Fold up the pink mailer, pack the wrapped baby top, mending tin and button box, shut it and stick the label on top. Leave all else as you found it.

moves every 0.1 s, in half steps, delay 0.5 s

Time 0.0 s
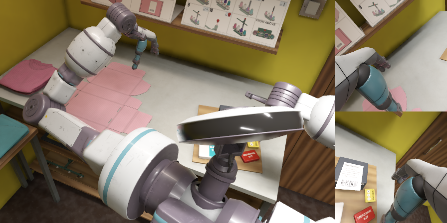C544 R606695439500600500557500582119t521486652i530630654m506630655e685650350 L488684519500600500443499418119t521514652i530370654m506370654e400698445

hold
R500496500e499508504 L500496500
R500486500e500524508 L500486500e497484497
R500474500e500528510 L500474498e495468497
R500462500e495520511 L500462498e493454494
R499454498e493510511 L499452498e493446496
R500444500e491500510 L498440500e491434496
R500448500500500498500e492494508 L500444500e493438496
R500450500e492486506 L502448500e493442496
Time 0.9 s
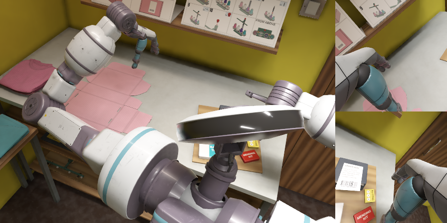C544 R606692439500600500557500582119t521486652i530630654m506630655e685653352 L488681519499600500443499418119t521514652i530370654m506370654e400694444

R500454500e493484504 L500454500500500498500e495450495
R500454500e493482502 L500456500e495452495
R500452500e493480502 L500452500e495448497
R500456500e493480502 L500456500e495448497
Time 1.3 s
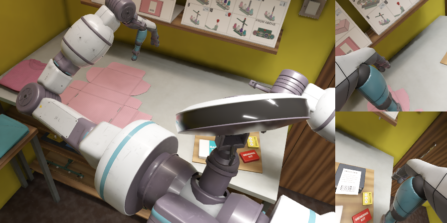C544 R606680439500600501557499582119t521486652i530630654m506630655e684654353 L488668519499600500443499418119t521514652i530370654m506370654e398681444

R500462500e494480500 L500460500e497454497
R500458500e491478502 L500458500e497452497
R500456500e491478502 L500456502e497450497
R500458500e491480502 L500458502e497452495
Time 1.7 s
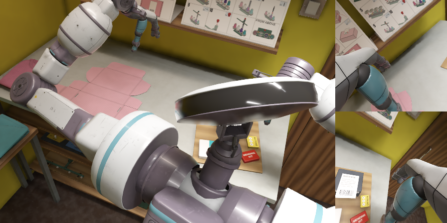C544 R606671439501600501557499582119t521486652i530630654m506630655e682650354 L488660519500600500443500418119t521514652i530370654m506370654e397670443

R500460500e489480501 L500458500e495450495
R500458500e489480501 L500456500e495448495
R500460500e487486501 L500460500e495450495
R500468500e486492499 L502468500e496456493
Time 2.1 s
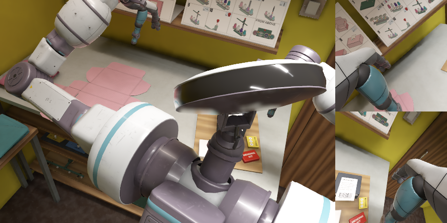C544 R606662439501600501557499582119t521486652i530630654m506630655e681646355 L488651519500600500443500418119t521514652i530370654m506370654e396659442

R500478500e486498497 L502476500e498464493
R500492502e487514501 L502492500500500502500
R500504502498500501500e490524506
L500502502
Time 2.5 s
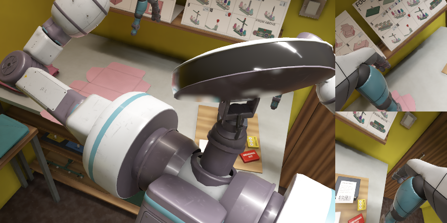C544 R606654439501600501557499582119t521486652i530630654m506630655e678642355 L488642519500600500443500418119t521514652i530370654m506370654e395649441

R500498500500500500500
hold
R500496498
R509516513498500500500e509488490 L511518499500504500500
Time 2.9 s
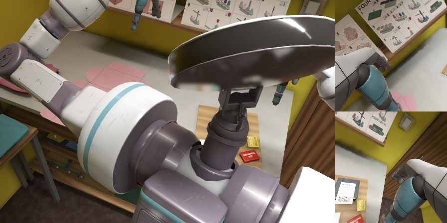C544 R606652439500600500557500582119t521486652i530630654m506630655e676644355 L488640519499600499443499418119t521514652i530370654m506370654e395643440

R524550537496498501500e517468475 L531558501498510501500
R536578554493496502500e517472473 L545590503495512505500
R541586560493496502500e508502484 L549598504495514505500
R541590560493498502500e497532497 L549598502495514505500
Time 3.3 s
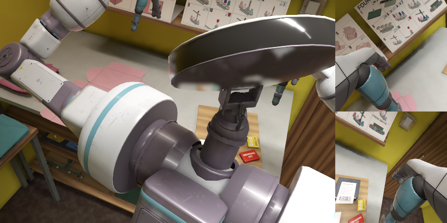C544 R606651439500600500557500582119t521486652i530630654m506630655e676644355 L488640519499600500443499418119t521514652i530370654m506370654e395643440

R539588559493496502500e491538502 L548594500495514503500e526546513
R539586559493496502500e491536504 L547594501497514503500e530556512
R539588559495496503500e490536508 L547598501497516503500
R539588559495498503500e487536511 L547598501495516503500
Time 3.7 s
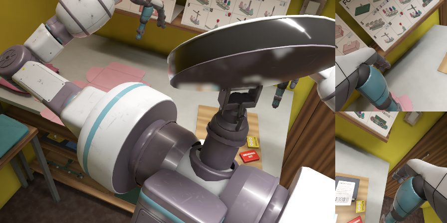C544 R612665448499600495555505583119t521486652i530630654m506630655e678641351 L496655519496600497437495423119t521514652i530370654m506370654e396647441

R539590559493496502500e482542516 L547596501495514503500
R538586561493496502500e476548521 L547596501497514503500
R539590559495496503500 L548598500497514505500
R530570547498498501500 L548598500495514505500
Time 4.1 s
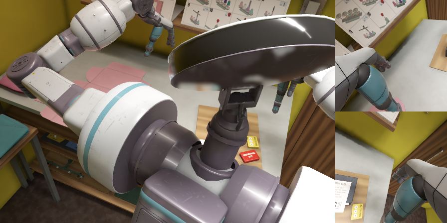C544 R620683460498599489553511584119t521486652i530630654m506630655e676648353 L505675519493600494429491430119t521514652i530370654m506370654e402657444

R517536523 L549594502495514503500
L537574499498512501500
L517538498
R498498500
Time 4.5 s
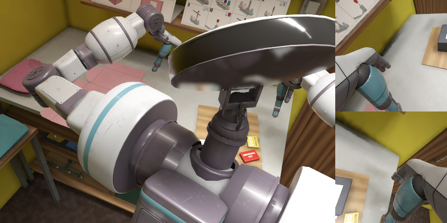C544 R627701472496598483551517585119t521486652i530630654m506630655e671657357 L515696519489599492422486438119t521514652i530370654m506370654e411669446

L498498500
hold
hold
hold
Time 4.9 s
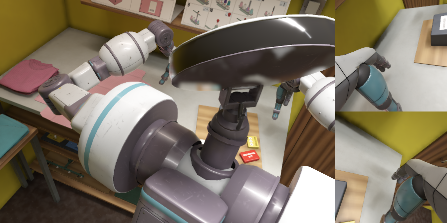C544 R630705475496598483550517585119t521486652i530630654m506630655e670659358 L523711519486599490418483445119t521514652i530370654m506370654e418677447

Le514524495
Le527546490
Le534556486
Le536554486
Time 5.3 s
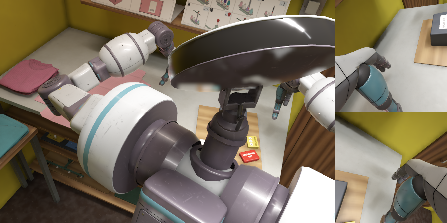C544 R629706475496598483550517585119t521486652i530630654m506630655e670659358 L522711519486599490418483445119t521514652i530370654m506370654e418677447

Le540556487
L498502500e538548489
Le522526495
hold
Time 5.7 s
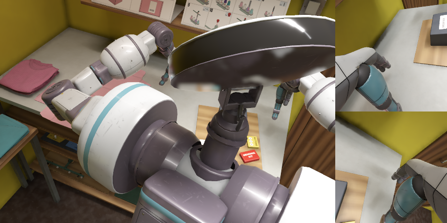C544 R629705475496598483550517585119t521486652i530630654m506630655e670659358 L522710519487599490418484445119t521514652i530370654m506370654e422685445

hold
hold
hold
hold
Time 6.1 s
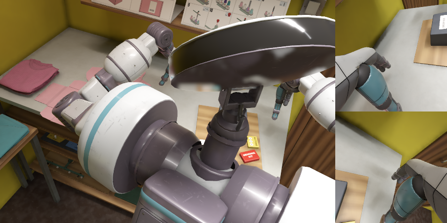C544 R630705475496598483550517585119t521486652i530630654m506630655e670659358 L522711519487599490418484445119t521514652i530370654m506370654e428694443

Re492520500
Re482544500
Re475560502 L500500500
Re472564503
Re468564504
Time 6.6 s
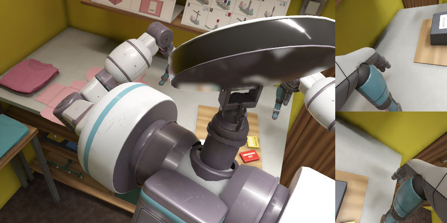C544 R629705475496598483550517585119t521486652i530630654m506630655e670659358 L522711519486599490418483445119t521514652i530370654m506370654e428694443

Re466560506
Re463558507
Re470546505
hold
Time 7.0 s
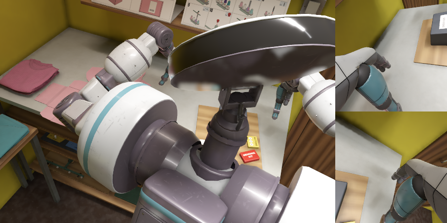C544 R629705475495598483550517585119t521486652i530630654m506630655e666670358 L522711519486599490418483445119t521514652i530370654m506370654e428694443

hold
hold
Lt503499501i500498499
Lt534478503i501492497m500492499
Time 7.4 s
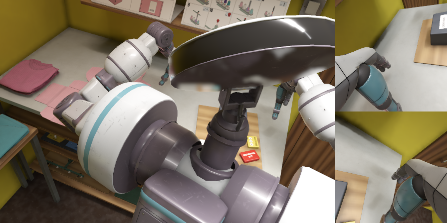C544 R629705475495598483550517585119t521486652i530630654m506630655e659682359 L522711519486599490418483445119t521514652i530370654m506370654e428694443

Lt566442491i504473486m500476495
Lt569408467i506465477m500455483
Lt529394445i506467474m501459480
Lt488416450m501470480
Lt475452471m500485487
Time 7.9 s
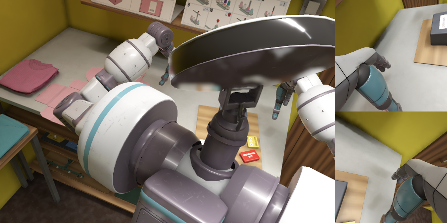C544 R629705475496598483550517585119t521486652i530630654m506630655e658682359 L522711519486599490418483445119t532509654i530368652m506368654e428694443

Lt480480488i501493493m500492492
Lt490493497
Lt494497499i501495495
Li500499499 B498503501
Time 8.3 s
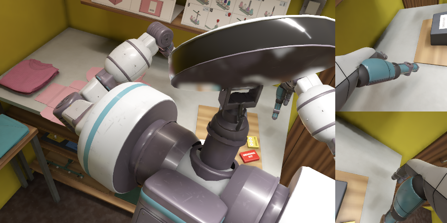C544 R629705475496598483550517585119t521486652i530630654m506630655e658682359 L522711519486599490418483445048t594393604i536331629m506318634e428694443

Li500499498 B495506502
Li500498497 B492510503
L496500501500500500500i500500499 B490514505
Li500496495 B487518506
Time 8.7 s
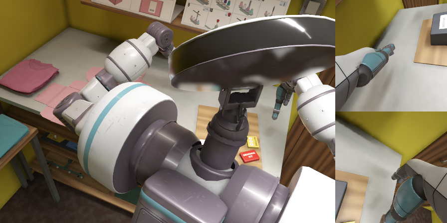C544 R629705475496598483550517585119t521486652i530630654m506630655e658682359 L522711519486599490418483445035t574373592i537325623m506311626e428694443

B484521507
R498500500 L498500500 B482524508
Li500501500 B480527510
Li500501500 B478529511
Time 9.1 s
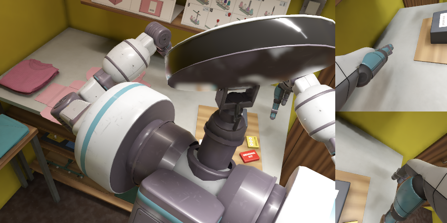C544 R625705476496598483550517585119t521486652i530630654m506630655e653682360 L518711519486599490418483445034t572372592i537326624m506310626e423694442

Li500501500 B476532511
Li501494493 B474534511
B472536512
Li501494492 B471537513
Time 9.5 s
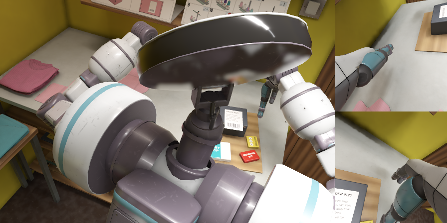C544 R608705478496598483548517586119t521486652i530630654m506630655e640682363 L499710519486599490420483443034t572372592i537326624m506310626e408694440

B471539514
Li500501500 B470540514
B469540514
Li501496494 B469540514
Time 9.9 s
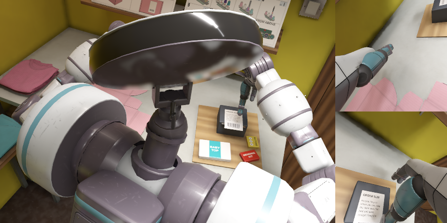C544 R585706480497598483545517588119t521486652i530630654m506630655e621682366 L475711517487599489422483440034t572372592i537326624m506310626e386694435

B469540514
B470540514
B471539513
Li500501500 B472538513
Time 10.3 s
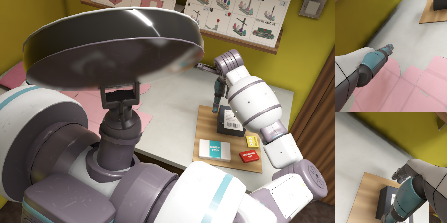C544 R561705481498598483542517589119t521486652i530630654m506630655e599682369 L450711515487599489424483437033t572372592i537328626m506310626e361694428

Li500497495 B472536513
B474534512
B476532511
B478529510
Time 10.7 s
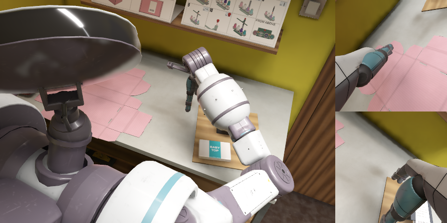C544 R533705482498598483538517591119t521486652i530630654m506630655e576682371 L421710510488599489427483434034t572372592i537326624m506310626e336694421

B480526509
B482524508
Li500501500 B484521507
Li500496495 B487517506
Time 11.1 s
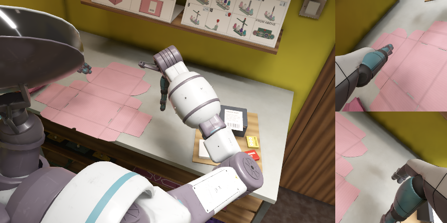C544 R509705481499598482535517592119t521486652i530630654m506630655e556682372 L396710506488599488429483432034t572372592i537327625m506310626e315694414

B490514505
B492510504
Li500501500 B495506502
Li500501500
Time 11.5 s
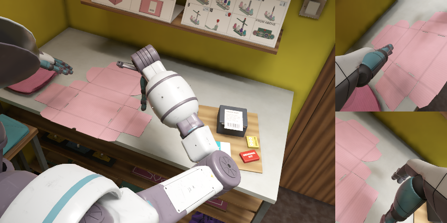C544 R491705481499598482532517593119t521486652i530630654m506630655e542682373 L378710502489599488431483430034t572372592i537326624m506310626e300694408

Li500501500
Li501494492
hold
hold
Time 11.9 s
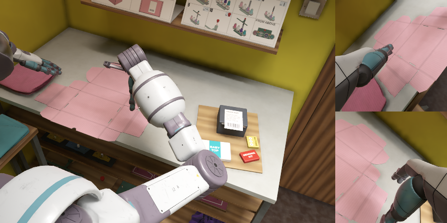C544 R482705480500598482531517594119t521486652i530630654m506630655e536682373 L368711500489599488432483429034t572372592i537325623m506310626e293694406

hold
R498536510 L504536524
R498572518 L511570548
R498598524 L512594561i500501500
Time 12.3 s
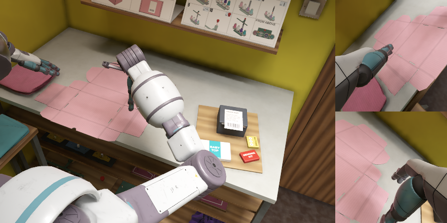C544 R483705480499598482531517594119t521486652i530630654m506630655e536682373 L369711500488599488432483429033t572372592i537327625m506310626e293694406

R498592524498500500500 L510590558i501497495
R496586516e485526494 L507590539
R497578505e491524487 L505582520
R500558500 L500562508
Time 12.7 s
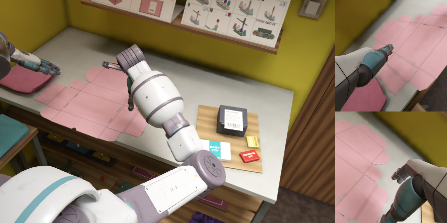C544 R482712481500598482531517593119t521486652i530630654m506630655e534685372 L369717504489599487432483429034t572372592i537326624m506310626e296696407

R500534500 L501538502i500496495
R498518500 L500522500
Li500501500
R500510498 Li500501500
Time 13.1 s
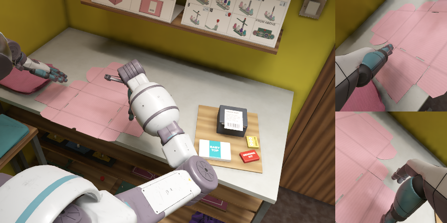C544 R482730485500598481531518593119t521486652i530630654m506630655e530690371 L371736513488598487432482429034t572372592i537326624m506310626e302701408

Li500496495
Li501494492
Rm501501501 L500504500i501494491
Rm501502501 L502508500i501496494
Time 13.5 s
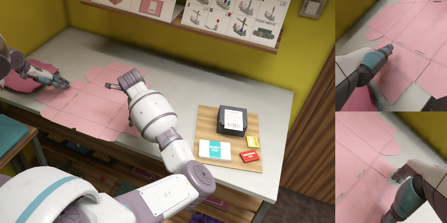C544 R482734485500598483531516594119t521486652i530630654m505630654e530692370 L371741513488599488432483429034t572372592i537326624m506310625e303702407

Li500501500
Li500501500m500501501
L500504502i500496495
Li500495493m500502502
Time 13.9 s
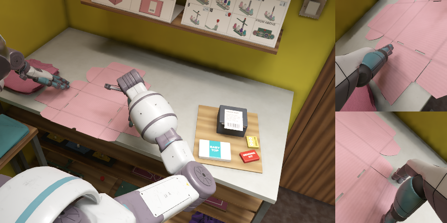C544 R482734485501599483531516594119t521486652i530630654m505629654e530692370 L371741513489599488431483429034t572372592i537326624m506310625e303702406

R499508496m501502500 L501504496i500495492
R498506475 L512502476497500503500i500496493
R500504452495500503500m501502500 L524502452i500500499
R514504444m500498501 L534502445
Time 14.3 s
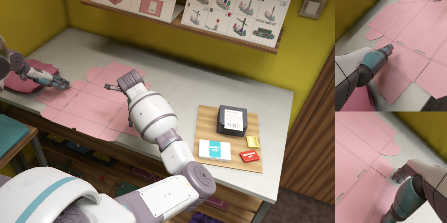C544 R482734485501599484532515594119t521486652i530630654m506630655e530692370 L371741513489599489432484429034t572372592i537327625m506310625e303703406

R531504444495502503500m500496501 L540502448i501498498
R543504445m499496501e541498452 L547504452497504503500m503502503
R549504444m499496501e544496447 L551504453i501496495
R552504441496502501500e545496443 L554504450i500497495
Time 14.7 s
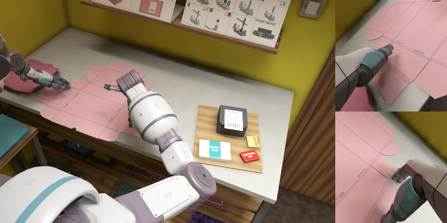C544 R481734481501599483531516594119t521486652i530630654m507635654e532694367 L373742509489599488432484429035t572372592i537325623m505309624e302704404

R552504439496504501500m499497501e544498441 L554506448496504501500i500497496
R550504438m499497501e542496440 L555504446i500498497m503502502
R550504440e540494440 L552504449i500497496
R547504444496504501500e535492443 L549504452498504501500i500498497m503503503
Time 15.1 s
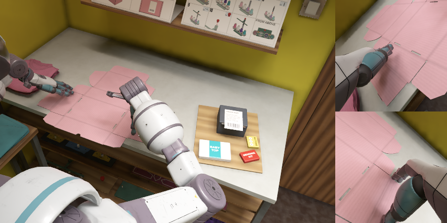C544 R487734471500599483532516593119t521486652i530630654m507632654e540694356 L381741500488599489431484429035t572372592i538324622m505310625e302706400

R544504449m499498500e532490446 L546504456i501497496
R538504456 L540504463m502503503
R532504465m499499500 L533506469
R518504478m499500500 L519504482
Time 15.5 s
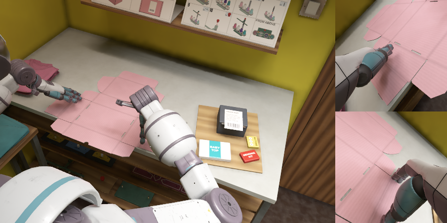C544 R499734458500599483533516593119t521486652i530630654m506630655e549693344 L393741488488599489431484430035t572372592i537325622m506310625e304710398

R506504491498502501500 L508504492
Rm499500500 L502504499495502503500i500497496
R500504500m499500500 Lm501502503
Rm500501500
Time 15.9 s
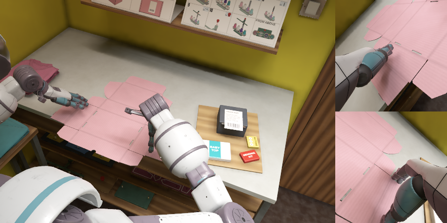C544 R506734450499598483535516592119t521486652i530630654m506629655e555692334 L400741482488599490430484431035t572372592i538324622m507311626e307713396

R501498502 L500500498498504501500
R504462516 L503474497500510500500
R504428534500498500500m500501500 L506448491501520496500i500498497
R500434566504496499500 L507454465503530497500i500497496m501500500
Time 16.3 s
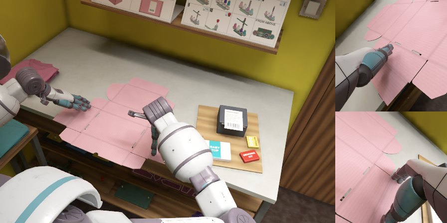C544 R508734448499598483535517592119t521486652i530630653m505629655e555691332 L402741480488599489430484431035t572372592i538324622m507311626e307713396

R494470591506494500500e476486570 L504486433500536498500i500497496m499498498e471492483
R490496607508494500500e467494574 L504506417499538498500
R493502612510494500500e463496573 L504506417499540498500m499499498
R491510611511492499500e458498570 L504506417499540498500
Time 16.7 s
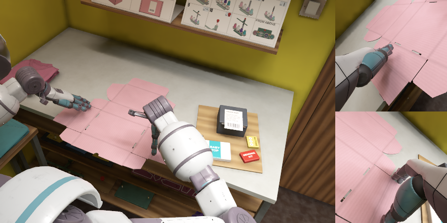C544 R508729450499598482535517592119t521486652i530630653m505630655e555689336 L402738479488599490427485434034t572372592i537324622m507312628e306711398

R491508611511492499500e456496569 L507506415499540498500
R489508611511492499500e454492569 L507504415499538498500
R489508611513492499500e452492568 L505506415498538500500
R490508613513492499500e448488567 L504506417498540500500
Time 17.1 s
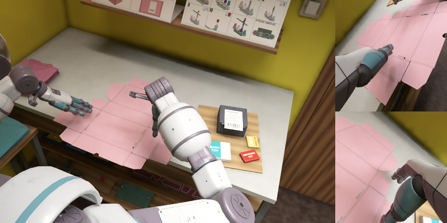C544 R507723472499599487531513594119t521486652i530630653m505630655e549687351 L404734464488599495410487458035t572372592i537324622m507311626e299709393

R491510611513494499500e444486566 L505506421499538498500
R491510611513494499500e442482568 L505504448499524498500
R489510611513494497500e437478569
R491508611513492497500 L499502498
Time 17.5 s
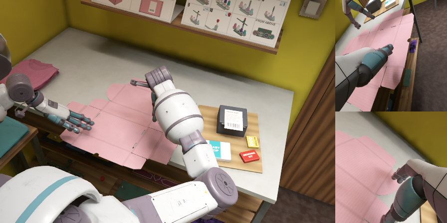C544 R505725492500600492526508596119t521486652i530630653m505630655e539685366 L405735449488599498403488481035t572372592i537324622m507311626e293707389

R491510611513492499500
R491510609513494499500
R491508603513494499500
R493504568
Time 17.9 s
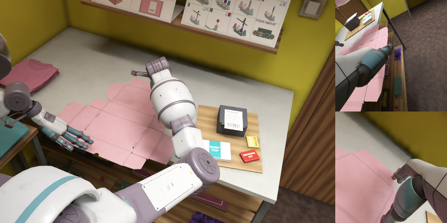C544 R503726518501600500521500598119t521486652i530630653m505630655e527681381 L406736436489599501401489502035t572372592i537324622m507311626e291706387

hold
hold
R502502499502500499500
hold
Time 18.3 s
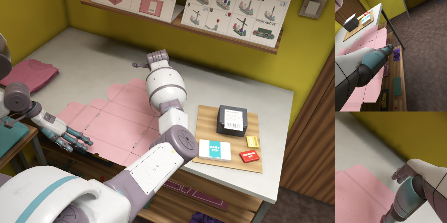C544 R500728541500600506515494599119t521486652i530630653m505630655e509672397 L406736436489599500401489502035t572372592i537324622m507311626e291706387

hold
Rt518510503i501507497m500503500
Rt556543498i503522489m500517497
Rt573579477i506538476m501532491
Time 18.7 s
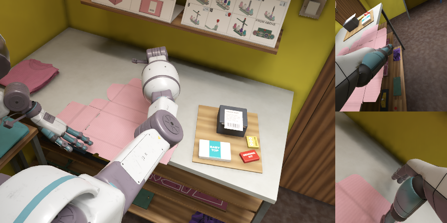C544 R500728544501600508515492599119t521486652i530630653m505630655e505670400 L406736436489599500401489502035t572372592i537324622m507311626e291706387

Rt550604452i506538473m501544481
Rt495602443i504524480m501539476
R500500500i502511489
Rt482524486m500510491
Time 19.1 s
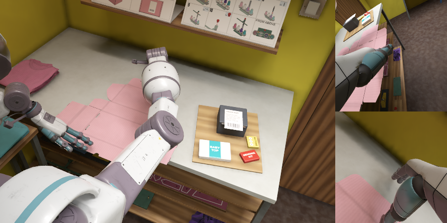C544 R500728544501600509515491599119t533492654i530632653m505633655e505670400 L406736436489599500401489502035t572372592i537324622m507311626e291706387

Rt496503498i500493505m500499500
Rt503497502i498468516m500478515
Rt502497503i497443512m500446520
Rt502496504i497442498m500435508
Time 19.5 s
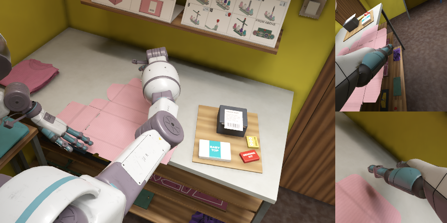C544 R500728544501600509515491599038t584621595i537673625m506685630e505670400 L406736436489599500401489502035t572372592i537324622m507311626e291706387

Rt503497502i498465492m500448496
hold
Rt501498501i500495497m500489495
Rm500494497
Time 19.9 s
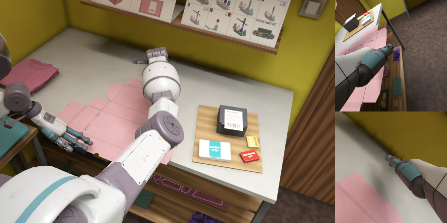C544 R500728544501600509515491599007t581622595i535638640m506661644e505670400 L406736436489599500401489502035t572372592i537324622m507311626e291706387

R500504500 L500502500
R501522502498500500500t500499501 L497520497
R503546505496500501500 L493538496
R502560507494500500500 L492544498
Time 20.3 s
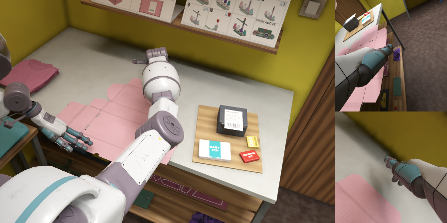C544 R500728544501600509515491599000t584619597i533603632m506608640e505670400 L406736436489599500401489502035t572372592i537324622m507311626e291706387

R502560507494500500500 L498534501
R503538505 L500528502
R501514502 L501526502m500501501
R502500500500500498500 L502518500
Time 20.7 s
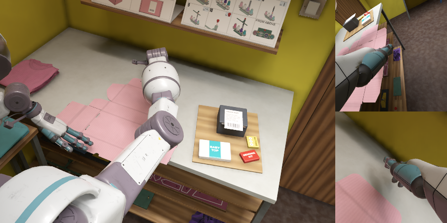C544 R500732545501600507515493599000t583618598i533601630m506605638e502670401 L405740436489599500401489502035t572372592i537324622m507311626e290707385

Re506496500 Lm499501502
R494500484 Lm499501502
R486500466e578542453
R480504448e584550445
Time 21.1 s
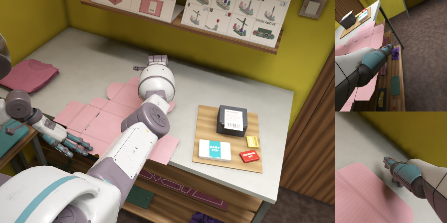C544 R501741546500600504515496599000t583618599i533601630m506605638e493667405 L405746436490599500401490502035t572372592i537324622m507310625e290708383

R480500448e570540450 L502496500
R484502463 L501464504
R492502484 L501422511
L511412540
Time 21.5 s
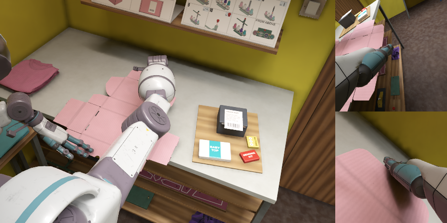C544 R499741542502600504515496599000t583618599i533601630m506605638e501671401 L405747436490600500401490502035t572372592i537324622m506310625e290708383

L522434569m500499499e547498567
L530458594e565506570
L533470605
L537480608500500500500
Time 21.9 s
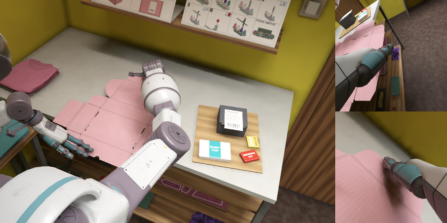C544 R496741535501600504515495599000t583618599i533601630m506605638e511677393 L405742436490599501401490502034t572372592i537324622m506311627e290706386

L539488607500500498500
L544496604501502496500
L549504601501502494500
L555512600502502492500
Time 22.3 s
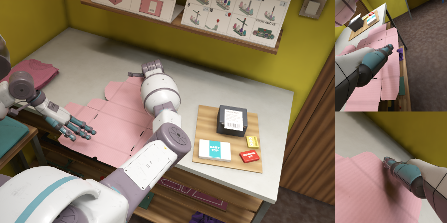C544 R496741535501600504515496599000t583618599i533601630m506605638e511677393 L410728454489599500401489502035t572372592i537324622m506310626e301706400

L556516598502502492500
L556518598502502492500
L556518598502502492500
L556520597
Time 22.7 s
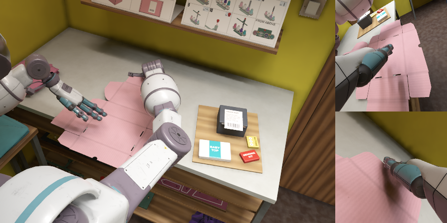C544 R496741535501600504514496599000t583618599i533601630m506605638e511677394 L418727473491600499400491503035t572372592i537324622m506310626e316705414

L557520595503500495500
L547534576503500495500
L534552552
L521564532502500499500
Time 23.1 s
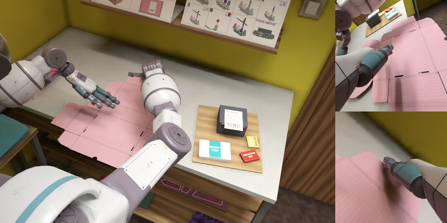C544 R496741535501600504514496599000t583618599i533601630m506605638e511677394 L431731497496600499400496505035t572372592i537324622m506310626e333703424

L511564521
L497560514
L484554504
Ri500499499 L484540500
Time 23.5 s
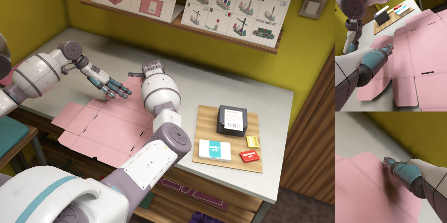C544 R496741535501600504514496599000t583618599i533601630m506605638e511677393 L440735512499600498400499506035t572372592i537324622m506310626e349699431

L488528499i501500499m498506508
Li500505505m498509510
Li501502501m498510512
Li500505505m498511512
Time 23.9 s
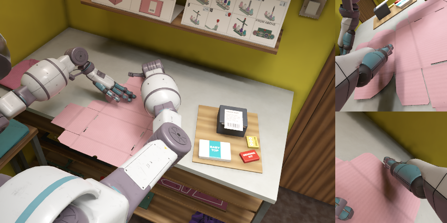C544 R497741535501600504515496599000t583618599i533601630m506605638e511677394 L442747516501600499400501506037t572372592i537324621m508306621e352701430

R494488492496500501500i500498499 Li501501499m497508510
R486476480491498502500 Li501506504m497509510
R483462471491498502500 Lm497509510
R484460467491500502500 Li500503501m496510511
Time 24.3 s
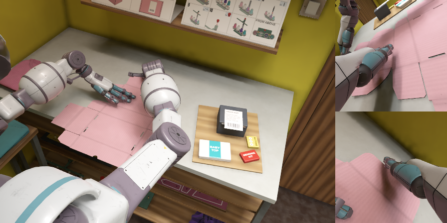C544 R496741534501600503515496599000t583618599i533601630m506605638e511676394 L441748516505600500400505506039t572372592i537322619m507305618e352702429

R483462463491500502500 Li500500498m496510512
R482470458491500502500i500496498 Li500498496m496511512
R480482456491500502500 Li500497496m495511513
R479492453491500502500 Li500499501
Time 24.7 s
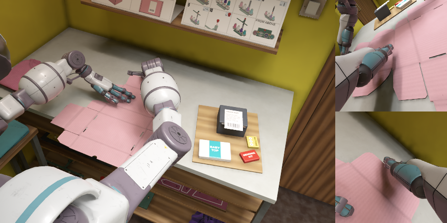C544 R495738532500600499514501599000t583618599i533602630m506605638e513676393 L441749516505600500400505507038t572372592i538323619m508306620e351702429

R479506451491498502500i500496499 Li499501504m495512514
R479520453491498502500i500495499e520514478 Li499501503m495514515
R482534458491500502500 L498516500i499501502m495515516
R484540465489500501500i500495499 Li500501501m495516517
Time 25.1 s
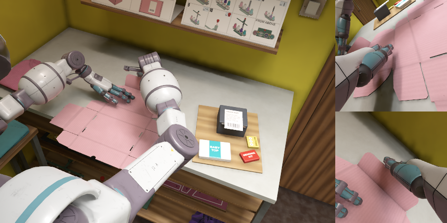C544 R491731523500600493514507599000t583618599i533602630m506605638e519676390 L440749516505600500400505507038t572372592i538322616m508307620e351702429

R489536477i500497500 Lm495516517
R496520493i500502501m501498500 Lm495517517
R507486512498494501500i500503501m501498500 Lm495517517
R516452529498488501500i500503501m501498500 Lm495517517
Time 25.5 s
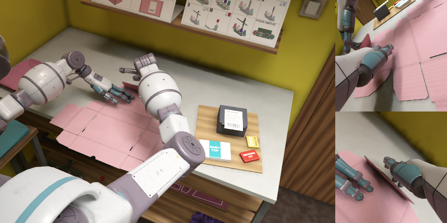C544 R487732513499599488514512598000t583618599i533601629m506605638e523679385 L441749516505600500400505507037t572372592i538322618m507307622e351702429

R519430546500490500500
R517430554502498499500 Lm495517517
R514436561506510500500
R514440567511518499500e476456537
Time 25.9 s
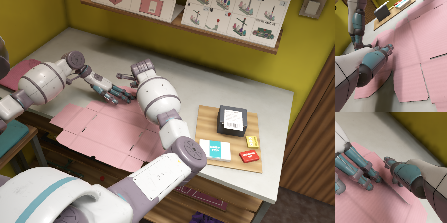C544 R485736509499599485514515598000t583618599i533598629m507606637e523680384 L441748516505600501400505507036t572372592i538323619m506309624e351702429

R511442571513522497500e472456536
R512446569516522496500e468460535
R506462549511516497500
R504486524 Lm496516516
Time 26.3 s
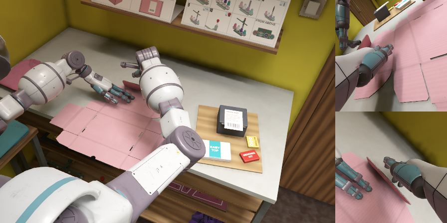C544 R489721520499599486511514598000t583618599i533601630m507605637e519671392 L441748516506600501400506507036t572372592i538323619m506309625e351702429

R502504507
Lm496518516
hold
Lm496517516
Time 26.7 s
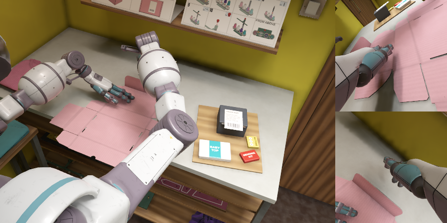C544 R491710532499600494524506597000t583618599i533601630m507605637e513663399 L441748516506600501400506507036t572372592i538323619m506310625e351702429

R501504504 Lm496517516
R502506507
hold
Lm496518517
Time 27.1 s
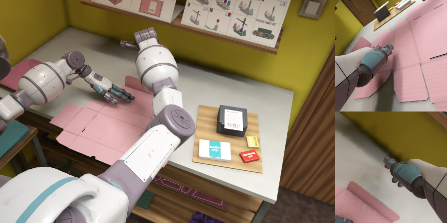C544 R491709533499600496526505596000t583618599i533601630m507605637e513663399 L441748516506600501400506507036t572372592i538323619m506310625e351702429

hold
R500504502
hold
Rt513487507i500508504m499503501
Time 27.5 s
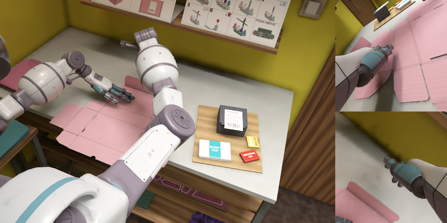C544 R491709534499600496526504596000t583618599i533601630m507605637e512663399 L441748516506600501400506507036t572372592i538323619m506310625e351702429

Rt523447527i499526508m499517503
Rt504404542i498546504m499529502
Rt457378536i497544497m499544495 Lm496518518
Rt420395510i498527493m499532494
Rt433433489i499514494m500524492 Lm496519518
Rt466468483m500511495 Lm496518517
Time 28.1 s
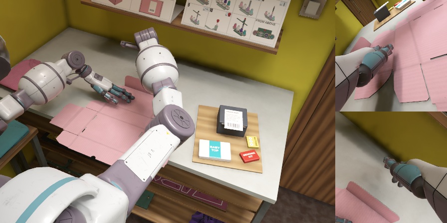C544 R491710534499600496526504596000t597601608i533611635m507610639e512663399 L441748516506600501400506507036t572372592i538323619m506310625e351702429

Rt489487490 Lm496517516
Rt497495496 Lm496517516
Rt499513510i500498502m500498502 L496518501
Rt499516512i500495506m500494506 L502502500
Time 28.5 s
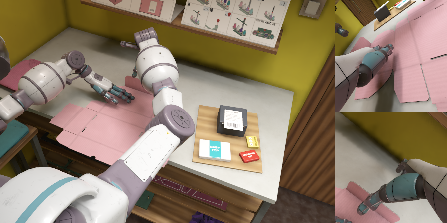C544 R491710534500600496526504597119t543476644i530655632m506652635e512663399 L441748516506600501400506507036t572372592i538323619m506310626e351702429

Rt499510507i500491508m500491508 L508482500
Rt499506503i500490510m500490510 L507454498m497516514
Rt500506503i500489509m500489509 L495438488498498508500m498514511
Ri500489509m500489509 L466450463500498500500m500503502
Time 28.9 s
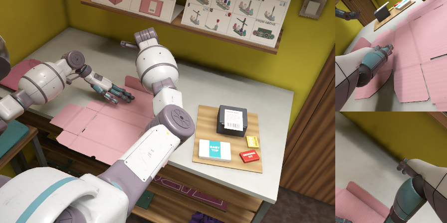C544 R491710534499600496526504596119t522458634i530659631m506660632e512663399 L441748516506600501400506507035t572372592i538323619m506310626e351702429

Ri500489508m500489508 L437478437500498494500m503487489
Rt500502501i500489507m500489507 L421506420498498491500m503484486
Rt500502501i500488506m500489506 L419512420497500489500m503488489
Rt500504503i500489505m500489504 L421516420497500487500m501494493
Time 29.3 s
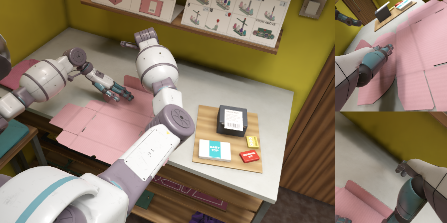C544 R491710534499600495526505596119t521472644i530648642m506648643e512663399 L442739515502600500400502506027t572372592i538323619m503328642e350700431

Rt500507504i500489503m500489501 L421516420497500487500
Rt500509504i500489501m500489500 L423520419497500489500
Rt500510504i500491500m500489500 L425526419499502489500
Rt500510503i500492500m500490500 L433536423498504491500
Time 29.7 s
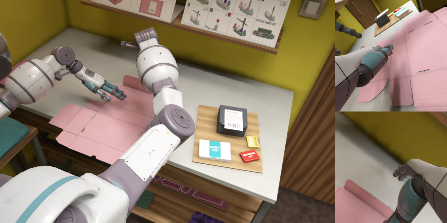C544 R491710534499600496526504597119t521476646i530636651m506636652e512663399 L430737503507600501400507505033t572372592i538323619m505315631e332707419

Rt500509502i500491500m500490500 L445546433498506493500
Rt500507501i500490500m500489500 L468556457497504495500
Rt500507500i500490500m500489500 L484564482
Rt500508500i500490500m500489500 L490560498
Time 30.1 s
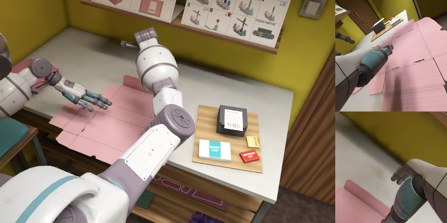C544 R491710534499600496526504596115t521485651i530620655m506621654e513663399 L416740486516599500401516505035t572372592i538323619m506311626e312712403

Rt500510500i500489500m500489500 L489550501
Rt500511500i500489500m500489500 L492532500m500502503
Rt500511500i500489500m500489500 Li500502503m500503504
Rt500510500i500489500m500489500 Li500505507
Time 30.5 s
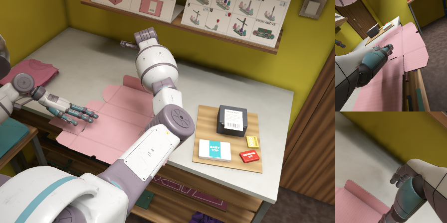C544 R491710534499600496526504596092t521496653i530609654m506607654e512663399 L406750474521598499403521508035t572372592i538323619m506311626e305715391

Rt500510500i500489500m500490500 Li500506508m500506508
Rt500511500i500495500m500495500 Li500506507m500507509
Rt500511500i500495500m500497500 Li499508509m500508511
R500498500t500511500 Lm500509512
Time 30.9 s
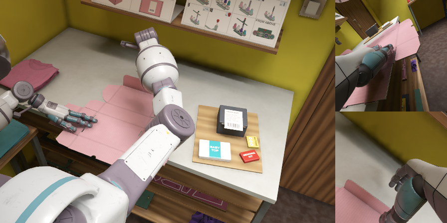C544 R491710534499600496526504596062t521510654i530593655m506592654e512663399 L405756474524597498403524508041t572372592i538318613m506304617e305716389

Rt500511500 Lm500511513
Rt500504499i500496499m500498499 Li500507508m499511513
Rt501513497i500491498m500495499 Li500507509m499512514
Rt500503500i500501500m499500500 Lm500514515
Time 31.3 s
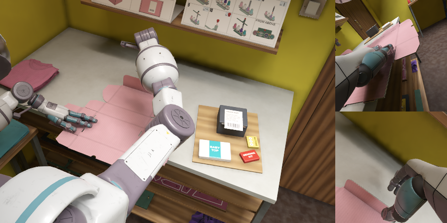C544 R491710534499600496526504596042t521521654i530584655m506583654e512663399 L405756475525597498403525508041t572372592i538319614m506304618e305716389

Rt500504499i500499500m499500500 Li500508510m500514516
R496514501t499498501i500505501m500502501 Li500509510m500515516
R489532501498498501500 Li500509510m500516517
R484548500495498503500
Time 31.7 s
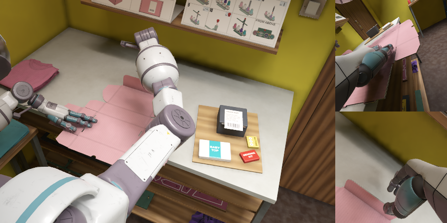C544 R491709534499600496526504596024t522533653i530577654m506580654e513663399 L405756475525597498404525508039t572372592i538320616m506306620e305716389

R481550501495498503500 Lm500517517
R485548502498498501500
R493542502 Lm500518517
R498538501 Lm500518518
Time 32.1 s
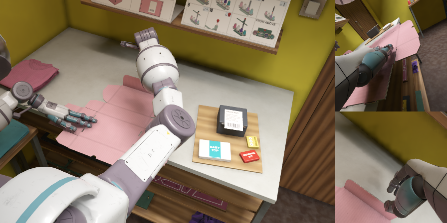C544 R491712533499600495525505597024t521536653i530580654m506581655e512664399 L406755474526597498404526508037t572372592i538322618m506308622e305716389

R498538501
R497536503 Lm500518518
R499536504
R501526502 Lm500519518
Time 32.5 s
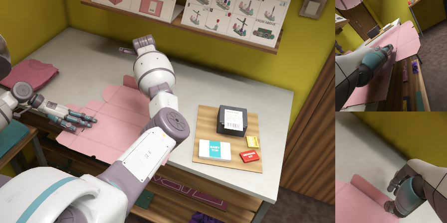C544 R488721533498600493524507597025t521535653i530581654m506581655e508668399 L406755475526596498404526508037t572372592i538322619m506308623e305717389

hold
R500504502 Li500507507m500520518
Lm500520518
hold
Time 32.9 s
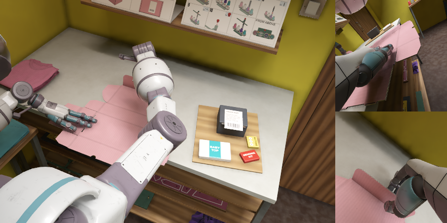C544 R487728533498600493524507597025t521535653i530581654m506581655e506670399 L406755475527596498404527508036t572372592i538323619m506309624e305717389

Lm500519518
hold
R499504504
hold
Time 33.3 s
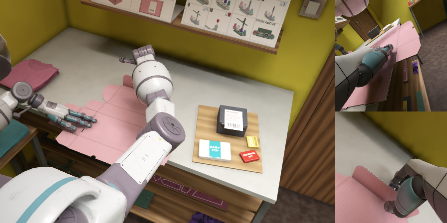C544 R488730533498600493524507597025t521535653i530581654m506581655e506671399 L406755475527596499404527508035t572372592i538324620m506310625e305717389

Li499506506
Lm500520519
hold
Rt500502500i500499500m500498500 Li500505505
Rt500505500i500496500m500495500
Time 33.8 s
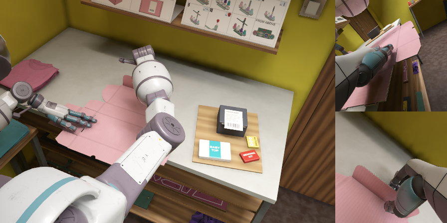C544 R487730533498600493524507597025t521535653i530581654m506581655e506671399 L406755475527596499404527508035t572372592i538323620m506310625e305717389

Rm500495500
Rt500504500i500496500m500494500 Li500506506m500521519
Rt500504500i500496500m500494500
Ri500496500m500494500
Rt500504500i500495500m500494500 Li500504505
Rt500504500i500495500m500494500
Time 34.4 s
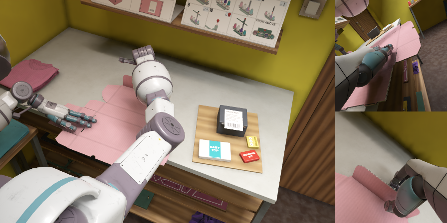C544 R487730533498600493524507597019t521538653i530579654m506578655e506671399 L406755475527596499404527508035t572372592i537323620m506310625e305717389

Rt500504500i500495500m500495499 Li500505506m500521519
Rt500504500i500495500 Li500504505
Rt500504500i500495500m500500499
Rt500501499i500498499m500499499
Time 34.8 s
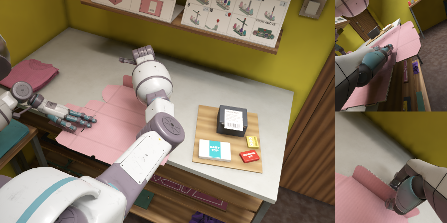C544 R487730533498600493524507597007t522543653i530573655m506569655e506671399 L406755475527596499404527508035t572372592i538324620m506310625e305717389

Rt500505498i500496498m500497499 Li500503504
Rt501510497i500493497m500495499 Li500503503
Rt501511496
Ri499493497
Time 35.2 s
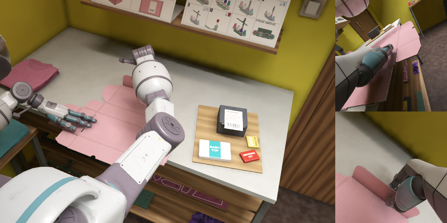C544 R487730533498600493524507597000t522547653i530569655m506566655e506671399 L406755475527596499404527508035t572372592i538323620m506310625e305717389

Rm500496498
hold
Li500502501
Li500502501
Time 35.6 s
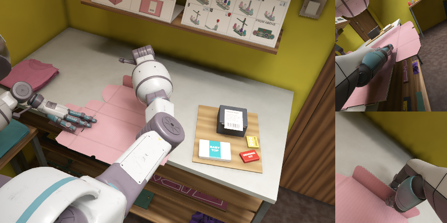C544 R487730533498600493524507597000t522548653i530568655m506565654e506671399 L406755475527596499404527508035t572372592i537324621m506310626e305717389

R500498500 Li500502500
R499486498504500499500e523498489 Li500501499
R498472493509498496500 Li500501499m501521519
R498464491514498495500 Li500502500
R497458487516500496500 Li501500498
R492440475522500495500 Li501499497
R484420463531500493500 Li500500501
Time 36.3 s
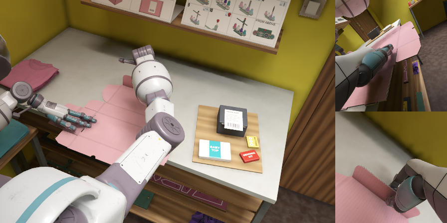C544 R487730533498600493524507597000t522548652i529567654m505564654e507671398 L406755475527596498404527508035t572372592i537323620m506310626e305717389

R480412450535500492500 Li500498501m500522520
R477416443535500490500e565522440
R474422438535500490500e558520440 Li500501502
R470430431535500492500 Lm500522520
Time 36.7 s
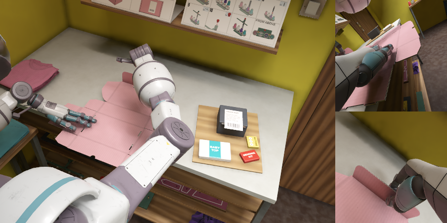C544 R486719530502600507523493597000t522548652i529567654m505564654e518674392 L405755475527596499404527508035t572372592i538324617m507310625e305717389

R468436424533498492500
R465442417531498491500e533532442 Li499501501m499523520
R462450412531500493500e529534443
R461460410533500494500e522538444
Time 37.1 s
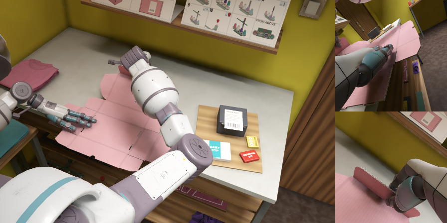C544 R483703521508595530522469593000t522547652i529567654m505564654e531678379 L405755475527596499404527508037t572372592i538321618m507310625e305717388

R460472405531500491500t500511497e515544440 Lm500523520
R458480403531500491500e509546438 Lm500523521
R459490401531500491500e503550437
R459500401531500491500e500554434 Li500501502
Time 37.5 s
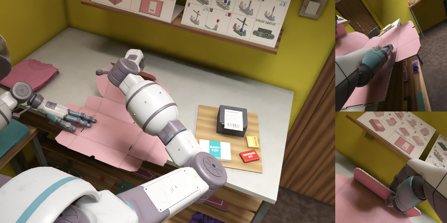C544 R477689505513584552519446582000t522547653i529567654m505564654e539685367 L406755475527596499404527508036t572372592i538323619m506310625e305717389

R459510401531500491500e495556431
R459520401533500492500e491556428
R459534401533500492500e488556423 Li500501501m500524521
R462544404531500491500e485554422 L496520499498500516500
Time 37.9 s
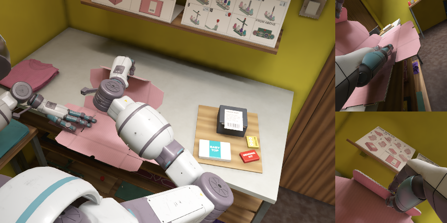C544 R469681485517569570516428567000t522547653i529567654m505565654e541695354 L405755475527596499404527508036t572372592i537322619m506310625e305717389

R463554410531500491500e482550423 Lm500524522
R466564413531502491500e481544427
R467574418531500491500t499512496i501495499e482538432
R469582424531500491500e482532442 Lm500524521
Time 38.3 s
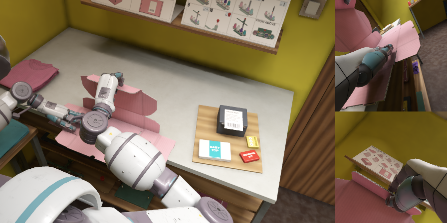C544 R459683462521547586511412546000t522547653i529566654m505565654e540706339 L405755475527596499404527508036t572372592i537322619m506310625e305717389

R474592432531500493500e479530451
R476596438531500493500e474528465 Li500501502
R478600447529500493500e471526476 Lm500524521
R484596459527500492500e470524488 Li501500500
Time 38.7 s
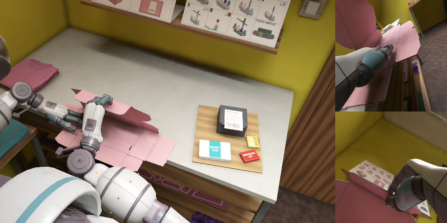C544 R452692443523525594505403524000t522546653i529566654m505565654e537715324 L405755475527596499404527508036t572372592i537322619m506310625e305717389

R489586470522500493500e470522497 Li501501500
R493572480517500496500e473520501
R496544491509502498500 Li500501501
Li500500499m500524520
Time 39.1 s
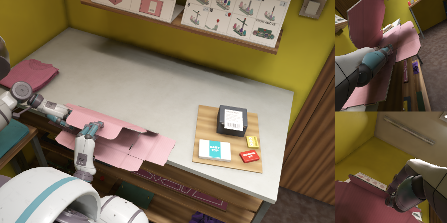C544 R447707430523504597501400504000t522546653i530566654m505566655e532720316 L405755475527596499404527508036t572372592i537322620m506310626e305717389

Li500500498
R502506500498500500500t499513496i499497499
Li500499497m500523519
R503496505496500501500 Li500499497
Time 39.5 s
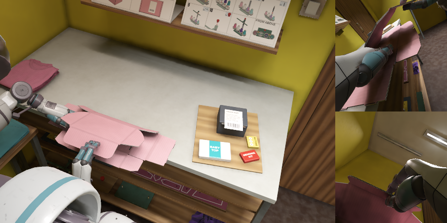C544 R444721424523487597497401488000t522546653i530565654m505566655e527724316 L406755475528596499404528508035t572372592i538324621m506311626e305717389

R509458523489500503500 Li500499496m500522519
R518422544481502503500 Li500498495m500523520
R526404560476502506500e535470517 Li500497494
R528410571471500507500m501493497e532470527 Li500499498m501523520
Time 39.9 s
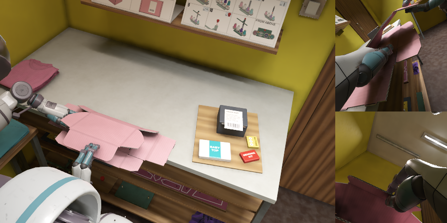C544 R444721424523487596497401488000t522546653i530566654m505566655e527724316 L406755475528596499404528508034t572372592i538324621m506311627e305717389

R531414580471500507500e529470534 Li500501502m501523520
R534424587469500507500e523472541 Li500503505
R536432594469500507500e518470550
R537440598469500507500e516466558 Li500500501m501522520
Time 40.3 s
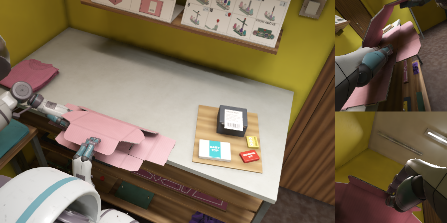C544 R446710429524496597499400496000t521547653i529566654m505566655e532721317 L406755474527596499404527508035t572372592i538323618m506311626e305717389

R540448603467500506500e516462566
R539460598469500507500e515462564
R523478564480500505500 Lm501523521
R510494527 Li500501501
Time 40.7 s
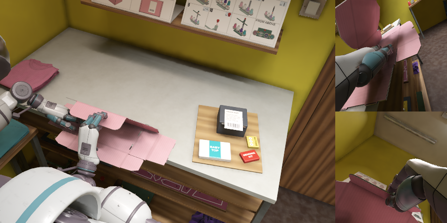C544 R453692446523519595505402518000t521547653i529566654m506566655e537715326 L405755475527596499404527508035t572372592i538323619m506311626e305717389

hold
Li500501501m500524521
R501504504t499508497i500497499m500496498 Li500501501
Rt500502499i500499499m500499499 Lm500524521
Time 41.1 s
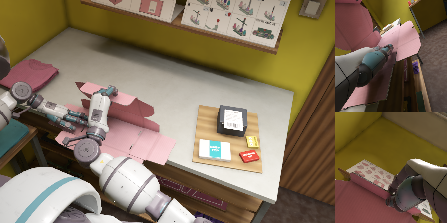C544 R460683463522536591508407535000t521547653i529566654m506566655e539708337 L405755475527596499404527508036t572372592i538322618m507310625e305717389

Rt500499500i500501500m500501500
Li500501501
Ri500501500m500501500
Rt500499500i500501500m500501500
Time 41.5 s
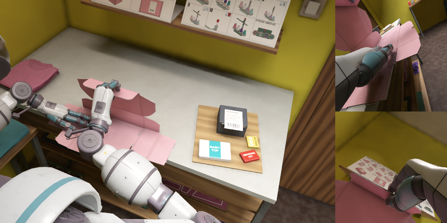C544 R460683464522538590509407536000t521547653i529566654m506566655e539708338 L405755475527596499404527508036t572372592i538323619m507310625e305717389

Rt500497500i500504500m500503500
Rt500493500i500508500m500510500
Rt500491500i500510500m500511500
Rt500490500i500511500m500512500
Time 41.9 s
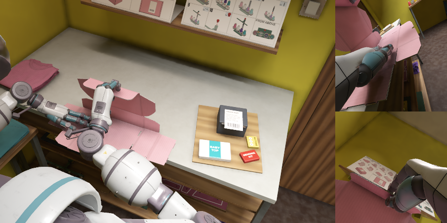C544 R460683464522538590509407537002t522545653i530568655m505567655e539708337 L405755475527596499404527508035t572372592i538323619m506310626e305717389

Rt500489500i500510500m500510500
Rt500489500i500511500m500510500
Rt500489500i500511500m500510500
Rt500489500i500511500m500511500
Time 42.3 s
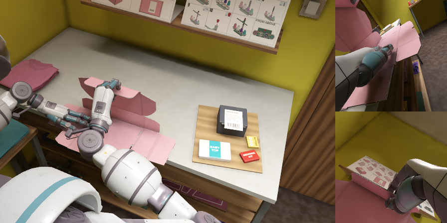C544 R460683464522538590509407537019t521537653i530577654m505578655e539708337 L405755475527596499404527508035t572372592i538323619m506310626e305717389

Rt500489500i500510500m500511500
Rt500489500i500510500m500511500
Rt500488500i500511500m500511500
Ri500509500m500508500
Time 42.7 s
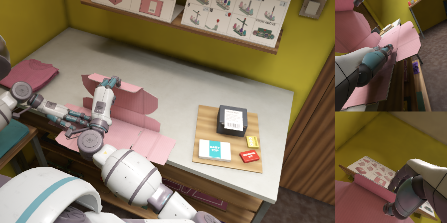C544 R460683464522538590509407537046t521524653i530591654m505591655e539708338 L405755475527596499404527508035t572372592i538323619m506310626e305717389

Rt500496500 Li499500501
hold
hold
Li500502502
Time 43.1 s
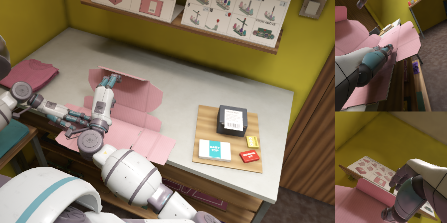C544 R460683464522538590509407537071t521512654i530603655m505603655e539708338 L405755475527596499404527508035t572372592i538323619m506310626e305717389

Li500503503m500523521
Li500502502
R495504495 Li501500500
R482508458e501510478
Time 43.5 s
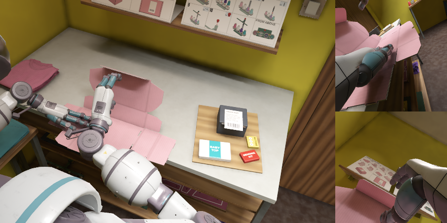C544 R460683464522538590509407537080t521508654i530608655m505608655e539708338 L405755475527596499404527508036t572372592i537322620m506310626e305717389

R470518422496496499500e505514456
R473536409490488500500e522504437 Li500500499
R484556418483480502500e541488428
R495570431477474500500e556470425 Li500501500
R501578440475472502500e562456427 L498518500i500500501m500523520
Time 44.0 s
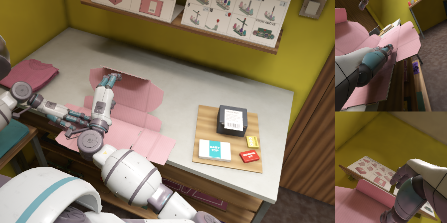C544 R459684460522538590509407537079t521508654i530608655m505608655e539709336 L405755475528596499404528508036t572372592i538322619m507310626e305717388

R503580445473470501500e563448431 L502502499
R503580445473470501500e559444436 L508482500m500523520
R503580445473470501500e552444441 L516456502502504517500
R503582447475472502500e542450447 L527438509508508516500m500518515
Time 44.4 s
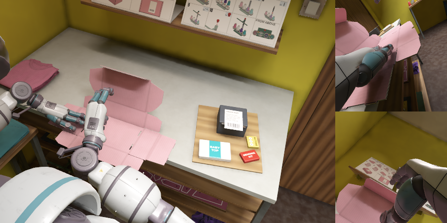C544 R454694443511547588503412547080t521508654i530608655m505608655e546707322 L405755475527596499404527508036t572372592i538323619m506310626e305717388

R502594457481482501500e519478457 L546432516516514516500i500500499m500508506
R503606472487496501500e496510468 L561434521523518514500m500491492
R505608489492506500500e474536479 L568436523526522513500i500500499m500482484
R507598506496510501500e468542490 L570438524526522513500m500484485
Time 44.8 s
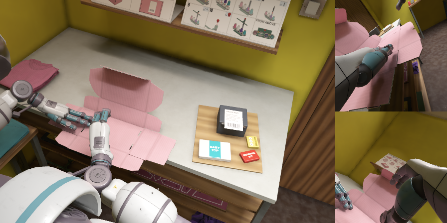C544 R454709432496560580494420560080t521508654i530608655m505608655e558697309 L407751474525597499404525508031t572372592i538322620m506319635e305715391

R513564532498508501500e477528509 L568440523526522513500m500490491
R519526548500504500500e490508524 L563444522524520510500m500495495
R516504537 L538468514m500497497
L514492503504504501500
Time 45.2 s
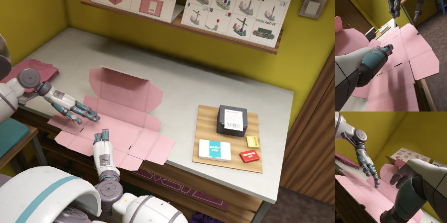C544 R454731424490569571489428568080t521508654i530608655m505608655e558697302 L418736479515598512404512524030t572372592i538323619m506322637e311711404

hold
R499498498
hold
hold
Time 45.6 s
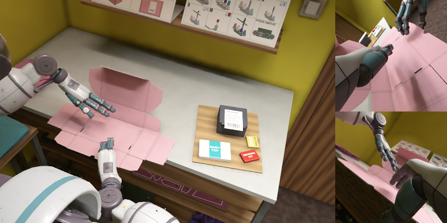C544 R457740431492569572492428569080t521508654i530608655m505608655e555701304 L429726484511596525407501537035t572372592i538323619m506312627e321706415

L502502500
R500500498 L502502500
hold
L500502500
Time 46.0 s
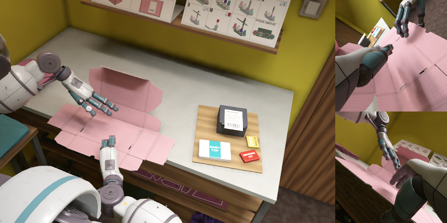C544 R457740431492570571492428569080t521508654i530608655m505608655e555701304 L430725484511596525407501537035t572372592i538323619m506311626e321706415

hold
hold
Lt507503500i499501501
Lt531529513i497505505m500504503
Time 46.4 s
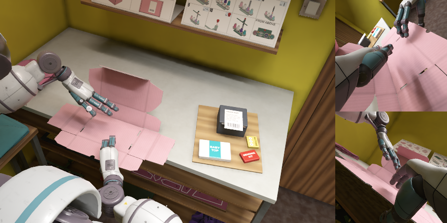C544 R458740431492570571492428569080t521508654i530608655m505608655e555701304 L430726484511596525407501537035t572372592i538323619m506311626e321706415

Lt535570533i495511509m500514506
Lt505608547i494513509m500519505
Lt451623535i495508505m500522501
Lt422601509i497507503
Lt438560492m500507499
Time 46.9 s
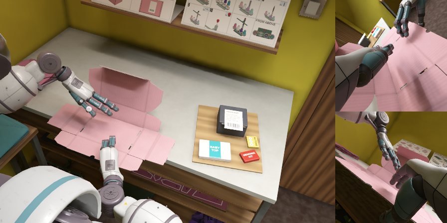C544 R458740431492570571492428569080t521508654i530608655m505608655e555701304 L430726484511596525407501537047t592387599i536326622m506314628e321706415

Lt465527488
Lt486512491
Lt494503497i500501501m500501501
L500510500t498490508i500504504m500505504
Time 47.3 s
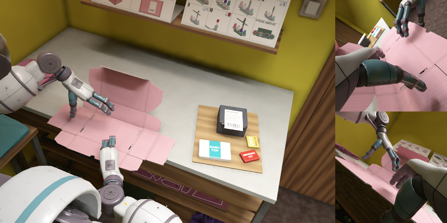C544 R458740431492570571492428569080t521508654i530608655m505608655e555701304 L430726484511596525407501537119t557515645i530338630m506338632e321706415

L498522500t499484511i500508507m500508507
L496530499t500485509i500510509m500510509e501516486
L498530500i500511509m500510509e500516485
L498532500500498498500i500511509m500511509
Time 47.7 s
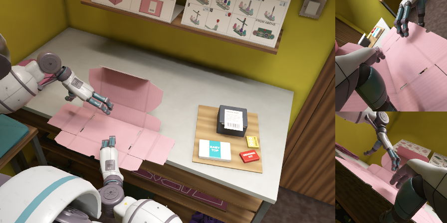C544 R458740431492570571492428569080t521508654i530608655m505608655e555701304 L430726484511596525407501537119t522543632i530341631m506340632e321706415

L498530500i500511508m500511508
L498530500t500499501i500510507
L498530500t500498501i501505503m500505503
L498532500t500497502i501503502m500504502
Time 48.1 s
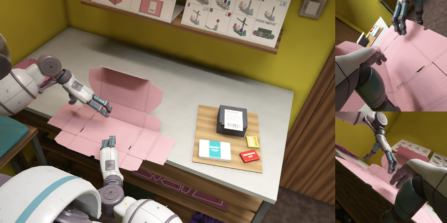C544 R458740431492570571492428569080t521508654i530608655m505608655e555701304 L429732484511596525407501537119t522526644i529353642m506352643e321709413

L498532500t500496502i500502501m500501500
L498522500t500496500i500508503m500504501
Lt500481505i500516505m500509503
R501502502 L499520504t501473506i501521506m500511503
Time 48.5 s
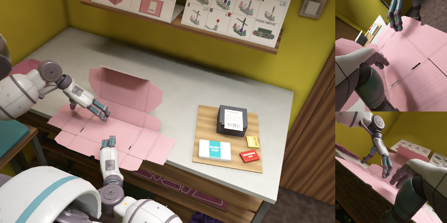C544 R458740431492570571492428569080t521508654i530608655m505608655e555701304 L429738484511596525407501537119t522523646i530364650m506362650e321711410

Lt502476506i501520506
Lt503480505i501515504m500502500
R501490513 Lt504490503i501508502m500496499
R504476526 Lt504497502i502504501m500494499
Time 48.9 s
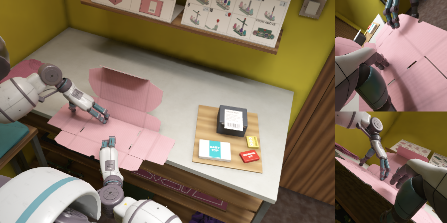C544 R457740430492570571492428569080t521508654i530608655m505608655e555701304 L429739484511596526407501536119t520522646i528363650m506367652e320711409

R503460528492498500500 Lt504500501i502502501m500494499
R500454516484498498500e523462541 Lt504502500i502501500
R500450518474498498500t500502500 Lt504503500i502500500m500497500
R500452527466498496500 Lt504504499i502499500
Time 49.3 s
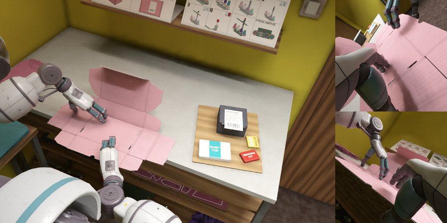C544 R458738432492569572492428569080t521508654i530608655m505608655e555701304 L428739484511596526407501536119t517514649i528368651m506372653e320711409

R503456538460498494500t500504500
R506460543460498494500t500506500
R510466550460498496500e516422599
R513474557458496496500t500507500 Lt504500500
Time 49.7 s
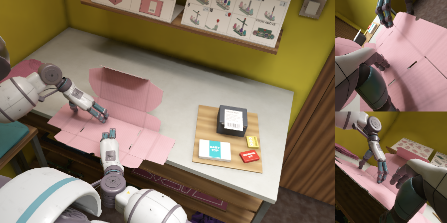C544 R458731434492576564491435576083t522504653i530608655m505608655e559694312 L429739484511596526407501536119t518515649i527368651m506367652e320711409

R515484564458496494500t499507500 Lt504499501
R518494566460498494500 Lt504498501i503501500
R518506566460498494500t499508500e484440589 Li503502501m500501500
R518516566460498494500e478446587 Li503502501
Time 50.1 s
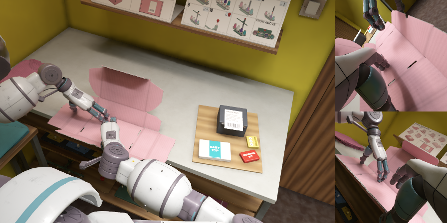C544 R459724441494591542488458590082t522505653i530608655m505608655e562682330 L429739484511596526407501536119t518518648i527367651m506366652e320711409

R519528565460498494500t499508500e471458583
R516540560462498495500t499508500e465472576
R512532542472498495500
R507516522t499508501
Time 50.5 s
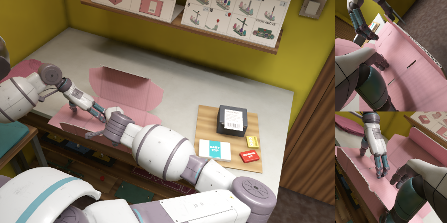C544 R463724453498599512484488598082t522506653i530608654m505608655e561669348 L429739484511596526407501536119t518517648i527366651m506366652e320711409

hold
hold
R498494493510500500500t498507500
R492480475522502503500
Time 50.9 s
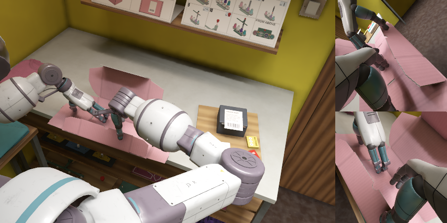C544 R465729461502600490483510598080t522507653i530608654m505608655e555662363 L429739484511596526407501536119t518517648i527366651m506366652e320711409

R489476462522502503500
R487484460508500502500
R487500470490498500500t500503500
R486512482474498496500t500501500e488480530
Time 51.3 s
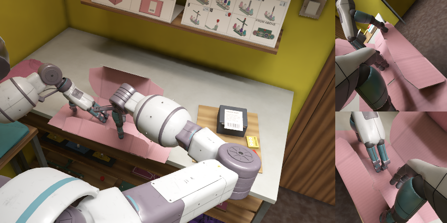C544 R465729461502600491483509598079t521509654i530608654m505608655e555662363 L429739484511596526407501536119t518517648i526366651m506366652e320711409

R486520488467498494500t500499500e480476547
R488522489465496493500
R494530492472496495500t501498500
R500534500486498499500t501498500
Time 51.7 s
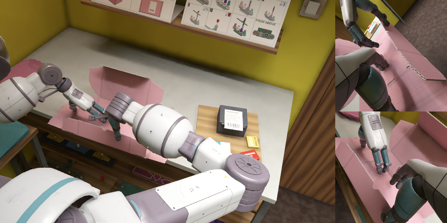C544 R462725453500600498483502599075t520513653i530608654m505608655e558663357 L429739484511596526407501536119t518518648i526366651m506366652e320711409

R501540502494500500500t500498500
R503536505t500499500
R501524504t500499500
R502522500
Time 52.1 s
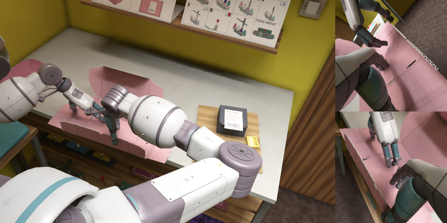C544 R460730449505597475481525595077t521510653i530608654m505608655e554660366 L429739484511596526407501536119t518517648i526366651m506366652e320711409

Rm501503500
Ri500504501
Ri500505501m501504500 Li503502501
L500506500t504499501i503501501m500499500
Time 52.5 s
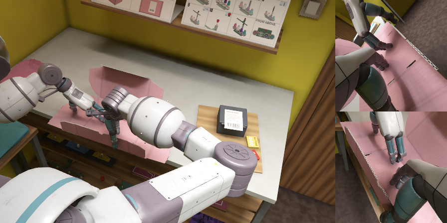C544 R460733449504597476481525595077t522508653i530605654m505606655e553663366 L429739484511596526407501536119t517517648i526366651m506366652e320711409

Ri501507500 L500482500t504502500i503499500m500498499
Rt499500499m500502500 L501456502t504504499i503497499m500496498
Ri501509499 L501440504
Ri501510499 L500458502
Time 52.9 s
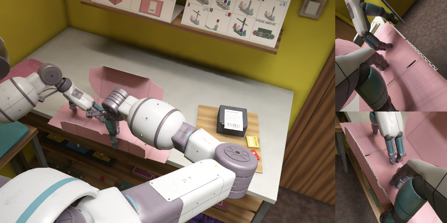C544 R460733449504597477481523595078t522508653i529605655m506608654e553663365 L428739484511596526407501536119t517517648i526366651m506366652e320711409

Ri501510499 L500482502
Rt499501501i501511500m499502501
hold
Ri501512500 L501504502
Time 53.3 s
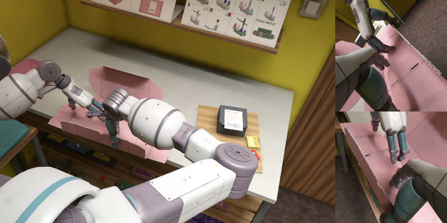C544 R460733450504597477481523595078t521507653i530604654m506608654e553663365 L428730484511596526407501536119t521521648i529363650m506363650e320709412

hold
Rt500501500i501513499
Rm499501501 L501506504
Ri501514499
Rt500501500m498501501
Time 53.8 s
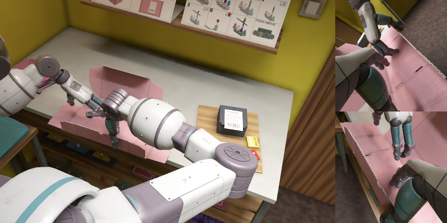C544 R460733449504597477481524595079t521507653i530605655m506609654e553663365 L429729484511596525407501537119t521521648i530363650m506362650e320708413

Ri501514499
Rt500502500m499500501
Ri501514499 L501492504t500498501i500504502m500502501
L501464504500498500500t500495503i500508504m500506503
L497438503498494500500t500491504i500510504m500509504
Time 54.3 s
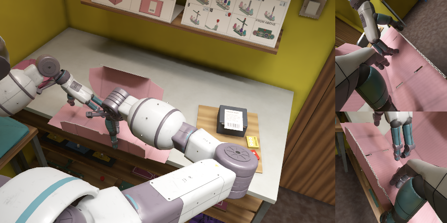C544 R460733449504597477481523595080t521507653i530607655m505609654e553663365 L429729484511596525407501537119t521521648i530363650m506362650e320708413

Ri501514499 L485436494491484494500t500490505i500511503m500510503
L470450486486478488500t500491503i500510501m500511501
Ri500514499 L458470479483474485500t500492501i500509500m500510500e459514459
Rt501501500 L452482478480470483500t500491501i500508500m500510500
L452488476480470481500t500490500i500509500m500510500
L452490476480470481500i501510500m500511500
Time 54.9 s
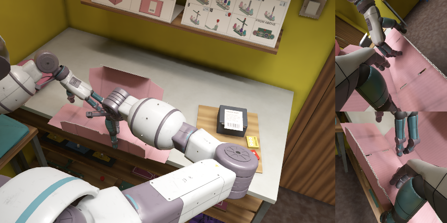C544 R460733449504597477481523595079t521508653i530608655m506609655e553663365 L428718483511596524405503531119t521513652i529374654m506371654e319705415

Rt500499500 L452488476480470481500i501511500m499511500
L452490476480470483500t500498498i500510500m499511500
R502522500493502496500i500514498 L452490476480470483500t500494500i500510500m500511500
Rm500499500 L454492476480470483500t500491500i500511500m500511500
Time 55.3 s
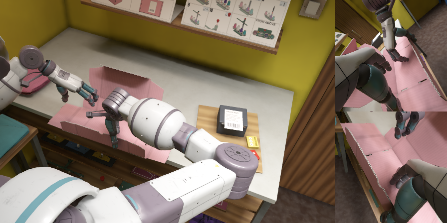C544 R460733449504597477481523595079t522508653i530608655m505609655e553663365 L419713478519597515402518510096t521502655i529386655m506385654e310708405

L462494480479470484500t500490500i500511500m500511500
L471500484477470486500t500489500i500511500m500511500
R504520501t499501500 L482508491474470489500t500489500i500505500m500506500
Rm501500501 L490514498473470493500t500489500i500505500m500504500e504520466
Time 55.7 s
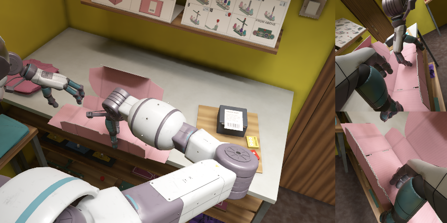C544 R460733449504597477481523595080t522507653i530608655m505609655e553663365 L409710471530595507406531486076t521496653i530400655m506399654e300711391

L496516501472472495500t500489500m500504500
Rm501500500 L498516501473472493500t500489500i500503500
L496518499473472493500t500496499i500504499
L496518499472470495500t500501500i500501500m500500501
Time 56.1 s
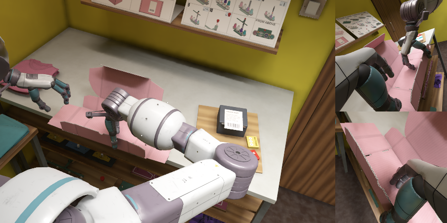C544 R460733449504597477481523595080t522507653i530608654m505609655e553663365 L403709467539592500416536460050t521483653i530412655m506412654e296715379

L496516499472470495500t500499500
L496518499473472493500t501496500i500501500m500501500
Ri499512499 L496518501473472493500t501484497i500510498m500506498
L496518501472472495500t500499500i500499500m500500499
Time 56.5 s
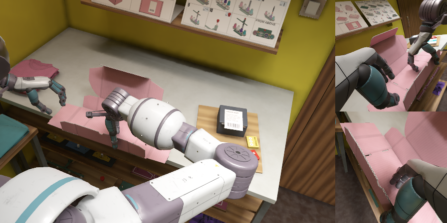C544 R460733449504597477481523595080t521507653i530609654m506608655e553663365 L402711466545589490428529437034t521471653i530416654m506416654e298718374

Rt500501500 L496518499472472495500t499502501m500498500e520520476
Rm499500500 L499524498474472496500
L510540494477476494500t500502501
Rt500501500i500511500 L519558488483482496500
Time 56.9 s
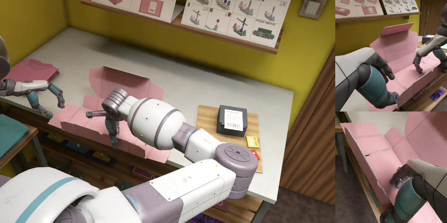C544 R460733449504597477481523595081t521507653i530609654m506608655e553663365 L402714465551585484442520421032t522469653i530418654m506416655e299721369

L530574487490490498500
L530568489
L518544494
L506516500
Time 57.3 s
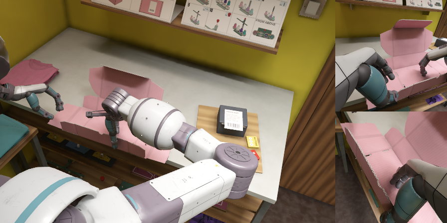C544 R460733449504597477481523595080t521508653i530609654m506608655e553663365 L402718463559578479461504408032t521468653i530416654m506416654e304726363

hold
hold
Ri500511498
hold
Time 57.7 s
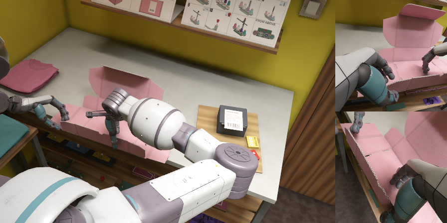C544 R460733449504597477481523595080t521508653i530609655m505608655e553663365 L407731460561576478465500406032t521468653i530416654m506416654e308730356

L501502504
hold
L499502504
Rm501500500 L499502504
hold
Ri499510500 L501502504
L511504521
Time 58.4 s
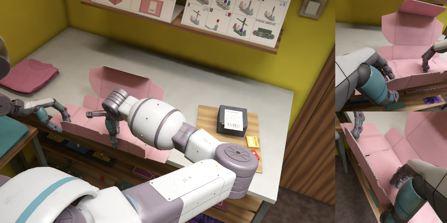C544 R460733449504597477481523595080t521508653i530609654m505608654e553663365 L407731460560577478465500406032t521468653i530416654m506416654e308730357

R504520501494502500500 L524506543498500501500
L535506558e539508557
R506520501492502500500 L540504562
Rt499501501i500510499 L549502551500502502500
Rm499500500 L558502541499508504500
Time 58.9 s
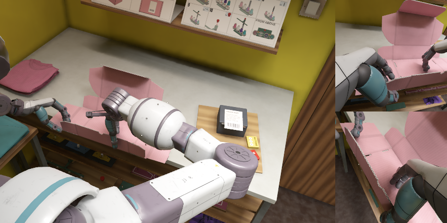C544 R460733449504597477481523595080t521508653i530609654m506608654e553663365 L407730461560577478465500406032t521468653i530416654m506416654e309730358

L566502523498514508500
Rt500497499i500509499 L571502505497520512500t501498499
Rt501502500i499500500m500499500 L571504489497522514500
Rt501508500i500495500m500497500 L564504475496524516500t501498499
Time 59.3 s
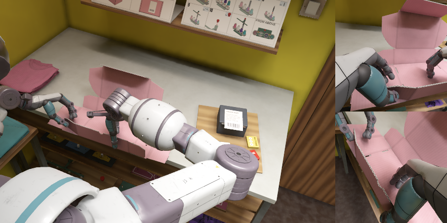C544 R460733449502597477481523595079t521508653i530608655m506608654e554663364 L416731473559577477464499407034t521470654i530416654m506416654e317731370

Rt501512500i500493500m500496500 L554504458499522514500
Rt500507500i500495500m500498500 L542502449499520512500t501499500
Rt500504499i499494500m500496500 L527502457498514508500e513500507
L511500480e510502502
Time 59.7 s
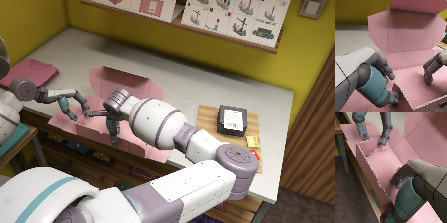C544 R460733450502597476481523595080t521507654i530608655m506608654e554663364 L427731474552580469454495411033t521469653i530416654m506416654e324728384

Rt499501500 Lt501502500
Rt499500500i500497500 Lt501502501
Rt499499500 L500502502500500500500t501503501
Ri500499501
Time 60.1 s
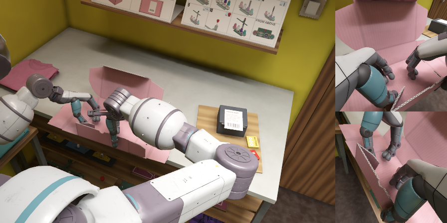C544 R460734450502597477482523595069t522514653i530605654m506604654e554664364 L437732465537584461442488420030t521466653i530416654m506416654e327727389

Rm500501500
Lt500502500
Rt500500501 L495482521502492499500t499502500
L483454549508480494500
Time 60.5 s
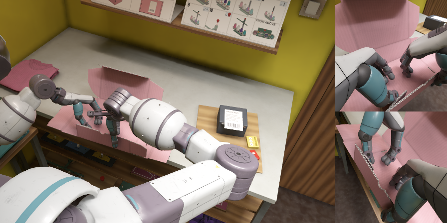C544 R460734450502597476482524595069t522512653i530603654m506601654e554664364 L437732464537584460441488420032t522468653i530416654m506416654e328727389

L459438558509474488500
Ri499500500 L433444547504472483500
Rt500501499 L412460540500474482500t500499500
L404472538499476481500
L408498545498484483500e468504461
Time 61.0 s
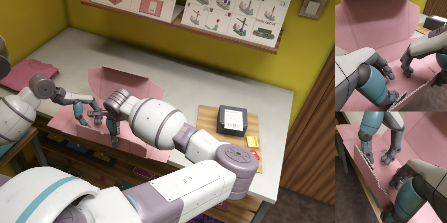C544 R460734450502597476482523596070t522511654i530602654m506602654e554664364 L436727469541584465446491416033t522469653i530416654m506416654e328727390

L418528554496492484500
L434548566495496486500
L446554575497498489500
L477548583
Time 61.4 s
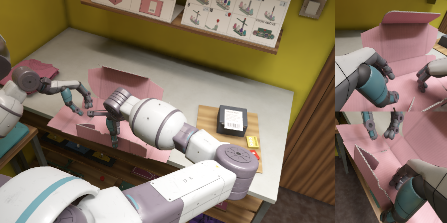C544 R460734450502597476482524595071t522511653i530603654m506602654e554664364 L420717478557578475462498408033t522469653i530416654m506416654e320727384

L513538590
L544530579
L560526558500498500500
L567522521
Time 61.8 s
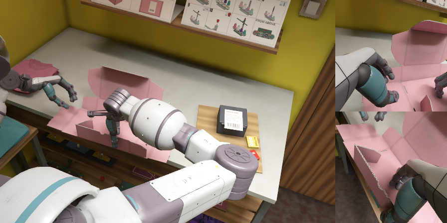C544 R460734450502597476482524595071t522511653i530603654m506602654e554664364 L407723488565572476465499406033t522469653i530416654m506416654e317727382

L569516486
L547512462e519522472
L511512447e495522455
L488500439e475518451
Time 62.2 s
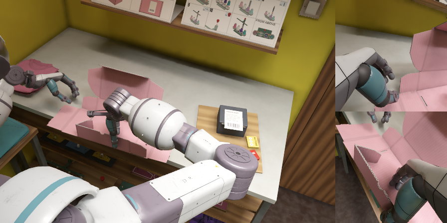C544 R460734450502597476482524595071t522510653i530602654m506602654e554664364 L412731506566570475465499406033t522468653i530416654m506416654e326725393

L489482437e472512454
L505472439503498503500
L523474440506492508500
L545484443511484513500i500502500
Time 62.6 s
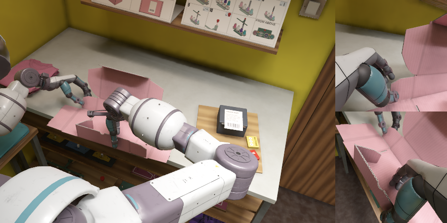C544 R460734450502597476482524595071t522510653i530603654m506602654e553664364 L421734500566571476466500406033t522468653i530416654m506416654e330728389

L560490451516478516500
L568500466518476519500
L573508479519476521500
L573516498519478521500
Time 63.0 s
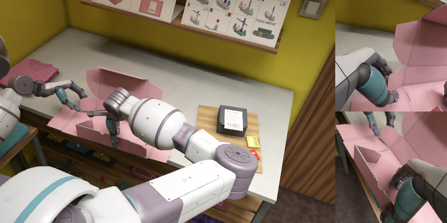C544 R460734450502597476482524595071t522510653i530602654m506602654e553664364 L420730489566572478468501405033t522468653i530415655m506416654e326731379

L571522514516480518500
L549520517511488513500
L525512508i500499500
L505504505501498502500
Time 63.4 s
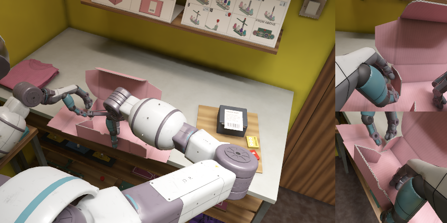C544 R460734450502597476482524595071t522511653i530603654m506602654e553664364 L433729481557582500484511402032t522468653i530417655m506416654e336737371

hold
L501502502i500498500
hold
hold
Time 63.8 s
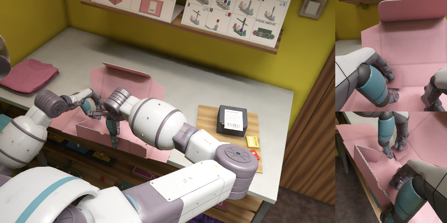C544 R460734450502597476482524595071t522511653i530603654m506602654e553664364 L443732483548587512492518402032t522468653i530417654m506416654e347740370

Li501499501
hold
L502504500
hold
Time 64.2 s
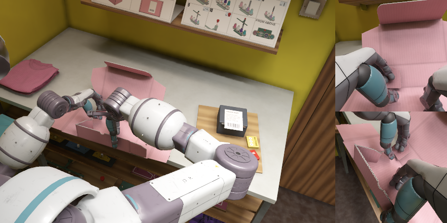C544 R460734450502597476482524595071t522511653i530603654m506602654e553664364 L443732483548587512493518402032t522468653i530416654m506416654e348740370

hold
Li499500500
hold
hold
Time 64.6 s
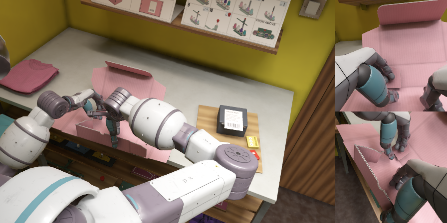C544 R460734450502597476482524595071t522511653i530603654m506602654e553664364 L443732483548587512493518402033t522468653i531415655m506416654e348740370

hold
L496492493498502500500i500500499
L483464471499508498500
L468438457499516498500
L462432462502526499500
L463442476508532500500
L466452487511536499500
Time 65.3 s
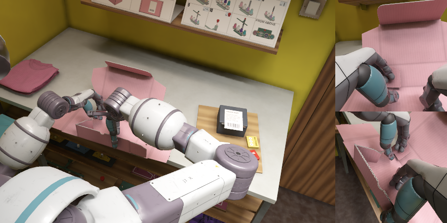C544 R460734450502597476482524595071t522511653i530603654m506602654e553664364 L442731482548587512492518402033t522468653i530416655m506416654e347740370

L463456493513536499500
L454464495514536501500
L444476494518534502500
L434488494519532505500e402454496
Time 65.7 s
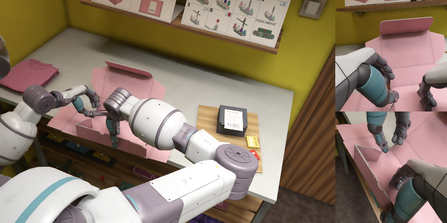C544 R460734450502597476482524595071t522511653i530603654m506602654e553664364 L435718474551586506474522406033t522468653i530416654m506416654e334736373

L425496494521530505500
L421500495523530506500
L431502497521526505500
L459504500512516503500
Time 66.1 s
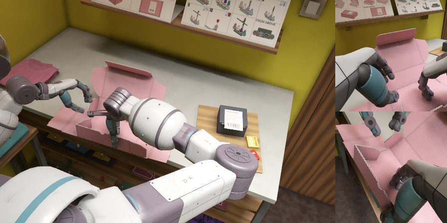C544 R460734450502597476482524595071t522511653i530603654m506602654e554664364 L426712472550586503454530416033t522468653i530416654m506416654e315727378

hold
hold
hold
hold
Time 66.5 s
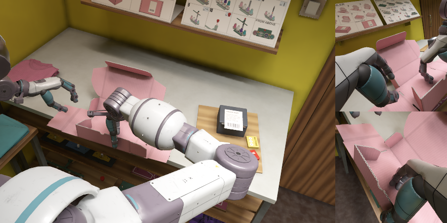C544 R460734450502597476482524595071t522511653i530603654m506602654e553664364 L411711471547588507437540433033t522468653i530416654m506416654e295717374

L500500502
hold
hold
L500500500
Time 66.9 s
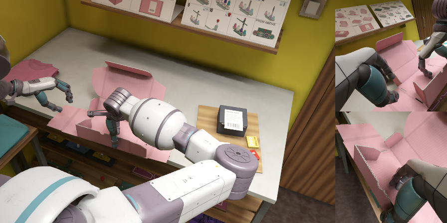C544 R460734450502597476482524595071t522511653i530603654m506602654e553664364 L409711471547588507435540435033t522468653i530416654m506416654e293715374

hold
hold
R505520497494500500500 L496510491510508509500
R505522497493502504500 L491518479521518516500
R505522495493502504500 L488522472526522521500
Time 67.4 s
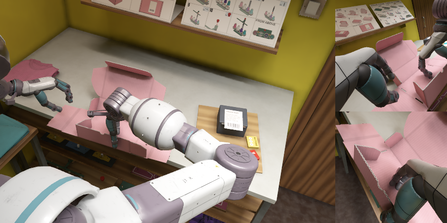C544 R460734450502597476482524595071t522511653i530603654m506602654e553664364 L409711471547588507435540435033t522468653i530416654m506416654e293715374

L488524472526522521500
L488524472526522521500
L488524472526522521500
L488522472526522521500
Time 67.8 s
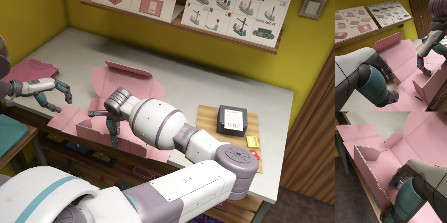C544 R460734450499597476482523596071t523510653i530602654m506601654e554664363 L408713469543590511430541442033t522468653i530416654m506416654e290713373

L488524472524524520500e469470492
L488524472524524520500e469470492
L488524472526522521500
L486524472526522521500
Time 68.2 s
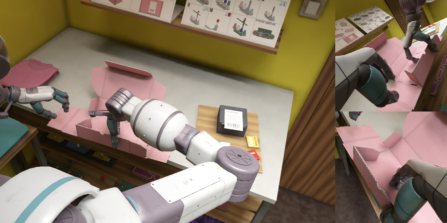C544 R460734450499597476482523596071t523510653i530602654m506601653e554664363 L404718462531592524414538465033t522468653i530416654m506416654e282706371

L486524472526522521500
L486524472524522520500
L486524472524522520500
L486526472526522521500
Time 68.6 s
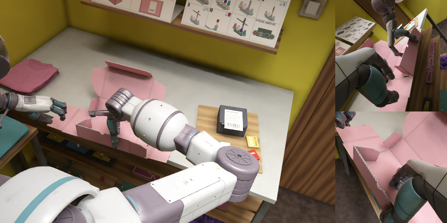C544 R460734450499597477482523596071t523510653i530602654m506601653e554664363 L401723457522590537405529486033t522468653i530416654m506416654e276700369

L486526472526522521500
L486528472526522521500
L487534476524522520500
L491562485523518516500e495504478
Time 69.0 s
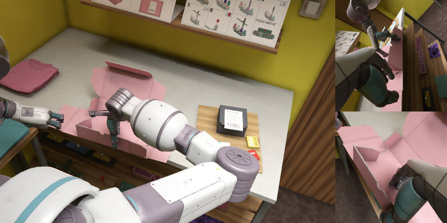C544 R460734450499597477482523596071t523510653i530602654m506601653e554664363 L397726452517586549402517503033t522468653i530416654m506416654e269692367

L499590498520512509500
L504610509516506504500
L511602523511502499500
L516568541
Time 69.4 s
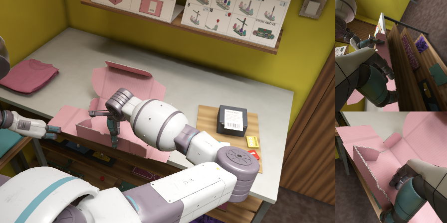C544 R460734450499597477482523596071t523510653i530602654m506601653e554664363 L394732446513578562402500521033t522468653i530416654m506416654e264686365

L522532559502500499500e533532531
L524506570
L523498564
L516472545496500499500
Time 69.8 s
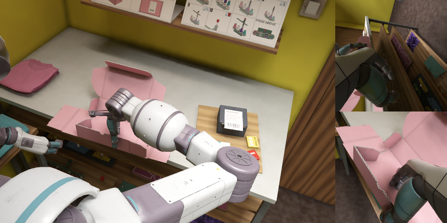C544 R460734450499597477482523596071t523510653i530602654m506601653e554664363 L395754448515570570404494526033t522468653i530416654m506416654e268694360

L507448520494504499500
L502434507491506496500
L504428507487508493500e478444546
L508428508480512491500e482440555
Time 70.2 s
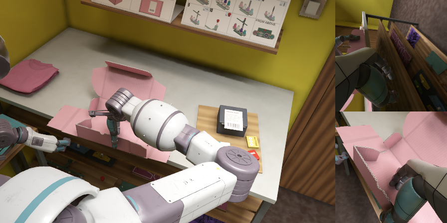C544 R460734450499597476482523596071t523510653i530602654m506601653e554664363 L400754461515569571404494526033t522468653i530416654m506416654e274699368

L511432513473514491500e491444560
L516438518468514490500e508464560
L524444520464512489500m499499501
L531452526462512488500m499499501
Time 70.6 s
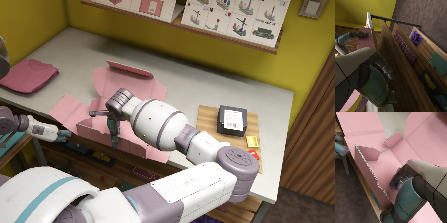C544 R461734450498597477482523596071t523510653i529603654m506602654e554664363 L400742462520573565405499531032t522468653i530416654m507416654e271691377

L537458532462512488500
L544466540461510490500
L547474543463508491500
L547480545467506494500
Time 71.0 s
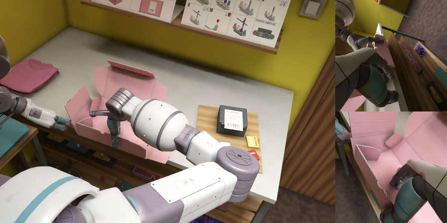C544 R461734450498597477482523596071t523510653i529603654m506602654e554664363 L403731464530583548408511538032t522468653i530416654m506416654e272683389

L541484541472504497500
L536478528487500503500m500500499
L532474510500498510500m500499499
L532474498506496516500
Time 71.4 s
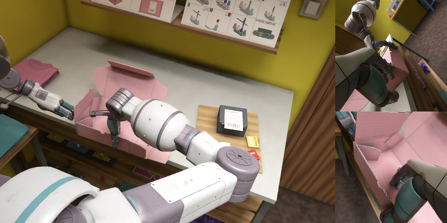C544 R461734450498597477482523596071t523510653i529603654m506602654e554664363 L412724471539589522413528540033t522468653i530416654m505416655e285690400

L534478494508494518500m500496501
L539486491513492522500
L542494490516492525500i500499501m500495502
L536508488520492526500
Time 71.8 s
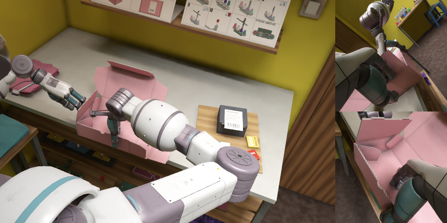C544 R461734450498597477482522596071t523510653i529603654m506601654e554664363 L419719476538592511413531538031t522468653i530416654m506418653e296693410

L530520489520490526500i500495502
L518522492515494516500i500492502m500501500
Li500491502
Li500488503m500502499
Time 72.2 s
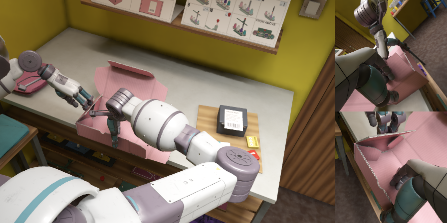C544 R461734450498597477482523596071t523510653i529603654m506601654e554664363 L427715474520595522407512535030t522468653i530421653m506415655e300689416

L501510502500498500500i501487503
Li501485503
Li501484503
R501514494i501499501 Li501483503
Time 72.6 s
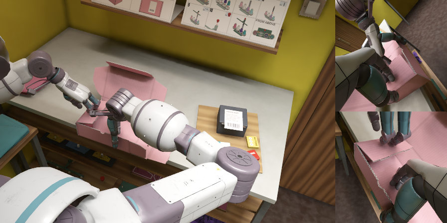C544 R461734450498597477482522596071t523511653i529604654m506602654e554664363 L429717473511595531405500532029t522468653i529423653m506415655e303688419

R500476492t499497501i501504501m500505501e501476511 Li501482503
R498432491t499490501i501510501m500513501e507456514 Li501481503
R498394501496502499500t499486500i500515500m500517500e508442518
R496388507499504498500t500489500i500512500m500513500e503444521
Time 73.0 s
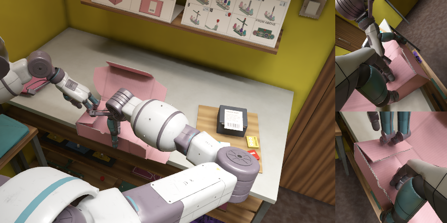C544 R461734450498597477482522596071t522511653i529604654m506602654e554664363 L429717473510595531405500532029t522468653i530422653m506416654e302688419

R497392522503512497500e498448524 Li500493501
R497394536507518498500e493450529 Li500495501
R499400545509522496500e488452532 Li500497501
R499400547511522497500e483452535 Li501498501
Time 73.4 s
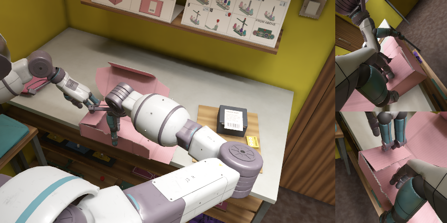C544 R461722449499597475483525595092t521501654i530614655m506614655e556657364 L429717474511595531405501532035t522468653i530410655m506416654e303688419

R499402547511522497500e481450534 Li501498501
R496402549511524497500e478450538 Li501499500
R501406554510522494500e474450539 Li501500500
R507416564510520494500e472454538 Li501500500
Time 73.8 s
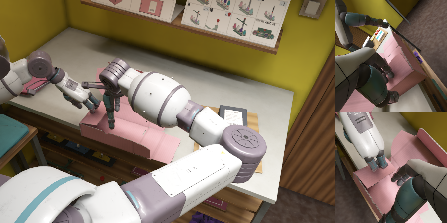C544 R460700455498598479494521598104t521495654i530621655m505620655e555647370 L429717473511595531405501532035t522468653i529410656m506416654e302689419

R517442581507514498500e473464532 Li501501500
R528472594504508499500 Li501502500
R538492602 Li501503500
R540502605 Li501504499
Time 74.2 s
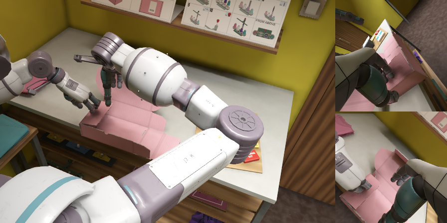C544 R460677467498599488513512598104t521495654i530621655m505620655e550637377 L429717473511595531405501532035t522468653i530411655m506416654e303689419

R540514603e468500529
R535530591e468504527 Li500503499
R521564555e482526514 Li500502500
R508596518e496548499
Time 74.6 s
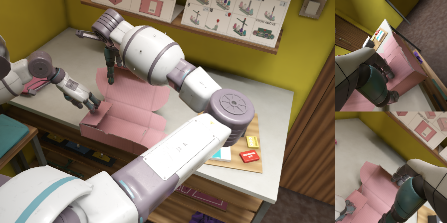C544 R464671484498600490518510598104t521495654i530621655m505620655e544632384 L430717473511595531405501531034t522468653i530412655m506416654e303689419

R501616494e505560489
R496604483e508554484
R487564462
R475514442
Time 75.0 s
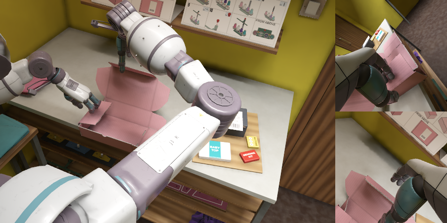C544 R471676502498599490518510598104t521495654i530621655m505620655e538633390 L429717474511595531405501531032t522469653i530416654m506416654e303689419

R472480431 Li501498501
R471474427e526488480
R474474432 Li501497501
R475478436
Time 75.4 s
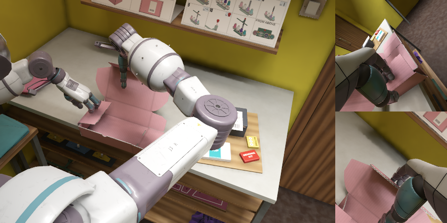C544 R469696496498600491518509598104t521496654i530621655m505620655e539644387 L430717474511595530405501532032t522469653i530418654m506416654e303689419

R476484438
R478488441
R478492441e511492488
R479494445
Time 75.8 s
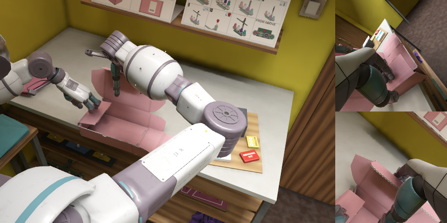C544 R464691483499600492518508598104t521495654i530621655m505620655e545642382 L429717474511595531405501531032t522468653i530417655m506416654e303689419

R486496466
hold
R500500502i500500499 Li500498500
hold
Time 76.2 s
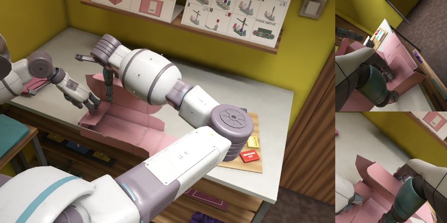C544 R459688469498600492518508598104t521495654i530621655m505620655e548642379 L429717474511595531405501531032t522468653i530416655m506416654e303689419

hold
hold
hold
R500500502
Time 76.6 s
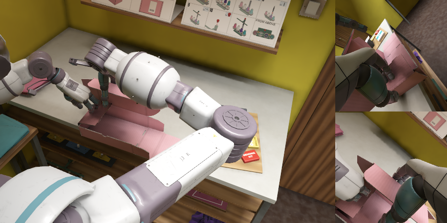C544 R458688466498600491518509598104t521495654i530621654m505620655e549642378 L429717474511595531405501531033t522468653i530416655m506416654e303689419

Ri500500501
Li501499501
R500500500
Ri500499500 Li501500501
L500510502
L509520504500504500500
L516532508499508498500
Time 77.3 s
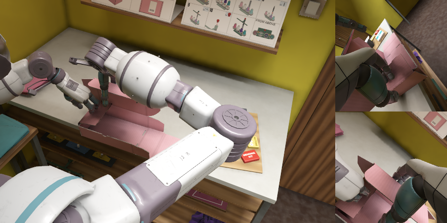C544 R458687466498600491518509598105t521495654i530622655m505620655e549641378 L429717473511595531405501531033t522468653i530415655m506416654e303689419

L518540509499508496500i500499500
L515544508501506496500
Ri500499500 L507554504501504496500
L502560500503502497500i500493501
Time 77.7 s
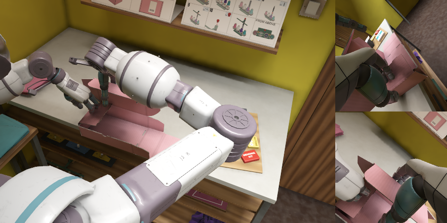C544 R458687466498600491518509598105t521495654i530621655m505620655e549641378 L430718473512595530405501532032t522468653i530416655m506416654e303689419

L498546493506500500500
R498490500 L493538486512498503500i499499500
R500464502 L486536480513496505500i499501500
R501436504 L484532482513496505500i500503500
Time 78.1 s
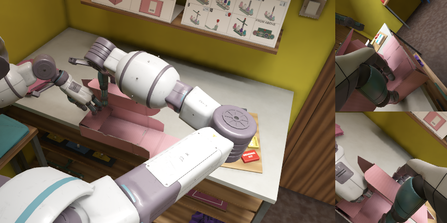C544 R458687466498600491518509598104t521495654i530621655m505620655e549642378 L434724474517594528407506537033t522468653i530416655m506416654e306693418

R499422496e500454506 L489520487509498504500
R493430486 Li501504500
R495458488
L500504500i500504500
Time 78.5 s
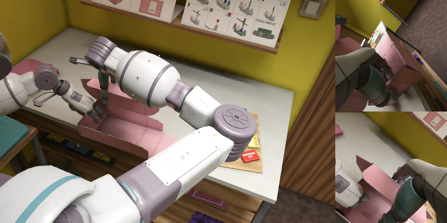C544 R458685466498600491518509598104t521495654i530620655m505620655e549640378 L433732472516593534407503536035t522469653i529412655m506416654e303695414

R500502500 Lt500498500
hold
R501498494i500498500m500499500 Lt500499499i500503499m500501500
R504490466502492499500t500503500i500495500m500495500 L496502499504500499500i500502499m500504500
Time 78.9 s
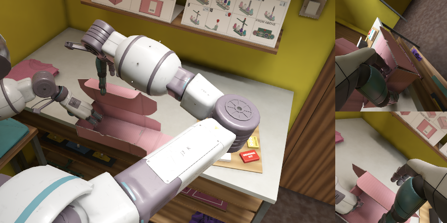C544 R457671465498600492518509598104t521495654i530620655m505620655e549633379 L431734471514591538407500536034t522469653i530414655m506416654e301695412

R506484435507484498500 L495504497507500498500
R500492426511474497500t500503500i500495500m500495500 Lt500501500i500501500m500505500
R490504434514468495500t500503500i500495500m500495500e539504452 L499500498502500499500i500499500m500505500
R485510443514464495500i500495500m500495500 Lm500505500
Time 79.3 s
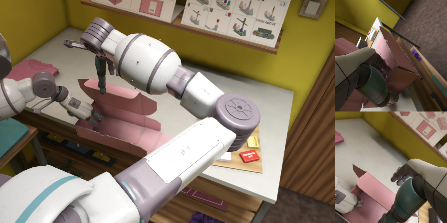C544 R457671464498600491518509598104t521495654i530620655m505620655e549633379 L431734471514591538407500536033t522469653i530416655m506416654e301695412

R485512447514464495500t500503500i500495500m500495500 Lm500501500
R486518457513466497500i500495500m500495500 Lt501487498i500509499m500503499
R489524470515466498500t500502500i500495500m500495500 Lt502474494i500517496m501507497
R492534492517466496500t500502500i500495500m500495500 Lt503465489i500522493m501511495
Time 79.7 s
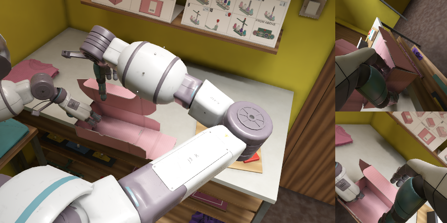C544 R457670450503600500498500600091t522500654i529612655m506613655e556633370 L431734470516590541407500536032t521471653i530416655m506422654e300695411

R493542513520468495500t500502500i500495500m500495500 Lt503473490
R493550527519468497500t500502499i500495500m500495500e511534472 Lt502471490i499521493m500512496
R496554532521468497500t499502499i500495500m500495500e512534470 Lt502474490m500512496
R498552532523468498500t499503500i500495500m500495500 Lt502478492i499516495
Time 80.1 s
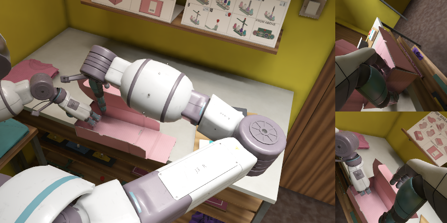C544 R454673443504599511476491597084t522503654i529606655m506607655e562637362 L431735470516590541407500536020t522463652i530421654m506424654e299695410

R497554530523468498500t500506500i500495500m500495500 Lt501487496i500509497m500507498
R498552532524468496500t500506500i500495500m500495500 Lt501488496i500508497
R496556534522470495500t500505500i500495500m500495500 Lt502486496i500509497m501508498
R496554534521470497500t500505500i500495500m500494500 Lt502484495i500510497
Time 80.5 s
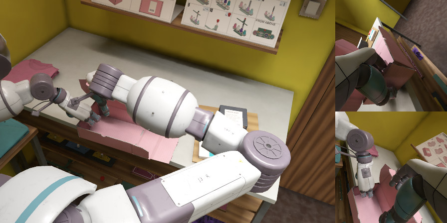C544 R453682448504597526454479586074t522506653i529600655m506601655e565644356 L431735470516590541407500536004t522454650i529430652m506430652e299695410

R496554534521468497500t500506500i500495500m500494500e500514492
R498554534523468498500t500505500i501495500m500494500e499506498 Lt502480493i500512496m500509496
R494554540521470497500t500505500i501495500m500494500 Lt501484495i500510497
R480554557516474500500t500505500i500495500m500494500 Lt501483494i500511496
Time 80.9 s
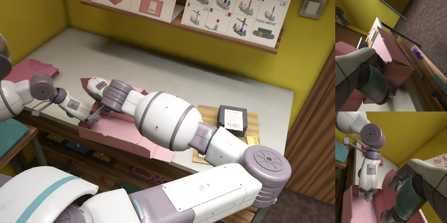C544 R451694456498590543433467567061t521512653i529593655m506594655e566651351 L431735470516590541407500536004t522455651i529430652m506431653e299695411

R464548578512478503500t500506500i500495500m500494500 Lt502479493i499513495m501510496
R455544590507484506500t500506500i500495500m500494500 L500504502t501482494i499510496m501509497
R453536587502490507500t500506500i500495500m500494500 L498508501
R470522554t500506500i500495500m500494500 Lt502479492i500513495m501510495
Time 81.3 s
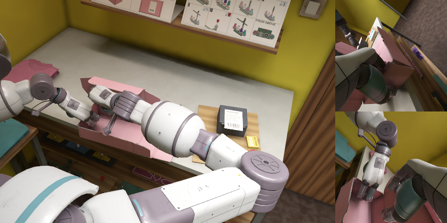C544 R450703463491584554421461547049t521518653i530587655m506587655e565653351 L431735470516590541407500536004t522455651i530431653m506432653e299695411

R489506520500498502500t500506500i500495500m500494500 L498506500t502476491i500515494m501511495
Rt500506500i500495500m500494500 Lt503473489i500517493m501512494
Rt500506500i500495500m500494500 Lm500512494
Rt500506500i500495500m500494500
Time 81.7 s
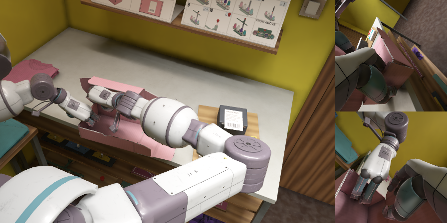C544 R441713480481580557417456535035t522525653i530581655m506579655e556652367 L431735470516590541407500536004t522455652i529431653m506432654e299695410

Rt500506500i500494500m500494500e501514494
Rt500506500i500494500m500494500e500528490 L500506500
Rt500506500i500494500e499536487
Rt499506500i500495500e498540485
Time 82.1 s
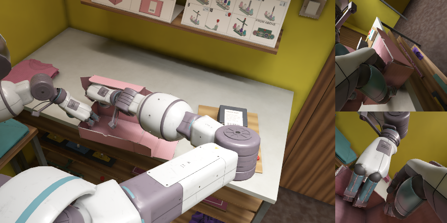C544 R440713482479580557417455534019t522533653i530574655m506571655e554650370 L431735470516590541407500536003t522455652i530431653m506432654e299695410

Rt499506500e496546483
Rt500506500e495552480
Rt500506500e493558480
Rt500506500e489564477
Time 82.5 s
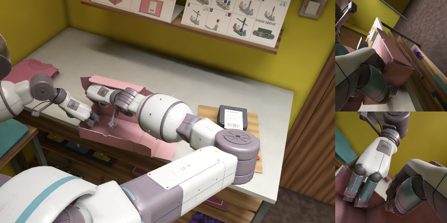C544 R439713482479580556417455534006t522539653i530568655m506565655e554655368 L431735470516590541407500536003t522455652i530431653m506432654e299695410

R500502500t500502499i500499499m500500499e484570475
Rt501509497i500494497m500497498e478574474
Rt502520492i499486494m500494496e473578475
Rt503524490i499484493m501493496e469580476
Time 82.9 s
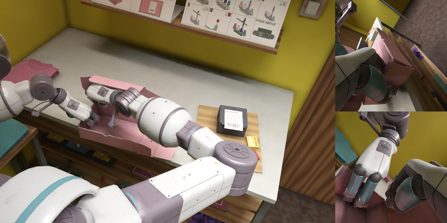C544 R440713482480580556417455534000t521547654i530565655m506564655e553665365 L431735470516590541407500536003t522455652i530431653m506432654e299695410

Rt502515495i499489496m501497499e463580474
R500502502t501506498i500495498m500500501e457580475
Rt500499500i500499500m499502501e451578475
Rt500499500i500499500e446578478
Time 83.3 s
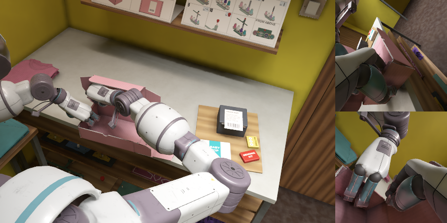C544 R440713482479580556417455534000t521552652i530564654m506561653e549679360 L431735470516590541407500536003t522455652i530431653m506432654e299695410

Ri500499500e441576479
Re435576480
Re428572482
R498500500e422568483
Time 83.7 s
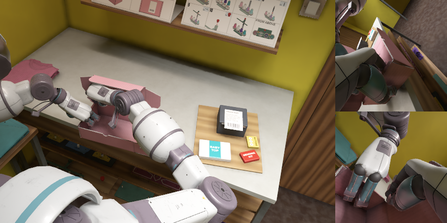C544 R440713482479580556417455534000t521551652i531564655m506562653e540695355 L431735470516590541407500536003t522455652i530431653m505432654e299695410

Re415564485
Re410560488
R500502502t501502499i499498499e428544492
R500502502e464522497
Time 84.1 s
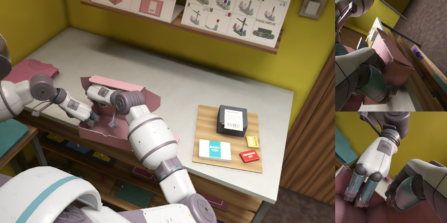C544 R440713482479580557418455534000t521549653i531564655m505563654e527711350 L431735470516590541407500536003t522455652i530431653m506432654e299695410

hold
hold
Rt501502500
hold
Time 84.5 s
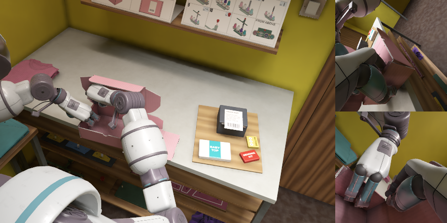C544 R440713482479580557418454534000t521549653i531564655m505563654e511723347 L431735470516590541407500536003t522455652i530431653m505432654e299695410

R490508498495498495500
R480520491491492487500 Lt502473489
R477524492491492487500 L500508500
R488524497494496492500i500498499 L500512500
R496522499 L500516500
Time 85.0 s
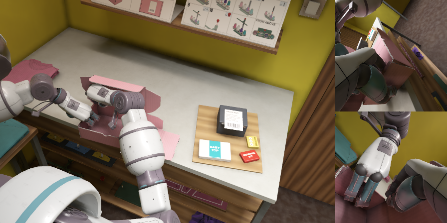C544 R440713482480580557418455534000t521549652i530564654m505563654e510723347 L431735470516590541407500536003t522455652i530431653m506432654e299695410

R500522500499500498500i500495499m500497500 L500520500
R500530500497502497500 L500524500
R501536502t501502500 L500526500
R500538502 L500528502t504472488i499517492m501510495
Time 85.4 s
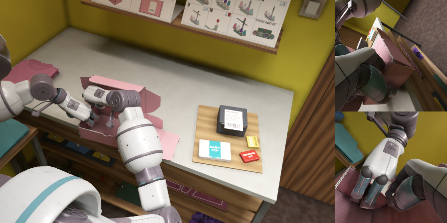C544 R436717480483584552413462533000t521549653i530564654m505563654e510722350 L431735470516590541407500536003t522455652i530431653m505432654e299695410

hold
R499538504
hold
hold
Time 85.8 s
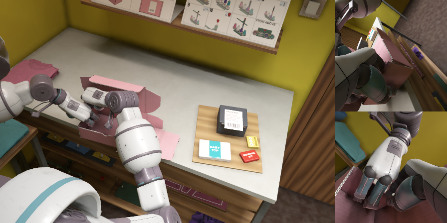C544 R436718480484584552413463534000t521549653i530565655m505561654e509722350 L431735470516589542406500535003t521455652i530431653m505432654e299696410

R501532504497498497500 L501524502
R505500503501494504500i500494498 L501514502
R509468504507492514500 L501506502498502501500
R514462510507504512500 L503504511498512501500
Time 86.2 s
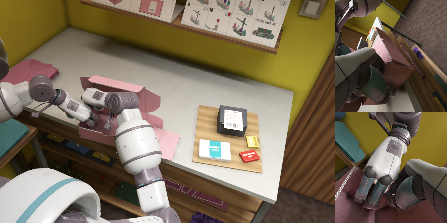C544 R436718480484583553414462534000t521550653i530565656m505561654e509722349 L431736470516589542406500535003t520455651i529431653m505432654e299696410

R516476510505516505500t501501499i500499499m501503500 L506504516500520500500
R509496506502514500500 L505504514500516500500
R503500503500506500500t501503499i500499499
Ri500498499
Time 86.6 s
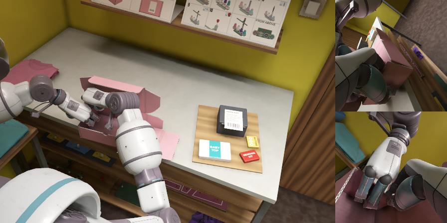C544 R437718480480583553414459531000t521550653i530564655m505561654e510723349 L431735470516590542407500535003t521454651i529431653m505432654e299696410

hold
Rm500499500
hold
R500504500
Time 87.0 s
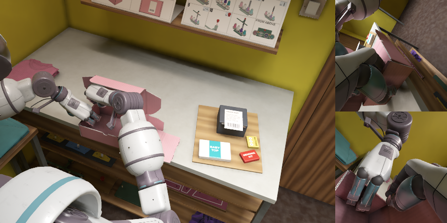C544 R439713482480580557419454536000t521549653i530564655m506563654e509723347 L431735472520590540410500545003t521454651i529430653m506432654e301695413

R500506500
hold
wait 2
R500502498500502500500 L500506500498508500500
R501500494502504499500 L498504500498514500500
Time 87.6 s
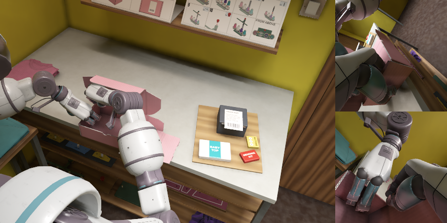C544 R439713482480580557419455536000t521550653i530564654m506563654e509723347 L431735472520590540410500545003t521454651i529430653m506432654e301695413

hold
R500502498500502500500
hold
Lt502473489i500519492
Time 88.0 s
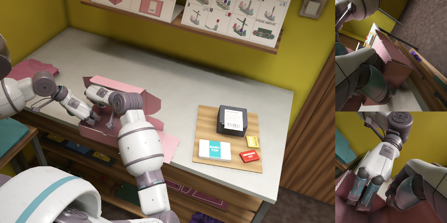C544 R439713481481580557419455537000t521550653i530564654m506563654e509724347 L431735472521590539412500547003t521454651i529430653m506432654e301694413

hold
hold
R500500500
hold
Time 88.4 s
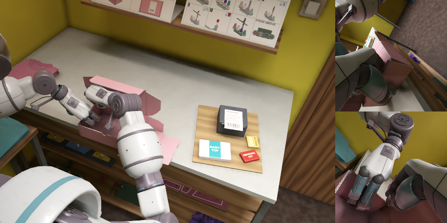C544 R439713481482580558419455538000t521550653i530564654m506563654e509724346 L431735472522590538413500550003t521454651i528430653m506432654e301694413

hold
R500500502
hold
hold
L500500500
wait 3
R510492484498504510500t501499501i500501501m499503501 Lt501484494i501512495m501506497
R518486469493508521500t500478504i500522505m499524505 Lt500497499i500502499m500501499
R523484456491514527500t500455503i501548503m499548504 Lt500501500i500499500m500499500
R522486452491518529500t501446499i499553499m500559499 L500496498
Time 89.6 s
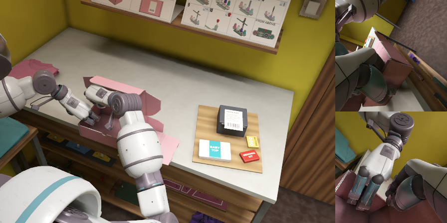C544 R439713481482580558419455538000t521550653i530564654m506563654e509724346 L431735472522590538413500550003t521454651i528429653m506432654e301694413

R521488448490522531500t501457495 L497472495t500501500i500499500m500499500
R523488448490524531500i499523494 L496442493
R529492450491522529500m501507497 L494420492t500503500i499496500m500496500
R539502452491520527500e472528429 L490420491498498500500t500510501i500492501m500488500
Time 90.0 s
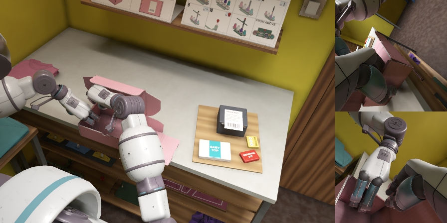C544 R443710474475579555429446545060t521518657i531599660m505599660e509727340 L431735472522590538413500550007t521456651i528428654m506430654e301694413

R559526469493514519500m500502499 L486438497489490495500t500513501i501490500m500486500
R570550491496508509500 L481462503478482488500t500509501i502493500m500491500
R561560513 L477478511473478485500t500503501
R536560521 L476488513473476485500
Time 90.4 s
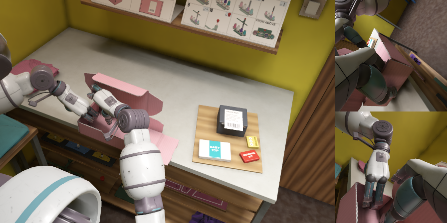C544 R448708464466577554450436559119t522486652i529624655m506630654e505734325 L430723471522590538413500550012t521458651i528425654m506427654e300691415

R516550520 L477488511475476485500
R507542514 L475490508475476485500
R504534507 L477488511473476485500
R503528505 L477490509473476485500
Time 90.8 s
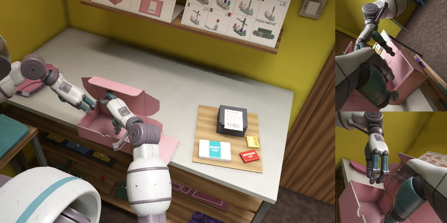C544 R460717463464576554458435563119t522485652i529624655m506631654e507735315 L426715471525593527408514537032t521469653i530416654m506416654e296687414

R501520502 L477490509475476485500
L477490511475476485500
Rt498496499 L478490513475476485500
Rt498495498 L476492513475476485500
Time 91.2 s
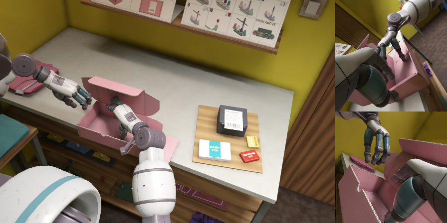C544 R462725465464576554458435563119t522487652i529624655m506631654e507735314 L422712473531594514406529516032t521468653i530416654m506416654e291687410

L476490513475476485500
Rt497494498 L477490511473476485500
Rt497493497 L479490509473476485500e473490475
Rt497492497 L479492511475476485500e473488475
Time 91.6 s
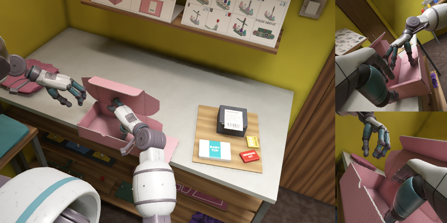C544 R462725465465577553457437565118t523489653i529624655m506631654e508735315 L418710473539592505408539497032t521468653i530416654m506416654e286687405

L480492516474476487500e480490481
Rt497491496 L486494523472478489500e488494489
Re490506491 L497500536469480492500e506500510
Rt497490496 L508504549466482496500e522504528
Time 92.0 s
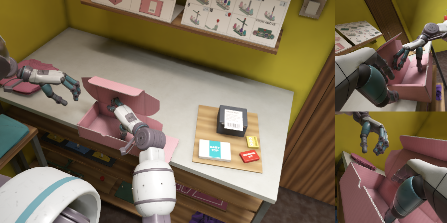C544 R462725465465578553457437565118t523489653i529624655m506631654e508735315 L413707475548587495415545473032t521468653i530416654m506416654e281685399

L516508560465484499500e535508542
L520508567465486501500e544508548
Rt497489495 L522510569465486501500e549508549
Rt497490495 L522512567465486501500
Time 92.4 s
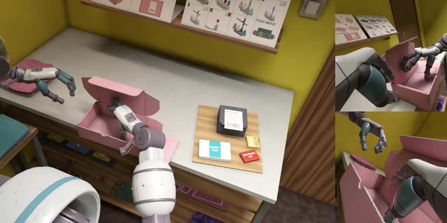C544 R462725465465577553458436565118t522488652i529624655m506631654e507735315 L411706480557581485426543448032t521468653i530416654m506416654e278684398

Rt497492495 L520512567467486502500
Rt497493496 L521512565467488502500
L521510565466486504500
Rt497491496 L521512565464486503500
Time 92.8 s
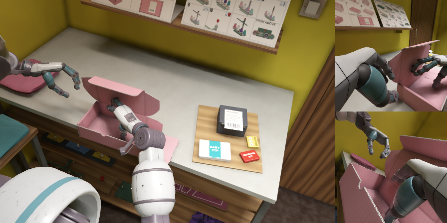C544 R462725465465577553458437565119t522488652i529624655m506631654e507735315 L414707491559576472431529433032t521468653i530416654m506416654e287686407

L520512567464486503500
L524512562467486502500
L540510539475488502500
L557508510483492502500
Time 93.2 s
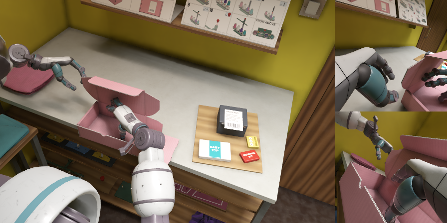C544 R461726465465577553458436565118t522489652i529624655m506631654e506735315 L418709504561568459438510422032t521468653i530416654m506416654e299687417

L570504483491496502500e526502513
L567500471e513502505
L543502476
Rt497491497
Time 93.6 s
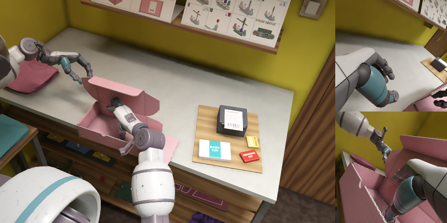C544 R461726465465577553458436565118t522489651i529624655m506631654e506735315 L425711515565556449445488417032t521468653i530416654m506416654e311687426

hold
hold
L488500474
L477496451500498500500
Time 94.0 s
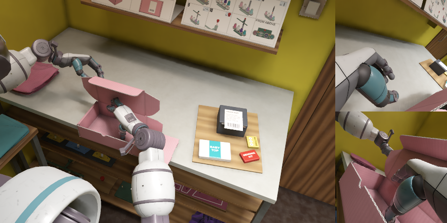C544 R462726465465577553458436564118t522489652i529624655m506631654e506735315 L436711511565556448446486417032t521468653i530416654m506416654e315688428

L474498446502496499500
Rt497492496 L482498456502494499500
Rt498493496 L489502460502494499500
L496502460503494497500t500501500
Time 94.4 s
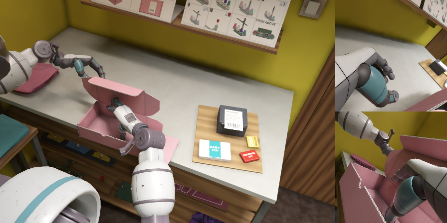C544 R462725465465577553458436565118t522489652i529624655m506631654e507735315 L435711509565556449446486417032t521468653i530416654m506416654e313688426

L502504457503494497500
Rm499500500 L513504458504494499500t501504501
L523502465504494499500t501506501
L532504471502494499500e493500494
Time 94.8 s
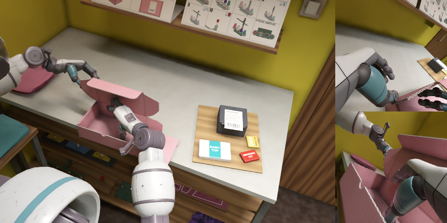C544 R461726465465577553458436564118t521489652i529624655m506631654e507735315 L431710499568557453450488414030t521466653i530416654m506416654e302688419

Rt500494498 L538504479502494499500t502506501e502502499
R501512502t501493498 L539502485502494499500t503506501e508506502
Rm499502500 L538504489503494497500t503505501
Rm499502500 L533504492503494497500
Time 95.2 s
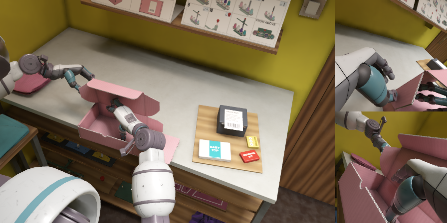C544 R462726465465577554457436564119t520488650i529624655m506630654e507735315 L433710490571557459454492411030t520466652i530416654m506416654e296688415

L530502495502496499500t503501501
Rm499501500 L527502499t503499501
Rt501494497 L520502503t503498500
Lt502496500
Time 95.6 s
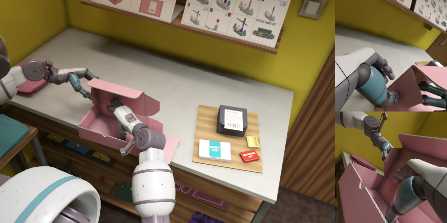C544 R462726465465577553457436564119t521488651i529624655m506630654e507735315 L439711488573557462458494410035t521471653i530416654m506416654e297689415

Rm501499500
Rt501493498 L502502500t501496499
Lt500497499m500501500
Lt499498499i500503500m500504500
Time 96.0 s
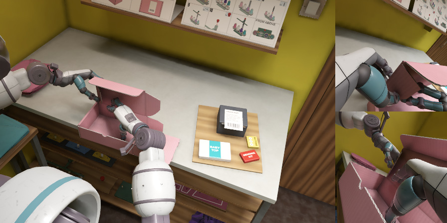C544 R462726465465577553457437564119t521488651i529624655m505631654e507735315 L444710487574557464459496409036t522473654i530416654m506416654e300690415

hold
Li500503500m500504500
Lt500499500i500503500m500504500
Rt502493497 Li500503500m500504500
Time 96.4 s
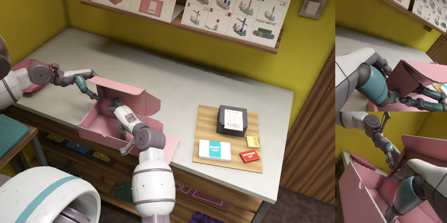C544 R462726465465577553457436564119t521488651i529624655m506631654e507735315 L444710487574557464459496409033t522470653i530416654m506416654e300691415

Lt500499500i500503500m500504500
Lt500499500i500503500m500504500
Li500503500m500504500
Li500503501m500504501
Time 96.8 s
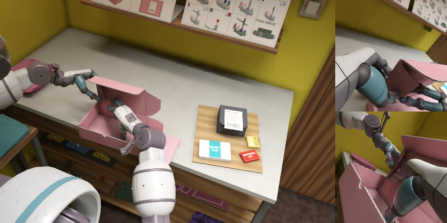C544 R462726465465577553457436564119t521488651i529624655m506631654e507735315 L444710487574557464459496409029t521470653i530420654m506422654e300691415

Li500503500m501500500
Li500505500m500499500
Li500506500
hold
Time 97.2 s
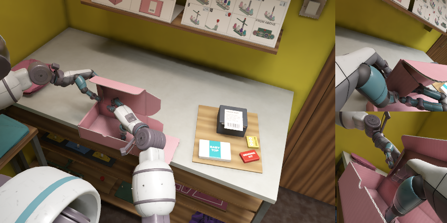C544 R462726465465577553457436564119t522488651i529624655m506631654e507735315 L444710487574557464459496409025t521471653i530424654m506426654e300691415

Lt500491499i500502499m500502499
Lt501485497i500504497m500504498
Lt502481496i500507497m500505498
Lt501486497i500508497
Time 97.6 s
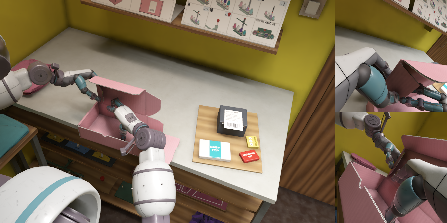C544 R462726465465577553457436564119t522488651i529624655m506631654e507735315 L444710487574557464459496409024t521471654i530428655m506426655e300691415

Lt501493499m501505499
Lt500498500i499505499
Lt499498500i499505499
Lt500497499i500504499
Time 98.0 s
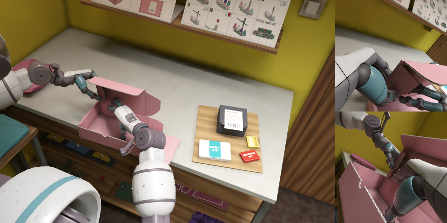C544 R462726465465577553457436564119t522488651i529624655m506631654e507735315 L445711487574557464459496409010t522460652i530431654m506429653e300691415

Rm499501500 Lt500498500i501501500m500501500
Lt500499500i501499500m500499500
Lt501500500i500498500m500499500
Lt500500499m500498499
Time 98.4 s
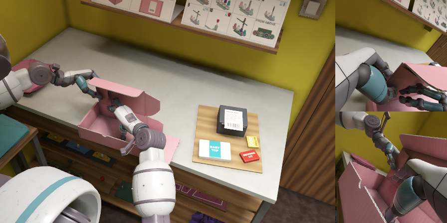C544 R462726465465577553457436564119t522488651i529624655m506630654e507735315 L445711487574557464459496409007t522459652i529433654m506431653e300691415

Lt500500499i500499499
Lt501502499i500497499m500497499
Lt501507500i500489500m500491501
Lt500512501i500483501m500486502
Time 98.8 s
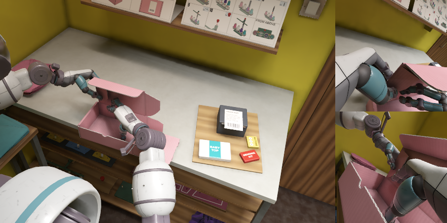C544 R462726465465577553457436564119t522488651i529624655m506631654e507735315 L444711487574557464459496409011t522461653i530431654m506429654e300691415

Lt500516501i500485501m500486501
Lt500514500
Lt501509500
hold
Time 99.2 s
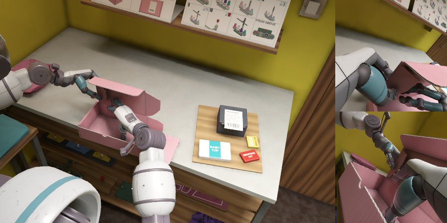C544 R462726465465577553457436564119t522488651i529624655m505631654e507735315 L444711487574557464459496409019t522465652i530426653m506425653e300691415

Lt501501500
L498502501t501499500
L485502500500498500500t501497500
L471500501t501496500
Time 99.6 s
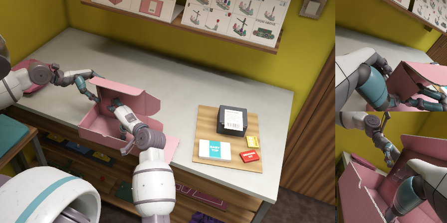C544 R462726465465577553457436564119t522488651i529624655m505631654e507735315 L444711487574557464459496409050t521482653i530412654m506411654e300691415

L463500507t500495500
L461500515t500495500
L460500521500500500500
L457496524
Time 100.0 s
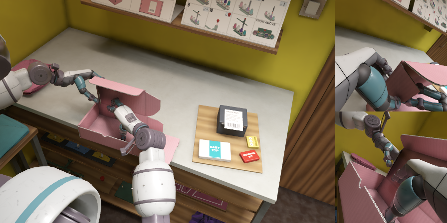C544 R462726466465577553457436564119t522488651i529624655m505631654e507735315 L442711487574557465460496409051t522482653i530411654m506411654e299690415

L451492529t499498500
L451490529t499498500
L466494520t500497500e484482498
hold
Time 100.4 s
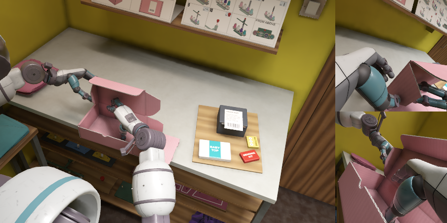C544 R462726465465577553457436564119t522488651i529624655m505631654e507735315 L434710490574557465460496408046t522477653i530411654m506411654e294688413

hold
hold
hold
hold
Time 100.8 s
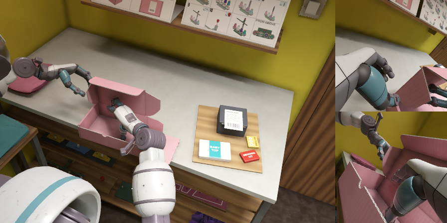C544 R462726465465577553457436564119t522488651i529624655m505631654e507735315 L426709494574557465460496408044t521475653i530411654m506411654e290684412

R507476479t500504502i501500500m500496500 L484494459509504513500t500504500i500495500m499495500
R519444457t500509502i501497499m500492500 L468490416518508525500t500508500i500491500m499491500
R549438444500500500500t499513501i500494499m500490500 L457482390523510531500t500511500i500489500m500489500
R577462441497502497500t499510500i500493499m500489500e554478456 L458484386523512531500t500511500i500489500m500489500
R596480446493502496500t499509500i500493499m500489500e560474451 L459486393523512531500t500511500i500489500m500489500
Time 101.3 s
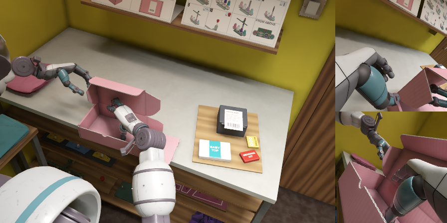C544 R462726465465577553457436564119t522488651i529624655m505631654e507735315 L426709494574557465460496408042t522474653i530411654m506411654e290684412

R597488452492502498500t500509500i500491500m500489500e558472451 L466492399521514532500t500511500i499489500m500489500
R588484454489508501500t500511500i500490500m500490500e550474455 L484494409519516532500t500511500i499490500m500490500
R577484457484514504500t500511500i500490500m500490500e535480457 L505500423517516531500i500494500
R558484465481520510500t500511500i500489500m500489500 L536506445517518531500
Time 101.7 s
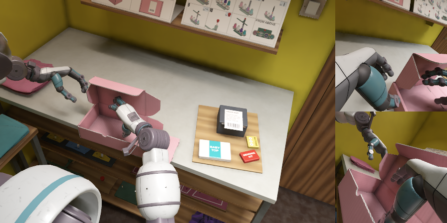C544 R471716455466578553457437565098t522500653i530617655m505620654e515732308 L417706475560575471455501411065t521484653i530399654m506399654e276670406

R544484474480526514500t500510500i500489500m500489500 L564512467515520533500
R536490480479528517500t500509500i500489500m500489500 L580516479513522532500
R536488480479530517500t500509500i500489500m500489500 L583514480513522532500
R534486478480528516500t500509500i500490500m500489500 L584514478513522530500
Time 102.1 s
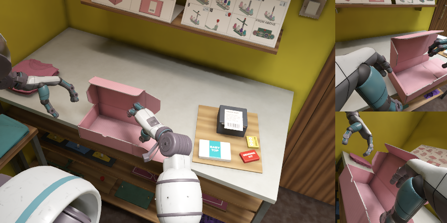C544 R490713445468581549461442572073t521512653i530605655m506606654e525727298 L413706457539589479446504416090t521497653i530387654m506387654e270661403

R531486475480528516500t500508500i500495500m500495500 L582516475513522530500
R522494477479524517500t500502500i500497500m500496500 L577532482511520530500
R511504480478522521500t500502500i500498500 L566554492507516529500
R502512482478518523500t500503499i500496499m500497499e479514501 L545582511498510524500e578528526
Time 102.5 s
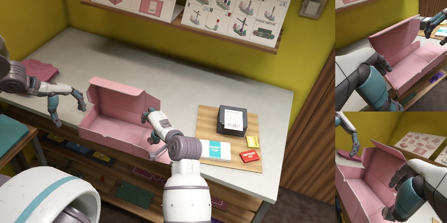C544 R498710440467584543483450585047t521524653i530591655m506592654e525727294 L426709451515597484434498425092t521499653i530386654m506386654e289676416

R497516481477516525500t500501500i500499500m500499500 L523596524491504518500e549524510
R493516480477516525500t500502500i500499500 L512586534491500510500e529520501
R495516480479516526500t501507499i500496499m500498500 L512564534495500505500
R495516480479516528500t500500501i500501500m500501500 L508544525
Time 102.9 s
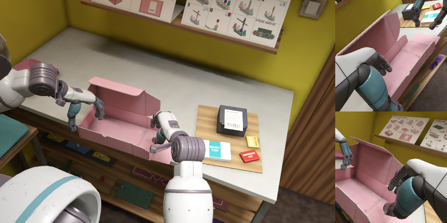C544 R503709436464586537502461592035t521530653i530585655m506586654e523729293 L440714448495599490426490434092t521499653i530386654m506386654e313686428

R495522480479516526500t500498500m500501500 L503536511
R483538485480514522500 L500522502
R473558493484510516500 Li500497500
R466572504491506510500 L498518500t500499501m500498501
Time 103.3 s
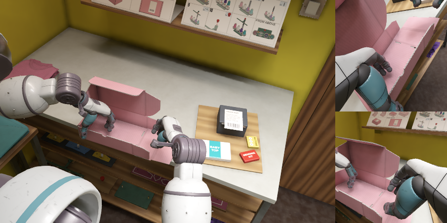C544 R501712431451583527521481596028t522534653i530582654m506584654e518731293 L445732454483597485426477437092t521499653i530386654m506386654e321690429

R469570509 Li500496501m500498501
R480546507 Li499495500m500497501
Lt500498500i499494500m500496501
Li500493500
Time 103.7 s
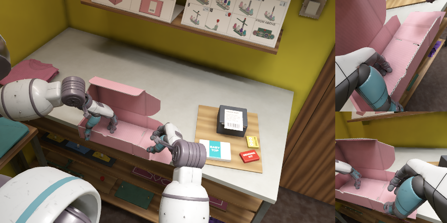C544 R499717427441578522531497595031t521532653i530584654m506584654e512734291 L445735455484598487425479437091t521499653i530389654m506387654e321691428

R501500502 Lt500498500i500493500m501496501
Li500492499
Li500491498m501495500
R503502505
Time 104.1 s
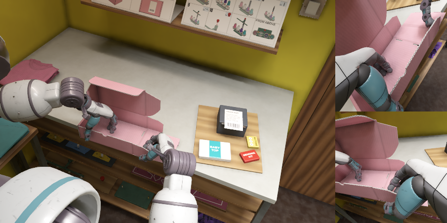C544 R493729428439576522533500594032t521532653i530584654m506585654e507736288 L445735455485598487425481437091t521499654i530389655m506387654e321691428

Li499490498m500495500
hold
Li499490499
hold
Li500490499
R506502518e497502520 Lt499500500m501495501
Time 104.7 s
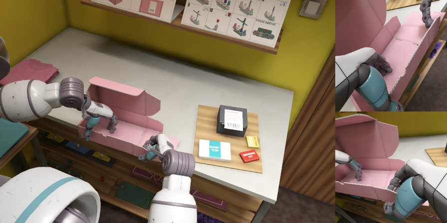C544 R493729428439576522533500594032t521532653i530584654m506585654e507736288 L445735455485598488425481437091t522498653i530387654m506386654e321691428

R512504544498500500500 Lt500501500
R513506565
R513504573
R502502573498498500500 Lm500495501
R486500571497494497500
R467500564495488495500t500502500
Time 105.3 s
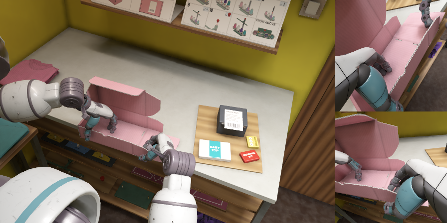C544 R494728430439576522533500594032t521532653i530584654m506585654e507736292 L445735455485598488425481437091t521498653i530386655m506386654e321691428

R451500554492482492500
R441502539488478491500t501503500 Li500494499m500496501
R434504525488476491500
R432504508490476491500 Li501495499
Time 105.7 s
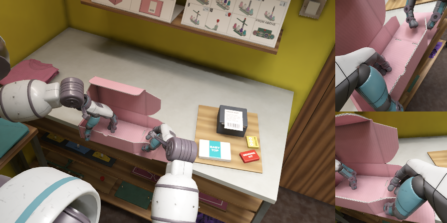C544 R495729444439577519532501595034t521530653i530584654m506585654e509735307 L445735455485598488425481436094t521498653i530384655m506385654e321691428

R433504489489478493500
R450502485491484494500t502500501 Li501496499
R475502492
Rt502499501 Li500498500
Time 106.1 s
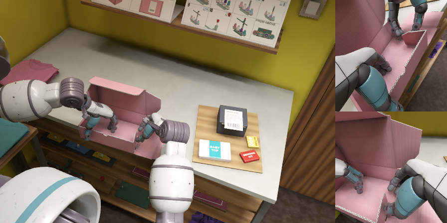C544 R482729453443582504516507598031t520532653i530584654m506585654e511732322 L445735455485598488425481436094t521499653i530384654m506385654e321691428

Rt502497500 Li500499500
Rt502496500 Li500499500
Lt499499500i500500501
Rt502495500 Li500501500
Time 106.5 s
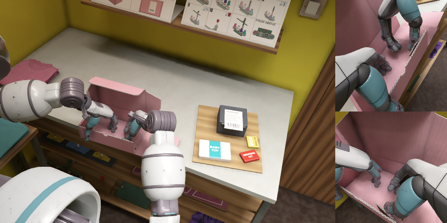C544 R472729451447584493505512599029t521535653i530584654m506585654e512731326 L445735455485598488425481436095t522499653i530382654m506386654e321691428

R500502500t502495501 Lt499498500i500501500
R514488510504506501500t502494501e494502500 Lt500497500i500502500m500499500
R537460524510518500500 Lt500493501i500505501m500502500
R563442522514526503500t501496500 Lt500492501i500506501
R580442501515528508500t500498500 Lt500496500i500504501
R590456477513528514500t499500500 Li500504501m500502500
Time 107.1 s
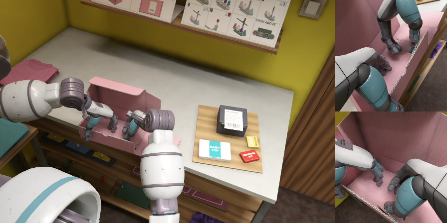C544 R472730451447584492505512599029t522534653i530584654m506585654e512731326 L446735455485598488425481436095t522499653i530383654m506386654e321691428

R595468466513524516500t498502500 Lt499500500m500501500
R595492466511518515500t499503500 Li500504500m500502500
R596522472507512514500e506506444
R593546484505506514500e504504458 Lm500501500
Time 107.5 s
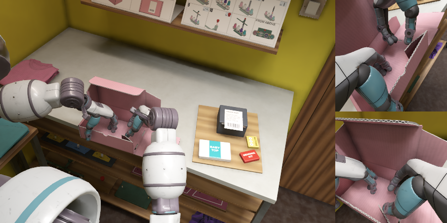C544 R481721454445583505517506598035t523529654i530584654m506585654e512731324 L446735455486598488425481436089t522495654i530384654m506387654e321691428

R586554501503502511500e508500477 Lt500500499i500504501
R571550530502500509500e509494513
R552542565
R524530584 Lt500502500i500502500m500496500
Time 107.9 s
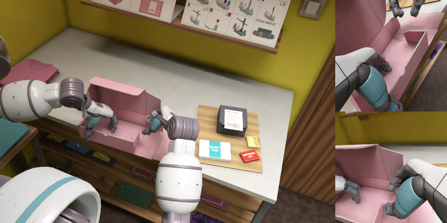C544 R502717448438575521533500595033t522531654i530584654m506585654e514732312 L446735455486598488425481436088t521495654i530384654m506390654e321691428

R494526581
R466522562
R443518539
R438512507 Li500502501
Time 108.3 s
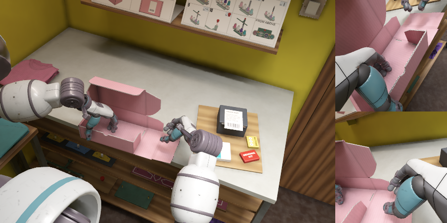C544 R516725451433571523533501594032t522531654i530584654m506585654e516731314 L446735455486598488425481436088t521495653i530384654m506390654e321691428

R454502470 Li500503501m500499500
R467498444t499500500 Lt500501500m500497500
R468498440
R457498450501502496500e471520450 Lm499497501
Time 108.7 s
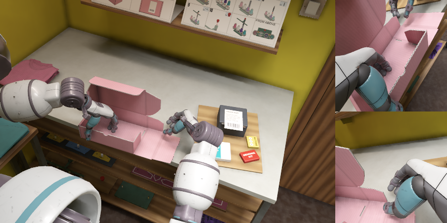C544 R514730466433571522533501595032t522532654i530584654m506585654e513730325 L446735455486598488425481436091t521497653i530384654m506388654e321691428

R443498463500508492500i500498500 Li500503501
R431500479502514484500i500497500 Li500504501
R425502496501520478500
R426502515501524471500 Lm500497501
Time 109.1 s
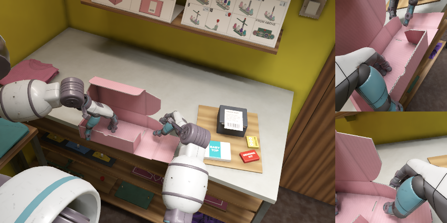C544 R504730459434571523534500594033t522532654i530586655m506585654e509734315 L446735455486598488425481437092t521498653i530384654m506387654e321691428

R431502530501524471500i501498499e444514517
R441500547503522472500e484502531 Li501505501
R454502559502520474500t501500500e517490546 Lm499497501
R473504551500514482500i500501500e524488543
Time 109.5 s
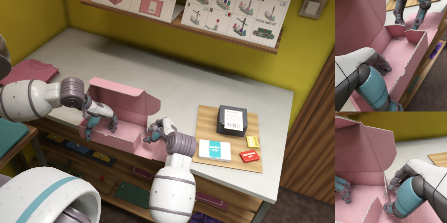C544 R491730452444577531543495590032t521532654i530584655m506585654e499739308 L446735455486598488425481436092t521498653i529384655m506387654e321691428

R486502530e515492524 Lm499496500
Ri500502501 Li500505500
Ri500502501
R501502502i500502501 Li500506500
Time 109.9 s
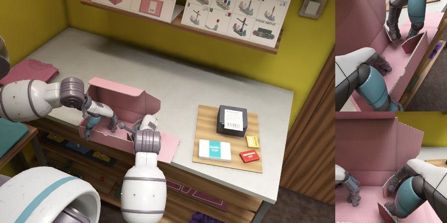C544 R481730459463585539554485583031t521532654i530582654m506585654e493740313 L446735455485598488425481436092t521498653i530384655m506387655e321691428

Lm499496501
Lm499495501
Ri499502500 Li501506501
hold
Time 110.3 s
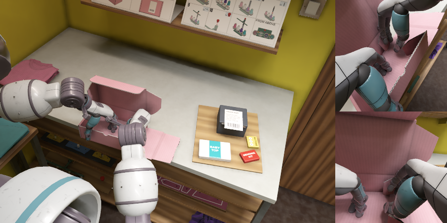C544 R478730463470586540557482580031t521532653i530583655m506584654e495739317 L446735455486598488425481436092t521498653i530384654m506386654e321691428

Li501502500
Ri500501500 Li500501500
hold
Rm501500501 Li500499500
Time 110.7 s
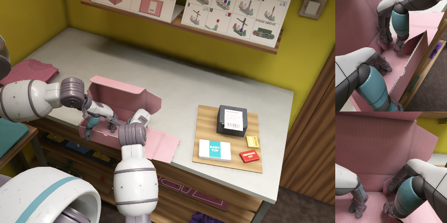C544 R478730463470586540556482581031t522532653i530584655m506584654e495739317 L446735455485598488425481436091t521498653i530389655m506386654e321691428

R503482495500496500500 L496516499495498505500
R507444481500488502500i501501500 Li500498500
R511424472502478500500i501500500 Li500497501
R517432471505470497500m499500499 Lm499496502
R519448474507466496500 Li500496500
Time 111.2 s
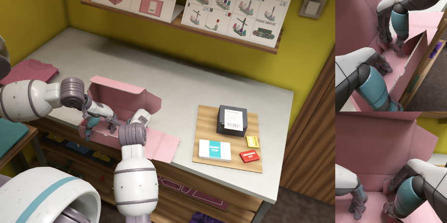C544 R478730463470586540556482581032t522532653i529585655m506584655e495739317 L446735455485598488425481437090t521498653i530389655m506386654e321691428

R521454474508464494500
R526462469508466492500 Li500495499
R535472466511466488500
R544484457512468486500
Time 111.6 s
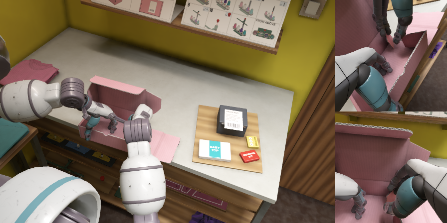C544 R481716457465586537542479588032t522532653i530585655m506584655e506735316 L446735455485598488425481436091t521498653i530389656m506385655e321691428

R551494451512470484500 Li499498499
R556500448513470483500 Lm500496501
R556504448513470481500
R545504460510478486500 Li500501500
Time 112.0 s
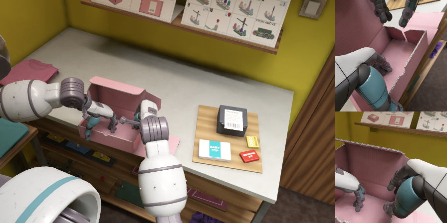C544 R486709450463586535518470594032t522532653i530585655m506584654e523728311 L446735455485598488425481436092t521498653i530385655m506386655e321691428

R524502479506488493500
Li501502500
Lm499496501
hold
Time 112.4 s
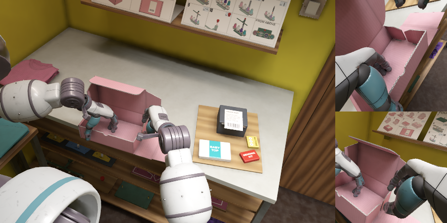C544 R497709439468588536494461592032t522532653i530585655m506584654e540717295 L446735455485598488425481436093t521498653i529384654m506386654e321691428

hold
hold
R500504502
hold
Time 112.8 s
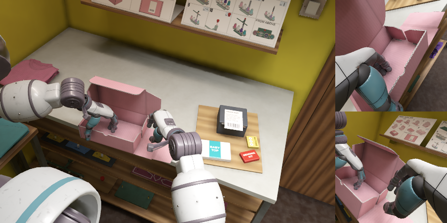C544 R499709438468588536491459591032t522532653i530585655m506584654e543713291 L446735455485598488425481436092t521498653i530386654m506386654e321691428

hold
R501502502
hold
R500504500499500498500
R499510489501492488500 L497520497498500508500
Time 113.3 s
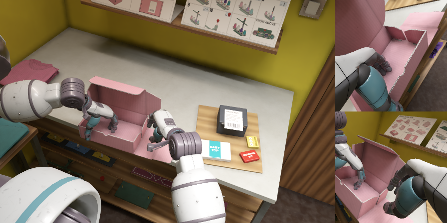C544 R499709438468588536491459591032t522532653i530585655m506584654e543713291 L446735455485598488425481436092t521498653i530386654m506386654e321691428

R497516481506482477500 L497524497500500510500
R496522474507478471500 L497524497i499500501m499495502
R496522474508476469500 L496524499496500507500
R496524474506476468500
R498522475506476468500 Li500499500
R496524474506476468500
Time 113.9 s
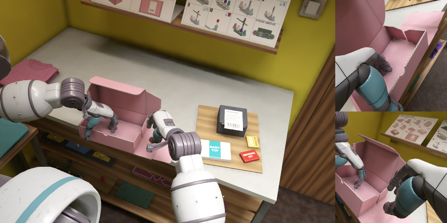C544 R499710436472589536485459590032t522532653i530585655m506584654e546711289 L446735455484598490425481436092t521498653i530386654m506386654e322691428

R496522474506478468500 Lm500494500
R497524472505478470500 Li500498500
R497524472505476470500
R496524474506476468500
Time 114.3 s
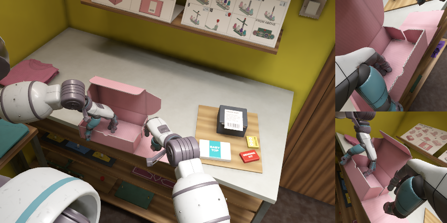C544 R498715430487592538461460583032t522532653i530585655m506584654e552704284 L446735455484598492425483436091t521498653i530387655m505386655e321691428

R498524475506478468500 L496524499m500494500
R497526472505478470500
R497526472505476470500 Li500498500
R497526472506476468500 Lm500494500
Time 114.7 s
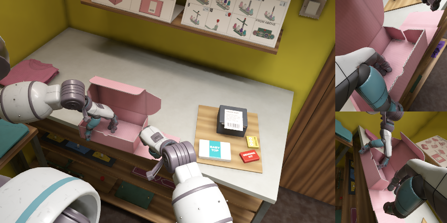C544 R498719424501591541440467573032t522532653i530585655m506584654e557697280 L446735455484598492425483436091t521498653i530386655m506386655e321691428

R499524473508476469500
R497526472506478468500
R498532475505478470500 Lm500495500
R499554481507480473500
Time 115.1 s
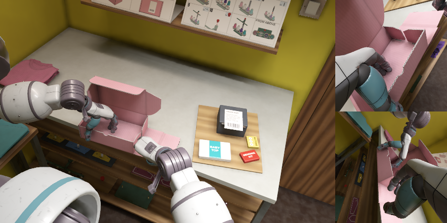C544 R498724418514587547423480561032t522532653i530585655m506584654e560691277 L446735455484598491425483436092t521498653i530386655m506385655e321692428

R502580492510484478500 Lm500496500
R501604504510490484500
R504606517508496492500
R511580538505500497500 Lm500497500
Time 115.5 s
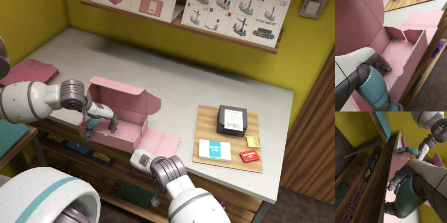C544 R497729411526578556410498544032t522532653i530585655m506584654e562686273 L446735455484598491425483436093t521498653i530386654m506385654e321692428

R517546556
R521516565502500500500 Lm500498500
R521498563
R516472543500498502500 Lm500499501
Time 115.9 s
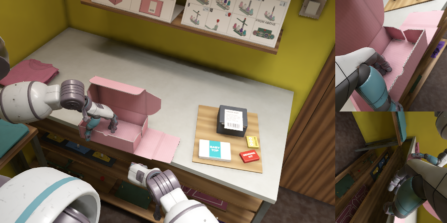C544 R498745411530571563407506537032t522532653i530585655m506584654e558692271 L446735455484598491425483436093t521498653i530386655m506384654e321692428

R507450520497496505500 Li501497501
R504436507496494509500e529460516 Lm500499501
R501432511492492515500e532456520 Li501496500
R504432517489490520500 Lm501500500
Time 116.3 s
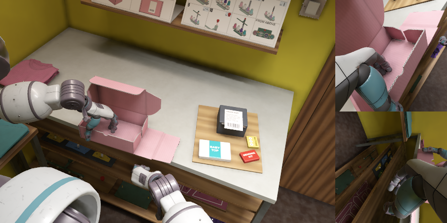C544 R502753424531569565407506537032t522532653i530585655m506584654e556697279 L446735455484598491425483436093t521498653i530387655m506384654e321692428

R502434523484488523500 Lm500502500
R500440531481486528500
R498444541478486532500m499501501 Lm500503500
R496452550477488533500 Li501500499m500504500
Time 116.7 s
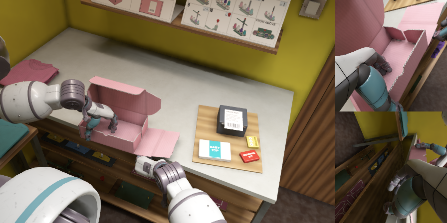C544 R502743426526572565406503534032t522532653i530585655m506584654e562690284 L446735455485598492425483436093t521498653i530386655m506383655e321691428

R492460556477490533500m500502501
R491468562478492532500 Li501501500
R490474565476492529500m500501500 Li501502501
R492480564479494526500
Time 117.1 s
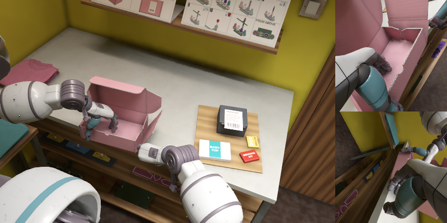C544 R501730430508582557404491525031t522532653i530585655m506583654e567683294 L446735455484598492425483436094t521498653i530384655m506383654e321691428

R493484560481496518500 Li501502501
R487482544486500505500 Li501503501
R478476530492502492500
R472474520496506483500
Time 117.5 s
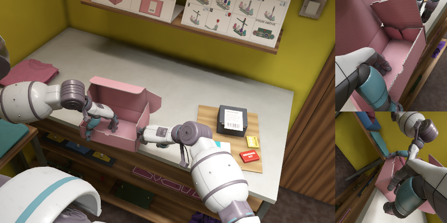C544 R498722441482589541406472521032t522532653i530585655m506585655e564687310 L446735455484598492425483436093t521498653i530384654m506386654e321691428

R468476519497506479500m500503500 Lm500499500
R465486518497508472500m500504500 Li502503501
R461498517498508468500
R464514514500508467500i499503501m500503501 Li502504501
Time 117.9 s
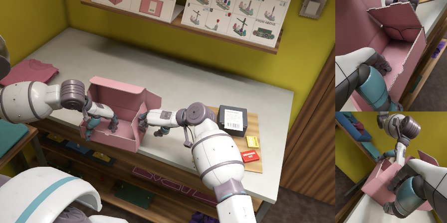C544 R496718450475591532408467522031t522532653i530585655m506583654e560688324 L446735455485598492425483436092t521498653i530385654m506387654e321691428

R471528509501508471500
R483540504502506484500i499508502m500499500e496502507 Li501505501
R489544501503502497500i500509502m500498500
R497548497505498503500i500508502 Li501506502
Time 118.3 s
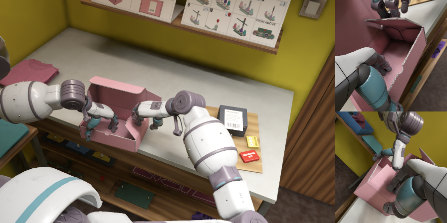C544 R490714453495595530405486528030t522532653i530579653m506585654e561683332 L446735455485598492426483435093t521498653i530384654m506386654e321691428

R495548495507498506500i501505501
R497548489506500501500i501502500 Li501506501
R495546486505500495500i501499500
R497544481507502489500i501498499
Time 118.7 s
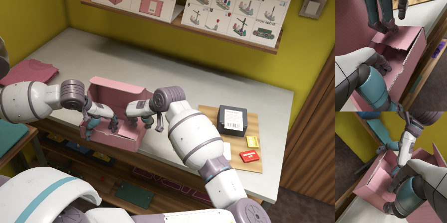C544 R486718454508595531405498531031t522532654i529582654m506586655e560683335 L446735455485598492426483435093t521498653i530384654m506386654e321691428

R500538477507504487500i500497499 Li501506501
R500526482505502489500i500496499 Li501506501
Ri500496500
R502504500500500498500i500496500 Li501507501
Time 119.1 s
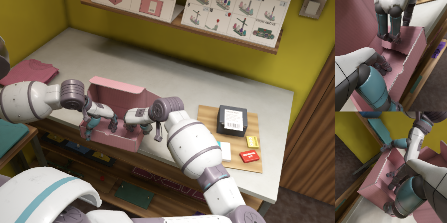C544 R485727453505594534405494530034t522532653i530589656m506585655e559687330 L446735455485599492425483435093t521498653i530385655m506386654e321691428

Ri500495499m500499499
hold
Rt500503500i500497500m500497500 L493514494t500496500i500504500m500502500
R509504506504496499500t500505500i500499500m500496501 L494472492t500494500i500505500m500505500
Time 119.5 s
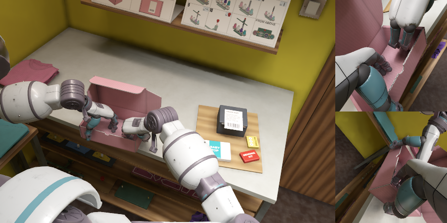C544 R485732449513591538405500532034t522532653i530587655m506585655e559689327 L446735455485599492426483435093t521498653i530385655m506386654e321691428

R514506510507492498500t500505500m500496501 L494426490t500494500i500505500m500505500
Rt500505500m500502500 L501388494497504505500t500494500i500504500m500505500
R504502501t500507498i500494499m500497499 L505390495502506500500t500494500i500504500m500505500e514456534
Rt502519494i500485496m500492497 L512422501510516494500t500495500i500505500m500505500
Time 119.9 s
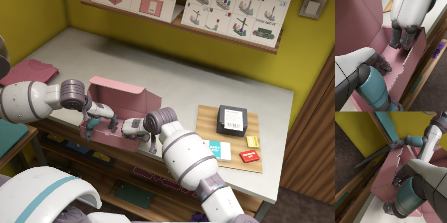C544 R485732449513591538405500532032t522532653i530585655m506584654e559689326 L446735455485598492425483435092t521498653i530385655m506386654e321691428

Rt503530488i499477493m501487495 L519460505516524487500t500495500i500505500m500505500
Rt503530488i499479493m501488495 L525486508519528482500t500495500i500505500m500505500
Rt503530488i500479493 L526496511521528481500i500505500m500505500
Rt503528489 L524500510521528481500t500496500i500505500m500505500
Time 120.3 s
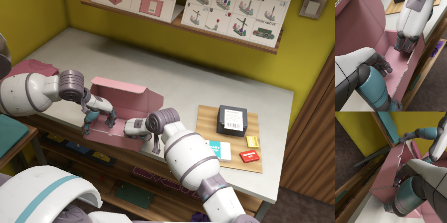C544 R487733451512590542404500529026t522537654i530585655m506582655e560688326 L446717454482598491425480437077t521490653i530391655m506393654e324685433

Rm500491497 L525502508521528481500t500496500i500505500m500505500
Rt502520492i499485495m500491498 L525502508521528481500i500505500m500505500
L526502511521528481500t500497500i500505500m500505500
Rt502522491i499484494m500490496 L526504511521530481500t500497500i500505500m500505500
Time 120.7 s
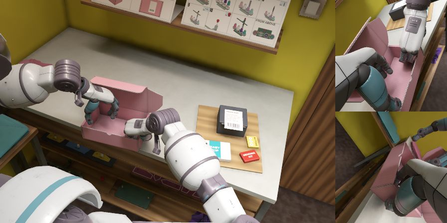C544 R487733451512590542404500528013t522543651i529578653m506577653e560688326 L450712456491599504414494449067t521484653i530397655m506398654e321684433

R500502500t502524491i499483494m500490496 L526504511521530481500t500497500i500505500m500505500
L524502512521528481500t500496500i500505500m500505500
L524504512521528481500i500505500m500505500
L524504512521528481500t500496500i500505500m500505500
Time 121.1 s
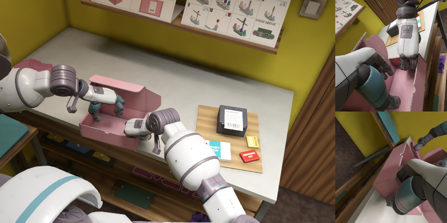C544 R487733451512590542404500528003t523549650i530573653m506573653e560688326 L456712459506598520406512468056t521480653i530403655m506405654e316685430

L530504512519528480500t500496500i500505500m500505500e489484503
Rt502524489i500482492m501489495 L544506515517528480500t500496500i500505500m500505500e508482516
R500502500 L564510516513526481500t500496500i500505500m500505500
R500506500 L589516514504522484500t500496500i500505500m500505500
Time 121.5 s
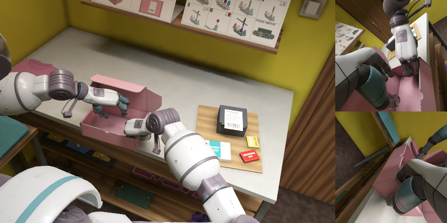C544 R487733451512590542404500528003t522549651i529573653m505573653e560688326 L462712462524592531404528491046t521476653i530409655m506411654e312685428

R500506500 L596514512499514489500t500496500i500506500m500505500
L564510508t500496500i500506500m500505500
R500504498 L522506501498502500500t500496500i500506500m500505500
Lt500496500i500506500m500505500
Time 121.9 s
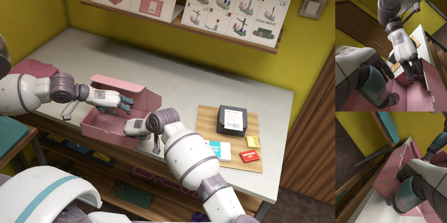C544 R486733451513590541404500528003t522549651i529573653m505573653e560689326 L473713465545582537411541517034t521472653i530417655m506418655e314682431

Lt500496500i500506500m500505500
Lt500496500i500506500m500505500
Lt500495500i500506500m500505500
Lt500495500i500506500m500505500
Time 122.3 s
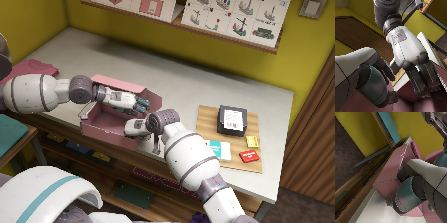C544 R487733451512590542404500528003t522549651i529573653m506573653e560689326 L487715467551580533414545523023t522467653i530424655m506425655e325683436

Lt500495500m500505500
Lt500495500
Rt501523490i500482493 L502502500t499495500
L503506503501502504500t499495500
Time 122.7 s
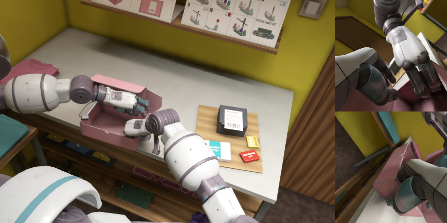C544 R486733451512590542404500528003t522549651i529573653m506573653e560689326 L486715466551580533414545523012t522463653i530430655m506430655e325683436

L505510505500502506500t500495500
L506510508500502506500t500495500
L507510506500502506500t500498499i500502499m500501499
Lt501489496i500508497m500504498
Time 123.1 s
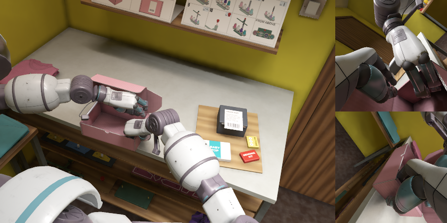C544 R486733451512590542404500528003t522549651i529573653m506573653e560689326 L486715466551580533414545523001t522457653i530435655m506435655e325683436

Lt503478491i499516493m500507496
Lt503480492i499514494
Lt502488496i500509496m500502499
Lt501497499i501504499m500499501
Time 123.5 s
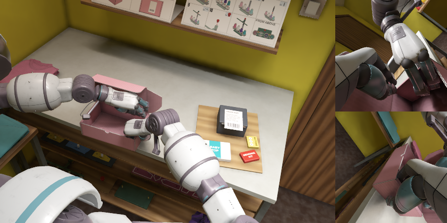C544 R486733451512590542404500529003t522549651i529573653m506573653e560689326 L487717467548582532413542524000t521451653i530435655m506436655e328681437

Lt501502500i501501500m500498501
L500502500i500501500
hold
hold
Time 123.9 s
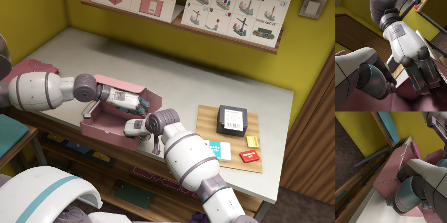C544 R486733451512590542404500528003t522549651i529573653m506573653e560689326 L487717468547582532412541525000t521449652i530436655m506439653e328681438

L500500500t501496499i500503499
Lt502483494i499511495m501505498
Lt503477491i499515493m501507497
R502508500 L502510500499500504500t502486494i499510495m500504498
R502512500 L504520501500498508500t501494498i499504498m500500499
R502516500 L504526501500496508500t500502500i499499500m500498501
R502520500 L504524499t500503500i500499500m500498501
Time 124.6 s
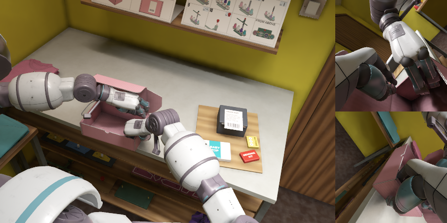C544 R486733451512590542404500528003t522549651i529573653m506573653e560689326 L487717468547582532412541525000t521449652i531437654m506438653e328681437

R502522500t500523490m501489495 L502530500499498504500i500502500m500500501
R502526500 L502538500m500501500
L502540500499500506500t501497500i500504500m500502500
Rt504526489m501491496 Li500504499
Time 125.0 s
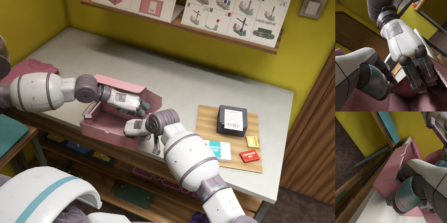C544 R486734451512590542404500528003t522549651i529573653m506573653e559689326 L488719468544584533410538523000t520449651i531436654m506438653e330682437

R501524502498498500500 L503540503
Lt501499500i500500499m500499500
hold
R503506505500500500500
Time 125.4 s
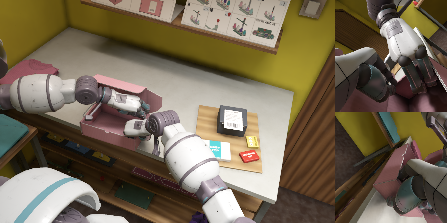C544 R486734451513590543404500529003t521549651i529573653m506573653e559689325 L487720467544584533410538522000t520451651i530436655m506438654e330683437

Li501502499
hold
hold
R503504505 Li500504499
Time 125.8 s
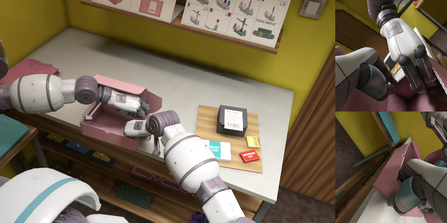C544 R486734451512590543404499528003t521549651i529573653m506573653e559689325 L487720467544584533410538522000t520450652i530434655m506437654e330683437

Lt501499500
hold
Li500504499
Lt501498500
hold
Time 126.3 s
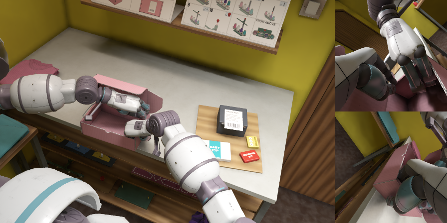C544 R487734451512590543404499529003t522549651i529573653m506573653e559689325 L487720467544584533410538522000t521450652i530434655m506437654e330683437

hold
hold
Lt501499500
Rt502517493i500488495m500494497 L501526504501500502500t501501500i500502499m500498500
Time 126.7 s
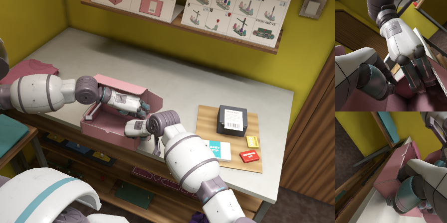C544 R487734451512590543404499528003t522549651i529573653m506573653e560689325 L487720467544584533410538523000t521450652i529434655m506437654e330683437

Rt500504498i500497499m500498499 L497490505498504491500t500520504i501482503m499481504
Rt500499500i500501500m500501500 L487460503493504480500t500543504i501459504m499456505
L471450493485494476500t500559498i500443499m500444500
R500496498498500500500t500499500i500501500 L454470478478484482500i500460496
R496476491m500501500 L449486473475480485500t501525495i500476494m501479496
R497450489498500500500t500497500i500503500m500504500 L451486475475478485500i500490497m500488497
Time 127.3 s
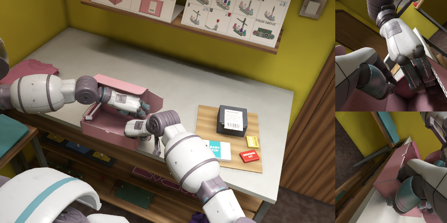C544 R487734451512590543404499528003t522549651i530574653m506573653e560689325 L487720467545583532411539523000t521451653i529434655m506435655e328683437

R499430487498500501500t500489501i500508500m500509500 L451490475473478483500
R505426489497504505500t500487502i500509501 L448494479473478483500m500496499
R515444489494512517500t500489502m500505501 L439502489475480485500
R522464493491520527500i500502500 L435516502480484489500
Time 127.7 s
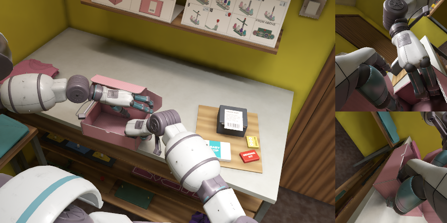C544 R487732451512590542404499528008t522547651i529576654m506575654e560688325 L480712464555580525417555509116t521512652i530375655m506376656e317685431

R528480497490524531500i500499500 L440538526487490493500
R528484497492524531500 L452554542
R528486497492522531500t500499500 L475560543
R530488497490522531500 L496554534
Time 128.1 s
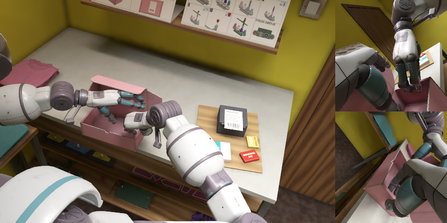C544 R487719448510591541405497530027t522536652i530584654m506583654e563684325 L471710460560577520423563488119t522515652i530369653m506369654e307695417

R530488497490522531500 L505546522
R528486495492524531500 L505538514
R526484494492524531500 L502534507
R526486494490522531500 L500526502
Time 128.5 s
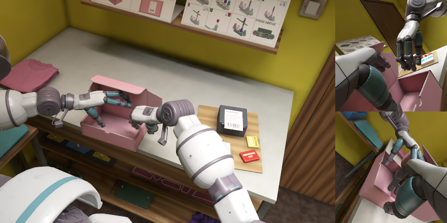C544 R492714447496594534413480546031t521532653i530584655m506584655e565684318 L459717465563576518427565479119t522515652i530369653m506369654e298689416

R526486494490522531500 L500520502
R528490497490524531500 L502518500
R528488497492524531500e507494465 Lt498503499
R527488499492522531500 Lt497504498
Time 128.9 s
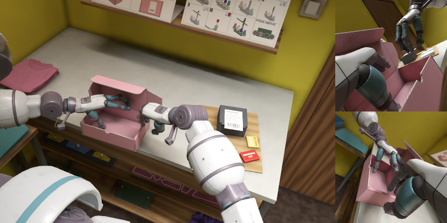C544 R497711446481594530428466561031t521532653i530584655m506584655e566684311 L460726469563576518427565479119t522515652i530369653m506369654e300685420

R529488501490522531500 Lt497505498
R527492507486522530500 Lt496506498
R529496524483522529500 Lt496506498
R529504540479518528500 Lt496507498
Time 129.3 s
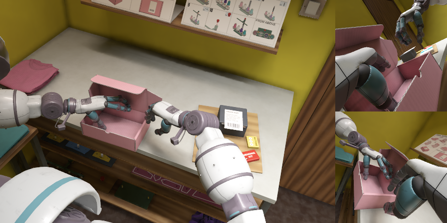C544 R502707445463589528451456575031t521532653i530584655m506584655e567683304 L459727470561577517426563478119t524511653i530370653m506369654e300685420

R527508556475516525500 Lt496507497
R528512563472514522500 Lt495508497
R529510567470514521500 Lt495509497
R529512565470514521500e492496566
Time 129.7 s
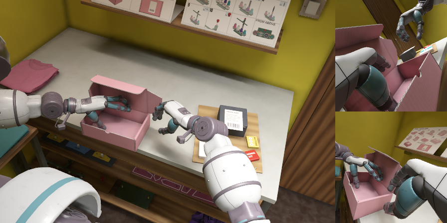C544 R507704445450583527470455584031t521532653i530584655m506584655e567683300 L459727469561578517425563478119t523511653i530370653m506369654e300686420

R527512565472516522500e492494566 Lt494509496
R529512565472516522500e488494565 Lt494510496
R529514565472514520500 L503516497503500497500t493510496
R529512565472514520500
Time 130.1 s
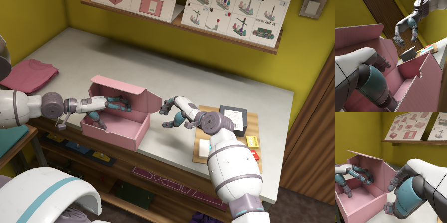C544 R513705457437576516489471595031t521532653i530584655m506584655e565685312 L459727470561578517426563478119t523512653i530370653m506369654e301686419

R527514565470514521500 L503516497t493510495
R519512563472514520500 Lt494511495
R490512555478512515500 Lt494511495
R460510546485508509500 Lt494511495
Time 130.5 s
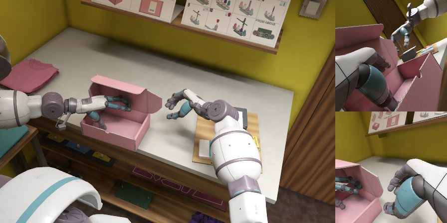C544 R518707470427567508502490600031t521532653i530584655m506584655e562684327 L459727470561577517426563477119t523513652i530370653m506369654e301687419

R434504533493504504500e487500528 Lt494511495
R431502522
R456502512 Lt494512495
hold
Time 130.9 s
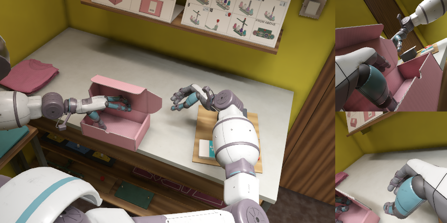C544 R521709481418558503510509599031t521532653i530584655m506584655e557683341 L460727470561577517426563477119t522513652i530370653m506369654e301688418

Lt494512494
hold
R497502495500502500500 Lt494512494
R488500472500504498500
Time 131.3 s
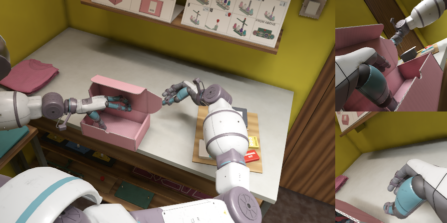C544 R508709486417555502512515598031t521532653i530584655m506584655e555684345 L460727470561577517426563477119t522513652i530370653m506369654e301689418

R483500454502506499500
R483500452502506499500 L499516498t494510495
R484504459504506499500 Lt494508496
R480502464504506499500 Lt495506496
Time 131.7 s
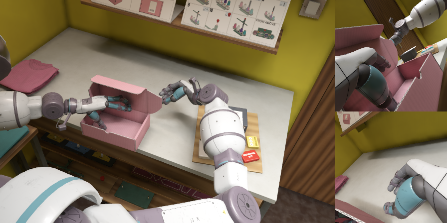C544 R508709486417555503513514598031t521532653i530584655m506584655e555684345 L460727470561577517426564477119t522513652i530370653m506369654e301689418

R476504465504506499500 Lt495506496
R468504473504504499500e513496466 Lt495506496m499499500
R463504483502506499500t500495501e510498478 Lt498506497
R459504492502506500500e503502488 Lt500506498
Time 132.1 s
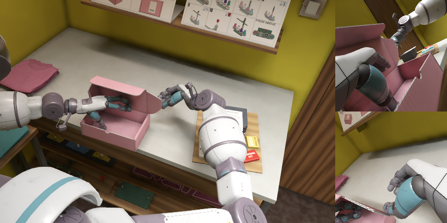C544 R505709478418556507517512598031t521532653i530584655m506584655e559685333 L460727469561577517426564477119t521513652i530370653m506370654e301688418

R457506499504506501500t502494501 Lt503506499
R458504510504506499500 Lt504506498
R459504515504506499500t503495501 Lt505506498m498497499
R465504518504506499500 Lt506506498
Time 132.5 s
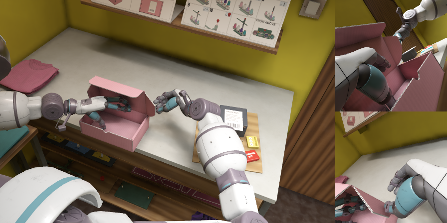C544 R500709471419557513522508597028t520535652i530584655m506584655e562684326 L459728469561577518426564478119t515514650i530370653m507370654e300687418

R469504517502506499500 Lt507506498
R475502516t503499501 Lm499497500
R480502516t503500501 Lt508506499
R489502512t503502500
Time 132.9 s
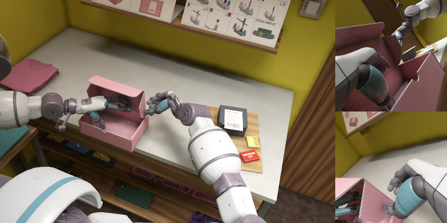C544 R492709472420557518526505596033t520530653i530584655m506584655e561686326 L459728470561577518426564479119t516514650i530370653m506370654e301687419

Rt502503500 Lt509506499
Rt502504500 Lt509506498
Rt501504499 Lt509506498m501501500
Rt500504499i500498500m500498500 Lt509506498
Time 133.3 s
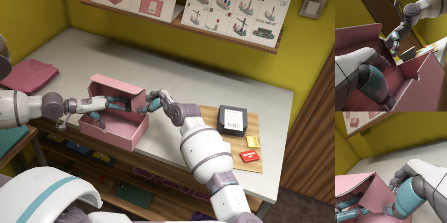C544 R487709474421557521528504596036t521527654i530584655m506584655e559688329 L460728470561577518426563479119t518515650i530370653m505368654e301686419

Rt499503499i500495500m500495500 Lt508505498
Rm500495500 Lm500501500
Ri500495500m500495500
Ri500495500m500495500 Lt505504499
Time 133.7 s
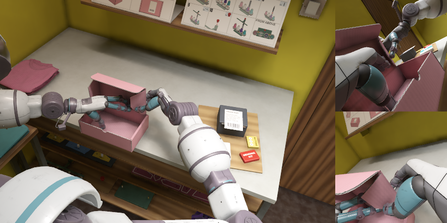C544 R486709475421557521528504596034t522529654i530584655m506584655e559688329 L459728470561578518425563479119t520516650i530370653m505368654e301686420

Rt500501500i500495500m500495500 Lt504504499
Ri500495500m500495500 Lt503504499
Ri500495500m500494500
Rt500504499i500499499m500499499 Lt502503499
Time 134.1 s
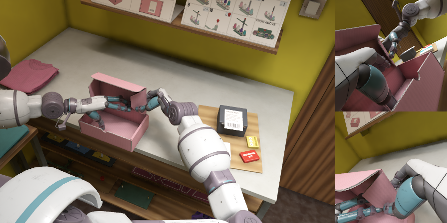C544 R486709475421557521528504596028t521530653i529579655m506579655e559688329 L459728470561578518425563479119t524517649i530370653m506369654e301686419

Rt501511498i500497499m500499499 Lt501503499
Rt501517497i500495498m500498498
Rt501517496i500492497m500496498 Lt501503499
Rt501511497m500495498 Lt500503499
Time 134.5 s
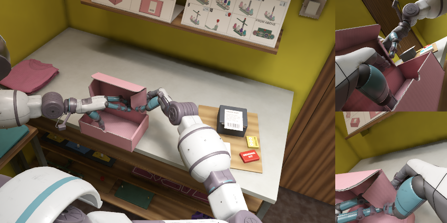C544 R486709475421557521528504596023t521529654i529573655m506573655e559688329 L459727470561578518425563479119t524518649i530370653m506369654e301686419

Rt501508498i500491497m500494498
Rt500502500i500495499m500496499 Lt499503499
Rt500502500
Rt500504499i500496499 Lt499503499
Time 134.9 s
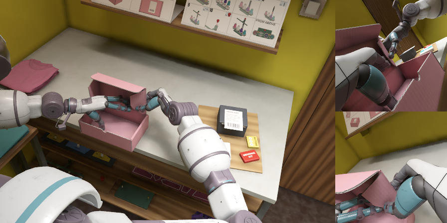C544 R486709475421557521528504596014t522537652i530572654m506573654e559688329 L459728470561578518425563478119t524517649i530370653m506369654e301687419

Rt500503499i500498499 Lt498503499
Rt500505499i500496499m500497499
Rt500502500i500498500m500498500
Rt500499500i499500500m500501500
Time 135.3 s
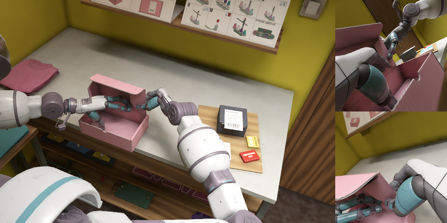C544 R486709475421557521528504596007t522541652i530568653m506569653e559688329 L459728470561578517426563478119t523517650i530370653m506369654e301687419

R501502502i500501500 Lt498503498
Lt497503498
Rt501500500i500501500m500501500
Rt501500500i500502500m500502500
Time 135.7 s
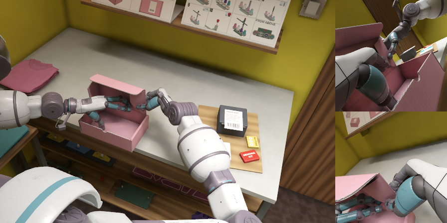C544 R486709475421557521528504596007t522540652i530568654m506569654e559688329 L459727470560578517425563478119t523517650i530370653m506369654e301687419

Rt501496500i500507500m500506500
Rt500490500i500513500m500513500
Rt500486500i500516501m500515501 Lt497503499
Rt501486500i500512501m500512501
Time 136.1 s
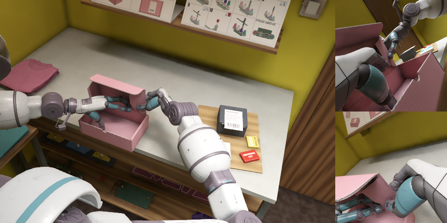C544 R486709475421557521528504596012t521537652i530569654m506571654e559688329 L459728470560578517425563478119t522517649i530370653m506369654e301688418

Rt501490500
Rt501494500i500503500
hold
Rt501500500 Lt496503499
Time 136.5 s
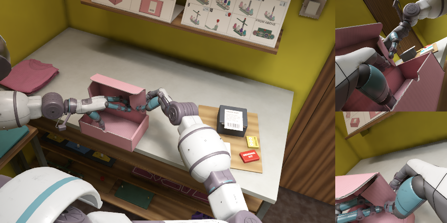C544 R487709475421557521528504596029t521530653i530579654m506580654e559688329 L459728470561578517426563478119t522517649i530370653m506369654e301688418

R510502494t501502501
R527502484t501504501
R544500480502502500500t501505501
R554500483t501505500e520480468
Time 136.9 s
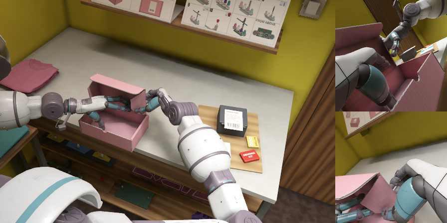C544 R487709475421557521528504596051t521517653i530589655m506589655e559688329 L459728470561578517426563477119t522517649i530370653m506369654e301688418

R562496485500500500500t500503500
R573490487t499503500 Lt496503498
R560492490t499503500
R530496495
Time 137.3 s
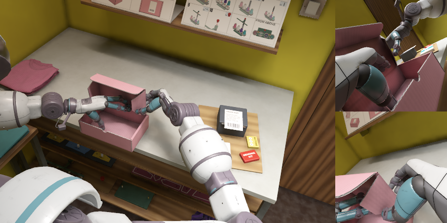C544 R490709473421557521529504596049t522519653i530589655m506589655e561687325 L459727470560578517426563477119t522517650i530370653m506369654e301688418

Rt500503500
Rt500502500 Lt495502499
hold
hold
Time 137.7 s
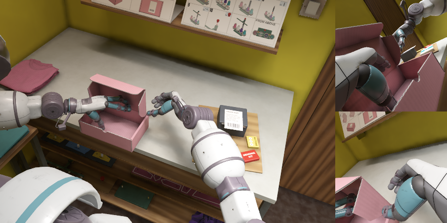C544 R504707469421557522529503596044t521524654i530589655m506589655e565683320 L459727470560578517426563477119t522517649i530370653m506369654e301688418

hold
Le500492508
Le502504499
Le503518488
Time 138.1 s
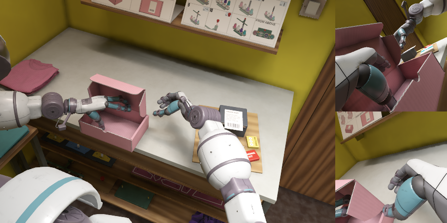C544 R505707469421557522529503596042t522526654i530589655m506589655e565683319 L459727470560578517426563477119t522517649i530370653m506369654e301688418

Lt493502498e507528481
Lt492501498e508536475
R501502504 Lt494502498e512542470
Lt497503498e513548464
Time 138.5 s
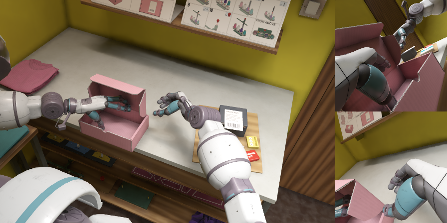C544 R505707469421557522529503596042t521527654i530589655m506589655e565683319 L459727470560578517425563477119t522517650i530370653m506369654e301690417

L505514497t500503499e519554457
Lt495502499e525560451
Lt501503499e531566444
Lt495502498e536570439
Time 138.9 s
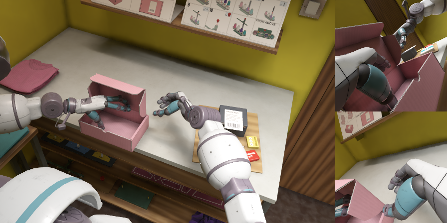C544 R505707469421557522529503596042t521527654i530589655m506589655e565683320 L459728470560578517425562476119t519516649i530370653m506369654e303698411

L504516499t502502499e543570435
Le550570432
L502516500t497501499e557570430
L502518500t499501499e564568427
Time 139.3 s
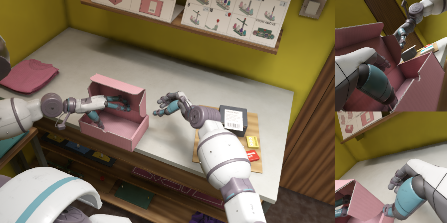C544 R505707469421557522529503596042t521527654i530589655m506589655e565683320 L459727470560578517425562477119t520516649i530370653m506369654e308710402

Le562560433
L503518503t497501499
Lt498501500
Lt503501501
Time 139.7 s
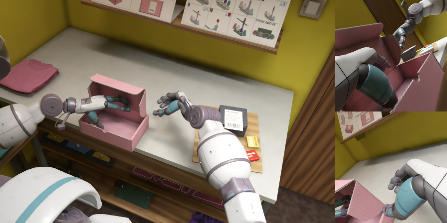C544 R505707469421557522529503596042t521527654i530589655m506589655e565683320 L459727469560578517425562477119t521517649i530370653m506369654e317722391

Lt497501501
L504518501t498501500
R503502497500498498500t500498500i500502500m500502500 L505512497505504495500t500501500
R506500483507490487500t500495500i500506500m500506500 L503496486515516500500t497501499
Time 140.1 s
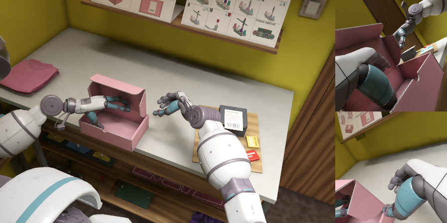C544 R505707469421557522529503596042t521527654i530589655m506589655e565683320 L459727469560578517425562477119t520515649i530370653m506369654e325729384

R510496469512480478500t500491500i500509500m500509500 L503476478522528503500t497501500e486482523
R508494461513476472500t500489500i500510500m500510500 L500458473526532504500t498500500
R509492457515476473500t500489500i500511500m500511500 L498454468525530508500t500499502
R507494454515478473500t500489500i500511500m500511500 L495462464525526515500
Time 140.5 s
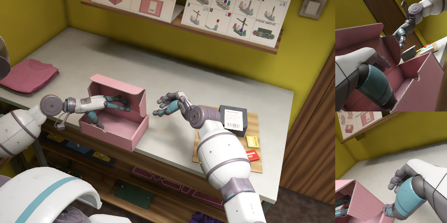C544 R505707469421558522528503596043t521526654i530590655m506590655e565683319 L459727469560578517425562478119t520514650i530370653m506369654e324729385

R507494456515478473500t500489500i500511500m500511500 L495470462528520521500
R508494459513476472500t500489500i500510500m500511500 L496476460529518524500t504500500
R508496459513476474500t500489500i500510500m500511500 L496480460527516523500
R509494457513476474500t500489500i500511500m500511500 L496482458527514523500t503500500
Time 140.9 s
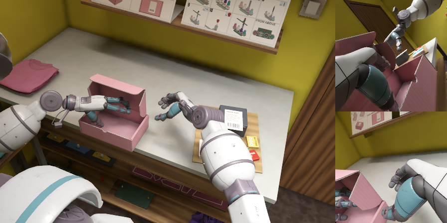C544 R507707461430569517513490599066t521515654i530602655m506602655e568679314 L460720464559579518420560504119t517515650i530370653m506369654e321724392

R507496456513478474500t500491500i500509500m500508500 L493486455527514525500
R509494457511480472500 L486494449521514530500
R509498457508484469500i500501500 L476506447514512534500
R512502462504494466500e517460473 L469516443510512535500
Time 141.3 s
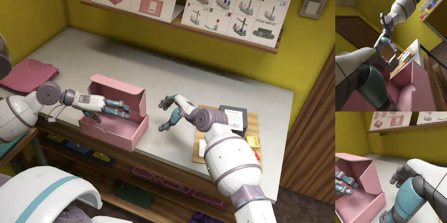C544 R509706453441579515497479598091t521503654i530614655m506614655e570676308 L458716457551582526414545523119t520514651i530370653m506369654e317717399

R510508468498504467500 L468530445505512536500
R510508476491514469500 L474554456504510532500
R510510484489520470500 L486572480502508525500e507506498
R511512488489522470500 L501576511e513516491
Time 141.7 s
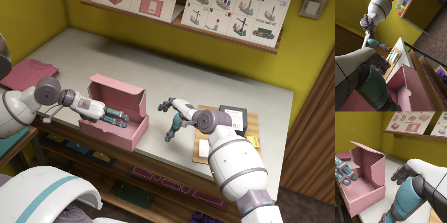C544 R512705444455588515478473594112t521492653i530625655m506624655e573671302 L455714448537585537410523538119t522514651i530370653m506369654e315712405

R511512490489524470500 L516562537
R509514490488524472500 L520536550
R509512490488524472500 L523510557
R509512488489524470500 L525500558
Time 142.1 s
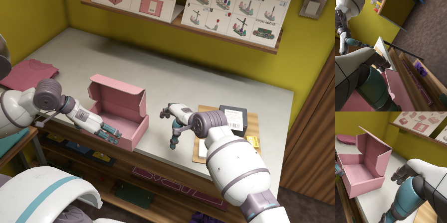C544 R515707437480597513478482596112t521492653i530624655m506624655e575665299 L448724438518590539411497546119t522514651i530370653m506369654e315710407

R511514488489524470500 L525502558
R509514490489522470500 L525502558
R508514492490520475500 L513492549
R503508495494512484500 L475466518500498500500
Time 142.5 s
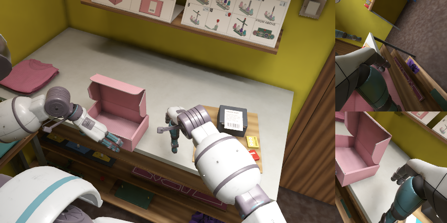C544 R518710435499600508491491599112t521492653i530624655m506624655e574667303 L451732446516591539411496546119t522514651i530370653m506369654e319711409

L433442498498494500500
L407440499495486497500
L398456512491480496500
L397468526487474495500
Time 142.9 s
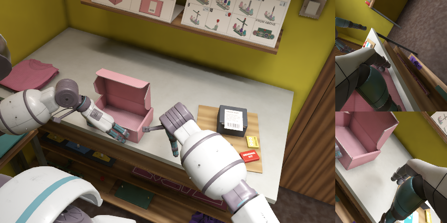C544 R522712433520598500507499600112t521492653i530624655m506624655e572671311 L456733458516591538411496546119t522514651i530370653m506369654e326710414

L397474532485472494500e416470465
L397476534485470494500
L397474534487470495500
L397472534487470495500
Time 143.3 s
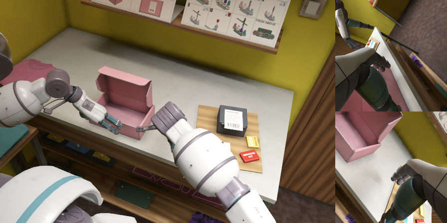C544 R522712432524597498510500599112t521492653i530624655m506624655e572671312 L442722459515592537408499540119t522514651i530370653m506369654e311703412

L397474534487470495500
L397476534486470497500
L397474534484470496500
L397474534485470494500
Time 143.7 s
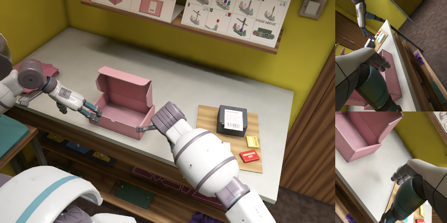C544 R522713432524597497510500600112t521492653i530624655m506624655e572671312 L421717465512594531402506521119t522514651i530370653m506369654e293696404

L397474534487470495500e443450457
L395474533487470495500
L408476529488474497500
L446488517492484498500
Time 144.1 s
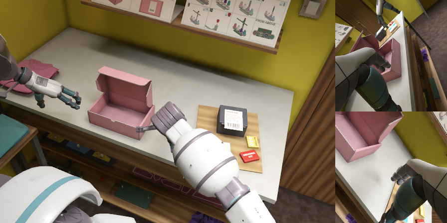C544 R522713432524597497510500600112t521492653i530624655m506624655e572671312 L396710473510597522401511495119t522514651i530370653m506369654e278685396

hold
hold
hold
hold
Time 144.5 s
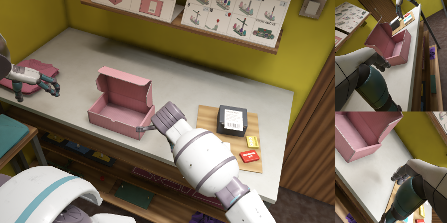C544 R522713432524597498510500600112t521492653i530624655m506624655e572671312 L377705478511598516404515476119t522514651i530370653m506369654e267675387

hold
R499498498 L498500500
R499496498
hold
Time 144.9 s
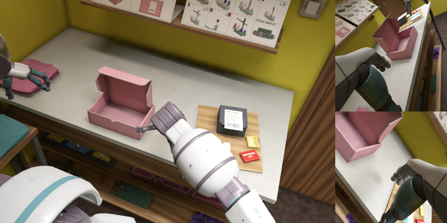C544 R522713432524597497510500599112t521492653i530624655m506624655e572671312 L373705480511598514405515471119t522514651i530370653m506369654e266674387

hold
hold
B501498500
B504494500
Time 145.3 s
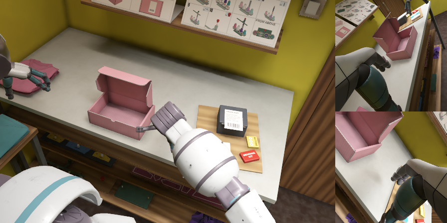C544 R522712432524597497510500600112t521492653i530624655m506624655e572671312 L373705480511598514405514471119t522514651i530370653m506369654e266674386

B508487500
B513479500
B517472500
L506500500 B519468500
B521466499
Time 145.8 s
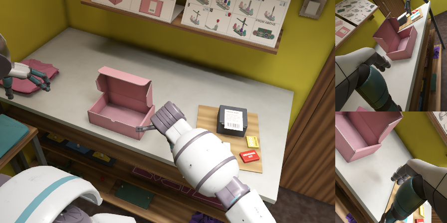C544 R522712432525597497510500600112t521492653i530624655m506624655e573671312 L373705480511598514405514471119t522514651i530370653m506369654e267674387

B521465499
B521465500
B520468500
B518472500
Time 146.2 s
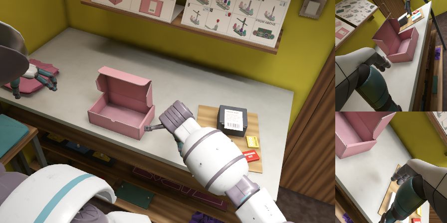C544 R533712434525597497510500600112t521492653i530624655m506624655e585671314 L384705481511598514405515471119t522514651i530370653m506369654e279674388

B514477500
B510483500
L494500499500500500500 B506490500
hold
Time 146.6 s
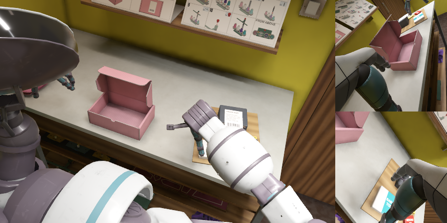C544 R550712436524597497510500599112t521492653i530624655m506624655e601671317 L401705484511598514405514471119t522514651i530370653m506369654e296674391

hold
hold
hold
hold
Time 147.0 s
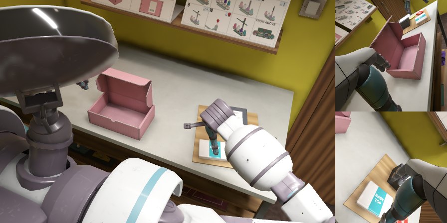C544 R561712438524597497510500599111t521492653i530624655m506624655e610671318 L412705485510598514405514471119t522514651i530370653m506369654e305674393

hold
hold
hold
hold
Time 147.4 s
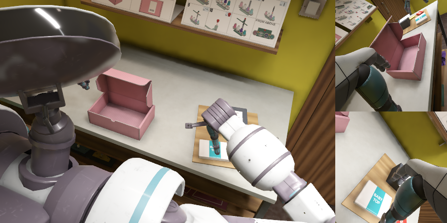C544 R560712438525597497510500599111t521492653i530624655m506624655e610671318 L411705485510598514405514471119t522514651i530370653m506369654e304674393

hold
hold
hold
hold
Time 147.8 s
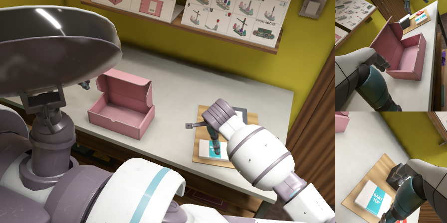C544 R561712438524597497510500599111t521492653i530624655m506624655e610671318 L412705485510598514405514471119t522514651i530370653m506369654e305674393

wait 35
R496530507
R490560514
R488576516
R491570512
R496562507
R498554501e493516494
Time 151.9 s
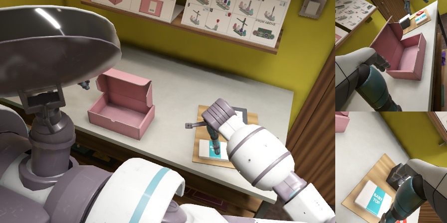C544 R561712438524597497510500599112t521492653i530624655m506624655e610672318 L412705485510598514405514471119t522514651i530370653m506369654e305674393

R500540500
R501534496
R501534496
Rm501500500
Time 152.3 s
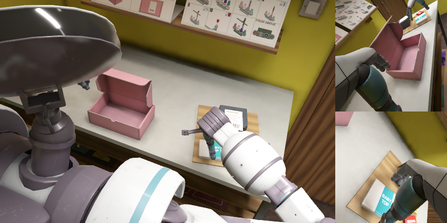C544 R559728441524597497510501599112t521492653i530624655m506624655e606679319 L412705486510598514405514471119t522514651i530370653m506369654e305674393

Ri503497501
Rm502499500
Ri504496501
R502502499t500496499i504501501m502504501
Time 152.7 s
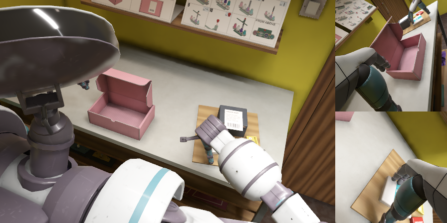C544 R558732441525597502510496599113t521492653i528626654m504625654e606680317 L411704485510598514405514471119t522514651i530370653m506369654e305674393

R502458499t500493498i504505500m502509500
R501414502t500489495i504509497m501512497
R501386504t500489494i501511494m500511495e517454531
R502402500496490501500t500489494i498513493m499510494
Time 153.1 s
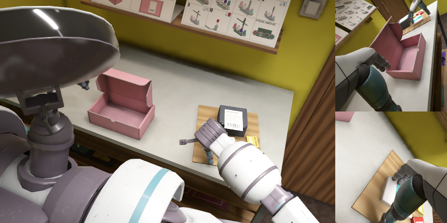C544 R558732441525597503510494599112t521492653i528626654m505624654e606680316 L411705485510598514405514471119t522514651i530370653m506369654e305674393

R506442500498476501500t500490494i498507495m499508494
R512478503498466501500t500494496i499509493
R514496503500462502500m500502498
R516500504499462504500
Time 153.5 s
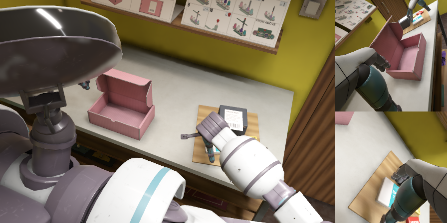C544 R559718441524597499510499599119t521482649i532632653m507637652e608675320 L412705486510598514405514471119t522514651i530370653m506369654e305674393

R514502503499462504500
R513500505501462504500
R511502505501460504500
R514502503500462502500
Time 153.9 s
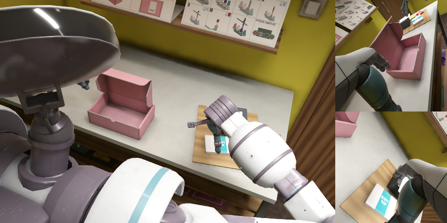C544 R560710441524597503489500599119t521473644i530642646m506644646e611668317 L412705485510598514405514471119t522514651i530370653m506369654e305674393

R514502503500462502500
R514502503499462504500
R513502505499462504500e506482501
R513502505499462504500e502490507
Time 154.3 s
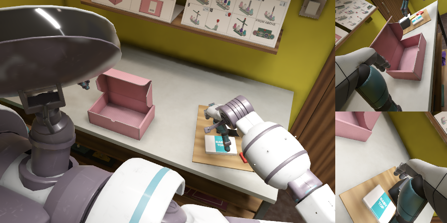C544 R562710442521597508465500594119t521472643i530644645m506644646e613664313 L411705485510598514405514471119t522514651i530370653m506369654e305674393

R514502503500462502500e500498510
R514502503500462502500e499504514
R513502505500462502500e497504520
R513502505499460504500
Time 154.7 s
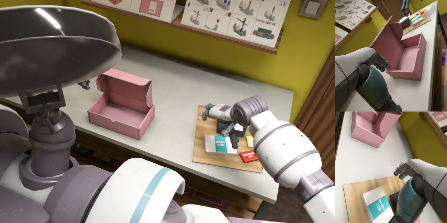C544 R565711443517598513440500580119t521472643i530644645m506644646e615661312 L412705485510598514405514471119t522514651i530370653m506369654e305674393

R511502505500460502500
R513504505500462502500
R513502505500462502500
R513502505498462501500
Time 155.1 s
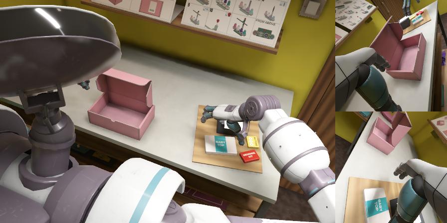C544 R568711445510598517419498558119t521472643i530644645m506644646e614661315 L412705485510598514405514471119t522514651i530370653m506369654e305674393

R511502505498462501500
R511508507500464502500
R511520505500468502500
R507536504498478500500
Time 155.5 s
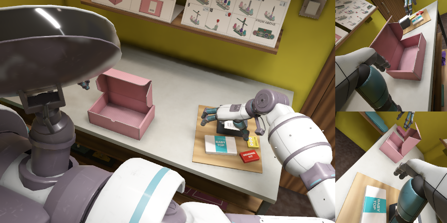C544 R570711446503598520406497533119t521472643i530644645m506644646e613663321 L412705485510598514405514471119t522514651i530370653m506369654e305674393

R504550501e492512515
R500558500e495514503
R500560498500500500500e494518500
R500560500
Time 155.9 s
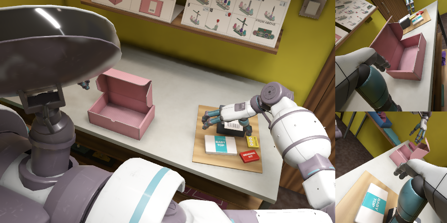C544 R572712447497598520401495510119t521472643i530644645m506644646e610666328 L412705485510598514405514471119t522514651i530370653m506369654e305674393

R502560500
R498556500
R500542500500500498500
R500524500
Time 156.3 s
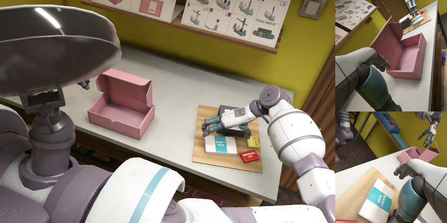C544 R572723447496598519400495503119t521472643i530644645m506644646e609669330 L412705485510598514405514471119t522514651i530370653m506369654e305674393

R500510498
hold
R500500500
hold
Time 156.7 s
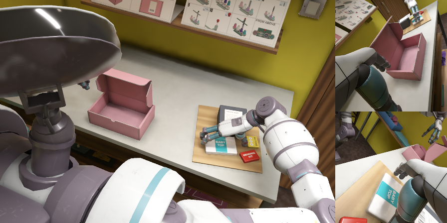C544 R572735447496598519400495502119t521472643i530644645m506644646e607673331 L412705485510598514405514471119t522514651i530370653m506369654e305674393

hold
hold
R498500500t500503503i500497503m500496503
Rt500504503i500495503m500495503
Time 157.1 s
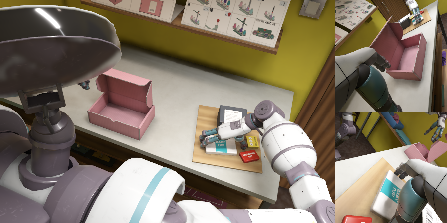C544 R572737447496598519400496502119t521472643i530644645m506644646e606674330 L412705485510598514405514471119t522514651i530370653m506369654e305674393

R498502501t500504503i500494504m500495504
Rt500503501i500499500m500495503
Rt500503501m500495503
Rm500494503
Rt501504503m500495503
Rt501505503m500495503
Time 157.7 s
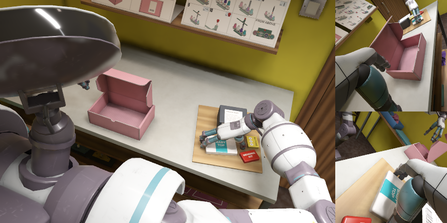C544 R572737447496598519400496502119t521475646i530640648m506640649e606674330 L412705485510598514405514471119t522514651i530370653m506369654e305674393

R500502500t500507504m500495502
Rt500508504m500494501
Rt500508504m500494500
Rm500499500
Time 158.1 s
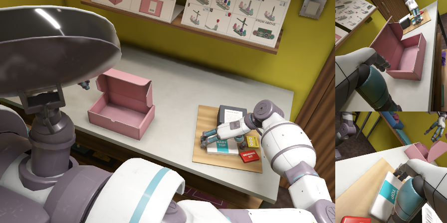C544 R572736447497598519400496502119t521476647i530641647m506633653e606674331 L411705485510598514405514471119t522514651i530370653m506369654e305674393

Rt501510503i499498501m500499500
Rt501514504i499495502m500497501
Rt501516504i500494502m500495501
Rm500494501
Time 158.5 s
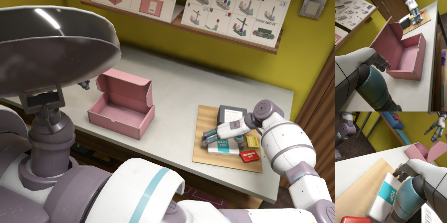C544 R572736447497598519400497503119t521479649i530641647m506630654e607674330 L411705485510598514405514471119t522514651i530370653m506369654e305674393

Rt501513504i500498501
hold
Rm500493501
hold
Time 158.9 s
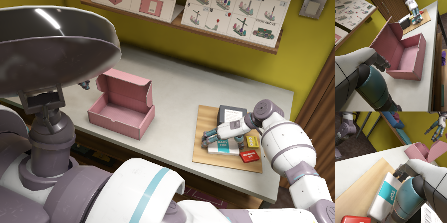C544 R572736447498598519400497503119t521483650i530635649m506631654e607674330 L412705485510598514405514471119t522514651i530370653m506369654e305674393

Ri500499500
hold
hold
hold
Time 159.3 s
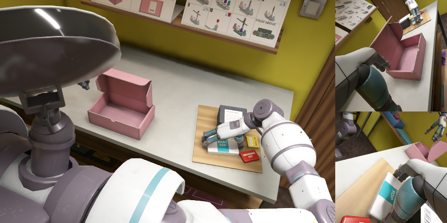C544 R572736447498598519400497502119t521483651i530634649m506631654e607674331 L411705485510598514405514471119t522514651i530370653m506369654e305674393

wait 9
Rt500510503m501492501
hold
hold
hold
R500502500
R500498500
hold
hold
Ri500498501
hold
hold
hold
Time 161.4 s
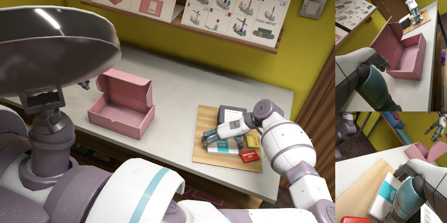C544 R572736447497598519400497502119t521484651i530634649m506631654e607674330 L412705485510598514405514471119t522514651i530370653m506369654e305674393

R500500500500500502500
R499496498
R499482489
R497464479
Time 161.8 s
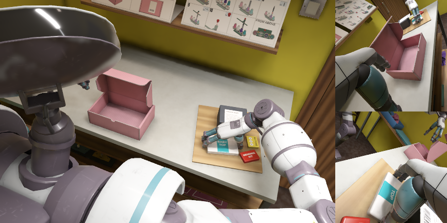C544 R572736447497598519400496502119t521484651i530633650m506631654e607674331 L412705485510598514405514471119t522514651i530370653m506369654e305674393

R495448462e521470464
R492438451e524462454
R492418457e522460460
R486406472m500491501e517464475
R451422488498504501500e510478494
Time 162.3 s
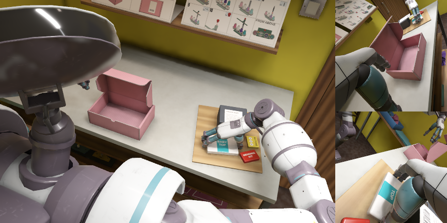C544 R572732445496598519400496502119t521484651i530633650m506631654e608672328 L412705486510598514405514471119t522514651i530370653m506369654e305674393

R416450499498506501500e502492507
R390480503498508501500e496506517
R383488506500510500500
R382494503501510502500
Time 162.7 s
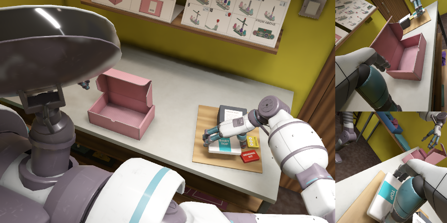C544 R570716436496598519400496503119t521484651i530633650m506631654e612664320 L412705485510598514405514471119t522514651i530370653m506369654e305674393

R384494502501508502500
R384494504500508502500e486518540
R381494505500508500500e484516546
R381494505502508500500e479520550
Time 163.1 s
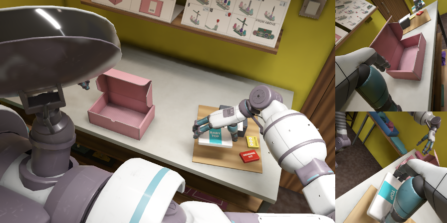C544 R553709436497598518400496508119t521484651i530633650m506631654e612664323 L411705486510598514405514471119t522514651i530370653m506369654e305674393

R381496505501508502500e474524555
R384498512500510502500
R386500521500510502500
R390504534502510500500
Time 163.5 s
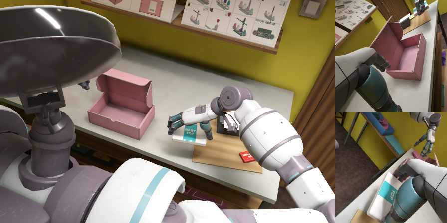C544 R526708437499598518401496515119t521484651i530633650m506631654e609668331 L412705485510598514405514471119t522514651i530370653m506369654e305674393

R394508546502510500500
R398510555502510500500
R401514560502510500500e433524586
R403516564502510500500e430520583
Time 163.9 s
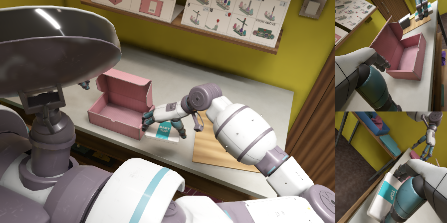C544 R504707439500598518402496521119t521484651i530633650m506631654e602673345 L412705485510598514405514471119t522514651i530370653m506369654e305674393

R403516564502510500500e424518582
R403514564502510500500
R411514560502508500500
R443510539
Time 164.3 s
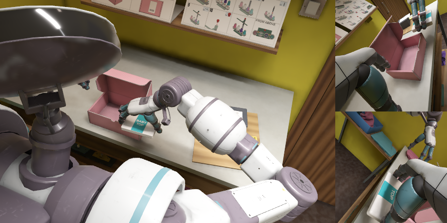C544 R482709448501598518404496528119t521484651i530633650m506631654e589679364 L412705485510599514405514471119t522514651i530370653m506369654e305674393

R480504516502502500500
hold
hold
hold
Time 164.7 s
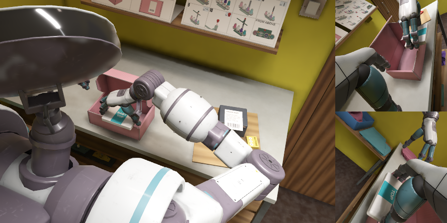C544 R462712461503598518406496535119t521484651i530633650m506631654e572683380 L412705485510599514405514471119t522514651i530370653m506369654e305674393

R500502502
hold
R500504502
hold
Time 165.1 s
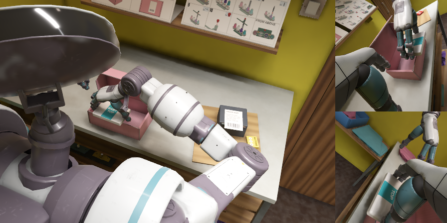C544 R457713465503598519407496537119t521484651i530633650m506631654e570683382 L412705485510598514405514471119t522514651i530370653m506369654e305674393

hold
hold
hold
hold
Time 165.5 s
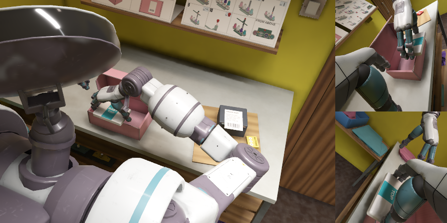C544 R457713465503598519407495536119t521484651i530633650m506631654e570684382 L411705485510598514405514471119t522514651i530370653m506369654e305674393

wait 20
R512506528
R522514551
R528522563
R523530555
R514548534
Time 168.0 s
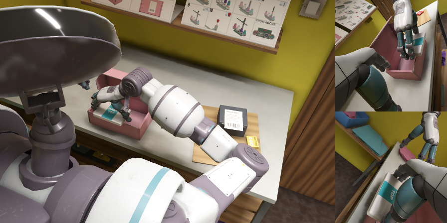C544 R457713465503598519407495536119t521484651i530633650m506631654e570684382 L412705485510598514405514471119t522514651i530370653m506369654e305674393

R505568512
R502576500e494528484
R500568498
R500552500
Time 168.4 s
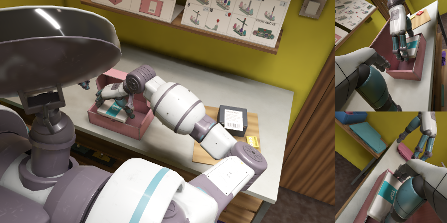C544 R462718476502598518407496536119t521484651i530633650m506631654e567683384 L412705486510598514405514471119t522514651i530370653m506369654e305674393

R498536500
R500516500
hold
hold
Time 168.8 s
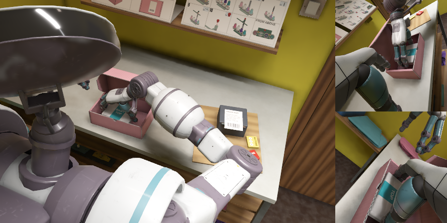C544 R463732478503598519407496537119t521484651i530633650m506631654e566689381 L412705485510598514405514471119t522514651i530370653m506369654e305674393

hold
hold
Rt499507502m501493501
Rt500502500i500499500m500498500
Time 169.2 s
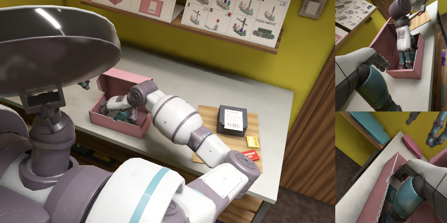C544 R462736478503598519407496536119t521484651i530633650m506631654e565691380 L411705485510598514405514471119t522514651i530370653m506369654e305674393

Rt500499500i500501500m500501500
hold
Rt500499499i500501499m500501499
Rt500499499i500501499m500501499
Rt500497498i500504497m500503498
Rt500495497m500504497
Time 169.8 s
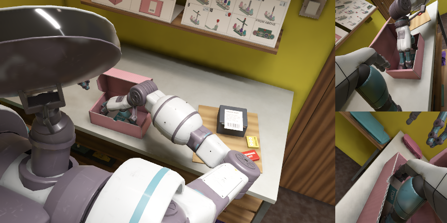C544 R462737478503598519407496536119t521483650i530634650m506632654e565691380 L412705485510598514405514471119t522514651i530370653m506369654e305674393

Rt500497498i500502499m500503498
Rt500497498i500502500m500504498
Rt501499499i500503499m500503498
Ri500502499
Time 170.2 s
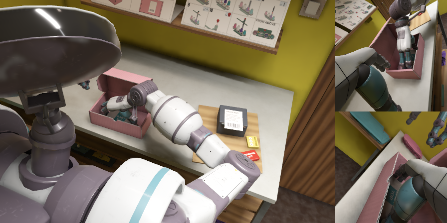C544 R462737478503598519407496536119t520481649i530636648m506634653e565691380 L412705485510598514405514471119t522514651i530370653m506369654e305674393

Ri500501500
Ri500500501
R500496500i500499502
R500476500i500498502
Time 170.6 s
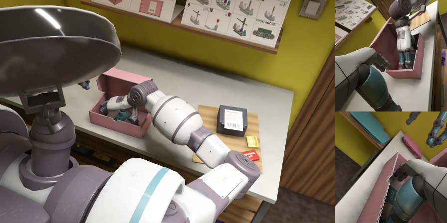C544 R462737478503598519407495536119t521477647i530640646m506639650e565691380 L412705485510598514405514471119t522514651i530370653m506369654e305674393

R502458499
R502466499
R500486500
hold
hold
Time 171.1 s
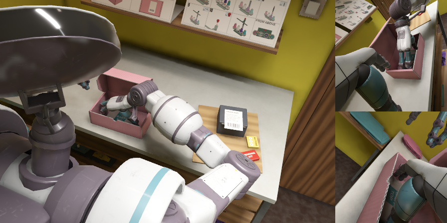C544 R462735478503598519407495537119t522477647i530640648m506639649e565690380 L412705485510598514405514471119t522514651i530370653m506369654e305674393

hold
hold
R500498498
hold
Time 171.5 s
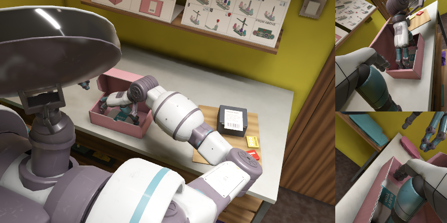C544 R463730478503598519407495536119t522477647i530639648m506640649e566688381 L412705485510598514405514471119t522514651i530370653m506369654e305674393

R500498498
hold
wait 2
R500456502t500502502i500495503m500497502
R499416498t500505504i500492505m500493504
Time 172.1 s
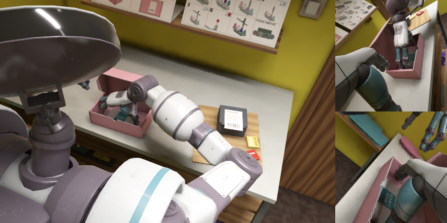C544 R463730477503598519407495536119t522477647i530639648m506640649e566688381 L412705485510598514405514471119t522514651i530370653m506369654e305674393

R489410468500498500500t500509505i500490505m500491505e520462511
R482442432t500511504i500489503m500489503
R486460408498502500500t500511503i500489502m500489502
R501470403498506500500t500511502i500491501m500489501
R538480421498512501500t500506501i500491500m500490500
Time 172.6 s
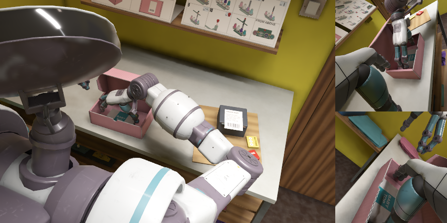C544 R463721477502598519407495537119t521479648i530635651m506636651e567685383 L412705486510598514405514471119t522514651i530370653m506369654e305674393

R576486443495518503500i500491500m500490500
R599490457493522502500t499503500i500490500m500490500
R605492460493522502500t500507500i500490500m500489500e569484420
R604492462495522503500t500509500i500496500m500495500e566480418
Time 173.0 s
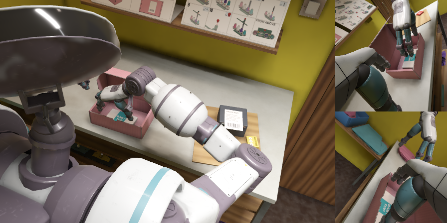C544 R461711458503598519408496539105t522494653i530620655m506621655e573683379 L411705485510598514405514471119t522514651i530370653m506369654e305674393

R602492464495522503500t500510500i500496500m500495500e563478415
R603494468495522503500t500510500i500497500m500496500
R604498472496520501500t500502500m500498500
R607500475496520501500t500512500i500489499m500493499
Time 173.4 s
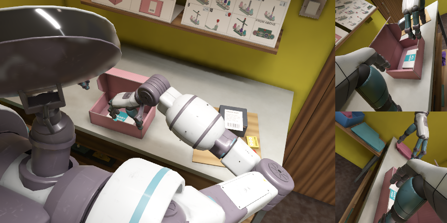C544 R479709450504599515414495551089t521499654i530608655m506609655e587682363 L412705485510598514405514471119t522514651i530370653m506369654e305674393

R608502480496520501500t500500499i500499500m500499500
R609504484495520503500t500502499
R609506486495520503500
R609508486496520501500e533464428
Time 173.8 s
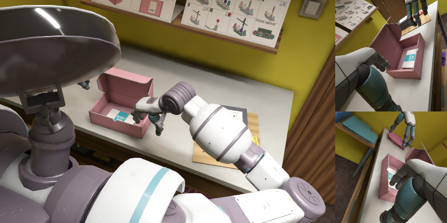C544 R500708443504599512423495564074t522510654i530604655m506604655e600678345 L411705485510598514405514471119t522514651i530370653m506369654e305674393

R608506488496518501500e529462433
R608506488496518501500e523464434
R608506488496520501500e518468436
R609506486498520501500e515468440
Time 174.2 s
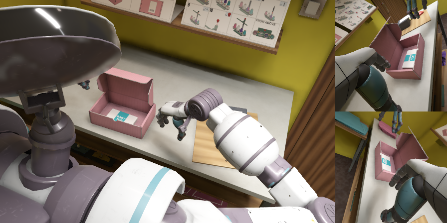C544 R525709439503600508434496575069t522513653i530602655m506603655e608672328 L412705485510598514405514471119t522514651i530370653m506369654e305674393

R609508486498520501500e514470444
R608506488496518501500
R608506488496518501500
R608506488498520501500
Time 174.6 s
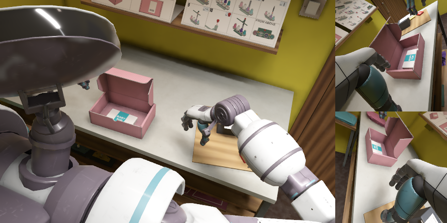C544 R548710437503600505445497584069t522513653i530603655m506603655e613665314 L412705485510598514405514471119t522514651i530370653m506369654e305674393

R609506486498520501500
R609506486495520503500
R602504488496518501500
R564506491498512500500
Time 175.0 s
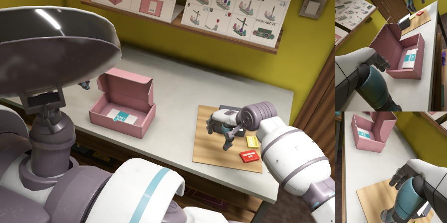C544 R570711434502600502457499590069t522513653i530603655m506603655e616659303 L412705485510598514405514471119t522514651i530370653m506369654e305674393

R523502498
hold
hold
hold
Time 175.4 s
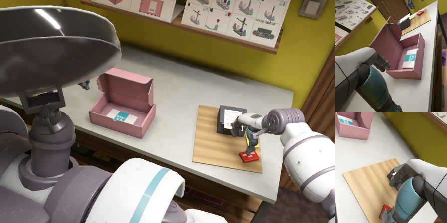C544 R592712432500600500470500595069t522513653i530603655m506603655e616655296 L412705485510598514405514471119t522514651i530370653m506369654e305674393

hold
hold
hold
hold
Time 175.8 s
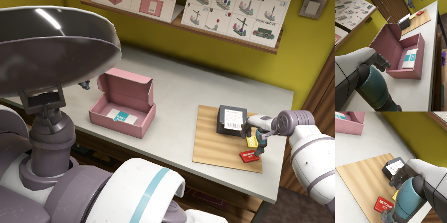C544 R593712432500600500470500596069t522513653i530603655m506603655e616654295 L411705485510598514405514471119t522514651i530370653m506369654e305674393

hold
hold
hold
hold
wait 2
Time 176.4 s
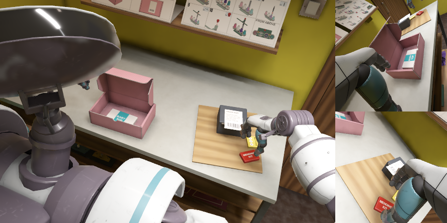C544 R593712432500600500470500596069t522513653i530603655m506603655e616654295 L412705485510598514405514471119t522514651i530370653m506369654e305674393

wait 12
R505530505500498500500e498506508
R509560513e496518516
R509576515500498500500
R509570513500498500500
R505558505
R500552500
R500542498
R500530500
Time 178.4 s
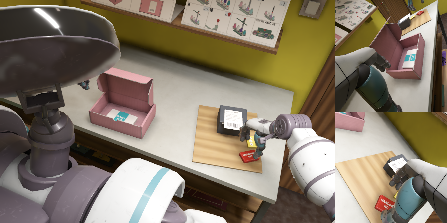C544 R594724434500600499469501595069t522513653i530603655m506603655e616658298 L412705485510598514405514471119t522514651i530370653m506369654e305674393

R500516500
hold
Ri500501500m500501500
hold
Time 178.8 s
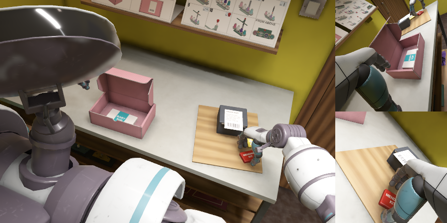C544 R595734434500600500469500595069t522513653i530603655m506603655e614662299 L411705485510598514405514471119t522514651i530370653m506369654e305674393

hold
Rt500504500i500497500m500496500
Rt500506500i500495500m500495500
Rm500495500
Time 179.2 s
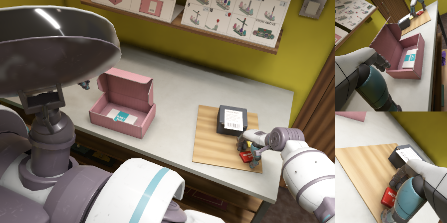C544 R595735434500600500469500595069t522513653i530602655m506603654e614663299 L411705485510598514405514471119t522514651i530370653m506369654e305674393

Rt500505500i500495500m500495500
Ri500495500m500495500
Rt500504500i500495500m500495500
Ri500495500m500495500
Rt500503500i500495500m500495500
Rt500503500i500495500m500495500
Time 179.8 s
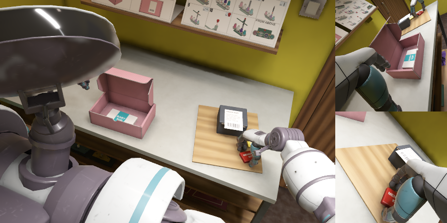C544 R595735434500600500469500595059t522519653i530600655m506597654e614663299 L411705485510598514405514471119t522514651i530370653m506369654e305674393

Rt499503501i500494500m500495500
Rt499499501i500494500m499500500
Ri500494500m500501500
Ri500494500
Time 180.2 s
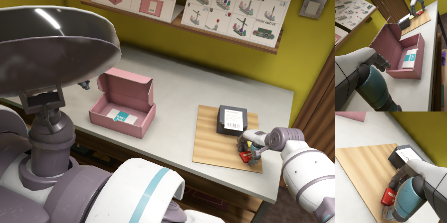C544 R595735434500600500469500595050t522523653i529596655m506591654e614663299 L411705485510598514405514471119t522514651i530370653m506369654e305674393

Ri500493500
Ri500493500
Rt500505499i500497499m500498499
Rt501511498i500495498m500497499
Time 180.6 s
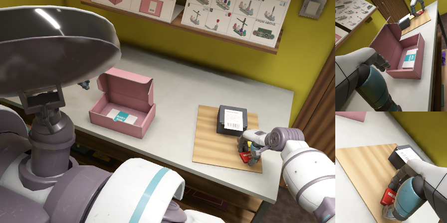C544 R595735434500600500469500595047t521523654i529591655m505590655e614663299 L411705485510598514405514471119t522514651i530370653m506369654e305674393

Rt501515498i500493498m500496499
Ri500491498m500496499
hold
Rt501512498
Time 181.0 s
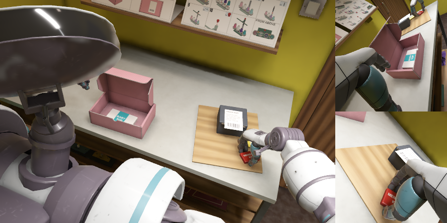C544 R595735434500600500469500595044t521524653i529588655m506589654e614663299 L411705485510598514405514471119t522514651i530370653m506369654e305674393

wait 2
R500498500
R500494500
R502476500
R502454500
R500424500
R494408500e511462499
R481402503500502500500e510464500
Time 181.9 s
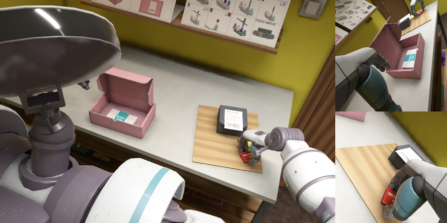C544 R595735434500600500469500595043t521525653i530588655m506589654e614663299 L412705485510598514405514471119t522514651i530370653m506369654e305674393

R460414504500506502500
R428448507498510501500
R406476512500512500500
R391496514500514500500
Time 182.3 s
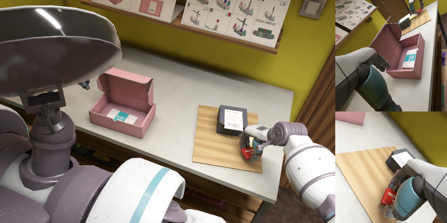C544 R595721434501600500469500595043t521525653i530588655m506589654e616658298 L412705485510598514405514471119t522514651i530370653m506369654e305674393

R389498514500516500500
R390500512500516500500
R390500512500514500500
R390498512500514500500e483536560
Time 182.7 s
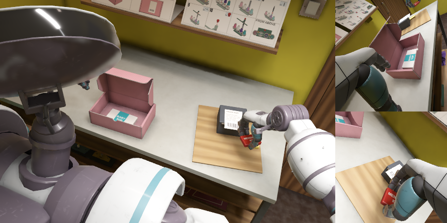C544 R584709435500600499474501596043t521525653i530588655m506589654e616656301 L412705485510598514405514471119t522514651i530370653m506369654e305674393

R388498511500514500500e479538569
R390498512500514500500e473544576
R390500512500514500500e467550582
R389498514500514500500e462548587
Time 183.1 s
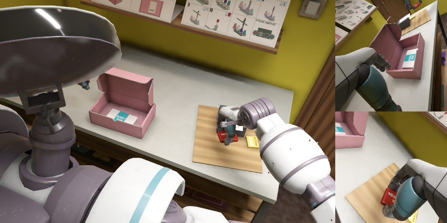C544 R562708438500600500485500599043t521525653i530588655m506589654e614663310 L412705485510598514405514471119t522514651i530370653m506369654e305674393

R389498514500514500500
R389500514500514500500
R389498515500514500500
R392500520500514498500e431540602
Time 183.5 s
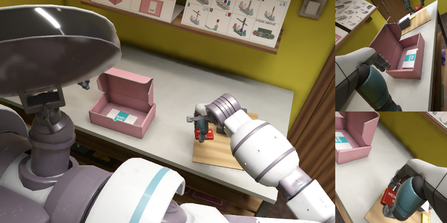C544 R539708440500600500495500600043t521525653i530588655m506589654e609672325 L412705485510599514405514471119t522514651i530370653m506369654e305674393

R394502527500514498500e424534605
R395506533500514500500e419532601
R395508540498512500500e412530597
R400508545500510500500e409524591
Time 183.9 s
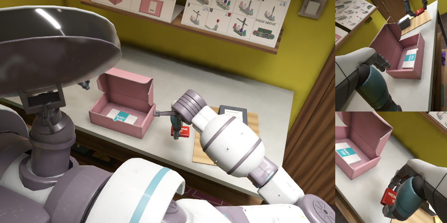C544 R516708442500600500506500600043t521525653i530588655m506589654e597683344 L412705485510599514405514471119t522514651i530370653m506369654e305674393

R402508547500510498500e409518584
R402510547500512500500e406516580
R400508547502512500500e403510575
R402512547502510500500e403508566
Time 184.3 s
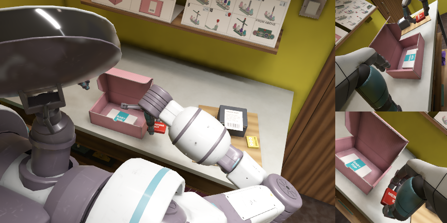C544 R491709449500600499517501599043t521525653i530588655m506589654e581690365 L412705485510599514405514471119t522514651i530370653m506369654e305674393

R402510547502510499500e400504562
R402508547500510500500e399500559
R406508545500510500500e405498550
R441506529
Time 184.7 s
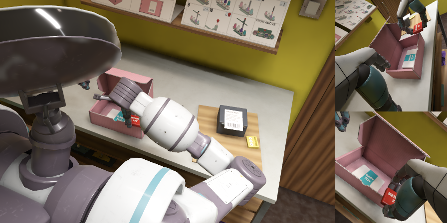C544 R473710458500600499524501597043t521525653i530588655m506589654e561693382 L412705485510599514405514471119t522514651i530370653m506369654e305674393

hold
R502500499502500500500
hold
hold
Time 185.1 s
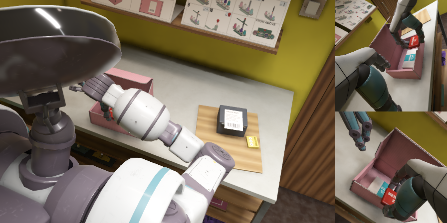C544 R452712468500600499531501595043t521525653i530588655m506589654e540693394 L412705485510599514405514471119t522514651i530370653m506369654e305674393

hold
R500502502
R500502502
hold
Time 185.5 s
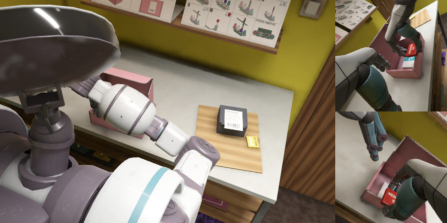C544 R448712470500600499533500594043t521525653i530588655m506589654e537693395 L412705485510598514405514471119t522514651i530370653m506369654e305674393

hold
hold
hold
R510504525500502500500
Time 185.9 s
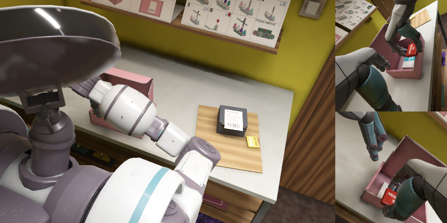C544 R447713470500600499533500594043t521525653i530588655m506589654e537693395 L411705485510598514405514471119t522514651i530370653m506369654e305674393

R520508550
R527510565
R526512562e506484508
R521528549502500500500e506494501
R513548530e504508493
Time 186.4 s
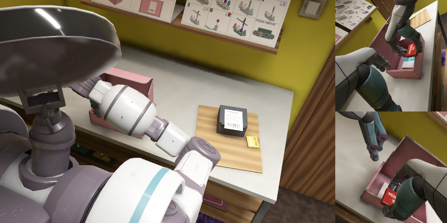C544 R448713472500600500534500594043t521525653i530588655m506589654e537693395 L411705485510598514405514471119t522514651i530370653m506369654e305674393

R507564514e502522484
R502562507e500524484
R500552500e500520485
R500534500
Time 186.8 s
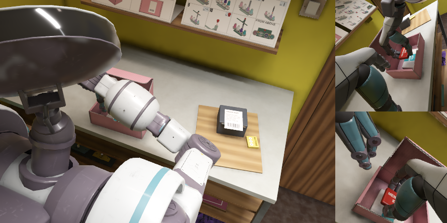C544 R453716484500600499534501594043t521525653i530588655m506589654e537690397 L412705486510598514405514471119t522514651i530370653m506369654e305674393

R500514500
hold
hold
hold
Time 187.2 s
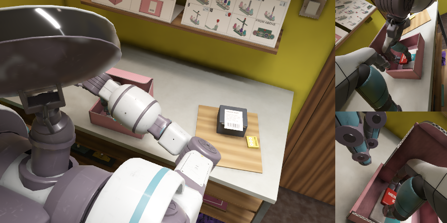C544 R454729486500600499534500594043t521525653i530588655m506589654e537695394 L412705485510598514405514471119t522514651i530370653m506369654e305674393

Rt501510499i500493499
Rt500504500i500497500m500499500
Rt500499500i500501500m500501500
hold
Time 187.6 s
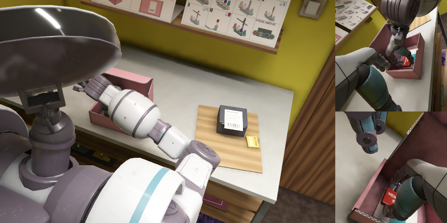C544 R454731486500600500534500594043t521525653i530588655m506589654e537695393 L412705485510598514405514471119t522514651i530370653m506369654e305674393

Ri500501500m500501500
Rt500499500i500501500m500501500
Rt500498500i500503500m500503500
Rt500494500i500508500m500506500
Rt500496500i500508500m500506500
Rt500498500i500504500
hold
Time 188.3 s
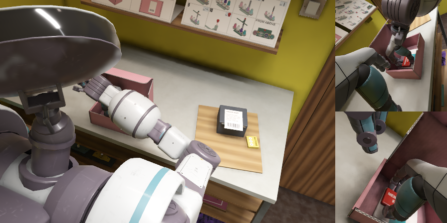C544 R454731486500600500534500594047t521523654i530590655m506590654e537695393 L412705485510598514405514471119t522514651i530370653m506369654e305674393

Rt501501500i500499500
hold
hold
hold
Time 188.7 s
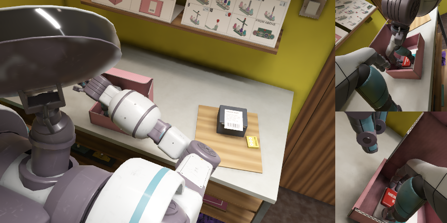C544 R454731486500600500534500594057t522519654i530597655m506597654e537695393 L412705485510598514405514471119t522514651i530370653m506369654e305674393

hold
R500496500
R500472500
R500444498
R497420487e506474518
R491416469e506474516
R485434438e507490504
R481458411e511508490
R504478402e533512477
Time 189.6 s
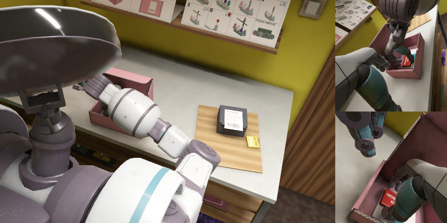C544 R454725486500600500534500594057t522519654i530597655m506597654e537694394 L412705485510598514405514471119t522514651i530370653m506369654e305674393

R537482410500496500500e572482477
R573488430498494500500e615444477
R598494448498492500500e624444465
R608496457496492501500e615466444
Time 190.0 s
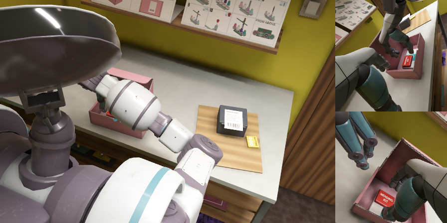C544 R451711472500600501534499594057t522519654i530597655m506597654e539692395 L411705485510598514405514471119t522514651i530370653m506369654e305674393

R608498457496492501500e603484427
R605494458498492501500e598484421
R605496458498494500500e596482415
R607498461498492500500e591480409
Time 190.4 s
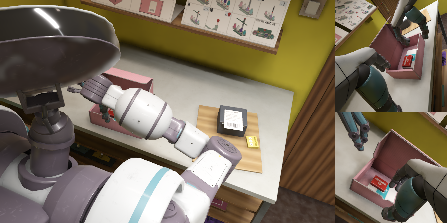C544 R466709458500600502529498596057t522519654i530597655m506597654e559685389 L412705485510598514405514471119t522514651i530370653m506369654e305674393

R609494468500492500500e588472404
R610502474498492500500e577484400
R612502483498492500500e566486399
R612504491498492500500e561478404
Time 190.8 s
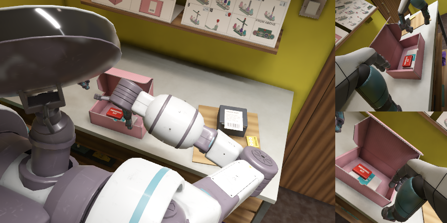C544 R485708451500600501525500597057t522519654i530597655m506597654e580681373 L411705485510598514405514471119t522514651i530370653m506369654e305674393

R612504499500492500500e558466409
R612504505500490500500e550462414
R612506505500490500500e543462418
R614508506500492500500e538464423
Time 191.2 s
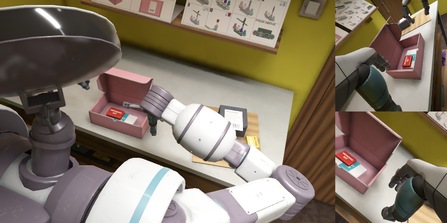C544 R508708445500600500519500598057t522519654i530597655m506597654e596677353 L412705485510598514405514471119t522514651i530370653m506369654e305674393

R612508505500492500500e532466430
R612506507502492500500e527466435
R614506508502492500500e523466442
R614508508500492500500
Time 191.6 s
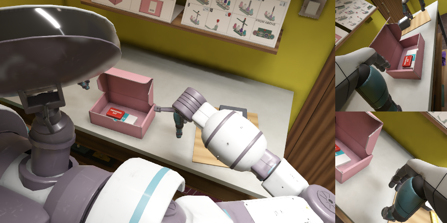C544 R534709446500600500511500599057t522519654i530597655m506597654e607670335 L412705485510598514405514471119t522514651i530370653m506369654e305674393

R612508507500490500500
R612506507500490500500
R612506505500492500500
R612506507502492500500
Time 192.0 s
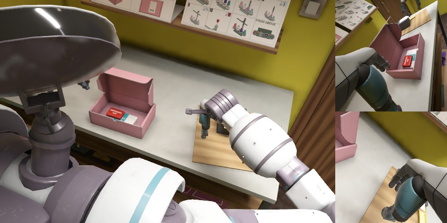C544 R558710448500600500505500600057t522519654i530597655m506597654e613663322 L412705485510598514405514471119t522514651i530370653m506369654e305674393

R612506507502492500500e507480481
R612508505500492500500
R608506506500492500500
R571506503500494500500
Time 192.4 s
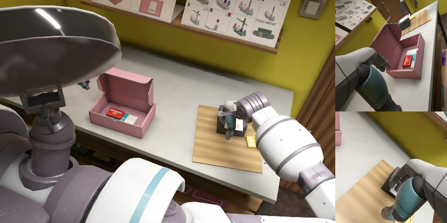C544 R578712449500600500499500600057t522519654i530597655m506597654e615658314 L412705485510598514405514471119t522514651i530370653m506369654e305674393

R529502501
hold
hold
hold
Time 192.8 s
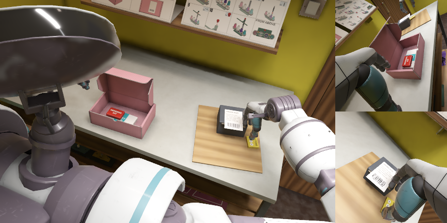C544 R601713451499600500493500600057t522519654i530597655m506597654e616655312 L412705485510598514405514471119t522514651i530370653m506369654e305674393

hold
hold
hold
hold
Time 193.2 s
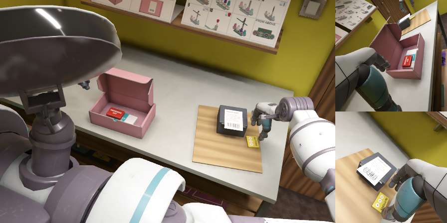C544 R604713451499600500491500600057t522519654i530597655m506597654e616655312 L411705485510598514405514471119t522514651i530370653m506369654e305674393

hold
hold
hold
hold
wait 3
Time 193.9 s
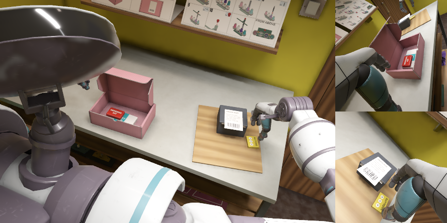C544 R604713451500600500491500600057t522519654i530597655m506597654e616655312 L412705485510598514405514471119t522514651i530370653m506369654e305674393

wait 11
R506498510500514500500t500497500i500503500m500503500
R512500517500526500500t500493500i500507500m500507500
R508526516500522500500t500490500i500510500m500510500
R504558507t500490500i500509500m500509500
R500576500500504498500i500506500m500506500e493522502
R502570500e495518503
R500562500
R498554500
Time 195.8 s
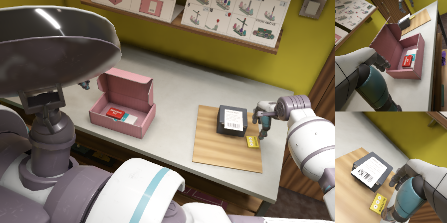C544 R606716454499600500504500600073t522511654i530605655m506605654e616656314 L411705485510598514405514471119t522514651i530370653m506369654e305674393

R498540500
R500530500
R502516500
hold
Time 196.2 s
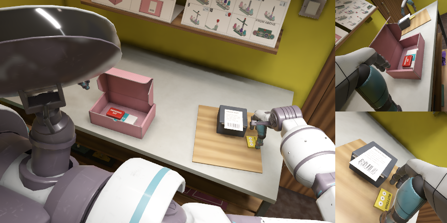C544 R606731454500600500506500600082t522507654i530609655m506609654e614661314 L412705485510598514405514471119t522514651i530370653m506369654e305674393

hold
hold
R500506498t500499500i500501500m500500501
R500504498t500503500i500497500m500496501
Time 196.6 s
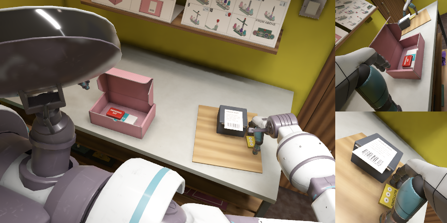C544 R606735454500600501506499600082t522506654i530609655m506609654e614663315 L411705485510598514405514471119t522514651i530370653m506369654e305674393

R500502498t500504500i500496500m500495500
R500502498
Rt500504500i500496500m500495500
Ri500496500m500495500
Rt500504500i500496500m500495500
Rt500504500i500496500m500495500
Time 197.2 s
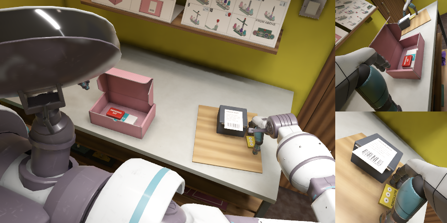C544 R606735454500600501506499600078t522508654i530607655m506607655e614663315 L411705485510598514405514471119t522514651i530370653m506369654e305674393

Ri500495500m500495500
Rt500504500m500495500
Rt500504500i500495500m500495500
Rt500504500i500495500m500495500
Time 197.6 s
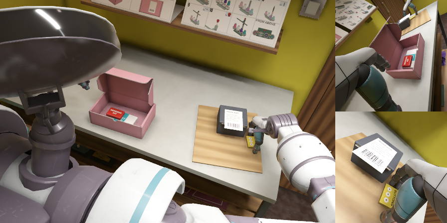C544 R606735454500600501506499600070t522511654i530603655m506601654e614663315 L411705485510598514405514471119t522514651i530370653m506369654e305674393

Rt500505500i500495500m500495500
Rt499500500i500495500m500499500
Ri500494500m500501500
Ri500494500
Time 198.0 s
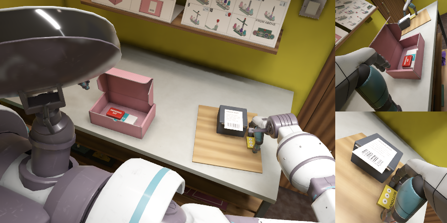C544 R606735454500600501506499600061t522515654i530598655m506594654e614663315 L411705485510598514405514471119t522514651i530370653m506369654e305674393

Ri500498500
Rt501506499i500497499m500498499
Rt501511499i500495499m500496499
Rt501514499i500492499m500495499
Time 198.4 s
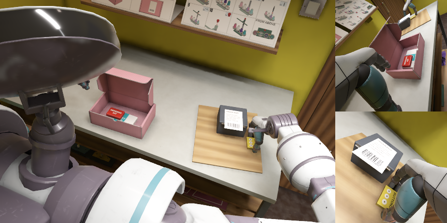C544 R606735454500600501506499600058t521515654i530594655m506593655e614663315 L411705485510598514405514471119t522514651i530370653m506369654e305674393

Rt501512499
Rt501512499i500490499m500494499
hold
hold
R500502498
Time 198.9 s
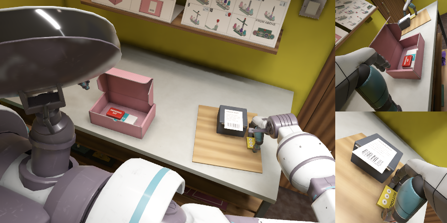C544 R606735454500600501506499600054t522517653i530593655m506592654e614663315 L411705485510598514405514471119t522514651i530370653m506369654e305674393

R502498499
R509482498
R521464497
R536448495
R546442491
R541424492
R524410496e510462492
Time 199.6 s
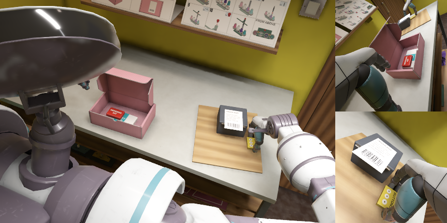C544 R607733454500600500506500600054t522517653i530592655m506591654e614663314 L412705485510598514405514471119t522514651i530370653m506369654e305674393

R476420496e508468494
R429448495498502501500e505480497
R399478491498506501500
R390490493500506500500
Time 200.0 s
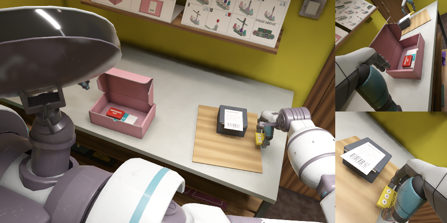C544 R616719452500600501506499600054t522517653i530592655m506591654e615658312 L412705485510598514405514471119t522514651i530370653m506369654e305674393

R386498492500506500500
R386498492
R386498492500504502500
R386498494500506500500e493518529
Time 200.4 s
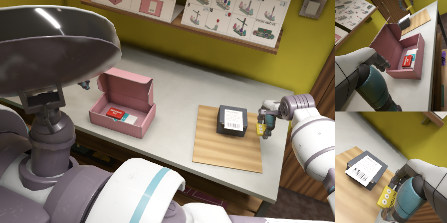C544 R601709451500600500508500600054t522517653i530592655m506591654e617653311 L411705485510598514405514471119t522514651i530370653m506369654e305674393

R386500494500506500500e491518537
R386498492498504500500
R386498492498504501500
R386498492500504502500
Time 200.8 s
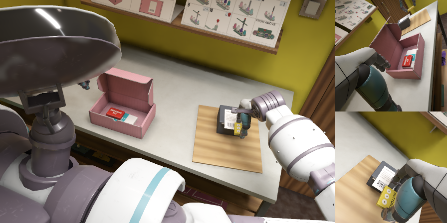C544 R577709449500600501512500599054t522517653i530592655m506591654e616657313 L412705485510598514405514471119t522514651i530370653m506369654e305674393

R386498492500506500500
R386498492e473530565
R386498492498504500500e469530573
R388498493500506500500e465532576
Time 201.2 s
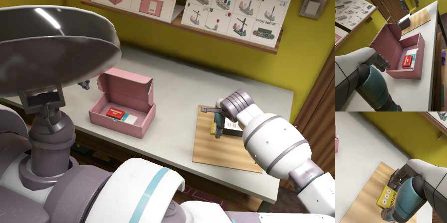C544 R554708447500600500516500599054t522517653i530592655m506591654e613662322 L412705485510598514405514471119t522514651i530370653m506369654e305674393

R386500494500506500500e457538582
R387498498500506500500e450536586
R386500504498506500500e442536593
R387504513498506500500e431536596
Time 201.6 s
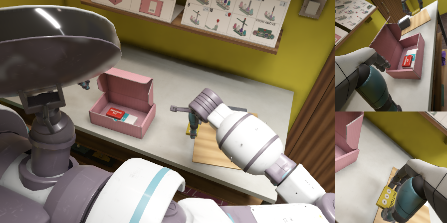C544 R531708445500600500520500598054t522517653i530592655m506591654e608668335 L412705485510598514405514471119t522514651i530370653m506369654e305674393

R390508526498506500500e422536598
R395512540500508500500e416532596
R397514548500508500500e411526593
R400514553500508500500e408522586
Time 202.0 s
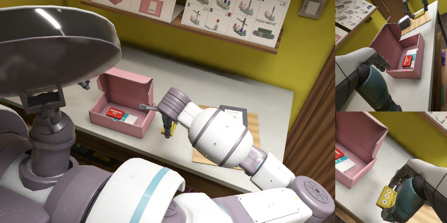C544 R510708444500600501524499597054t522517653i530592655m506591654e597676352 L412705485510598514405514471119t522514651i530370653m506369654e305674393

R403514556500508500500e406518580
R411516552502508500500e411514568
R442508533
R479504511
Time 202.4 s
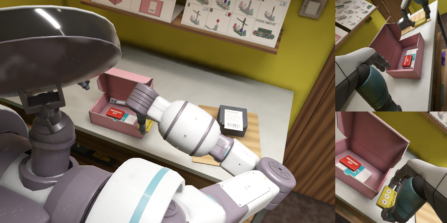C544 R488710452500600500529500596054t522517653i530592655m506591654e580683372 L412705485510599514405514471119t522514651i530370653m506369654e305674393

hold
hold
R500500500500500500500
hold
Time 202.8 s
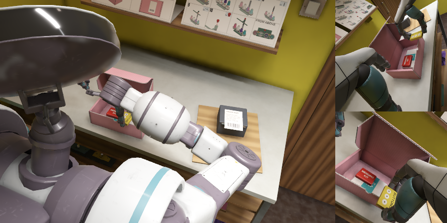C544 R470713461500600500534500594054t522517653i530592655m506591654e562686386 L411705486510599514405514471119t522514651i530370653m506369654e305674393

hold
R506502516
R515508541
R520512561
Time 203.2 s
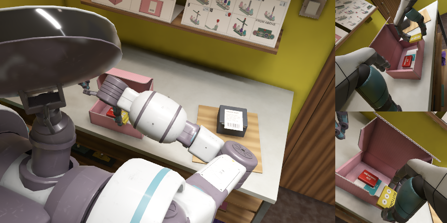C544 R470712461500600500534500594054t522517653i530592655m506591654e562686386 L412705485510598514405514471119t522514651i530370653m506369654e305674393

R518516566e495488513
R516526558
R514540545
R510556527
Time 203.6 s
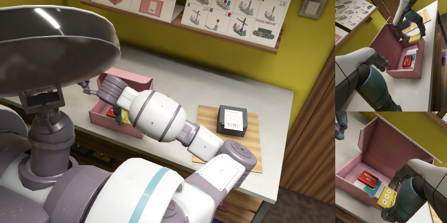C544 R472714467500600500534500594054t522517653i530592655m506591654e562685387 L412705485510598514405514471119t522514651i530370653m506369654e305674393

R507564514
R503560505e499520487
R501542502e500510492
R500524500t500513499
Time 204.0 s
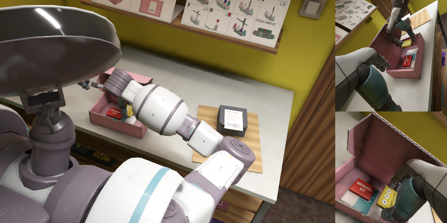C544 R474719477500600499534501594054t522517653i530592655m506591654e561685388 L411705486510598514405514471119t522514651i530370653m506369654e305674393

R500510498500500500500
hold
hold
hold
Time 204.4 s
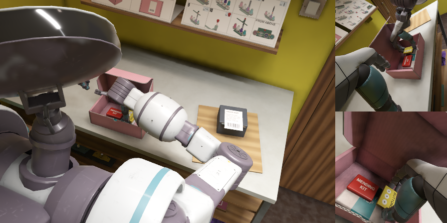C544 R475730479500600500534500594054t522517653i530592655m506591654e560688386 L412705485510598514405514471119t522514651i530370653m506369654e305674393

hold
hold
R502500500
hold
hold
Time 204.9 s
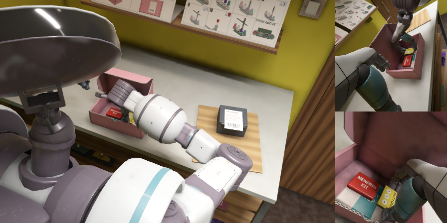C544 R475731479500600500534500594054t521517653i530592655m506591654e560689386 L412705485510598514405514471119t522514651i530370653m506369654e305674393

Rt500512499i500492498m500496499 Lt500497501i500501500
Rt500506500i500496500m500498500 Lt500489502i500504501m500504500
Rt501500500i500501500m500500501 Lt500486502i500507501m500507500
Rt500499500m500501500 Lt500486501i500509501m500510500
Ri500501500 Lt499488500i500510500m500510500
Ri500501500m500501499 Lt499489500i500510500m500511500
Rt500499500i500502500m500502500 Lt500489500i500510500m500511500
Rt500495500i500506500m500506500 Lt500489500i500510500m500511500
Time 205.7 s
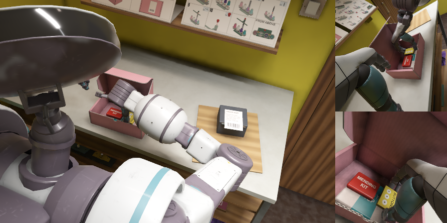C544 R476731479500600500534500594057t521515653i530593655m506592655e560689385 L412705485510598514405514471107t522502653i530376655m506375654e305674393

Rt500494500i500509500m500510500 Lt500489500i500510500m500511500
Rt500497500m500509500 Lt500491500i500510500m500511500
R500500500t500501500m500507500 Lt500492500i500511500m500511500
Rt500503500i500501500 Lt500499500i500511500m500510500
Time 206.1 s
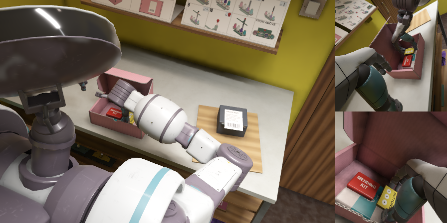C544 R476731479500600500534500594059t521514653i530594655m506593654e560689385 L412705485510598514405514471082t521489653i530388655m506387654e305674393

Rt500503500 Lt500499500i500505500m500505500
Lt500498500i500505500m500505500
Lt500502500i500501500m500499500
Rm500499500 Lt501493499i500507499m500503500
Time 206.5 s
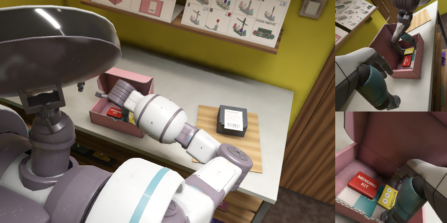C544 R476731479500600500534500594072t521510653i530603655m506603655e560689385 L412705485510598514405514471056t521478653i530401655m506401654e305674393

Rm500498500 Lt500499500i500501500m500501500
Lt500494499i500503500m500502500
Lt499501500i500498500m500501500
Lt500501500i500499500
hold
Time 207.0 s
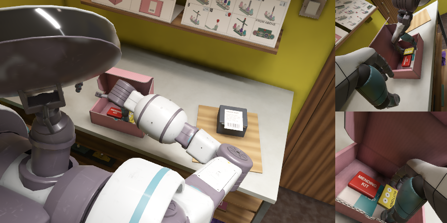C544 R476731479500600500534500594071t521512653i530603655m506605655e560689385 L412705485510598514405514471049t521477654i530409655m506407654e305674393

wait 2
R500480500
R499450498
R495426486
R490418467e511472513
R486430439e516480504
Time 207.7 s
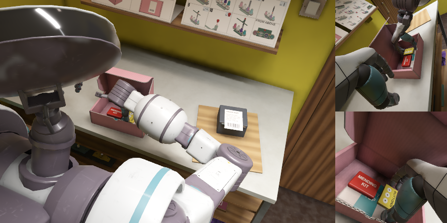C544 R476731479500600500534500594070t521512653i530603655m506603655e560689385 L412705485510598514405514471044t521474653i530410654m506410654e305674393

R481452413e516496492
R498474401500492500500e534504469
R530480406502482499500e566498444
R567488422504472499500e597486419
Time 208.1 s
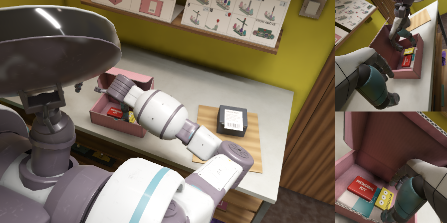C544 R475720477500600500534500594070t521513653i530603655m506603655e561685387 L412705485510598514405514471044t521474653i530410654m506410654e305674393

R590494438504466499500e614476399
R600498453504462499500e617466385
R599496465506460500500e609458379
R593500482506460501500e593456385 L517482496498490501500
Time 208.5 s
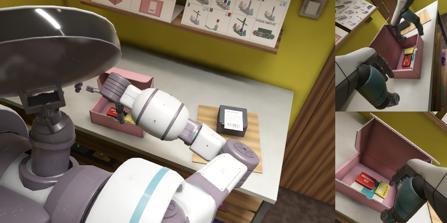C544 R475710458500600502528498596069t521513653i530603655m506603655e569684382 L411705485511598514405514471044t521474653i530410654m506410654e305674393

R586502503505462503500e574456401 L544452488493476502500
R577504532507462504500e553456427 L566426484491466504500e520482552
R569506554507462504500 L570422483489462503500e540504562
R561508571507462504500 L570424485489462503500e559528568
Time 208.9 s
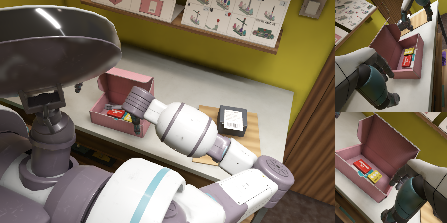C544 R494709448501600507502493600069t521513653i530603655m506603655e592678360 L412705485510598514405514471044t521474653i530410654m506410654e305674393

R555510578507462504500 L568428484489464503500e569528577
R552510579507464504500 L565428485491466504500e576520583
R551510577507466506500 L565434489491466504500
R545508575507466506500 L569440497489468503500
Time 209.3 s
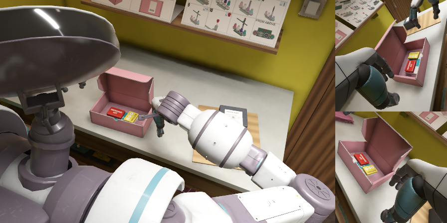C544 R508709451498599511479489597069t521513653i530603655m506603655e604669345 L421694483506599511412511454044t522474653i530410654m506410654e309672402

R535514575504466507500 L581456512488470505500
R520520575502464509500 L591470531488472505500
R498528574499464512500 L597490551488476507500
R479532569496466516500 L596504561488480507500
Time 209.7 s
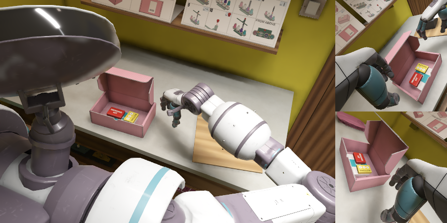C544 R519711468492599514451484586069t521513653i530603655m506603655e605663347 L436677480501600504429503430044t522474653i530410654m506410654e324677419

R462538561492466516500 L597512566488482507500e617486560
R456538559492466515500 L586512559490484508500e599478550
R450540558492466515500 L551508535
R443540556492470515500 L517506513
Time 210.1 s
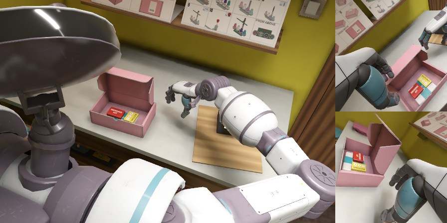C544 R524714482484598512434480573069t521513653i530603655m506603655e599665358 L452670483498600496443496418044t522474653i530410654m506410654e350678438

R427530546493478511500
R415522536497486505500e424504564 L494500499500500498500
R411516525e444502544
R413514519e455504530
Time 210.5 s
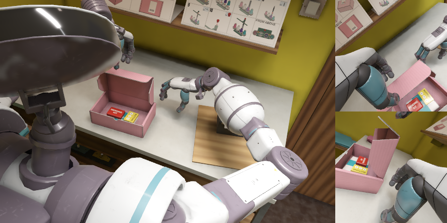C544 R514723496469595499420474553069t521513653i530603655m506603655e582673377 L471672495492599486454484412044t522474653i530410654m506410654e370674448

R411512517e456506526 L502500500
R418512515
R448506510
hold
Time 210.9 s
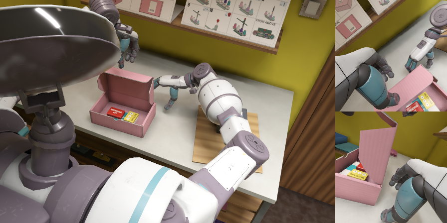C544 R497728503464593492415471544069t521513653i530603655m506603655e564676391 L470672496493599487454485412044t522474653i530410654m506410654e370675448

hold
hold
hold
hold
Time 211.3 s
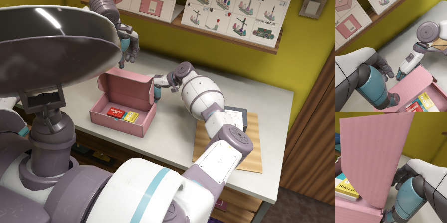C544 R482730506464593492415471545069t521513653i530603655m506603655e556677396 L471672496493599487454485412044t522474653i530410654m506410654e370675448

L498500501
L498500501
R500500500 L500500502
hold
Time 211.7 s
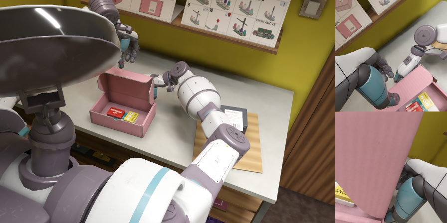C544 R482730506464593492415471545069t521513653i530603655m506603655e557677395 L471672496493599487454485412044t522474653i530410654m506410654e370675448

hold
hold
Rt500499500i499501500m500499499
Rt500493501i498509501m500482493
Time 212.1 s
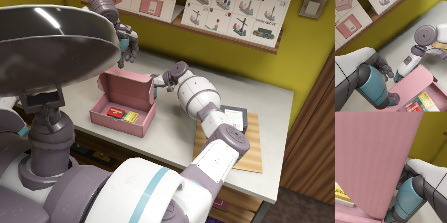C544 R482730506464593492415471545069t521513653i530603655m506603655e556677395 L470672496493599487454485412044t522474653i530410654m506410654e370675448

Rt500484501i495516501m501461472
Rt500479499i493522498m502457451
Rt500482497i494516496m503473450
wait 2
Rm500500497
hold
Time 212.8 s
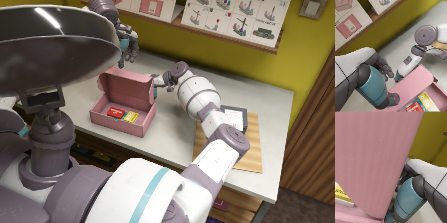C544 R482730506464593492415471545073t521501655i526617656m506571635e556677395 L470672496493599487454485412044t522474653i530410654m506410654e370675448

Rt501502501i500499500
Rt501510502i500496500 L500518502
Rt500513502i499494500 L501544504500498498500
Rt500514501i500495499 L495560495505496495500
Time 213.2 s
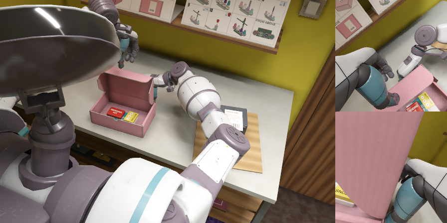C544 R482730506464593492415471545082t521487652i522624654m508554594e556677395 L470672496493599487454485412044t522474653i530410654m506410654e370675448

Rt500511500i500497498 L489554477516496492500
R499498498500498500500t500509500 L484544459526498488500
R498498491500496500500t500509500i500497499 L481538446529500484500
R498498491500496500500t500510500i500494500 L478538441526500486500
Rt500509500i500491500 L480542441521500489500
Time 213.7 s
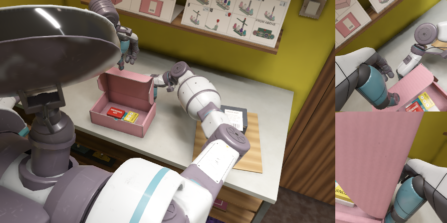C544 R482730506464593492415471545063t522500654i521614657m508554594e556677395 L470680496494599488455487412044t522474653i530410654m506410654e368679445

Rt500509500i500489500 L484552451519500490500
Rt500509500i500489500 L485560459521500489500e434526436
Rt500508500i500490500 L487568468523500489500e436526433
R500500500t500508500i501490500 L490570475521500489500e447528433
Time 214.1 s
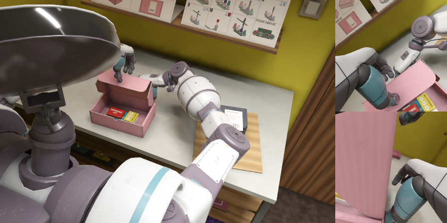C544 R481730505465593492414471543049t522512654i522609655m508554594e557677395 L467688487504600507456508411044t522474653i530410654m506410654e353687434

Rt500508500 L492566482521500489500t499500500e457530434
Rt500508498i501490498m500500498 L494560484523500489500e459528434
Rt500499500i500498500m500500499 L494554484521500489500i500502500e466524438
Rt499500500i500497500 L492550482516500492500e473522444
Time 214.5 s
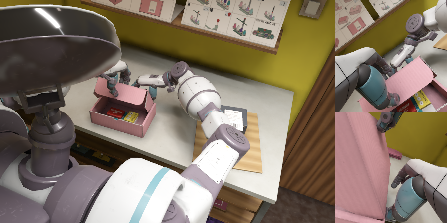C544 R482730505464593492414471543031t522523654i522595655m508554593e557677395 L464699479511597522457525413045t522475653i530409655m506410654e340693421

Rt500506499i500494499 L493538486510500494500t500498500e483516461
Rt502521495i503481495m500500497 Le492508482
Rt501501500i499500500m500500501 L500508502
Rt500493502i499507502 Lt500497500
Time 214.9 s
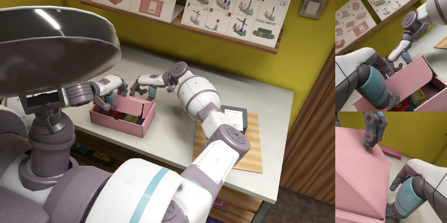C544 R482730505464593492414471543018t522531653i523586654m508554592e557677395 L463709476518592535459540418046t521475653i530409655m506410654e332698408

L500504502
Rt499496501 L500504500497498503500t500499500i501499500m500498500
L499508498485498509500t500503500i501496500m500495500
L500510494474498512500t501504500i500495500m500494501
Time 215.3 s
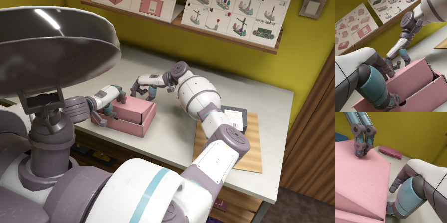C544 R481730505464593492414471543002t522542651i524574652m508554591e557677395 L463714473521589541460546421047t521476653i530409655m506409654e329700402

L500508494467500515500t501504500
R510498500 L501510496467500516500i500498500m500498500
R547488495500498500500 L502510500467500516500t500501500i500499500
R585476490e541480484 L504512501467500516500i499500500
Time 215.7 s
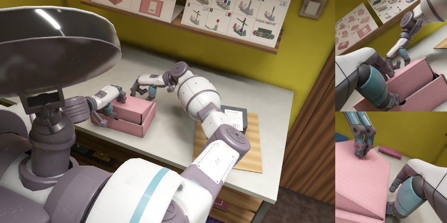C544 R481730505464593492414471543017t521531654i523585655m508554593e557677395 L462715473519591538460542419049t521477654i530407655m506407654e330700404

R604468487 L504512501471500516500i500501500m500502500
R603466485500502500500 L504514501476500513500m500503500
R588470477502512499500 L500512500486500507500
R572470469505524497500e588494427 L497496503495504503500m500503500
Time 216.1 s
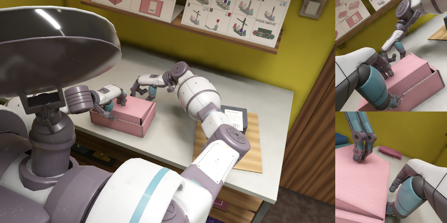C544 R485729505465593491414471542017t521531654i523585655m508554593e558677395 L462717471509598517457519412058t522480654i530404655m506401655e336698412

R553472462507532496500 L490456506500512502500e487468519
R540472463509536496500 L483426512500522502500
R532474463511536497500 L474438522499530504500
R532478465511536497500 L470472530497536505500
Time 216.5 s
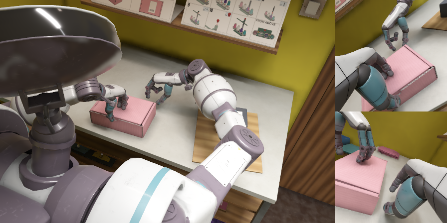C544 R504723502465593492415471543017t521531654i523585655m508554593e570674388 L462720470501600501457501410057t522480654i530404655m506402655e342697418

R532478465511536497500 L471488534499538506500
R533476465511536497500 L470490536499538506500
R532478463511536497500 L469490533499538506500m500499500
R532476465511536497500 L469490533499538506500
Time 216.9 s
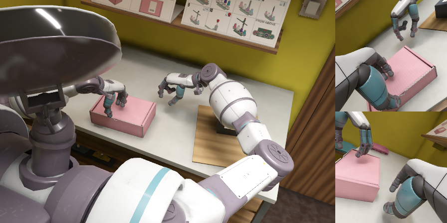C544 R515717495468594508428470563017t521531654i523585655m508554593e588672370 L459709473498600500444499417056t522480654i530404655m506405655e338689422

R530478464511534499500e536482437 L469492533499538506500
R532480463511534499500 L471492532499538506500
R543482459513536497500 L469492532499538506500
R553486453515536498500 L469490532499538506500
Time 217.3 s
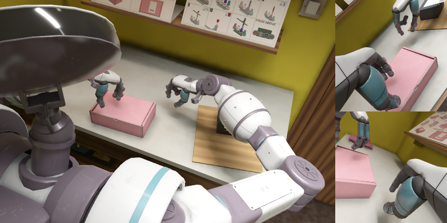C544 R521713489474594521443467575017t521531654i523585655m508554593e600666355 L453708479494600500426495433056t522480654i530404655m506405655e332681423

R567490445519534499500 L469490532499536506500
R577496439521530499500 L471492532498536508500
R586502435523528500500 L471492532498538508500
R588506436523526500500e501528383 L471492532498538508500
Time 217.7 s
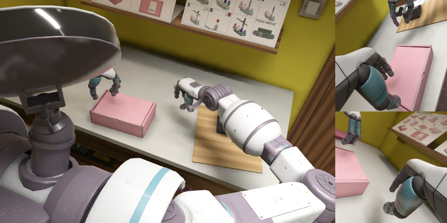C544 R530708481484592536465461585017t521531654i523585655m508554593e606667340 L445705486490599501409491459056t522480654i530404655m506404655e330675425

R585508441521524499500e496522392 L472492530498534508500
R580506446521522499500e492520401 L472494528500532506500
R580510444521524499500e491512405 L472496528500534506500
R585510439523526498500e493500405 L472494530498536508500
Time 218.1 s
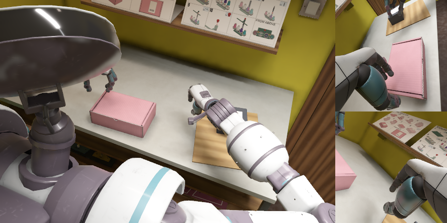C544 R545706469493586551484448584017t521531654i523585655m508554593e608676318 L439704493486599503402487485056t522480654i530404655m506404655e331672428

R585508439523524498500e495492412 L480492522499526506500
R581510442521522499500e492492424
R565506454516520500500e490498442
R537502476511512499500 L500498500500500502500
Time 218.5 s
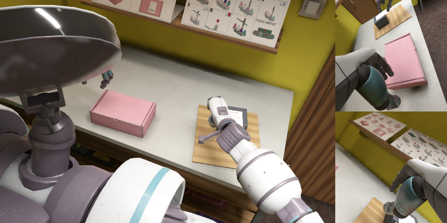C544 R562706458502577564498436577017t521531654i523585655m508554593e607679297 L433702499483598507402483510056t522480654i530404655m506404655e335670431

R514506493
L500502502
hold
hold
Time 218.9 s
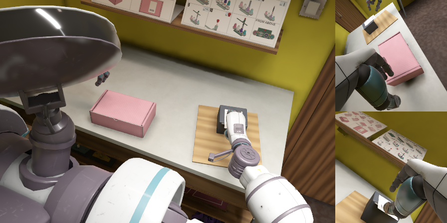C544 R577706447512568573507426567017t521531654i523585655m508554593e606677281 L430701502482598508404481521056t522480654i530404655m506404655e337669434

hold
hold
hold
R501526511
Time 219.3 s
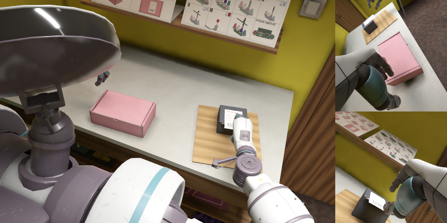C544 R580707446515565574509424565017t521531654i523585655m508554593e606678279 L430701502481598508404480521056t522480654i530404655m506404655e337669434

R501548521
R501560527
R502550532e481544526
R505536536e488532532
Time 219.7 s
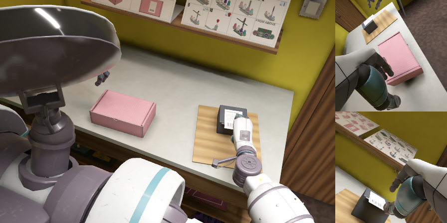C544 R580707446515565574509424565017t521531654i523585655m508554593e606678279 L430701502481598508404480521056t522480654i530404655m506404655e337669434

R507518539e493522535
R505504536e496514532
R505502528e498508526
R502500517e498504516 L500500498
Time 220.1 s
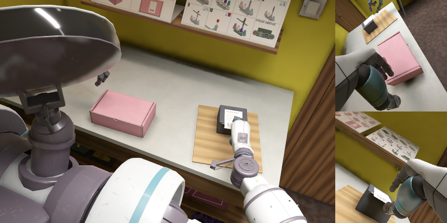C544 R580716450515565574509424565017t521531654i523585655m508554593e601687283 L430701502481598508404480521056t522480654i530404655m506404655e337669434

Re500502506
hold
hold
hold
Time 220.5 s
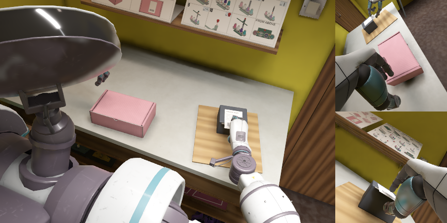C544 R581719458515565574509424565017t521531654i523585655m508554593e600691290 L430701502481598508404480521056t522480654i530404655m506404655e337669434

hold
Rt500506500i500497500
Rt500507500i500496500
Rt500507500i500495500
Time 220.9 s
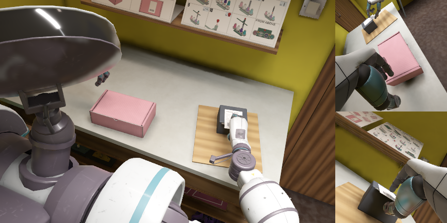C544 R582719459515565574509424565017t521531654i523585655m508554593e600691291 L430701502481598508404480521056t522480654i530404655m506404655e337670434

Rt500506500i500495500
Rt500505500i501495500
Rt500505500i501495500
Rt500505500i501495500
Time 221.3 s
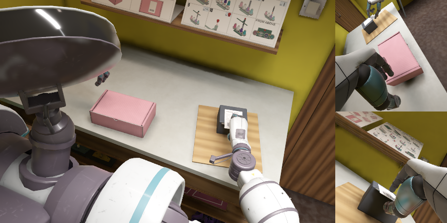C544 R582719459515565574509424565012t521536654i523583655m508554593e600691291 L430701502481598508404480521056t522480654i530404655m506404655e337669434

Rt500505500i500495500
Rt500505500i500495500
Rt500506500i501495500
Rt500502499i500498499
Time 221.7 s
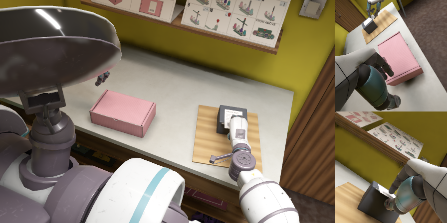C544 R582719459515565574509424565001t522543654i524576655m508554593e600691291 L430701502481598508404480521056t522480654i530404655m506404655e337670434

Rt501505498i501494498m500500498
Rt501508496i502490496m500499496
Rt501509497i502489497
Rm500500496
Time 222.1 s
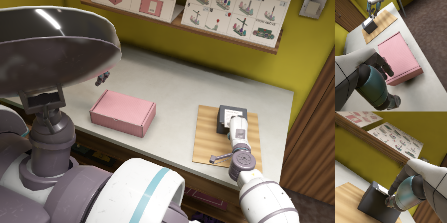C544 R582719459515565574509424565000t521547654i524572656m508554593e600691291 L430701502481598508404480521056t522480654i530404655m506404655e337669434

Rt500505498i501489496m500500496
Rm500500496
Rm500500496
Rm500500496
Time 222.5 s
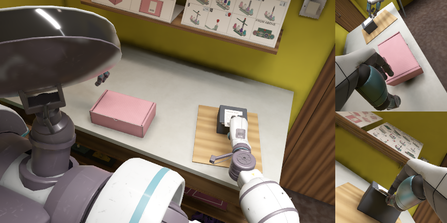C544 R582719459515565574509424564000t522552652i525571655m508553590e600691291 L430701502481598508404480521056t522480654i530404655m506404655e337669434

hold
Rt500505499i502490497m500500496
hold
hold
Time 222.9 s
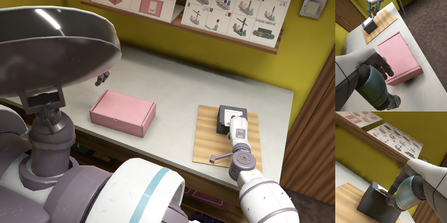C544 R582719459515565575509424564000t522552652i524571655m508554584e600691291 L430701502481598508404480521056t522480654i530404655m506404655e337670434

Ri501489496m500502499
R500496498
R500486498
R499478496m500501499
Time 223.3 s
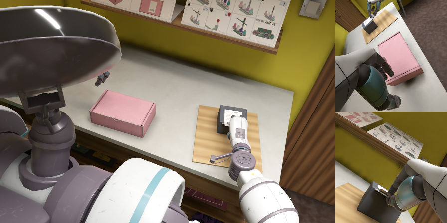C544 R582719459515565575509424564000t522552652i525571655m508554580e600691291 L430701502481598508404480521056t522480654i530404655m506404655e337670434

R499472496i501491497
R499466504496500501500t500506498i501493498
R501456519491500502500
R506450526487500503500
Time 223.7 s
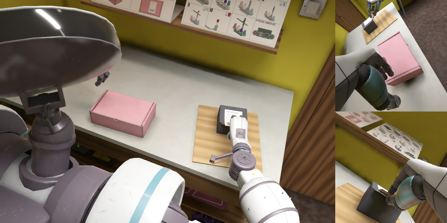C544 R582718459515565574509424565000t522552652i525569654m508556579e600691291 L430701502481598508404480521056t522480654i530404655m506404655e337670434

R504448526487500503500
R501440519491500502500
R495430511496500501500e524450520
R477434509e516466520
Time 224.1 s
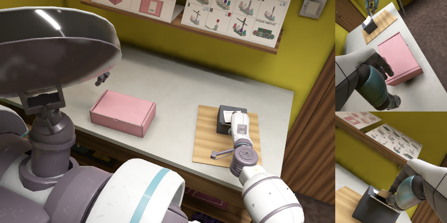C544 R582711460515567573510426567000t521552652i525568654m508556578e605684293 L430701502481598508404480521056t522480654i530404655m506404655e337669434

R444450511500502498500e500496531
R412474515502504500500e486530546
R396488519504504499500e476550556
R390500518502504499500e468562560
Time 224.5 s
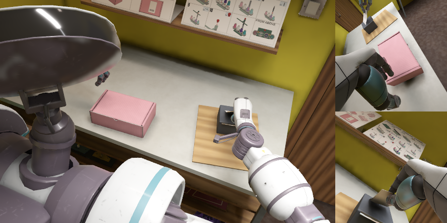C544 R582697464514572568511431571000t521552652i525568654m508556578e610673300 L430701502481598508404480521056t522480654i530404655m506404655e337670434

R390502518502504499500e461564564
R389502515502506499500e456564567
R389500515504506499500e451564570
R388502517e445564573
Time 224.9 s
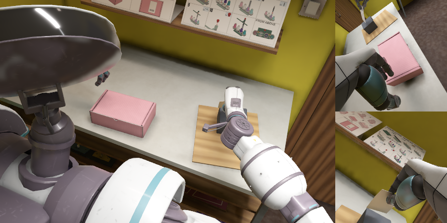C544 R564692467516571569512429570000t521552652i525568654m508556578e609677308 L430701502481598508404480521056t522480654i530404655m506404655e337669434

R390504518502504499500e438562573
R390500518502504499500e432558574
R391502516502504499500t501507498e428556575
R389502515504504499500e422554573
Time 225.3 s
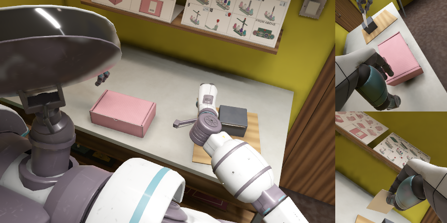C544 R544692470519569569514428568000t521552652i525568654m508556578e600690322 L430701502481598508404480521056t522480654i530404655m506404655e337669434

R389502515504506499500e418550572
R390500518e414542571
R390502518502504499500e411538568
R391502516502504499500e407534565
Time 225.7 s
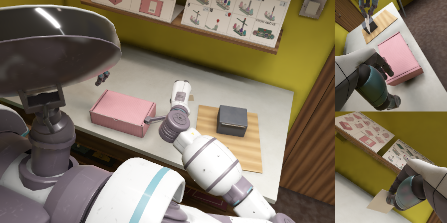C544 R521692473521568570515427566000t521552652i525568654m508556578e586702337 L430701502481598508404480521056t522480654i530404655m506404655e337669434

R389500515502506499500e404530563
R391502516502506500500e403526558
R389502515502504500500e402520554
R415502512502502499500e424514541
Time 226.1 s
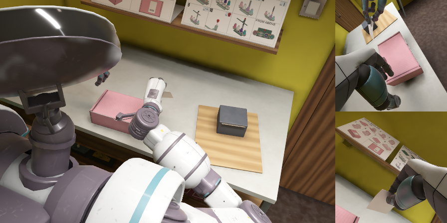C544 R499692477524566571517425564000t521552652i525568654m508556578e568712351 L430701502481598508404480521056t522480654i530404655m506404655e337669434

R455500505e462506521
R491502502
hold
hold
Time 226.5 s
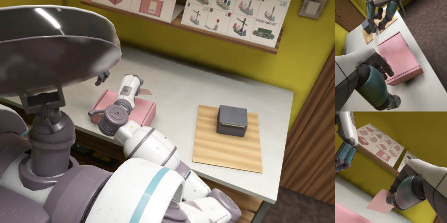C544 R476693480527565571520424562000t521552652i525568654m508556578e548717364 L430701502481598508404480521056t522480654i530404655m506404655e337669434

hold
R500516502
R501534504501502502500
R503544505
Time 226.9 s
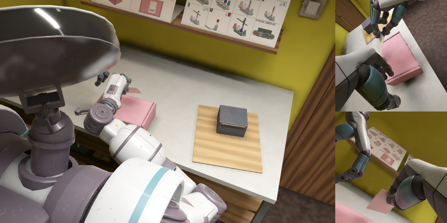C544 R471693481527564571519424562000t521552652i525568654m508556578e543718366 L430701502481598508404480521056t522480654i530404655m506404655e337669434

R503542503e501508486
R500538494e505506487
R495536486t502507498e502510482 L506502500
R493538480e497514479 L539506491
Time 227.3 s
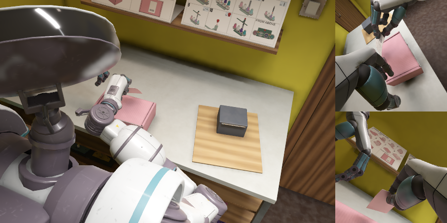C544 R470697481527564572520423561000t521552652i525568654m508556578e543719365 L430701502481598508404480521056t522480654i530404655m506404655e337669434

R493536480e497512479 L576510484
R493536478e497512479 L598514477
R495532478e499512479 L600512478
R493534478e497512479 L598512477
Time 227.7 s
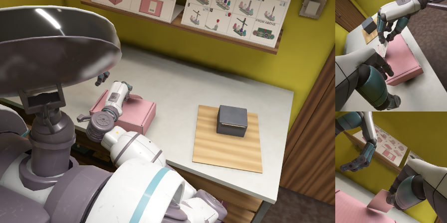C544 R470705480527564572521423561000t522552652i525568654m508556578e543721361 L431702502481598508404480521056t522480654i530404655m506404655e337670434

R493532480e499510481 L594516478
R495520488 L579528483
L559540488
R500502500 L531548493
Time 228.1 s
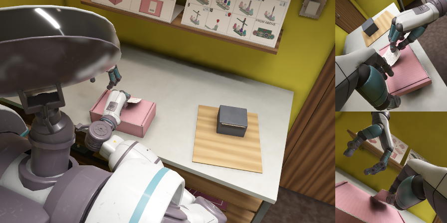C544 R469712475527564572521423561000t522552653i525568654m508556578e543724357 L451704497481598508404479521056t522480654i530404655m506404655e348674439

L509552498
L498544500
L498530500
L500514500
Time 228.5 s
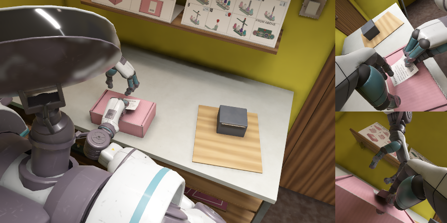C544 R468716473527564572521423561000t522552653i525568654m508556578e543725354 L466710494481598508405479521056t522480654i530404655m506404655e360679442

hold
R500500500
Li499498500
hold
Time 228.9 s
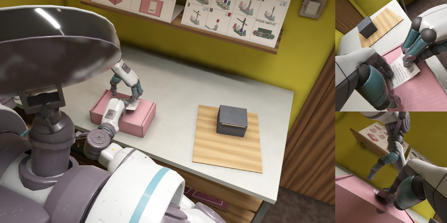C544 R468716473527564572521423561000t522552653i525568654m508556578e543725354 L466718494481598508404480522056t522480654i530405655m506404655e361682440

Li499497501
Rt501506498i501495499
Rt500502499i500498499
Rt500499500i500500499 Li500496500
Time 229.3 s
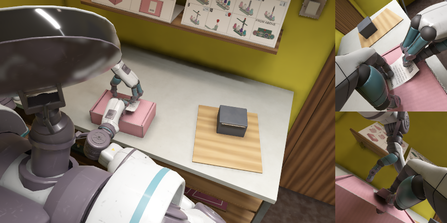C544 R468716473527564572521423561000t522552653i525568654m508556578e543725354 L466718494482598508404481522055t522480654i530406654m506404655e360683440

Ri500501500
Rt500499500i500501500
Rt500499500i500501500 Li500496500
Rt500497500i499503500
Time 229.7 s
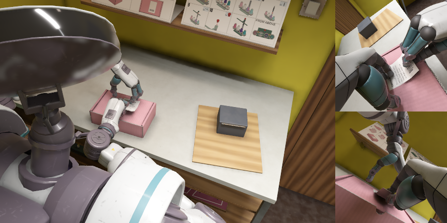C544 R468716473527564572521423561000t522551653i525568654m508556578e543725354 L466718494482598508404481522055t522480654i530406655m506404655e360683440

Rt500489500i499508500m500498503 Li499495501
Rt500483500i499512501m500500505
Rt499479500i498513501m500499505
Rt499482499m500499509
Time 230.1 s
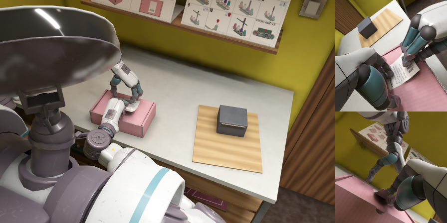C544 R468716473527564572521423561000t522550653i525569654m508556578e543725354 L466718494482598508404481522056t522480654i530405654m506404655e360683440

Rt499483500m500500506
Rt499484501i500501500m500502505 Li500495500
Rt499484501i500499500m500500503
R497504497t499485502i500499500m500499504
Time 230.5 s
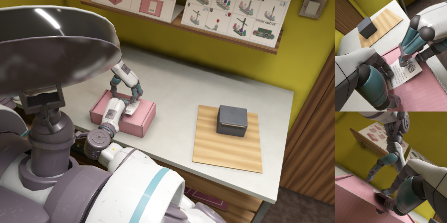C544 R468716473527564572521423561009t522538652i523581655m509555583e543725354 L466718494482598508404481522056t522480654i530405655m506404655e360682440

R497498497t499484502m500500502
R499492498t499485503m500500502
R499488498m500500501
R498486493498500500500
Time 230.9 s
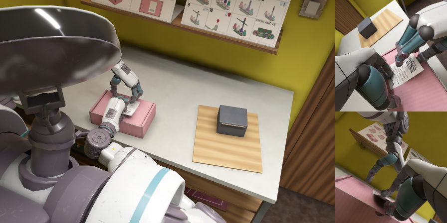C544 R468715473527564572521423560017t522533651i523585655m509555591e543725354 L466718494482598508404481522056t522480654i530404654m506404655e360682440

R492488475t498492501
R484492455t498496501e500508485
R481494444t499501501e499510481 Li499497501
R488494450498498500500t500509500e503508480 L500504502
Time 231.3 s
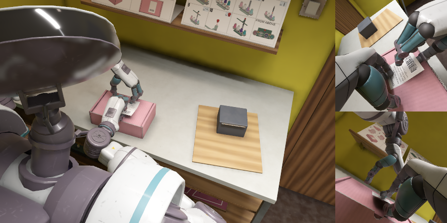C544 R468713473527564572520423561024t522525653i523585655m509554593e543725355 L466718494482598508404481522056t522480654i530404654m506404655e360683440

R517488463491490502500t501509499e537494476 L500490502
R551482476485482502500t501508499e581474473 L499476498
R578474485480476505500t501505499e613452470 L495476478i500501500
R586474486478472505500e626438468 L488490458i500503500
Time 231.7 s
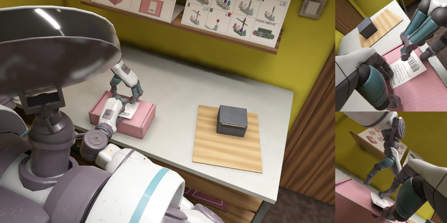C544 R465711464527564572520423561028t520521654i523585655m509554593e542726352 L466718494482598508404481522057t522480654i530403655m506404655e360683440

R586472486478470507500e630424467 L484508455i500503499
R584472486478470507500e629414464 L487516468
R585472488476470506500e625402461 L494522484
R582474492478472505500e613398462 L499524496
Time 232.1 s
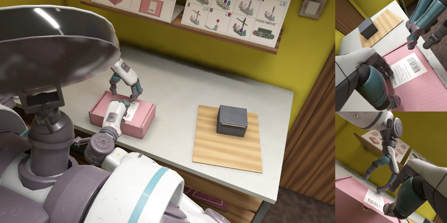C544 R473708459519571568514430570019t521530653i523585655m509554593e556722347 L466714493481598508404480521058t522480654i529401655m506404655e359681441

R553482495486482505500 L500518498
R521494497 L500504500
L498480500
L497458497i501498501
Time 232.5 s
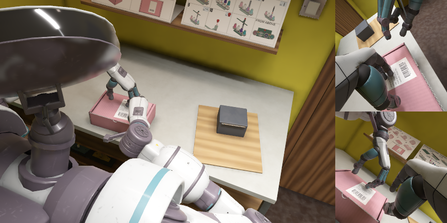C544 R490703456503581558500442581018t522531653i523585655m509554593e582705340 L463716486481598508404480521056t522480654i529404654m506404655e354683437

L493462480
L487486460500500502500e473490491
L486506457i500501500
L488512466
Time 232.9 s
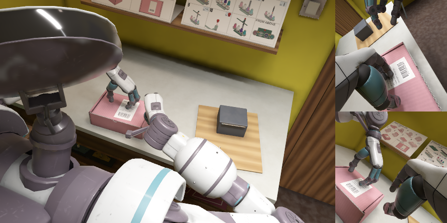C544 R497701455496585553494447584018t522531653i523585655m509554593e591696336 L463717485481598508404480521056t522480654i529405654m506404655e354683437

L493522480
L496524491
L499526498
R500500500 L500524498
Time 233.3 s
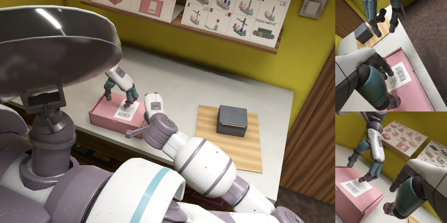C544 R497701455497585553494447584018t522531653i523585655m509554593e591696336 L461712479481598508404479521056t522480654i530404655m506404655e350681436

L500514500
hold
hold
Li500499500
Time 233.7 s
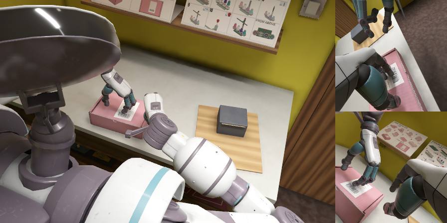C544 R497701455497585553494447585018t522531653i523585655m509554593e591696336 L460717476481598508405479521056t522480654i530404655m506404655e348682434

Li500498500
hold
hold
L500510500
L500512500
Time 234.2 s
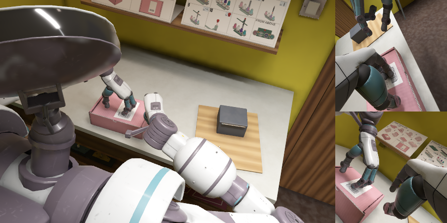C544 R497701455497585553494447584018t522531653i523585655m509554593e591696336 L460718476481598508404480521056t522480654i530405654m506404655e348683434

hold
L498508501i500497501
L498492501i501496501
L499474504
L507474522
L515488541i500501500
L516506545
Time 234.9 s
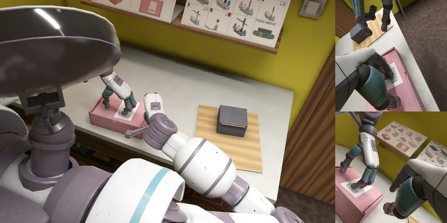C544 R497701455497585553494447584018t522531653i523585655m509554593e591696336 L461718476482598508404481521055t522480654i530406654m506404654e348683433

L514516536i499502500
L507522522
L502524507
L500514500
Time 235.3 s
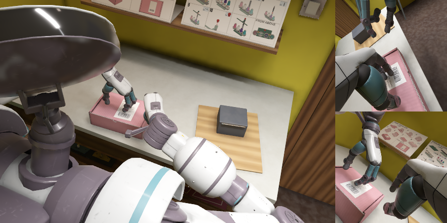C544 R497701455497585553494447584018t522531653i523585655m509554593e591696336 L462715481481598508404480521057t522480654i530403655m506404654e351682436

L498512500i500499500
L498512501
Li501498500
Li501497500
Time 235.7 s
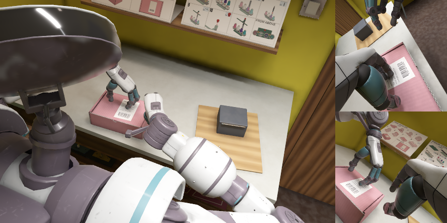C544 R497701455497585553494447584018t522531653i523585655m509554593e591696336 L464718485481598508404480522055t522480654i529406655m506404654e355683437

hold
L494504500
L484474500502494500500i500497501
L467442500500488498500i500497501
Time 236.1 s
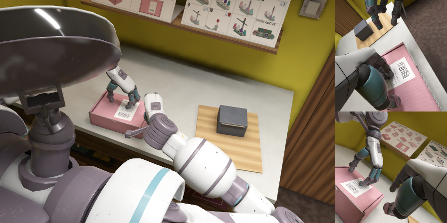C544 R497701455497585553495447584018t522531653i523585655m509554593e591696336 L464718485482598507404481521055t522480654i530406654m506404654e354683437

L438438499501478494500i500500501
L416462498500470492500i500502500
L402480498498466491500e392466446
L401482500499464489500
L403482500499464489500
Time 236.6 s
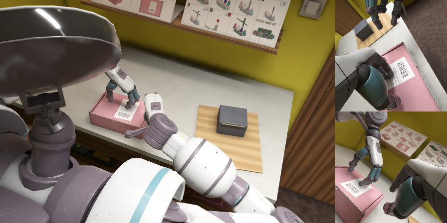C544 R497701455497585553495447585018t522531653i523585655m509554593e591696336 L461713486482598507403481517057t522480654i530402655m506404654e351681437

L406482497499464489500
L406480497499466489500
L403482499499466489500
L405484499499466489500
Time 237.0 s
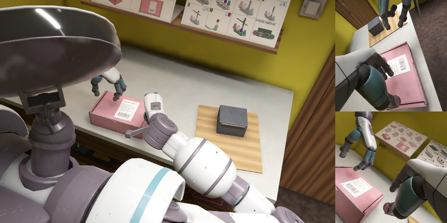C544 R496701455496585553494447584018t522531653i523585655m509554593e591696336 L445707485487599504401487498056t522480654i530404655m506404654e331674426

L412484499499468489500
L445488499500478494500
L479496501
hold
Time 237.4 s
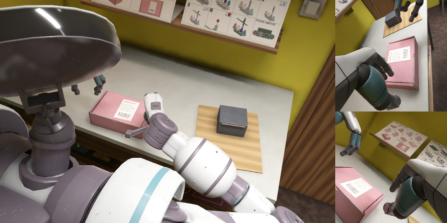C544 R497701455496585553494447584018t522531653i523585655m509554593e591696336 L423702484495600501405495469056t522480654i530404655m506404654e310660412

L501502502
hold
hold
hold
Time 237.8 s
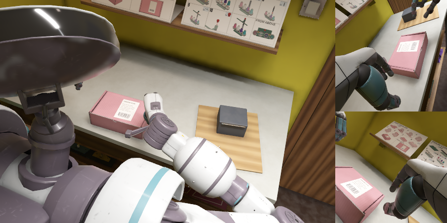C544 R496701455497585553494447584018t522531653i523585655m509554593e591696336 L410700484500600500411500454056t522480654i530404655m506404654e299643402

hold
hold
hold
hold
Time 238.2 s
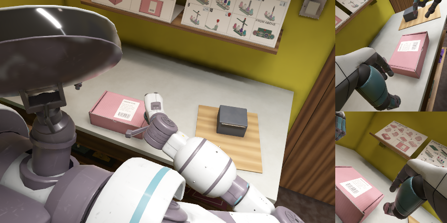C544 R497701455497585553494447585018t522531653i523585655m509554593e591696336 L410700484500600500411500455056t522480654i530404655m506404654e299643402

hold
hold
hold
hold
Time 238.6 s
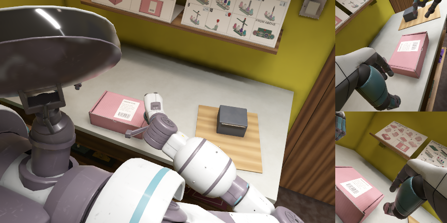C544 R497701455497585553494447585018t522531653i523585655m509554593e591696336 L411700484500600500411500455056t522480654i530404655m506404654e299643402

hold
hold
hold
hold
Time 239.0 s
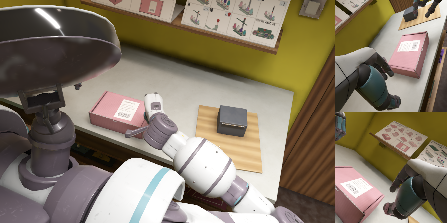C544 R497701455497585553494447584018t522531653i523585655m509554593e591696336 L410700484500600500411500455056t522480654i530404655m506404654e299643402

hold
hold
hold
hold
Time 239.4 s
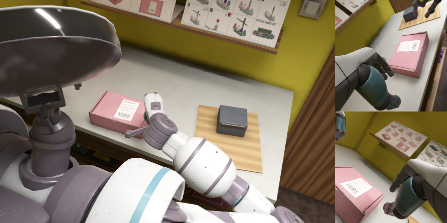C544 R497701455497585553494447585018t522531653i523585655m509554593e591696336 L410700484500600500411500455056t522480654i530404655m506404654e299643402

done
